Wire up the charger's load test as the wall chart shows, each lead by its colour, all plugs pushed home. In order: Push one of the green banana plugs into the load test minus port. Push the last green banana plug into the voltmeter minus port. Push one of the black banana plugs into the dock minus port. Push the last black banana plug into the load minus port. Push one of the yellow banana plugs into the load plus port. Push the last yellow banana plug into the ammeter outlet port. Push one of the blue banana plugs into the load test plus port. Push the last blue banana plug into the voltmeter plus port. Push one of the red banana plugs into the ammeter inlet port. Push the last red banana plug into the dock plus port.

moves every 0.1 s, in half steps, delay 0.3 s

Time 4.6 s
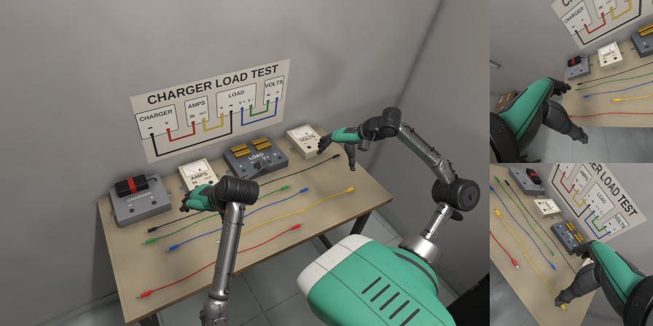C546 R574679430500600501423500564096t515488623i521606624m504606625r487607622l472604602e657683400 L479668368501600501576500435096t515512623i521394624m504394625r487393622l472396602e489672285

hold
Lm500502500
Li498500500m500519499r500511501l500502501
Li496500500m500544485r500542494l502524507
Li495500500m502556462r502564467l506554496
Lm502543456r503553448l507562468
Li498500500m502520467r502525452l504540454
Ll502514464
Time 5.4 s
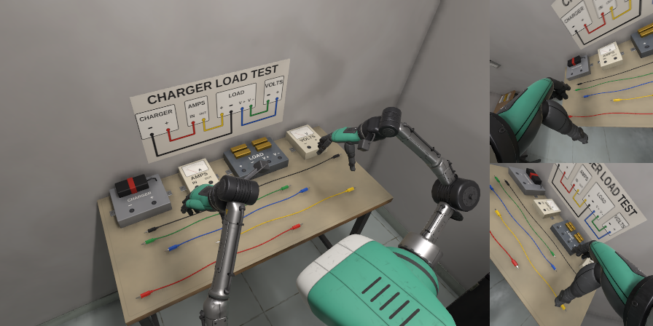C546 R574679430500600501423500564096t515488623i521606624m504606625r487607622l472604602e657683400 L479668368501600501576500435087t515512623i518395624m504426619r487420621l473409608e489672285

Lm500501493
Lm500500495r500500498l501500497
Rm500498500 Lr500500499l501500498
Ri498500500m500481499r500489501l500498501 Ll501500498
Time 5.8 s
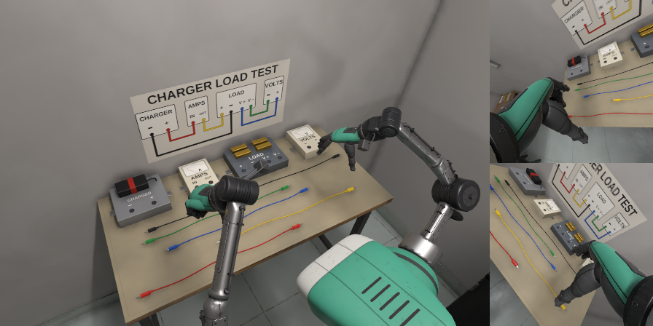C546 R574679430500600501423500564096t515488623i521606624m504606625r487607622l472604602e657683400 L479668368501600501576500435071t515512623i516395624m506457578r490460567l478462564e489672285

Ri496500500m500456485r500458494l502476507
Ri495500500m502444462r502436467l506446496 Ll500500498
Ri496500500m502457456r503447447l507438468
Rm502480467r502475452l504460454
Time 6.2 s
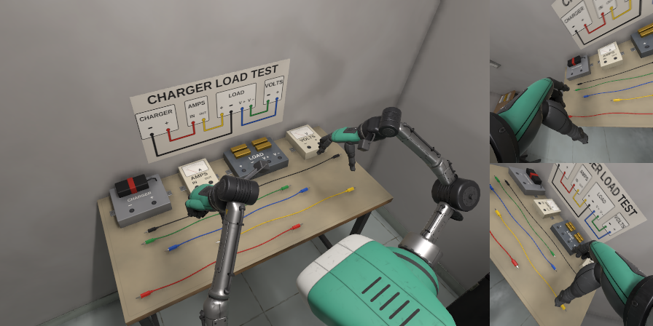C546 R574679430500600501423500564093t515488623i519606624m504586623r487592623l472599605e657683400 L479668368501600501576500435072t515512623i516395624m506457574r490460566l479462562e489672285

Ll500499499
Rm500498493l501500485
Rm500500495r500500498l501500497
R501496498l501500498 L501496498
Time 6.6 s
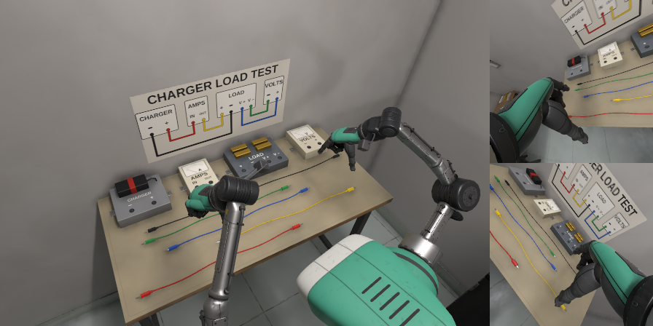C546 R574679430500600501423500564072t515488623i516605624m506544580r490540570l478538570e657683400 L479668368501600501576500435072t515512623i516395624m506457574r490460566l479462561e489672285

R502490497e502490497 L502488497e499496504
R502480497r500500499l500500498e506480495 L505478496502500501500e498492506
R504472498502500501500l500500498e510468493 L505470496e501484506
R504466498e512458491 L504466498e504474505
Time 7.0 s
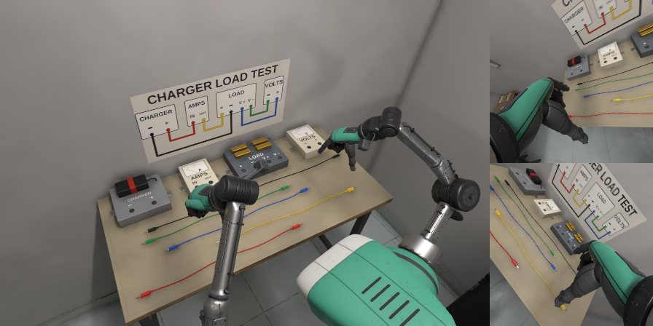C546 R574678430501600500423500564072t515488623i515605624m506543574r490540567l479539562e657682400 L479667368501600501576500435072t515512623i516395624m506457574r490460566l478461560e489672286

R502460497e513448489 L502460497e506466502
R502454497e512440487 L502454497e510458500
R502448497e511436485 L502448497e513456502
R501442498502500501500e509432484 L503442500e517454507
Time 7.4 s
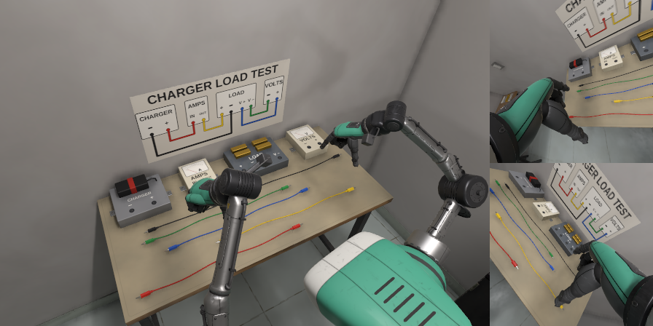C546 R575672430500600501423499564072t515488623i515605624m506543574r490540566l478539560e659677398 L480661367500600502576501435072t515512623i516395624m506457574r490460566l478461560e490669287

R500446500e511434485 L502446501502500501500e515452503
R502452501e509438487 L500452500e514454498
R502460501e510444490 L500458500e512458497
R500460500e510444490 L500460500e511458498
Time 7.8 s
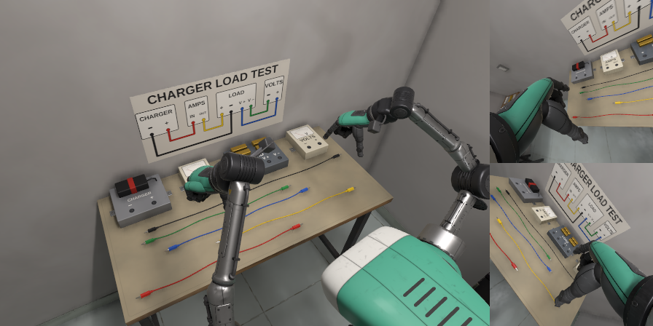C546 R575661429500600502423499564072t515488623i515605624m506543574r490540566l478539560e661663395 L480649367500600501576501436072t515512623i516395624m506457574r490460566l478461560e493659287

R500456500e510442490 L500458500e512456497
R500454500e508440489 L500456500e514454498
R500454500e507442490 L500454500e516454499
R500458500e507444490 L500456500e516456499
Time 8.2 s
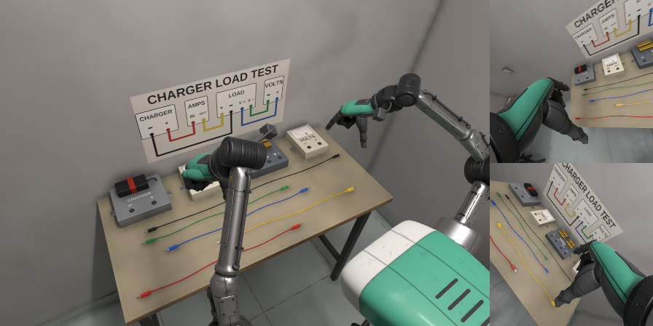C546 R575652429500600502423499564072t515488623i515605624m506543574r490540566l478539560e663651393 L480640367500600502576501436072t515512623i516395624m506457574r490460566l478461560e495650287

R500460500e507446490 L500458500e514458498
R500458500e505446489 L500458500e514458501
R500460500e506448492 L500460500e513458499
R500458500e506446492 L500458500e514458501
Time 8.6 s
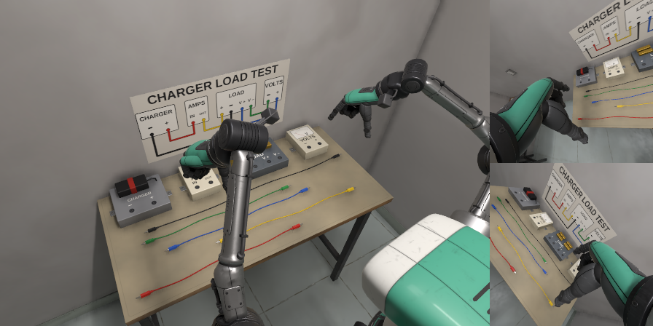C546 R575643429500600502423499564072t515488623i515605624m506543574r490540566l478539560e664638390 L480631367500600502576501436072t515512623i516395624m506457574r490460566l478461560e499641287

R500458500e506446492 L500458500e514456501
R500454500e502444491 L500456500e516454502
R500458500e502448491 L498458499e516456502
R500462500e503452492 L499462502e513462502
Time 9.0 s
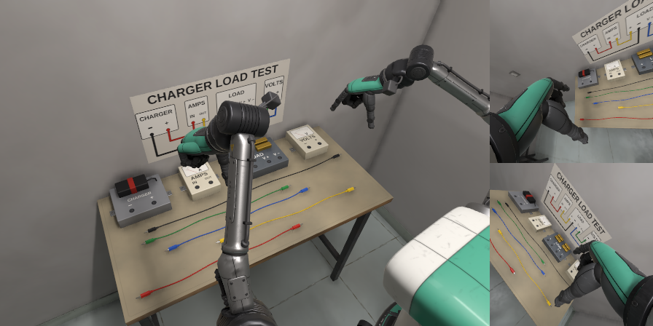C546 R575634429500600502423499564072t515488623i515605624m506543574r490540566l478539560e665627388 L480623367500600502576501436072t515512623i516395624m506457574r490460566l478461560e501632287

R500464500e504454495 L499462502e513462502
R500458500e501450496 L499458502e515458503
R500456500e499450494 L500458500e514456501
R500460500e499452494 L500460500e513460502
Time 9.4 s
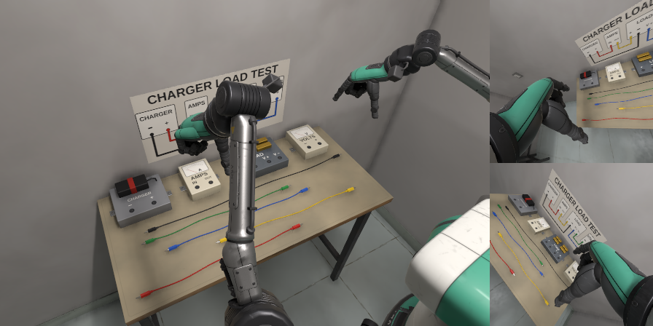C546 R575625429500600501423499564072t515488623i515605624m506543574r490540566l478539560e665614386 L480613367500600502576501436072t515512623i516395624m506457574r490460566l478461560e505621287

R499462502e501454496 L500464500e513462502
R499462502e501454496 L500462500500500500500e513462502
R498460499e500454497 L500460500e513460502
R498460499e500454497 L497458500e514458505
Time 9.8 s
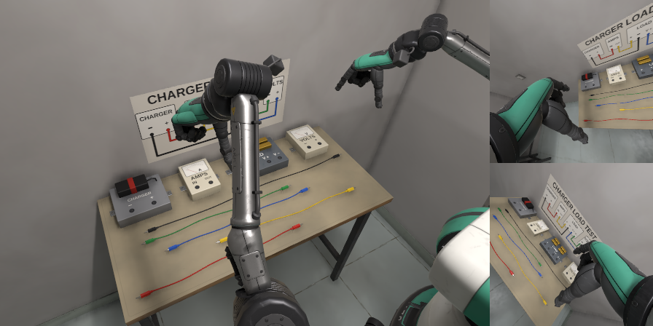C546 R575617430500600502423499564072t515488623i515605624m506543574r490540566l478539560e665604385 L480605367500600502576501436072t515512623i516395624m506457574r490460566l478461560e508613288

R500458500500500500500e500452497 L500458500e514458505
R500460500e500454497 L500462500e512460504
R500462500e500456497 L499464502500500500500e510462503
R499462502e500456497 L499462502e512460504
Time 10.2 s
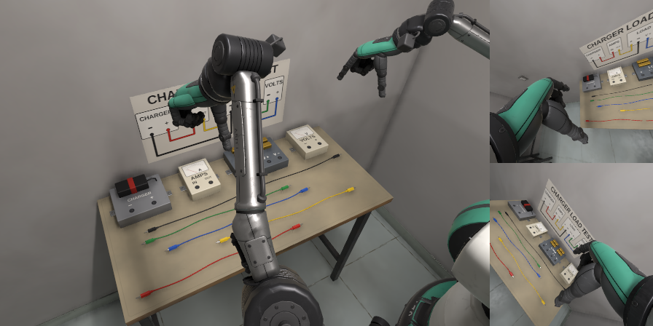C546 R575610430500600501423499564072t515488623i515605624m506543574r490540566l478539560e665597385 L480598367500600502576501435072t515512623i516395624m506457574r490460566l478461560e510606288

R499462502e500456497 L499462502e511460505
R500462500e498456499 L500460500e509462504
R500460500e498456499 L498462499e509462504
R500460500500500500500e497458500 L500462500e511462505
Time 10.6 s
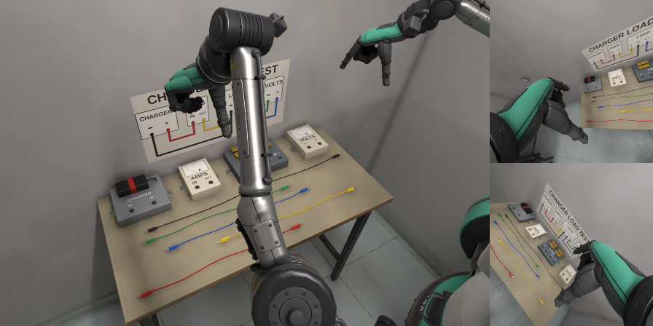C546 R574601430500600501423499564072t515488623i515605624m506543574r490540566l478539560e665585384 L479589368500600501576501435072t515512623i516395624m506457574r490460566l478461560e513596289

R498466499e499462502 L499466502e508466506
R499472502e500464503 L499470502500500500500e500472503
R499478502e503468502 L498478499e496480502
R499488502e502480504 L498488499e498490503
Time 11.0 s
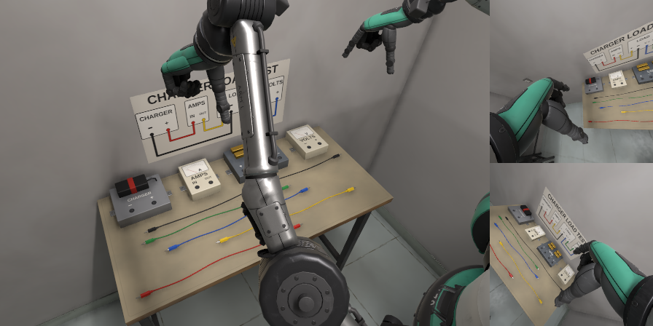C546 R574594430500600501423499564072t515488623i515605624m506543574r490540566l478539560e665579383 L479582368500600501576501435072t515512623i516395624m506457574r490460566l478461560e515590290

R500496500e500494503 Le498498506
R500498500498500499500e499500502
hold
hold
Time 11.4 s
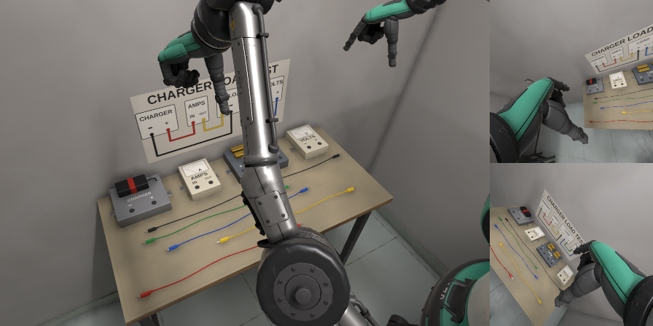C546 R574590430500600501423499564072t515488623i515605624m506543574r490540566l478539560e665573384 L479579368501600501576500436072t515512623i516395624m506457574r490460566l478461560e515586290

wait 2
R503500500500502500500
R511506505500504500500
R523514512500506497500
R537524517498510496500
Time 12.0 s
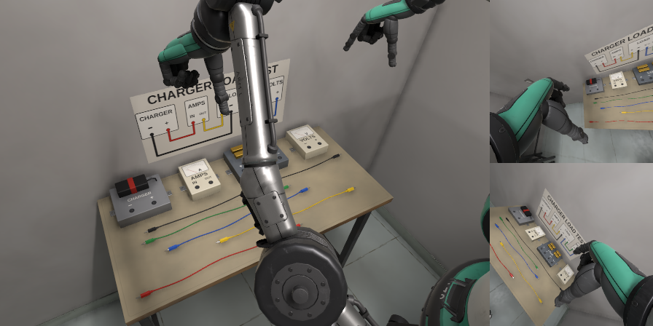C546 R574590430501600500423500564072t515488623i515605624m506543574r490540566l478539560e665573384 L479579368500600501576500436072t515512623i516395624m506457574r490460566l478461560e514587290

R547536520496512495500e527534510
R557548524495516494500e534546515
R561560525495518494500e535552516 L502498501
R563568522494518491500e537558514
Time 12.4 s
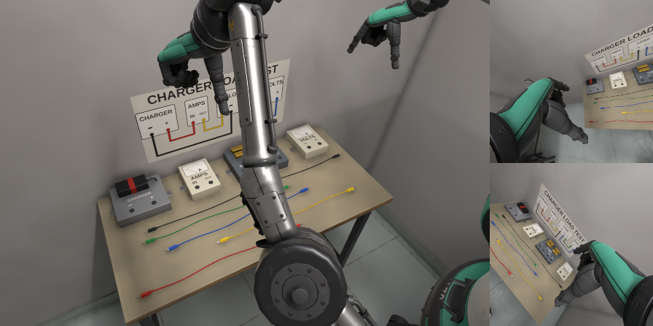C546 R578593432502600500426502567072t515488623i515605624m506543574r490540566l478539560e668575384 L479579368500600501576500435072t515512623i516395624m506457574r490460566l478461560e514586290

R560580517494518491500e535570516
R553588509494518491500e529582518
R542594501494518491500
R529598494494516491500
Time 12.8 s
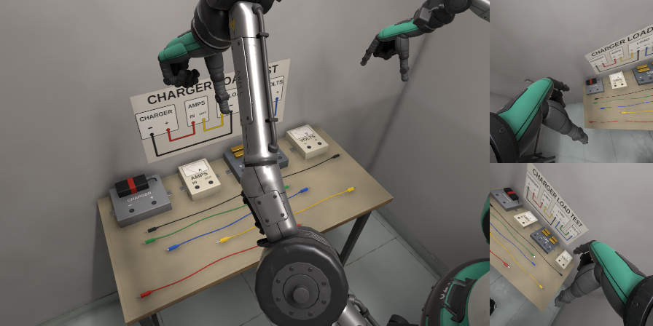C546 R591605437506600496435507576072t515488623i515605624m506543574r490540566l478539560e676586387 L479579368500600501576500435072t515512623i516395624m506457574r490460566l478461560e515586290

R512598487496514492500
R493600480499512494500
R472600474500510497500e474610518
R454602471498506499500e462616514
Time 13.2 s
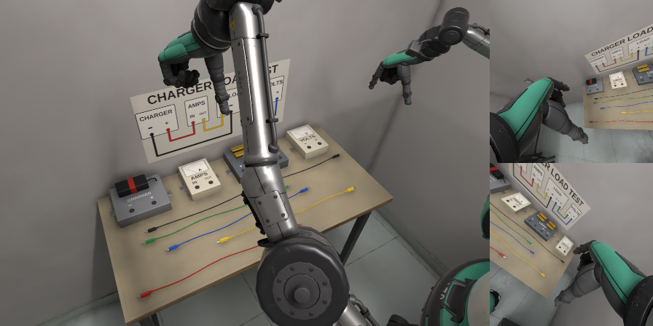C546 R600624438510599491446513583072t515488623i515605624m506543574r490540566l478539560e681605391 L479579368500600501576500435072t515512623i516395624m506457574r490460566l478461560e515586291

R438606467e447612511
R424612462497498500500e438612504
R411614452497494500500e426608496
R404610442497490500500e421602486
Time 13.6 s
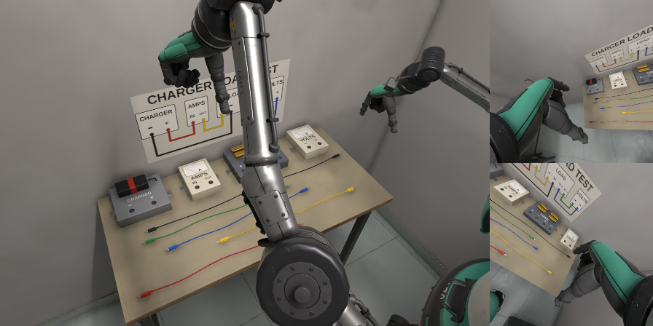C546 R594647433511599489452515587072t515488623i515605624m506543574r490540566l478539560e673634395 L479579368500600501576501435072t515512623i516395624m506457574r490460566l478461560e515586291

R396602429499488502500e417594478
R394592415500486503500e414586472
R392574404503482502500e416576466
R397556397505482504500e417564461
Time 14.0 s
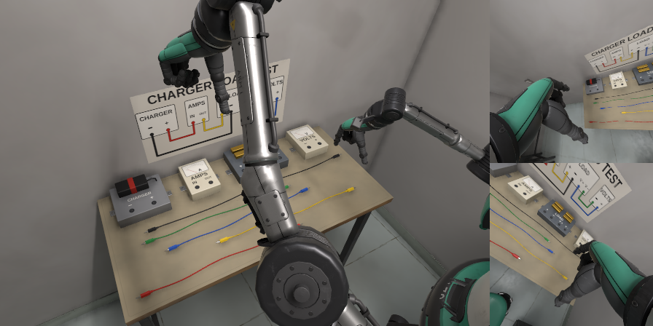C546 R578668424511599487449517584072t515488623i515605624m506543574r490540566l478539560e662650394 L479579368500600501576501435072t515512623i516395624m506457574r490460566l478461560e515586290

R401538395505482506500e421552459
R409526394506482509500e428544457
R417512397507482510500e432536458
R428502402507484510500e438530459
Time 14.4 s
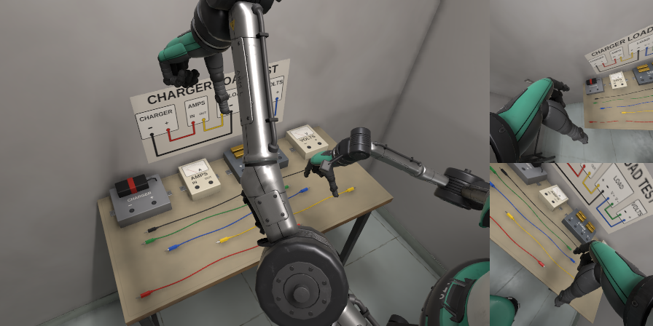C546 R556684406511599489440515578072t515488623i515605624m506543574r490540566l478539560e644666388 L479579368500600501576500435072t515512623i516395624m506457574r490460566l478461560e515586291

R438496412506486509500e446522463
R450492423506488509500e455516467
R462490437506490509500e466510472
R472490450504492508500e474508478
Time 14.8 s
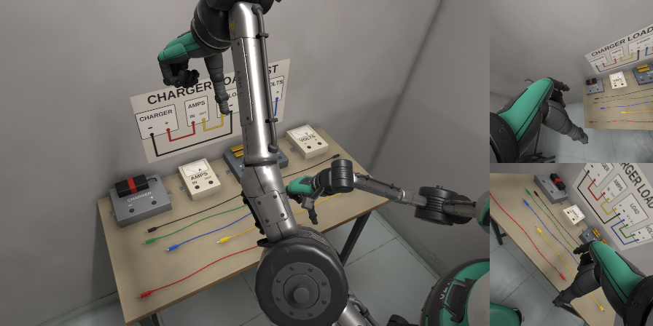C546 R538687385506600495430508571072t515488623i515605624m506543574r490540566l478539560e629674379 L479579368500600501576500436072t515512623i516395624m506457574r490460566l478461560e515586291

R482492467502494504500e482504484
R490496483
hold
hold
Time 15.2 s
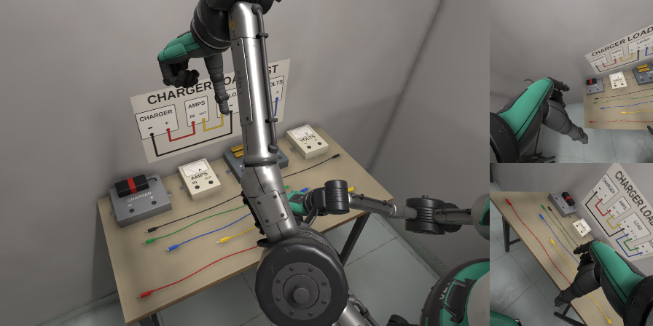C546 R529686372501600500425501566072t515488623i515605624m506543574r490540566l478539560e621677374 L479579368500600501576500435072t515512623i516395624m506457574r490460566l478461560e515586291

hold
R500504500t500502501i500494502 L498528489504510501500t500498500i500501500e459536468
R500510500t500507502i500488502 L499562477512522501500t500493502i499507502e422576433
R498516499t500512501i500484499 L496596462518532503500t500488501i500511501
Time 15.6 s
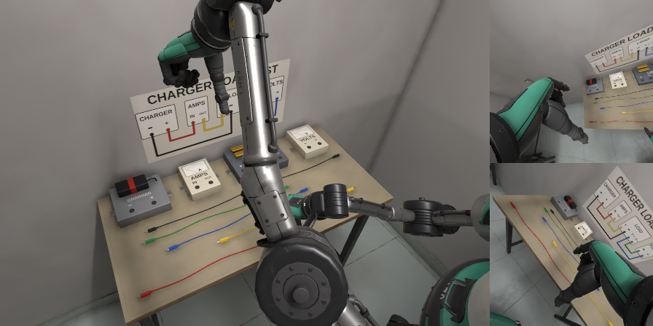C546 R527685370500600500424500565072t515488623i515605624m506543574r490540566l478539560e619677373 L479579368500600501576500435072t515512623i516395624m506457574r490460566l478461560e515586290

R498516499502500501500t500513501i500488497 L497614453522540504500t500486500i500515499
R500514500t500510499i499491490 L498628449525546503500t500489497i500512495e443658391
R503514500t500506497i500490484 L499634447528550503500t500491492i500511488e468654382
R503516500t500507492i501489486 L502636447529552504500t500489485i500512484
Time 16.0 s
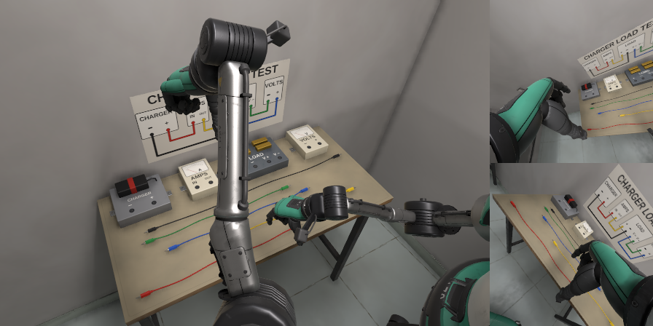C546 R527688370500600500424500565052t515499625i515589624m506543574r490540566l478539560e621678372 L478595362498599513562511422054t515501625i515407625m506457574r490460566l478461560e498607274

R503518500t501511483i502490491 L500636446529552504500t501490485i501511487
R500516500t501510485i502490498 L497638446529552504500t501489489i501510493
R500514500t501511489 L496638448532554504500t501488495i501509498
R500512500t500510496i500495500 L495638449532552504500t501490498i501505500
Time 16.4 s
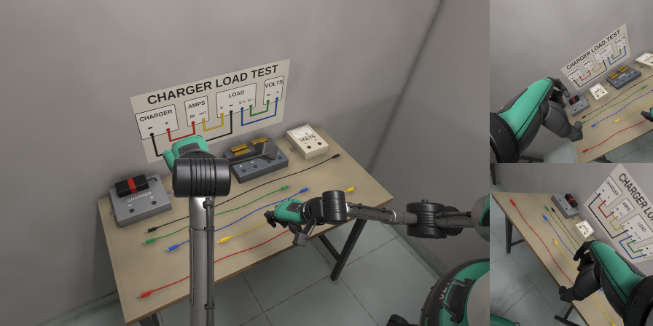C546 R527691370500600500424500565038t515508620i516577609m506543574r490540566l478539560e622678372 L478619354501595530534528410034t516488614i516421611m506457574r490460566l478461560e494630256

R500512500t501511499i500496500 L495638449531552505500t501491499i501505500
R500512500t500502500i500497499l501500499 L494638451528550506500t500498500i500501500
R502512501t500503499i501492497m500500498r500501498l501500498 L494636454528548506500t499501499i500505498m500500499r500500498l501500499
R502512501t500499500i500499500m500500501r500501500l501500500 L494616461525540503500t500503500i500502500m500500501r501500500l501500500
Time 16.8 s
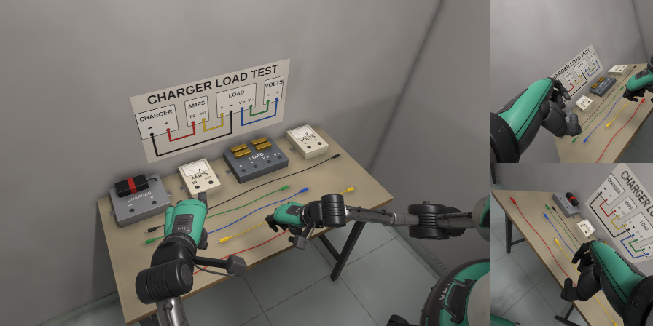C546 R527694370500600500424500565020t516521607i517568608m506543574r490540566l478539560e623679371 L478647344512587547500548412017t517476606i517431607m506457574r490460566l478461560e502650234

R500512500t501503500m500500501r500500501 L497586470518530503500t500498500m500500501
R500508500i500501501l500500501 L499552482510518503500r500500501
Rt500506498i501494498m500500498r500500499l500500498 L500526490504510501500t501496499i501504499m500500499r500500499l500500499
Rt500502500i500501500m500501500r501500500l500500499 Lt501491497i502511496m500500497r499500497l500500497
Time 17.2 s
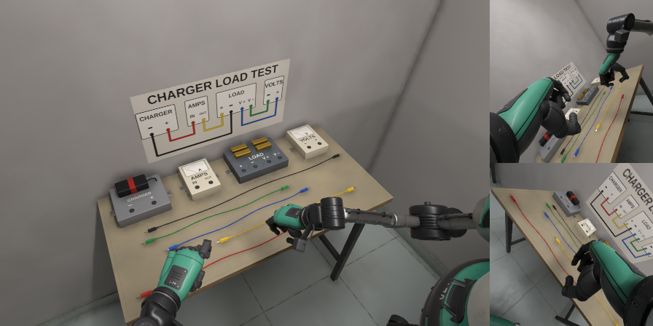C546 R527696370500600500424500565014t517525606i518564607m506543573r490541565l479539559e624679371 L477672335525578557472562427015t517475606i517434607m506457574r490460566l479461559e511664232

Ri500501500r501500500 L500502500t500499500i500502500m500499500r499500500l499500500
R500500500m500500501r500500501l500500501 Lt500501501i499497501m500500501r500500501l500500501
Rm500500501
Li499497501m500500501
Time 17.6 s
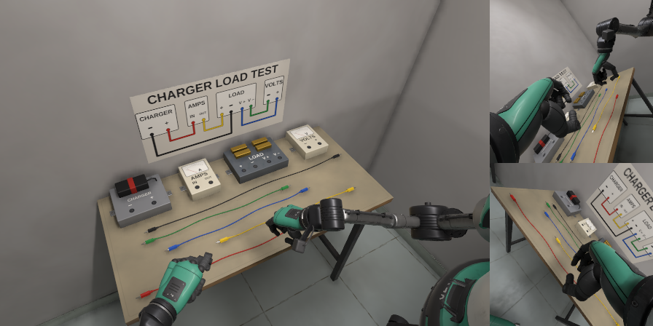C546 R527697370500600500424500565009t517529606i518563607m506544573r490540565l479539559e625680371 L477677333528576558467565431005t518469605i519440605m506457572r490460564l479461558e513666234

hold
hold
B502499499
B506498495
B512496489
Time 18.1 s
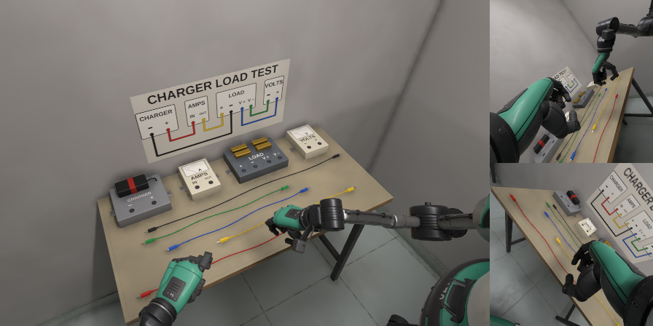C546 R527697370500600500424500565011t517528607i518565607m506544574r490540566l479539560e625680371 L477677333528577558467564431011t517471606i517435608m506457574r490460566l479461560e513666234

B518494483
B524491478
B529489474
B533487470
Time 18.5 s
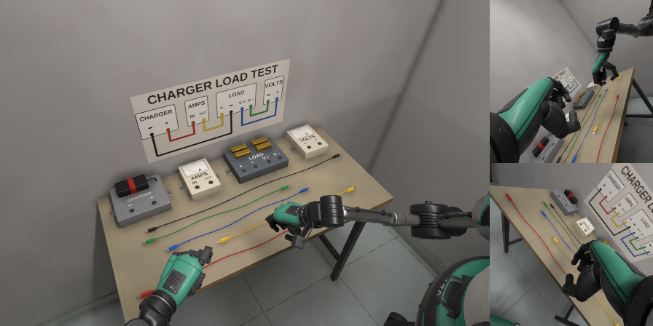C546 R528697376500600501426499567011t517528607i518565607m506544574r490540566l479539560e625680374 L477677340530576557465565432011t517472606i517435608m506457574r490460566l479461560e509666241

B537485466
B540484463
B542483461
B543483460
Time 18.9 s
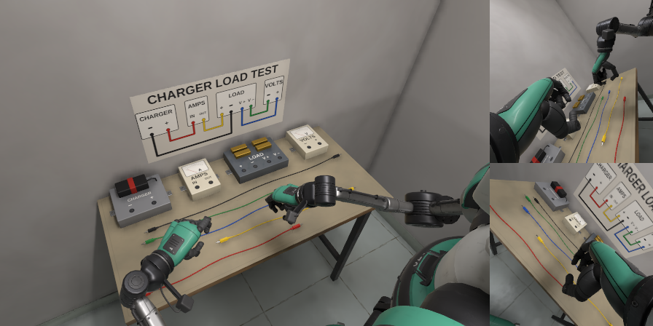C546 R528697392500600500431500572011t517528607i518565607m506544574r490540566l479539560e625680382 L475677360534576555461564434011t517472606i517435608m506457574r490460566l479461560e501666255

B543483460
B543483461
B541484462
B539485464
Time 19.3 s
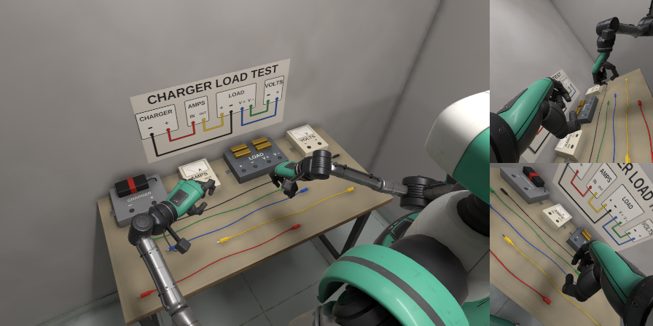C546 R532697417500600500439500579011t517528607i518565607m506544574r490540566l479539560e627680395 L475677392540577551454564439011t517472606i517435608m506457574r490460566l479461560e490666283

B536486467
B532488471
B527490475
B521492480
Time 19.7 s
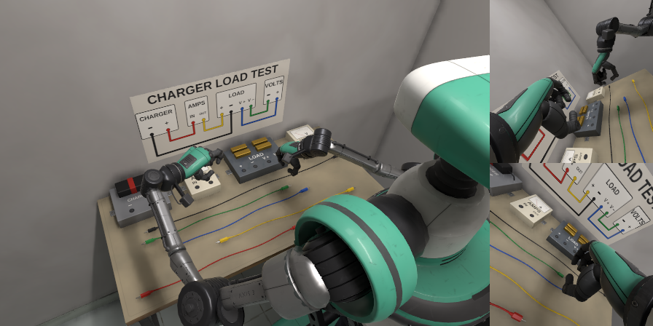C546 R538697440500600500448500585011t517528607i518565607m506544574r490540566l479539560e630680408 L479677421545577546447564444011t517472606i517435608m506457574r490460566l479461560e482666312

B516494486
B509497492
hold
hold
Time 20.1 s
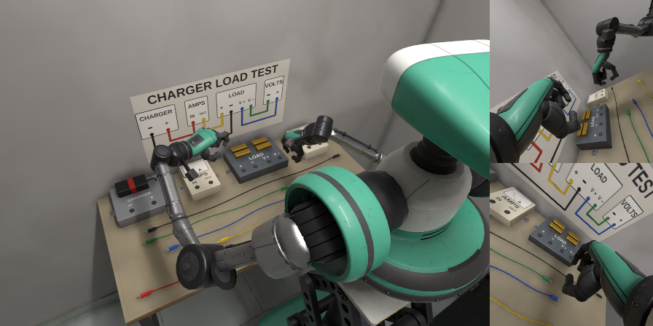C546 R543697455500600500454500589011t517528607i518565607m506544574r490540566l479539560e633680418 L483677440548577543444564448011t517472606i517435608m506457574r490460566l479461560e478666335

hold
hold
hold
R500530503
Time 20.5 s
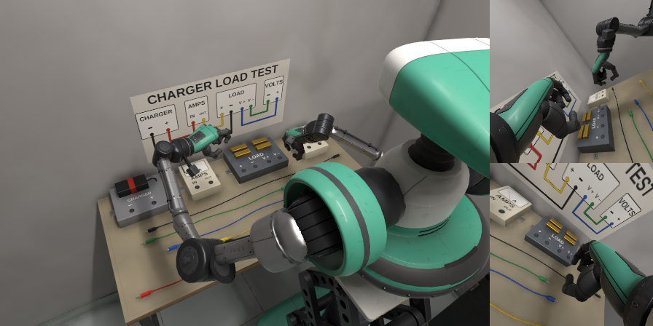C546 R544697455500600500455500589011t517528607i518565607m506544574r490540566l479539560e634680419 L483677441548576543443564449011t517472606i517435608m506457574r490460566l479461560e478666336

R502562501 L500500503
R504594498 L500500503
R503608500 L502500504
R504616501 L502502504
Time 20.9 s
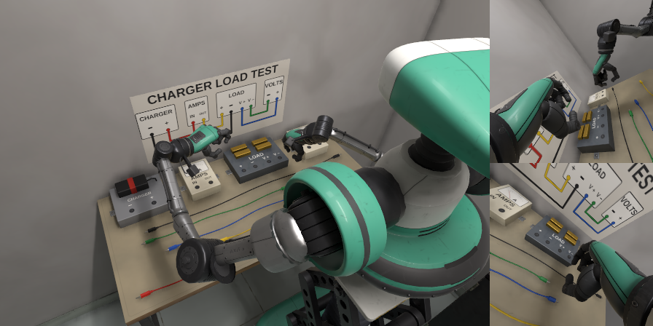C546 R543701456500600500455500589011t517528607i518565607m506544574r490540566l479539560e634680418 L483677441548577543443564448011t517472606i517435608m506457574r490460566l479461560e478666336

R504610501
R503586500 L499502504
R502560501500502500500e502502494
R500532500
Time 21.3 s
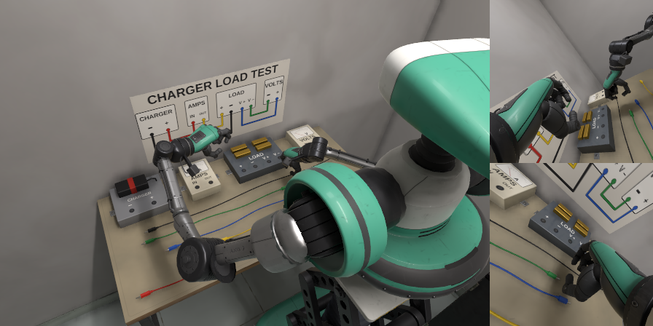C546 R544723456500600500455500589011t517528607i518565607m506544574r490540566l479539560e638683413 L483677442548577543443564449011t517472606i517435608m506457574r490460566l479461560e478666337

R500512500
R500502500 L502500501
hold
hold
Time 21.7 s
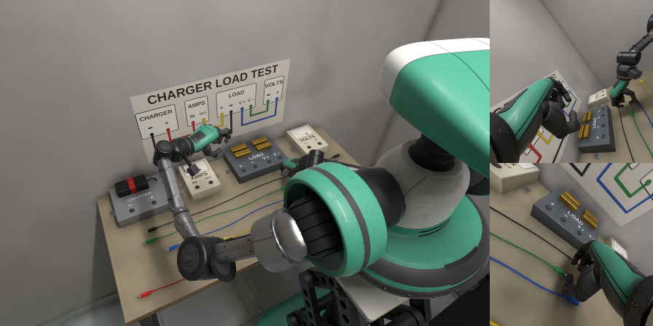C546 R544734456501600500455500589011t517528607i518565607m506544574r490540566l479539560e638684411 L483678443548577543443564449011t517472606i517435608m506457574r490460566l479461560e478666337

R500500500 L500498500
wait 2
R502520501
R502538504
R502546504
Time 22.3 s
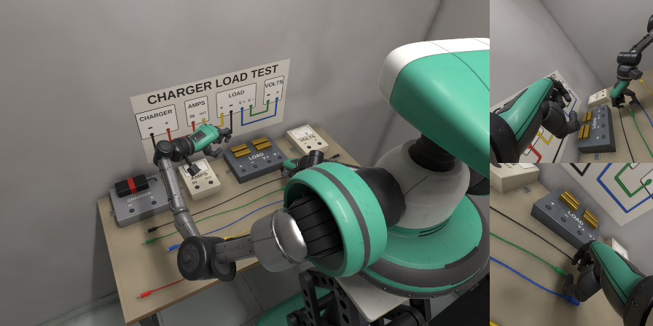C546 R544734456500600500455500590011t517528607i518565607m506544574r490540566l479539560e638684411 L483678443548577543443564449011t517472606i517435608m506457574r490460566l479461560e478666338

R502540504499502502500
R502534501
R502528501
R500516500
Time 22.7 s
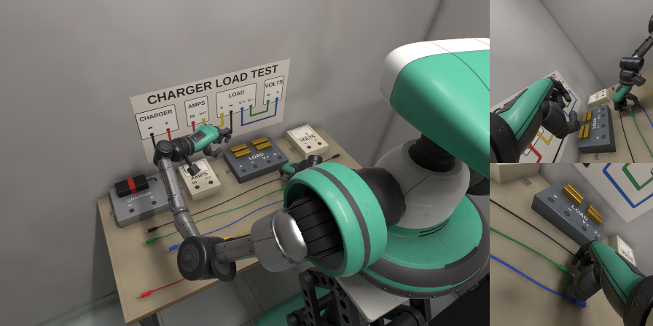C546 R544743457500600499456501590011t517528607i518565607m506544574r490540566l479539560e637684409 L483677443548577543443564449011t517472606i517435608m506457574r490460566l479461560e478666338

hold
Ri499501501
hold
Rt500503500i500498501
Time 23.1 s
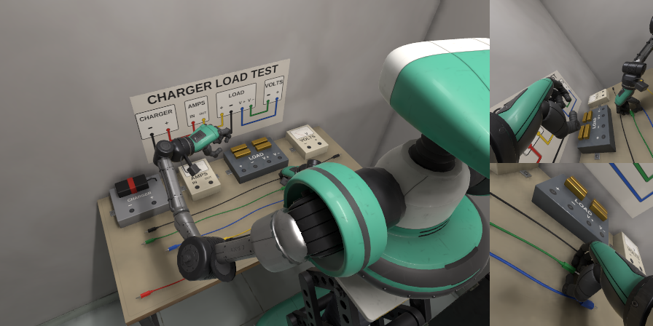C546 R544746457500600499456500590011t517528606i518565607m506544574r490540566l479539560e636685409 L484677443548577543443564449011t517472606i517435608m506457574r490460566l479461560e478666338

R503502500t500505500i500496501
hold
Ri500495501
R500502497t500502500i500495500
hold
Rt501500500i500499500
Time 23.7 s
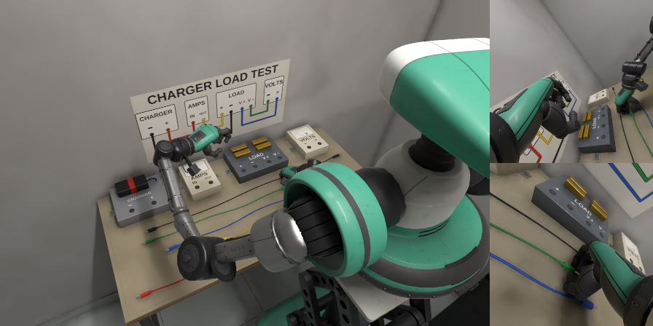C546 R544746458500600500456500590005t517533607i518562608m506544574r490540566l479539560e636685409 L483677443548577543443564449011t517472606i517435608m506457574r490460566l479461560e478666338

R501504498t501502498i501497498m500500499r500500499l500500499
Rt501506496i501493496m500500497r500500497l501500497
Rt501509495i502490495
Rm500500497r500500497
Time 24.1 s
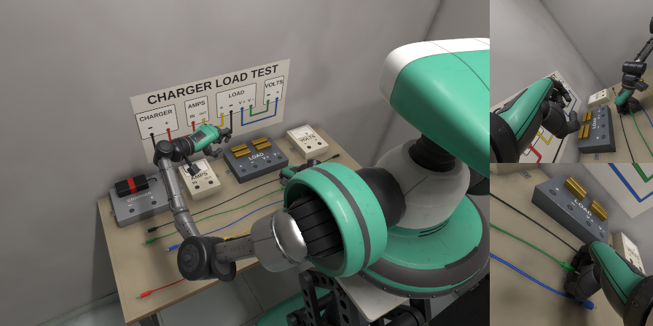C546 R544746457500600500456500590004t518533607i518559608m506544574r490540566l479539560e636685409 L484677443548577543443564449011t517472606i517435608m506457574r490460566l479461560e478666338

Rt501509496m500500497r500500497l501500497
Rt501510496i501491497m500500497
R500498500m500500497r500500497 L502500501
R500490500m500500497r500500497l500500498 L520506510
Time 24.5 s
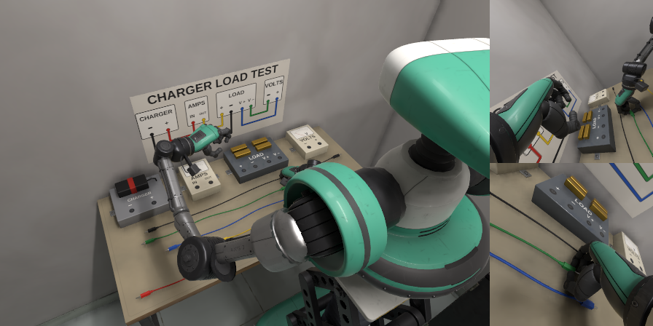C546 R544746457500600499456500590001t518534605i519557606m506544570r490540562l479539556e636685409 L484677443548577543443564449011t517472606i517435608m506457574r490460566l479461560e478666338

R500478500 L540512520
R499466502499498504500t501510494m500500497r500501497l500501498 L559518528
R498458503496496509500 L568520532502500501500
R494436505489494515500m500500497l500501499 L576524538
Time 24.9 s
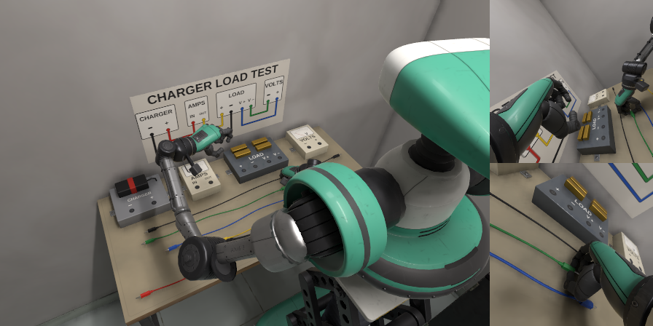C546 R544744457500600499456501590001t518534606i519557607m506544567r491540559l479539553e636685409 L487679445548577543443564449011t517472606i517435608m506457574r490460566l479461560e479667338

R491412506485494521500 L580524539
R490402510480490527500m500501498r499501499l500501499e531480528 L580524539
R487408511475488534500e533478529 L577524537
R486424512473486537500 L567522534
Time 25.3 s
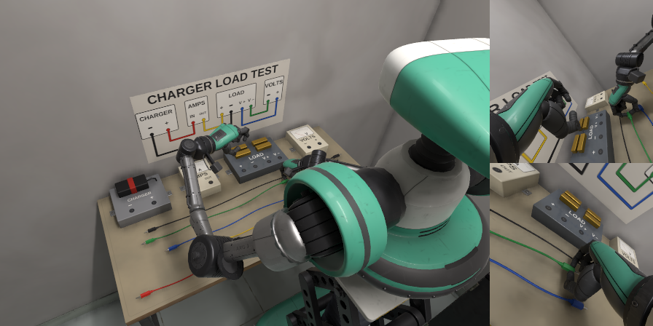C546 R543734458492600495453501589001t518534606i519557607m506544564r491541557l479540552e639684410 L500683451548577543443564449011t517472606i517435608m506457574r490460566l479461560e483670341

R487442511472486539500r500502499l500501499 L554522527
R487456511473488540500 L545522520
R487464511473488540500 L538522516e512506511
R487470511473488540500 L533524512
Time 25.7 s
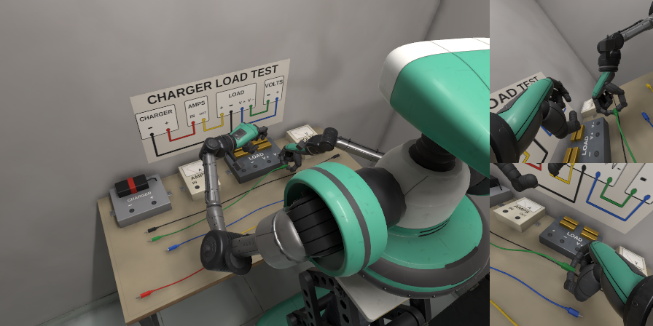C546 R539715459468591474444504583001t518535606i519557607m506545563r490542556l478541551e647679416 L516689459548577543443564449011t517472606i517435608m506457574r490460566l479461560e490675347

R489476512476488537500 L532524511
R490482510482490529500 L528524508
R492488507486494519500 L524522508
R496494502491498513500 L514514505
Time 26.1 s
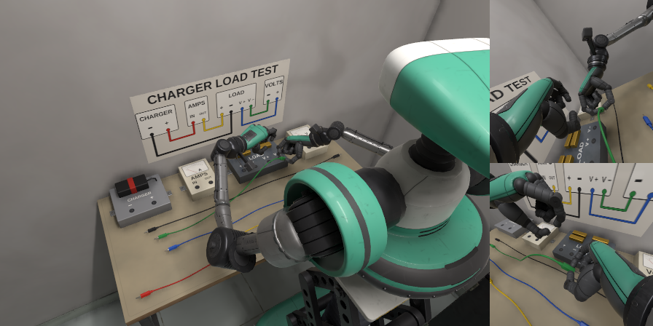C546 R536709460450576457437502577001t518535606i519557607m506545563r490543556l478542550e649678417 L523693462548577543443564449011t517472606i517435608m506457574r490460566l479461560e492676349

R498498499 L506506502
hold
L503500500
L500500500
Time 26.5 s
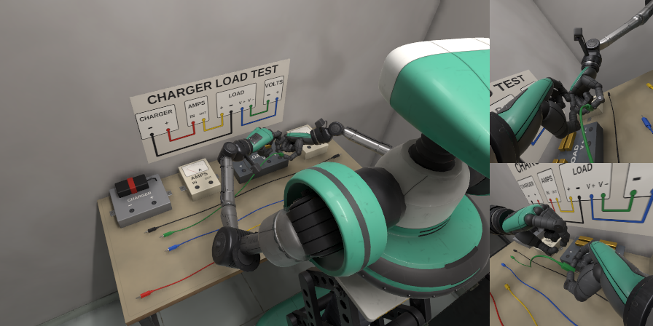C546 R535706461443565449433500575001t518535606i519557607m506545563r490543556l478542550e647678418 L527697463548577543443564449011t517472606i517435608m506457574r490460566l479461560e495677350

R500498500499498502500
hold
R500500500500500500500 L500500500
R500500500
hold
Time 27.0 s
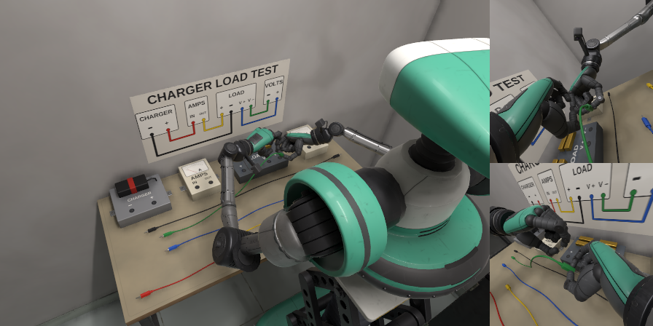C546 R535706461443564449433500574001t518535606i519557607m506545563r490543556l478542550e647678418 L527697463548577543443564449011t517472606i517435608m506457574r490460566l479461560e495677350

hold
L508506496502498501500
L514514491505496504500
L522522487508494503500
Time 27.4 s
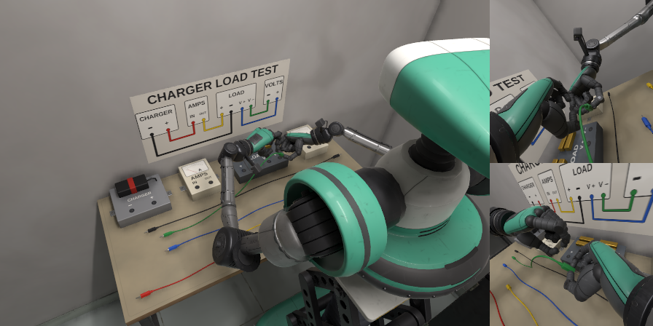C546 R535706461443564449433500574001t518535606i519557607m506545563r490543556l478542550e647678418 L527697463548577543443564449011t517472606i517435608m506457574r490460566l479461560e495677350

L525524486508494503500
L523524489506496502500
L518518496503498502500
L510510500502498501500
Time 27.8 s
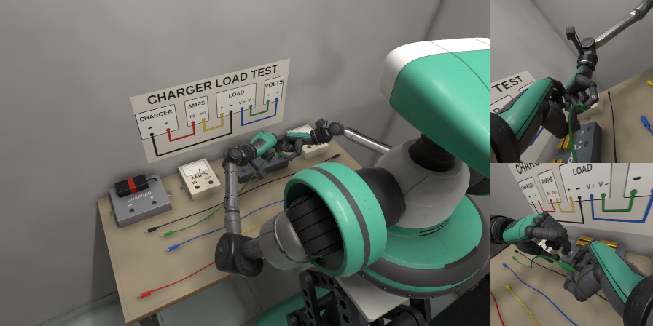C546 R535706461443564449433500574001t518534606i519557607m506545563r490543556l478542550e647678418 L531701461545576548443565450011t517472606i517435608m506457574r490460566l479461560e498680346

hold
hold
hold
L500502500t500496500i500504500
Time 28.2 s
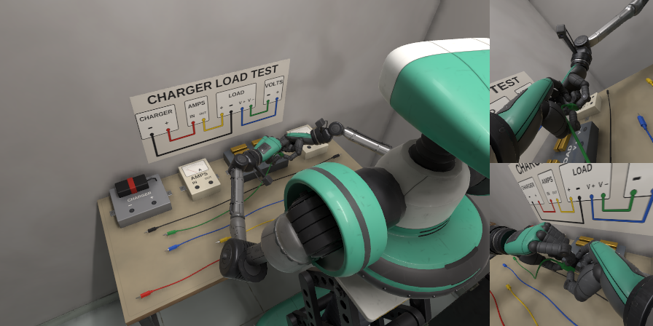C546 R535706461443564449433500574001t518534606i519557607m506545563r490543556l478542550e647678418 L533704461543575550443566450011t517472606i517435608m506457574r490460566l479461560e500681344

L500502503t500495500i501505500
hold
L502500501i501505500
Li500505500
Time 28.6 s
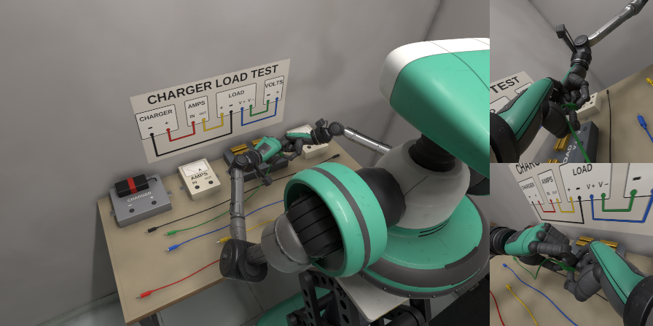C546 R535706461443564449433500574001t518534606i519557607m506545563r490543556l478542550e647678418 L533704461543575550443566450009t517470606i518436608m506457574r490460566l479461560e500682344

Lt500499500i500505500
Lt500501500i500501500
Lt501494497i502507496m500500498r500500499l500500499
Lt502487493i503513492m500500497r500500497l501500497
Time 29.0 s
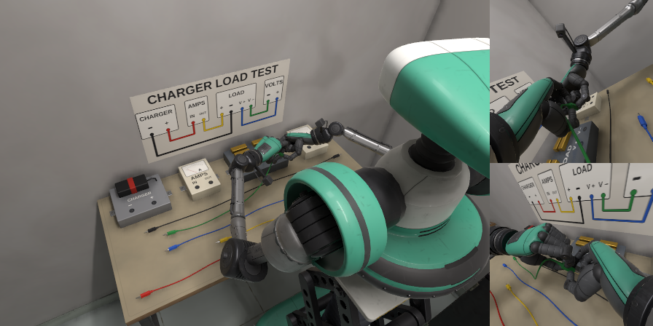C546 R535706461443564449433500574001t518534606i519557607m506545563r490543556l478542550e647678418 L534704461543575550443566450003t517467606i518442608m506457574r490460566l479461560e500682344

Lt502482490i503517489m500500497
Lm500500497r500500497
Li504517489m500500497r500500497l501500497
Rt501508496i501494497 Lt502483491m500500497
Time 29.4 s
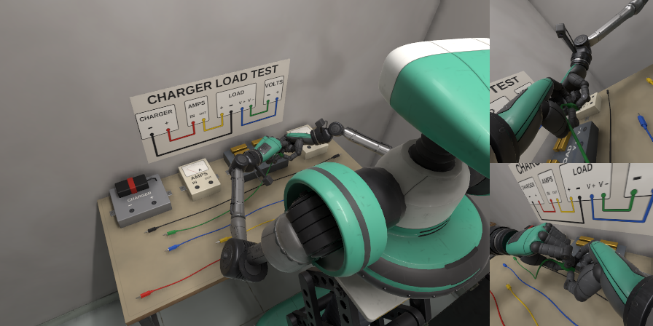C546 R535706461443564449433500574001t518535606i518557607m506545563r490543556l478542550e647678418 L534704461543575550443566450001t518466605i518443608m506456572r490460564l479461558e500682344

R500498500t500503499i500498499 Lm500500497r500500497
R500496500t500499500i500501500 L500498500i504518488m500500497r500500497l500500498
Rt500498500
R503496502t501498500i500501499 L500498500t502483490m500500497r500499497l500499498
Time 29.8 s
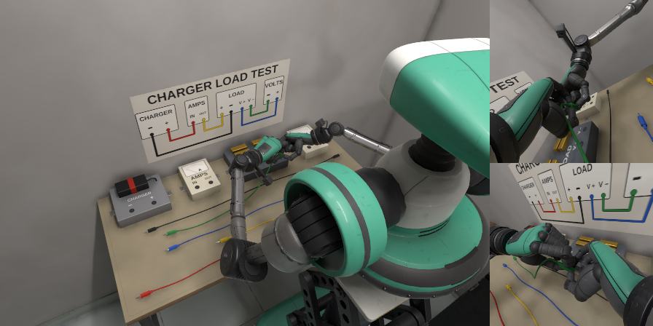C546 R535706461443564449433500574002t517534606i518557607m506545563r490543556l478542550e647678418 L534704461543575550443566450000t518465606i518443608m506456569r491460561l480461555e500682344

R518490516t501497500i500502499
R539482531498498499500t500495500i499507500m500500502r500499501l500499501 L500500503499500502500
R566480546497496498500t500497500m500499506r500499502l501497503 L504500515491498506500m500499498r499499499l500499499
R587486554495494496500m500498507r500498506l500499504 L506502532481494513500
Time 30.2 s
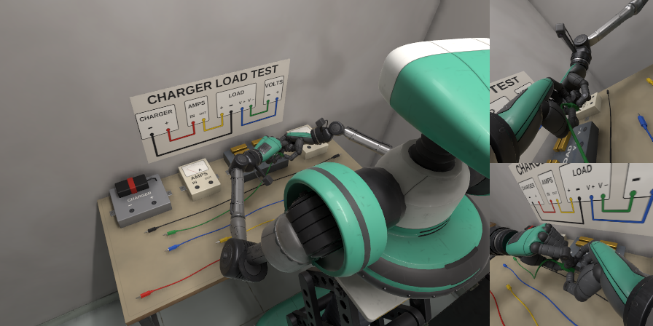C546 R536705462443564449433500574005t518532606i518559607m506545563r490543556l478542550e648678418 L534704461543575550443566450000t518465606i518443609m506456565r491459557l479460552e500682345

R599494558495492496500m500499507r500499504l501498504 L509502549473490520500
R602500557494490495500m500500506r500497504l500499505 L510502557467488525500r500499499l500499499
R600502556495490494500r500499505 L510502564464486526500
R601502555495490494500l500500504 L509502566463486527500
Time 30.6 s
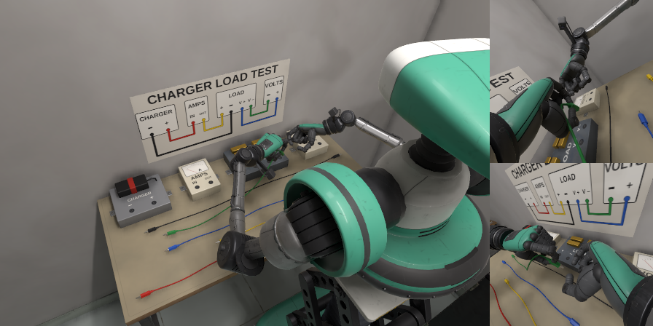C546 R550702470446564446431503572011t518529606i517565608m506543569r490541560l478540554e653675420 L534705465537582543441557443001t518465606i518443609m506455563r490459557l479459551e498680348

R598504552494490495500m500500501l501500502 L509510566462486529500
R593504549494490495500m500500501 L510518564463486527500
R575502540495492496500r500500501 L511540560467486525500
R556500531496496495500 L509562552472488521500
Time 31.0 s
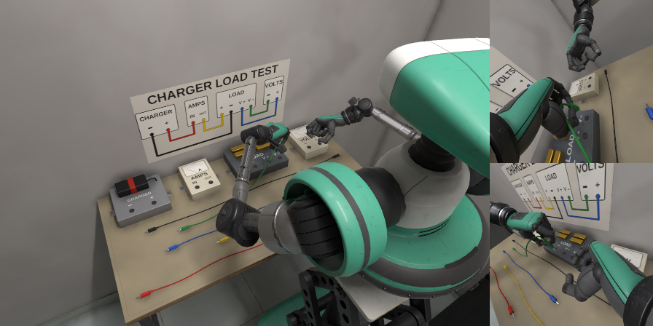C546 R571703481452564440427508567011t518529606i517566608m506543573r490540565l478539559e658669424 L535707478518596523439529426001t518465606i518443609m506455563r490458556l478458551e497671365

R531500515 L506566529482494514500e556456559
R512498504498498499500 L503556510e530474527
R498498499500498500500 L498536499e508492509
L498516499e502496501
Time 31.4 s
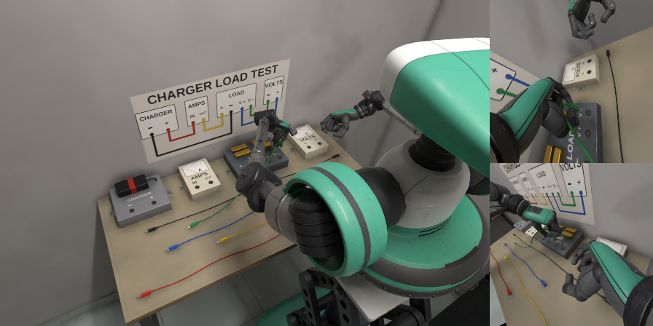C546 R586703489456563436424512564011t518529606i517566608m506543574r490540566l479539559e659665428 L537718489501600500443500417001t518465606i518443609m506455563r490458556l478458551e512656388

L500506500e498496499
Le497496500
hold
L500500500500498500500
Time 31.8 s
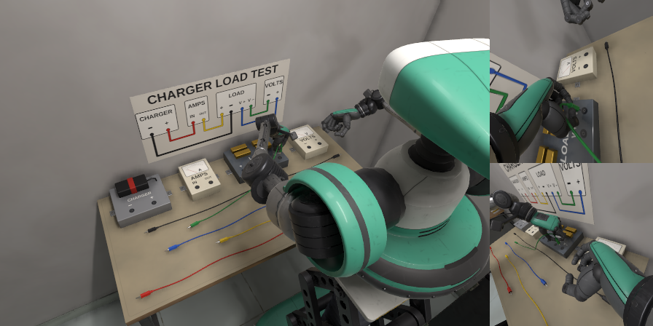C546 R586703489457563435423512563011t518529606i517566608m506543574r490540566l479539559e658665429 L537723489500600500444500417001t518465606i518443609m506455563r490458556l478458551e514655390

hold
hold
L500514497508500499500
L501526498513500499500
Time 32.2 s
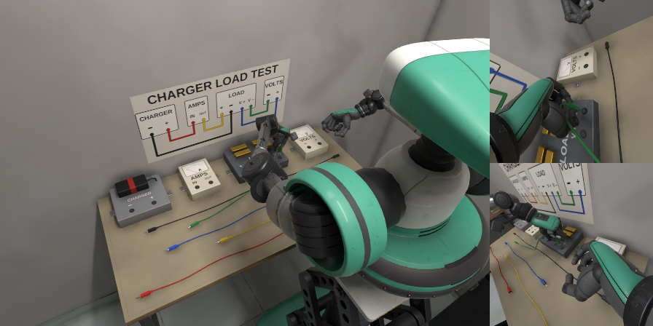C546 R586703489457563435423512563011t518529606i517566608m506543574r490540566l479539559e658665429 L537723489500600500444500417001t518465606i518443609m506455563r490458556l478458551e513654390

R501500498 L501530498508500499500
L503520500
L501516498e506496505
L500514500e505492504
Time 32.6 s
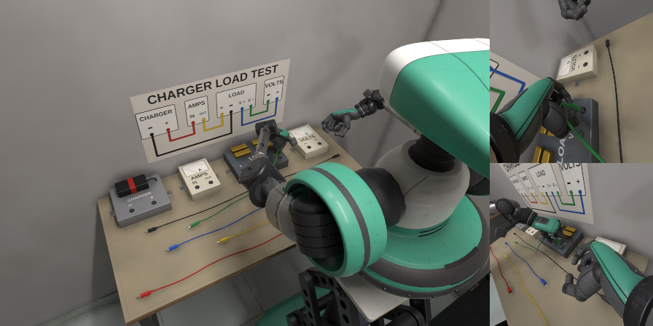C546 R586703489457563435423512563011t518529606i517566608m506543574r490540566l479539559e658665429 L537726489500600505444504417001t518465606i518443609m506455563r490458556l478458551e512657388

L497510500
hold
L498506499500500500500
hold
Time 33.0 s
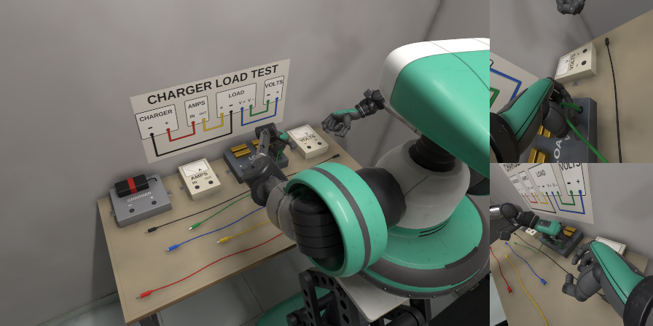C546 R586703489457563435423512563011t518529606i517566608m506543574r490540566l479539559e658665429 L537729489500600506444505417001t518465606i518443609m506455563r490458556l478458551e514657388

hold
L500510497
L499514494
L499516494
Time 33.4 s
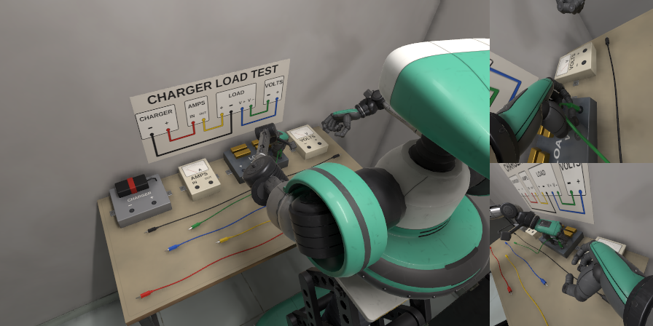C546 R586703489457563435423512563011t518529606i517566608m506543574r490540566l479539559e658665429 L537729489501600506444505417001t518465606i518443609m506455563r490458556l478458551e514656389

L499516494e502498501
L499520494e505496504
L498524493e505498504
L498526493e510502503
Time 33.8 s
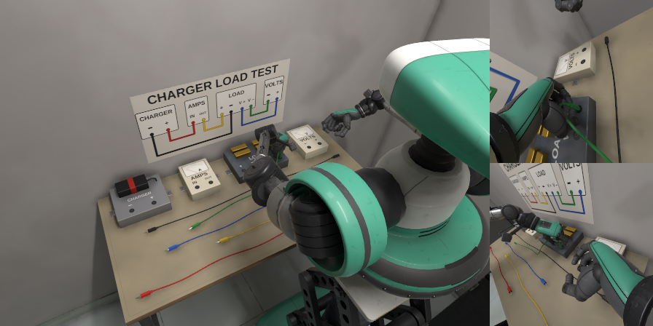C546 R586703489457563435423512563011t518529606i517566608m506543574r490540566l479539559e658665429 L537731489501600507444506417001t518465605i518443608m506455563r490458556l478458551e515656389

L498528493e513502502
L499524494e515500503
L498524493e512500504
Le510502503
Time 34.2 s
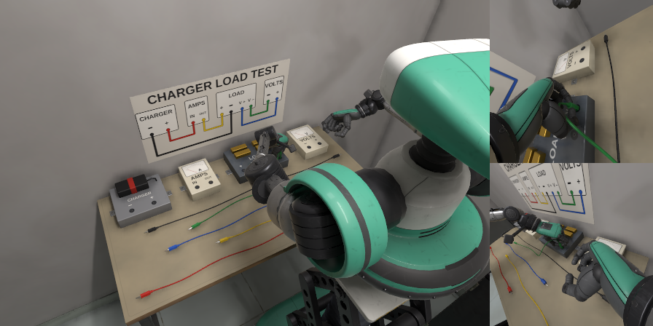C546 R586703489457563435423512563011t518529606i517566608m506543574r490540566l479539559e658665429 L537733489501600507444506417001t518465605i518443608m506455563r490458556l478458551e515656389

hold
L500502503500500500500
L500500503
hold
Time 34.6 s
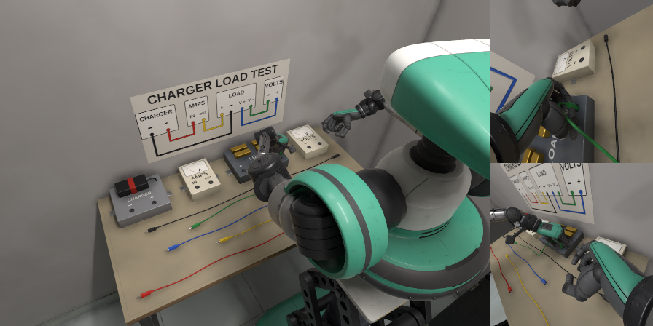C546 R586703488457563435423512563011t518529606i517566608m506543574r490540566l479539559e658665429 L537733489501600507444506417001t518465605i518442608m506455563r490458556l478458551e517655390

hold
hold
hold
L499504502
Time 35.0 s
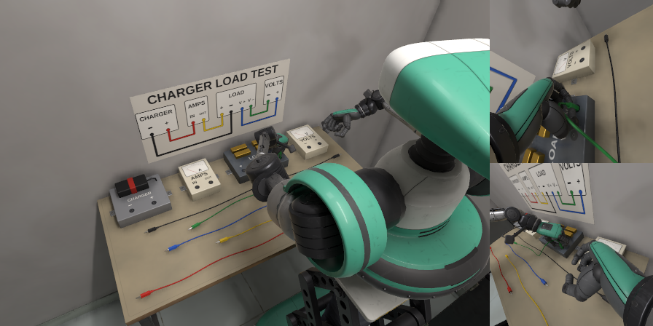C546 R586703489457563435423512563011t518529606i517566608m506543574r490540566l479539559e658665429 L537733489501600507444506417001t518465605i519443608m506455563r490458556l478458551e516655390

L499510502
L499512502
L499514502
hold
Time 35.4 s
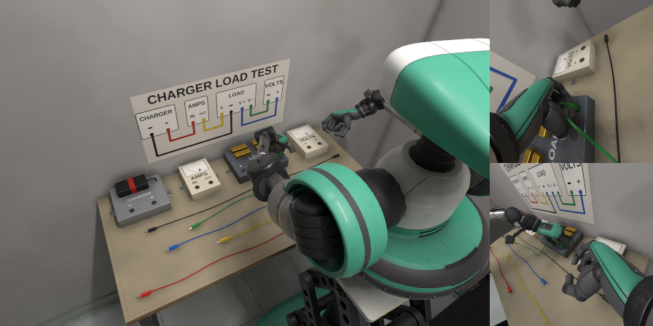C546 R586703489457563435423512563011t518529606i517566608m506543574r490540566l479539559e658665429 L537733489501600507444507417001t518465605i519443608m506455563r490458556l478458551e516655390

hold
R493498502505498504500 L500512500i504518489r500499500
R487492501511494505500 L500508500t501487494i502513492m500500502r500500501l500501501
R486488499512492507500 Lt500497499i500502497m500500506r500501504l501501503
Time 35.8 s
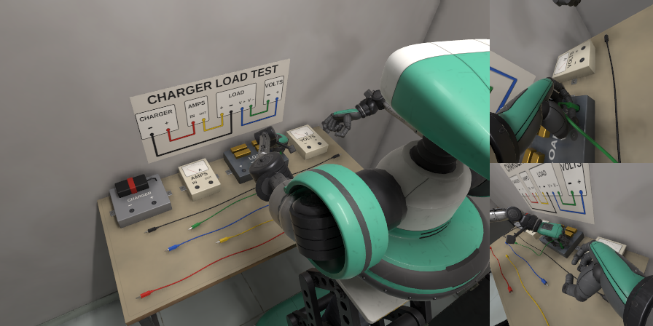C546 R586703488457563435423512563011t518529606i517566608m506543574r490540566l479539559e658665429 L537733489501600507444507417001t518465605i519443608m506455563r490458556l478458551e518654391

R486488499514492508500 L500506500t500505502i499493499m500501511r500502508l500501505
R484484495516492509500 L495486504t499506501i496491500m500501509r500501505l500501505
R482482494519490511500 L490464507t499507502i498490501l500501503e470484500
R482480491522488511500 L486446509500496500500i499496501m500500502r500500502e460478498
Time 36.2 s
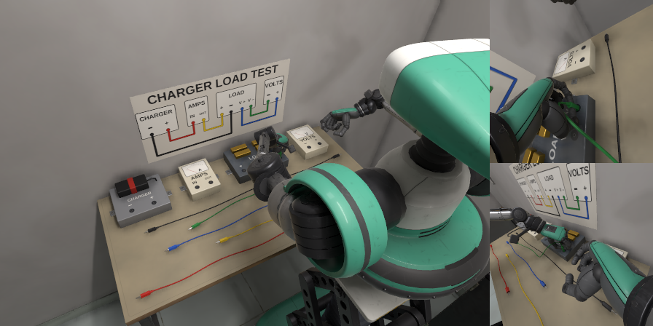C546 R584701488457566438421505561011t518529606i517566608m506543574r490540566l479539559e658665428 L536733489501600507444506417001t518465605i520443607m506456567r490459558l479459552e517655390

R480478490522488511500 L485442507498492499500t500501500r500501503l500500502e456480495
R480478490522490511500 L484426505498488499500i500501500
R479480492521490513500 L477412501498482499500r500500502
R479480492522488514500 L455410477498474499500l500500501
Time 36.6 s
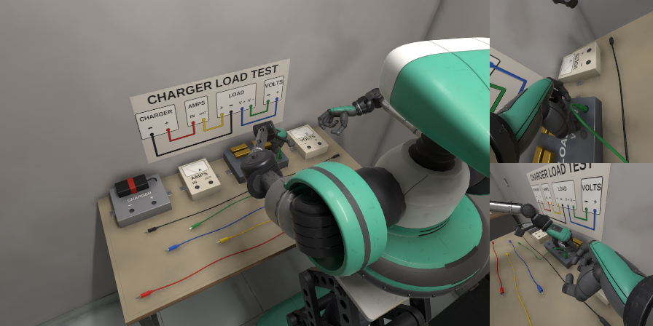C546 R580698487456571445416491554011t518529606i517566608m506543574r490540566l479539559e659666427 L534726491501600507446506416012t517472607i517433608m506457574r490459563l478460556e512652390

R479480492523488512500 L431428445497466498500l501501502
R480480490522488511500 L417456417497464498500
R480478490522488511500 L412478403497464498500e401484408
R480478490522488514500 L410496397497466498500e416490401
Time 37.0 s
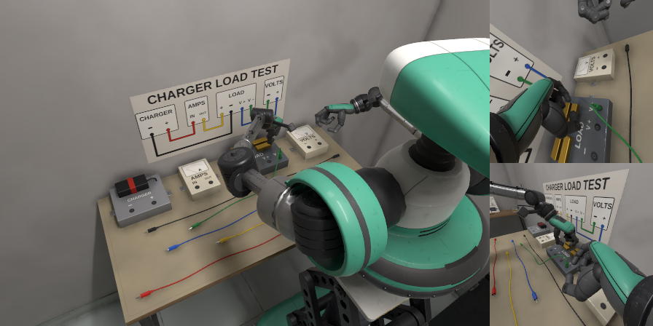C546 R576694486454575453414475544011t518529606i517566608m506543574r490540566l479539559e658668426 L527709489500600507459506409012t518472606i517434608m506457574r490460566l478460558e497646386

R480480493522490514500 L410502397497466498500e430492396
R482482491522490511500 L411506398497466498500e442492396
R482482491522488511500 L411506398497466498500
R482480491523488512500 L410504399497468498500
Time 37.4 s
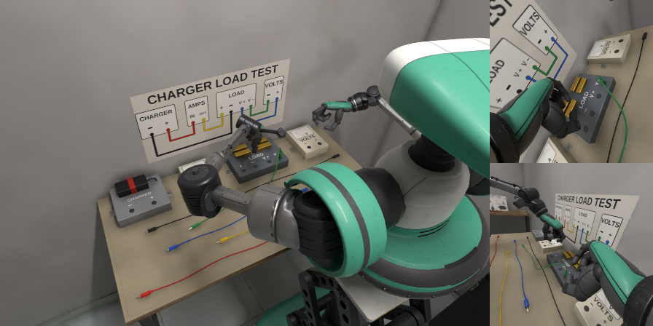C546 R572689484451578462413462532011t518529606i517566608m506543574r490540566l479539559e657669425 L509704469500600506483506402011t518472606i517434608m506457574r490460566l479461560e476643368

R480480493522488514500 L409504398496468499500
R480480490521488513500 L409504398496466499500
R482480491522488511500 L410508397496466499500
R482480491522490511500 L410516399497466498500
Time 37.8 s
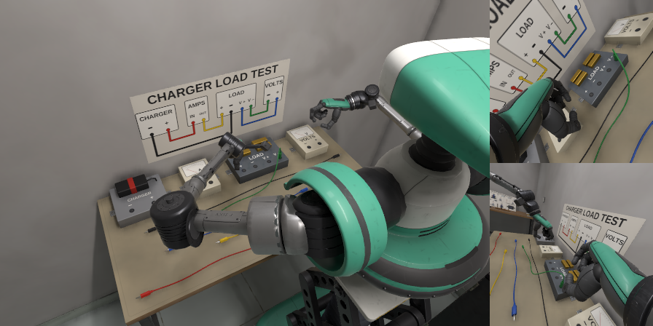C546 R567685483447580471415449516011t518529606i517566608m506543574r490540566l479539559e654671424 L488704446499600505510505401011t518472606i517434608m506457574r490460566l479461560e464640341

R480482493521490513500 L413530402497464498500
R480482493519490511500 L421554412497462498500
R482482494518490509500 L432578423496462499500
R486486495517492507500 L447598441496464499500e504514491
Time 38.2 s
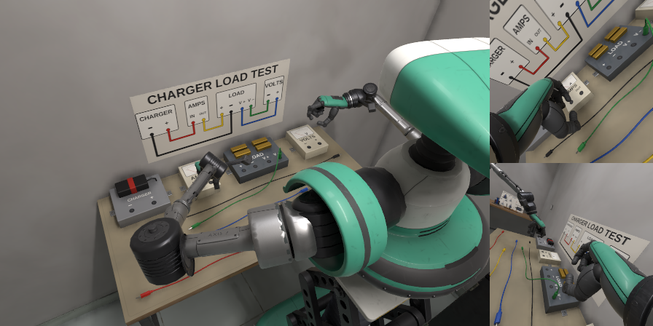C546 R563681482442579479419441501011t518529606i517566608m506543574r490540566l479539559e652672424 L470708425500600503534503406011t518472606i517434608m506457574r490460566l479461560e462634321

R488490496512492507500 L460604456498468499500e505526511
R491492498510494507500 L476588472498476499500
R492490497508496506500 L486564482499482502500
R495494496505498504500 L493536492499490502500
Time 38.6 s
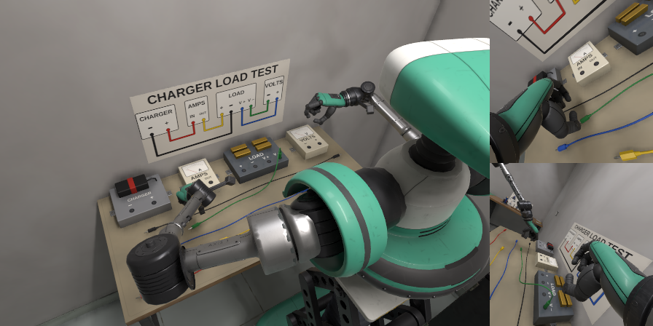C546 R560678481439578485423438490011t518529606i517566608m506543574r490540566l479539559e650672425 L459723413500600501555501416011t518472606i517434608m506457574r490460566l479461560e463635316

L498514496
L500502500
R500498500500498500500
L500500500
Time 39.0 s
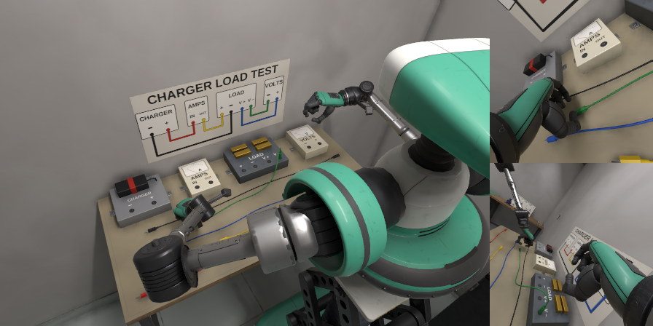C546 R558677480437577487425436485011t518529606i517566608m506543574r490540566l479539559e649673425 L456735410500600501564500423011t518472606i517434608m506457574r490460566l479461560e464640319

hold
hold
hold
Le507516490
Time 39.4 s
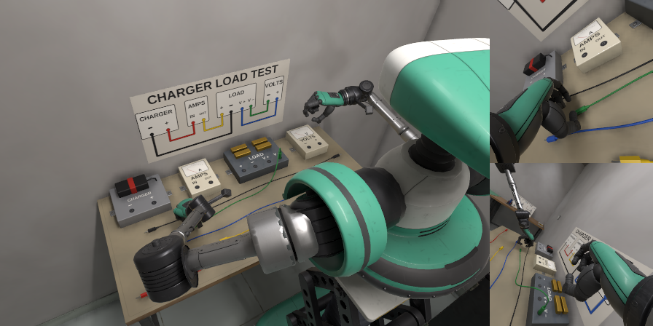C546 R558677480437577486425436484011t518529606i517566608m506543574r490540566l479539559e649672425 L456735410500600501563500423011t518472606i517434608m506457574r490460566l479461560e464640319

L502500501e512526484
Le513528482
Le515528483
Le516528482
Le517528483
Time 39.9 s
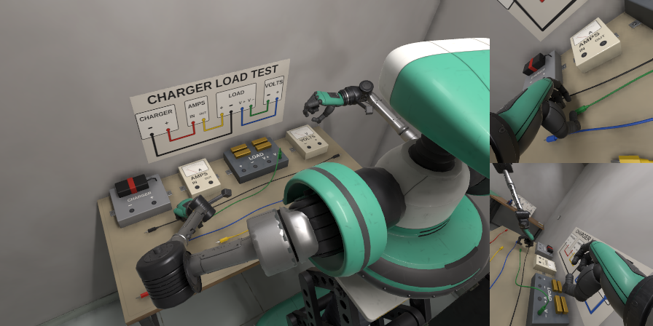C546 R558677480437577486425436484011t518529606i517566608m506543574r490540566l479539559e649672425 L456735410500600500563500423011t518472606i517434608m506457574r490460566l479461560e465643317

Le519530484
Le522534484
Le526538482
Le529540484
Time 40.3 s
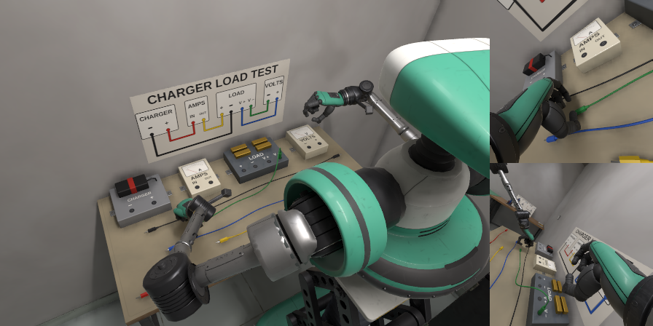C546 R558677480437577486425436484011t518529606i517566608m506543574r490540566l479539559e649672425 L456735410500600500563500423011t518472606i517434608m506457574r490460566l479461560e468649314

L500498500e531538485
Le522526491
hold
hold
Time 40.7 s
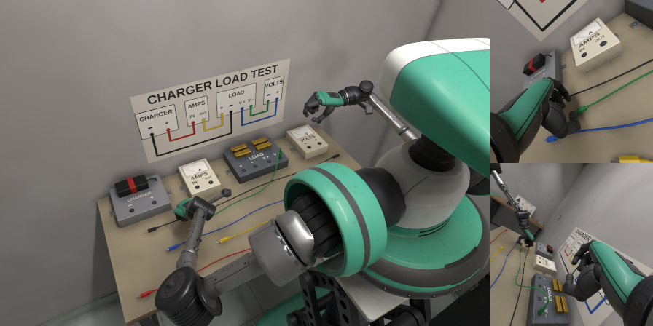C546 R558677480437577486425436484011t518529606i517566608m506543574r490540566l479539559e649672425 L456735409500600500563500423011t518472606i517434608m506457574r490460566l479461560e475658310

R500500500
hold
L500504500
L497520498500504500500
L494536495500508500500
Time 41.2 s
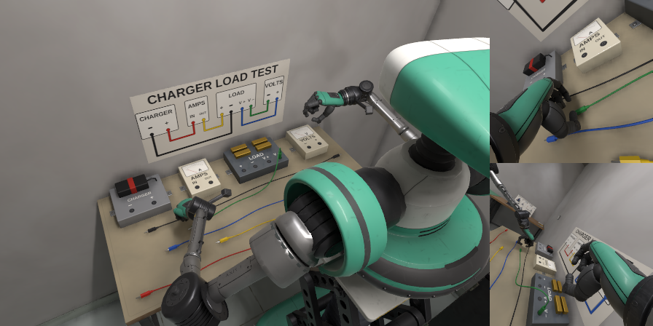C546 R558677480437577486425436484011t518529606i517566608m506543574r490540566l479539559e649672425 L456735409500600500563500423011t518472606i517434608m506457574r490460566l479461560e476659309

L495540496500508500500
L497536498
L498530499502502501500
L501524498
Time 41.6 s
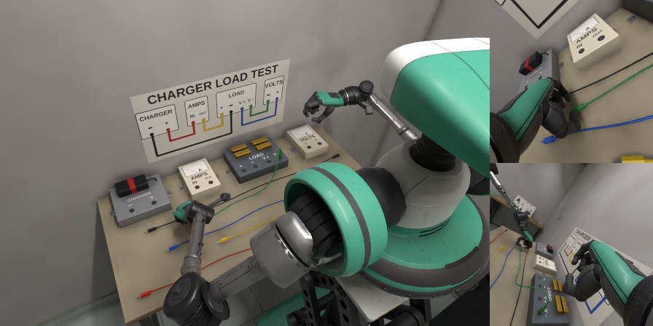C546 R558677480437577486425436484011t518529606i517566608m506543574r490540566l479539559e649672425 L455740409500600500561500421011t518472606i517434608m506457574r490460566l479461560e476660310

L501514498
hold
hold
L500502500
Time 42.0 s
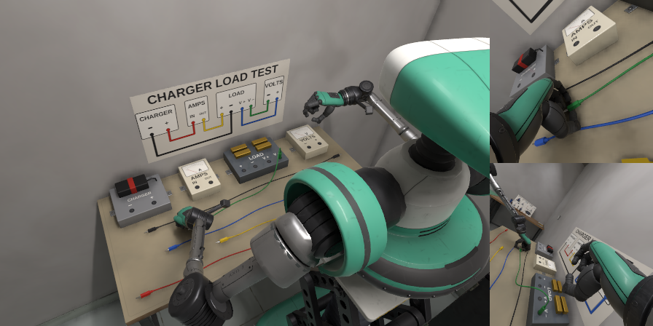C546 R558677480437577486425436484011t518529606i517566608m506543574r490540566l479539559e649672425 L455746409500600500559500420011t518472606i517434608m506457574r490460566l479461560e478663311

hold
L500502500
hold
hold
L498502499t500495500i500505500
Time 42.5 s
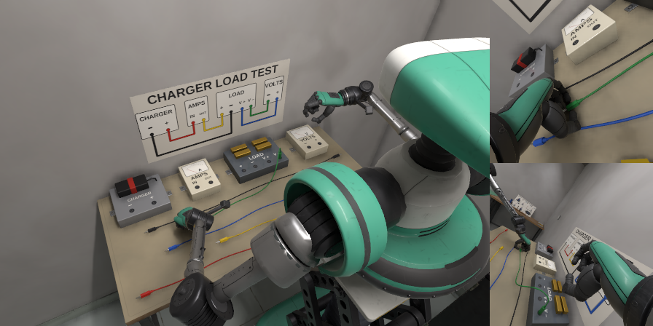C546 R558677480437577486425436484011t518529606i517566608m506543574r490540566l479539559e649672425 L455747409500600501560501420011t518472606i517434607m506457574r490460566l479461560e478664311

L498502496
hold
Li501504500
L500502500i501504500
Lt500499500i501504500
Lt500501500i500501500
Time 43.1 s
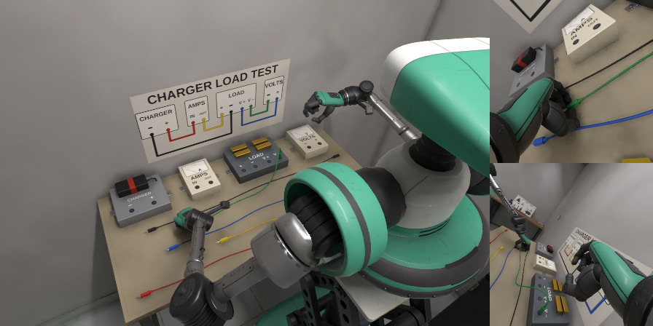C546 R558677480437577486425436484011t518529606i517566608m506543574r490540566l479539559e649672425 L455747408500600501560501420005t518467606i518439607m506457574r490460566l479461560e478664311

Lt500496498i500504498m500500498r500500498l500500498
Lt501492496i501507496m500500497r500500497
Lt501490495i501508495m500500497l501500497
Lt501490495i502509496m500500497r500500497l501499497
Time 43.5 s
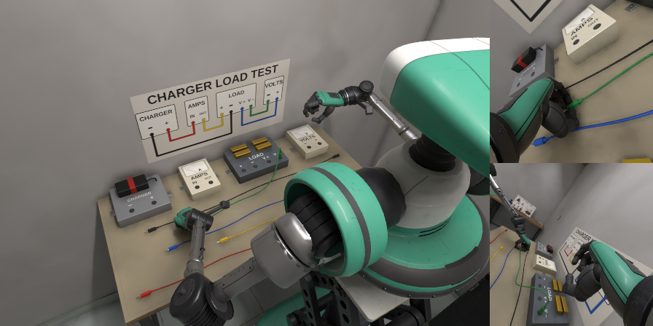C546 R558677480437577486425436484011t518529606i517566608m506543574r490540566l479539559e649672425 L455747408500600501560501420003t518467606i519441608m506457574r490460566l479461560e478664311

Lm500500497r500500497
R500502500 L500498500t501491496m500500497l500500498
R497508498 L502490501m500500497r500500497l500500498
R492516494 L505480504500502497500i501509496m500500497l500500498
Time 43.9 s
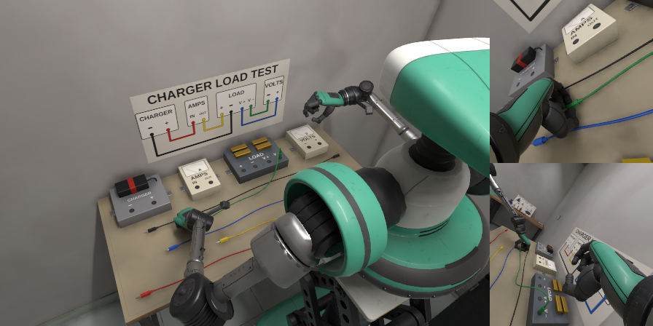C546 R558677480437577486425436484011t518529606i517566608m506543574r490540566l479539559e649672425 L455747408500600501560501420001t518465605i519442606m506456571r491460563l479461557e478664311

R490522493 L511472508501502496500
R490522493 L521468515502502494500m500500497r499499498l500499498
R489522495 L540458527504504491500
R489522495 L560444539507508488500
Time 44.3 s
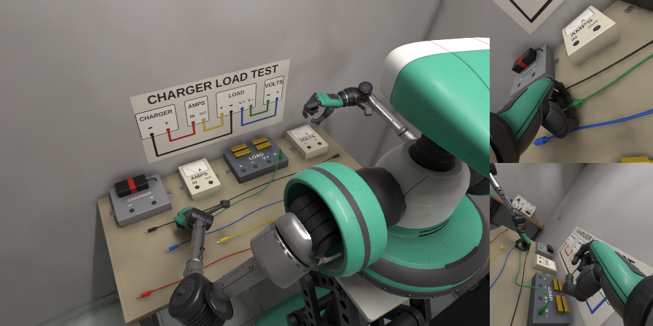C546 R558678480437577486425436484011t518529606i517566608m506543574r490540566l479539559e648673424 L455745408500600500559500419001t518465606i519442607m506456567r491460559l479460554e478663311

R489522495 L572434548507508483500m500499498r500499498l500499499
R490522493 L577432551509508482500
R489522492 L580434554509510482500
R489522492 L584438554510512480500
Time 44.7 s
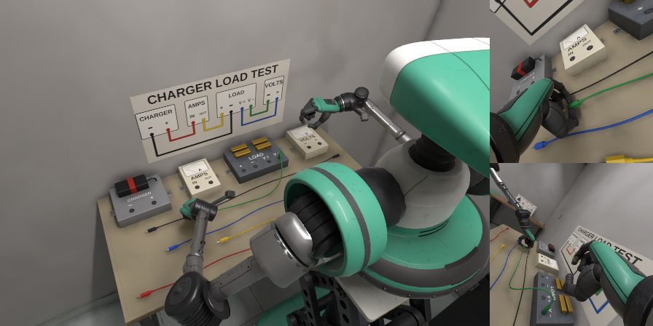C546 R555683479437577486425436484011t518529606i517566608m506543574r490540566l479539559e647674423 L463737414507600503557499418001t518465606i519443607m506456564r490459558l479459552e476661311

R489522492 L587444557509512477500r500498499l500500499e501514536
R489520492 L591452559511512475500e506520542
R490518493 L596460565512512474500e515528548
R492514494 L602466570514514471500
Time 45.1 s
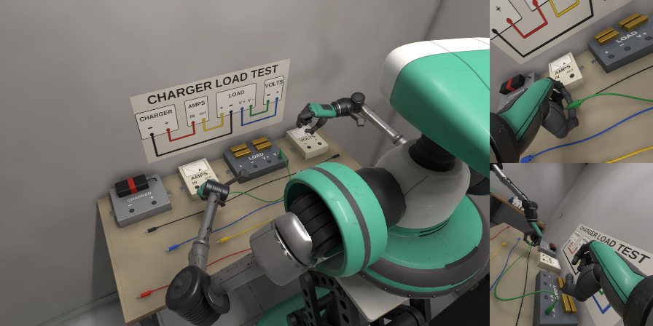C546 R553688477437577486425436484011t518529606i517566608m506543574r490540566l479539559e645676422 L483722426522597509550497413001t518465606i519443607m506455563r490458556l478458551e477663317

R492514494 L608472572514516468500
R490514493 L610476573514516468500
R490514493 L610480573515516469500
R490512493 L608480572516516467500
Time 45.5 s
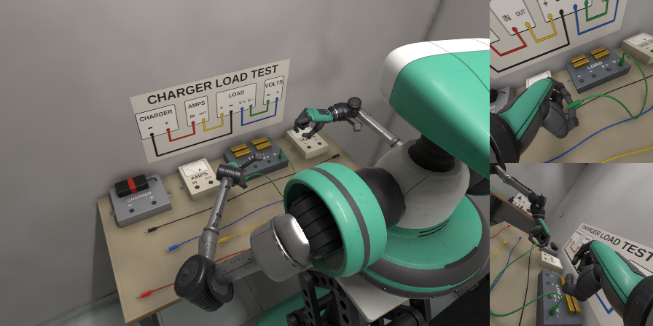C546 R551692476437576486425436484011t518529606i517566608m506543574r490540566l479539559e644677420 L504714440541590514540495409001t517465606i519443607m506455563r490457555l478459551e481670328

R490512493 L607480571516514467500
R492512491 L599482568514512471500
R493512492 L580486554511510478500
R492510494 L556490539509508484500
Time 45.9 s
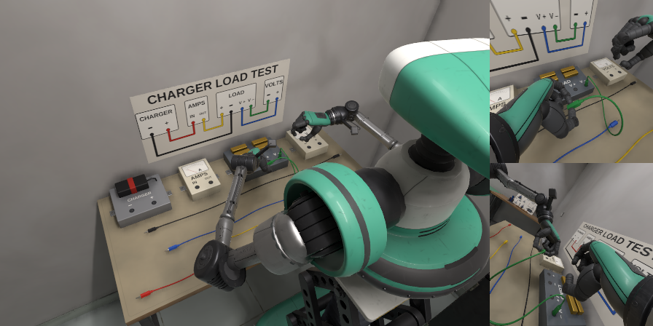C546 R548695474437576486425436484011t518529606i517566608m506543574r490540566l479539559e643678420 L528709455563576516528497404001t517465606i519443607m506455563r490457555l478459551e490676342

R495506496 L530496520504504491500
R497502498 L511498508t502490495
L502500501501500498500
L500500500
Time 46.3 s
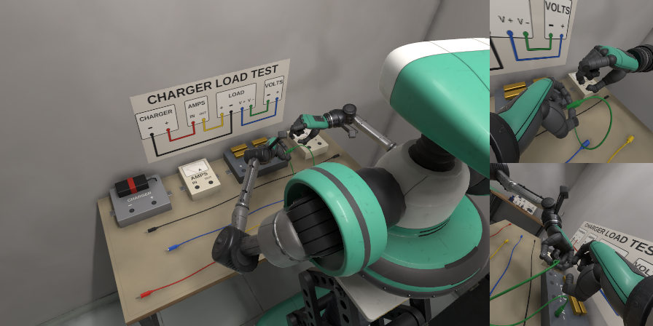C546 R547697473437576486425436484011t518529606i517566608m506543574r490540566l479539559e642679419 L542706465574566516521500402001t517465606i519443607m506455563r490457555l478459551e496678350

hold
hold
R500504490503502502500
R500506480505504504500
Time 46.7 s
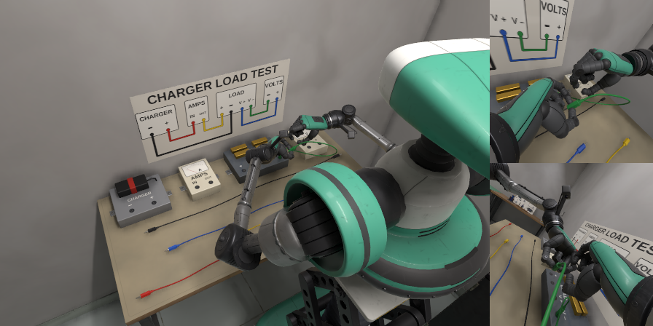C546 R547698473437577486425436484011t518529606i517566608m506543574r490540566l479539559e642679419 L544706466575564516521500402001t518465606i519443607m506455563r490457555l478459551e497678351

R498510472506506505500
R497510470506506505500e520512470
R495514476505506504500
R493512485
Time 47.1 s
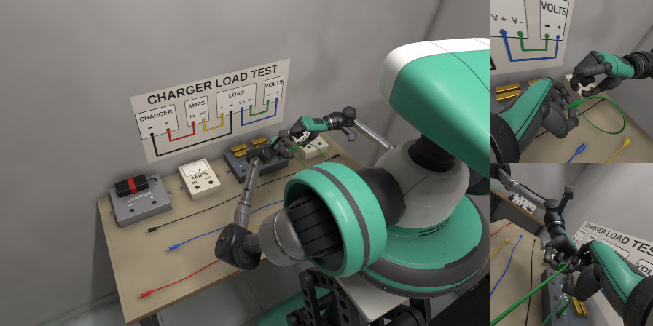C546 R547698471436576488426435484011t518529606i517566608m506543574r490540566l479539559e643680416 L544706466575564516521500402001t518465606i519443607m506455563r490457555l478459551e497678351

R493508492
hold
hold
hold
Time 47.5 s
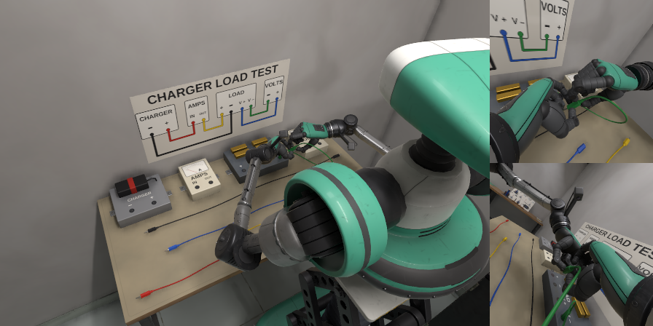C546 R546701467434575493427434485011t518529606i517566608m506543574r490540566l479539559e646682411 L544706466575564516521500402001t518465606i519443607m506455563r490457555l478459551e497678351

R500500500t500502500i500498500
R498502499t500505500i501495500
hold
Ri501495500
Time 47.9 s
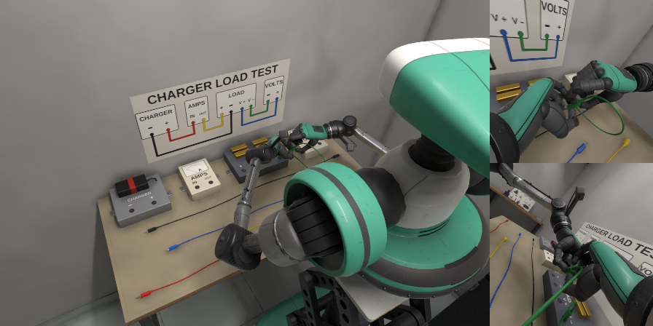C546 R545701466434575493427434485011t518529606i517566608m506543574r490540566l479539559e645682411 L544706466575564516521500402001t518465606i519443607m506455563r490457555l478459551e497678351

Ri500495500
Ri500495500
Rt500502500i500497500
Rt500501499i501497498
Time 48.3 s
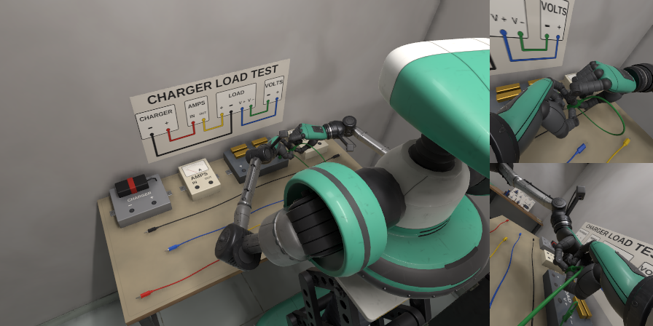C546 R545701466434575493427434485004t518533606i518561608m506543574r490540566l479539559e645682411 L544706466575564516521500402001t518465606i519443607m506455563r490457555l478459551e497678351

Rt501509495i502490494m500500498r500501498l500501498
Rt501515491i503484490m500500497r500500497l500500497
Rt502517490i504483489m500500497 Lt503489494i501510495
Rm500500497r500500497l501500497
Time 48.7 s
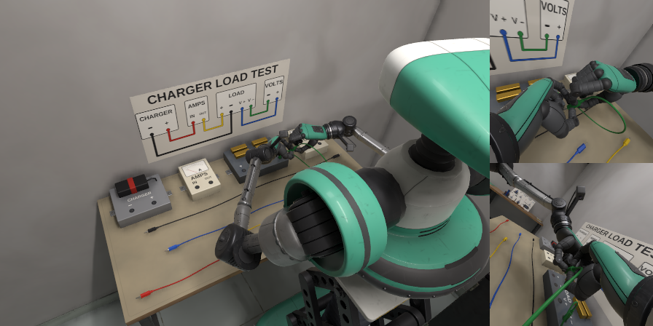C546 R545701466434575493427434485002t518534607i518558608m506543574r490540566l479539559e645682411 L544706466575564516521500402001t518465606i519443607m506455563r490457555l478459551e497678351

Ri503483489m500500497r500500497 Lt502490495i501509496
R500498500t502517490m500500497l501501498 Lt501495498i501504498
Ri504482489m500500497r500500497l500500498 L500496500t499500500i501500500
Lt500501500i501499500
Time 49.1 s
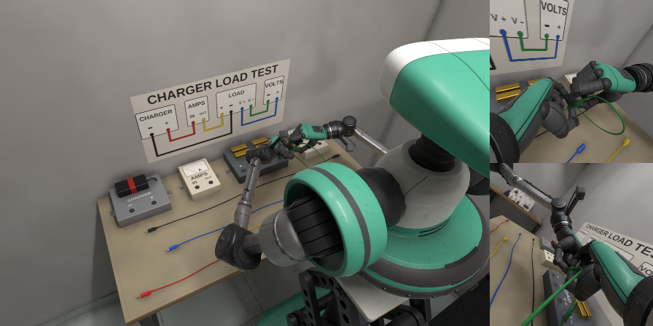C546 R545701466434575493427434485001t518535606i518558608m506543570r490540562l479539556e645682411 L544706466575564516521500402001t519465606i518443607m506455563r490457555l478459551e497678351

R500498500m500500497r500501497l500500498 L500498500t500502500i500498499
L482492494t500503500i500497499
Rt501518490i504482488m500500497l500501499 L455482487498502499500t500505500i499496500
R508500513500504493500m500501498r499501498l500501499 L426484476491508498500i499494500m500501505r500502504l500501504
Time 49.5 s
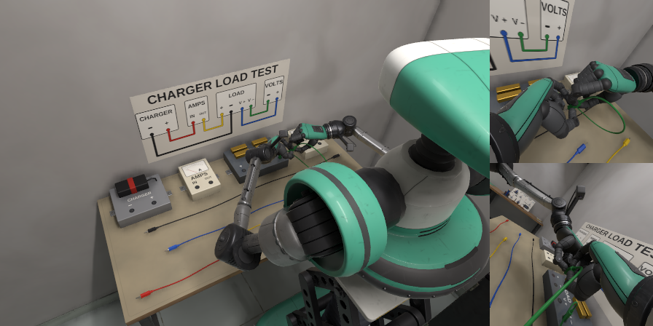C546 R545701466434575493427434485001t518535606i518557609m506544567r491540559l479539554e645682411 L544706466575564516521500402002t518466606i519442608m506455563r490457555l478459551e497678351

R518504530499510484500 L409492465485516497500m500502507l500501503
R531506550496516475500 L413498463485520497500i499497500m500501509r500502507l501502506
R540508564495520466500t502518489m500501499r500502499l500501499 L432502468487518498500m500500506l501501503
R546506573496524462500 L460502480491512498500t499500500m500499504r500500503
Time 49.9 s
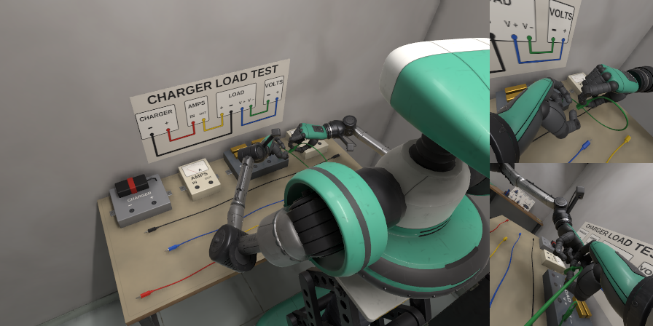C546 R546701468436577495424436486001t518535606i518557609m507544564r490541557l479540552e646681413 L534703462576564511517496402010t518471606i518437607m506456565r490458557l478459552e490674349

R547508574497524460500 L483500493496506499500r500500502l500500502
R547508574497524460500 L497500498m500500502r500500502
R547508574497524460500
R546514576497524460500 Lr500500502l500500502
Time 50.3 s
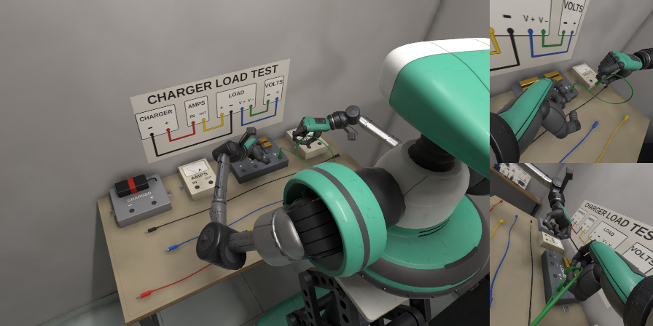C546 R553703479453588499412452498001t518535606i518557609m506545563r490543556l478541551e649677419 L522703456578563499507489401011t518472606i518435607m506457573r490459563l479461556e487671349

R544522575495524459500
R539544566496522465500 Lr500501501l501500501
R533566554498518472500 Lr500501501
R521572533499512482500
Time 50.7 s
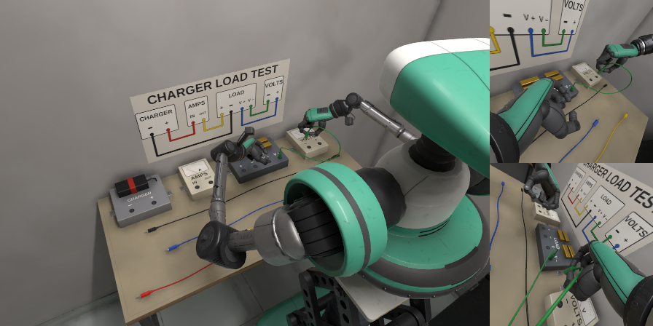C546 R564706495479598502404479515001t518535606i518557609m506545563r490543556l478542551e649670428 L521703456578563497506488401011t517471606i518435607m506457574r490459565l478461558e487671349

R508560513502504491500
R502540501
R500520497
R498506499
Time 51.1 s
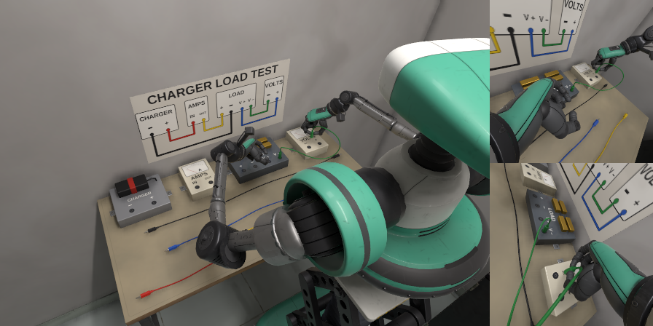C546 R572718506499600499404499529001t518535606i518557609m506545563r490543556l478542551e643666433 L521704456577563497506488401011t517471606i518435607m506457574r490460566l479461559e487671349

hold
R500500500
hold
hold
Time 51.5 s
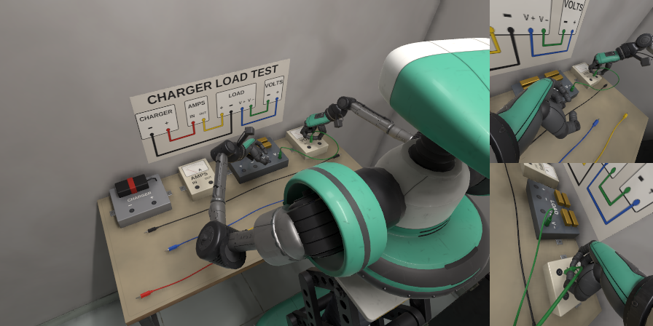C546 R572724507500600500404500528001t518535606i518557609m506545563r490543556l478542551e641667433 L521703456577563497506488401011t517471606i518435607m506457574r490460566l479461559e487671349

hold
R496506495501500506500
R494512491500500510500
R496516492
R500514497500500503500
R500514500
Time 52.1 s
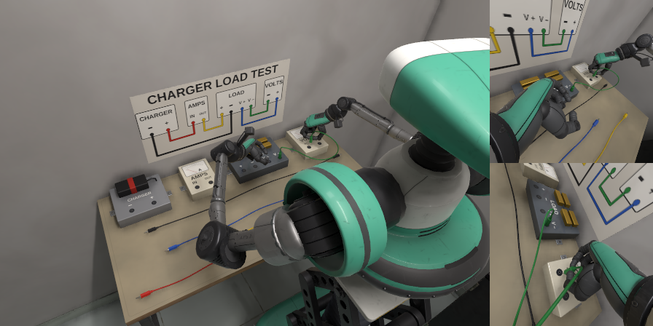C546 R571725506498600501404498529001t518535606i518557609m506545563r490543556l478542551e642668432 L521704456578563497506488401011t517471606i518435607m506457574r490460566l479461559e487671349

R500514500
hold
hold
R501506498
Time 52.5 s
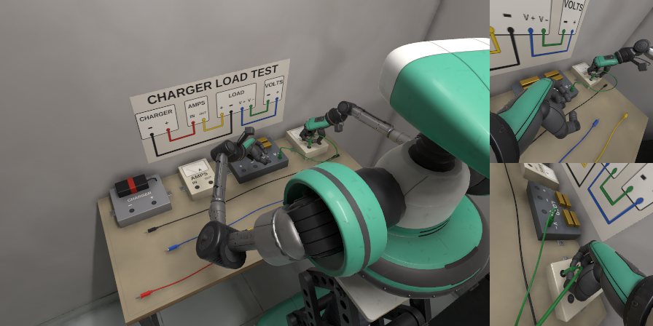C546 R571727506495600501404495528001t518535606i518557609m506545563r490543556l478542551e641669431 L521703456578563497506488401011t517471606i518435607m506457574r490460566l479461559e487671349

hold
hold
R502510497
R502514497
R504518498
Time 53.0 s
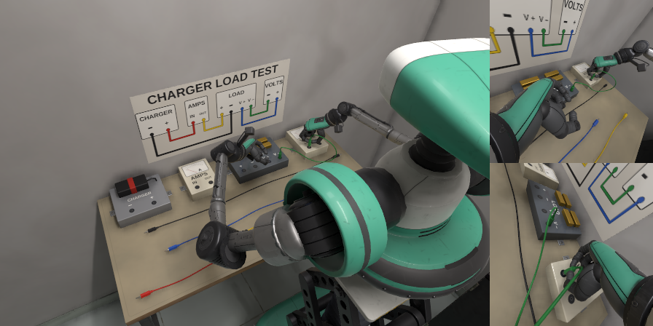C546 R571728506495600501404495528002t518535606i518557609m506545563r490543556l478542551e641669431 L521703456577563498506488401011t517471606i518435607m506457574r490460566l479461559e487671349

R504516498
R505520496
R505524494
R504526495
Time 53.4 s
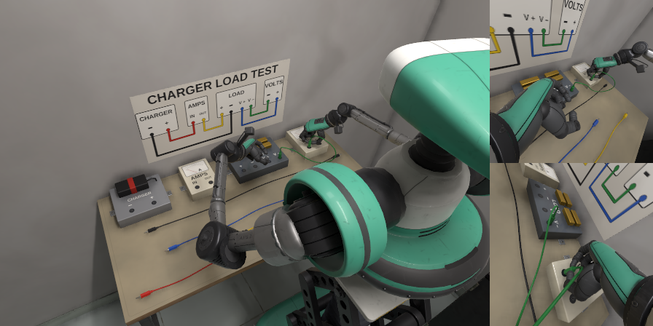C546 R571729506495600501404495529002t518535606i518557609m506545563r490543556l478542551e641669431 L521703456578563498506488401011t517471606i518435607m506457574r490460566l479461559e487671349

R505528496
R505528496
R505528496
hold
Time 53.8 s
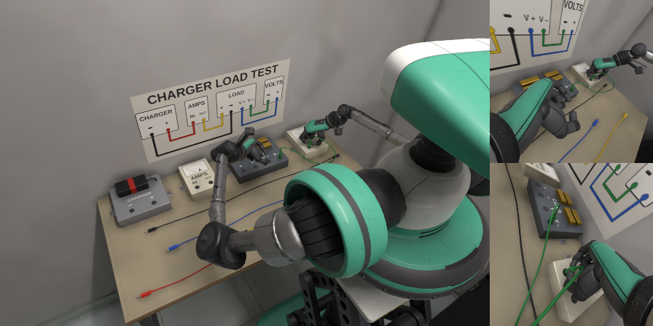C546 R571731506495600502404494529002t518535606i518557609m506545563r490543556l478542551e640669431 L521703456577563498506488401011t517471606i518435607m506457574r490460566l479461559e487671349

hold
hold
R505516496 L507492498509504504500
R505514496t502513499i502487498m500499502r500499501l500500501 L515484493518510509500
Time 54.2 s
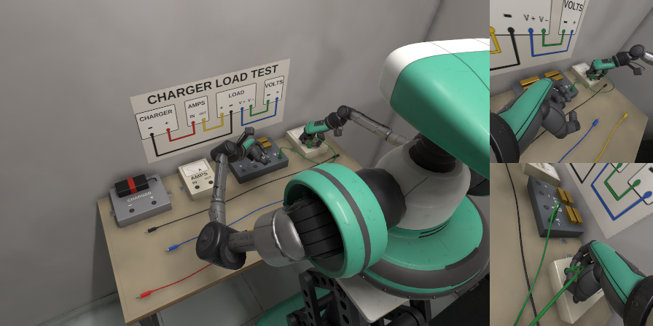C546 R571732506495600502404494529002t518535605i518557608m506545563r490543556l478542551e640669431 L521703456578563498506488401011t517471606i518435607m506457574r490460566l479461559e487671349

R505512496t500491517i498511516m500498506r500498504l501499503 L519476487527514515500
R505510496t497468520i496534518m500500508r500499506l501498507 L523474485531516515500
R506494505t497459515i496542512m500499509r500498508l500498505 L525470483534518518500
R509474512500502497500t495460504i498542501m500500506l500499503 L526470482537520517500
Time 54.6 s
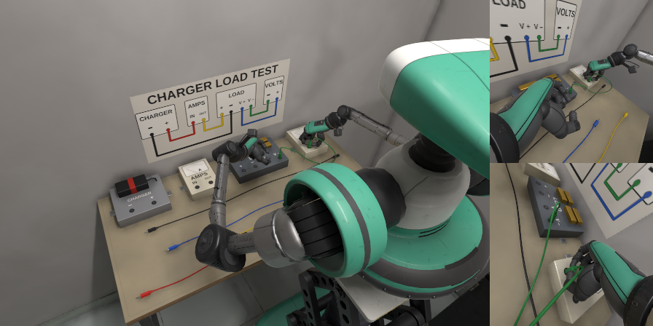C546 R571731506495600501404495529001t519535610i519558614m506544565r490542557l478541552e640669431 L524701454574568500501500400011t517471606i518435607m506457574r490460566l479461559e486672346

R513464517500508497500t498465496i500519497l500500502 L525470483537520517500
R506440519498512499500t499486497i500504499r500500502 L527470483537520517500
R507416518497520498500t500498500 L525468479537518517500e495500476
R514400515496530495500t500505502i500498501l500500502 L527468477537518517500
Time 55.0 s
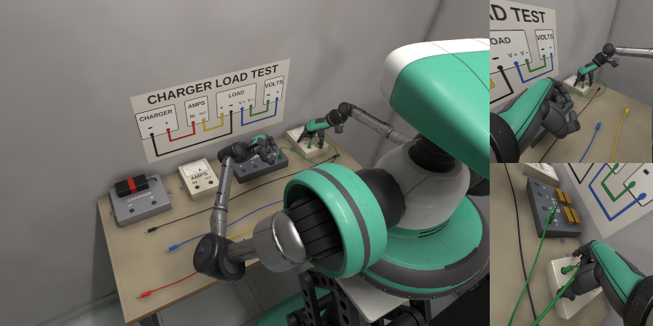C546 R573726507496600501405496531065t515493624i515601625m506543574r490540565l478539557e642668431 L528695451565575510486525404011t517471606i518435607m506457574r490460566l479461559e486673340

R540414492493542492500 L527470477537520517500
R570446465492550491500 L525470479539520518500
R591498443490554490500l501500500 L526472482537520517500
R596540434491554488500 L527470480536518519500
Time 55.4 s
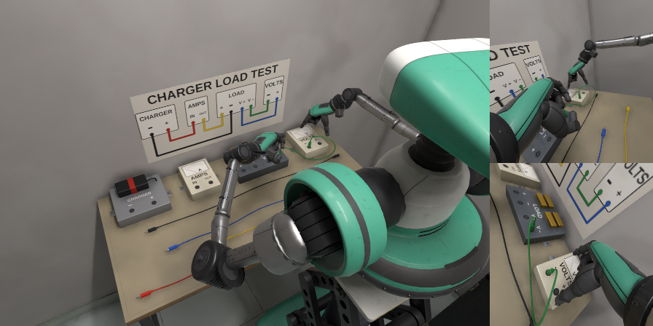C546 R575710510498600499411499546067t515490624i515601625m506544574r490540566l478539559e645666433 L533689448558579521471543415011t517471606i518435607m506457574r490460566l479461559e485673337

R582578439491552488500 L524472481533518516500
R564594450492548491500 L520476483529516514500
R543586465493536492500 L515482486525514511500
R528564479495524494500 L512486491518510509500
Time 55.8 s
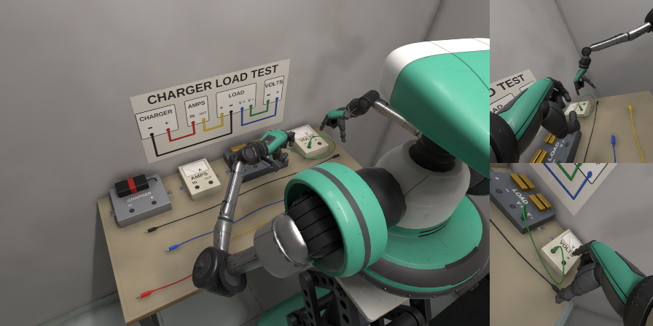C546 R595714497504600492438509578065t515492624i515601625m506544574r490540566l479539559e666667421 L538683444550579536452560436011t517471606i518435607m506457574r490460566l479461559e486674332

R515536489498514496500 L506490495511506505500
R506518495 L504496498
hold
hold
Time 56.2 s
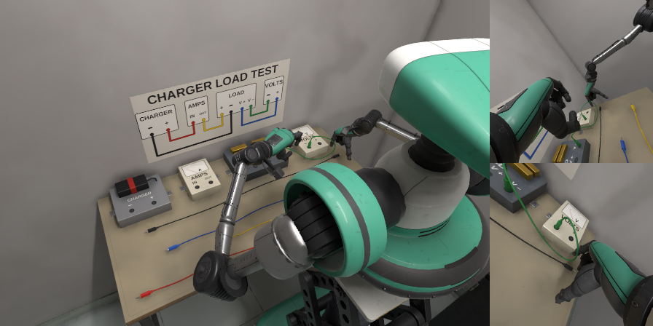C546 R601727492506599488455514588065t515492624i515601625m506544574r490540566l479539559e668670415 L541680442548577543444564448011t517471606i518435607m506457574r490460566l479461559e486675331

hold
R508512523508500503500t500505500i500495500
R515524543514500508500t500511500i500489499
R518528550516498509500t500511498i500488496
R514522542515498506500t500510494i500489490
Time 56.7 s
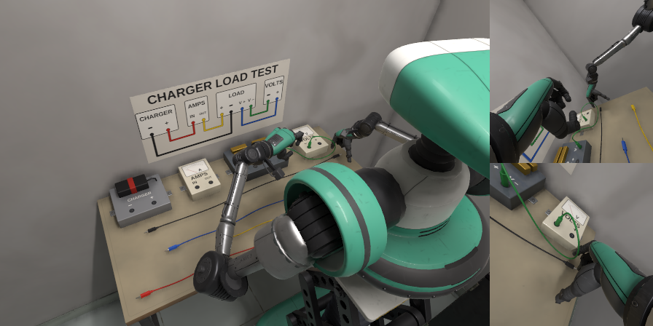C546 R602728492506599488456514589065t515492624i515601625m506544574r490540566l479539559e668670415 L541679442548577543443564449011t517471606i518435607m506457574r490460566l479461559e487675331

R508514526t500510487i501489483
R502506511506500502500t500511484i501489486
Rt500510488i501490492
R502500501502500501500t501512493i501489498
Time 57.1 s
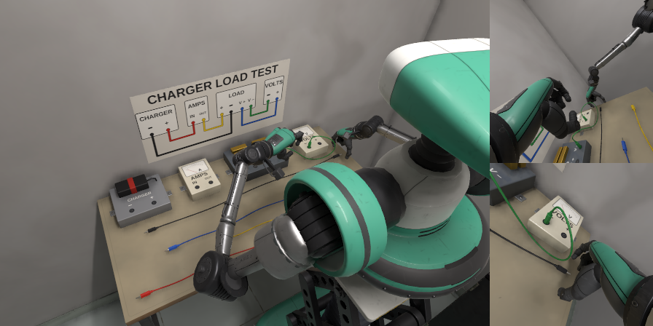C546 R605733501501600497455503589045t516505623i515586621m506544574r490540566l479539559e667671415 L541679442548577543443564449011t517471606i518435607m506457574r490460566l479461559e487675331

Rt501510498i501490500
R502500501t502510499i501495500
Rt500503500
Rt500503498i501494497m500500499r500500498l500500499
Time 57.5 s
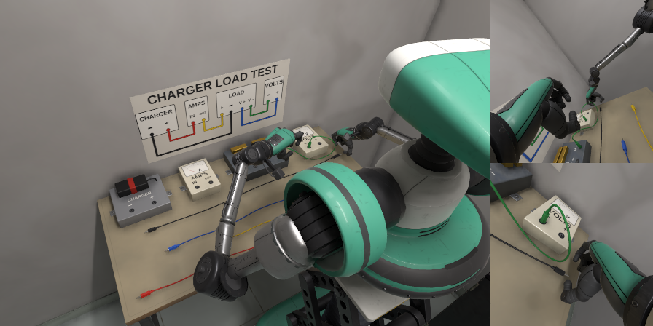C546 R605734503500600500455500589025t516518607i517573608m506544574r490540566l479539559e667672415 L541679442548577543443564449011t517471606i518435607m506457574r490460566l479461559e487675331

Rt500497500i500498500m500500501r499500500l500499500
R500508500t501502500r500500501
R499522502t500503499i500497499m499500500r500500501l500500501
R499532502t501510497i502491496m500500497r500500497l500501498
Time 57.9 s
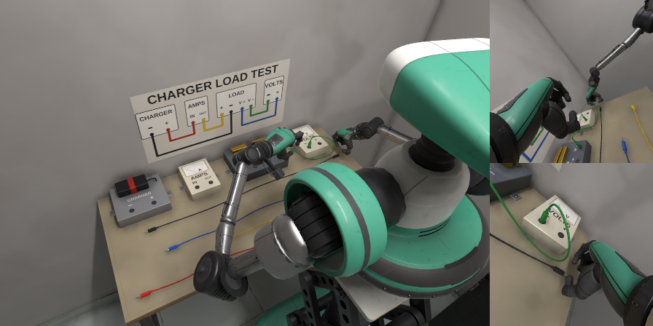C546 R605734503500600500455500589013t517526606i518565607m506544573r490540565l479539559e667672415 L541679442548577543443564449011t517471606i518435607m506457574r490460566l479461559e487675331

R499536502t500500499i500500501m499500500r500500499l500501500
R500536500t500499501i499504502m500500501r500500501
R500530500r500500502
R500524500l500499501
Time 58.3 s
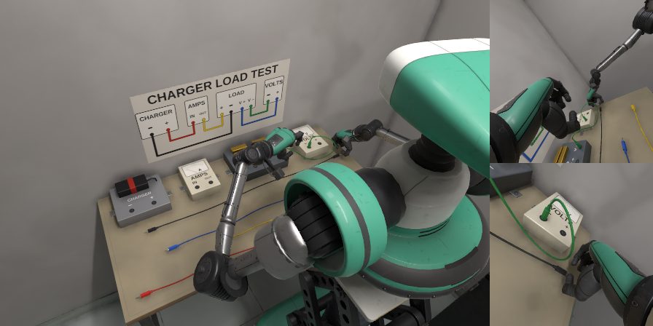C546 R605738503500600500455500589008t517529605i518561606m506543573r490540566l479539559e665673415 L541679442548577543443564449011t517471606i518435607m506457574r490460566l479461559e487675331

R500520500
R500516500
hold
hold
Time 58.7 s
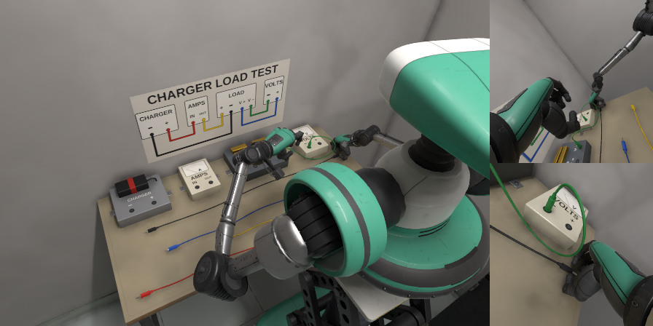C546 R605745503500600500455500589011t517529606i517565608m506543574r490540566l478539560e662674414 L541679442548577543443564449011t517471606i518435607m506457574r490460566l479461559e487675331

hold
R498502496t500505500i500496501
R498502493
R499504494
R502504497i500495500
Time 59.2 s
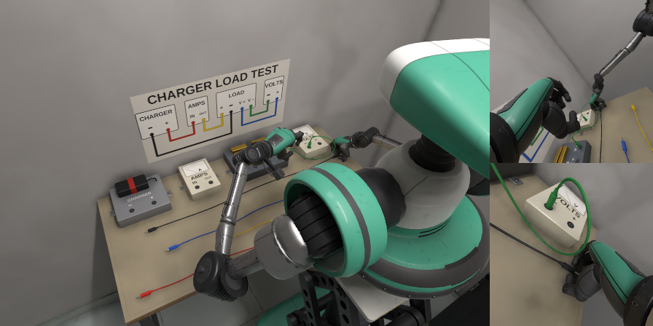C546 R605746503500600500455500589010t517529606i518565607m506543574r490540566l478539560e662675414 L541679442548577543443564449011t517471606i518435607m506457574r490460566l479461559e487675331

Rt500501500
Rt500502500i500495500
Rt500500499i500499499
Rt501504497i501495497m500500498r500500498l501501498
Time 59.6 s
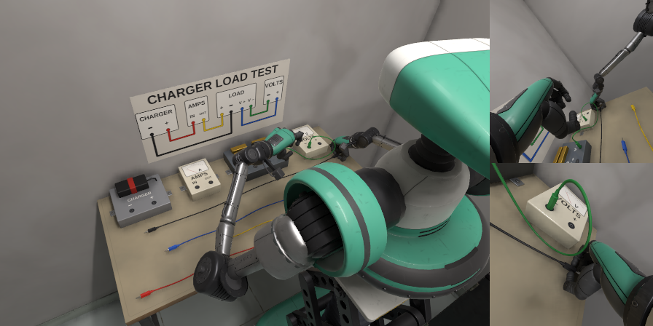C546 R604746503500600500455500589004t517533606i518561608m506543574r490540566l478539560e662675414 L541679442548577543443564449011t517471606i518435607m506457574r490460566l479461559e487675331

Rt501508495i502492495m500500497r500500497
Rt501509496m500500497l501501497
Rt501509496i502491497m500500497r500500497l501500497
Rt501509496m500500497r500500497
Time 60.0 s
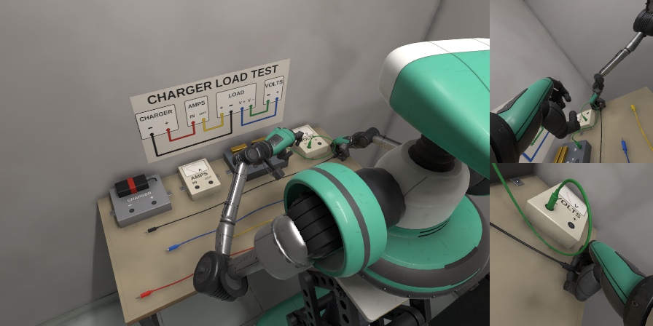C546 R605746503500600500455500589002t518534605i518559606m506543573r490540565l479539559e662675414 L541679442548577543443564449011t517471606i518435607m506457574r490460566l479461559e487675331

R500500500m500500497r500500497l500500498
R500492497t501510496i500491497m500500497r500500497l500500498 L504508501
R500482493499500502500t501510495m500500497l500500498 L509518504
R503476482498500503500t501511495m500500497r500501497l500501498 L514524505
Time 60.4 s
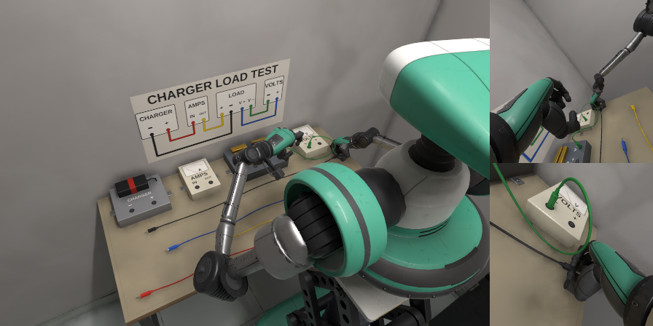C546 R605746503500600500455500589001t518535605i520557606m506543570r490540562l479540556e662675414 L541679442548577543443564449011t517471606i518435607m506457574r490460566l479461559e487675331

R508476466496498505500e538486486 L514522505
R511474438494496508500m500501497l500501498e557478470 L512522504
R515468415492496511500e571470458 L512524504
R517464399491496513500t502511494i502491495r500501499l500501498e578462448 L514524505
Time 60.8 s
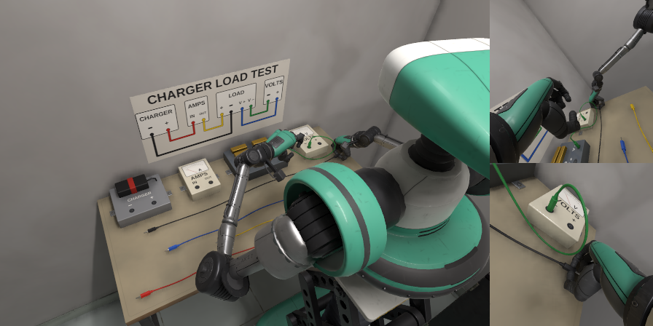C546 R605743500499600499455500589000t518535606i519557607m506543565r490540558l479540553e667673412 L543683443548577543443564449011t517471606i518435607m506457574r490460566l479461559e489677331

R519462393489496515500 L514524505
R515462392489496515500 L514524505
R506460393487494518500m500501500r499501499 L515524506
R489454397485492521500 L514522505
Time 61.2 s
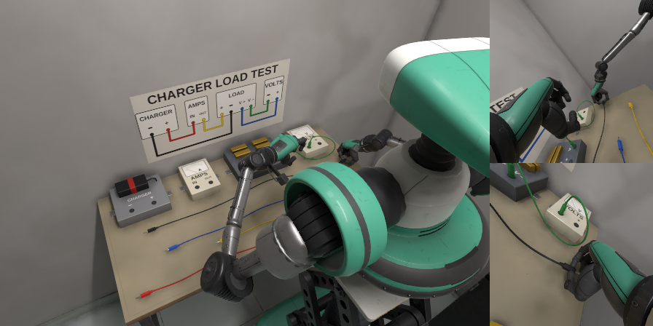C546 R608736482491599494452501588001t518535606i519557607m506544563r490541557l478541551e682666402 L545688444548577543443564449011t517471606i518435607m506457574r490460566l479461559e491678332

R467450406481492526500 L512518504
R435446423476490532500 L512514504
R409446441474488535500 L511516505
R391448462473486537500 L511516505
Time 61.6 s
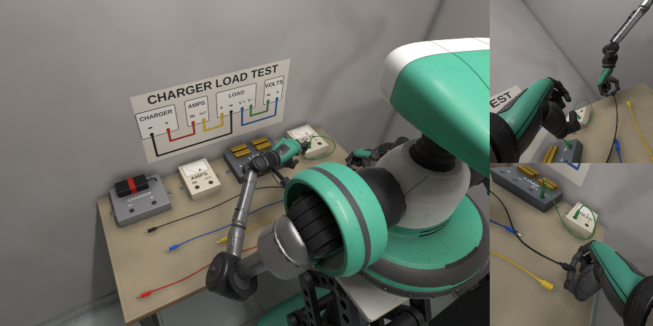C546 R608729463481597487449502586001t518535606i519557607m506545563r490542556l478542551e691657395 L548692445548577543443564449011t517471606i518435607m506457574r490460566l479461559e493679333

R382450478473488537500 L511514505
R380452484474488538500 L512514504
R386454483476488537500 L510514503
R408464487482490529500 L512512501
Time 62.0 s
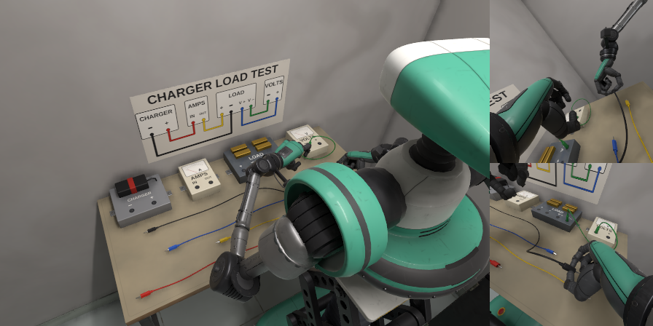C546 R590718449461587469441503581001t518535606i519557607m506545563r490542556l478542551e692656398 L551696446548577543443564449011t517471606i518435607m506457574r490460566l479461559e495681334

R434472491487494521500 L510510503
R464484496492498511500
R483494500495500506500 L503502502
R494498501
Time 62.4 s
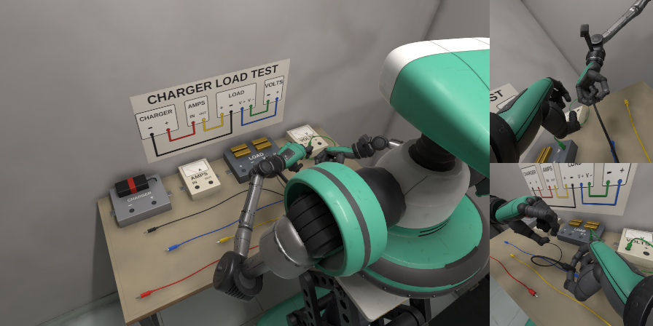C546 R568709445446569452434501575001t518535606i519557607m506545563r490542556l478542551e680667403 L553699446548577543443564449011t517471606i518435607m506457574r490460566l479461559e497682334

hold
hold
hold
B500502500
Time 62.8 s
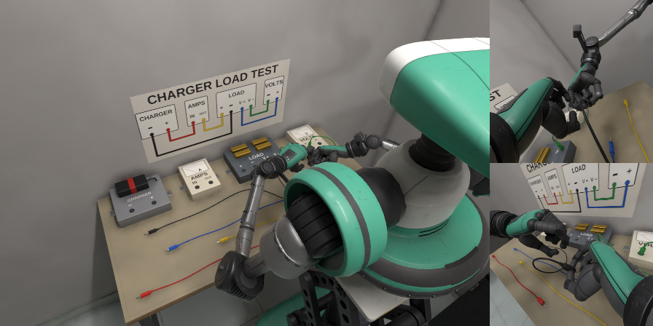C546 R563706444443564449433500575001t518535606i519557607m506545563r490542556l478542551e676670404 L554700447548577543443564449011t517471606i518435607m506457574r490460566l479461559e498682335

B500510500
R498500499 B500523500
B500536500
B500545499
B500549499
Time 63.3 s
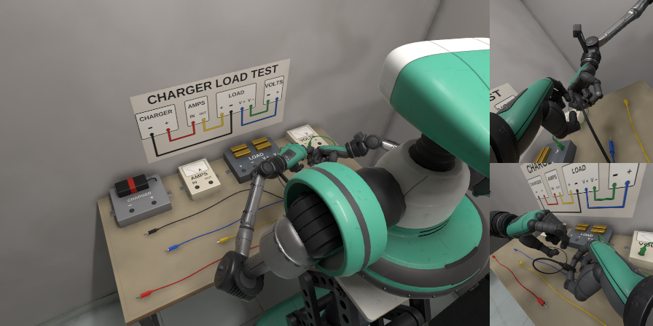C546 R562706444443564449433500575001t518535606i519557607m506545563r490542556l478542551e675670403 L553700446548577543443564448011t517471606i518435607m506457574r490460566l479461559e496682334

B500549500
B500544500
B500536499
L506500502 B500524499
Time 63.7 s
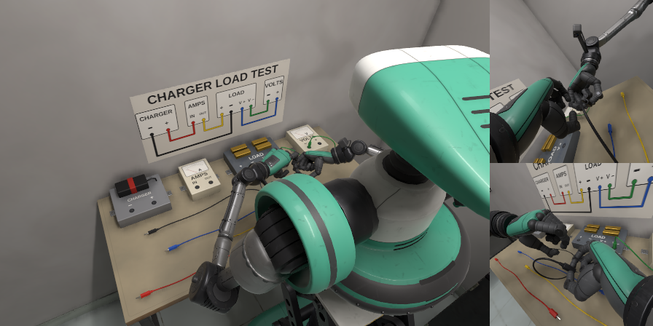C546 R546706435443564449434500575001t518535606i519557607m506545563r490542556l478542551e660670395 L537700438548577543443564449011t517471606i518435607m506457574r490460566l479461559e481682326

hold
hold
hold
hold
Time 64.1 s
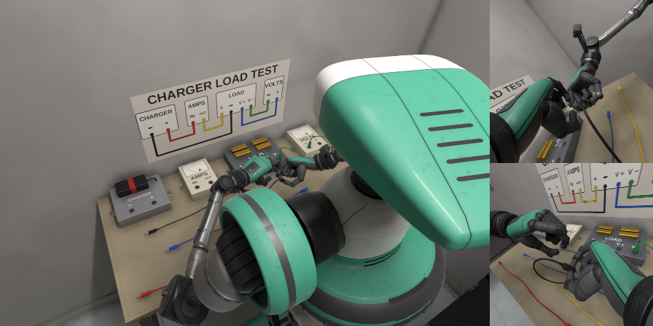C546 R532706429443564449434500575001t518535606i519557607m506545563r490542556l478542551e647670388 L523700431548576543443564449011t517471606i518435607m506457574r490460566l479461559e468682320

Rt502511493i501492496r500501500
hold
hold
hold
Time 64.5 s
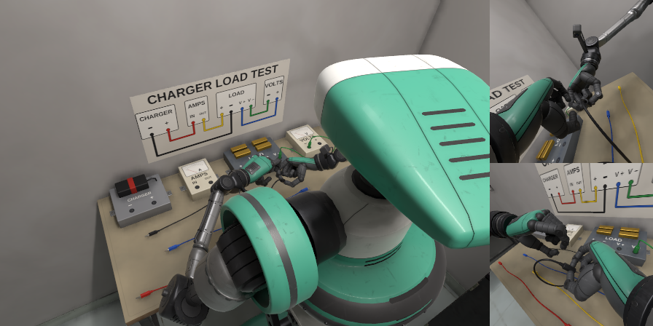C546 R533706429442564449434500575001t518535606i519557607m506545563r490542556l478542551e646670388 L525700432548577542443564449011t517471606i518435607m506457574r490460566l479461559e467682319

hold
hold
hold
L506504495501500498500
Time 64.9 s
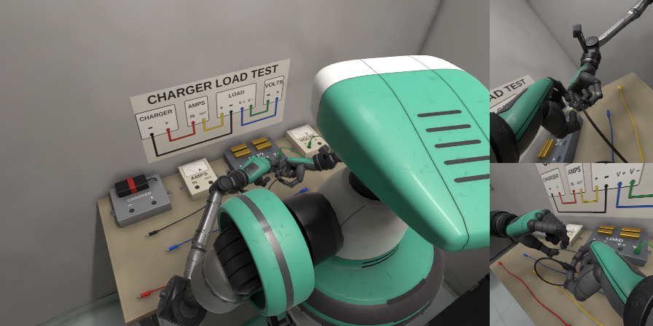C546 R532706429443564449434500575001t519535606i519557607m506545563r490543556l478542551e646670388 L524700431548577543443564449011t517471606i518435607m506457574r490460566l479461559e467682319

L516512492505500496500
L527518490506500495500
L529520491506498495500
L526518495
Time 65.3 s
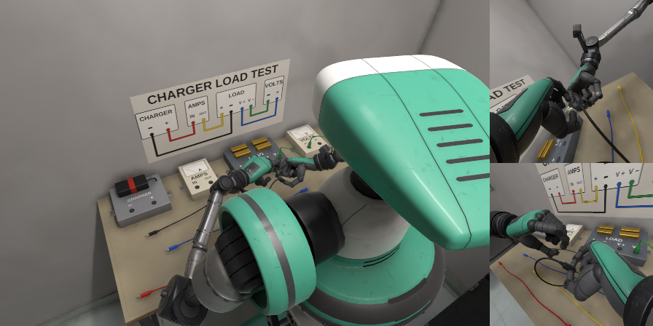C546 R532706429443564449434500575001t519535606i519557607m506545563r490543556l478542551e646670388 L524700431548576543443564449011t517471606i518435607m506457574r490460566l479461559e468682319

L518516499
L510510500
L504504501501500498500
hold
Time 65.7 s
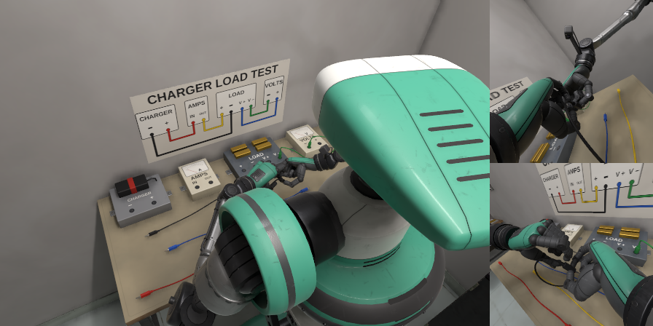C546 R533706429443564449434500575001t519535606i519557607m506545563r490543556l478542551e646670388 L530704429550573546446568451011t517471606i518435607m506457574r490460566l479461559e473685317

L500498500
hold
hold
hold
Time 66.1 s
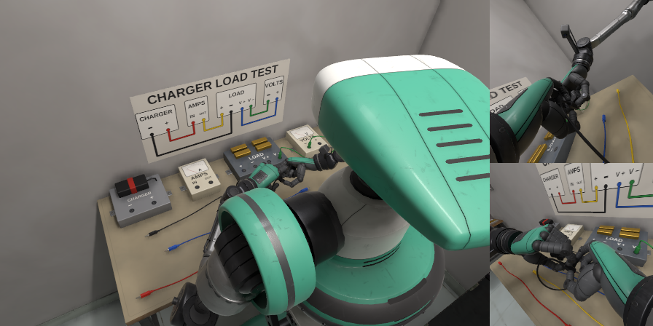C546 R532706429443564449434500575001t519535606i519557607m506545563r490543556l478542551e646670388 L531705430551573547446569451011t517471606i518435607m506457574r490460566l479461559e474685317

L498500499
hold
hold
L500498500
hold
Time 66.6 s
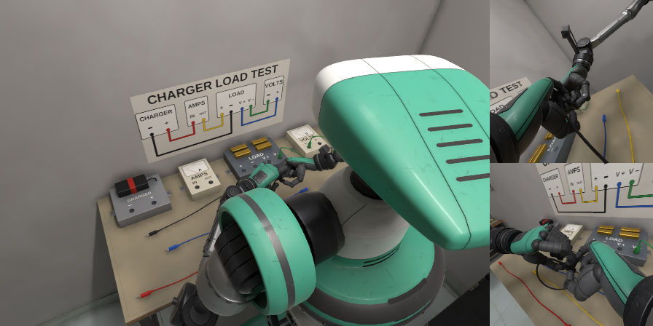C546 R532706429443564449434500575001t519535606i519557607m506545563r490543556l478542551e646670388 L531705430551573547446569451011t517471606i518435607m506457574r490460566l479461559e474685317

Lt500495500i500504500
L502502501
Li500504500
L502502501i500500501
Li500499500
Lt500499500
Lt500498500
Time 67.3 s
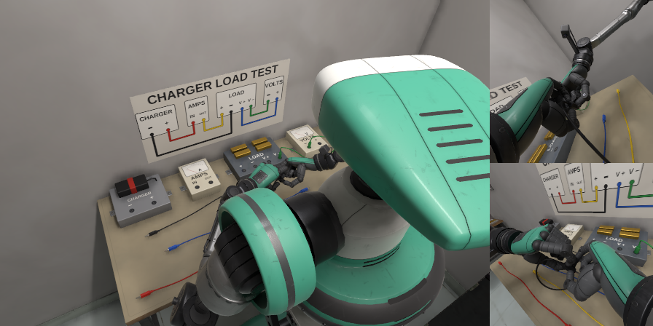C546 R532706429443564449434500575001t519535606i519557607m506545563r490543556l478542551e646670388 L531705430551573547446569451005t517467606i518438607m507457574r490460566l479461559e474685317

Lt501497500
hold
Lt500498500
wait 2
R500498500t501506497i501495498 L500498500t500499500
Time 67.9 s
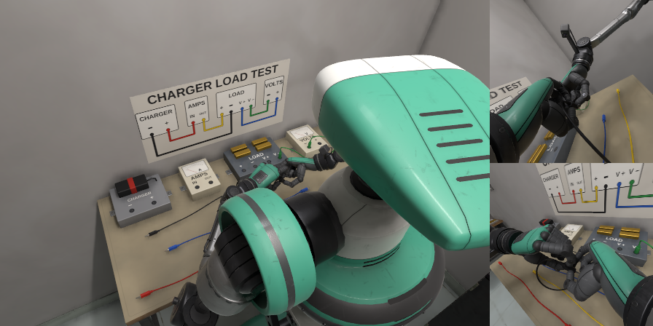C546 R532706429443564449434500575001t519535606i519557607m506545563r490543556l478542551e646670388 L531705430551573547446569451001t518463606i518437608m507457574r490460566l479461559e474685317

Rt500499500i500499500 L500496500t500503500
R500498500i500501500 Lt501497497i501507497m500500498r500500498l500500499
R500496503t500499500i500502500 Lt501490493i502513494m500500497r500500497l500500497
R506486522498498499500t500498499i500502499 Lt502484490i503516491m500500497
R502476544497496498500t500497500i500502499 L494500498m500500497r500500497
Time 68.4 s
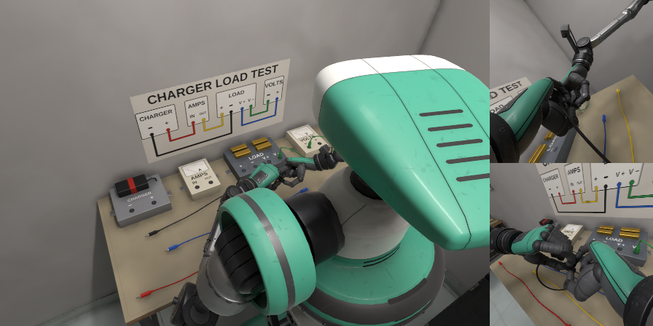C546 R532706429443564449434500575003t519534606i519558608m506545563r490543556l478542551e646670388 L531705430551573547446569451002t517464606i518437608m506457574r490460566l479461559e474685317

R462480559495492496500t499494500i499506500m500499504r500498503l500499503 L472502484496496502500t502485491m500500497r500500497l501499498
R415492559493488492500t499496501m500498507r500499503 L444502471492492504500m500500497l501499498
R387500553492486491500t499498500i499504501m500498507r500498507l501498506 L413500456488488506500t501485491m500500497r500500497l500499498
R386502548492486491500m500499507l501499503 L395500448485486507500m500500497r500500497l500500498
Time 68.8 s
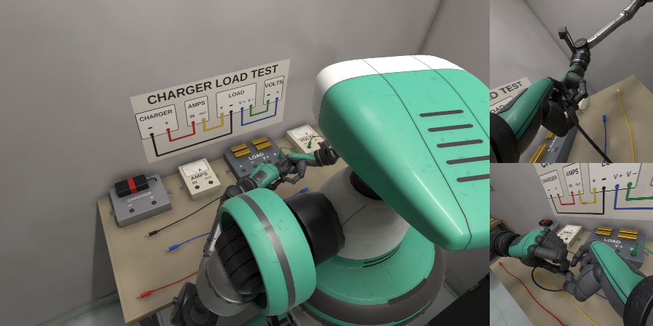C546 R533704433444564448433501574006t519532606i519560607m506545563r490543556l478542551e645670391 L531705430551573547446569451000t518463605i521440607m507457571r490460563l479461557e474685317

R406504537493488492500r500500504 L388500443484484505500
R431502526496492495500r500500502l500500502 L389500441482484507500i499515492m500500497r500499498l500500498
R464502516m500501502r500500502 L389498441484484508500
R488500506501500498500 L389498441484484508500
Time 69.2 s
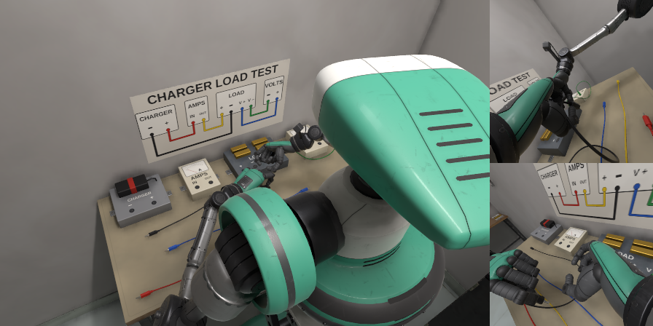C546 R514703444452563438426509567011t518528606i518565608m506543571r490541562l479540556e622674405 L515705422544578545447563442000t519462605i522440607m507457567r491460560l479460554e465680306

Rl500500502 L388500443482484507500i503515491m500499498r499499499l500499499
Rr500499501 L388500443482484507500e459430448
L385500443482484507500
L385502443482484507500m500499499r500499499l500499499
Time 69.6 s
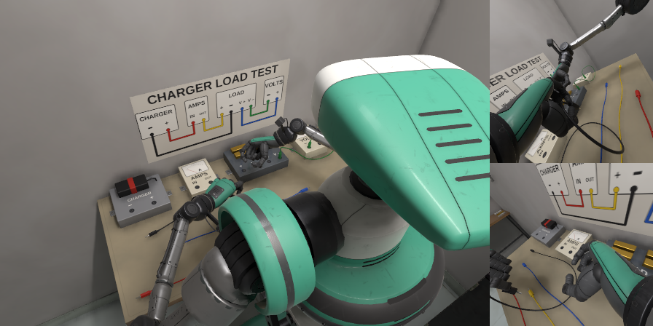C546 R505704448457563435424513563011t517528606i518565608m506544574r490541565l478540558e610673410 L491705409534585540452553430000t518462606i518440607m507457565r491459558l479460552e455669292

L384500445482482507500
L382502451483482510500
L380502471481482509500e476452495
L378504494478480509500
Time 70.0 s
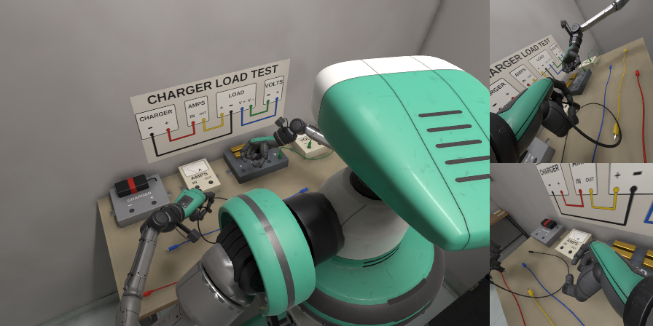C546 R505704448456563436424513564012t517528606i518565608m506544574r490540566l478540559e610674411 L468705398526591534459542419000t518462606i521440608m507455563r490458557l478458551e448655282

L377504526478480509500e472494549
L383506551480480510500e478526571
L392504570480480510500e483540591
L398506579479480512500
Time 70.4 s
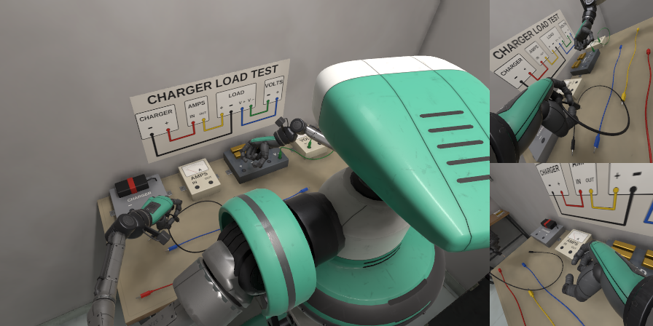C546 R505703448456563436424512564012t517528606i518565608m506544574r490540566l478540559e610674410 L443705391517596524468529410000t518462606i521440608m507455562r490458556l478458551e443646280

L398508581482480511500
L402518579482480511500
L415542569485482511500
L433564558487486511500
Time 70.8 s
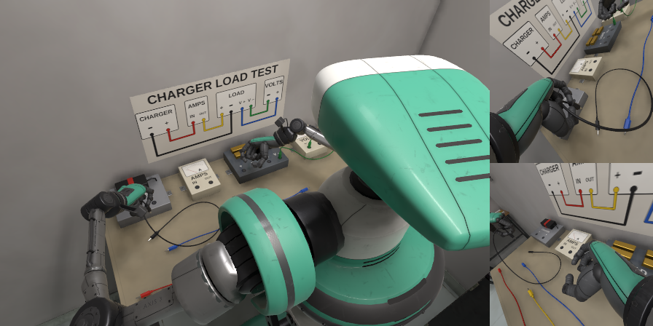C546 R505704448456563436424513564012t517528606i518565608m506544574r490540566l478540559e610673410 L419707403508599512480513403000t518462606i521440608m507455562r490458556l478458551e440653298

L464574533
L488564513
L500542500
L503518500
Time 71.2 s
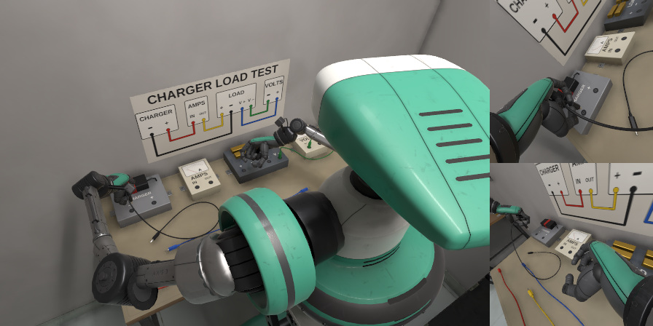C546 R505704448456563436424513564012t517528606i518565608m506544574r490540566l478540559e610673410 L401715417502600501492501400000t518462606i522440608m507455562r490458556l478458551e441657323

L502504501
hold
hold
hold
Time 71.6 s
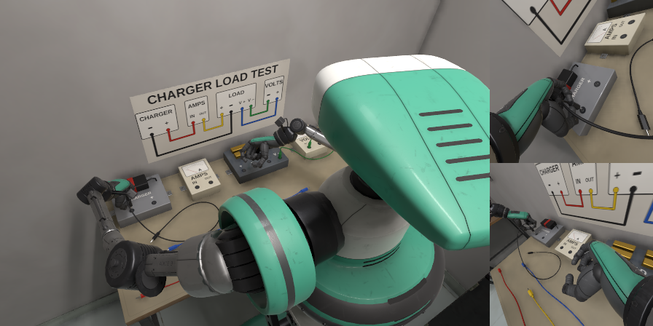C546 R505704448456563436424513564012t517528606i518565608m506544574r490540566l478540559e610673410 L400724418500600500493500400000t518462606i522440608m507455562r490458556l478458551e444659329

hold
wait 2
L501500498
L503500500
hold
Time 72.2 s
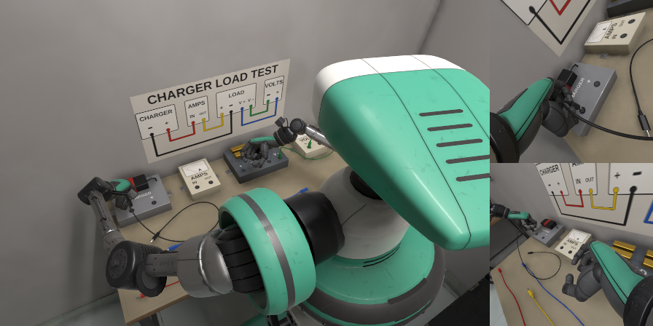C546 R505704448456563436424513564012t517528606i518565608m506544574r490540566l478540559e610673410 L400724418500600500493500400000t518462606i522440608m507455562r490458556l478458551e444659329

hold
hold
L496508499503500500500
L490518500506500502500
L491520498506500502500
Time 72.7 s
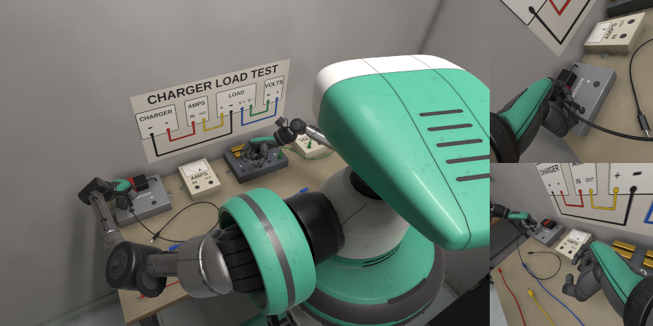C546 R505704448456563436424513564012t517528606i518565608m506544574r490540566l478540559e610673410 L400724418500600500493500400000t518462606i522440608m507455562r490458556l478458551e444659329

L496516499
L500514500
L502512501
hold
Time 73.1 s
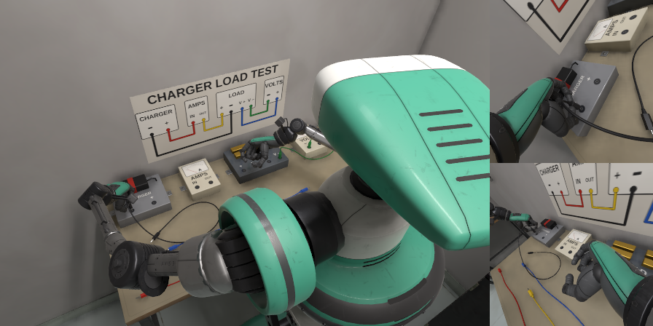C546 R505704448456563436424513564012t517528606i518565608m506544574r490540566l478540559e610673410 L398728418499600504493504400000t518462606i522440608m507455562r490458556l478458551e445660330

L501506498
hold
hold
L500506497
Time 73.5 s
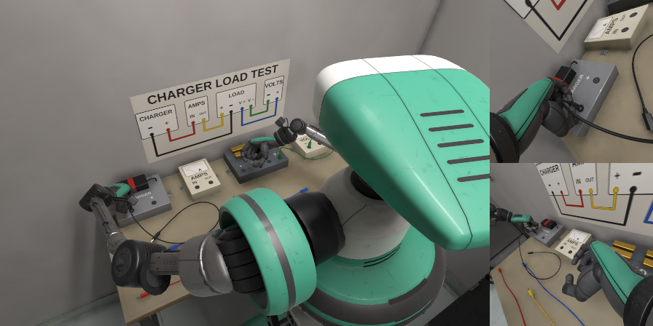C546 R505703448456563436424512564012t517528606i518565608m506544574r490540566l478540559e610673410 L399729418499600504493504400000t518462605i522440607m507455562r490458556l478458551e445660331

L500510497
L501516496
L501518496
L501516496
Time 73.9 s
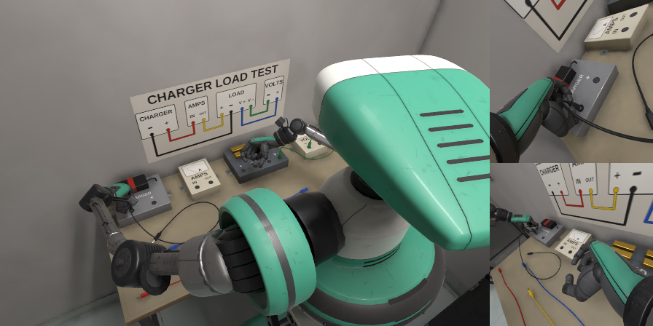C546 R505703448456563436424512564012t517528606i518565608m506544574r490540566l478540559e610673410 L398729418499600504493504400000t518462605i522440607m507455562r490458556l478458551e445661331

L502520494
L502524494
L501526496
L501526496t502486493r500499499
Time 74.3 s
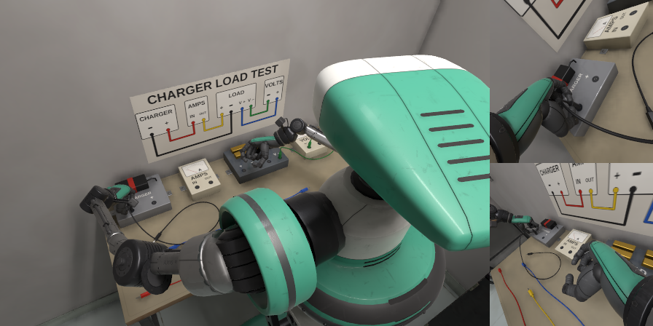C546 R505703448456563436424512564012t517528606i518565608m506544574r490540566l478540559e610673410 L399731418499600505493505400000t518462605i522440607m507455562r490458556l478458551e446661331

L499528494
L499526494
hold
L499518494
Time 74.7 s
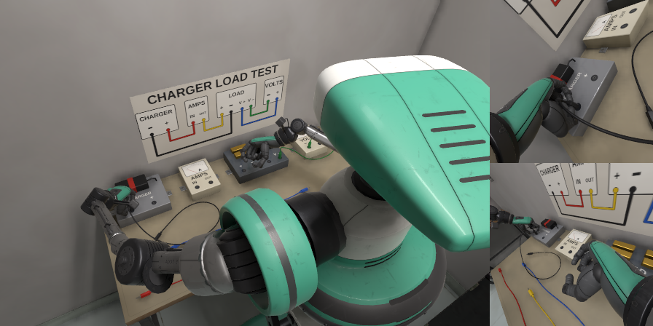C546 R505703448456563436424512564012t517528606i518565608m506544574r490540566l478540559e610673410 L399732418499600505493505400000t517462604i522440607m507455562r490457556l478458551e446661332

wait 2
R502494504508496503500 L499514494t501490495i499512493
R506486509516492509500 L499512494t500497499i499504499
R509478512520490510500 L499510494t500501500i501500500
R512476511523488512500 L496506495t501502500i502499500
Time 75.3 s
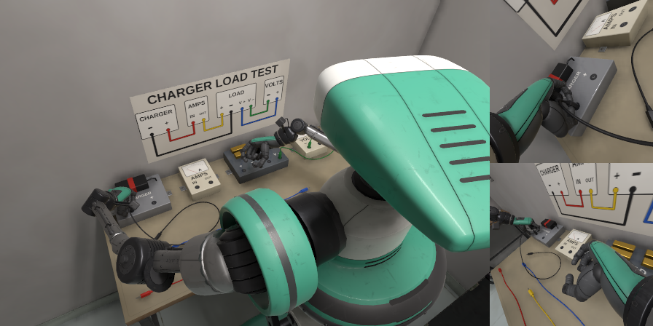C546 R505703448456563436424512564012t517528606i518565608m506544574r490540566l478540559e610673410 L399733418499600505493505400000t517462605i522440607m507455562r490457556l478458551e447661333

R516474512527486515500 L491488496t500503501i501498500
R516474512528484516500 L485464497500496500500t500503501i500498500
R518470513528484516500 L481448499500492500500t500503501i500497500
R519470511530484517500 L486442499500488500500t500503500m500500501r500500501
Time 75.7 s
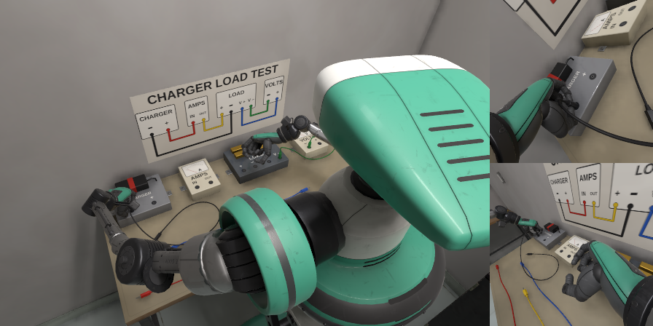C546 R507700450456568442419499559012t517528606i518565608m506544574r490540566l478540559e613673410 L399734418499600504493504400001t517463604i522439607m507455562r490457556l478458551e447662333

R519470511531484515500 L484426501498478499500t500504500i498498500m500501505r500501502l500501501
R519474511531484515500 L486414499498468499500t500504501i497499501m500501506r500502506l500502503
R518474513530484517500 L504420495498456499500m500500506r500501504l500502505e474474441
R518472513530484517500 L530440490498448499500t501502501i498500500m500500506r500501507l500501503
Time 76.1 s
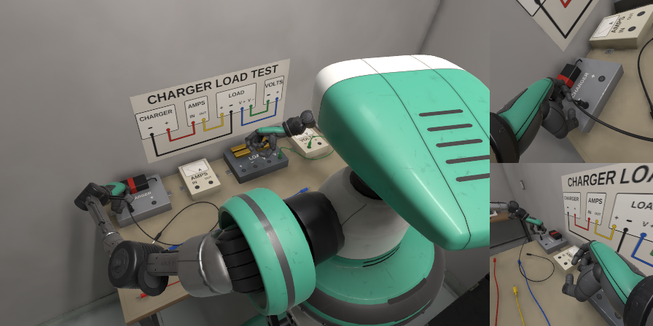C546 R511694453454575452415478547012t517528606i518565608m506544574r490540566l478540559e616673410 L395725418499600504498504400006t517467605i522435607m507455562r490457556l478458551e444659329

R517472510530484517500 L561472481498446496500m500500505l501502504
R519472511528484516500 L583500474500444497500i499500500m500501504r500501505l501502503
R519474511528484516500 L592528469500444497500t500501500r500500502l501501503
R518472513531484515500 L588544465500444497500
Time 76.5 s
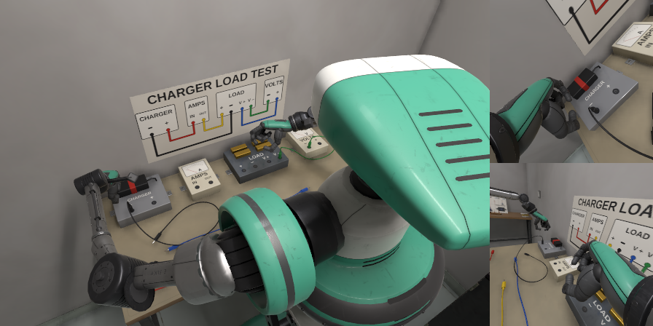C546 R515688456450579465414457528012t517528606i518565608m506544574r490540566l478540559e618673409 L397708416498600502531503405010t517471606i518435608m507456571r490459562l478460555e439654314

R518474513529484514500 L571558460498444496500m500500501l500500501
R518474513527484515500 L558568455498444496500l500500501
R516478512525486513500 L543578452497446498500
R513480509522488511500 L531582451498448499500
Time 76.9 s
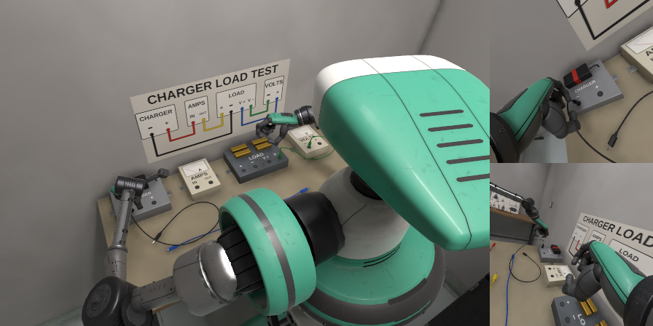C546 R518683458445580475417445510012t517528606i518565608m506544574r490540566l478540559e619673409 L413713410499600501561502421011t517471606i518434608m507457574r490459566l479461558e441657306

R511484508517490510500 L520568460498460499500
R508486506512494507500 L513550472498472499500
R505492504508496503500 L506528485498484499500
R502496501503498502500 L503514492
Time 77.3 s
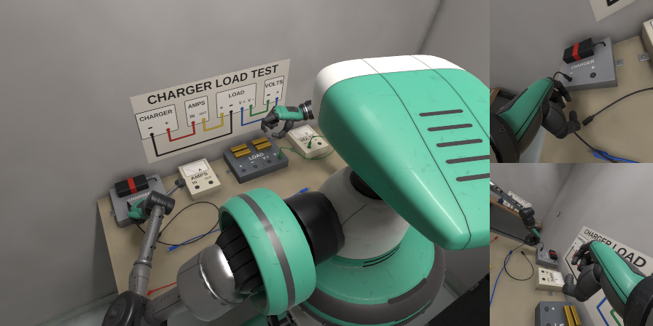C546 R521678461440578484422438491012t517528606i518565608m506544574r490540566l478540559e618672410 L423728401500600501586501450011t517472606i518434608m507456574r490459566l479461559e449666303

hold
hold
hold
L502520497500502500500
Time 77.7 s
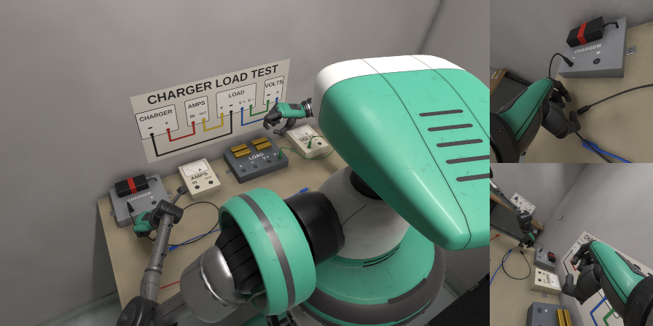C546 R522676462437577487425436484012t517528606i518565608m506544574r490540566l478540559e618672410 L424735396500600500592500462011t517472606i518434608m507456574r490459566l479461559e452670303

L502538494500504500500
L502546494500504500500
L500540497500504500500
L501534498
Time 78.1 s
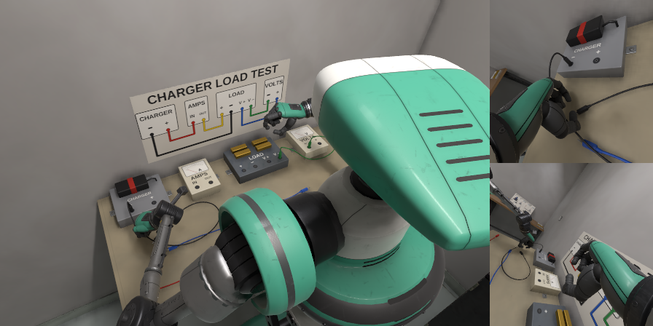C546 R522677462437577487425436485012t517528606i518565608m506544574r490540566l478540559e618672410 L424736396500600500592500461011t517472606i518434608m507456574r490459566l479461559e452670303

L501528498
L500516500
L500506500
Lm499500500
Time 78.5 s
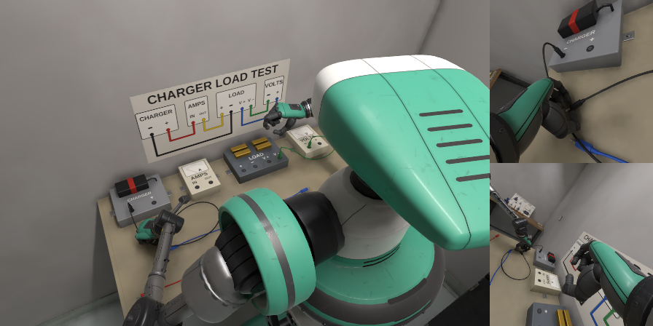C546 R522677462437577487425436485012t517528606i518565608m506544574r490540566l478540559e618672410 L424746395501600500591499459011t517472606i518434608m507456574r490459566l479461559e455673303

hold
Lt500498500i500502501
L502502501t500495500i500504501
L503502502
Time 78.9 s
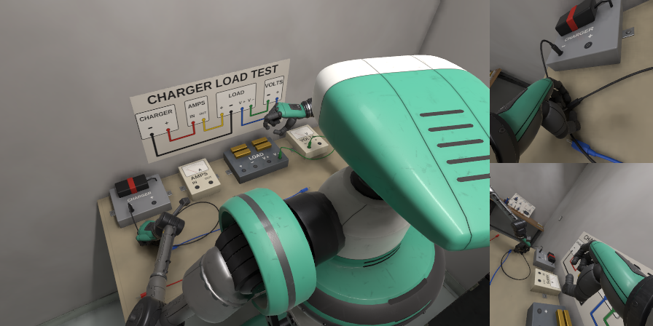C546 R522676462437577487425436485012t517528606i518565608m506544574r490540566l478540559e618672410 L424747395500600500591500459011t517472606i518435607m506456574r490459566l479461559e455673304

L503502500i500505500
Lt500498500i500505500
hold
Li500500501
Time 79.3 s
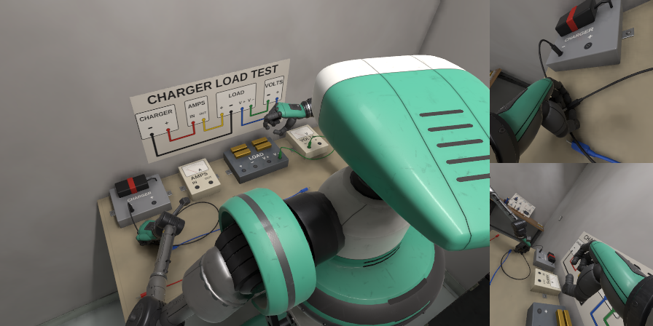C546 R522677462437577487425436485012t517528606i518565608m506544574r490540566l478540559e618672410 L424747396500600500591500459005t517467606i518438608m506457574r490459566l479461559e455673304

Lt501498498i501504498m501500499
Lt501494496i502508496m501500497r500500497l501499498
Lt501490495i502511494
L501502498m500500497l501499497
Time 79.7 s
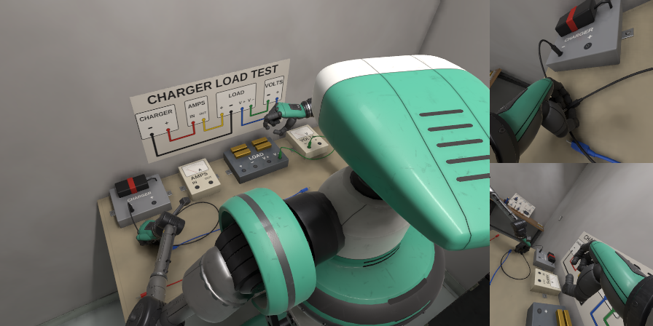C546 R522677462437577487425436485012t517528606i518565608m506544574r490540566l478540559e618672410 L424747396500600500591500459003t517467606i518440608m506457574r490459566l479461559e455673304

Li501509496m500500497r500500497
Lm500500497l500500498
L498498499m500500497r500500497l500500498
R497508498 L500490500t501490495i502509496m500500497r500500497l500500498
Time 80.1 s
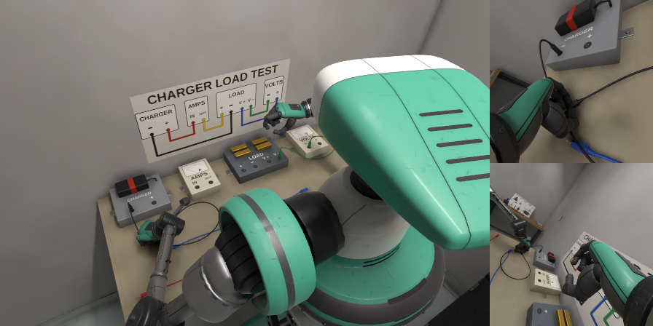C546 R522677462437577487425436485012t517528606i518565608m506544574r490540566l478540559e618672410 L425747396500600500591500459001t518465605i519443606m507457571r490459563l479461557e455673304

R492516494 L504480501500502500500
R490522493 L512472507501504498500i502510496m500500497r499499497l500499498
R490520493 L521468513504506495500
R492520494 L538456526507510490500
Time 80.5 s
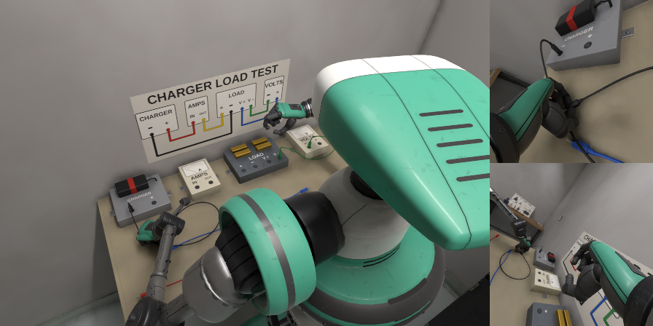C546 R522678462437577487425436485012t517528606i518565608m506544574r490540566l478540559e618673409 L425746396500600500591500459000t518465606i519443607m507457567r491459560l479460554e455673303

R490522493 L556444536511514488500t501489495i501510495m500499498r500499498l500499498e488488496
R490524493 L568434542513518485500
R489524492 L575430547513522482500
R488522493 L578432550514522481500
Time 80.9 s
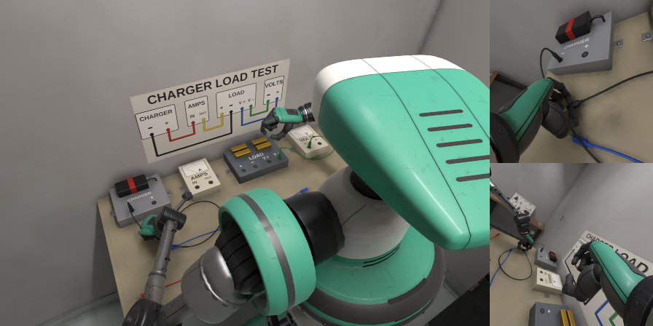C546 R520681461437576487425436485012t517528606i518565608m506544574r490540566l478540559e617674409 L429740398504600502589498455000t517465606i520443607m507457564r490459557l479459552e454672302

R488520493 L581438552514524481500
R489520492 L586446555518526479500
R490520490 L592452557519528477500
R490518493 L593460559521530475500
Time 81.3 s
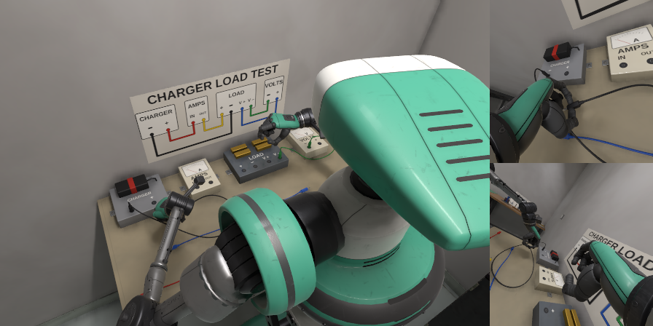C546 R517686459437576487425436485012t517528606i518565608m506544574r490540566l478540559e615675407 L445726408516598510581493442001t517465606i521444607m507456563r490458556l478459551e452670303

R492514494 L595468563520532473500e507510535
R492514494 L594476561521534471500
R490514493501500498500 L594480561523534472500
R490514493 L592482560523532472500
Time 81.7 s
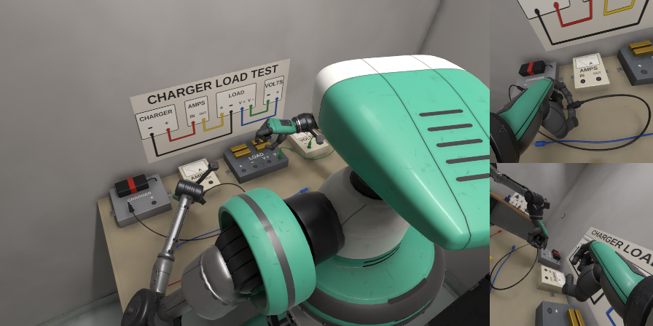C546 R515690458437576487425436485012t517528606i518565608m506544574r490540566l478540559e614676406 L464716420534593518567490426001t517465606i521444607m507456563r490458556l478459551e454672308

R490512493 L594482561522532474500
R492512491 L591482562522530474500
R492512491 L586484558521530475500
R492512494 L570488546517524480500
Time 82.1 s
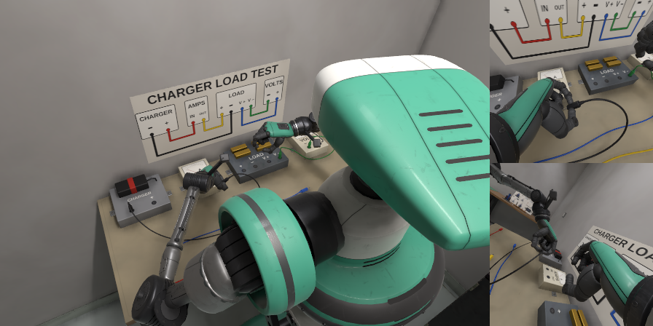C546 R513694456437577487425436484012t517528606i518565608m506544574r490540566l478540559e612677405 L487711434558579520543491410001t517465606i521444607m507456563r490458556l478459551e458676320

R494510495 L548492533512516487500
R495506496 L527498517506508492500
L510498507504502495500
L504500501
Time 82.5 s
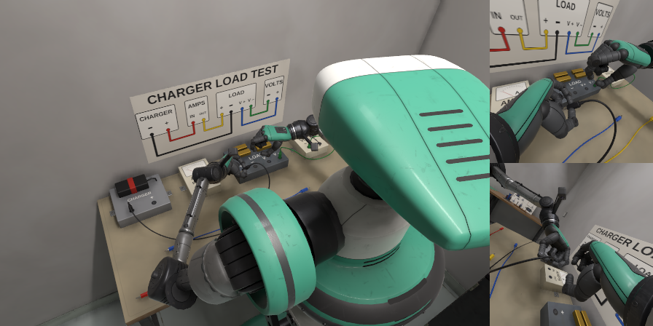C546 R511696455437577487425436484012t517528606i518565608m506544574r490540566l478540559e612678404 L503707444572568516525497403001t517465606i521444607m507456563r490458556l478459551e462677329

hold
hold
hold
R497504488506504499500e513502492
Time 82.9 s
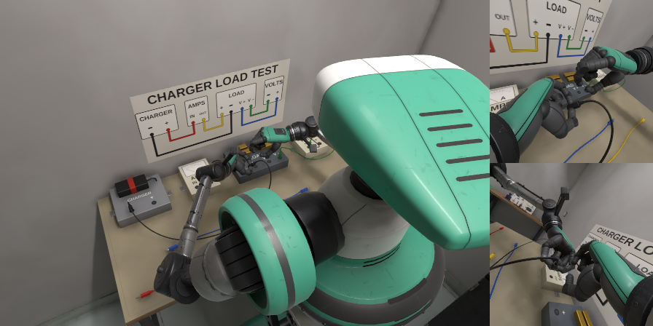C546 R511697455437577487425436484012t517528606i518565608m506544574r490540566l478540559e611678404 L507707447575564516521500402001t517465606i521444607m507456563r490458556l478459551e464678331

R495510476513508499500e524510478
R493516465517512500500e530516465
R490516463519516501500
R488514469514512501500
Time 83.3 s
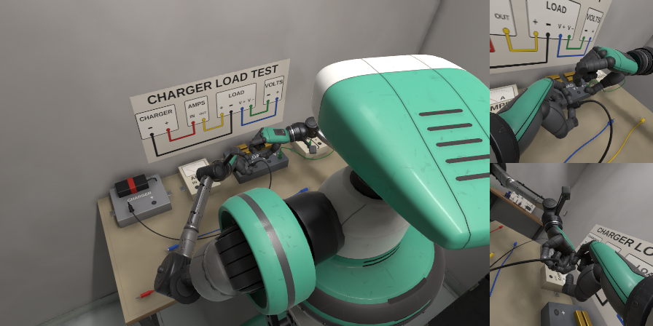C546 R510697453438577490424437484012t517528606i518565608m506544574r490540566l478540559e612678403 L507707447575564516521500402001t517465606i521444607m507456563r490458556l478459551e464678331

R490514480508506499500
R493510492 L499500502
R497504498
hold
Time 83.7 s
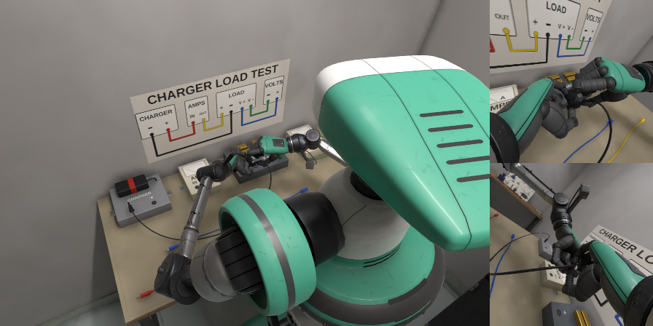C546 R508701448437578504423439484012t517528606i518565608m506544574r490540566l478540559e617682396 L507707447575564516521500402001t517465606i521444607m507456563r490458556l478459551e464678331

hold
R498500499t500502500i500498500
R497502500t500505500i500495500
hold
Ri501495500
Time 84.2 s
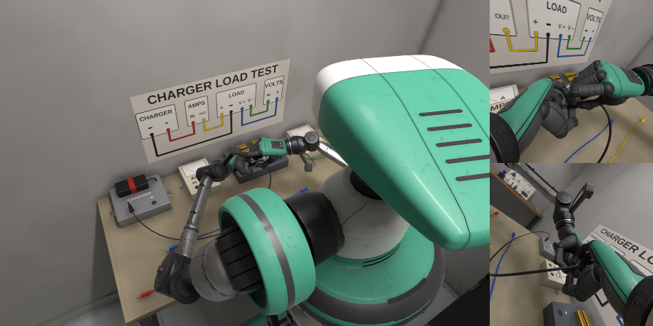C546 R508702447438578505422439484012t517528606i518565608m506544574r490540566l478540559e617682395 L507707447575564516521500402001t517465606i521444607m507456563r490458556l478459551e464678331

Rt500502500i501495500
Ri501495500
Rt500499500i500495500
Rt501504497i501495496m500500499r500500499l501500499
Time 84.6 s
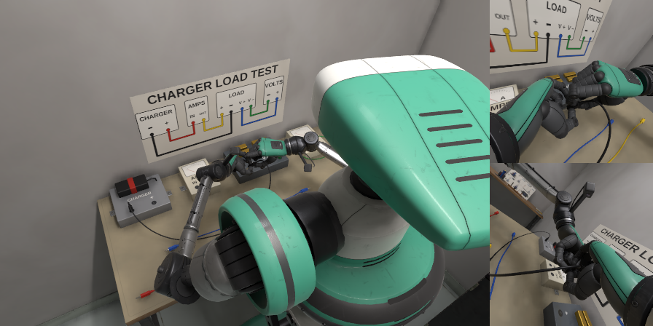C546 R507702447438578505422439484005t517532606i518561608m506544574r490540566l478540559e617682395 L507707447575564516521500402001t516465606i521444607m507456563r490458556l478459551e464678331

Rt501511494i502489493m500500497r500500497l501500498
Rt502517490i503485489
Rt502515492m500500497r500500497l501500497
Rt502517491i504483489m500500497r500500497
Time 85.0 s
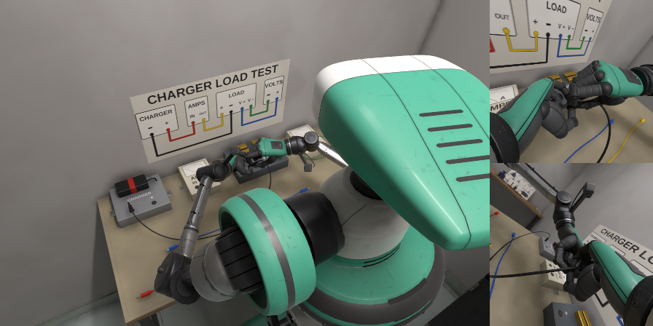C546 R507702447438578505422439484003t517532607i518557609m506544574r490540566l478540559e617682395 L507707447575564516521500402001t516465606i521444607m507456563r490458556l478459551e464678331

Rt501516492m500500497l501500498 Lt502490495i500509495m500499500r500499500
Rm500500497r500500497l500500498 Lt501496498i500504498
R501498498m500500497l500500498 L500496500500502500500t500501500i500500499m500501500r500501500
Lt500501500i500499500m500501500r500501500
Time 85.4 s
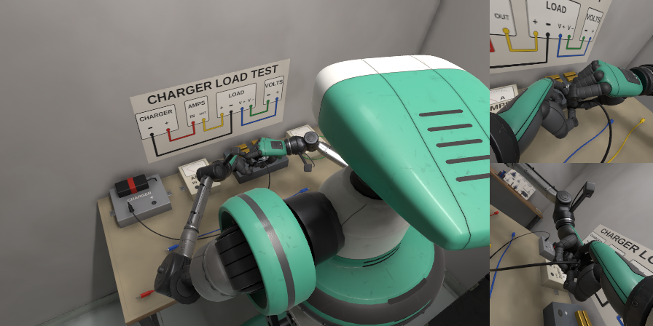C546 R507702447438578505422439484001t519535605i519557608m506544570r490540562l479540556e617682395 L507707447575564516521500402001t516465606i521444608m507456563r490458556l478459551e464678331

R500498500m500500497r500501497l500501498 L498498499t500502500i500498500
L478492493t500502500i500498500
Rm500500497l500501498 L452482487497502500500t500505500i500495500m500500501
R501502513499506492500 L425482474491510498500t501505501i499493500m500501505r500502503l501502502
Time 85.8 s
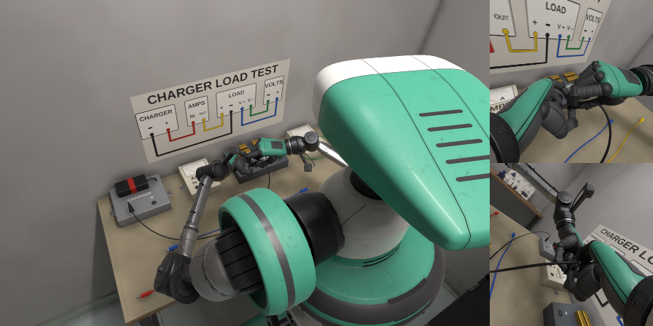C546 R507702447438578505422439484001t518535606i518557609m506544567r490540560l479540554e617682395 L507707447575564515521500402002t516467607i521442608m507456563r490458556l478459551e464678332

R502504528496510482500i504482488m500501498r500501499l500501499 L407490464485518497500t501503500i498494500m500501507r500501506l500502505
R504506545492516470500 L410496464484520495500i498497500m500501507r500501505
R506508556490520463500 L430500471486518495500i498499500m500500506
R507508565490522460500i504483487r499502499 L461502482491512498500m500499504r500500502l500499503
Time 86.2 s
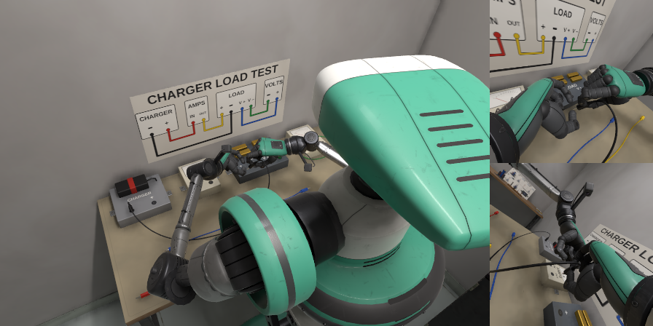C546 R508702449441580506420442486001t518535606i518557609m506544563r490540557l478541552e617681398 L496704443576565510516496401010t516472607i520436608m507457566r490459557l479460552e457673330

R509510566491522458500 L484500491m500499503r500500502l500499503
R509516566489522457500
R507522565489524457500 L500500500r500500502
R506542559491522461500 Lr500500502l501501501
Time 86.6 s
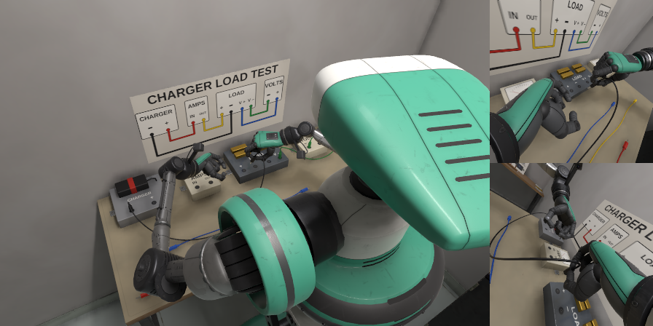C546 R509704459461592506408460500001t518535606i518557609m506545563r490542556l478542551e615676406 L484704437578563497506488401011t517472607i518434608m507457572r490460562l478460556e454671331

R504566552493518465500 Lr500500502
R504572532495512476500 Lr500500502
R502562514
R502540501
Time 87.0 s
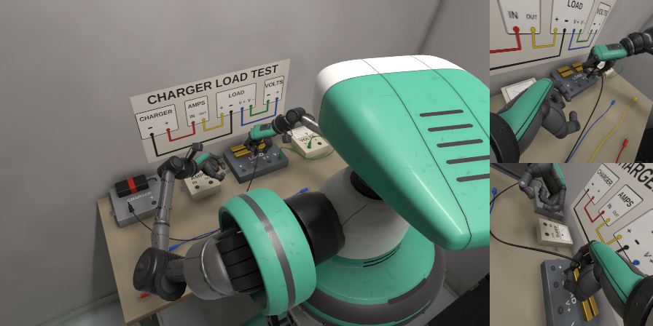C546 R512710472489599502402489517001t518535606i518557609m506545563r490543556l478542551e605670415 L483704437577563497506487401012t517472607i518434608m507456574r490460564l478460559e454670331

R501518498
R500504497
hold
R500502500
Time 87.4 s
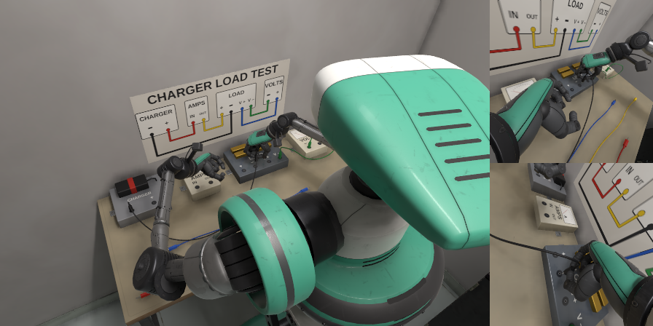C546 R513723476500600499403500523001t518535606i518557609m506545563r490543556l478542551e598669416 L483704437577563497506487401012t517472607i518434608m507456574r490460566l479461559e454670331

hold
R500500500
hold
hold
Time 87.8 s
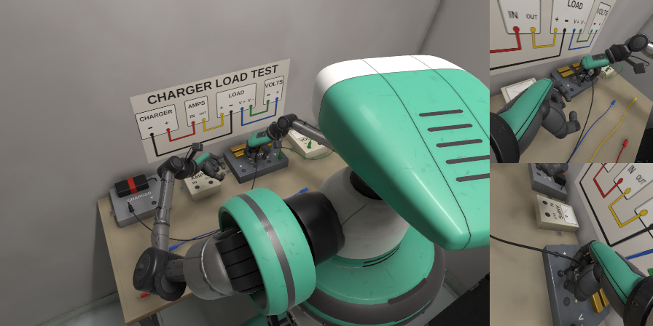C546 R513724476500600500403500522001t518535606i518557609m506545563r490543556l478542551e598669416 L483704437577563497506487401012t517472607i518434608m507456574r490460566l479461559e454670331

hold
R498504499497500508500t500516492i504482486
R498510499495500514500
R501514498
R500512500499500504500
R500514500
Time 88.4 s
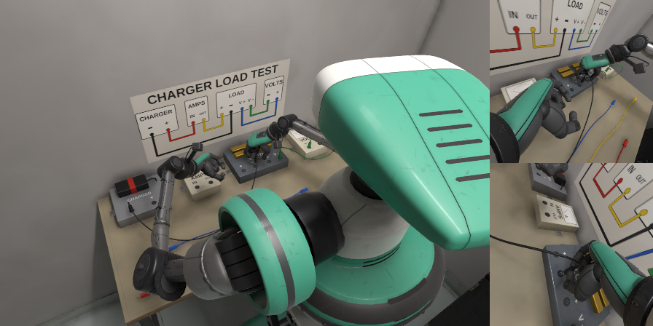C546 R512724476498600499403498522001t518535606i518557609m506545563r490543556l478542551e598669416 L483704437577563497506487401012t517472607i518434608m507456574r490460566l479461559e454670331

R498514499
hold
R501504498
hold
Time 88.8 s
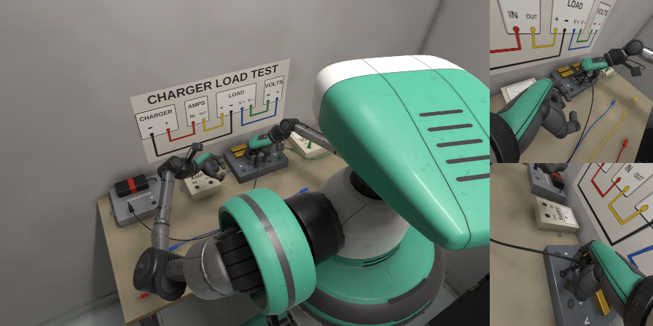C546 R512727476493600498403494522001t518535606i519557609m506545563r490543556l478542551e597670415 L483704437577563497506487401012t517472607i518434608m507456574r490460566l479461559e454670331

hold
R501506498
R503510500
R504514498
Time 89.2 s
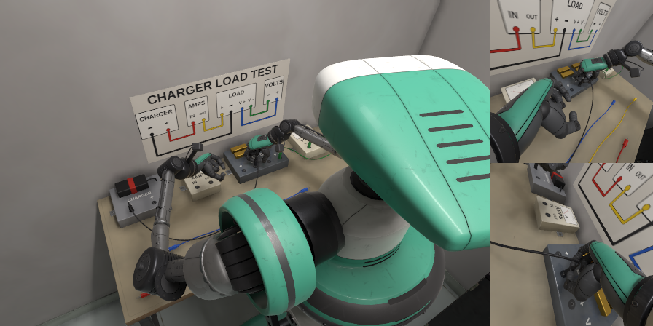C546 R512728476493600498403494522001t518535606i519557609m506545563r490543556l478542551e597670415 L483704437577563497506487401012t517472607i518434608m507456574r490460566l479461559e454670331

R505518496
R505518496
R505518496
R505522496
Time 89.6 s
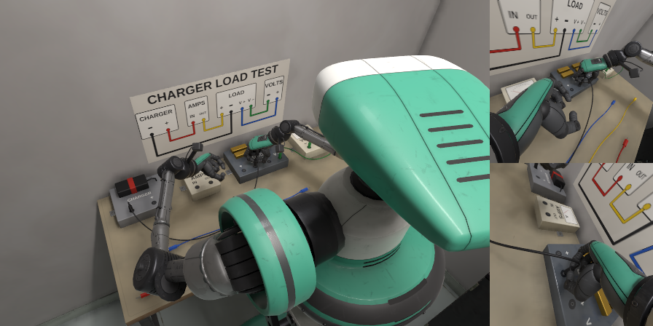C546 R512729476493600498403493522002t518534606i519557608m506545563r490543556l478542551e597670415 L483704437577563497506487401012t517472607i518434608m507456574r490460566l479461559e454670331

R505526496
R505528496
R506528495
R506524495
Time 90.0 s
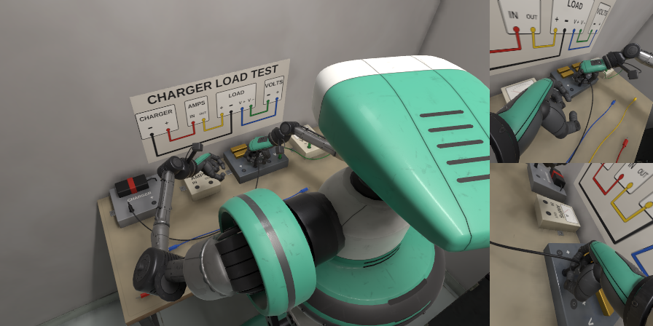C546 R512729476492600498403493522002t518534606i519557608m506545563r490543556l478542551e597670414 L483704437577563497506488401012t517472607i518434608m507456574r490460566l479461559e454670331

R506522495
hold
hold
R506518495t501514494i503483489 L499504487500498507500
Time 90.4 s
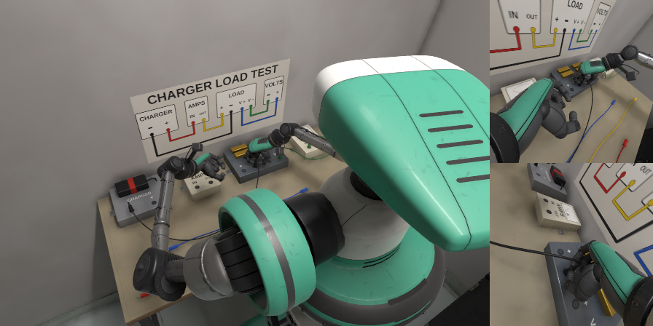C546 R512731476492600498403493523002t517534606i519557607m506545563r490543556l478542551e596671414 L483704437577563497506487401012t517472607i518434608m507456574r490460566l479461559e454670331

R506514495t500506498i501492496 L501506468498496516500
Rt500499500i500499500 L502508454499494522500
R505510496i500501500 L502510450497494525500
R508494503t500497501i500502500 L504514444497494528500
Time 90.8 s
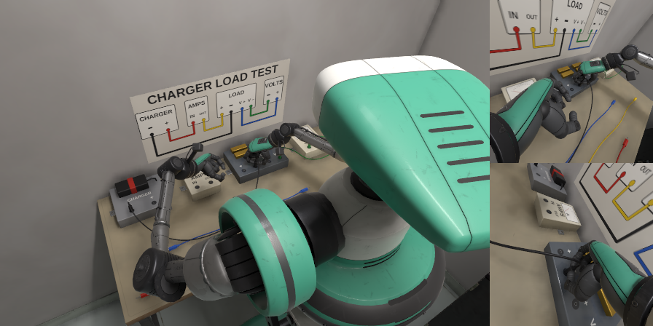C546 R512731476492600498403493523002t517534606i519557607m506545563r490543556l478542551e596671414 L483704436576565497507488401012t517472607i518434608m507456574r490460566l479461559e454670330

R506468512499498502500t500497501i500502499 L505514439498494530500
R507452518501498506500t500496500i500503499 L505518436498492533500
R507444515501496508500t500496500i499506499m500499505r500498504l501498502 L505524439498492533500
R505434516501492513500i499505500m500499506r500499504l501497503 L505530442496492532500
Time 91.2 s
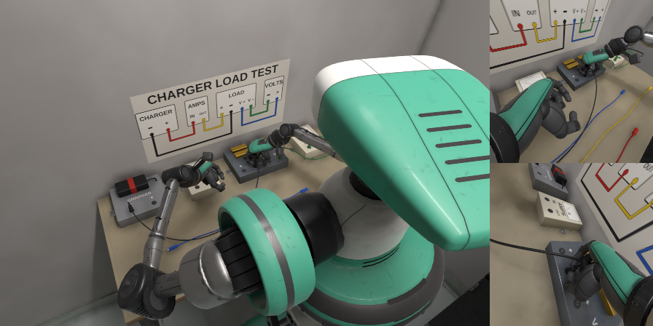C546 R513731476493600497403494522004t517533606i519560608m506545563r490543556l478542551e596671414 L483707426564577499513488402012t517472607i518434608m507456574r490460566l479461559e449668318

R507420515500486520500m500500506r500498507l501498504 L504534444496494532500
R511402505500480530500m500500506 L503540445497494535500
R515392486502476538500m500500505r500500504l500501504 L505544449497492535500
R519390464502474544500m500499504r500500502 L508550456496492532500
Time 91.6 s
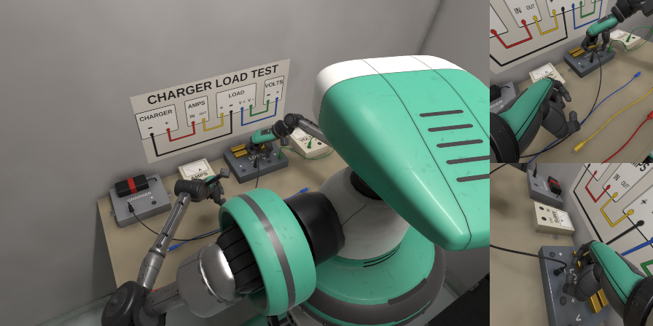C546 R514720479488599498403488519011t517529606i518565607m506544566r490541559l479540553e599669416 L483712413544590501522491403012t517472607i518434608m507456574r490460566l479461559e446665306

R523398445501472546500r500500502l500500503 L506554462498494530500
R522408437501472543500m500500501r500500502 L505554469497494528500
R520420435500474540500m500500501r500500502 L503550475498494523500
R515438446499480532500l500500501 L503540482499496519500
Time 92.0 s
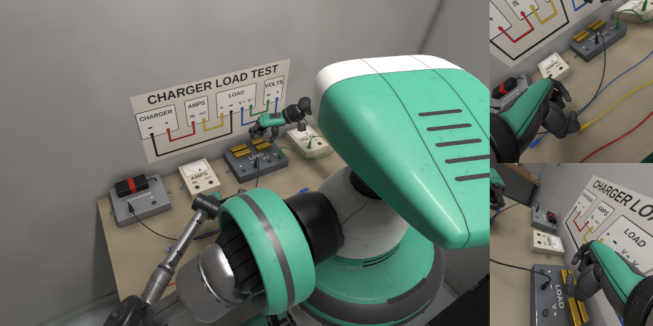C546 R516699477464593496407464503012t517528606i518566607m506544573r490541564l478540557e607669415 L483721403522598501529494404012t517472607i518434608m507456574r490460566l479461559e449666299

R511458461499486522500 L501532486499498514500
R504478478499490512500 L502520491500498510500
R500492490498494506500 Le500500503
R500498497 L500502500
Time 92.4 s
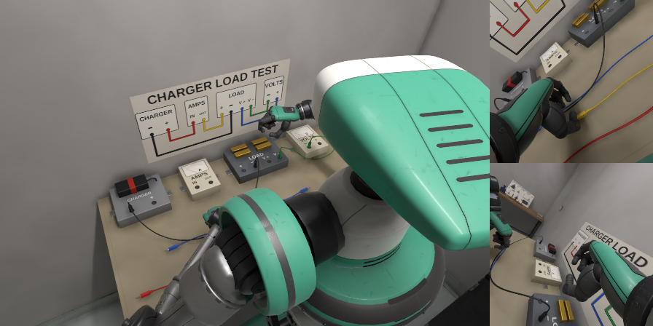C546 R519681464441580490421440487011t517528606i518566607m506543574r490541566l478539559e614674409 L483732397505600500533498406012t517472607i518434608m507456574r490460566l479461559e454670297

hold
hold
hold
hold
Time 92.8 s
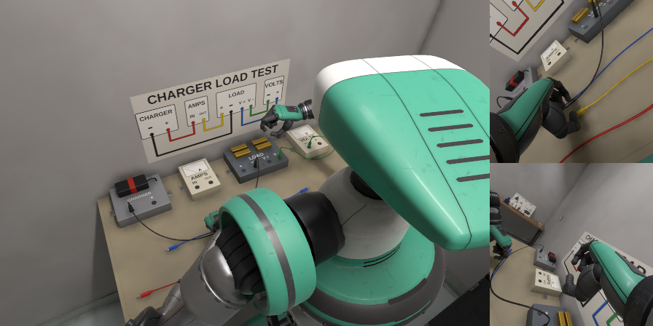C546 R520678461437577487425436484011t517528606i518566607m506543574r490541566l478539559e614674408 L483734396500600500534500406012t517472607i518434608m507456574r490460566l479461559e455671297

L497514498500494500500
L494528495499490502500
L492538494499488502500
L492538494500488500500
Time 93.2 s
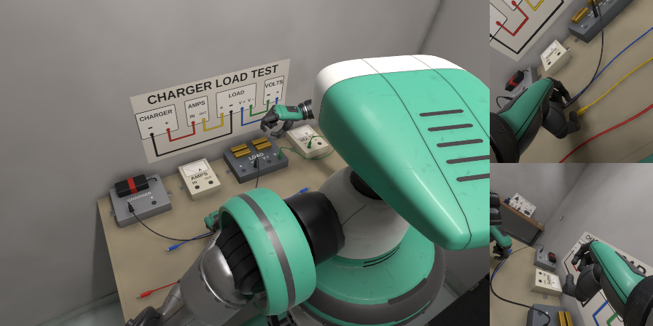C546 R520678461437577487425436484011t517528606i518566607m506543574r490541566l478539559e614674408 L483734396500600500534500406012t517472607i518434608m507456574r490460566l479461559e455671297

L495534496500490500500
L498528499
L498524499
L498520499
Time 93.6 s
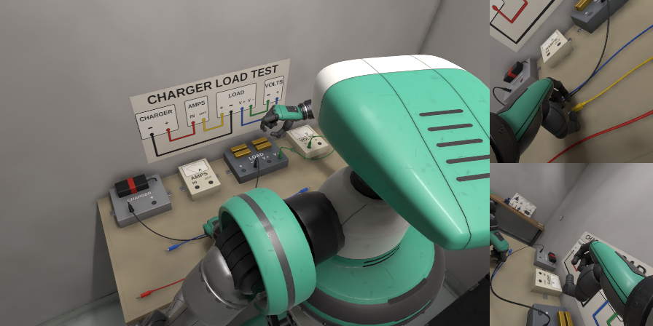C546 R520678461437577487425436484011t517528606i518566607m506543574r490541566l478539559e614674408 L481742395500600500542500409012t517472607i518434608m507456574r490460566l479461559e458673296

L500512500
hold
hold
L500500497t500497500i500503500
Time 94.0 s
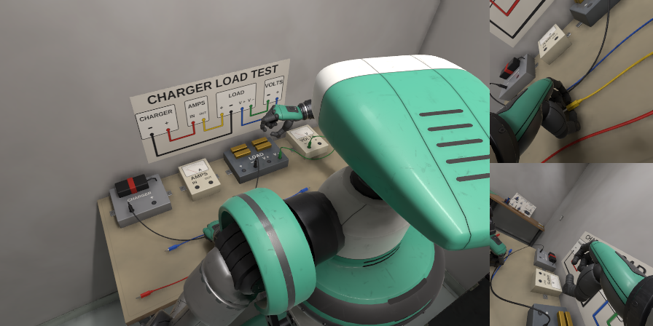C546 R520678461437577487425436484011t517528606i518566607m506543574r490541566l478539559e614674408 L481747395500600499543500410012t517472607i518434608m507456574r490460566l479461559e460675296

L498502496t500495500i500505500
L498502499
L502500501i501505500
Li501505500
Lt501498499i501505500
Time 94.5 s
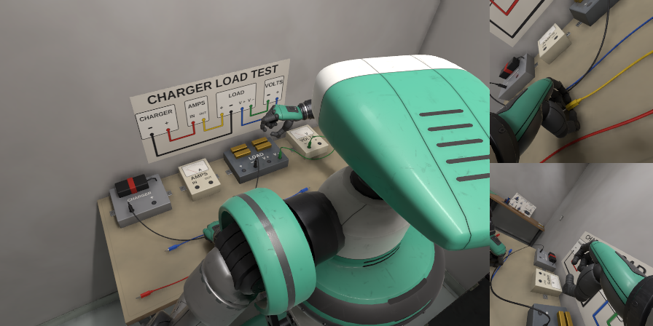C546 R520678461437577487425436484011t517528606i518566607m506543574r490541566l478539559e614674408 L481747395500600500543500410007t517469607i518438608m507456574r490460566l479461559e460675296

Lt501501498i500501499
Lt501496497i500504497m500500498r500500498l500500499
Lt501492495i501507495m500500497r500500497l500500497
Lt501490496i502508496l501500497
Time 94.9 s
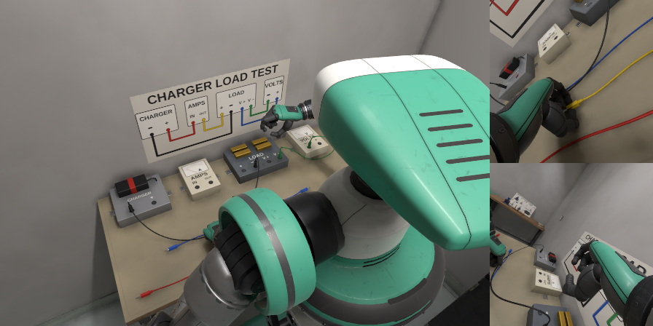C546 R520678461437577487425436484011t517528606i518566607m506543574r490541566l478539559e614674408 L481747395500600500543500410003t517467607i519442608m507456574r490460566l479461559e460675296

Lt501490496i502509496m500500497r500500497
Li502510496m500500497r500500497l501499498
Lm500500497l500500498
R495506496 L500492500t501490495m500500497r500500497l500500498
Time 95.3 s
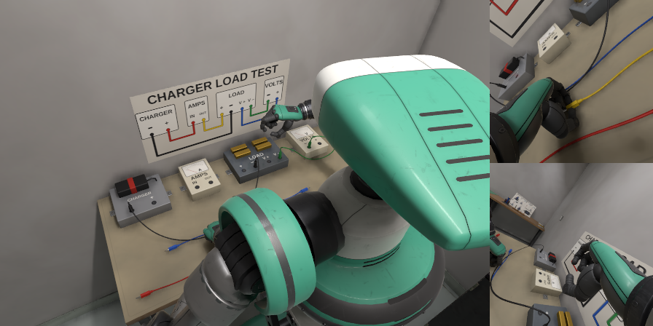C546 R520678461437577487425436484011t517528606i518566607m506543574r490541566l478539559e614674408 L481747395500600500543500410001t518466605i519442607m507456571r490460564l479461557e460675296

R490516493 L502482501i501510495m500500497r500500497l500500498
R489524492 L502474507502500497500t501491496i501509495m500500497l500499498
R489526492 L503470512502500494500
R488524493 L509456524503502490500t501490496i501510494m500499498r499499498l500499498
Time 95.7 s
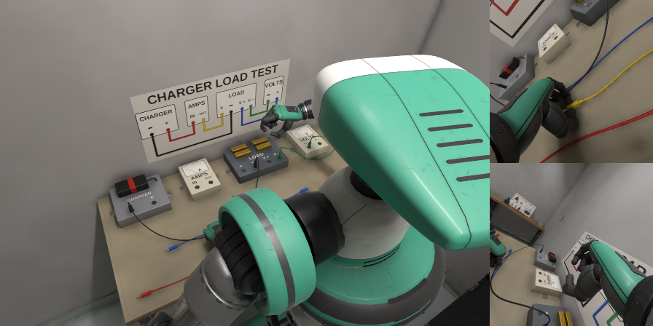C546 R520679461437577487425436484011t517528606i518566607m506543574r490541566l478539559e614675408 L481747395500600500543500410001t518465606i520443607m507456568r491460561l479460554e460675296

R486524492 L517438537506504485500
R486524492 L522424551508506479500
R485526489 L523418559509508474500t501490495i501511493m500500499r500499499l500499499e478492536
R487524491 L528420567510510470500
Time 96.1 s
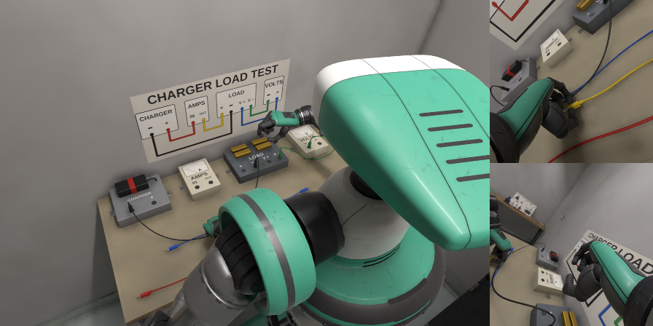C546 R517684459437577487425436484011t517528606i518566607m506543574r490541566l478539559e612676407 L482740397504600501542499409001t518465606i520443608m507456565r490460558l479459552e459674297

R487522491 L529428576510510465500
R487520491 L531440580513510462500i498511493r500498499
R489518492 L534450582515510459500
R489516492 L534460582515510456500
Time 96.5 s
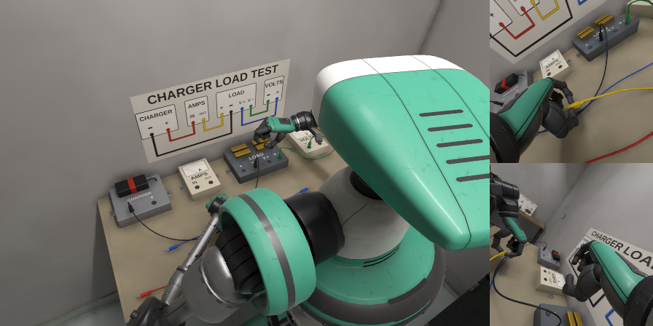C546 R514689458437577487425436484011t517528606i518566607m506543574r490541566l478539559e611678405 L488724409521598507537498407001t518465606i523444608m507455563r490459556l478458551e455673304

R489516492 L531468582514512458500
R489516492 L529474578515512459500
R490514493 L529478576514510461500
R492512491 L524484562511506468500
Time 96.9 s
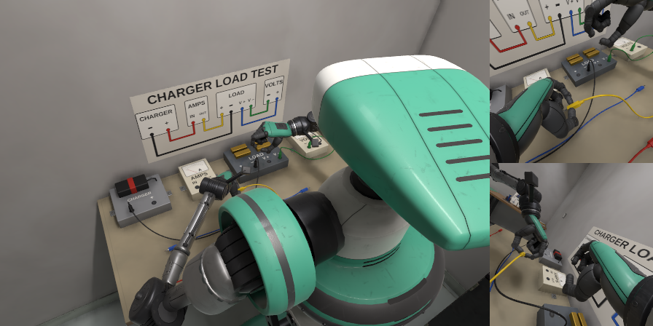C546 R512693456437577487425436484011t517528606i518566607m506543574r490541566l478539559e609679404 L496713426548587512530497405001t517465606i520443608m507455563r490457556l478458551e456674315

R492512491 L517488545509504477500
R493510492 L509494524507502488500
L505498511502500494500t503490495
L502500504501500498500
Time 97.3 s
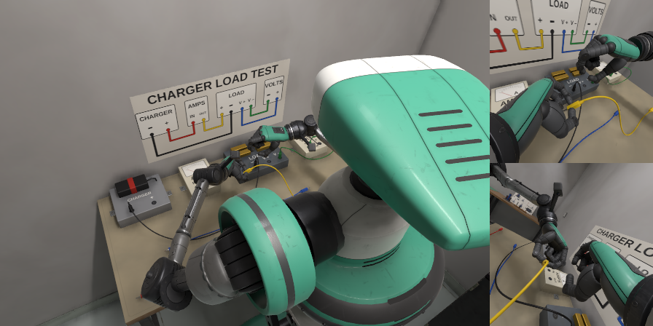C546 R509696454437577487425436484011t517528606i518566607m506543574r490541566l478539559e608680402 L503708442570569514522498402001t517465606i519443608m507455563r490457556l478458551e459675328

hold
R500500500
hold
hold
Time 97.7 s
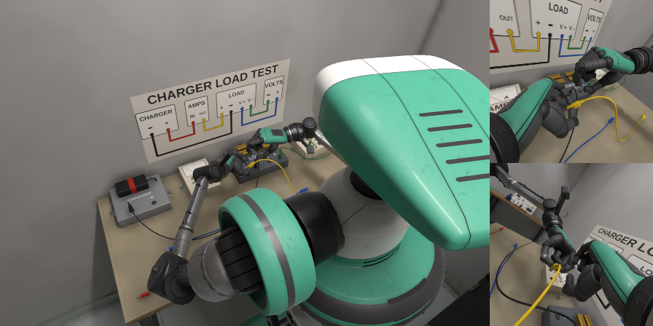C546 R508697453437577487425436484011t517528606i518566607m506543574r490541566l478539559e607680402 L505707445575565515520500402001t518465606i519443608m507455563r490457556l478458551e461676330

hold
R498504489502502501500
R495508479504504505500
R495512469505506506500
R495514466505506506500
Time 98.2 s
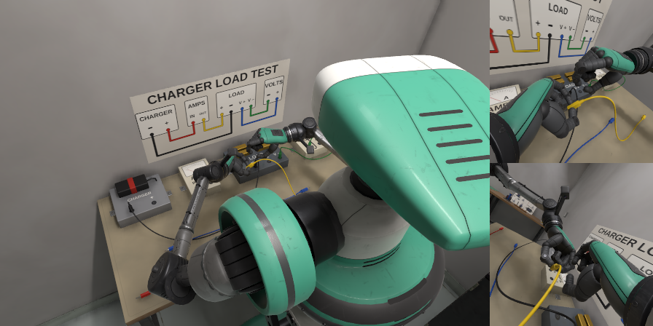C546 R508697453437577487425436484011t517528606i518566607m506543574r490541566l478539559e608680401 L505707445575565516520500402001t518465606i519443608m507455563r490457556l478458551e461676330

R493516472505504504500
R491514481503502502500
R493508492
hold
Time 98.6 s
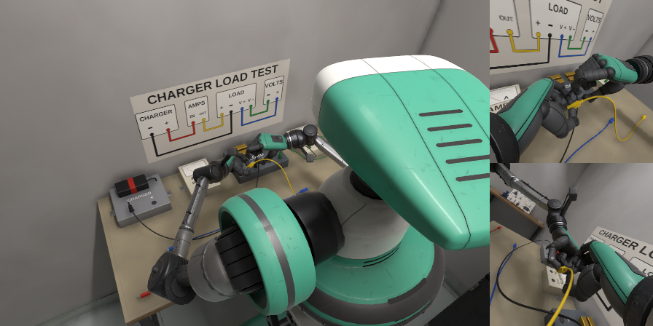C546 R507700448434575492427433485011t517528606i518566607m506543574r490541566l478539559e610684395 L505707445575565516520500402001t518465606i519443608m507455563r490457556l478458551e461676330

R500500500
hold
hold
hold
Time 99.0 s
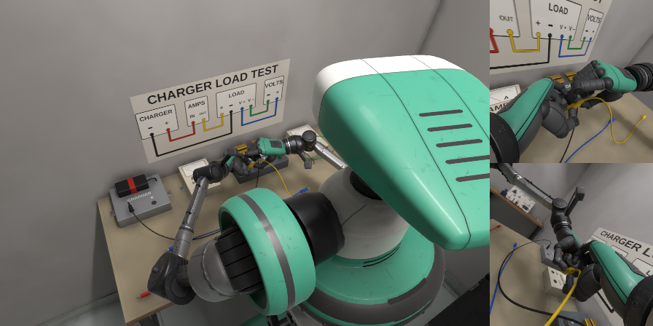C546 R506702446433574493427433484011t517528606i518566607m506543574r490541566l478539559e609684394 L505707445575565516520500402001t518465606i519443608m507455563r490457556l478458551e461676330

R498502499t500504500i500496500
Ri500496501
R497502500t500504500i500496500
Rt501503500i501495500
Rt500497500i500495500
Rt500497500i500495500
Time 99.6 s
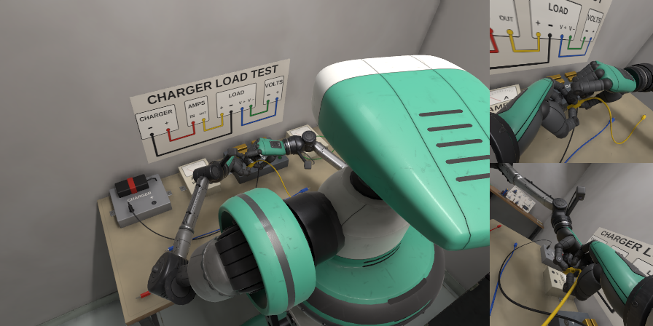C546 R506702446433574493427433484007t517531606i518562608m506543574r490541566l478539559e609684394 L505707445575565516520500402001t518465606i519443608m507455563r490457556l478458551e461676330

Ri501495500
Ri500495500 Lt501490496i502512492
Ri500495500
Rt500503500i500498499
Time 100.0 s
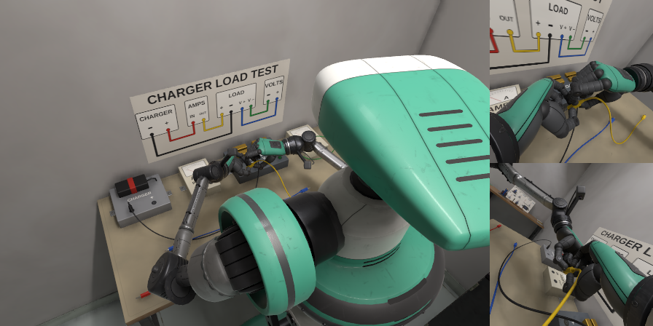C546 R506702446433574493427433484006t517529606i518557608m506543574r490541566l478539559e609684394 L505707445575565516520500402001t518465606i519443608m507455563r490457556l478458551e461676330

Rt501510497i502492495m500500498r500500498l501500498
Rt502517492i503487490m500500497r500500497
Rt502519490i504483488l501500497 Lt501490496i502510494
Ri503482487m500500497r500500497e506498502 L500498500t500496498i501505497
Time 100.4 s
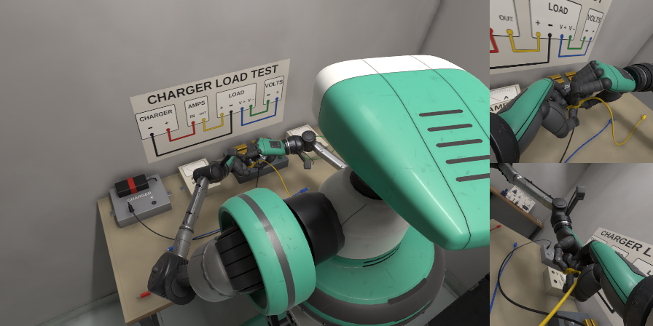C546 R506702446433574493427433484004t517530607i519555608m506543574r490541566l478539559e609684394 L505707445575565516520500402001t518466607i519444608m507455563r490457556l478458551e461676330

R501498498m500500497r500500497l501500498 L500496500t500500499i500500499
Rt502517490i504481487m500500497l501501498 Lt500501500i500499500
Rt502517490m500500497r500500497l500500498 Lt501502500i500498500
L482492494t501503500i500497500
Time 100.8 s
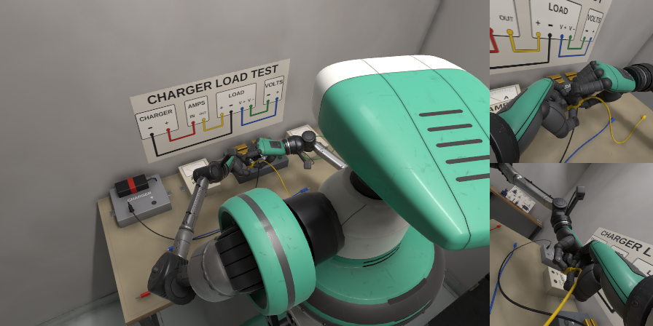C546 R506702446433574493427433484001t518534606i519556609m507544570r490540562l479540556e610684394 L505707445575565516520500402002t518466607i519444608m507455563r490457556l478458551e461676330

Rt502518490i504480486m500500497r500501497l500500498 L457482488498502499500t500505501i499496500
R496500509499504492500 L429482475494506498500t499505501i499493500m500501505r500502504l500502504
R492504521497510480500m500500497r500501497l500501498 L409486465491510498500t499502500i499494500m500500506l500501503
R488506536498518469500 L398494457490514497500m500500506r500502507l501502506
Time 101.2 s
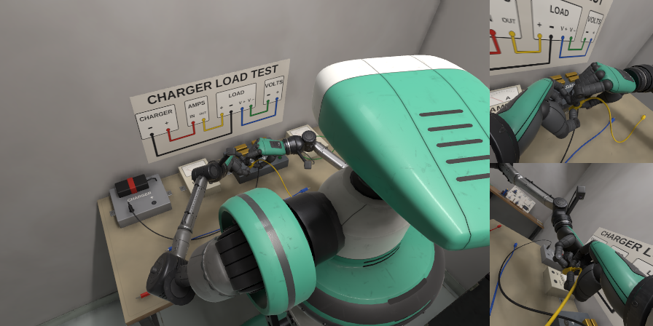C546 R506702446433574493427433484001t517534606i519556610m507544567r490540560l479540554e610684394 L502705445575565516520500402005t519469607i518441608m507455563r490457556l478458551e460676330

R487508545497522460500 L399502455488516496500m500500506l500501503
R486506549498524456500m500501499r500501499l500501499 L415506460488514496500m500501505r500500504l500500503
R485508551497524453500 L434504469490512497500r500500502l500500502
R485512551497524453500 L460502480r500500502
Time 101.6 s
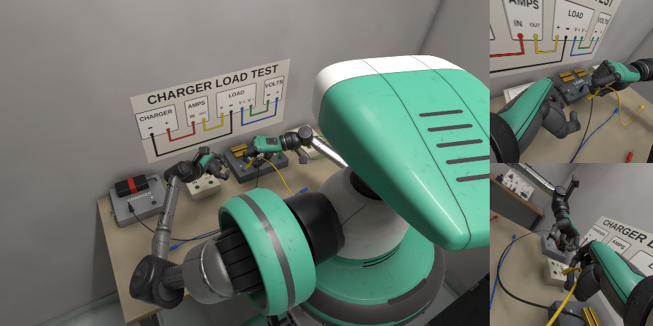C546 R504704452449586497414449494001t517534607i519555610m507544564r490541557l478541552e609681401 L481703436577564504512493401011t518472607i517435608m507456570r490459562l478460556e452670326

R485518551497524453500 L484500491497504500500r500500502
R486538549498524456500 Ll500500501
R487560545498522459500
R492572531498516472500 L500500500
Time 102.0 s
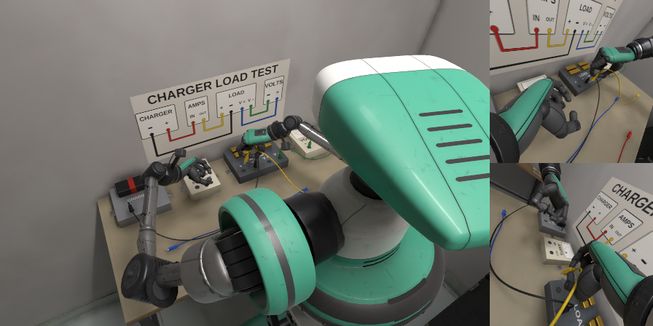C546 R502707462475597500403476509001t517534607i519555610m507544563r490542556l478542551e604675409 L472704431578563497506488401011t518472607i517434608m507457574r490459564l478460558e450668326

R495566514 Ll501500501
R500548500 Lr500501501
R501524498
Ll500501500
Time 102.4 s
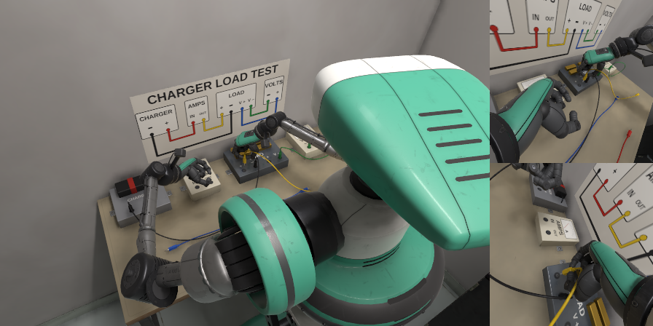C546 R501719470500600499403500523001t517534607i519556610m507544563r490542556l478542551e591669415 L472704431578563497506488401011t518472607i517434608m507457574r490459566l478460559e450667326

hold
hold
hold
hold
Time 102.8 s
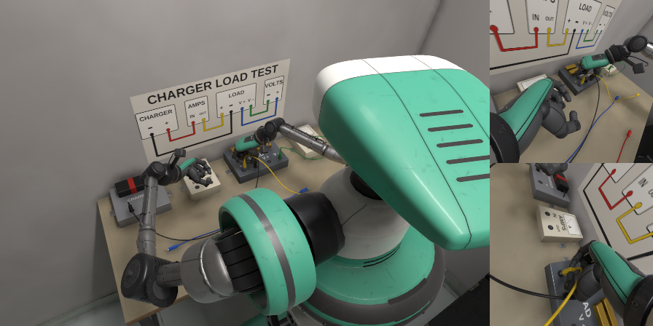C546 R501724470499600500403499523001t517534607i519556610m507544563r490542556l478542551e589670414 L472704431577563497506488401011t518472607i517434608m507457574r490460566l479461559e450667326

R501500498503500500500
R498504499512500501500
R496508499519500504500
R496510499516500505500
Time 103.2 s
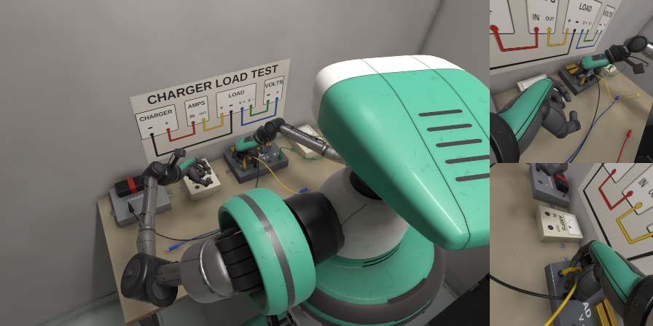C546 R501724470499600500403499523001t517534607i519556610m507544563r490542556l478542551e590670414 L472704431578563497506488401011t518472607i517434608m507457574r490460566l479461559e450667326

R498510499
R500512500
R500514500
hold
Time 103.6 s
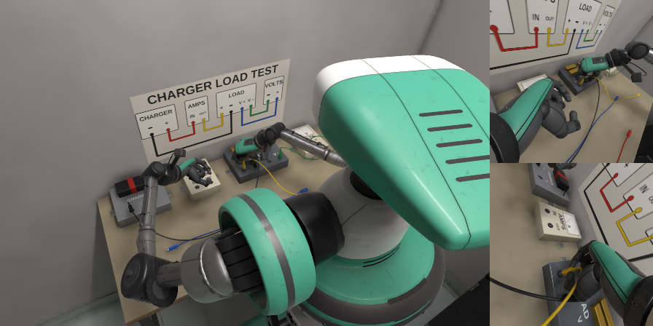C546 R500726471497599511403495522001t517534607i519556610m507544563r490542556l478542551e592673412 L472704431578563497506488401011t518472607i517434608m507457574r490460566l479461559e450667326

hold
hold
R503508500
R504512498
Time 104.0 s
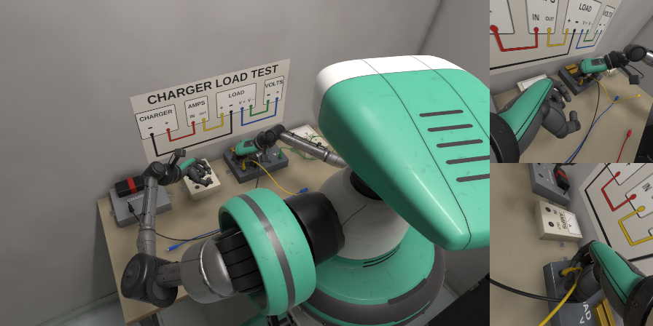C546 R500727471497599511403495522001t517534606i519556610m507544563r490542556l478542551e592673411 L472704431578563497506488401011t518472607i517434608m507457574r490460566l479461559e450667326

R504516498
R504516498
R507518498
R507522498
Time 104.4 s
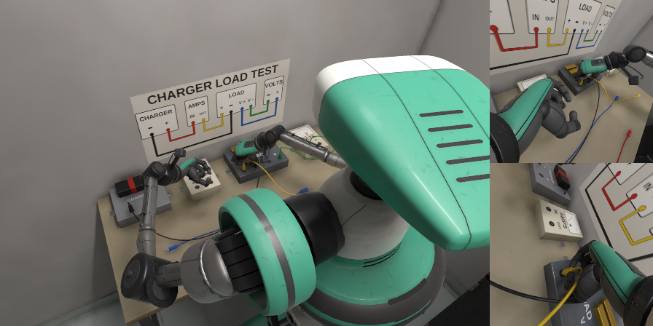C546 R500728470497599511403495522001t517534607i519556610m507544563r490542556l478542551e592673411 L472704431578563497506488401011t518472607i517434608m507457574r490460566l479461559e450667326

R507524498
R505528496
R507530498
R507528498
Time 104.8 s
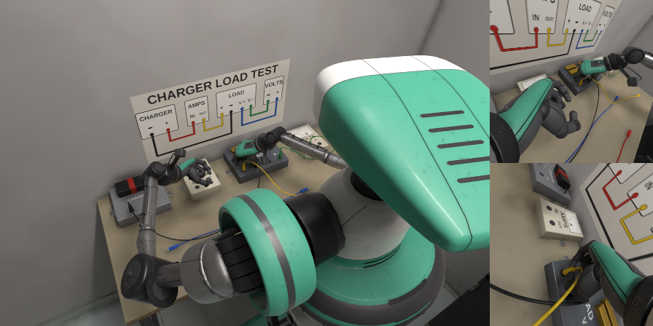C546 R500729471496599511403494522001t517534606i519556610m507544563r490542556l478542551e592673411 L472704431577563497506488401011t518472607i517434608m507457574r490460566l479461559e450667326

R507526498
hold
hold
R505522496i504480486r500501499 L499496504505502504500
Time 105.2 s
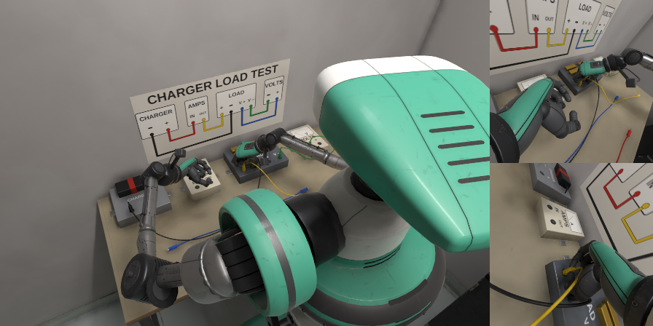C546 R500730470496599511403494522001t516534606i519556610m507544563r490542556l478542551e591673411 L472703431577563497506488401011t518472607i517434608m507457574r490460566l479461559e450667326

R505518496t502513493i503485489m500500502r500500501l500500501 L498492506511506505500
Rt502503499i501497495m500500506r500497503l501499504 L496488505514508508500
R507514498t501496501i499508498m500499509r500497507l501498507 L498488503514508508500
R506494505t501493503i499509499m500499509r500499508l500498504 L499486502517508507500
R506468512498502499500t500492503i498509500r500500506 L499484502518510509500
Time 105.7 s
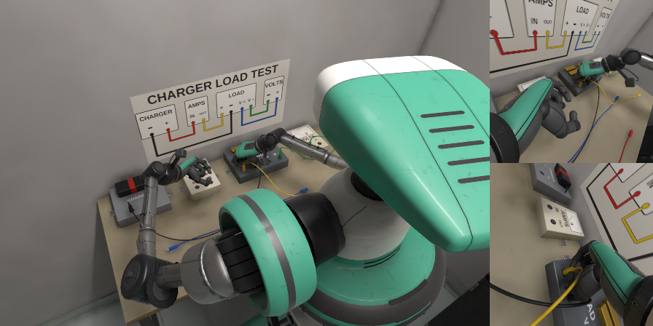C546 R500730471496599511403494522001t516534606i519556610m507544563r490543556l478542551e591673411 L472703431576565498504492400011t518472607i517434608m507457574r490460566l479461559e450668326

R504444518500504500500t500496500i499505500l500500502 L499480502522512511500
R504438515500506500500t500499499i500501500r500500502 L500480503522512511500
R504422518499510502500 L500480503523510509500
R513408519497516500500t500501499i500499500 L498480503523510509500
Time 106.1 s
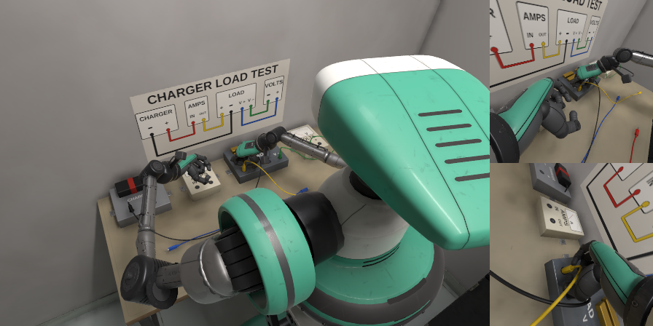C546 R501728472497599510403495523011t517529608i518565608m507543573r490540564l478539557e592673411 L471700432572569501498503400011t518472607i517434608m507457574r490460566l479461559e450668325

R547410510497526500500l500500501 L498482503522512511500
R584424497497532500500 L500482503522512511500e498498499
R618454485497534500500 L500480503525512511500
R631478477496532499500 L500480500525512511500
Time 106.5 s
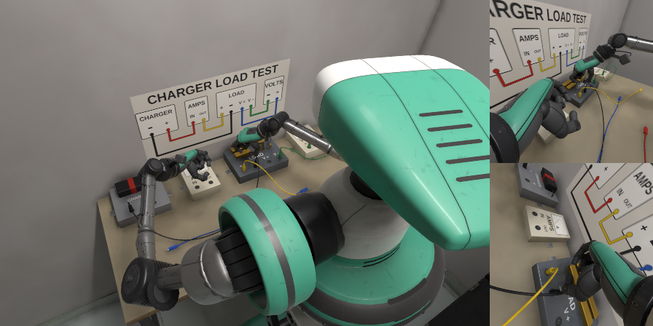C546 R504710475498600510405495532012t517528606i517566608m507543574r490540566l478540559e597670415 L471696433566575508488521403011t518472607i517434608m507457574r490460566l479461559e450668324

R636496473494532501500 L500482500522512511500
R635500472494530501500 L499482502522512511500
R635504472496530499500 L498482503522510511500
R636504471496530499500 L498484503522510511500
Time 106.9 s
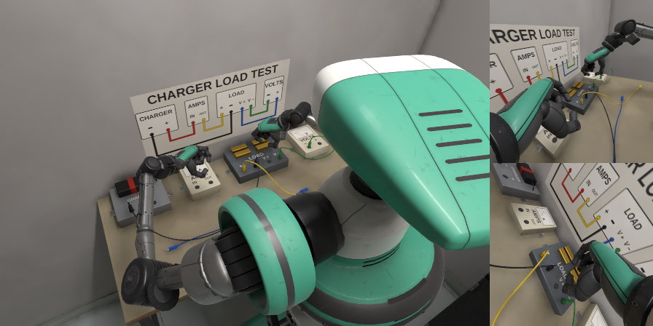C546 R524702473499600509414494551011t517528606i517566608m507543574r490540566l478540559e614673410 L470692433562577514479534408011t518472607i517434608m507457574r490460566l479461559e450668324

R637504472496530499500 L499484502522512511500
R637502472496530499500 L499482502525512511500
R636502471496530499500e588460418 L499482502525512511500
R636506471496530499500e569468406 L499482502522512511500
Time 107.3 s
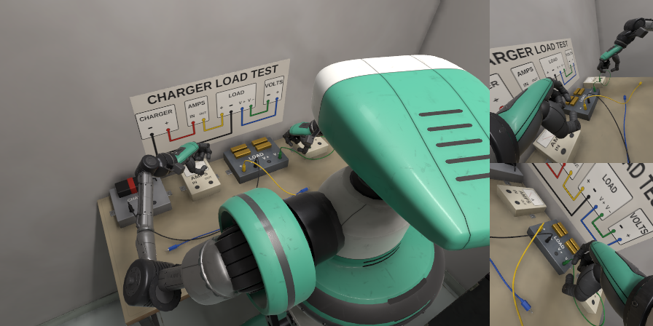C546 R555702466499600507429495571011t517528606i517566608m507543574r490540566l478540559e643669395 L470689434556580523467546418011t518472607i517434608m507457574r490460566l479461559e451669324

R633520471496532499500 L497482500520512510500
R629538473496534499500 L497484500520510510500
R617566476494536498500 L498484503520510510500
R600590479495536496500 L498484503520510510500
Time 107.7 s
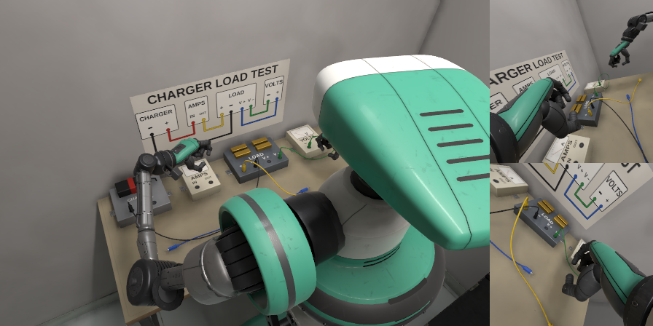C546 R579702461499600505444496583011t517528606i517566608m507543574r490540566l478540559e656664381 L469685435553579530458555428011t518472607i517434608m507457574r490460566l479461559e452670325

R576610484497534498500 L498486503517508507500
R554614487498530499500 L499490502512506507500
R534596490498522499500 L499492502511506505500
R522568494498514499500 L499492502509506504500
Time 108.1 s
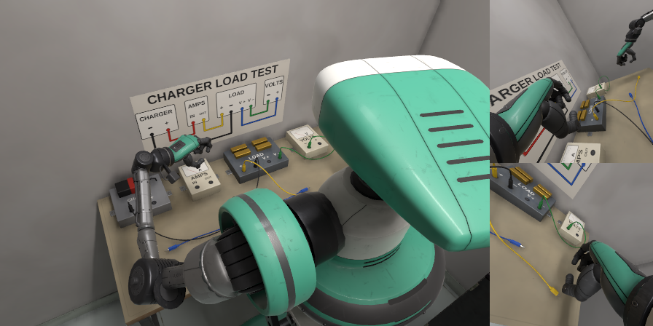C546 R603714456500600502466498594011t517528606i517566608m507543574r490540566l478540559e658664361 L469682435550578538449562440011t518472607i517434608m507457574r490460566l479461559e453670326

R512538497498508499500
R507518498500504500500 L500498500
L501500498500500500500
hold
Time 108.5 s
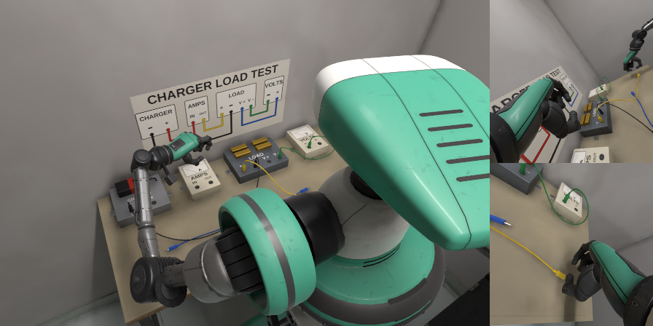C546 R612734454500600500482500598011t517528606i517566608m507543574r490540566l478540559e652670354 L468680436548577543443564448011t518472607i517434608m507457574r490460566l479461559e453670327

R500500500
hold
hold
R503518502500502500500
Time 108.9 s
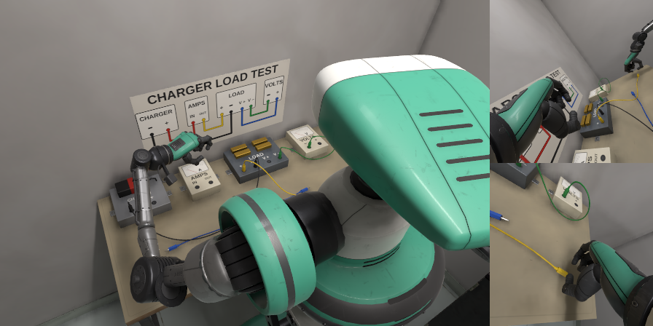C546 R612735453500600500483500599011t517528606i517566608m507543574r490540566l478540559e651670354 L469680436548577543443564449011t518472607i517434608m507457574r490460566l479461559e453670327

R508536503500504500500
R508544503500504500500
R506538502
R502534501500502500500
R500528500
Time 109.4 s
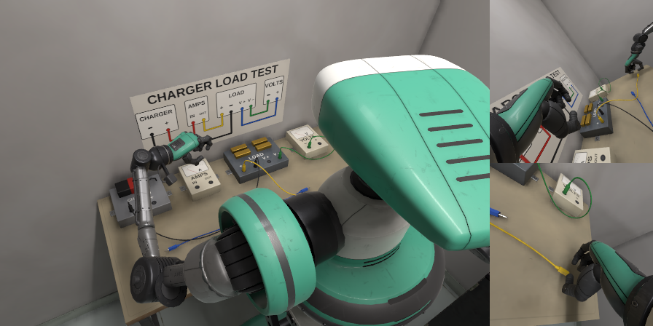C546 R613740454500600500485500599011t517528606i517566608m507543574r490540566l478540559e649672354 L469680436548577543443564449011t518472607i517434608m507457574r490460566l479461559e453670327

R500516500
hold
R500504497i500500501
hold
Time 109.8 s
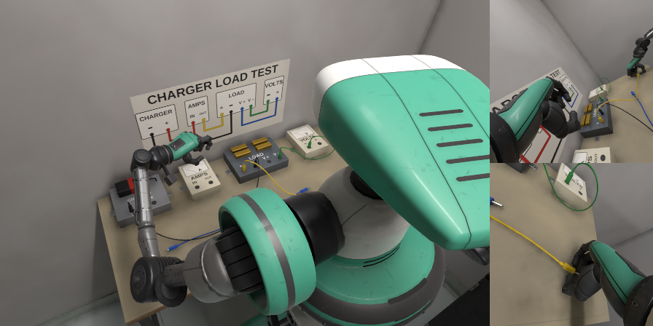C546 R613746454500600500486500599011t517528606i517566607m507543574r490540566l478540559e648674355 L469680436548577543443564449011t518472607i517434608m507457574r490460566l479461559e453670327

Rt500502500i500498501
R504504498t500504500i500496501
hold
Rt500504501i500496501
R501504496i500496501
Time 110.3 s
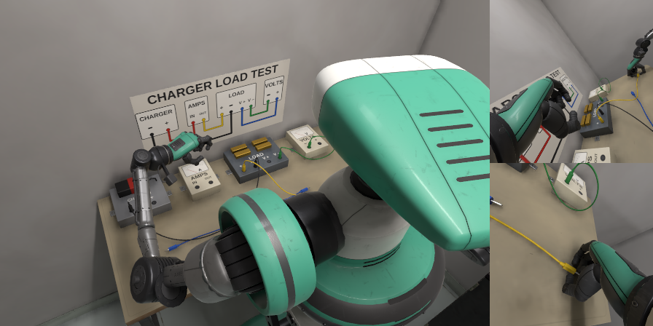C546 R613746455500600500486500599010t517529606i518565607m507543574r490540566l478540559e647674355 L469680436548577543443564449011t518472607i517434608m507457574r490460566l479461559e453670327

Rt500502500i500496501
Rt500502500i500495501
Rt500500499i500498499
Rt501504497i501495497m500500498r500500497l501500498
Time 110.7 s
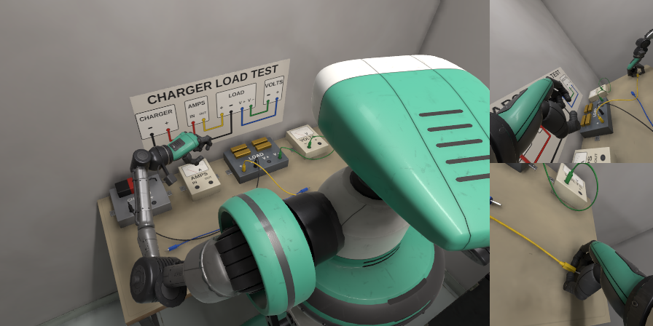C546 R614746455500600500486500599003t517534607i518560608m507543574r490540566l478540559e648674355 L469680436548577543443564449011t518472607i517434608m507457574r490460566l479461559e453670327

Rt501508495i502492495m500500497
Rt501509495i502492496m500500497l501500497 L500498500
Rt501510496i502491497m500500497r500500497
Ri501491497m500500497l500500498
R498500499m500500497r500500497l500500498
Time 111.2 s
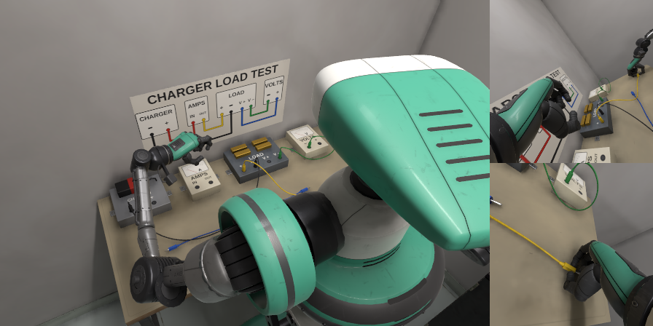C546 R614746455500600500486500599002t518534606i519558606m507543572r490540564l479540558e647674355 L469680436548577543443564449011t518472607i517434608m507457574r490460566l479461559e453670327

R498494499t501510495m500500497r500500497l500500498 L503506502
R497484498m500500497l501501498 L506514505
R488476499499498502500m500500497r500500497l500501498 L509518504
R477472498499498504500 L509518504
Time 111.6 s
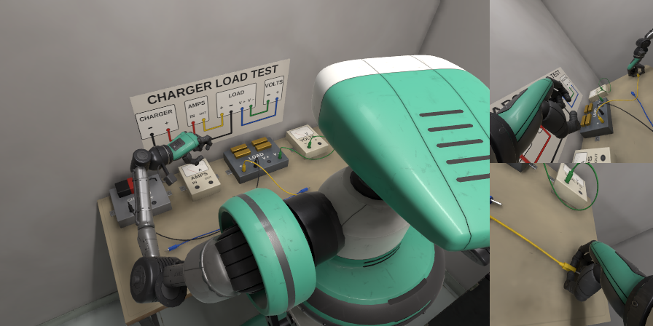C546 R614746454500600500486500599001t518535606i519557607m507543569r490540561l479540555e647674355 L469680436548577543443564449011t518472607i517434608m507457574r490460566l479461559e453670327

R456466495497496508500m500500497r499501498l500500498 L509518504
R437458491495492511500 L508518503502500501500
R420448491493490512500 L508516503
R411444489492490514500m500502499r500501499l500501499 L509518504
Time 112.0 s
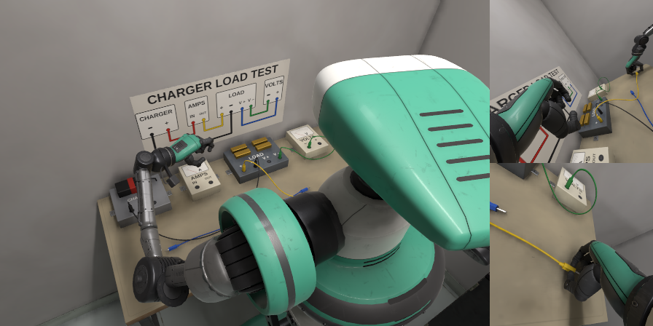C546 R611742454499600500485500599001t517535606i519557607m507543565r491540558l479541553e648673354 L470683437548577542443564449011t518472607i517434608m507457574r490460566l479461559e454671328

R407442489493490517500 L511518505
R407444489493490517500 L512518504
R405448490493488517500r500502499 L512518504
R402452488490488517500 L512520504
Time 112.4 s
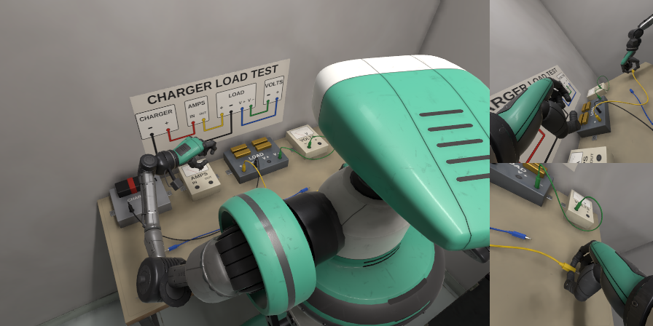C546 R596732452491599495479503598001t517535606i519557607m507544563r490541557l479541552e647674357 L472687438548577543443564449011t518472607i517434608m507457574r490460566l479461559e456673328

R398456487490486520500 L511518505
R393462486490486520500 L509516504
R386470486489486522500 L509514504
R379476486489484525500 L509514502
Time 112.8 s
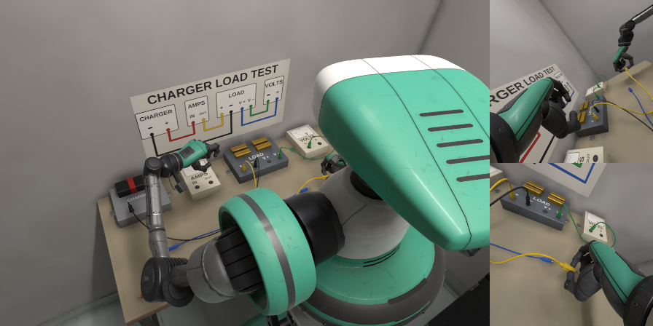C546 R575722449480597489471505596002t517535606i519557607m507545563r490543556l478542551e644678363 L474691439548577543443564449011t518472607i517434608m507457574r490460566l479461559e458674329

R376480486488482526500 L509512502
R376484486488482526500 L508512503e500500500
R376486486487484528500 L509510504
R375486485487484528500 L509510504
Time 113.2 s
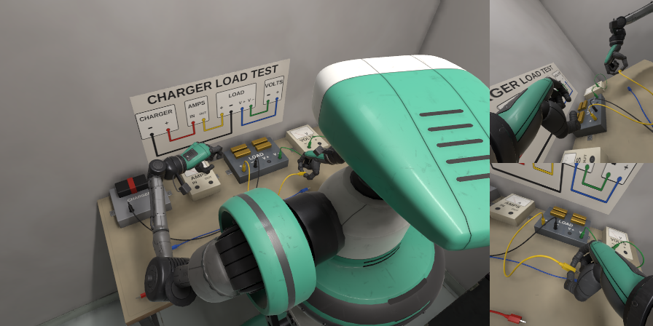C546 R552715446467592479460507591002t517535606i519557607m507545563r490543556l478542551e634683372 L476694439548577543443564449011t518472607i517434608m507457574r490460566l479461559e459675329

R375486485488482526500 L510510503
R375488485488484526500 L509510502
R379488486488484526500 L509510502
R386488486489486525500e439492539 L510510503
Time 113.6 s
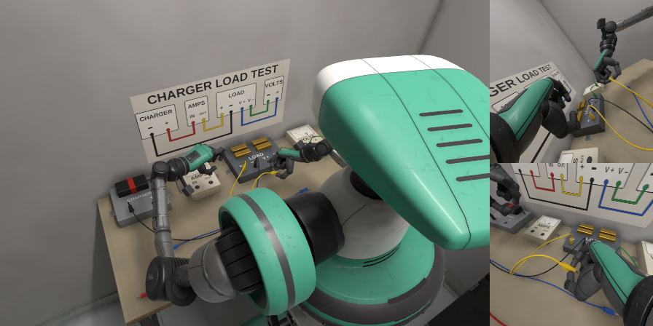C546 R525711443454582466448506585002t517535606i519557607m507545563r490543556l478542551e620687380 L478696440548577543443564449011t518472607i517434608m507457574r490460566l479461559e460675329

R408492490492488521500e462486544 L509510504
R438496494494492515500e479486539 L508508503
R467498498e489492522 L506506502
R486498499e497496508
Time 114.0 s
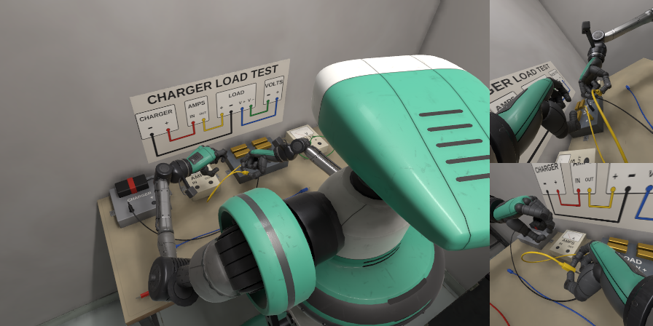C546 R500708439446570453436503577002t517535606i519557607m507545563r490543556l478542551e604687388 L480699441548577543443564449011t518472607i517434608m507457574r490460566l479461559e461676330

hold
hold
R500502503500500503500
R500500503
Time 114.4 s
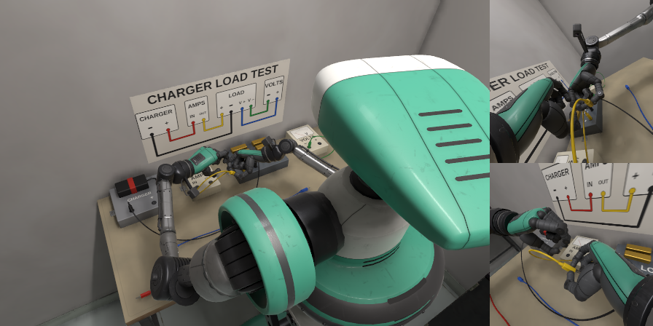C546 R490707438444565449433501574002t517535606i519557607m507545563r490543556l478542551e601685393 L481700441548577543443564449011t518472607i517434608m507457574r490460566l479461559e462677330

R500500500
hold
hold
hold
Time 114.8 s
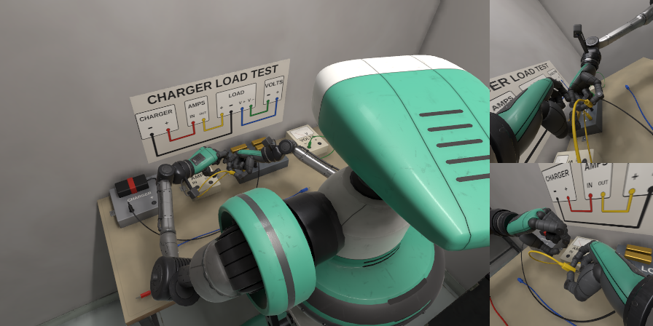C546 R490707439443564449433500574002t517535606i519557607m507545563r490543556l478542551e601685393 L481700441548577543443564449011t518472607i517434608m507457574r490460566l479461559e462676330

L509504494502498501500
L519510491506496502500
L528516486508492503500
L531518485509492504500
L525518489508494503500
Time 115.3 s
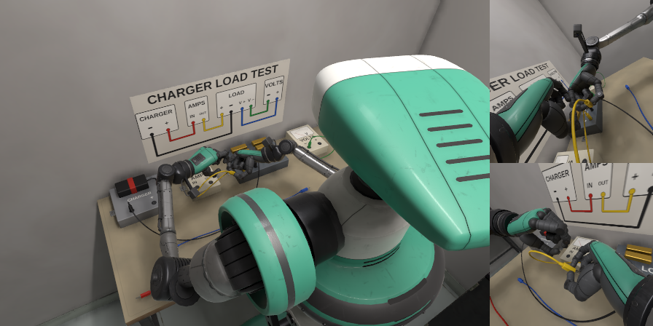C546 R490707438443564449433500574002t517535606i519557607m507545563r490543556l478542551e601685393 L482700441547577543443564449011t518472607i517434608m507457574r490460566l479461559e462677330

L518514496
L510508500
hold
hold
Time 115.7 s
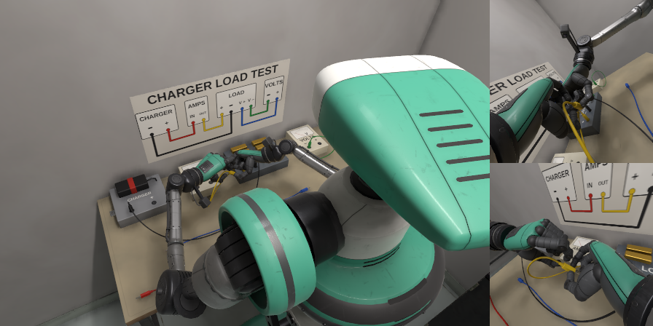C546 R490707438443564449433500574002t517535606i519557607m507545563r490543556l478542551e601685393 L487704438543575550443566450011t518472607i517434608m507457574r490460566l479461559e465680323

hold
L502500501t500498500i500502500
L503502502t500495500i501505500
hold
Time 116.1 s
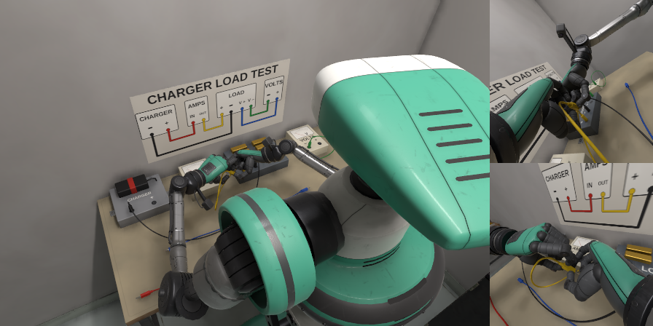C546 R490707439443564449433500574002t517535606i519557607m507545563r490543556l478542551e601685393 L488705438543575550444566450011t518472607i517434608m507457574r490460566l479461559e466681323

Li501505500
Li501505500
Lt500499499i500505500
Lt500498500i499500500
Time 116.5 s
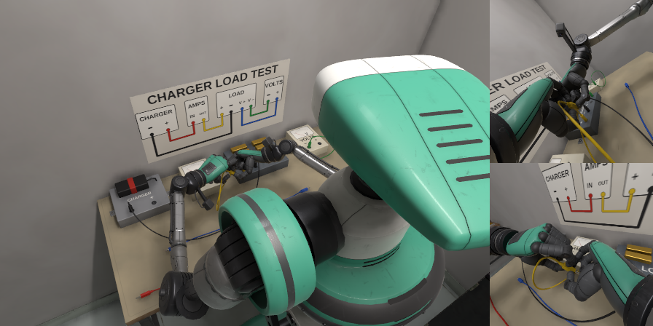C546 R490707438443564449433500574002t517535606i519557607m507545563r490543556l478542551e601685393 L489706439543575550444566450005t518468607i518438608m507457574r490460566l479461559e467681323

Lt500501499i500501499
Lt500494497i501508496m500500499r500499498l500499499
Lt501488493i503514492m500500497r500500497l501499498
Lt502483490i504517489l501499497
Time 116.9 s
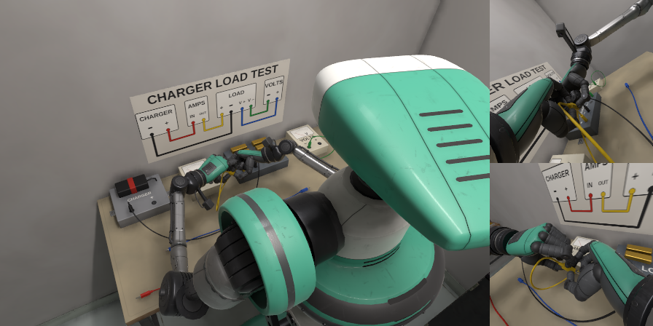C546 R490707438443564449433500574002t517535606i519557607m507545563r490543556l478542551e601685393 L489705439543575550444566450002t518466607i518441608m507457574r490460566l479461559e467681323

Rt502511494i502490495 Li504517489m500500497r500500497
Rt502509496i502492497 Lt502484491m500500497r500500497l500500498
R502498501t501503499i501497499 L498498499m500500497r500500497l500500498
R500496500t500499500i500501500 Lt502484491i504518489m500500497r500500497l500500498
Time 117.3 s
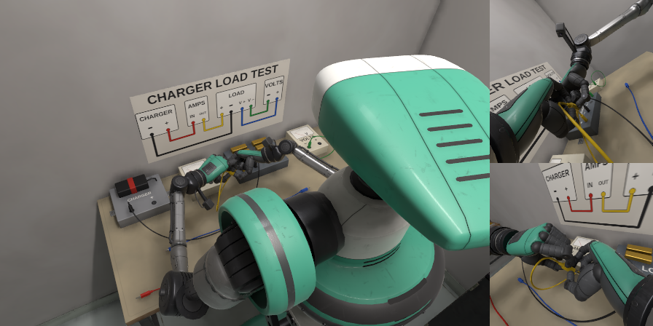C546 R490707438443564449433500574002t517535606i518557607m507545563r490543556l478542551e601685393 L489705439543575550444566450000t518465606i518443608m507457571r490460564l479460557e467681323

R500496500i499501499 L500498500t502483490m500500497r500500497l500499498
R503496502t499498499i499502499
R517490515498500499500t500497500i499502499 Li504518488m500500497r500499497l500499498
R534482528498498499500t500494501i499506500m500499502r500499501l500499501 L499500502499498502500
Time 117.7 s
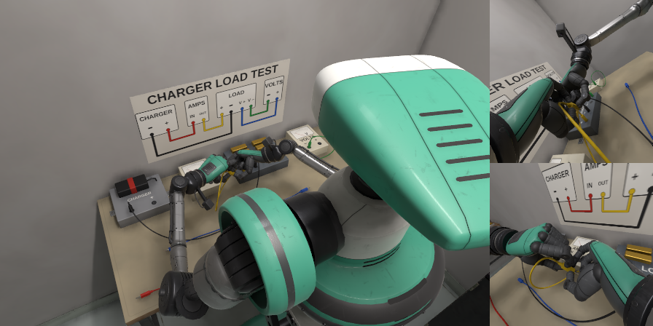C546 R490707438443564449433500575003t518534607i519558608m507545563r490543556l478542551e601685393 L489705439543575550444566450000t518465606i518443608m507457568r490460561l479460555e466681323

R556480541496494495500t500496500m500499505r500499502l501498503 L488500509491494506500
R575486547493490492500t500498500m500499506r500498506l500498505 L480502517479488512500m500499499r499499499l500499498
R582494550490486493500i500502500m500500506r500499504l500499503 L469504525470482518500
R580500546489484492500m499500506r500497504l500500502 L463504530463478520500
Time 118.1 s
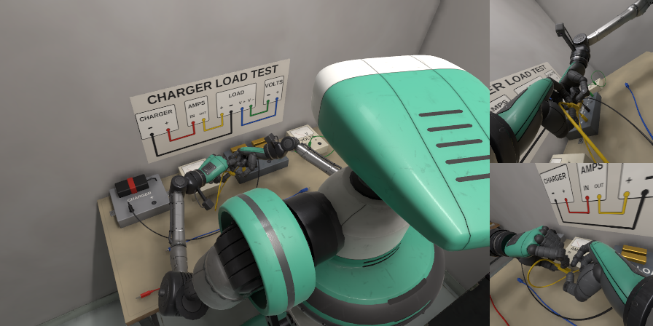C546 R494705441443564448433500574008t517531606i518561607m507545563r490543556l478541551e603684395 L488705439542575550444565450000t518465606i518443609m507457564r491459558l478459552e466681323

R567502537490484493500m499499505r500498503l501500502 L458502534462476522500m500499499r500498499
R549500528495488494500r500499503 L455502534462476522500
R527500515m500500502r500500502 L455508534459476522500
R511498505498498499500r500500502l500500502 L458518534459474522500
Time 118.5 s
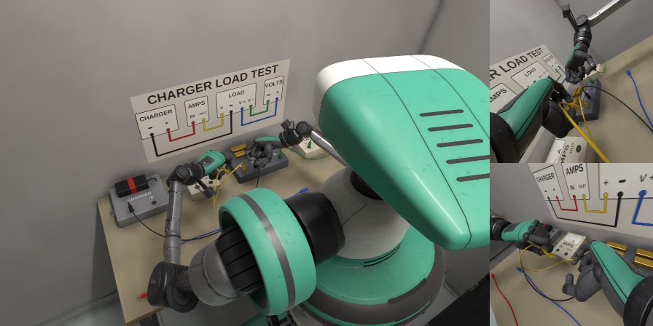C546 R510704450452564440427508568011t517528606i518565607m507544570r490541561l478539555e609680402 L482707443529588538444548432001t518465606i518443609m507456563r490459557l478458551e460676327

Rr500500502 L461542533465476521500
Rr500501501l500500502 L464562528469480519500
R498500499r500501501 L479568519481488513500
L492560507
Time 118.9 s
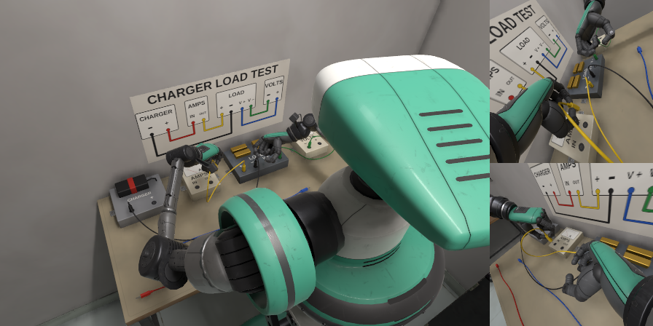C546 R517704454457563436424512564011t518529606i518566607m506544574r490539564l479539557e610678405 L472709449510598515453518414001t518465606i518443609m507455563r490457556l478458550e456668339

L501540498
L501516498
L501504498500500500500
R500500500
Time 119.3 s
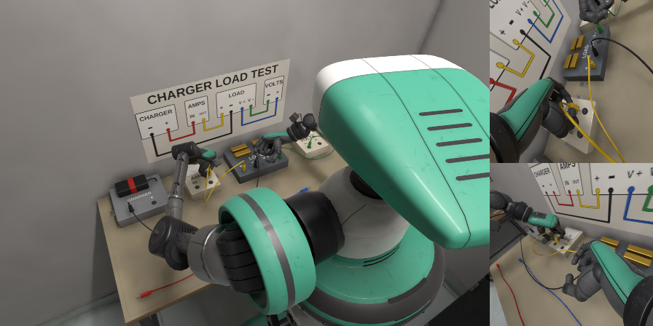C546 R517704454457563436424512563011t518529606i518566607m506544574r490540566l479539559e610678405 L467722453500600500461500408001t518465606i518443609m507455563r490457556l478458550e460666349

hold
hold
hold
L498508503506500499500
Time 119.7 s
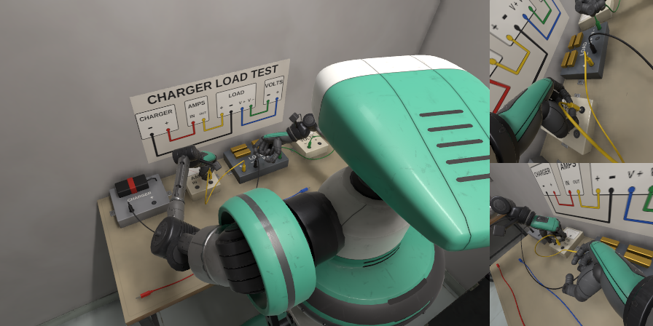C546 R517704454457563436424512563011t518529606i518566607m506544574r490540566l479539559e610678405 L467725453500600500460500408001t518465606i518443609m507455563r490457556l478458550e461667349

L498516506510500497500
L499518504
L500514503504500498500
L499514502
L500514500
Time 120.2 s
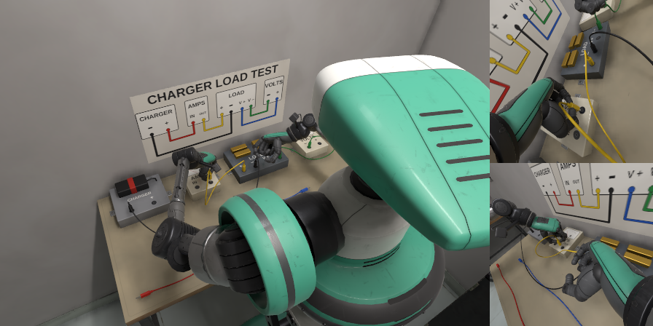C546 R517704454457563436424512563011t518529606i518566607m506544574r490540566l479539559e610678405 L467726453501600503460503408001t518465606i518443609m507455563r490457556l478458550e461668348

L500508500
hold
hold
L501506498
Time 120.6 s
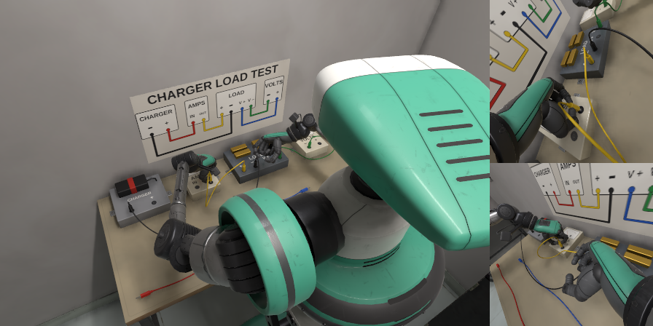C546 R517704454457563436424512563011t518529606i518566607m506544574r490540566l479539559e610678405 L467729454502600505460505408001t518465606i518443609m507455563r490457556l478458550e462668349

L501510498
L500514497
L501518496
L501516496
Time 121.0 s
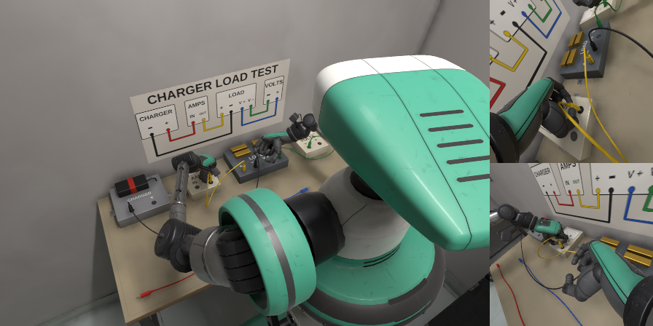C546 R517704454457563436424512563011t518529606i518566607m506544574r490540566l479539559e610678405 L467729454502600505460505408001t518465606i518443609m507455563r490457556l478458550e463668349

L499520494
L499522494
L499526494
L499530494
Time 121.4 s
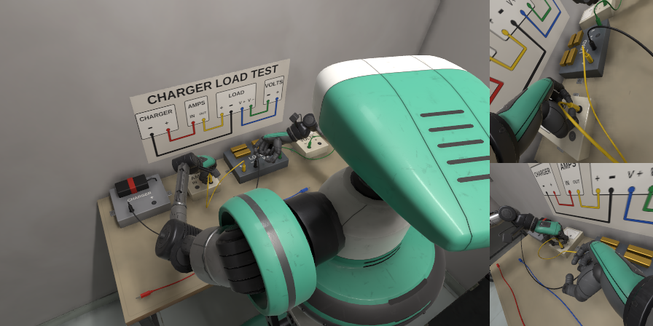C546 R517704454457563436424512563011t518529606i518566607m506544574r490540566l479539559e610678405 L467731454502600506461506408001t518465606i518443609m507455563r490457556l478458550e463669349

L500530493
L499524494
L499526494
hold
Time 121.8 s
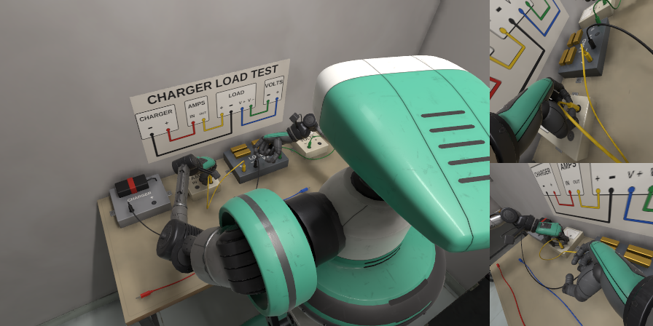C546 R517704453457563436424512563011t518529606i518566607m506544574r490540566l479539559e610678405 L467732454502600506461506408001t518465605i518443608m507455563r490457556l478458550e464669349

hold
R518502503505502494500 L499520494
R536504502511506488500 L499516494t502486494i503514492m500501502r500501501l500501501
R552504503516508485500 Lt501496499i501503497m500501507r500502504l500501503
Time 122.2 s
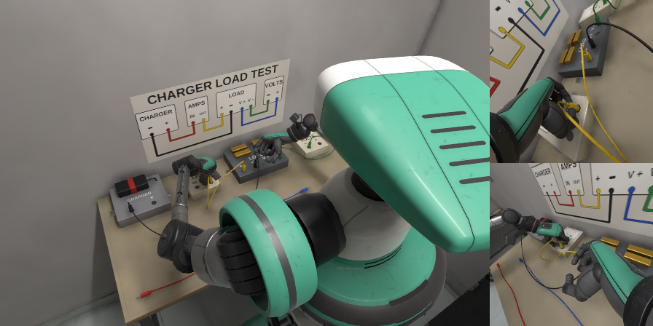C546 R517703453457563436424512563011t518529606i518566607m506544574r490540566l479539559e610678405 L467732454502600506461507408001t518465605i518443608m507455563r490457556l478458550e464669349

R559504501520508483500 L499512494t500504501i499494499r500501506l501503506
R566504501523508479500 L492496497t500506502i499492500m499500506r500502508l501502505
R570508499524510478500 L486472502t500508503i499491501m499500506
R571512498524510478500 L482450504504502498500t499505501i499494501m500501504r500501504l500500502
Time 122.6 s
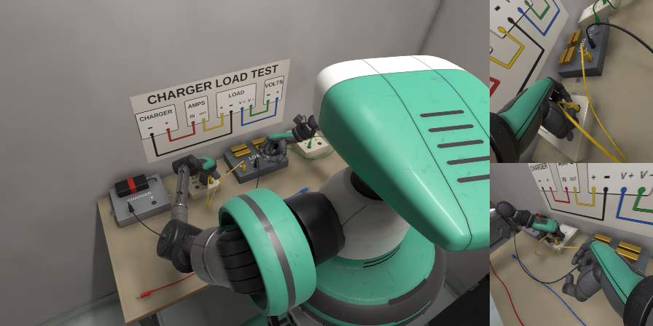C546 R523704454459570442427513567011t518529606i518566607m506544574r490540566l479539559e617678403 L467732454502600506461506408001t518465605i518443608m507456565r490458557l478459551e464669349

R568518495524510478500 L485442504506506495500t500502500i500498501m500500503r500500502l500500502
R565526496525510476500 L483430503512510491500t500500499i500501500
R562532496525510476500 L485414504517514487500l500500502
R560540497525510476500 L499400494526520482500
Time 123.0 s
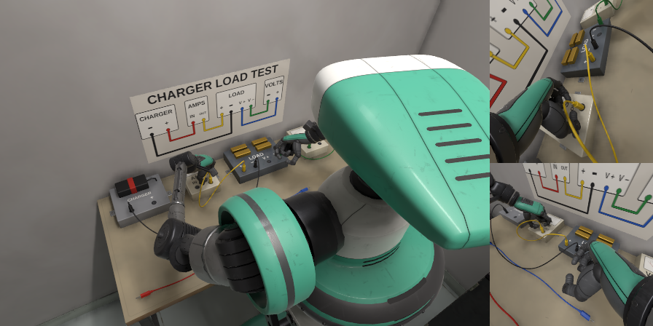C546 R540707454469586460435511575011t517529606i518566607m506544574r490540566l479539559e634674397 L464727454503600506460507409012t517472607i517433608m506457573r490460565l479461557e461668348

R555546496525510476500 L521392485532526476500e478500466
R546556494524508478500 L546396474535528473500
R536562494523508479500 L565406466536530472500
R528562496520508483500 L576418464535528473500
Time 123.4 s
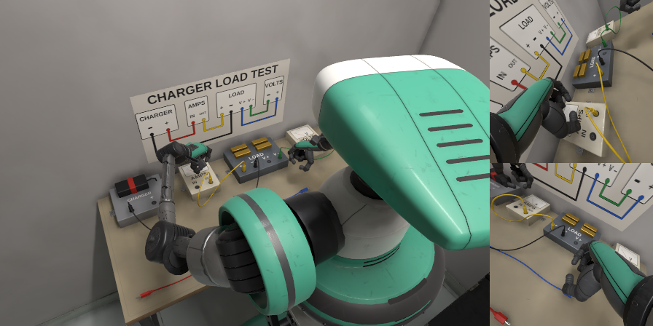C546 R551713454480595476442508581011t517529606i518566607m506544574r490540566l479539559e641672392 L463711455512598517453521414012t518472606i517434608m506456574r490460566l478461559e457666345

R524554498516508485500 L575428466533526475500
R518544499512506487500 L563446472525522479500
R513534499510504490500 L544464480516516485500
R506522499506502495500 L527480490509508492500
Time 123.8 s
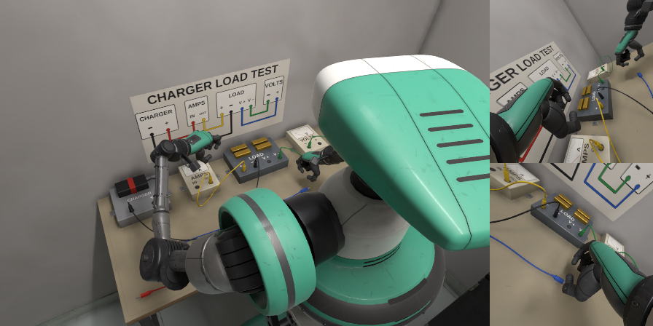C546 R561727454494600494448502586011t517529606i518566607m506544574r490540566l479539559e644674384 L477688448536585538443553437012t518472606i517434608m506456574r490460566l478461559e457672335

R503510500
R501502498501500498500 L504498498501502498500
hold
hold
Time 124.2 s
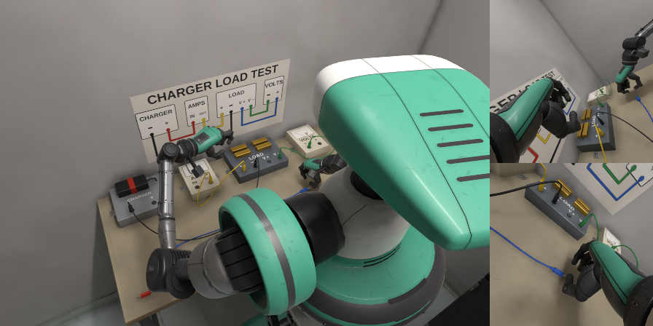C546 R563733454500600499451500587011t517529606i518566607m506544574r490540566l479539559e643675382 L485682445547577543443564448012t518472606i518434608m506456574r490460566l478461559e459674333

R500500500
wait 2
R500514500
R500530500500502500500
R500538500500504500500
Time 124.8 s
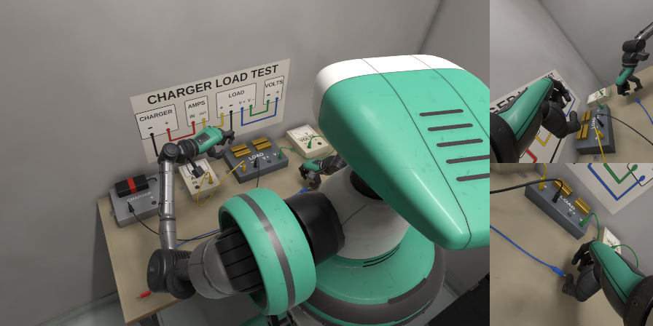C546 R563733454500600500451500587011t517529606i518566607m506544574r490540566l479539559e643675382 L486681445548577543443564449012t518472606i518434608m506456574r490460566l478461559e460674333

R499538502
R500534503502502501500
R502528501
R501524498
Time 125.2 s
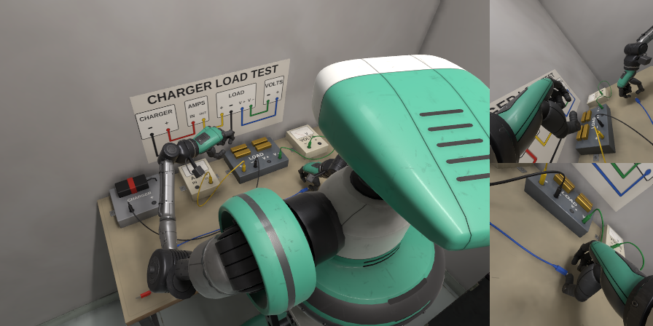C546 R563738454500600500452500588011t517529606i518566607m506544574r490540566l479539559e641677381 L486681445548577543443564449012t518472606i518434608m506456574r490460566l478461559e460674334

R498520499
R500512500
R500504500
hold
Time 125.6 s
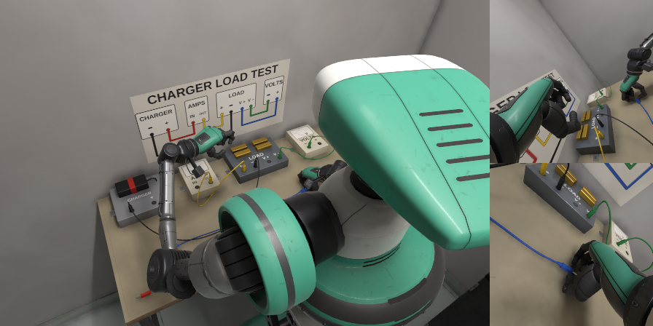C546 R563745455500600500453500588011t517529606i518566607m506544574r490540566l479539559e639678380 L486681445548577543443564449012t518472606i518434608m506456574r490460566l478461559e460674334

hold
R498502499t500505500i500496501
R497502498
R500502497i500496501
Ri500495500
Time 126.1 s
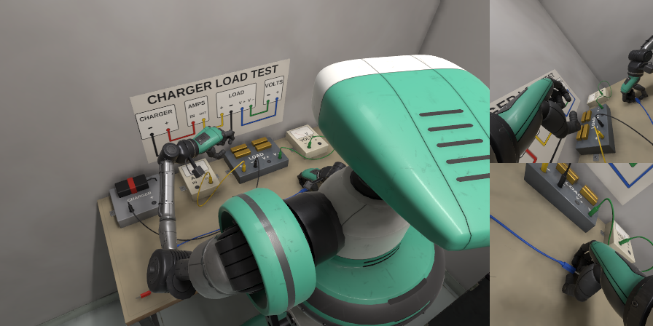C546 R563746455500600500453499588010t517529606i518565607m506544574r490540566l479539559e639679379 L486681445548577543443564449012t518472606i518434608m506456574r490460566l478461559e460674333

R503504500t500501500
Rt500501500i501495500
Rt500499499i500499499
Rt501504497i501496497m500500498r500501498l500500498
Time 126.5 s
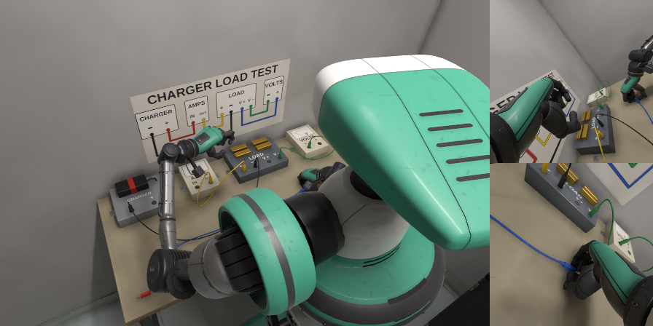C546 R563746454500600501453499588004t518533606i518561608m506544574r490540566l479539559e639679379 L486681445548577543443564449012t518472606i518434608m506456574r490460566l478461559e460674333

Rt501508495i501492495m500500497r500500497
Rt501509496m500500497l501500497
Rt501509496i502491497m500500497r500500497
Ri501492498m500500497r500500497l501501498
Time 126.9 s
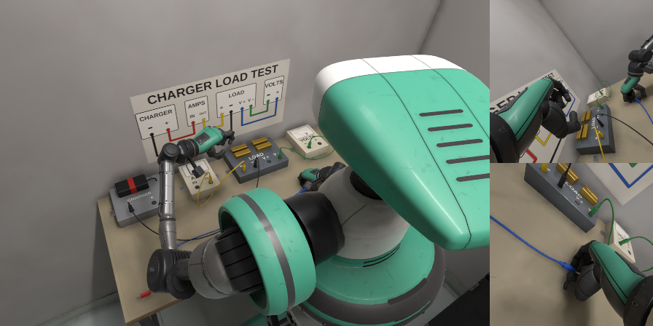C546 R563746455500600500453499588003t518534605i519559606m506544573r490540565l479539558e639679379 L486681445548577543443564449012t518472606i518434608m506456574r490460566l478461559e460674333

R500498500m500500497l500500498 L502500501
R500490497t501510495i501492497m500500497r500500497l500500498 L508504503
R502480491i502491496m500500497l500500498 L512508507
R504476481 L515510506
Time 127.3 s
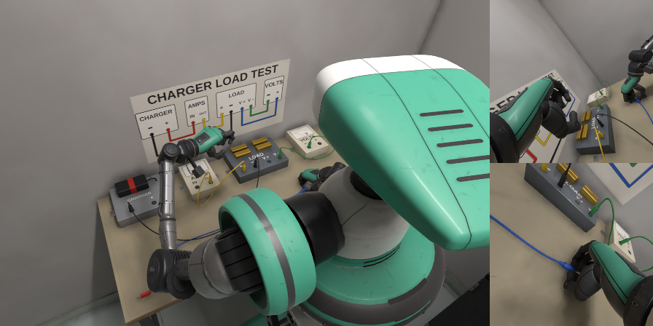C546 R563746454500600500453500588001t518535605i519557606m506544569r490540561l479540556e639679379 L486681445548577543443564449012t518472606i518434608m506456574r490460566l478461559e460674334

R509480464499500502500t501511495m500500497r500501497l500501498 L515510506
R513478442498500503500 L515510506
R515474422496498505500 L515510506
R516472410496498505500m500501498r499501499l500501499 L515510506
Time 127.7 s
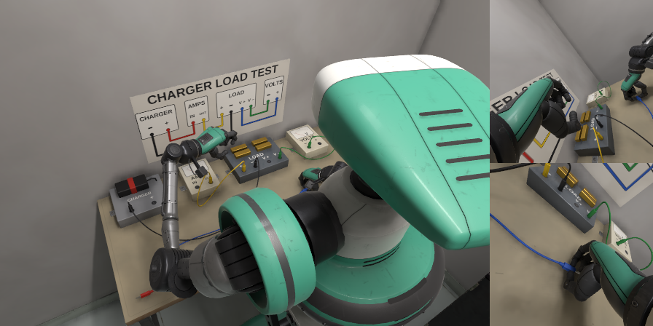C546 R564742450499600500453500588001t518535606i520557607m506544566r491540559l479540553e642677377 L489683446548577543443564449012t518472606i518434608m506456574r490460566l478461559e461675334

R519472407495498504500 L517512507
R525470409494498505500 L517514507
R535466419492498507500r500502499 L517514507
R557464445494498508500 L518514509
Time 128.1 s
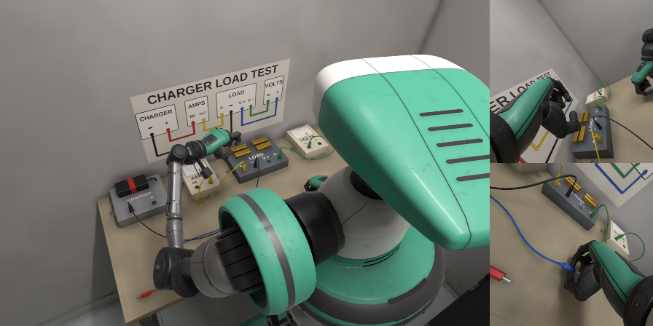C546 R567738435496600498452500588001t518535606i520557607m506544563r490541557l478541552e648674369 L492685447548577543443564449012t518472606i518434608m506456574r490460566l478461559e462675335

R577460477493498510500 L520512510
R591458507493496510500 L520514510
R593456526491496508500e557386514 L517514510
R588456532491498508500e526432472 L516514509
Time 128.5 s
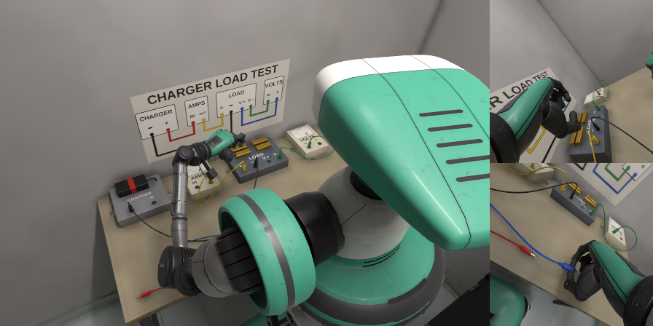C546 R576730421491599495451500587001t518535606i520557607m506545563r490543556l478542551e660662359 L495688449548577543443564449012t518472606i518434608m506456574r490460566l478461559e465676337

R581458532494500508500e498486424 L514512508
R566456536492498511500e489512437 L512510504
R542452544488494516500e492518484 L510510503
R492456548485492521500e486544522 L512510504
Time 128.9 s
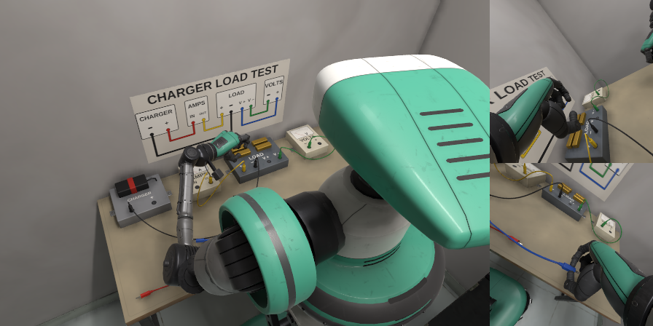C546 R593722425485598489449502586001t518535606i520557607m506545563r490543556l478542551e670641358 L499691451548577543443564449012t518472606i518434608m506456574r490460566l478461559e467677338

R430474545483494523500e470580545 L512510507
R386486538485494521500e467580572 L511510505
R372490533486494519500 L509510504
R373490531486494519500 L508510503
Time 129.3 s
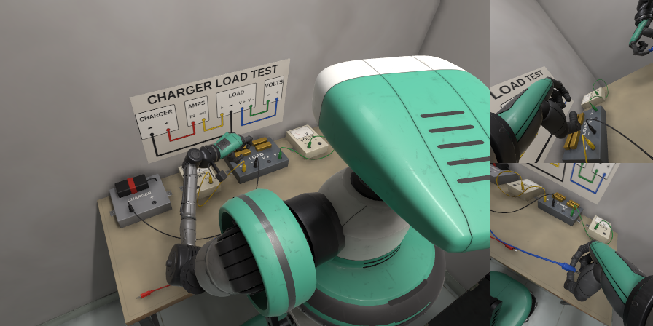C546 R597713433474594480445503583001t518535606i520557607m506545563r490543556l478542551e668646352 L501693452548577543443564449012t518472606i518434608m506456574r490460566l478461559e468678339

R376490531487496521500 L509508504
R376492531487496521500 L509510504
R374494529487496521500 L510510503
R373494531487496521500 L509510502
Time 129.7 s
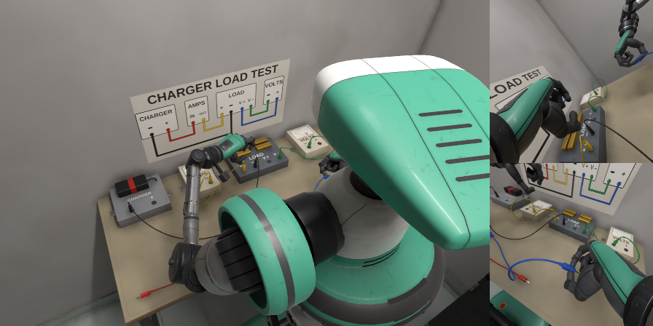C546 R568710440461586467440503580001t518535606i520557607m506545563r490543556l478542551e659661375 L504696453548577543443564449012t518472606i518434608m506456574r490460566l478461559e470678340

R373492531487496521500 L509508502
R374492529487496521500t502511494i500491497 L508508503
R378494527487496521500 L508510503
R396496523490496517500 L509510502
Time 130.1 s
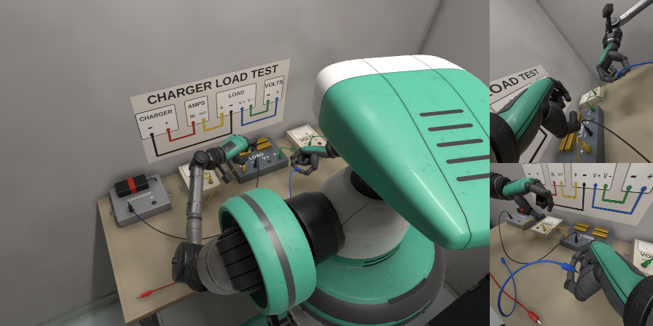C546 R542708446451576457436502577001t518535606i520557607m506545563r490543556l478542551e642673390 L506698454548577543443564449012t518472606i518434608m506456574r490460566l478461559e472679340

R423496518492498511500 L509508502
R453500510495500506500 L509504502
R478502503 L504502501
hold
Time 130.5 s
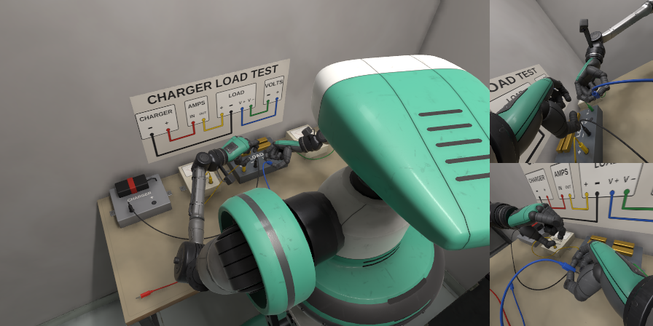C546 R522707451445567450433500574001t518535606i518557608m506545563r490543556l478542551e627678396 L507700454548577543443564449012t518472606i518434608m506456574r490460566l478461559e472679341

R499500502
hold
L500500500
hold
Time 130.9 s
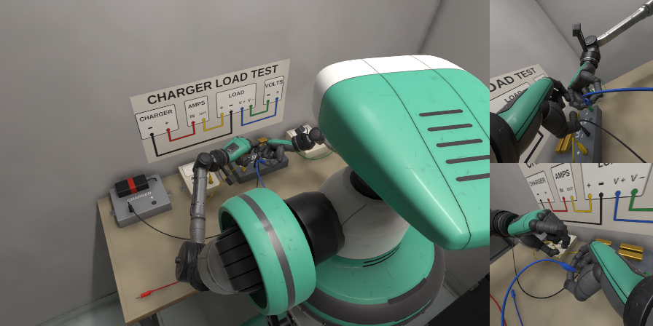C546 R517707452443565449433500574001t518535606i518557608m506545563r490543556l478542551e621679399 L508700454548577543443564449012t518472606i518434608m506456574r490460566l478461559e473679341

hold
B500499500
B500492500
B500479500
B500466500
B500459501
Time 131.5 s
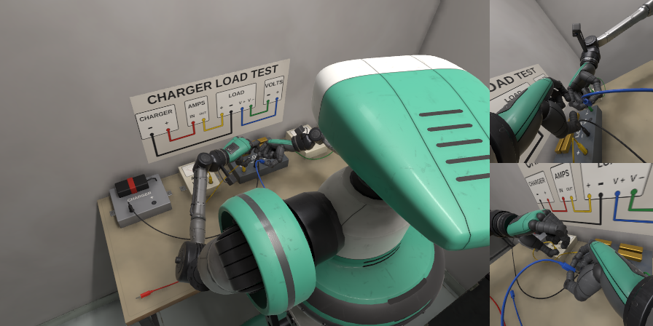C546 R517707452443565449433500575001t518535606i518557608m506545563r490543556l478542551e621679399 L508700454548577543443564449012t518472606i518434608m506456574r490460566l478461559e473679341

B500457501
B500460500
R495498496500500500500i502491494 B500470500
B500484500
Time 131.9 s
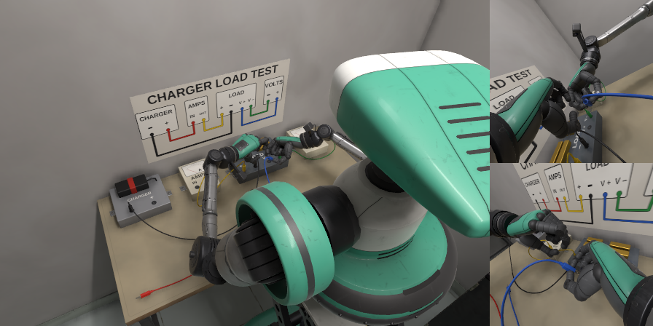C546 R527707457443565449433500575001t518535606i518557608m506545563r490543556l478542551e631679404 L518700460548577543443564449012t518472606i518434608m506456574r490460566l478461559e484679346

hold
hold
hold
hold
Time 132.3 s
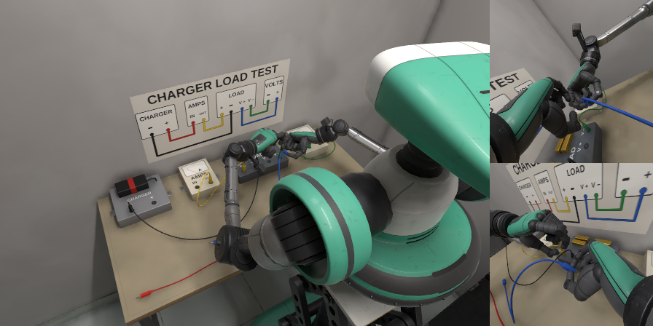C546 R540707463443564449433500575001t518535606i518557607m506545563r490543556l478542551e643679410 L531701466547577543443564449012t518472606i518434608m506456574r490460566l478461559e495679352

hold
hold
L508504496502498501500
L515508489503498500500
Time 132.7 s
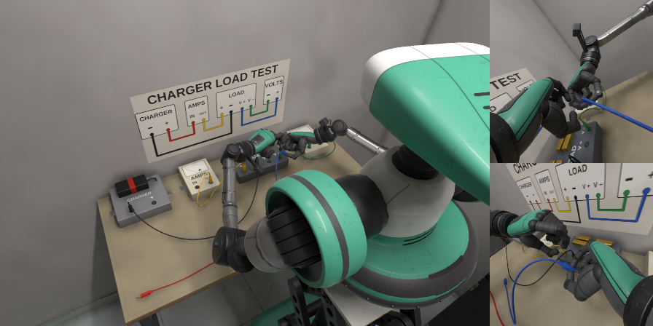C546 R539707463443565449433500575001t518535606i519557607m506545563r490543556l478542551e642679410 L530700465548577543443564449012t518472606i518434608m506456574r490460566l478461559e495679352

L527512487504496501500
L534514488504496501500
L530514492504498501500
L521514498
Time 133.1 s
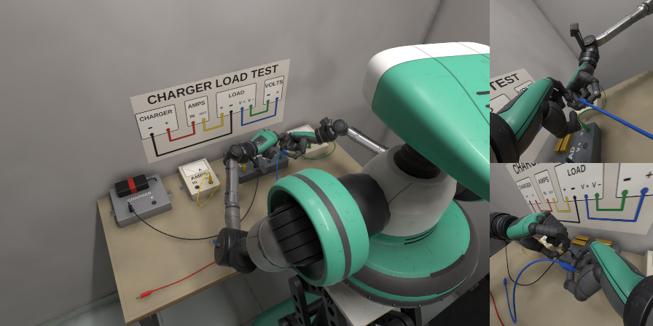C546 R539707463443565449433500575001t518535606i519557607m506545563r490543556l478542551e643679410 L531701465547576544443564449012t518472606i518434608m506456574r490460566l478461559e496680351

hold
L503502500
hold
hold
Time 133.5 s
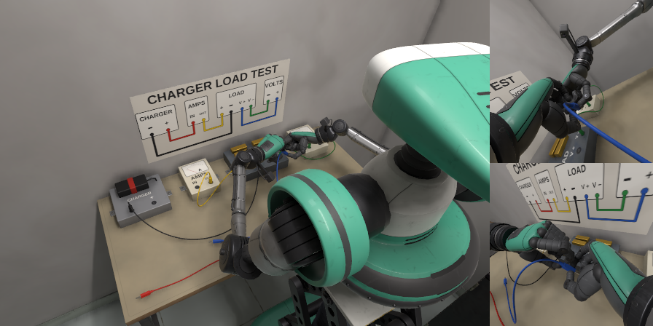C546 R539707463443565449433500575001t518535606i519557607m506545563r490543556l478542551e642679410 L537704463546576547444565450012t518472606i518434608m506456574r490460566l478461559e499683348

L502502501t500499500i500502500
Lt500496500i501505500
hold
L500500500t500496500i501505500
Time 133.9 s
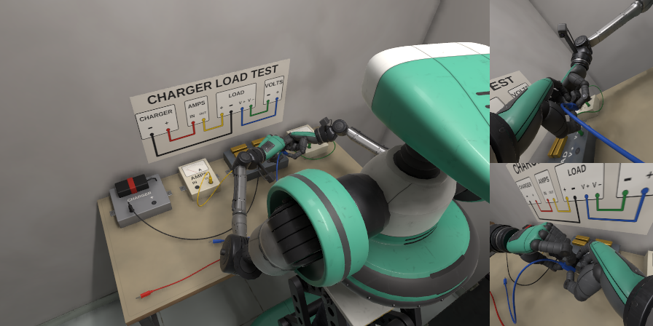C546 R539707463443565449433500575001t518535606i519557607m506545563r490543556l478542551e642679410 L537705463546575547444566450012t518472606i518434608m506456574r490460566l478461559e499683348

Li500505500
Lt500498500i500505500
Lt500498500i500505500
Lt500497500i500499500
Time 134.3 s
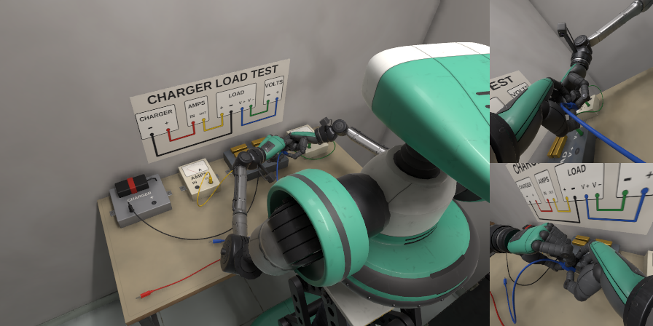C546 R539707463443565449433500575001t518535606i519557607m506545563r490543556l478542551e642679410 L538705463546575547444566450005t518468606i519439608m506456574r490460566l478461559e499683348

Lt500497498i501504498
Lt501490495i502511494m500500498r500500497l501500498
Lt502485491i504517490m500500497
Lt502484491i504518489m500500497r500500497l501499497
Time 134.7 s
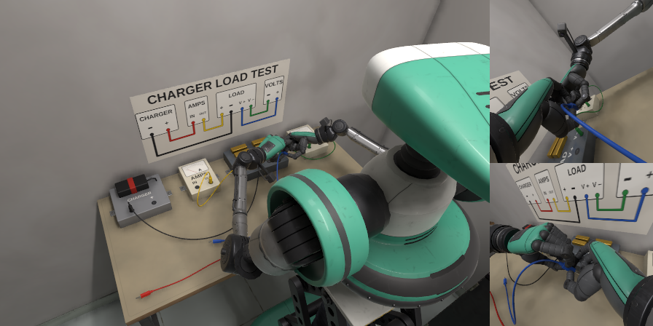C546 R539707463443565449433500575001t518535606i519557607m506545563r490543556l478542551e642679410 L538705463546575547444566450002t518466607i518441609m506456574r490460566l478461559e499683348

Rt502510495i502492496 Lt502484491m500500497r500500497l501499497
Rt501504498i501496498 Lm500500497r500500497
R500496500t500499500i499500500 L500498500i504518488m500500497r500500497l500500498
Ri500501500 Lm500500497r500500497l500500498
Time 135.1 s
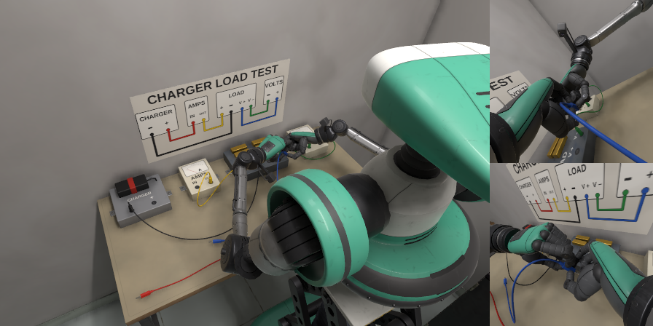C546 R539707463443565449433500575001t518535606i519557607m506545563r490543556l478542551e642679410 L538705463546575547444566450001t518465606i518443608m506456571r490460563l479460557e500683348

R502496501t500498500i500501500
R518490513i500502499 Lm500500497r500499497l500499498
R541480532498498499500t500496500i499504499 L500498500500498500500
R571480549495494496500t500496501i499506500m500499505r500498504l500499502 L497500508494496505500m500500497l500499498
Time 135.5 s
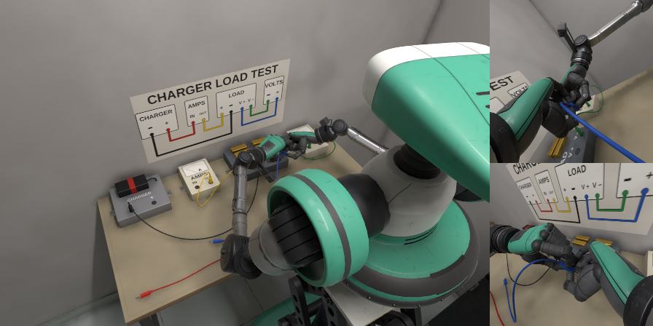C546 R539706463443565449433500575003t518534607i518559608m506545563r490543556l478542551e642679410 L538705463546575547444566450000t518465606i518443609m506456567r490460559l479460554e499683348

R595488560494490495500t499497500m500499506r500499503l500498505 L491504518485494511500
R609498565492486491500m500500507r500498507l500499504 L486504532476490519500m500499498r499499499l500499499
R611502564490484490500m500500506r500500504 L482504539468488524500
R597504554492486491500m500500505r500500504l501499503 L478504543465486527500
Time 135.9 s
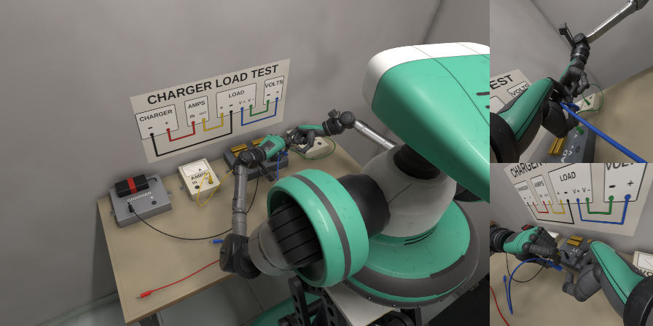C546 R549703470445564446431502573009t518529607i518564607m506544565r490542558l478541552e645677412 L537705464543578545443563447000t518465606i518443609m506456564r490459557l478459552e499682348

R576504541494488495500m500499504r500500502 L477504545464484528500r500498499
R547502524495492496500r500500502l501499503 L477508548464484528500
Rr500500502 L477516548464484528500
Rr500500502 L478536543465484527500
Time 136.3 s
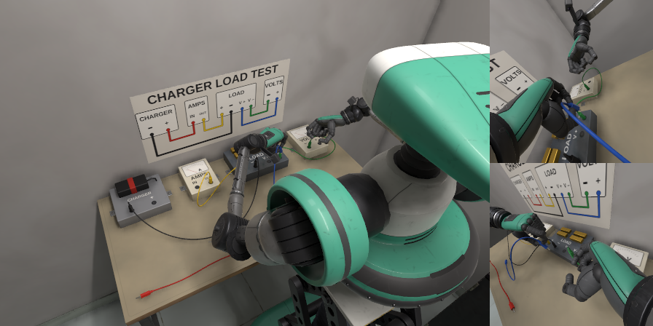C546 R571704481455564438425510565011t517529606i518565608m506544572r490541563l478539557e648670420 L533707472526592529440539430001t518465606i518443609m506455563r490458556l478458551e494676358

Rr500499501l500500501 L480560540469486525500
Rr500499501 L488568526480490517500
L496562509
L499542502e511494508
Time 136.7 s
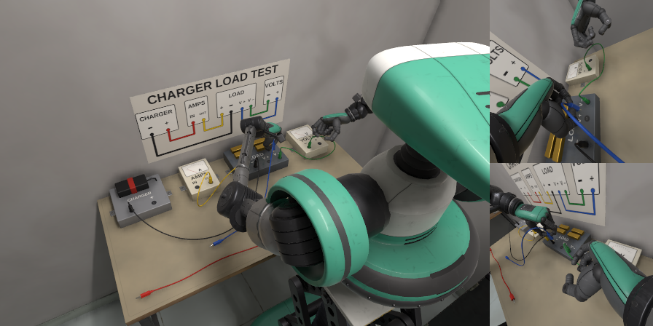C546 R575704483457563436424512563010t517529606i518565608m506543574r490541566l479539559e647668423 L527715481504600504445505417001t518465606i518443609m506455563r490457556l478458551e501662378

L501522498e500494507
Le493494502
L498502499500500500500
L500500500
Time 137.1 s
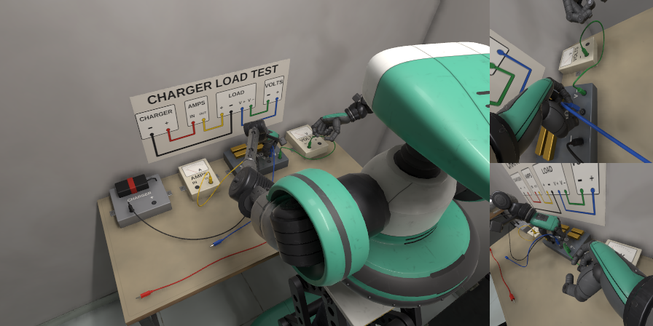C546 R575704483457563436424512563010t517529606i518565608m506543574r490540566l479539560e647668423 L526724483500600500446500416001t518465606i518443609m506455563r490457556l478458551e505659382

hold
hold
hold
L497508500506500499500
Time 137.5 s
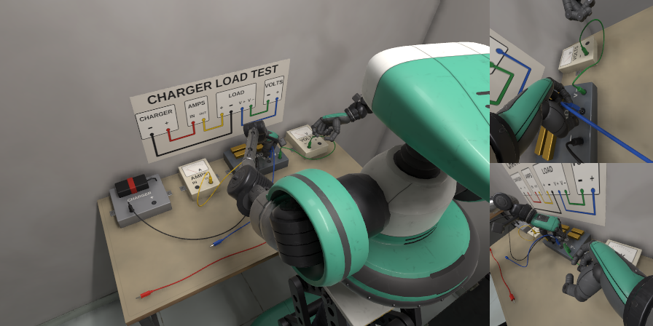C546 R575704483457563436424512563010t517529606i518565608m506543574r490540566l479539560e647668423 L526725483500600500446500416001t518465606i518443609m506455563r490457556l478458551e504659382

L496516502510500500500
L497520500508500499500
L498516499
L500514500
L500512500e499496504
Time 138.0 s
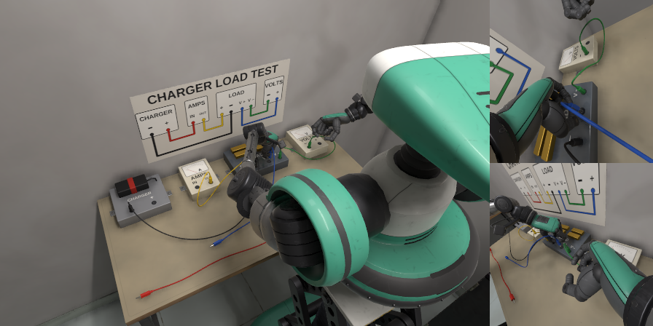C546 R575704483457563436424512563010t517529606i518565608m506543574r490540566l479539560e647668423 L525727483500600504446504416001t518465606i518443609m506455563r490457556l478458551e504660381

L500508500e498496503
Le497498500
L501506498
hold
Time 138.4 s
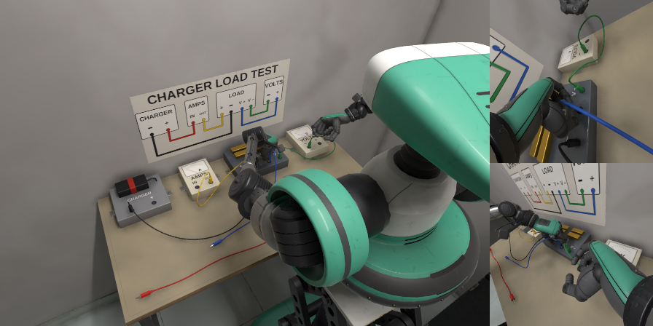C546 R575704483457563436424512563010t517529606i518565608m506543574r490540566l479539560e647668423 L526729483501600505446505416001t518465606i518443609m506455563r490457556l478458551e505660381

hold
L500510497
L500514497
L499518494
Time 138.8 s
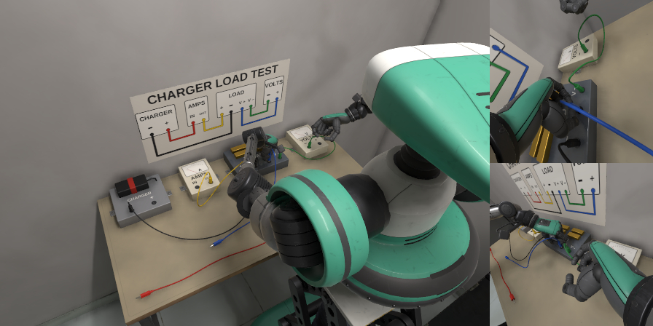C546 R575704483457563436424512563010t517529606i518565608m506543574r490540566l479539560e647668423 L525729483501600505446505416001t518465606i518443609m506455563r490457556l478458551e504660382

L501516496
L499520494
L500522493e502498501
L499526492499500502500e500496503
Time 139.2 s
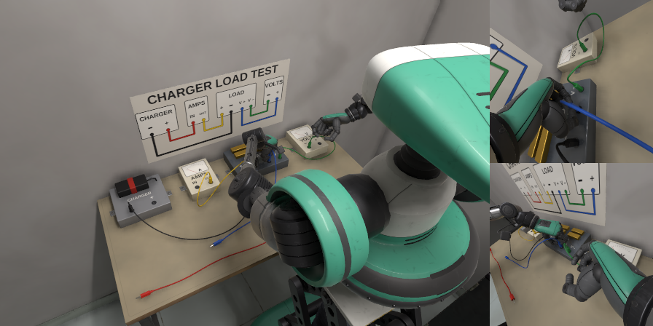C546 R575704483457563436424512563010t517529606i518565608m506543574r490540566l479539560e647668423 L525730483501600505446505416001t518465606i518443609m506455563r490457556l478458551e505660382

L498528493e505496504
L499530494e509500504
L499526494e508500503
hold
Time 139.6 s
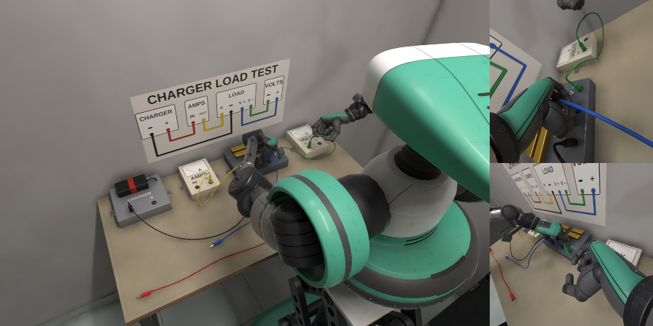C546 R575704483457563436424512563010t517529606i518565608m506543574r490540566l479539560e647668423 L525732483501600506446506416001t518465605i518443608m506455563r490457556l478458551e505659382

R499502504 L500502503500500500500
hold
hold
L500504500
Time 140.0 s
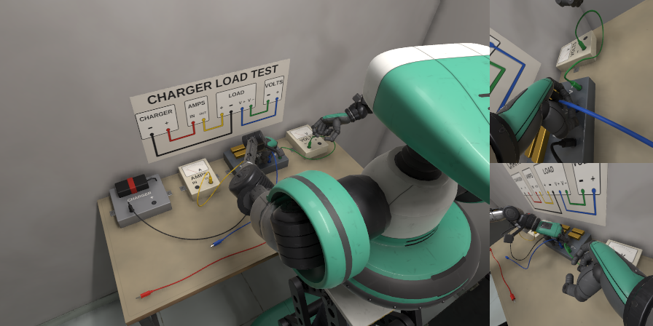C546 R575704483457563436424512563010t517529606i518565608m506543574r490540566l479539560e647668423 L525733483501600507446506416001t518465605i518443608m506455563r490457556l478458551e505658383

hold
hold
hold
L500510500
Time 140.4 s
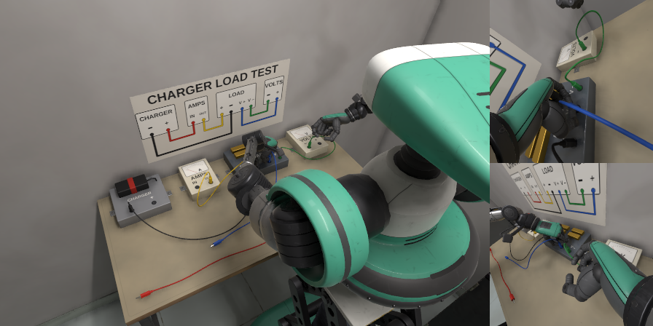C546 R575704483457563436424512563010t517529606i518565608m506543574r490540566l479539560e647668423 L525732483501600507446506416001t518466606i519443608m506455563r490457556l478458551e505658383

L500514500
L500516500
hold
hold
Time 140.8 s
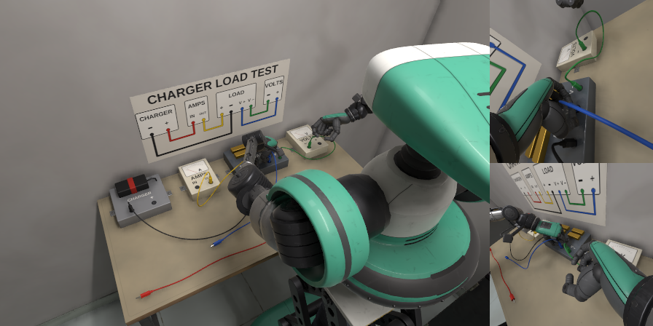C546 R575704483457563436424512563010t517529606i518565608m506543574r490540566l479539560e647668423 L525732483501600507446506416001t518466605i519443608m506455563r490457556l478458551e505658383

R493496502505496504500 L500512500t501488494i502513492
R490490500511494505500 L500510500t500496498i500504498
R488486499514492508500 Lt499501500i499500500
R488484499516492509500 L500506500t499502500i497498500
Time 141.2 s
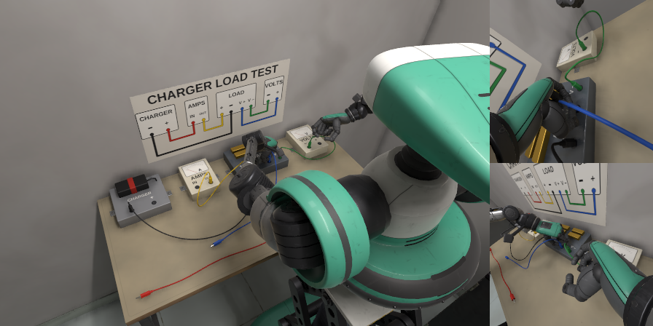C546 R575704483457563436423512563010t517529606i518565608m506543574r490540566l479539560e647668423 L525732483501600507446506416001t518466605i519443608m506455563r490457556l478458551e505658383

R485482497519490511500 L495486504t499503500i499498500e486490502
R484480495522488511500 L488462506498498499500t500503500i500497500e472484502
R482478494523488512500 L484446508498496499500t500506501i499492500m500501502r500501502l500501501e464480496
R480476493523488512500 L484440505500492500500i499493500m500501506r500502504l500502503e462484494
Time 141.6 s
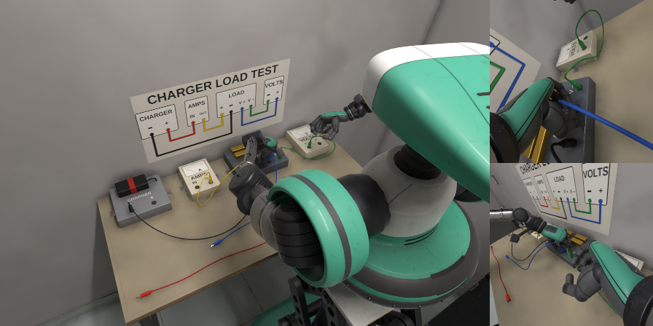C546 R572701483457568440420501560010t517529606i518565608m506543574r490540566l479539560e647668422 L525733483501600507446506416003t518467605i518442608m506455563r490457556l478458551e505658383

R482476491522488514500 L482422504500486500500t500502501r500504505l501502506e451482489
R483476493522488514500 L480406497498480499500i500499500m500500506r500502506l500501504
R483480493522488514500 L468416466497474498500m500500506r500500504l500500502
R485480494522488511500 L456434431497468498500r500499503l500500502e409506428
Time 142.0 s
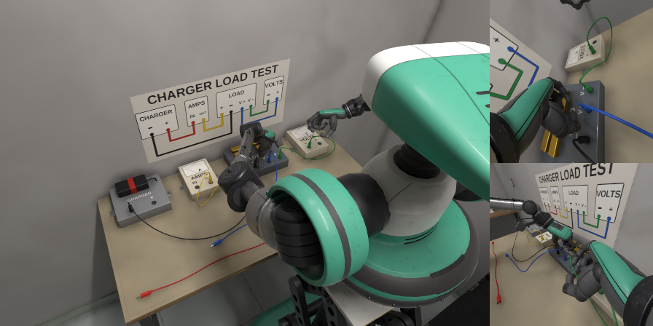C546 R569697482456573448415485551010t517529606i518565608m506543574r490540566l479539560e647669421 L522721485500600506450506414012t518473606i517435608m506456566r490458558l478459553e498655382

R483478493522490511500 L446460398498464499500r500500502
R482476491523488512500 L443480381498464499500m500500502r500500502
R483478493523488512500 L443496371497464498500m500500501r500500502l500500502
R483478493522488514500 L443504371495464496500
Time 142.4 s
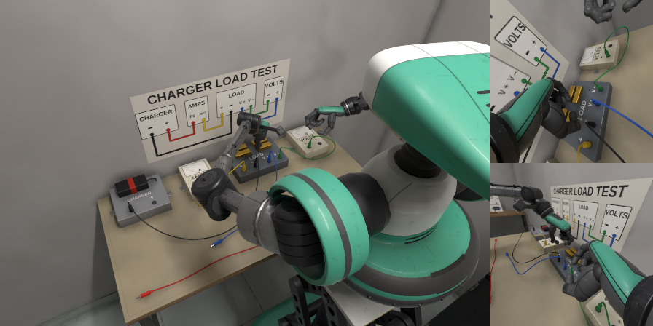C546 R565692481453577456413470540010t517529606i518565608m506543574r490540566l479539560e646671420 L515705477500600506468506405011t518472606i518434608m506456573r490459564l478460557e483653374

R484480495522488514500 L443506371494466498500l501500501
R482480494523488512500 L443506371496466499500l501501501
R482476494525488513500 L444506370497466498500
R483478493525488513500 L444506370497466498500
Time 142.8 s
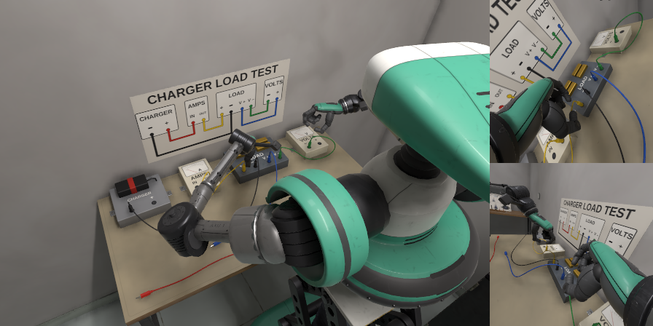C546 R561688480449579465414456526010t517529606i518565608m506543574r490540566l479539560e645672419 L503704451500600505494505400011t518472606i518434608m506456574r490459566l478460559e467656350

R483478493523488512500 L443512371496464499500
R485478494522488511500 L443526374496462499500
R485480494521488513500 L449552383494460498500
R485480494521488513500 L454576397495460496500
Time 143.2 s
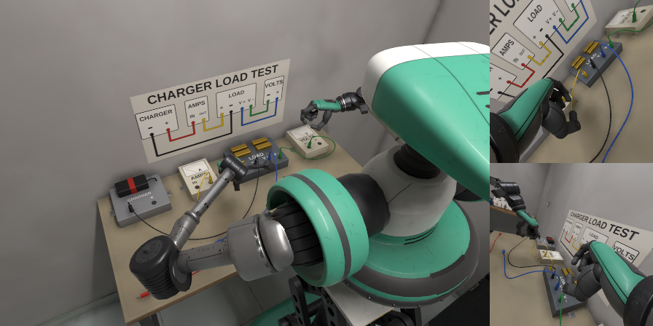C546 R558684479445580475417446510010t517529606i518565608m506543574r490540566l479539560e643673419 L491704424500600505518505402011t518472606i518434608m506456574r490459566l479461560e459651324

R485482494519488511500 L463600418497462498500e506492468
R488486496516492509500 L472612440497464500500e510522490
R491490498511494505500 L484600461497470500500
R493490500509494504500 L492576474498478499500
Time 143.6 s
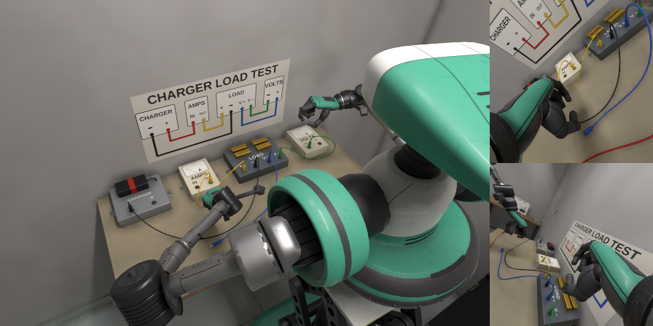C546 R554679478440578482421438494010t517529606i518565608m506543574r490540566l479539560e640673419 L481716402500600502544502410011t518472606i518434608m506456574r490459566l479461560e457640306

R496492499506496505500 L495546486498488499500
R497498498503498502500 L498522493
hold
hold
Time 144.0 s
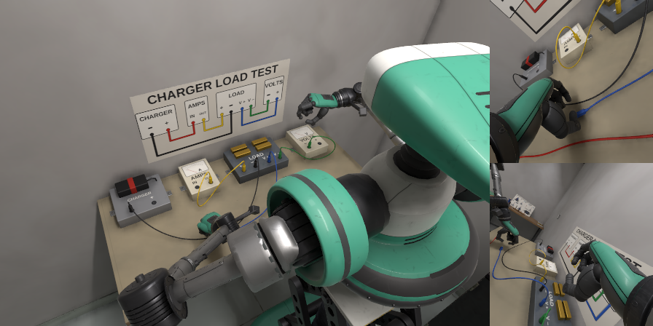C546 R552677478438577486425436485010t517529606i518565608m506543574r490540566l479539560e639674420 L477735394501600501560501420011t518472606i518434608m506456574r490459566l479461560e460646305

L500500500
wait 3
Le506508495
Le513516485
Le520522480
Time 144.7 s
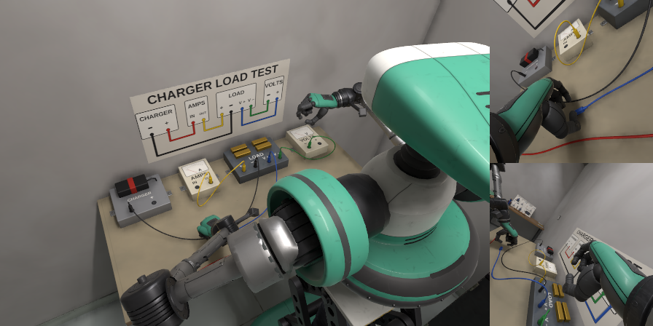C546 R552677477437577486425436484010t517529606i518565608m506543574r490540566l479539560e638674420 L477736393501600501561500421011t518472606i518434608m506456574r490459566l479461560e460647305

Le521524478
Le524528478
Le528532476
L500498500502498501500e533532475
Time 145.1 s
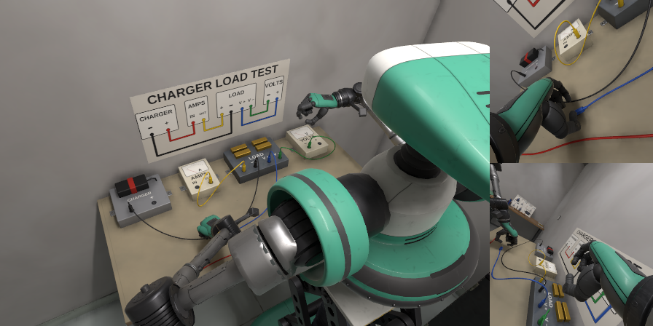C546 R552677477437577486425436485010t517529606i518565608m506543574r490540566l479539560e638673420 L477736393501600501561500421011t518472606i518434608m506456574r490459566l479461560e463650302

Le537534477
R500498500 L500500500
L500502500e513512492
hold
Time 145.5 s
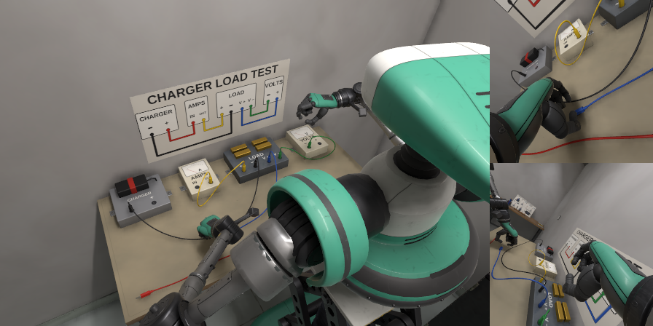C546 R552677477437577486425436484010t517529606i518565608m506543574r490540566l479539560e638674420 L477736393501600501561501421011t518472606i518434608m506456574r490459566l479461560e468656298

hold
hold
L500516497497496500500
L498534496497492500500
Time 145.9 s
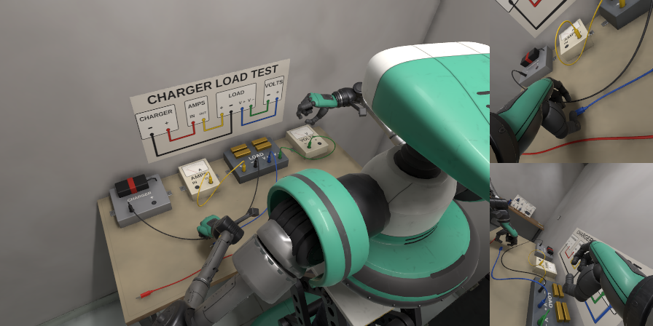C546 R552677477437577486425436484010t517529606i518565608m506543574r490540566l479539560e638673420 L477736393500600501562501421011t518472606i518434608m506456574r490459566l479461560e471659295

L498540496497492500500
L500534497499494502500
L500530500
L501526498
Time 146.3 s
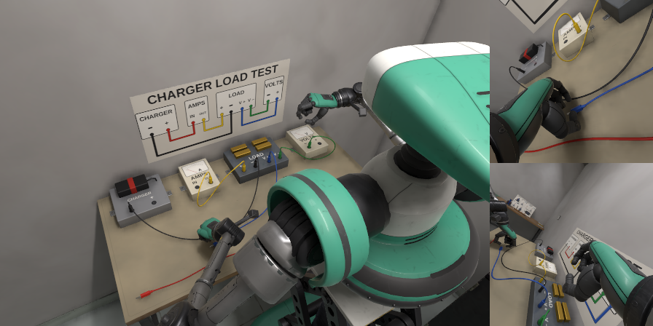C546 R552677477437577486425436484010t517529606i518565608m506543574r490540566l479539560e638673420 L477741393500600500564500423011t518472606i518434608m506456574r490459566l479461560e473661296

L500516500
hold
L501502498
hold
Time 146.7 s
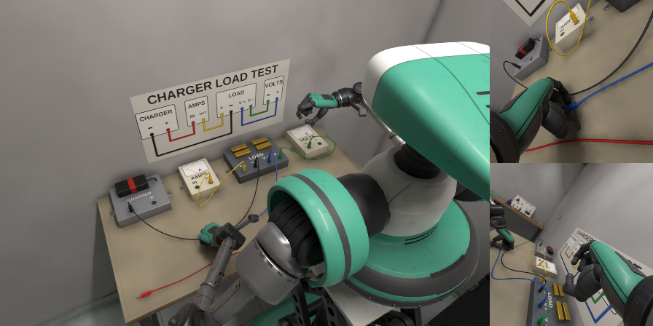C546 R552677477437577486425436484010t517529606i518565608m506543574r490540566l479539560e638673420 L477747393499600500566500425011t518472606i518435608m506456574r490459566l479461560e477666297

Lt500497500i500503500
L498502496t500495500i500505500
L496502492
Li501505500
Lt500498500i501505500
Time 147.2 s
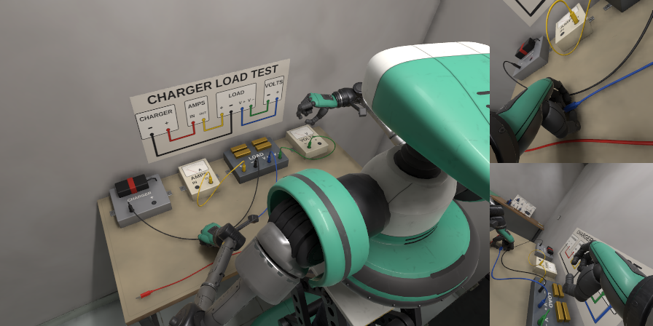C546 R552677477437577486425436484010t517529606i518565608m506543574r490540566l479539560e638673420 L477747393499600500566500425010t518471606i518435608m506456574r490459566l479461560e477666297

hold
Li499500500
Lt500498498i500504498m500500499r500500499l500500499
Lt501493496i502508496m500500497r500500497l500500497
Lt501490495i502511495l501500497
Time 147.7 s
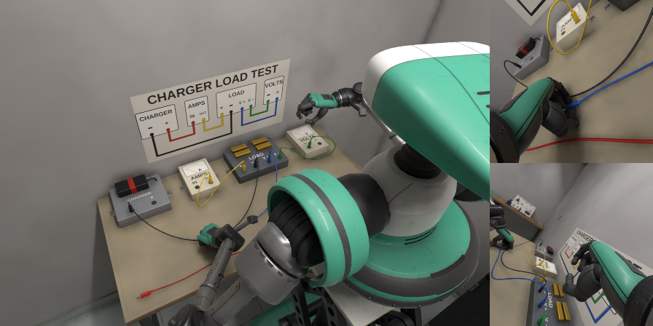C546 R552677477437577486425436484010t517529606i518565608m506543574r490540566l479539560e638673420 L476747392499600500566500425003t518467607i518440608m506456574r490459566l479461560e476665296

Li502511495m500500497r500500497
Lm500500497r500500497l501499497
Lt501494497i501507497m500500497
R500502500 L501500498t501497499i501504499m500500497r500500497
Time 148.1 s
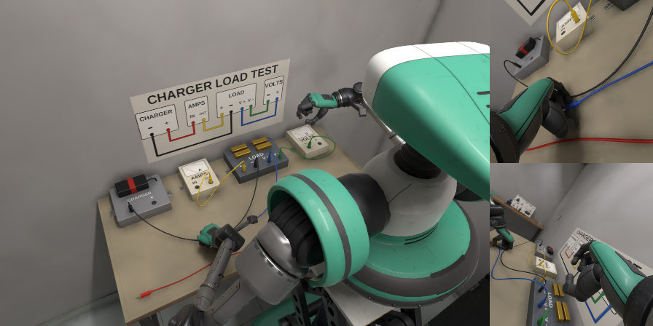C546 R552677477437577486425436484010t517529606i518565608m506543574r490540566l479539560e638673420 L476747392499600500566500425001t518465605i519442607m506456572r490460564l479461557e476665296

R495508496 L501490498r500499498l500499499
R492518494 L503480502500500497500
R490522493 L509472512502502497500m500500501r500499501l500500501
R489522495502500501500 L516466522504504495500
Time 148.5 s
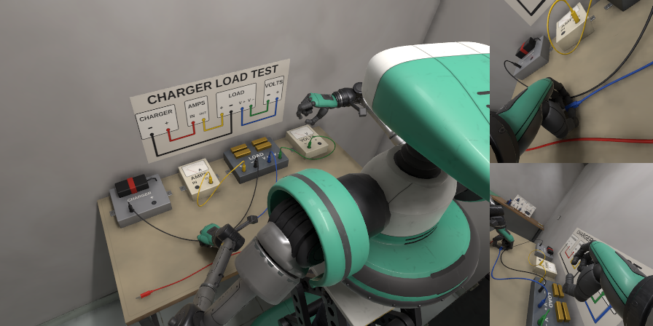C546 R552677477437577486425436484010t517529606i518565608m506543574r490540566l479539560e638673420 L476747392499600500566500425001t518465606i519442607m506456568r490460561l479460555e476665296

R488522493 L530454537505506489500
R488524493 L543440554506508485500i500504498
R487524491 L553430563509510482500t500495498i500505497
R487524491 L558428567510512480500
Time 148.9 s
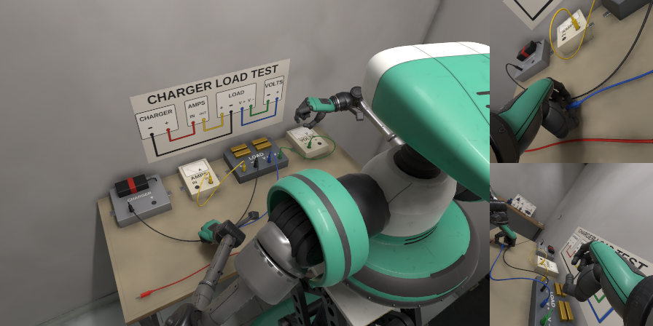C546 R550681476437576486425436484010t517529606i518565608m506543574r490540566l479539560e637675419 L478742394502600501565499424001t518465606i519443608m506456568r490459561l479460555e475664296

R487526491 L560432571511514478500t500494497i501506497m500500499r499500499l500500499e494514542
R489524492 L563436576512516477500e498518550
R489520492 L568444582515516473500t500493497i501507497m500500498r500500498e505526558
R488516493 L572452588514518471500t500492496i501508496l500499499
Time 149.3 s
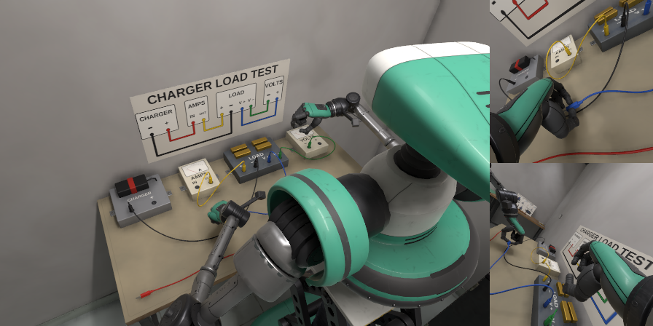C546 R547687474437576487425435484010t517529606i518565608m506543574r490540566l479539560e635677417 L490727408516599507558496419001t518465606i518443608m507456568r490459561l479460555e474667304

R490518493 L577462594516520467500
R490516493 L581466599519520464500t500490496i502510495m500499498r500499498l500499498
R490516493 L584474602519520464500
R489514492 L581478602519522464500t500489495i502511494m500499498
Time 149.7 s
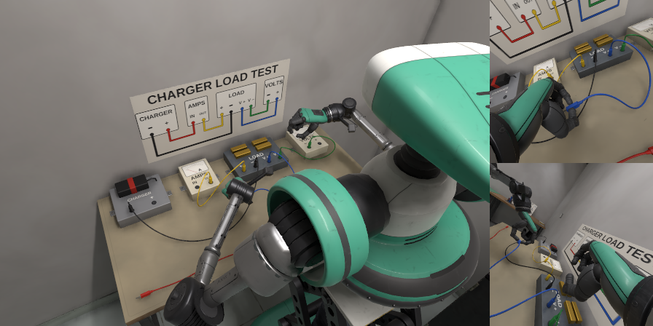C546 R544691473437576487425435484010t517529606i518565608m506543574r490540566l479539560e634678415 L506716425536593512547494412001t518465606i518443608m507456567r490459559l478459554e476673318

R490514493 L581480599519522464500
R490512493 L576480596518518466500t501489494i503511493m500500498r499499498l500500499
R490512493 L560486577515514473500
R493510492 L543490554511510481500
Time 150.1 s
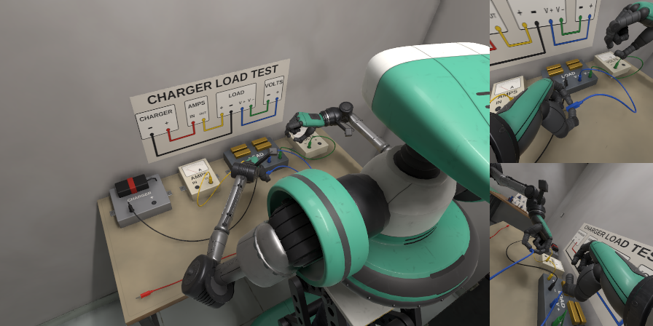C546 R543694472437576487425435484010t517529606i518565608m506543574r490540566l479539560e633679414 L522711444557581515533495406001t518465607i518443609m507455565r490458558l478459552e481677331

R495508494 L521496528505504489500
L509500512504502495500
L502502501501500498500
Lt502488493i495510494
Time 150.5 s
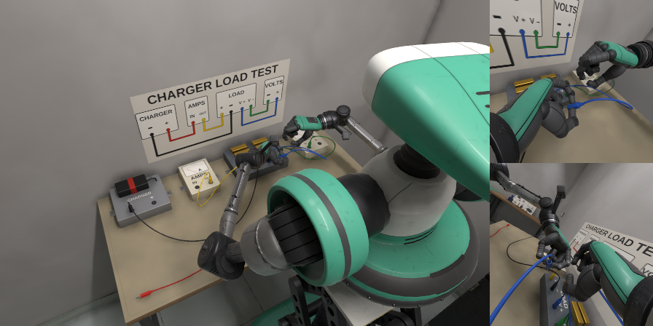C546 R541696470437576487425435484010t517529606i518565608m506543574r490540566l479539560e632680413 L536707460573566515521499402000t517465607i525444608m507455563r490457556l478459551e488678346

L500500500
hold
hold
hold
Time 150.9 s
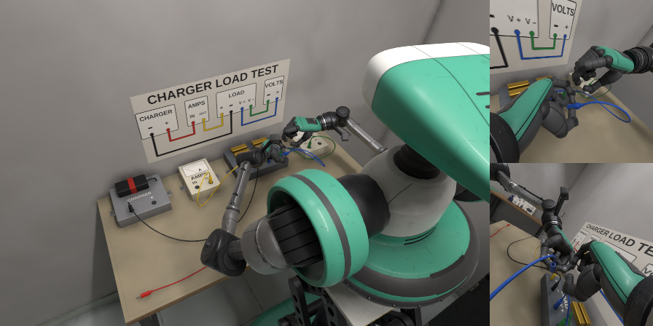C546 R540697470437576487425435484010t517529606i518565608m506543574r490540566l479539560e632680413 L537707461575564515520499402000t517465607i524444608m507455563r489457556l478459551e489678347

R498506489503504500500
R497512478506506502500
R495518466509510504500
R493518462510510503500
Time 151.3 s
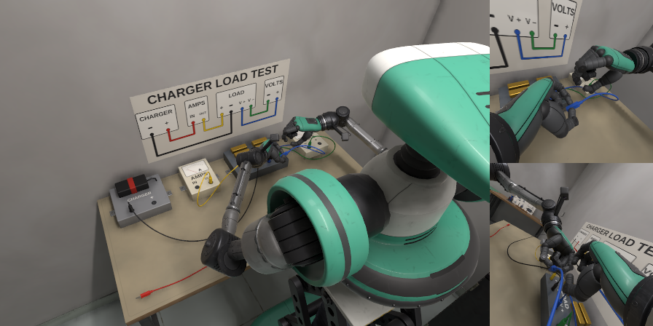C546 R540697470437576487425435484010t517529606i518565608m506543574r490540566l479539560e632680413 L537707462575565515520499402000t517465607i518443609m507455563r489457556l478459551e489678347

R491518468509508502500
R490516480
R494510491502502501500
hold
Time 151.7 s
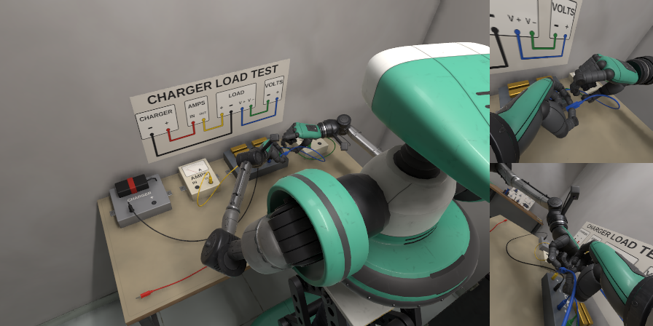C546 R539700464435576495425435485010t517529606i518565608m506543574r490540566l479539560e635683406 L537707462575565515520499402000t517465607i518443609m507455563r489457556l478459551e489678347

R500500500
hold
Rt500502500i500498500
R498500499t500505500i500495500 Lt503489493
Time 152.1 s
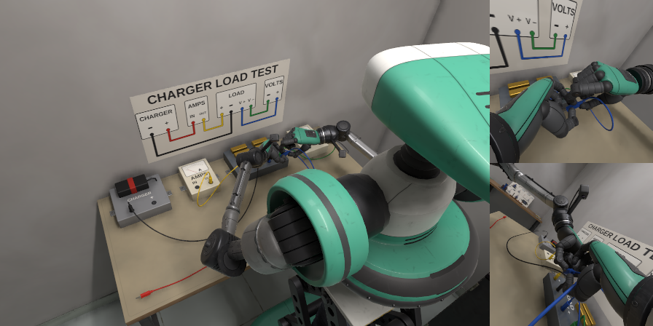C546 R538702462435576498425435485010t517529606i518565608m506543574r490540566l479539560e636685402 L537707462575565515520499402000t517465607i518443609m507455563r489457556l478459551e489678347

R497502500
R497502500t501500500i500495500
Rt500497500i500495500
Rt500497500i501495500
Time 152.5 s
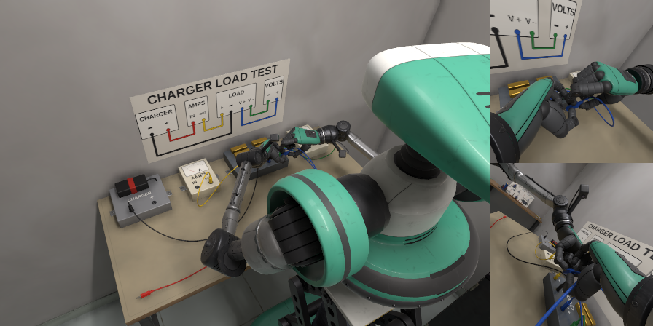C546 R538702462434576498426435485007t517531606i518562608m506543574r490540566l479539560e635685403 L537707462575565515520499402001t517465606i518443609m507455563r489457556l478459551e489678347

Ri501495500
Ri501495500
Ri500495500
Rt500503499i500498498
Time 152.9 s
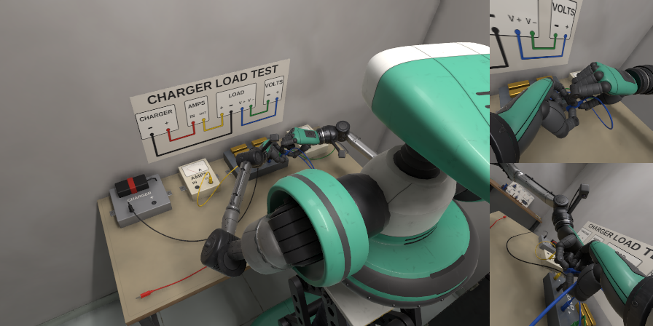C546 R538703462434575498426435485006t518529606i518558608m506543574r490540566l479539560e635685403 L537707462575564515520499402001t518465606i519443608m507455563r489457556l478459551e489678347

Rt501511496i502491494m500500498r500500498l500501498
Rt501517492i503486489m500500497r500500497l501500497
Rt502518491i503483488
Rt502518490i502482487m500500497r500500497l501501497 Lt501489494i502510494
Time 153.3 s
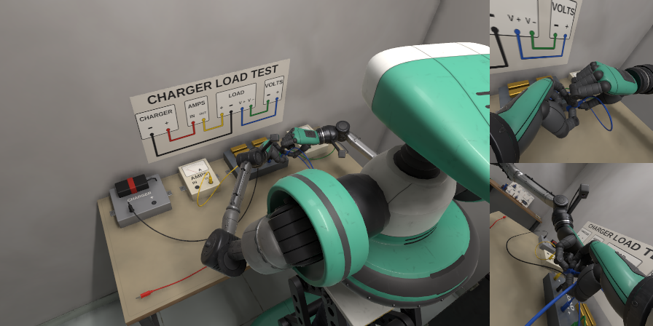C546 R537703462434575498426435485005t518529607i519554609m506543574r490540566l479539560e635685403 L537707462575565515520499402001t518465606i519443608m507455563r489457556l478459551e489678347

Ri503481487m500500497r500500497l501500498 Lt501495497i501505497
R500498500m500500497l500500498 L501496498t500501500i500501500
Ri504480486m500500497r500500497l500500498 Li500499500
Lt501502500i500498499
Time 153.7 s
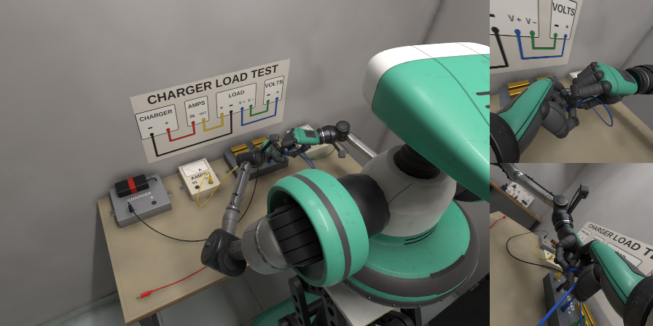C546 R538703462434575498426435485002t517533606i519556609m506543571r490540563l479539556e635685403 L537707462575564515520499402001t518465606i519444608m507455563r489457556l478459551e489678347

Rt502518490m500500497r500500497l500501498 L485494497t501503500i500498499
L458484489498502499500t500504501i499497500
R512500514499504494500 L427482478494508498500t499506501i499493500m500501505r500500503l501501503
R531502535495512486500t502519489i504480485m500500497r499501498l500501499 L406488466487516498500t499503500m500500506r500501504
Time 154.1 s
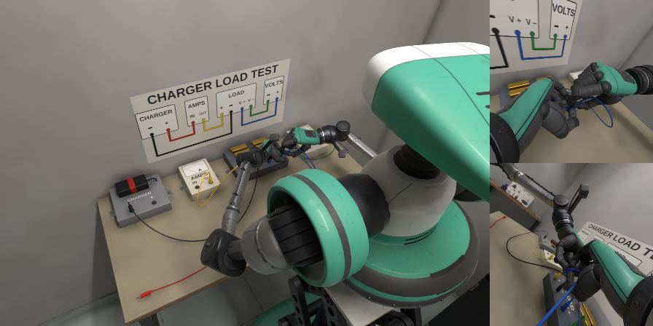C546 R538702462434576498426435485001t518533607i519556610m506544568r491540560l479540554e635685403 L537706461575564515520499402002t518466606i518442609m507455563r489457556l478459551e489678347

R555504560493520475500 L409496465484520498500m500500506r500502507l501503504
R571506579492526467500 L428502470485518497500m500500506l500501504
R581504592492530464500m500501498r500502499l500501499 L457502481490512497500m500501505r500500503l500501504
R585506594490532463500 L483500490m500501504r500500502
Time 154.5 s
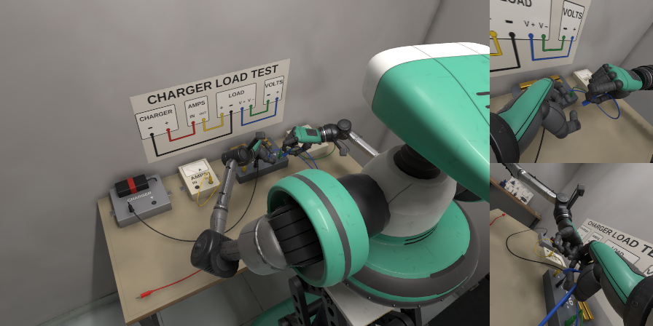C546 R541703465438578499422438489001t518533607i519555610m506544566r490540558l479541552e637684404 L524704457576564508515495401011t518472607i518436608m507456567r490458558l478460553e482674345

R583504593491532461500 Lr500500502l501500502
R581504592491532461500 L498500499500502500500l501500502
R580508594491532461500
R580514594491530461500 Lr500501501
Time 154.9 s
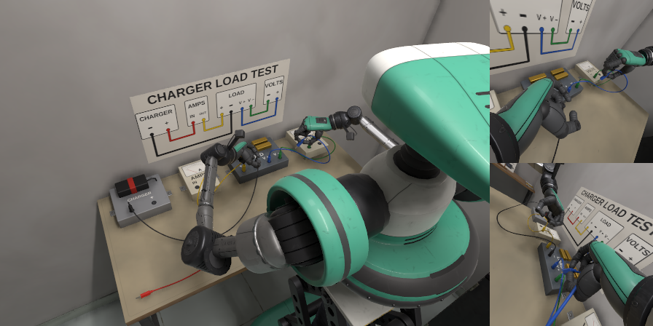C546 R557705483459591504410458510002t518533607i519555610m506545564r490542556l478542551e644678412 L514704452578563497506487401011t518472606i517434608m507457573r490459563l478461558e478671345

R573532586493526465500
R562558571494522471500
R540574544497516480500
R517570517500508490500
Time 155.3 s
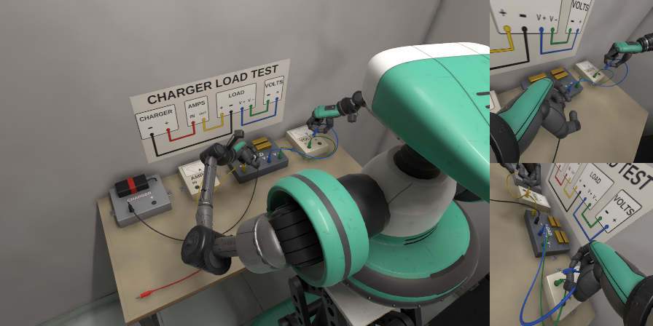C546 R577708504488599502407488535002t518533607i519555610m506545564r490543556l478542551e644667425 L514704452578563496505487401011t518472606i517434608m507457574r490459565l479461560e478671346

R503550502
R498524499
R498506499
R498502499
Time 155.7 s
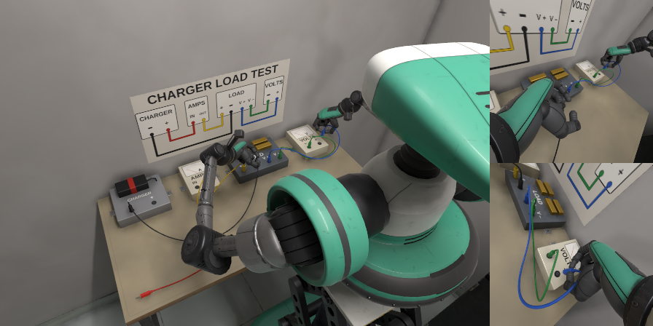C546 R585720512500600500410500544002t518533607i519555610m506545564r490543556l478542551e640666427 L514704452578563496505487401011t518472606i517434608m507457574r490460566l479461560e478671346

hold
hold
hold
hold
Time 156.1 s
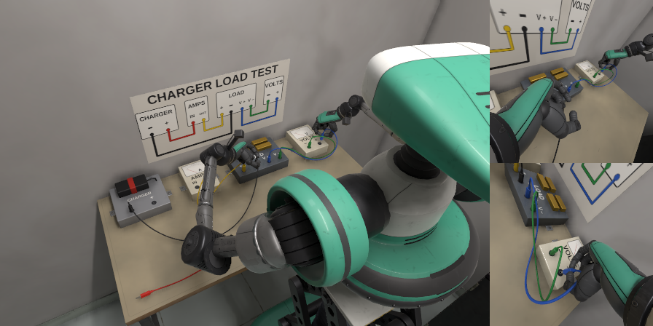C546 R585723512500600500410500544002t518533607i519555610m506545564r490543556l478542551e639667427 L514704452578563496505487401011t518472606i517434608m507457574r490460566l479461560e478671346

R494504498512500491500
R488506496521500485500
R489510495517500490500
R497510498508500496500
R501514498
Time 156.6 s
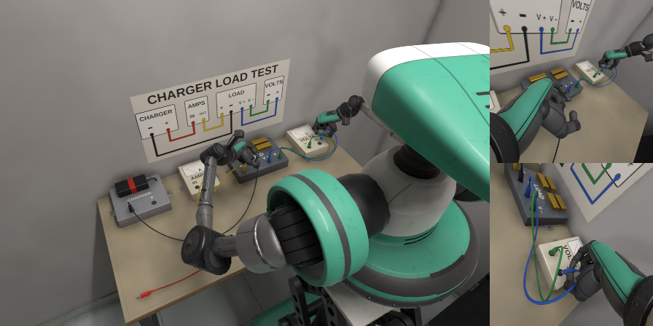C546 R584724512502600503410501544002t518533607i519555610m506545564r490543556l478542551e639667427 L514704452578563496505487401011t518472606i517434608m507457574r490460566l479461560e478671346

R500514500
hold
R501514498
hold
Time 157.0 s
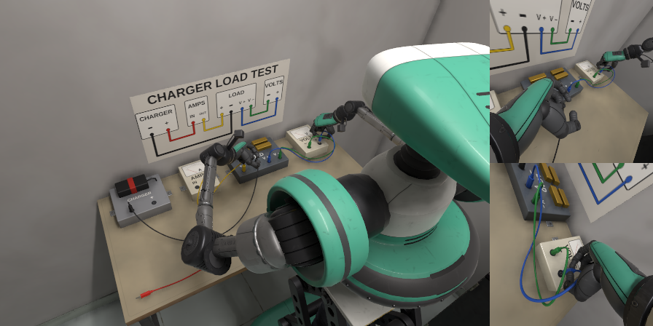C546 R583725512507599511410502544002t518533607i519556610m506545564r490543556l478542551e640669425 L514704452578563496505487401011t518472606i517434608m507457574r490460566l479461560e478671346

hold
R501498498 L500500503
R501486498
R502482501
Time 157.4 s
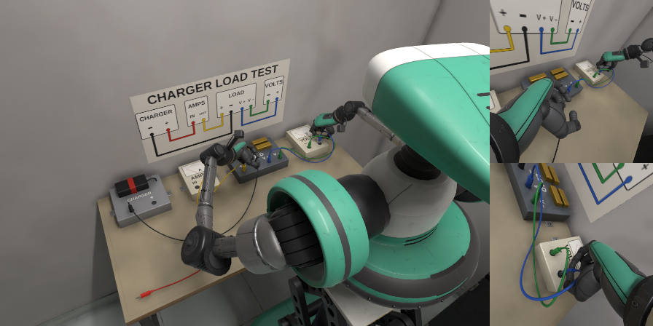C546 R583726512507599511410501544002t518533607i519556610m506545564r490543556l478542551e640669425 L514704452578563496505487401011t518472606i517434608m507457574r490460566l479461560e478671346

R502486501
R501492498
hold
hold
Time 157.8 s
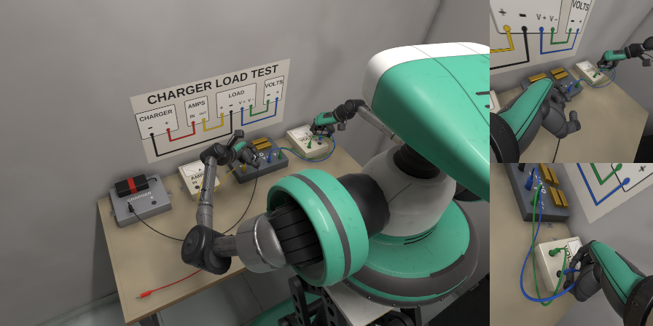C546 R583723512507599511410502544002t518533607i519555610m506545564r490543556l478542551e641668425 L514704452578563496505487401011t518472606i517434608m507457574r490460566l479461560e478671346

hold
R500506500499500502500
R501510498499500504500
R501512498
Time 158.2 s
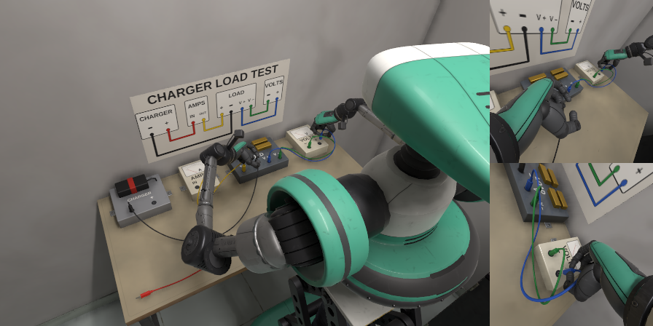C546 R583723512507599511410502544002t518533607i519555610m506545564r490543556l478542551e641668425 L514704452578563496505487401011t518472606i517434608m507457574r490460566l479461560e478671346

R503514500
R502514501
R500514500
hold
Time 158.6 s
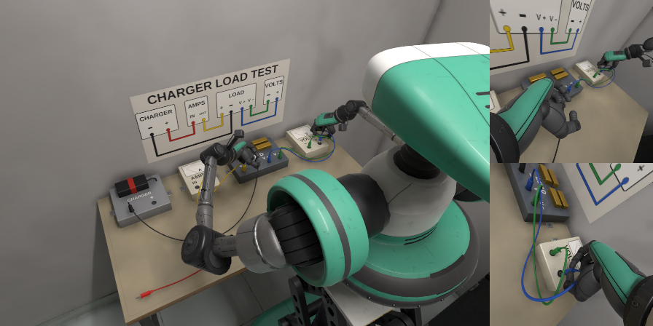C546 R584725512505599510410500544002t518533607i519555610m506545564r490543556l478542551e641669424 L514704452578563496505487401011t518472606i517434608m507457574r490460566l479461560e478671346

R500506500
hold
hold
hold
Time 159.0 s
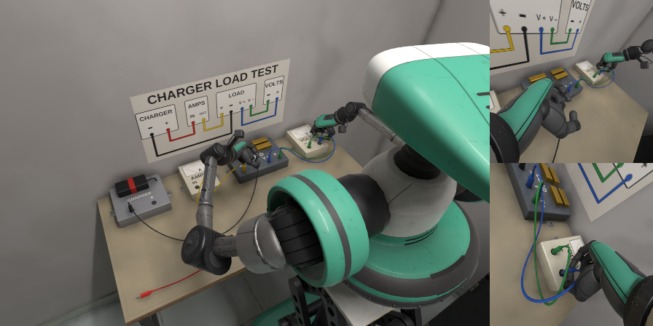C546 R584727512505599510410500544002t518533607i519555610m506545564r490543556l478542551e640669424 L514704452578563496505487401011t518472606i517434608m507457574r490460566l479461560e478671346

R501508498
R501514498
R502518497
R502518497
R502518497
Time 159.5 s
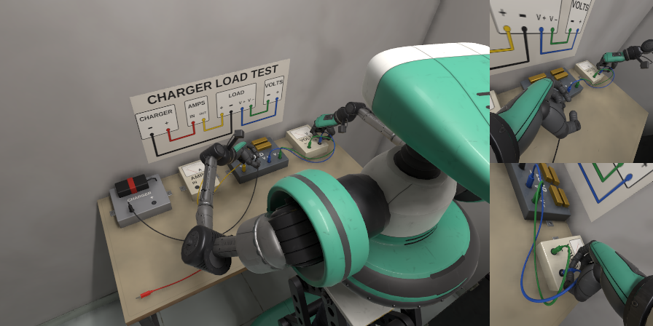C546 R584727512505599511410500544002t518533607i519555610m506545564r490543556l478542551e640669424 L514704452578563496505487401011t518472606i517434608m507457574r490460566l479461560e478671346

R505522496
R505526496
R504528495
R502530497
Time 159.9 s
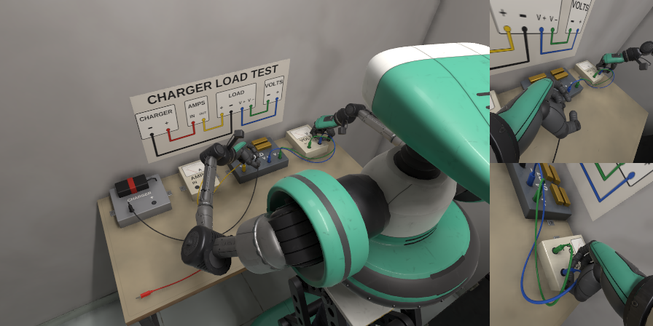C546 R584728512505599511410499544002t518533607i519556610m506545564r490543556l478542551e640670424 L514704452578563496505487401011t518472606i517434608m507457574r490460566l479461560e478671346

R505526496
R505526496
hold
hold
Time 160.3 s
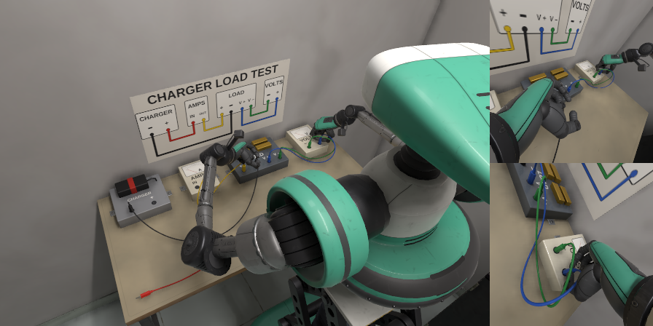C546 R584730512505599511410499544002t518533607i519556609m506545563r490543556l478542551e639670424 L514704452578563496505487401011t518472606i517434608m507457574r490460566l479461560e478671346

R505520496t502518490i504480487 L492496501505502504500
R505516496t501515492i503484489m500499501r500500501l501499501 L484492498511506505500
Rt500505497i501497495m500499505r500499504l501498504 L479488495514506508500
R505512496t500497501i499508498m500497509r500498508l500499505 L479486492514508508500
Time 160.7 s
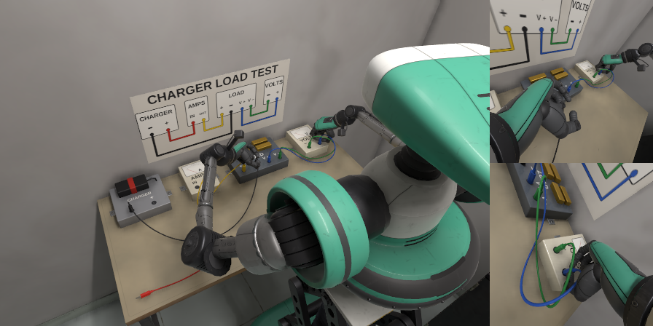C546 R584730512504599511410499544002t518533606i519556609m506545563r490543556l478542551e639670424 L514704452577563496505488401011t518472606i517434608m507457574r490460566l479461560e478671346

R508494503t499494500i498510499m500498509r500499505l501498507 L474484491517508507500
R509470512t499493501i498510500m500500510l500499505 L470484490518510509500
R508450516500502500500i499505500m500501505r500500502 L469484488522512511500
R507438515500504500500t500499500i500501500m500501503 L468480486523512509500
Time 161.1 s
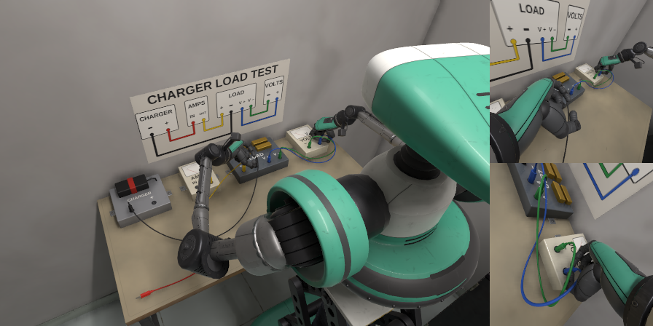C546 R584730512505599511410500544003t518533606i519560607m506543568r490541561l478540555e639670424 L509701450574568499500498400011t518472606i517434608m507457574r490460566l479461560e477671343

R507420515499506502500i500499500m500501500r500500502 L466480485523512509500
R504406508499508502500t500501500m500500499r500500502 L466480485522512511500
R491406471499514502500i500499500e542486494 L468482486523512512500
R474424427496518502500r500499501 L469482488522510511500
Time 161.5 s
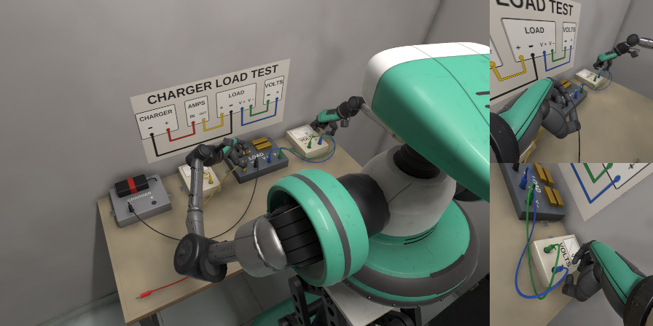C546 R586718515505599510411500546012t517528606i517567608m506543575r490541564l478539559e642667426 L501697448568573505491515402011t518472606i517434608m507457574r490460566l479461560e475670339

R462454390496518502500 L468482486522510511500
R453480374496516502500 L469482485522512511500
R451496367496514502500 L469482485523512509500
R450502369496514502500 L468482486523512509500
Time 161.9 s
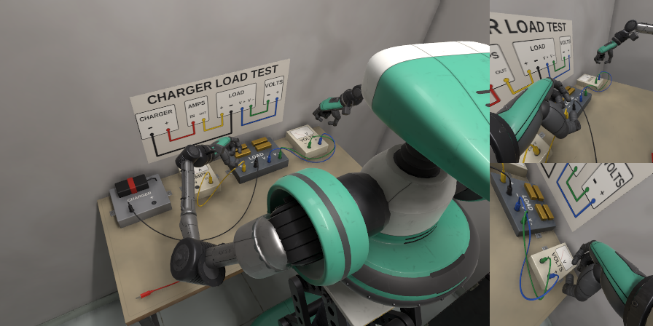C546 R583702506505600509416499554011t517528606i517566608m506543574r490540566l478539559e649665424 L495694446563577511483528405011t518472606i517434608m507457574r490460566l479461560e474669337

R451504370496516502500 L468484486522512511500
R453504368496516502500 L467482488523512512500
R451502367496514502500 L468482486523512512500
R451502367496514502500 L468482486522512511500e492494494
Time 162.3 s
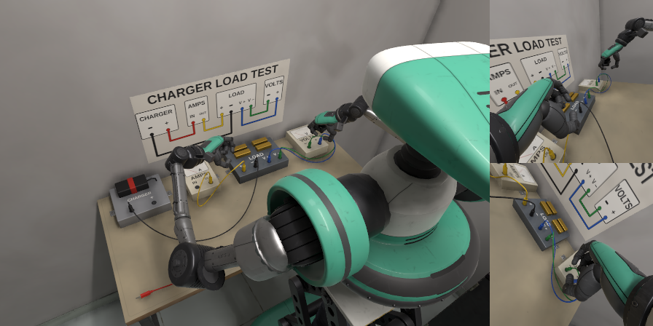C546 R573701480504600507423499563011t517528606i517566608m506543574r490540566l478539559e656670414 L489690443559579519472541413011t518472606i517434608m507457574r490460566l479461560e473669334

R451504370496514502500 L468484486522512511500e491492496
R449508373496514502500 L468482486523512509500
R449520376497516500500 L468482486523510509500
R452538380497516500500 L468484486520510510500
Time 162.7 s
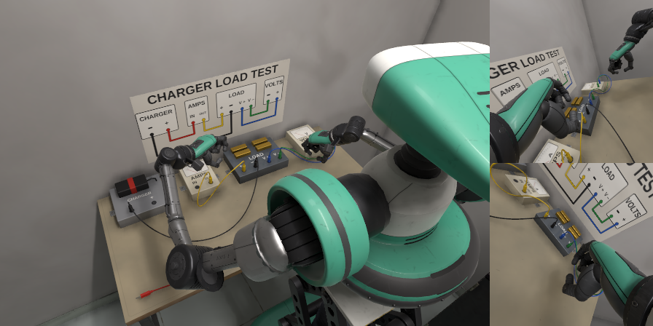C546 R563702453503600505430499572011t517528606i517566608m506543574r490540566l478539559e655677404 L482687441554580527461552423011t518472606i517434608m507457574r490460566l479461560e472668333

R460562389496518502500 L469484488520510510500
R472584403498518503500 L471484489518510509500
R482602427499516502500 L477486491516510509500
R486610448499514502500 L480488493512508507500
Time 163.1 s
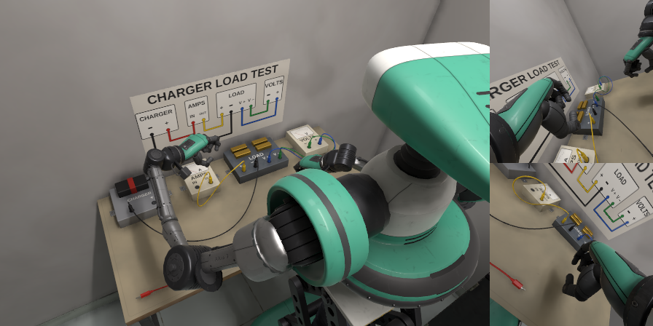C546 R552710425502600502441500581011t517528606i517566608m506543574r490540566l478539559e646686388 L474683438550578537451561437011t518472606i517434608m507457574r490460566l479461560e471667333

R489592467499510502500 L485492494509506504500
R493566480499506502500 L486494495508504503500
R497536490499504502500 L491496496505502504500
R500516497 L494496498
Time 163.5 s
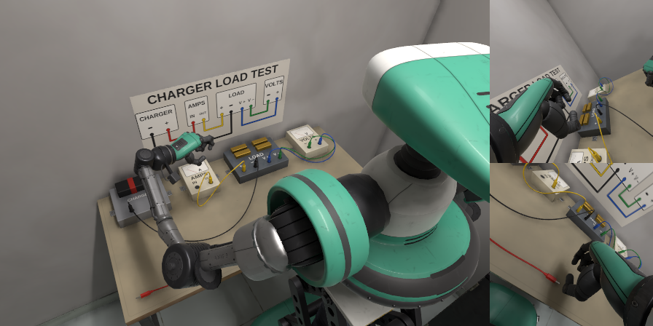C546 R548730413501600501450500586011t517528606i517566608m506543574r490540566l478539559e645688377 L470680436549577542445564446011t518472606i517434608m507457574r490460566l479461560e470666334

hold
hold
R500500500
hold
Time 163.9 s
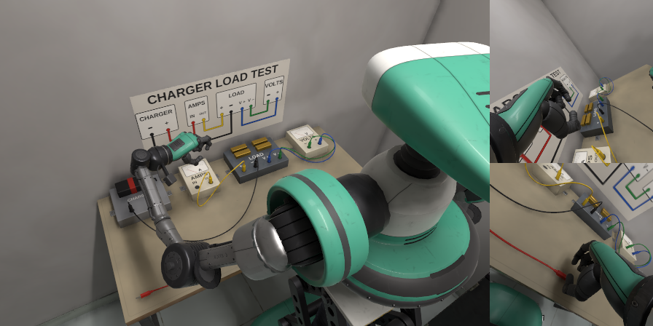C546 R548735412500600500451500587011t517528606i517566608m506543574r490540566l478539559e645688376 L468680436548577543443564448011t518472606i517434608m507457574r490460566l479461560e470666334

hold
R507518498500506500500
R510536497500512500500
R510544497500512500500
R507538498500508500500
R504532498
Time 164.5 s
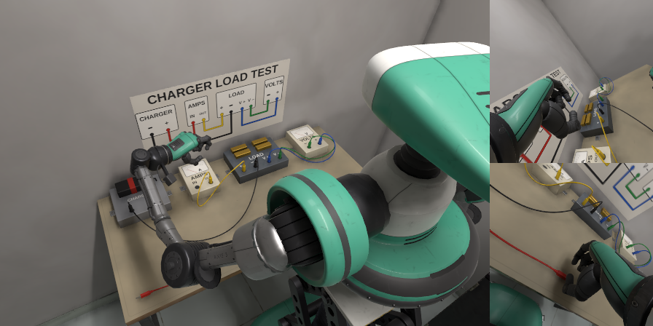C546 R548736412500600500452500588011t517528606i517566608m506543574r490540566l478539559e645688375 L468680436548577543443564448011t518472606i517434608m507457574r490460566l479461560e470666334

R501528498e498500506
R500516500
hold
hold
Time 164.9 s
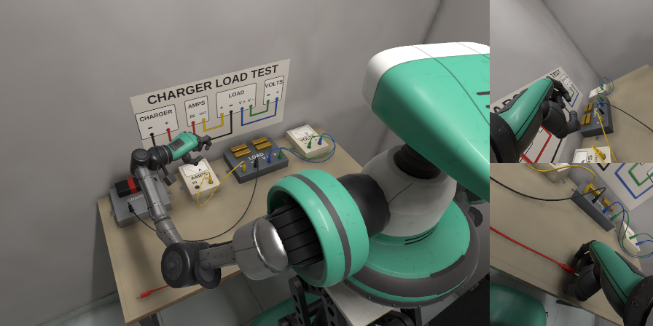C546 R550745411500600500458500591011t517528606i517566608m506543574r490540566l478539559e644688373 L468680436548577543443564448011t518472606i517434608m507457574r490460566l479461560e470666334

R504502501t500504500i500496501
R506502499
hold
R501504498t500503500i500496500
Ri500496500
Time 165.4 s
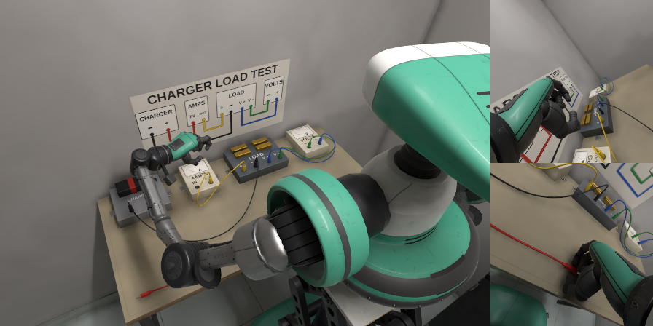C546 R549746411500600500458500591010t517529606i518565607m506543574r490540566l478539559e644688374 L468680436548577543443564448011t518472606i517434608m507457574r490460566l479461560e470666334

Ri500496501 L500500500
Rt501498500i500500501
Rt501502498i501497498m500500499r500500499
Rt501507496i501494496m500500497r500500497l501500497
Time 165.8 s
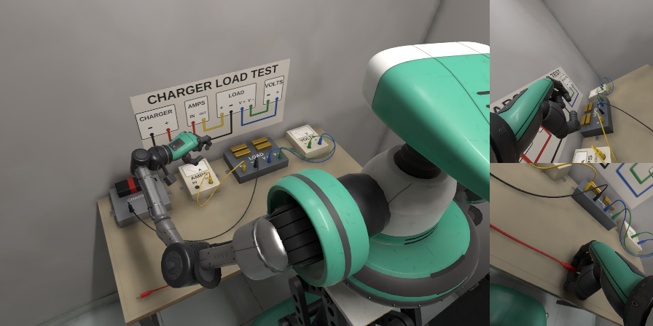C546 R550746412500600500458500591004t517533606i518560607m506543574r490540566l478539559e645688374 L468680436548577543443564448011t518472606i517434608m507457574r490460566l479461560e470666334

Rt501510495i502491495
Rt501508496i501492497m500500497r500500497
Rt501509497i501492498m500500497r500500497l501500498
R500498497m500500497l500500498 L502500501
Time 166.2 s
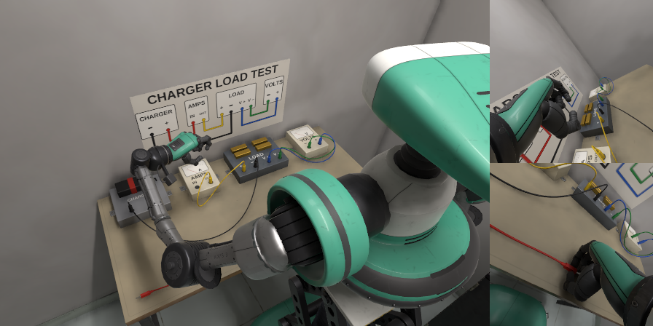C546 R550747412500600500458500591002t518534605i519559606m506543573r490540565l479539559e645688374 L468680436548577543443564448011t518472606i517434608m507457574r490460566l479461560e470666334

R500490500m500500497r500500497l500500498 L512506507
R497480500i502491496m500500497r500500497l500500498 L526514512
R494472505498500503500t501511495i502490496m500500497l500501498 L535520516502500501500
R487466511495498506500 L539520518
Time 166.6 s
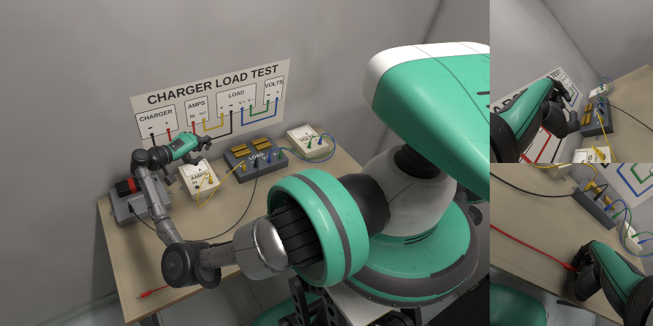C546 R550747411500600500458500591001t518535606i519558606m507543569r490540561l479539555e645688374 L468680436548577543443564448011t518472606i517434608m507457574r490460566l479461560e470666334

R479452522493496510500t501511494m500500497r500501498l500501498 L543524522
R466436532489494515500 L548526525
R456424540486492519500 L549528524
R448418547485492524500t502509495i501492495m500501499r499502499l500501499 L546526522
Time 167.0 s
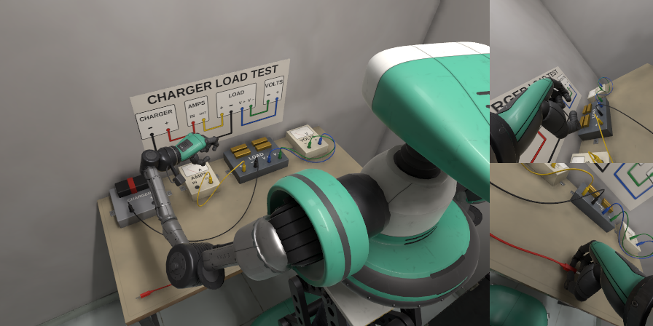C546 R548742412498600498457501590000t517535606i519557608m507543566r490540558l479540553e645688374 L474683439547577543443564449011t518472606i517434608m507457574r490460566l479461560e472668335

R441422553483490527500t502508496r499502500l500501500 L539524518
R437432558479488532500e469500559 L534522515
R435446561477488535500 L529522514
R434456563476488537500t501510495i501490494 L528520513501502498500e508506506
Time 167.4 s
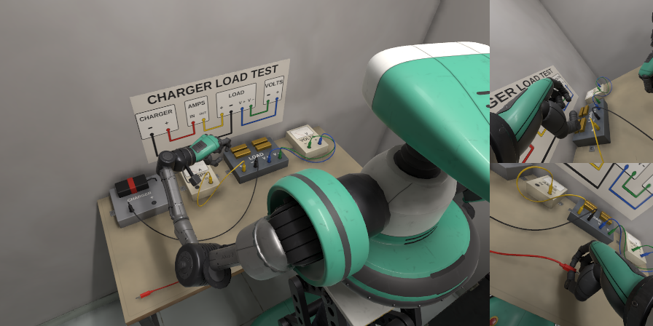C546 R538725421483598488452502588000t517536606i519557608m507544563r490541556l478541551e639689383 L485690444547577543443564449011t518472606i517434608m507457574r490460566l479461560e477672337

R432464562476488537500 L525516511
R435472561476486537500 L521518508500500500500
R437480558476488537500i502490494m500501500r500501499l500500499 L520520507
R441482556477490535500 L520518507
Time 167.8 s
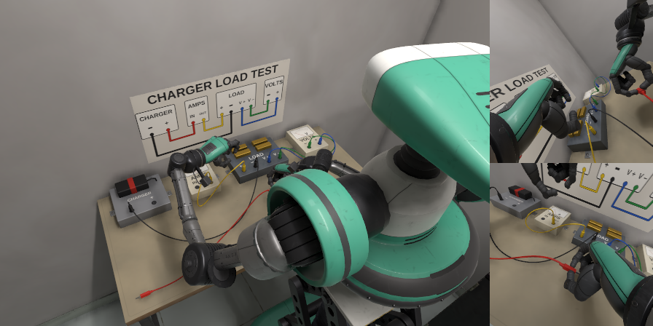C546 R525715431465590473444503583000t518535606i518557608m507544563r490542557l478542552e634688392 L491694447548576543443564449011t518472606i517434608m507457574r490460566l479461560e479674338

R455486544483492527500 L521518505
R469492532489496519500 L516516505
R483498517493498510500 L510512503
R492500507496500505500
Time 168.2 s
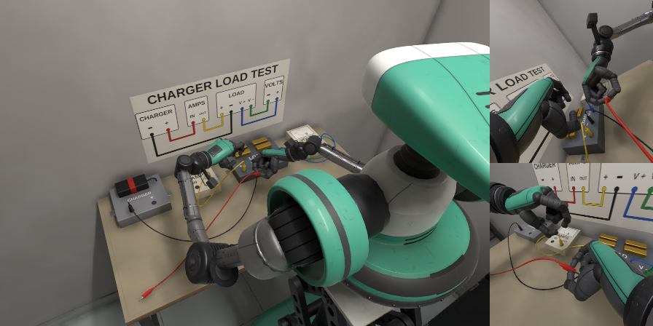C546 R512709442448572454435502576001t518535606i518557608m507545563r490543556l478542551e625686403 L495698448548576543443564449011t518472606i517434608m507457574r490460566l479461560e481675339

R497500500499500502500
L501500498
R500500500
hold
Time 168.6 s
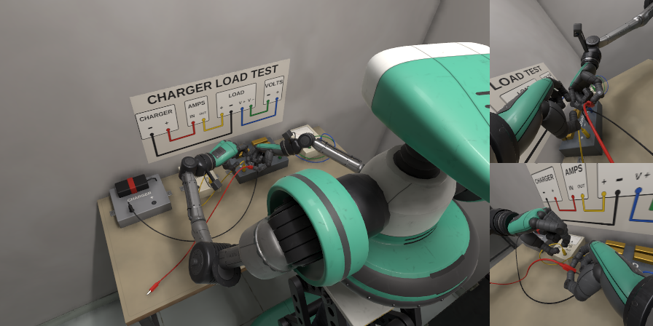C546 R507707446443564449433500575001t518535606i518557608m507545563r490543556l478542551e621684406 L497700449548577543443564449011t518472606i517434608m507457574r490460566l479461560e482676340

hold
L507502498502498501500
L515506493503496502500
L523512489505496504500
L527514487504494505500
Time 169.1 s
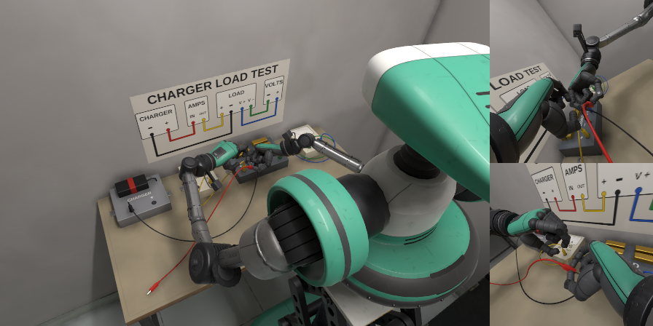C546 R507707446443564449433500574001t518535606i518557608m507545563r490543556l478542551e621684406 L498700449548577543443564449011t518472606i517434608m507457574r490460566l479461560e482676339

L528516488504494505500
L524516491503496502500
L519514494503498502500
L513512499502498501500
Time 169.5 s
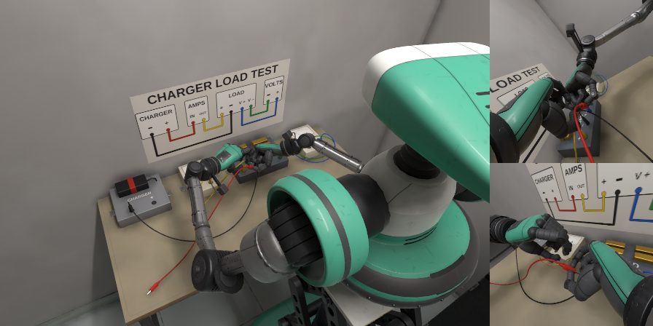C546 R507707446443564449433500574001t518535606i518557608m507545563r490543556l478542551e621684406 L502703447544577547443564449011t518472606i517434608m507457574r490460566l479461560e485679334

L509506502
hold
L500500500
hold
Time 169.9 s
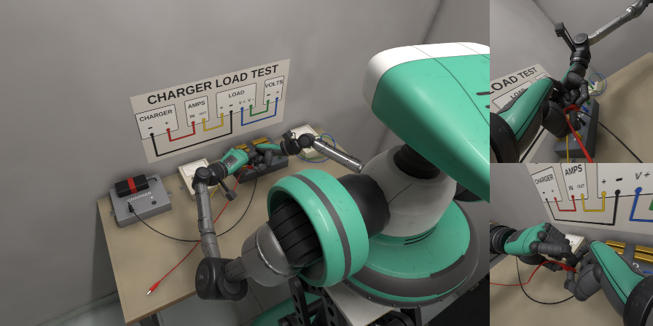C546 R507707446443564449433500574001t518535606i518557608m507545563r490543556l478542551e621684406 L505705446542577549443564449011t518472606i517434608m507457574r490460566l479461560e487680332

Lt499498500i500502500
L500500500t500495500i501505500
L502502501i501505500
Li501505500
Lt500503500i500505500
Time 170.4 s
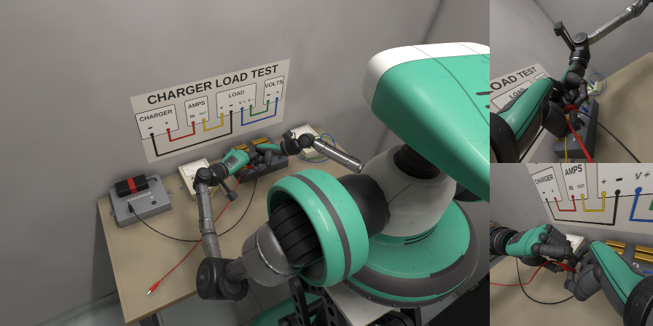C546 R507707446443564449433500574001t518535606i518557608m507545563r490543556l478542551e621684406 L506706446542577549443564449011t518471606i517434608m507457574r490460566l479461560e487681332

Li500505500
Li501505500
Li501505500
Li500501499
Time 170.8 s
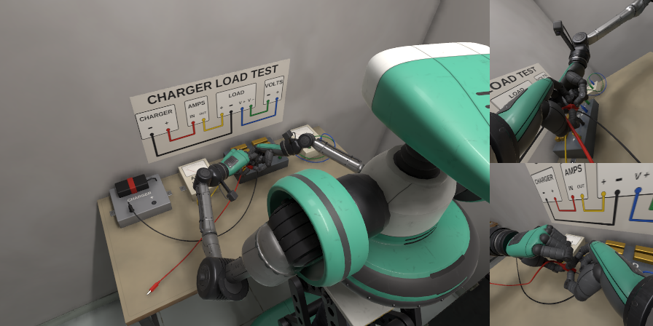C546 R507707446443564449433500574001t518535606i518557608m507545563r490543556l478542551e621684406 L506706446542577549443564449005t518469606i518441608m507457574r490460566l479461560e487681332

Lt500495498i500504497l500500499
Rt501509496i502489493 Lt501488496i502509494m500500498r500500497l500500498
Lt502483492i504515490m500500497l501500497
Lt502483491i504517488m500500497r500500497
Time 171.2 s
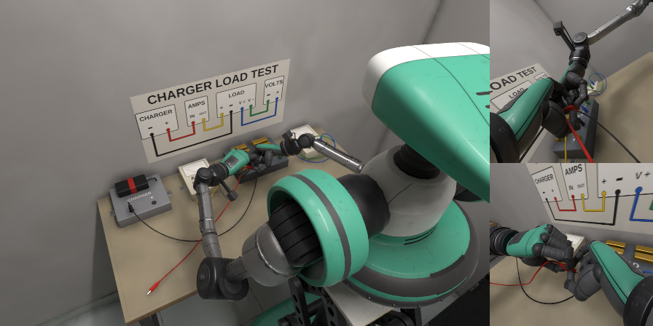C546 R507707446443564449433500574001t518535606i518557608m507545563r490543556l478542551e621684406 L506706446542576549443564449005t517471606i519445609m507457574r490460566l479461560e487681332

Ri502490493 Lt502483491i503518488m500500497r500500497l501499497
R500498500t501504498i501495497 Lm500500497
R500496500t500499500i500499500 L500498500i504519487m500500497r500500497l501500498
Ri500501500 Lt502483490i504520487m500500497r500499497l500500498
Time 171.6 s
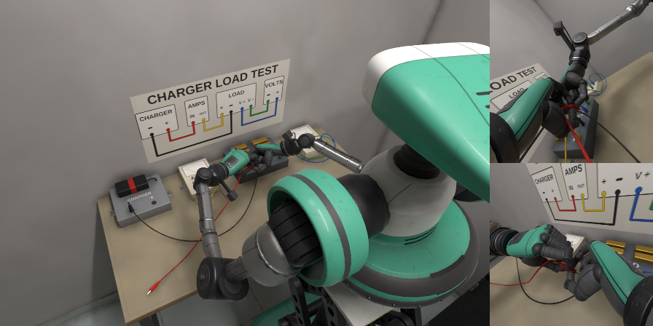C546 R507707446443564449433500574001t518535606i518557608m507545563r490543556l478542551e621684406 L506706446542576549443564449001t518467606i518444609m507457571r490460563l479461557e487681332

Rt500498500i500502499
R513492509500498500500t501497500i500503499 Li504520486m500500497r500499497l500499498
R534482528498498499500t500496501i499504500
R560480547495492496500t500495501i499506500m500499505r500500503l500499501 L487500501495496504500
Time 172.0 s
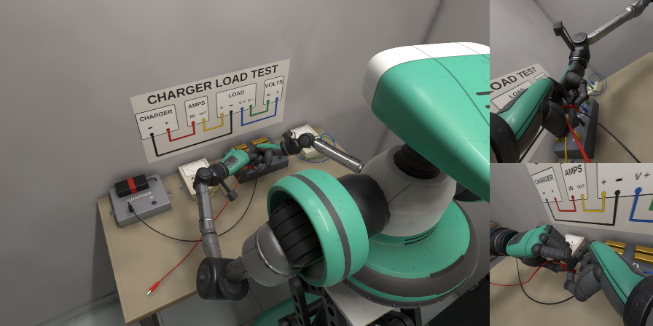C546 R507707446443564449433500574002t517534606i518558608m507545563r490543556l478542551e621684406 L506706446542576549443564449001t518466606i519444609m507457568r490460560l479461554e487681332

R580488556490484490500t499497500i499505500m500498507r500500504l501498505 L466500502488490506500t502482489i504520485m500499498r500499499l500499499
R580496554488480489500m500498507r500499505l501499504 L442500502479484512500
R566500541487482491500m500500506r500498506l501499503 L422502502472480514500
R541502525492488494500m500500504r500499503l501499505 L412502502467476515500m500499499r500499499l500499499
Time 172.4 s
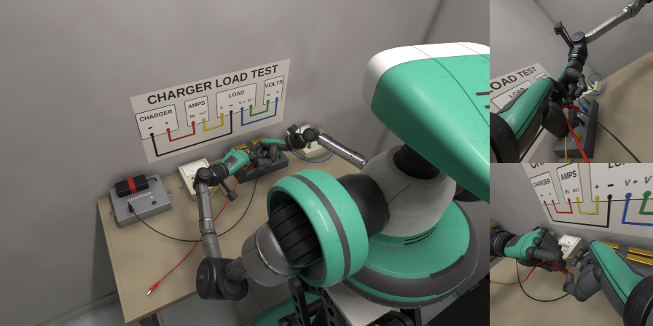C546 R513704451445564447431502573009t518530607i518562608m507545564r490543556l478541551e624683409 L505706446541577548443563447001t518466607i519444610m507457565r490459557l479460552e487680332

R519500511m500500503r500500502 L409502503465474517500
Rr500500502 L409500503464474518500
Rm500500501 L409500503466476520500
Rl500500501 L408506504467476518500
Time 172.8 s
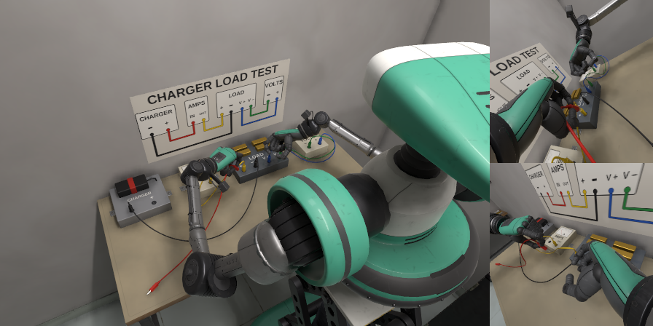C546 R528704459456563436424512563011t517528606i517565608m507543573r490541563l479539557e628678417 L487707447526590535448544427001t518466607i519444610m507455563r490458556l478458551e476673333

Rr500499501 L406516503467474518500
L416536503468476516500
Rr500499501 L432560505475482514500
L458568504484490508500
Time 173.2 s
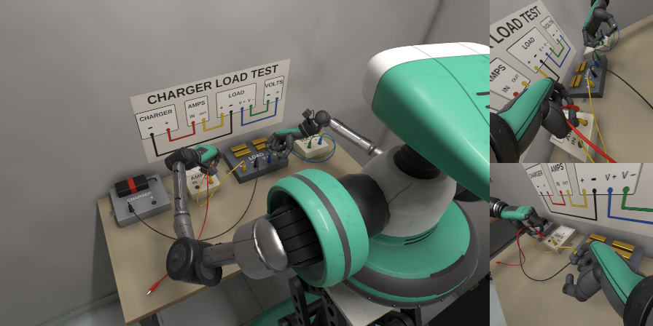C546 R528704460457563436424512563011t517528606i517565608m507543574r490541565l479539559e628678417 L468709447509598515458518411002t518466607i519444610m507455563r490457556l478458551e470665339

L484560501494496505500
L500540500
L503522500
L500508500
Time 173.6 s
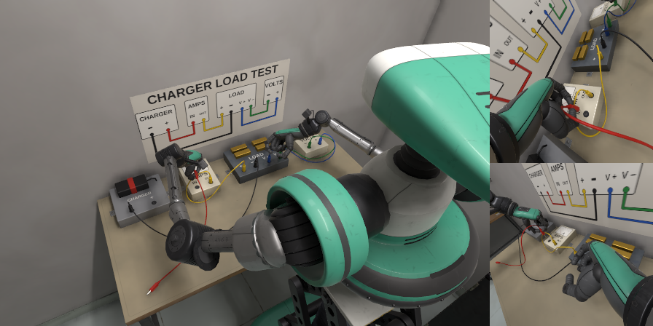C546 R528704460457563436424512563011t517528606i517565608m507543574r490540566l479539560e628678417 L455719447501600501468501405002t518466607i519444610m507455563r490457556l478458551e471664346

hold
hold
hold
L503506500506500505500
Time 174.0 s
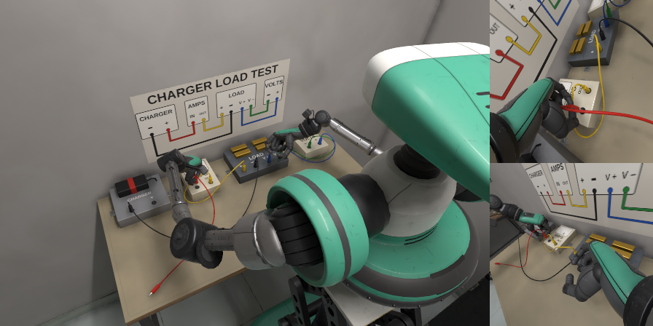C546 R528704460457563436424512563011t517528606i517565608m507543574r490540566l479539560e628678417 L455724447500600500468500405002t518466607i519444610m507455563r490457556l478458551e473665347

L504512501508500509500
L504514501507500508500
L502512501
L500514500
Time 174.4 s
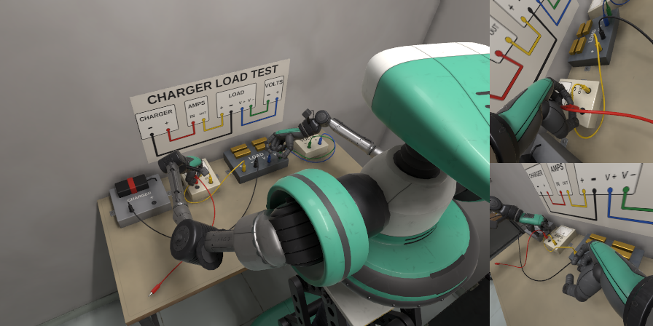C546 R528704460457563436424512563011t517528606i517565608m507543574r490540566l479539560e628678417 L455725447498600503468502405002t518466607i519444610m507455563r490457556l478458551e473665346

R500500500 L500514500
hold
hold
hold
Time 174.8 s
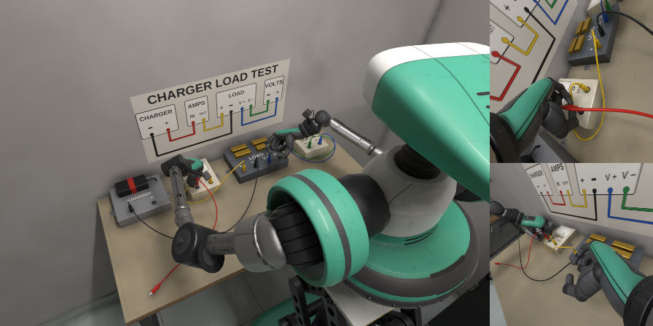C546 R528704459457563436424512563011t517528606i517565608m507543574r490540566l479539560e628678417 L455727447495600505468503405002t517466606i519444610m507455563r490457556l478458551e474667345

L500500500
L501488498
L500482500
L500484500
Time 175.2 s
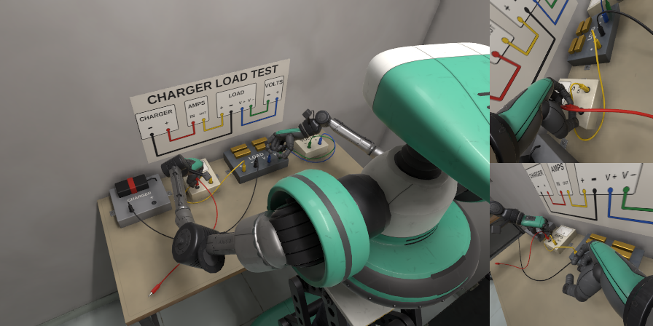C546 R528704459457563436424512563011t517528606i517565608m507543574r490540566l479539560e628678417 L455727447495600505468503405002t517466606i519444610m507455563r490457556l478458551e474667345

hold
L500496500
hold
hold
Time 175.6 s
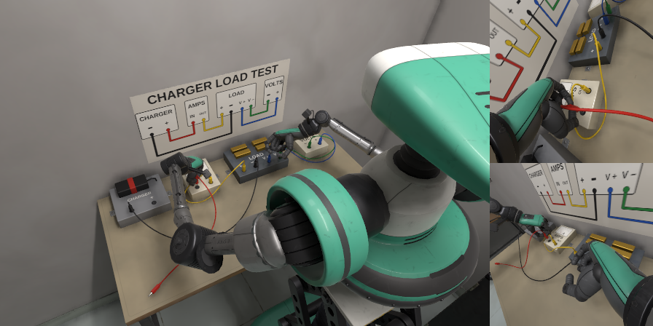C546 R528704460457563436424512563011t517528606i517565608m507543574r490540566l479539560e628678417 L455725447496600505468503405002t517466606i519444610m507455563r490457556l478458551e473666345

L500504500502500501500e496496495
L501510498504500501500
L501514498
L500514500
L500514500
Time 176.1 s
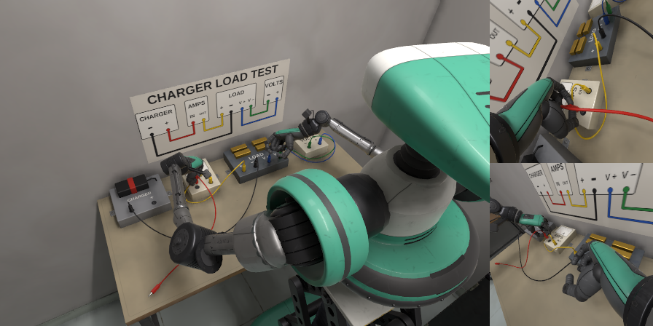C546 R528704460457563436424512563011t517528606i517565608m507543574r490540566l479539560e628678417 L455726447495600506468504405002t517466607i519444610m507455563r490457556l478458551e472666344

L500514500
hold
L500508500
hold
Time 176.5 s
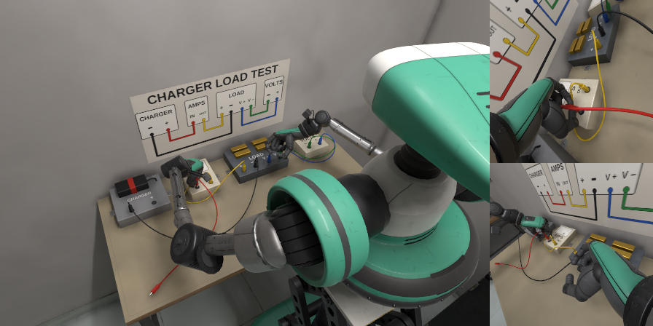C546 R528704459457563436424512563011t517528606i517565608m507543574r490540566l479539560e628678417 L455727447495600507468505405002t517466606i519444610m507455563r490457556l478458551e473666344

hold
L501506498
L500512497
L500516497
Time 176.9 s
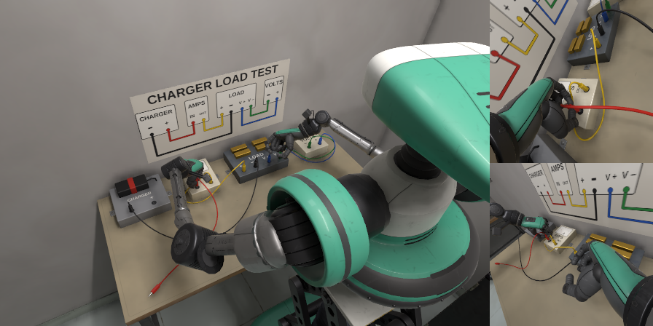C546 R528704459457563436424512563011t517528606i517565608m507543574r490540566l479539560e628678417 L455728447495600507468505405001t517466606i519444610m507455563r490457556l478458551e473667345

L501518496
L499516494
L499520494
L499524494
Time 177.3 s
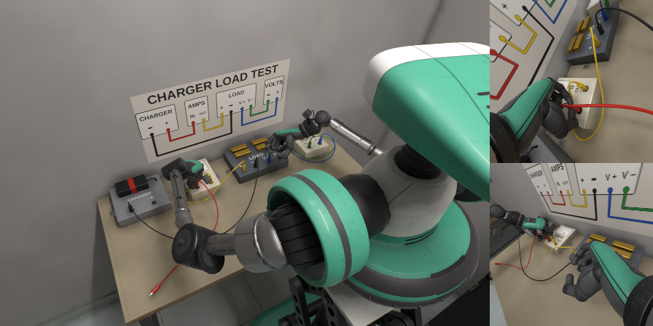C546 R528704459457563436424512563011t517528606i517565608m507543574r490540566l479539560e628678417 L455730447495600507468505405001t517466606i519444610m507455563r490457556l478458551e474667345

L502528494
L502530494
L501530496
L499526494
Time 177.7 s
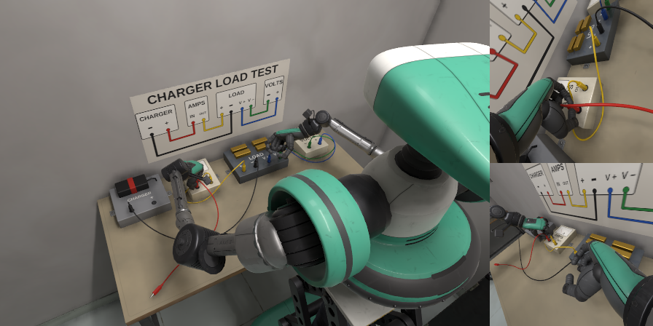C546 R528704459457563436424512563011t517528606i517565608m507543574r490540566l479539560e628678417 L455730447495600508468506405002t517466606i519444610m507455563r490457556l478458551e474667345

L499528494
hold
hold
L496504502500500500500
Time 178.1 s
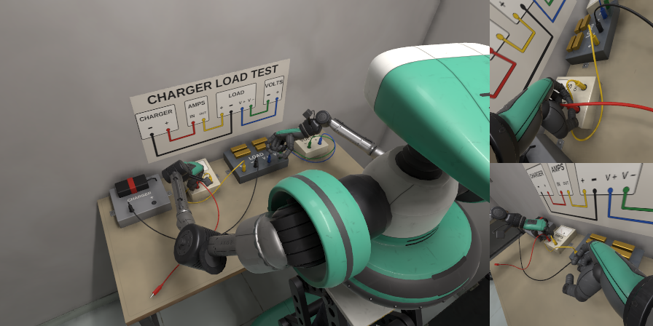C546 R528704459456563436424512563011t517528606i517565608m507543574r490540566l479539560e628678417 L455731447495600508468506405002t517466606i519443609m507455563r490457556l478458551e474667345

hold
L498504503
hold
hold
hold
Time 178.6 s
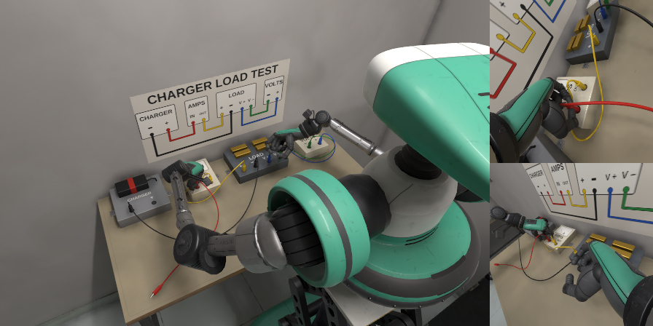C546 R528704459457563436424512563011t517528606i517565608m507543574r490540566l479539560e628678417 L455731447495600508468506405002t517466606i519444610m507455563r490457556l478458551e474668345

L499506502
L499512502
L499516502
hold
L499518502
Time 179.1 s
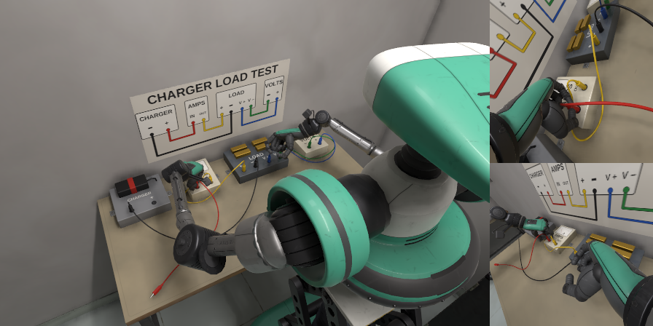C546 R528704459457563436424512563011t517528606i517565608m507543574r490540566l479539560e628678417 L455731447495600508468506405002t517466606i519444610m507455563r490457556l478458551e474667345

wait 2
R499496504505496504500 L497514500t503484492i504519487
R500490507511494505500 L497510500t502491496i502509493m500501504r500501504l501502502
R501486508515492506500 Lt501501501i500497497m500502507r500502508l501502506
R502486507516492509500 L497506500t501506501i499491498m499500508r500501506
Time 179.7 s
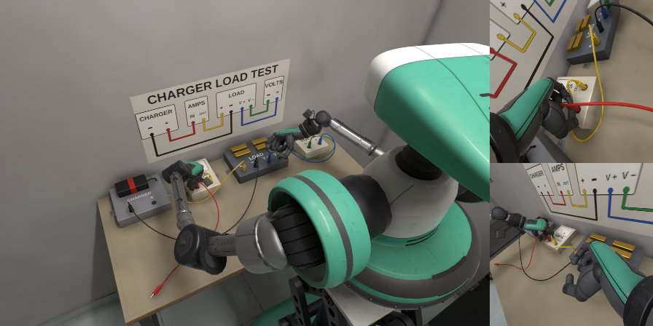C546 R528704459457563436424512563011t517528606i517565608m507543574r490540566l479539560e628678417 L455731447495599509468507405002t517466606i519444610m507455563r490457556l478458551e475668345

R505482506517490510500 L493486502t500507501i497490499m499500507r500501503l500501504
R508480506522490511500 L486462505500498500500t499507501i497491500m500500507r500500502
R508476506523488512500 L484446505500496500500t500502500i498494500m500500502l500500502
R508476506523488512500 L485438504498492499500i500499500m500500501r500500502l500500502
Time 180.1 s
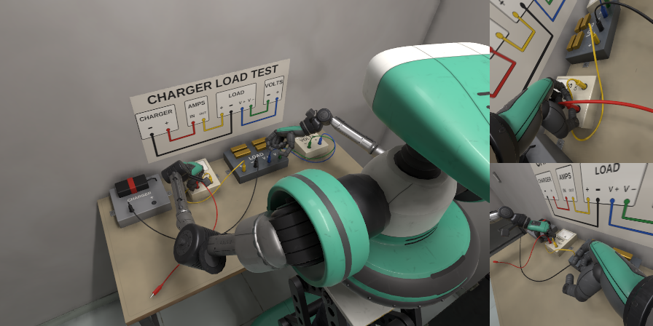C546 R529701460457567440420502560011t517528606i517565608m507543574r490540566l479539560e629678417 L455732447495600508468506405003t518467606i519441607m507456569r490459562l479460556e474668345

R507476508523488512500 L482420501498486499500i500502500r500500502
R505478506523488512500 L479408495500478497500t500499500
R506478505522486514500 L475412457500468497500l501500501
R506478505524486515500 L472430413498458496500
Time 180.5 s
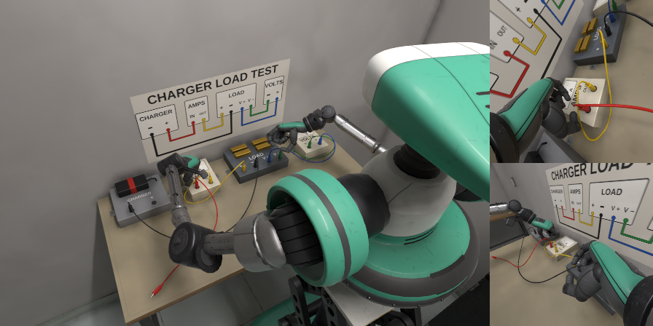C546 R530697462455573448416486552011t517528606i517565608m507543574r490540566l479539560e631677417 L452722448495600508471506404014t518473607i517432607m506456574r490459564l478460558e472665344

R508478503525488513500 L473458378498456496500
R508476503523488512500 L477484366499458494500
R506478505522488511500 L482500365499462494500
R507480508521488513500 L483504371498464496500
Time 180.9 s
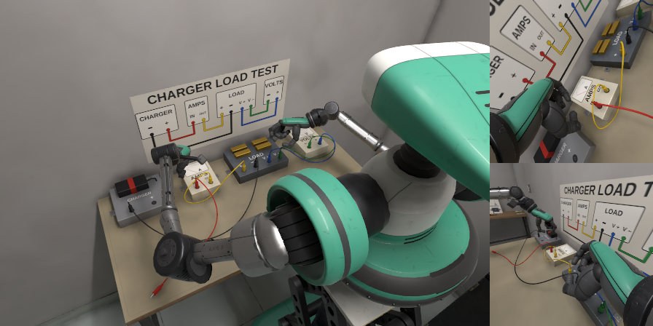C546 R531692464452577457414468539011t517528606i517565608m507543574r490540566l479539560e632677417 L446704437495600506497506400012t518472607i517434607m506456574r490459566l479461560e464659325

R505484506517490510500 L487506396497472498500e483402408
R505490504512494507500 L490504423497478498500e479388445
R503492502511496505500 L489504440497482498500e473366475
R505492504509496504500 L492502447498484499500e474338505
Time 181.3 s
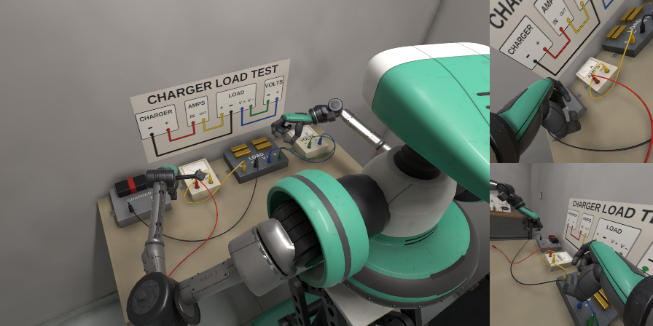C546 R533688465450579465414457527011t517528606i517565608m507543574r490540566l479539560e633677417 L442703413496600505521506402012t518472607i517434607m506456574r490459566l479461560e462650304

R505492504509494504500 L496504445500486497500e482342524
R504488505512492507500 L493504425498480496500e501364518
R504480505517492510500 L488500402498472496500e518390496
R508488503519490511500 L485510382499464494500e528432469
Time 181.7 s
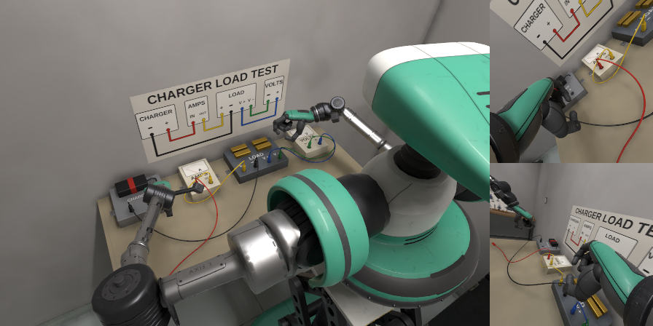C546 R534686466447580470415451519011t517528606i517565608m507543574r490540566l479539560e633678417 L440704398495600504535506406012t518472607i517434607m506456574r490459566l479461560e456614299

R508478503521488513500 L483520374499460494500e532462454
R506478505522488511500 L484546377498458496500e524498453
R506480505522488511500 L486576391498456496500e510530465
R505480506520490510500 L489598413498456496500
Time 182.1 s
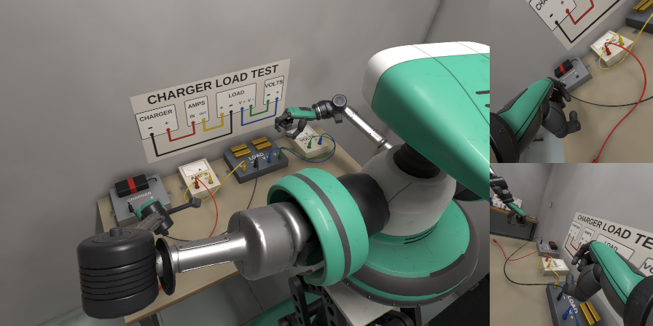C546 R534684467444579475417445509011t517528606i517565608m507543574r490540566l479539560e633677417 L438704381497600503550504414012t518472607i517434607m506456574r490459566l479461560e459600297

R505486506516492509500 L493612435498458496500
R504488505512494507500 L495606456498464499500
R502490504511494505500 L497584473498474499500
R503492502508496503500 L499554484497484500500
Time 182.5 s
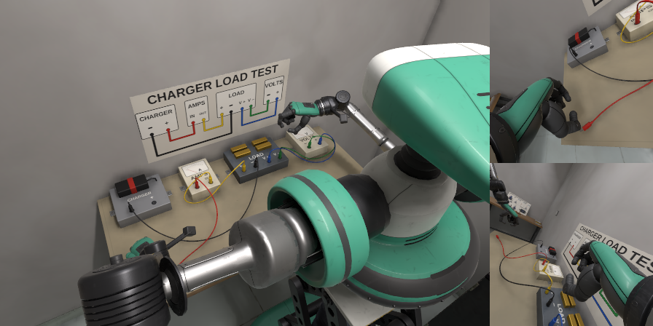C546 R536679468440578483422438493011t517528606i517565608m507543574r490540566l479539560e633677418 L435718358499600502574502433012t518472607i517434607m506456574r490459566l479461560e462604289

R504496501503498502500 L500528493
R503498500502498501500 L500510497499496502500
L501502498500498500500
hold
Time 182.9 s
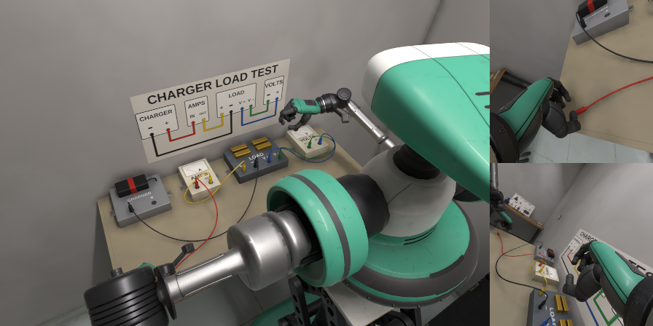C546 R536677469437577487425436485011t517528606i517565608m507543574r490540566l479539560e633676418 L434736351500600502586500449012t518472607i517434607m506456574r490459566l479461560e459617292

L500500500
hold
hold
hold
L498516499500502500500
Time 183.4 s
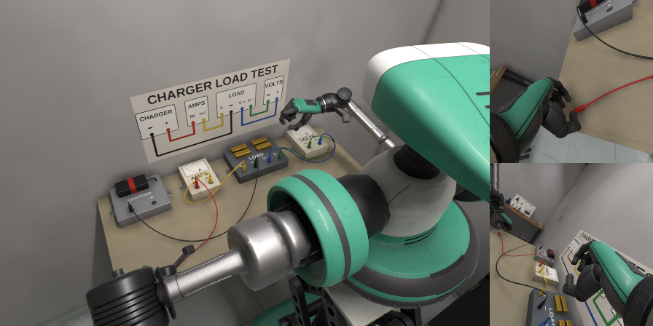C546 R536677469437577487425436484011t517528606i517565608m507543574r490540566l479539560e633676418 L434737351500600501586501450012t518472607i517434607m506456574r490459566l479461560e459618293

L494532498497506500500
L494538498
L496534499
L498530499
L501524498
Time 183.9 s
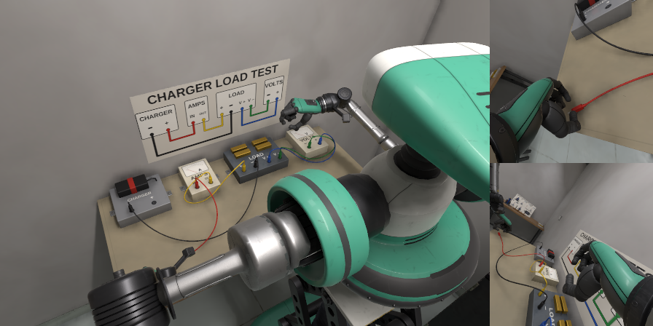C546 R537677469437577487425436484011t517528606i517565608m507543574r490540566l479539560e633676418 L433740351500600501586500448012t518472607i517434607m506456574r490459566l479461560e458620293

L503514500
hold
Lt500499499i500501500
Lt500497499i500503500m500500498r500500498l500500498
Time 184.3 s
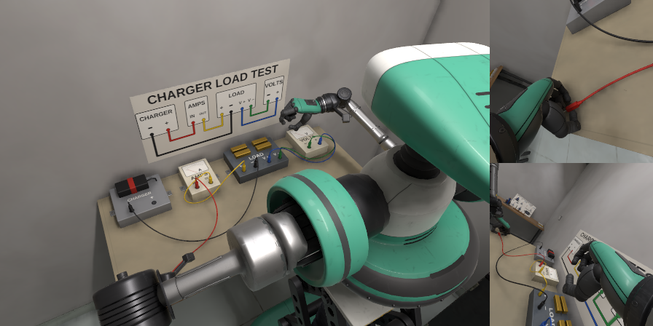C546 R536677469437577487425436484011t517528606i517565608m507543574r490540566l479539560e633676418 L433747351500600500585500448012t518472606i517434607m506456574r490459566l479461560e458626295

Lt500494498i501506498m500500497r500500497
L501502496t501491497i502509497m500500497l500500497
L499500492t501491497i502509497m500500497r500500497l500500497
Lt501493498i501507498m500500497r500500497
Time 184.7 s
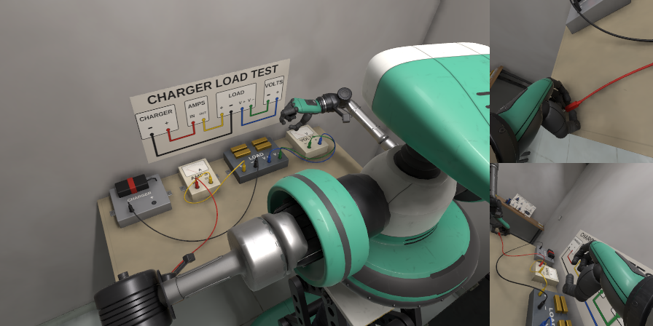C546 R536677469437577487425436484011t517528606i517565608m507543574r490540566l479539560e633676418 L432747351500600500585500448008t518469605i518436606m506456572r490459564l479461558e458626295

Lt501494498m500500497l501499498
Lt501493497i501507498m500500497r500500497l501499498
Lt500492497i501508498m500500497l500499498
R497504498 L502492501m500500497r499500497l500500498
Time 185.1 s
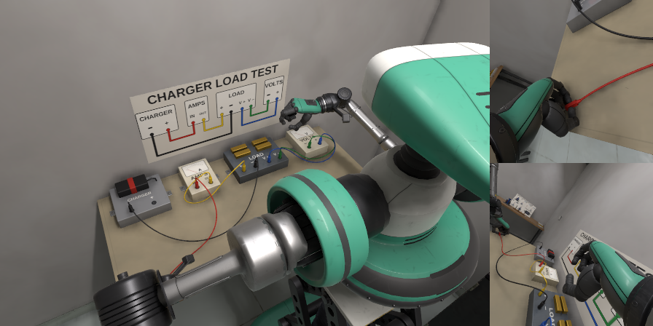C546 R536677469437577487425436484011t517528606i517565608m507543574r490540566l479539560e633676418 L432747350500600500585500448001t518465604i519440605m506456569r491459561l479460555e458626295

R495512496 L503482502t500491496i501509496m500500497l500500498
R492518494 L507476510501502498500
R492518494 L516474522502504497500t501491496i502510495m500499498r500499499l500499499
R491518496 L532466538505508494500
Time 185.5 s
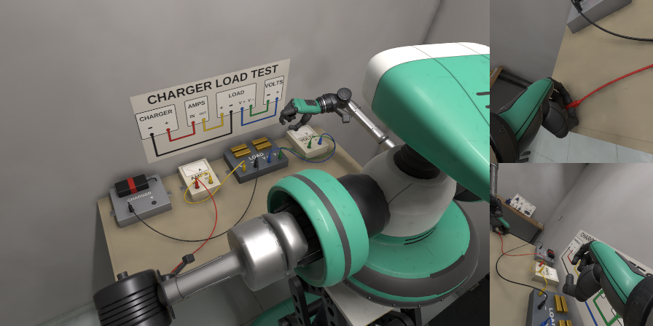C546 R536678469437577487425436484011t517528606i517565608m507543574r490540566l479539560e632676418 L432745350500600500585500448000t517464605i518441607m506456565r490460558l479460553e458624295

R492516497 L547454557507510490500
R491516496 L558446570509512487500r500499499l500499499
R492518494 L562442575511514485500
R492518494 L565442577511514485500
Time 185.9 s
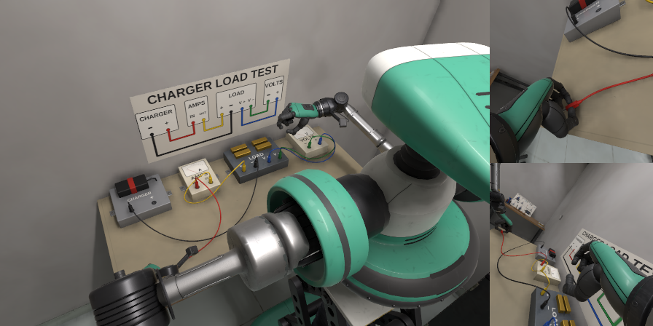C546 R534682468437577487425436484011t517528606i517565608m507543574r490540566l479539560e631677417 L439738358504600503582498444001t517464605i518441607m506455563r490459557l478459552e458620294

R490518493 L564442579511514485500i502510494r500499499
R489518492 L565446580511516485500
R490520493 L568452582512518484500
R492518494 L571458586513518482500
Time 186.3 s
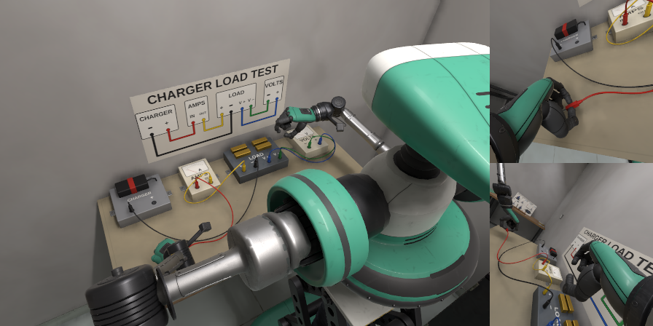C546 R533685467437577487425436484011t517528606i517565608m507543574r490540566l479539560e630678416 L451728372513599509577495437001t518464605i519442607m506455563r490458556l478458551e458618293

R492518494 L574462592511518481500
R490514493 L579468595513520479500
R491512496 L583476600515522479500
R491512496 L583480603517524477500
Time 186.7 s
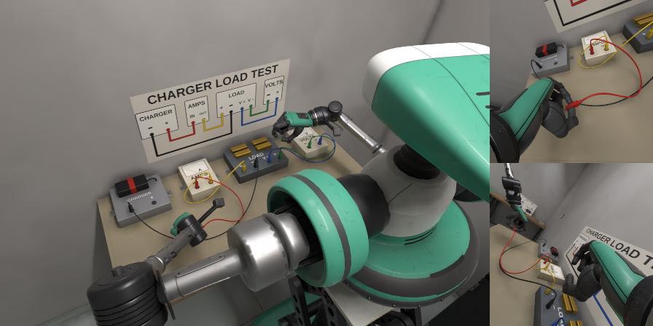C546 R530689465437577487425436484011t517528606i517565608m507543574r490540566l479539560e629679414 L468717392528595514567492426001t518464605i519442607m506455563r490457556l478458551e457623297

R492512494 L584482606518524476500
R493512492 L585484604518524476500e500564572
R494512495 L586486603517522477500e504558580
R494510495 L585484604518522479500
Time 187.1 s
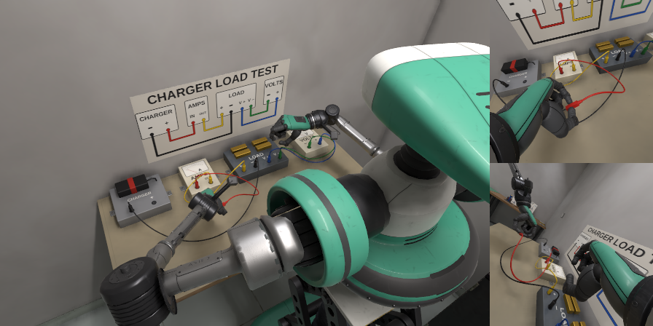C546 R528692465437577487425436484011t517528606i517565608m507543574r490540566l479539560e628680414 L483713410543589517554490416001t518464605i519442607m506455563r490457556l478458551e456633304

R492510494 L585486604517524477500
R492510494 L583486603517522477500
R492510494 L580486601517520477500
R495510494 L566490583513518482500
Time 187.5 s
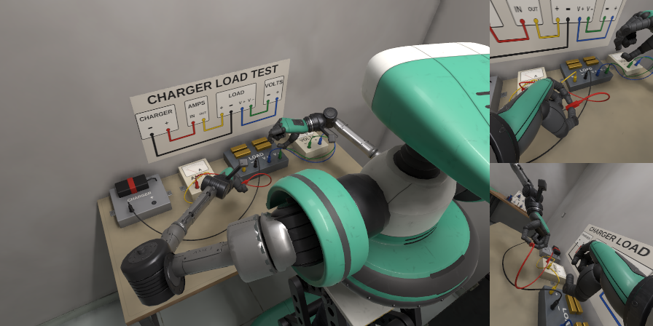C546 R527694463437577487425436484011t517528606i517565608m507543574r490540566l479539560e627680413 L502710432560578519538493408001t518464605i519442607m506455563r490457556l478458551e457646320

R495510494 L548492563511512488500
R496506495 L527498535508506493500
L512500514
R498500499 L502500504501500498500
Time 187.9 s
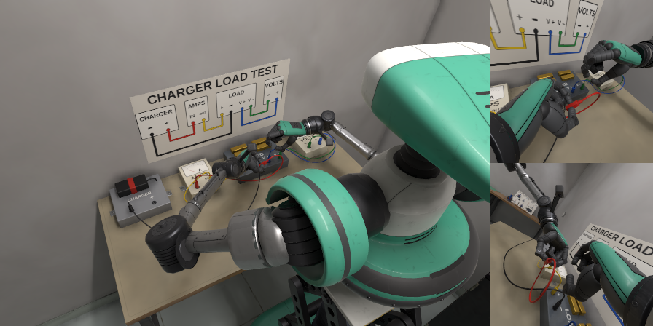C546 R525697462437576487425436484011t517528606i517565608m507543574r490540566l479539560e626681412 L519706452574566516522499402001t518464605i519442607m506455563r490457556l478458551e464655342

R498500499
hold
hold
hold
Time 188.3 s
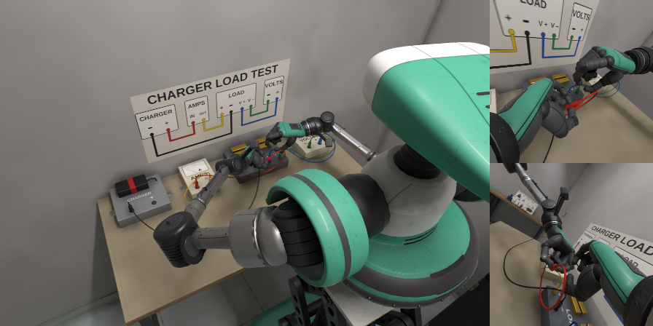C546 R525697462437577487425436484011t517528606i517565608m507543574r490540566l479539560e626681412 L521706454575564516521500402001t518464605i519442607m506455563r490457556l478458551e465657344

B500501500
B500505500
B500512500
Lt502491497i502511493 B500520500
B500527500
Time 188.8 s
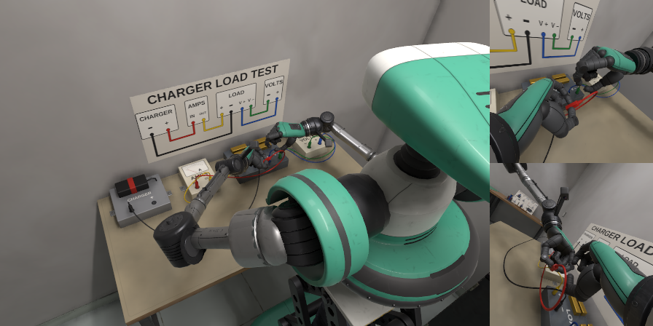C546 R525697462437576487425436484011t517528606i517565608m507543574r490540566l479539560e626681412 L521706454575564516521500402001t518464605i519442607m506455563r490457556l478458551e465657344

B500535500
B500541500
B500547499
B500551499
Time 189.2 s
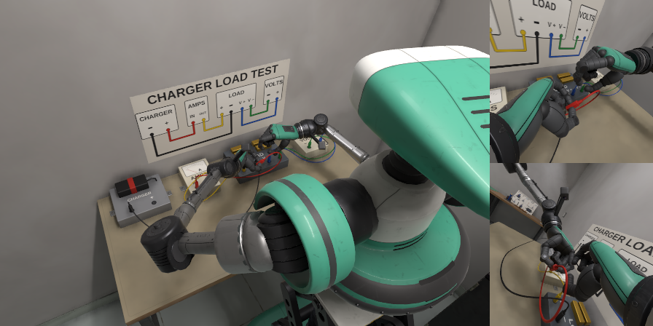C546 R517697458437576487425435484011t517528606i517565608m507543574r490540566l479539560e619681408 L513706450575564516521500402000t519464606i519442607m506455563r490457556l478458551e459657341

B500556500
B500559500
B500561499
B500561499
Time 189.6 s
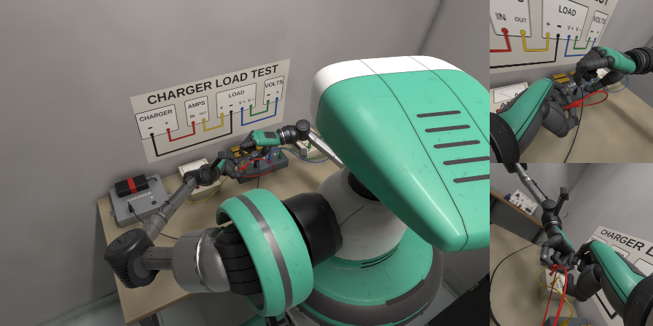C546 R497697448437576487425435484011t517528606i517565608m507543574r490540566l479539560e597681397 L493706440575564516521500402000t519464606i519442607m506455563r490457556l478458551e437657330

B500561500
B500560500
B500558500
B500555500
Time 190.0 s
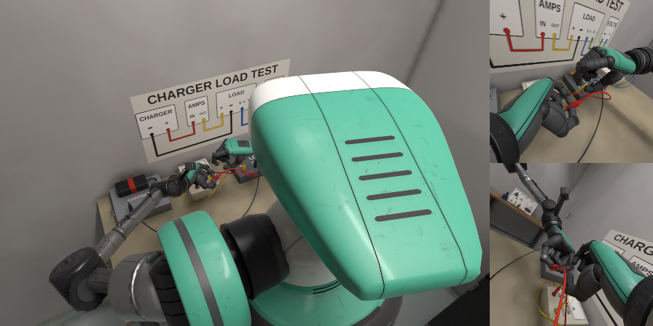C546 R474697436437577487425436484011t517528606i517565608m507543574r490540566l479539560e575681386 L470706428575564516521500402000t519464606i519442607m506455563r490457556l478458551e414657318

B500551500
B500545499
B500539499
B500532500
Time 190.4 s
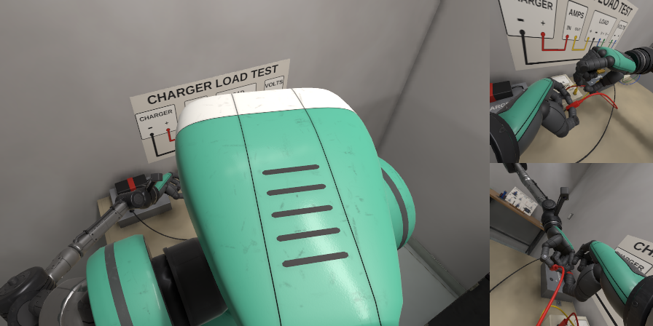C546 R456697427437577487425436484011t517528606i517565608m507543574r490540566l479539560e559681378 L452706419575564516521500402000t519464606i519442607m506455563r490457556l478458551e398657310

B500525500
B500518500
B500510500
hold
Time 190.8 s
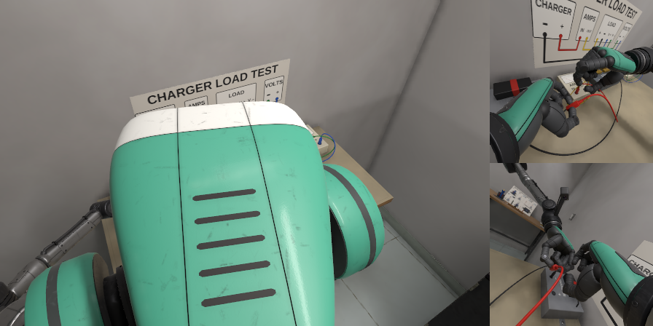C546 R442697420437577487425436484011t517528606i517565608m507543574r490540566l479539560e544681370 L438706412575564516521500402000t519464606i519442607m506455563r490457556l478458551e383657303

Lt500491495
hold
hold
hold
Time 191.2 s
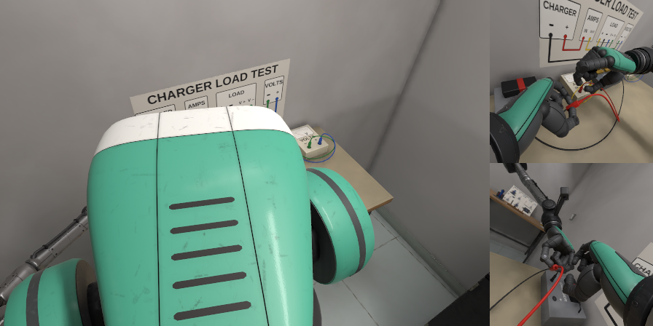C546 R439697418437577487425436484011t517528606i517565608m507543574r490540566l479539560e540681368 L435706411575564516521500402000t519464606i519442607m506455563r490457556l478458551e379657301

hold
hold
hold
R499504492503502500500
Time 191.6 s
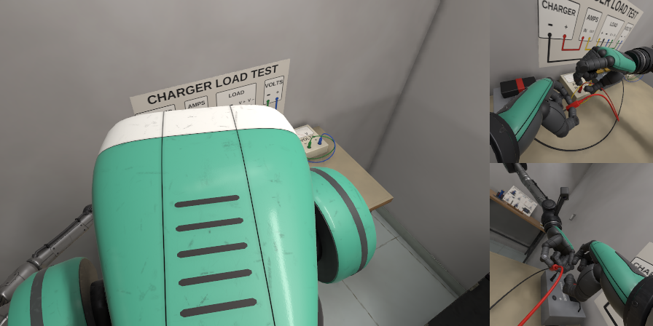C546 R439697419437577487425436484011t517528606i517565608m507543574r490540566l479539560e540681368 L435706411575564516520500402000t519464606i519442607m506455563r490457556l478458551e379657301

R494510478505504496500
R489516467506504495500
R488518466508504496500
R488518472507504498500
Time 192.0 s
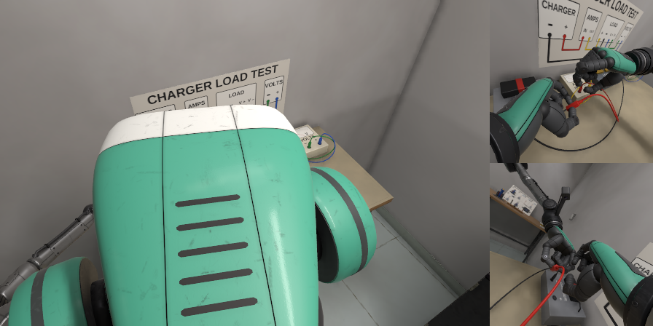C546 R439698417438577489424437485011t517528606i517565608m507543574r490540566l479539560e541682366 L435706411575564516520500402000t519464606i519442607m506455563r490457556l478458551e379657301

R491516481
R494510491
hold
hold
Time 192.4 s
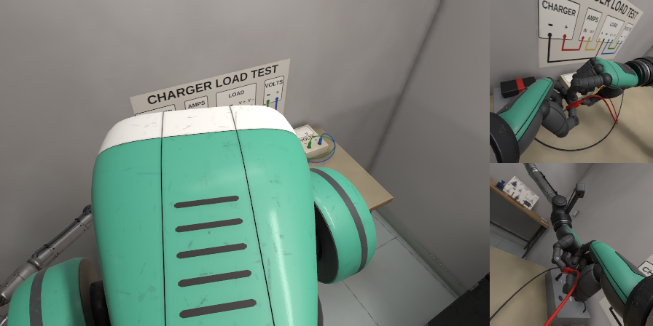C546 R436702412439579494422439484011t517528606i517565608m507543574r490540566l479539560e542684362 L435706411575564516520500402000t519464606i519442607m506455563r490457556l478458551e379657301

hold
R500500500t501505500i501496500
R497502500i501495500
hold
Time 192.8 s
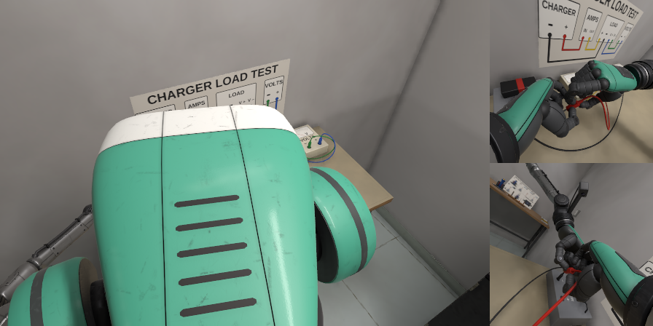C546 R436703411439579494422439484011t517528606i517565608m507543574r490540566l479539560e542684362 L435706411575564516521500402000t519464606i519442607m506455563r490457556l478458551e379657301

Rt499500500i500495500
Rt500497500i500495500
Ri500495500
Ri500495500
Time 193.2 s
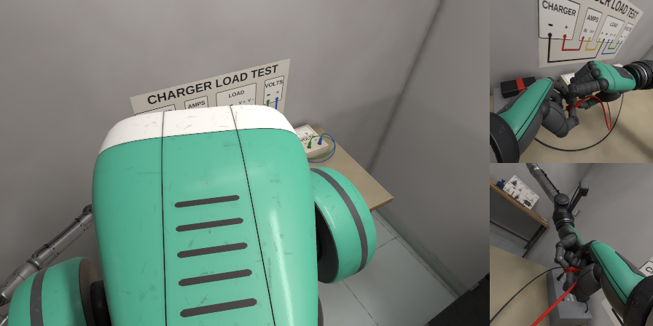C546 R436703411439579494422439484004t518532607i518560608m507543574r490540566l479539560e542684362 L435706411575564516521500402000t519464606i519442607m506455563r490457556l478458551e379657301

Ri500497500
Rt500507498i501494497m500500499r500500499l500500499
Rt501515494i502489492m500500497r500500497l501500497
Rt502520490i504484488 Lt499491496
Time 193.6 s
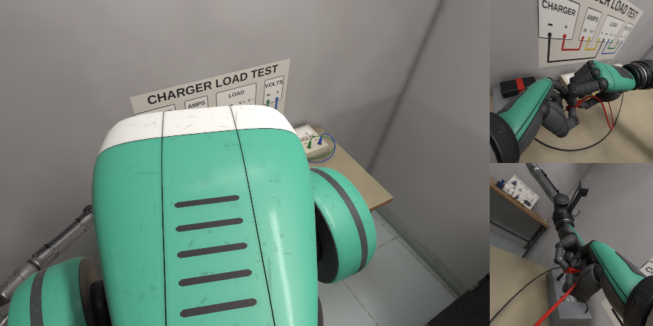C546 R436703411439579494422439484005t518529607i519556608m507543574r490540566l479539560e542684362 L435707411575564516520500402000t519464606i519442607m506455563r490457556l478458551e379657301

Ri503483488m500500497r500500497
Rt502517491m500500497r500500497l501500497 Lt500492496i502508494
Ri503482488m500500497 Lt501497498i501504497
R502498501t502518490i504481487m500500497r500500497 L500496500t501501500i500501499
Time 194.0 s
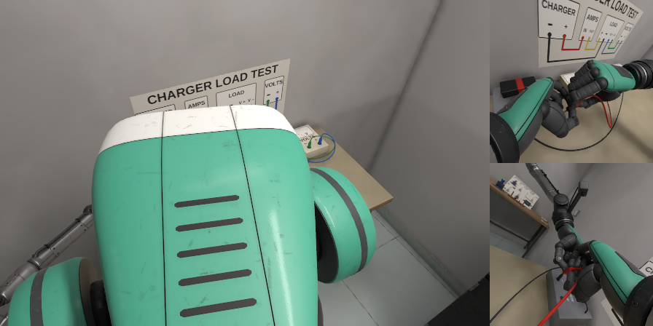C546 R436703411439579494422439484001t517534605i521556608m507543571r490540563l479539557e542684362 L435707411575564516521500402001t518464607i519442607m506455563r490457556l478458551e379657301

Rm500500497r500500497l500500498 Lt501502500i500500499
L498496499t501503501i500499499
Rm500500497r500501497l500501498 L480490493t501503500i500498499
R498500499501500498500 L453482486t500505501i499496500m500500501
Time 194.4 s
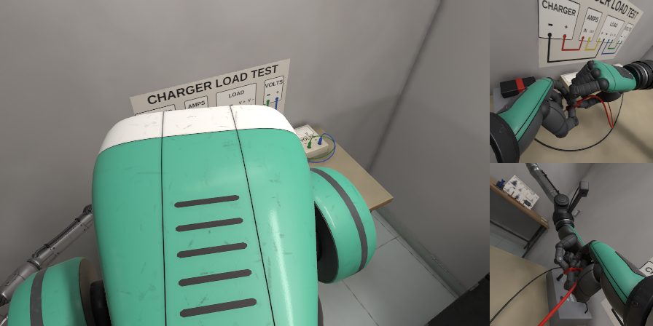C546 R436703411439579494422439484001t517534606i518556609m507543568r490540560l480539555e542684362 L435706411575564516520500402001t518465606i519441608m506455563r490457556l478458551e379657301

R491500506502504491500 L426482473496504499500t499505501i498495500m500501505r500503503l500500503
R481502516499508482500t503518490i504480486m500501498r499501499l500501499 L405486460494508498500t499504500m500502507r500502506l501502505
R471506526498512472500 L394494452492512497500i499497500m500502508r500501505l501503506
R464508533497516463500 L392502448490512497500m500500506r500500503l500501503
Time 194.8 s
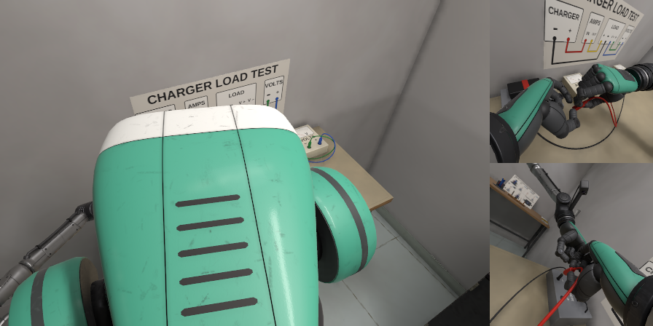C546 R436703411440580494422440484001t517534606i519556610m507543565r491541557l479540552e542684362 L429704409575564516520500402007t518469607i519438607m506455563r490457556l478458551e378656299

R460506538498520459500m500501499r500501499l500501499 L393504449490512497500i500499501m500499504r500499504l500500502
R460508538499520457500 L399504451491512498500m500500502l500500502e489484487
R460514538499520457500 L415504457491512498500m500500502
R460524538499520457500e433448548 L435502467494508498500m500500501r500500502
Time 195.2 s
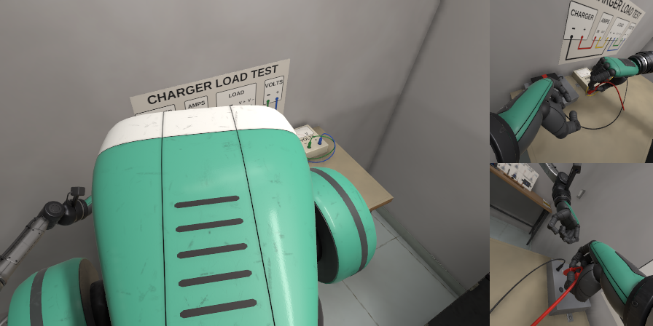C546 R430705417458591497409458493001t517534606i519556610m507544563r490541557l479541552e537681369 L408703399577564506513493401011t518472607i518435607m506457572r490460561l478460556e375654290

R464544536501518461500e432448539 L461502482496506499500l500500501
R471564533502516467500 Lr500501501
R481570519501510478500 L500498500
R492560507 Ll501501501
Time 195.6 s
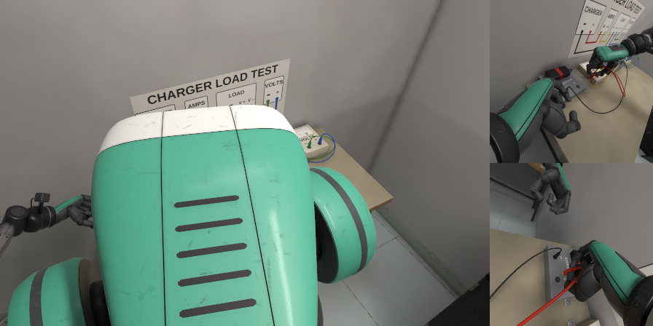C546 R423710425487599499401487507002t517534606i519556610m507545563r490542556l478542551e524672379 L391704390578563498507489401011t518472606i518434608m506457574r490459565l478460558e373651289

R500538500
R503518500
hold
hold
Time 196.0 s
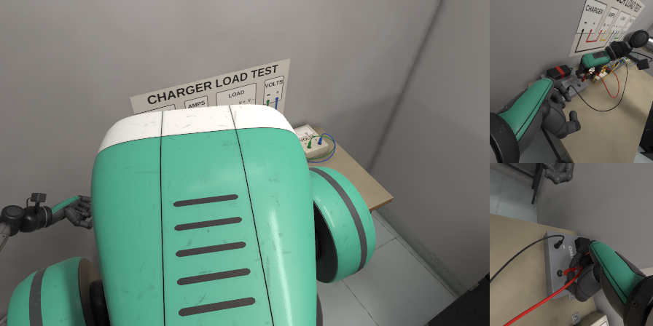C546 R420723429500600500401500513002t517534606i519556610m507545563r490542556l478542551e513666381 L391704390578563497505488401011t518472606i518434608m506457574r490460566l479461559e373651289

R498500499
hold
hold
hold
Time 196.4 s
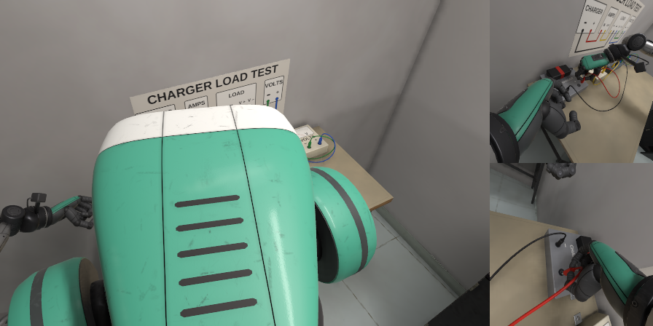C546 R420724429500600500401500513002t517534606i519556610m507545563r490542556l478542551e512666380 L391704390578563497505488401011t518472606i518434608m506457574r490460566l479461560e373651289

hold
hold
R497502500502500504500
R493506500506500509500
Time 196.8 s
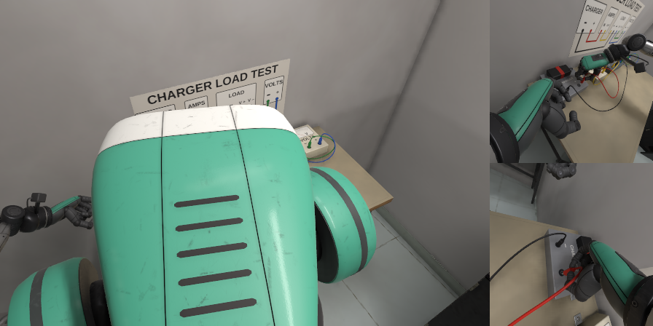C546 R420724429500600500401500513002t517534606i519556610m507545563r490542556l478542551e512666380 L391704390578563497505488401011t518472606i518434608m506457574r490460566l479461560e373651289

R496510499
R498512499
R500514500
R500514500
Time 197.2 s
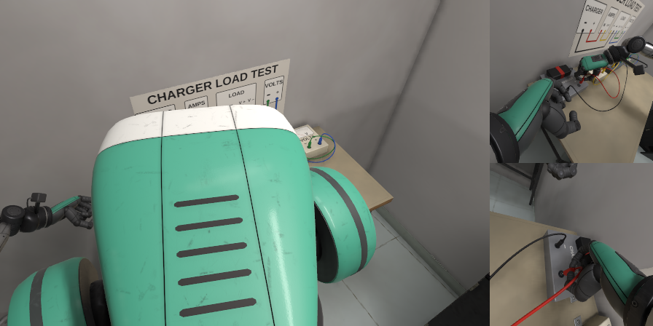C546 R419725429496600502401496513002t517534606i519556610m507545563r490542556l478542551e513667380 L391704390578563497505488401011t518472606i518434608m506457574r490460566l479461560e373651289

R500510500
hold
R503506500500500500500
hold
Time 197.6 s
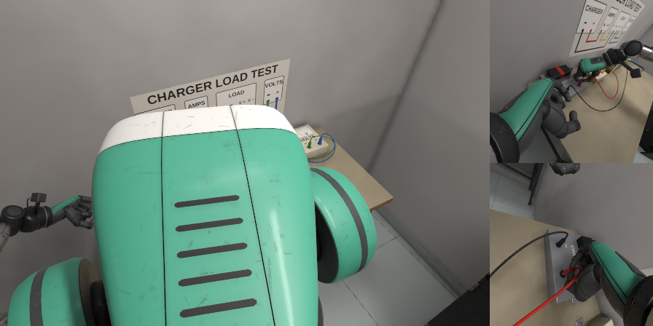C546 R418727429496600503401495513002t517534606i519556610m507545563r490542556l478542551e512667379 L391703390578563497505488401011t518472606i518434608m506457574r490460566l479461560e373651289

hold
hold
R503510500
R504514498
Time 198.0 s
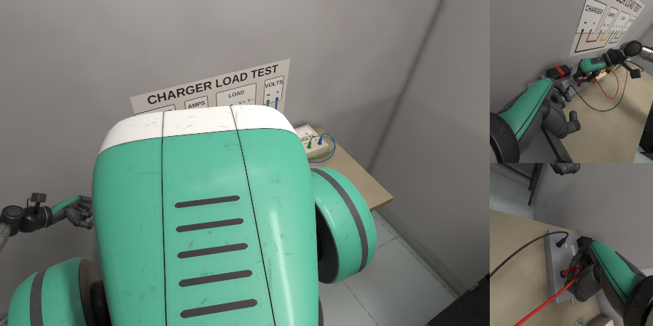C546 R418727429495600503401495513002t517534606i519556610m507545563r490542556l478542551e512668379 L391704390578563497505488401011t518472606i518434608m506457574r490460566l479461560e373651289

R506518499
R506516499
R507520498
R507522498
R507526498
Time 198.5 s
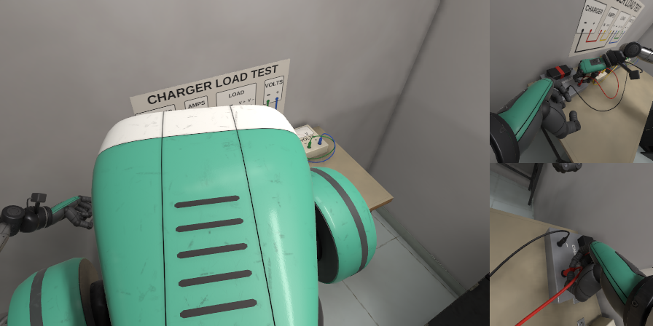C546 R419728429495600503401495513002t517534606i519556610m507545563r490542556l478542551e512668379 L391704390578563497505488401011t518472606i518434608m506457574r490460566l479461560e373651289

R507530498
R507530498
R507526498
hold
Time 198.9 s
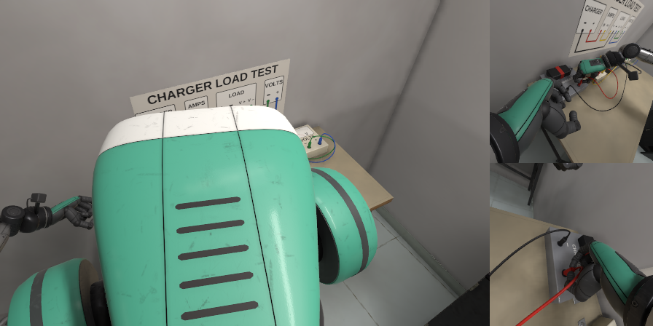C546 R419729429494600503401494513002t517534606i519556610m507545562r490542556l478542551e512668378 L391703390578563497505488401011t518472606i518434608m506457574r490460566l479461560e373651289

hold
hold
R508522496r500501500 L501496498
R508518496t502514493i503485490m500499502r500500501l500500501 L503492492
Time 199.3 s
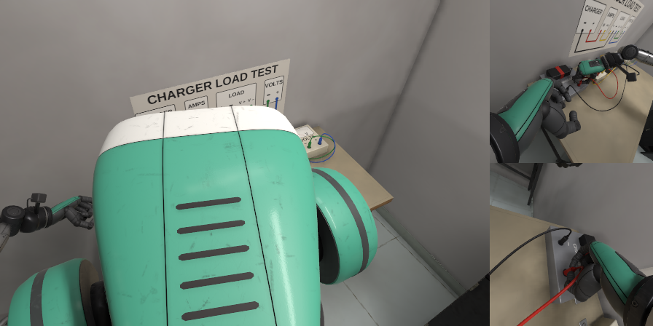C546 R419730429494600503401494513002t517534606i519556609m507545562r490542556l478542551e511668378 L391703390577563497505488401011t518472606i518434608m506457574r490460566l479461560e373651289

R508516496t501504498i500497495m500499506r500499503l501499503 L504490491
R507514498t501496500i499507498m500499510r500498508l501498507 L505488489
R506496505t501494501i499509499r500499505l500498505 L505488489
R506472512t501492502i499509500m499500504l500499503 L505488489
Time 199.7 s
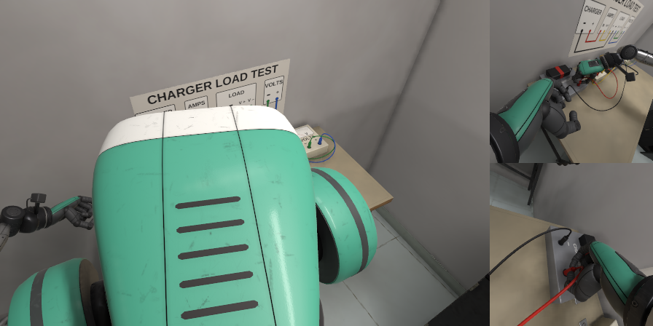C546 R419730429494600503401494513002t517534606i519557609m507545563r490542556l478542551e512668378 L391703389577563497505488401011t518472606i518434608m506457574r490460566l479461560e373650288

R503450517t500496501i499505500m499500504r500500502l500500502 L509486487
R504446515i500501500r500499503 L509484484
R501434516i500499500m500500502 L510484483
R504420515r500500502l500500502 L507484483
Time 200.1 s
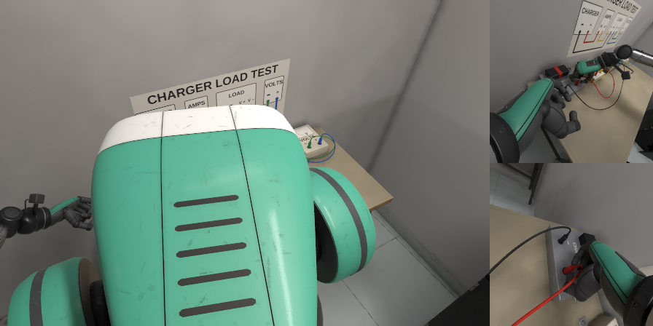C546 R420729430495600503401495513010t518529606i517565608m507544572r490541562l478539557e512668379 L392700387577563497506488401011t518472606i518434608m506457574r490460566l479461560e372649285

R515408496 L509482484
R532408469i500499500 L506484485
R552426436 L507486488
R562450412 L505488489
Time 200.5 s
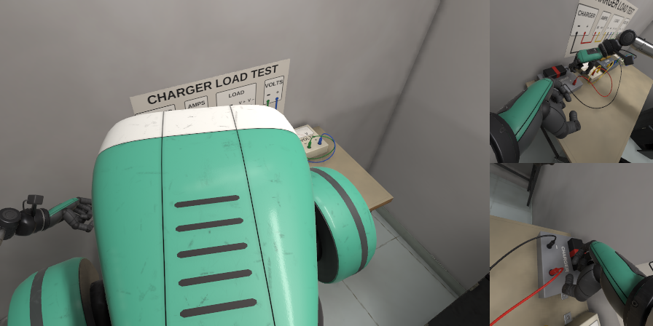C546 R421713433495600503401495513012t518528607i517566608m506544574r490540565l478539559e517666383 L394697383577563497506488401011t518472606i518434608m506457574r490460566l479461560e371646279

R562470402e584534480 L507490490
R556480407 L504492491
R544488426 L503492492
R531492448 L502492494
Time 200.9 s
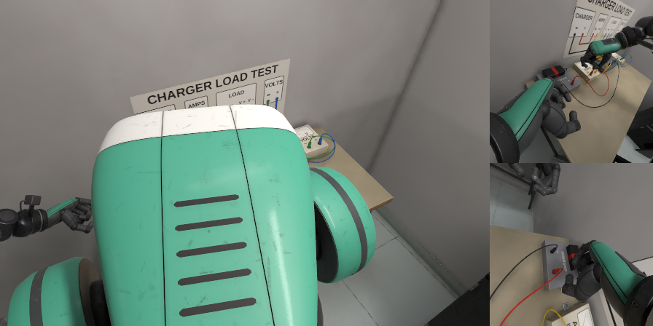C546 R431699419495600504401495513012t518528607i517566608m506544574r490540566l478539560e533672380 L396694381577563497505488401011t518472606i518434608m506457574r490460566l479461560e370644277

R518498471 L501496496
R508500489 L501498498
R502500497
hold
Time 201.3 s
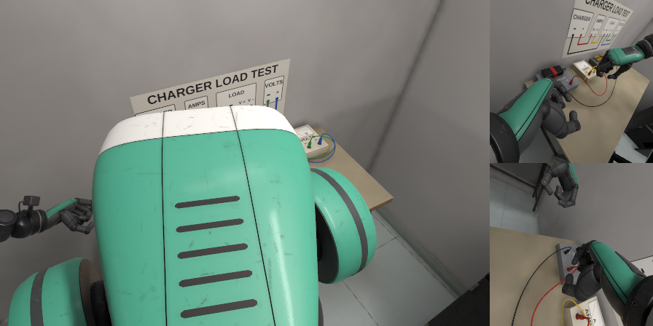C546 R439696406495600504401495513012t518528607i517566608m506544574r490540566l478539560e541675377 L396693379577563497505488401011t518472606i518434608m506457574r490460566l479461560e370643275

hold
R500500497
hold
hold
hold
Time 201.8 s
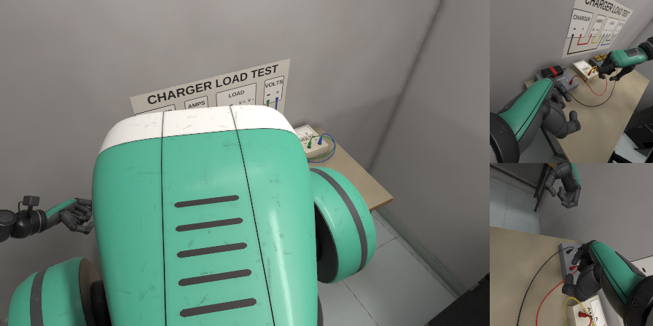C546 R440696405496600503401495513012t518528607i517566608m506544574r490540566l478539560e542675377 L396692379577563496505488401011t518472606i518434608m506457574r490460566l479461560e370643275

hold
hold
hold
hold
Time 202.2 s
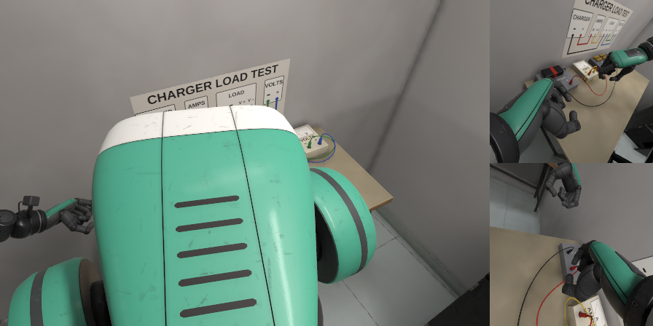C546 R440696405496600503401495513012t518528607i517566608m506544574r490540566l478539560e542675377 L396692379577563496505488401011t518472606i518434608m506457574r490460566l479461560e370643275

hold
hold
hold
hold
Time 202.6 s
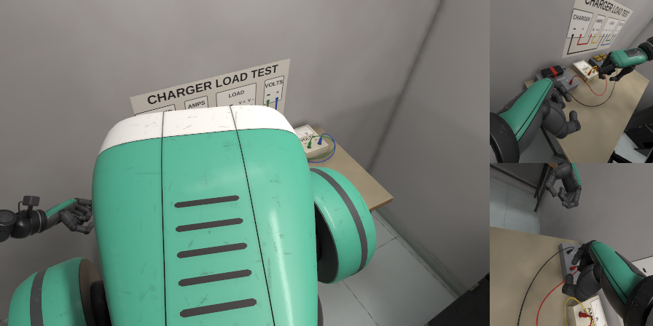C546 R440696405496600503401495513012t518528607i517566608m506544574r490540566l478539560e542675377 L396692379577563496505488401011t518472606i518434608m506457574r490460566l479461560e370643275

done
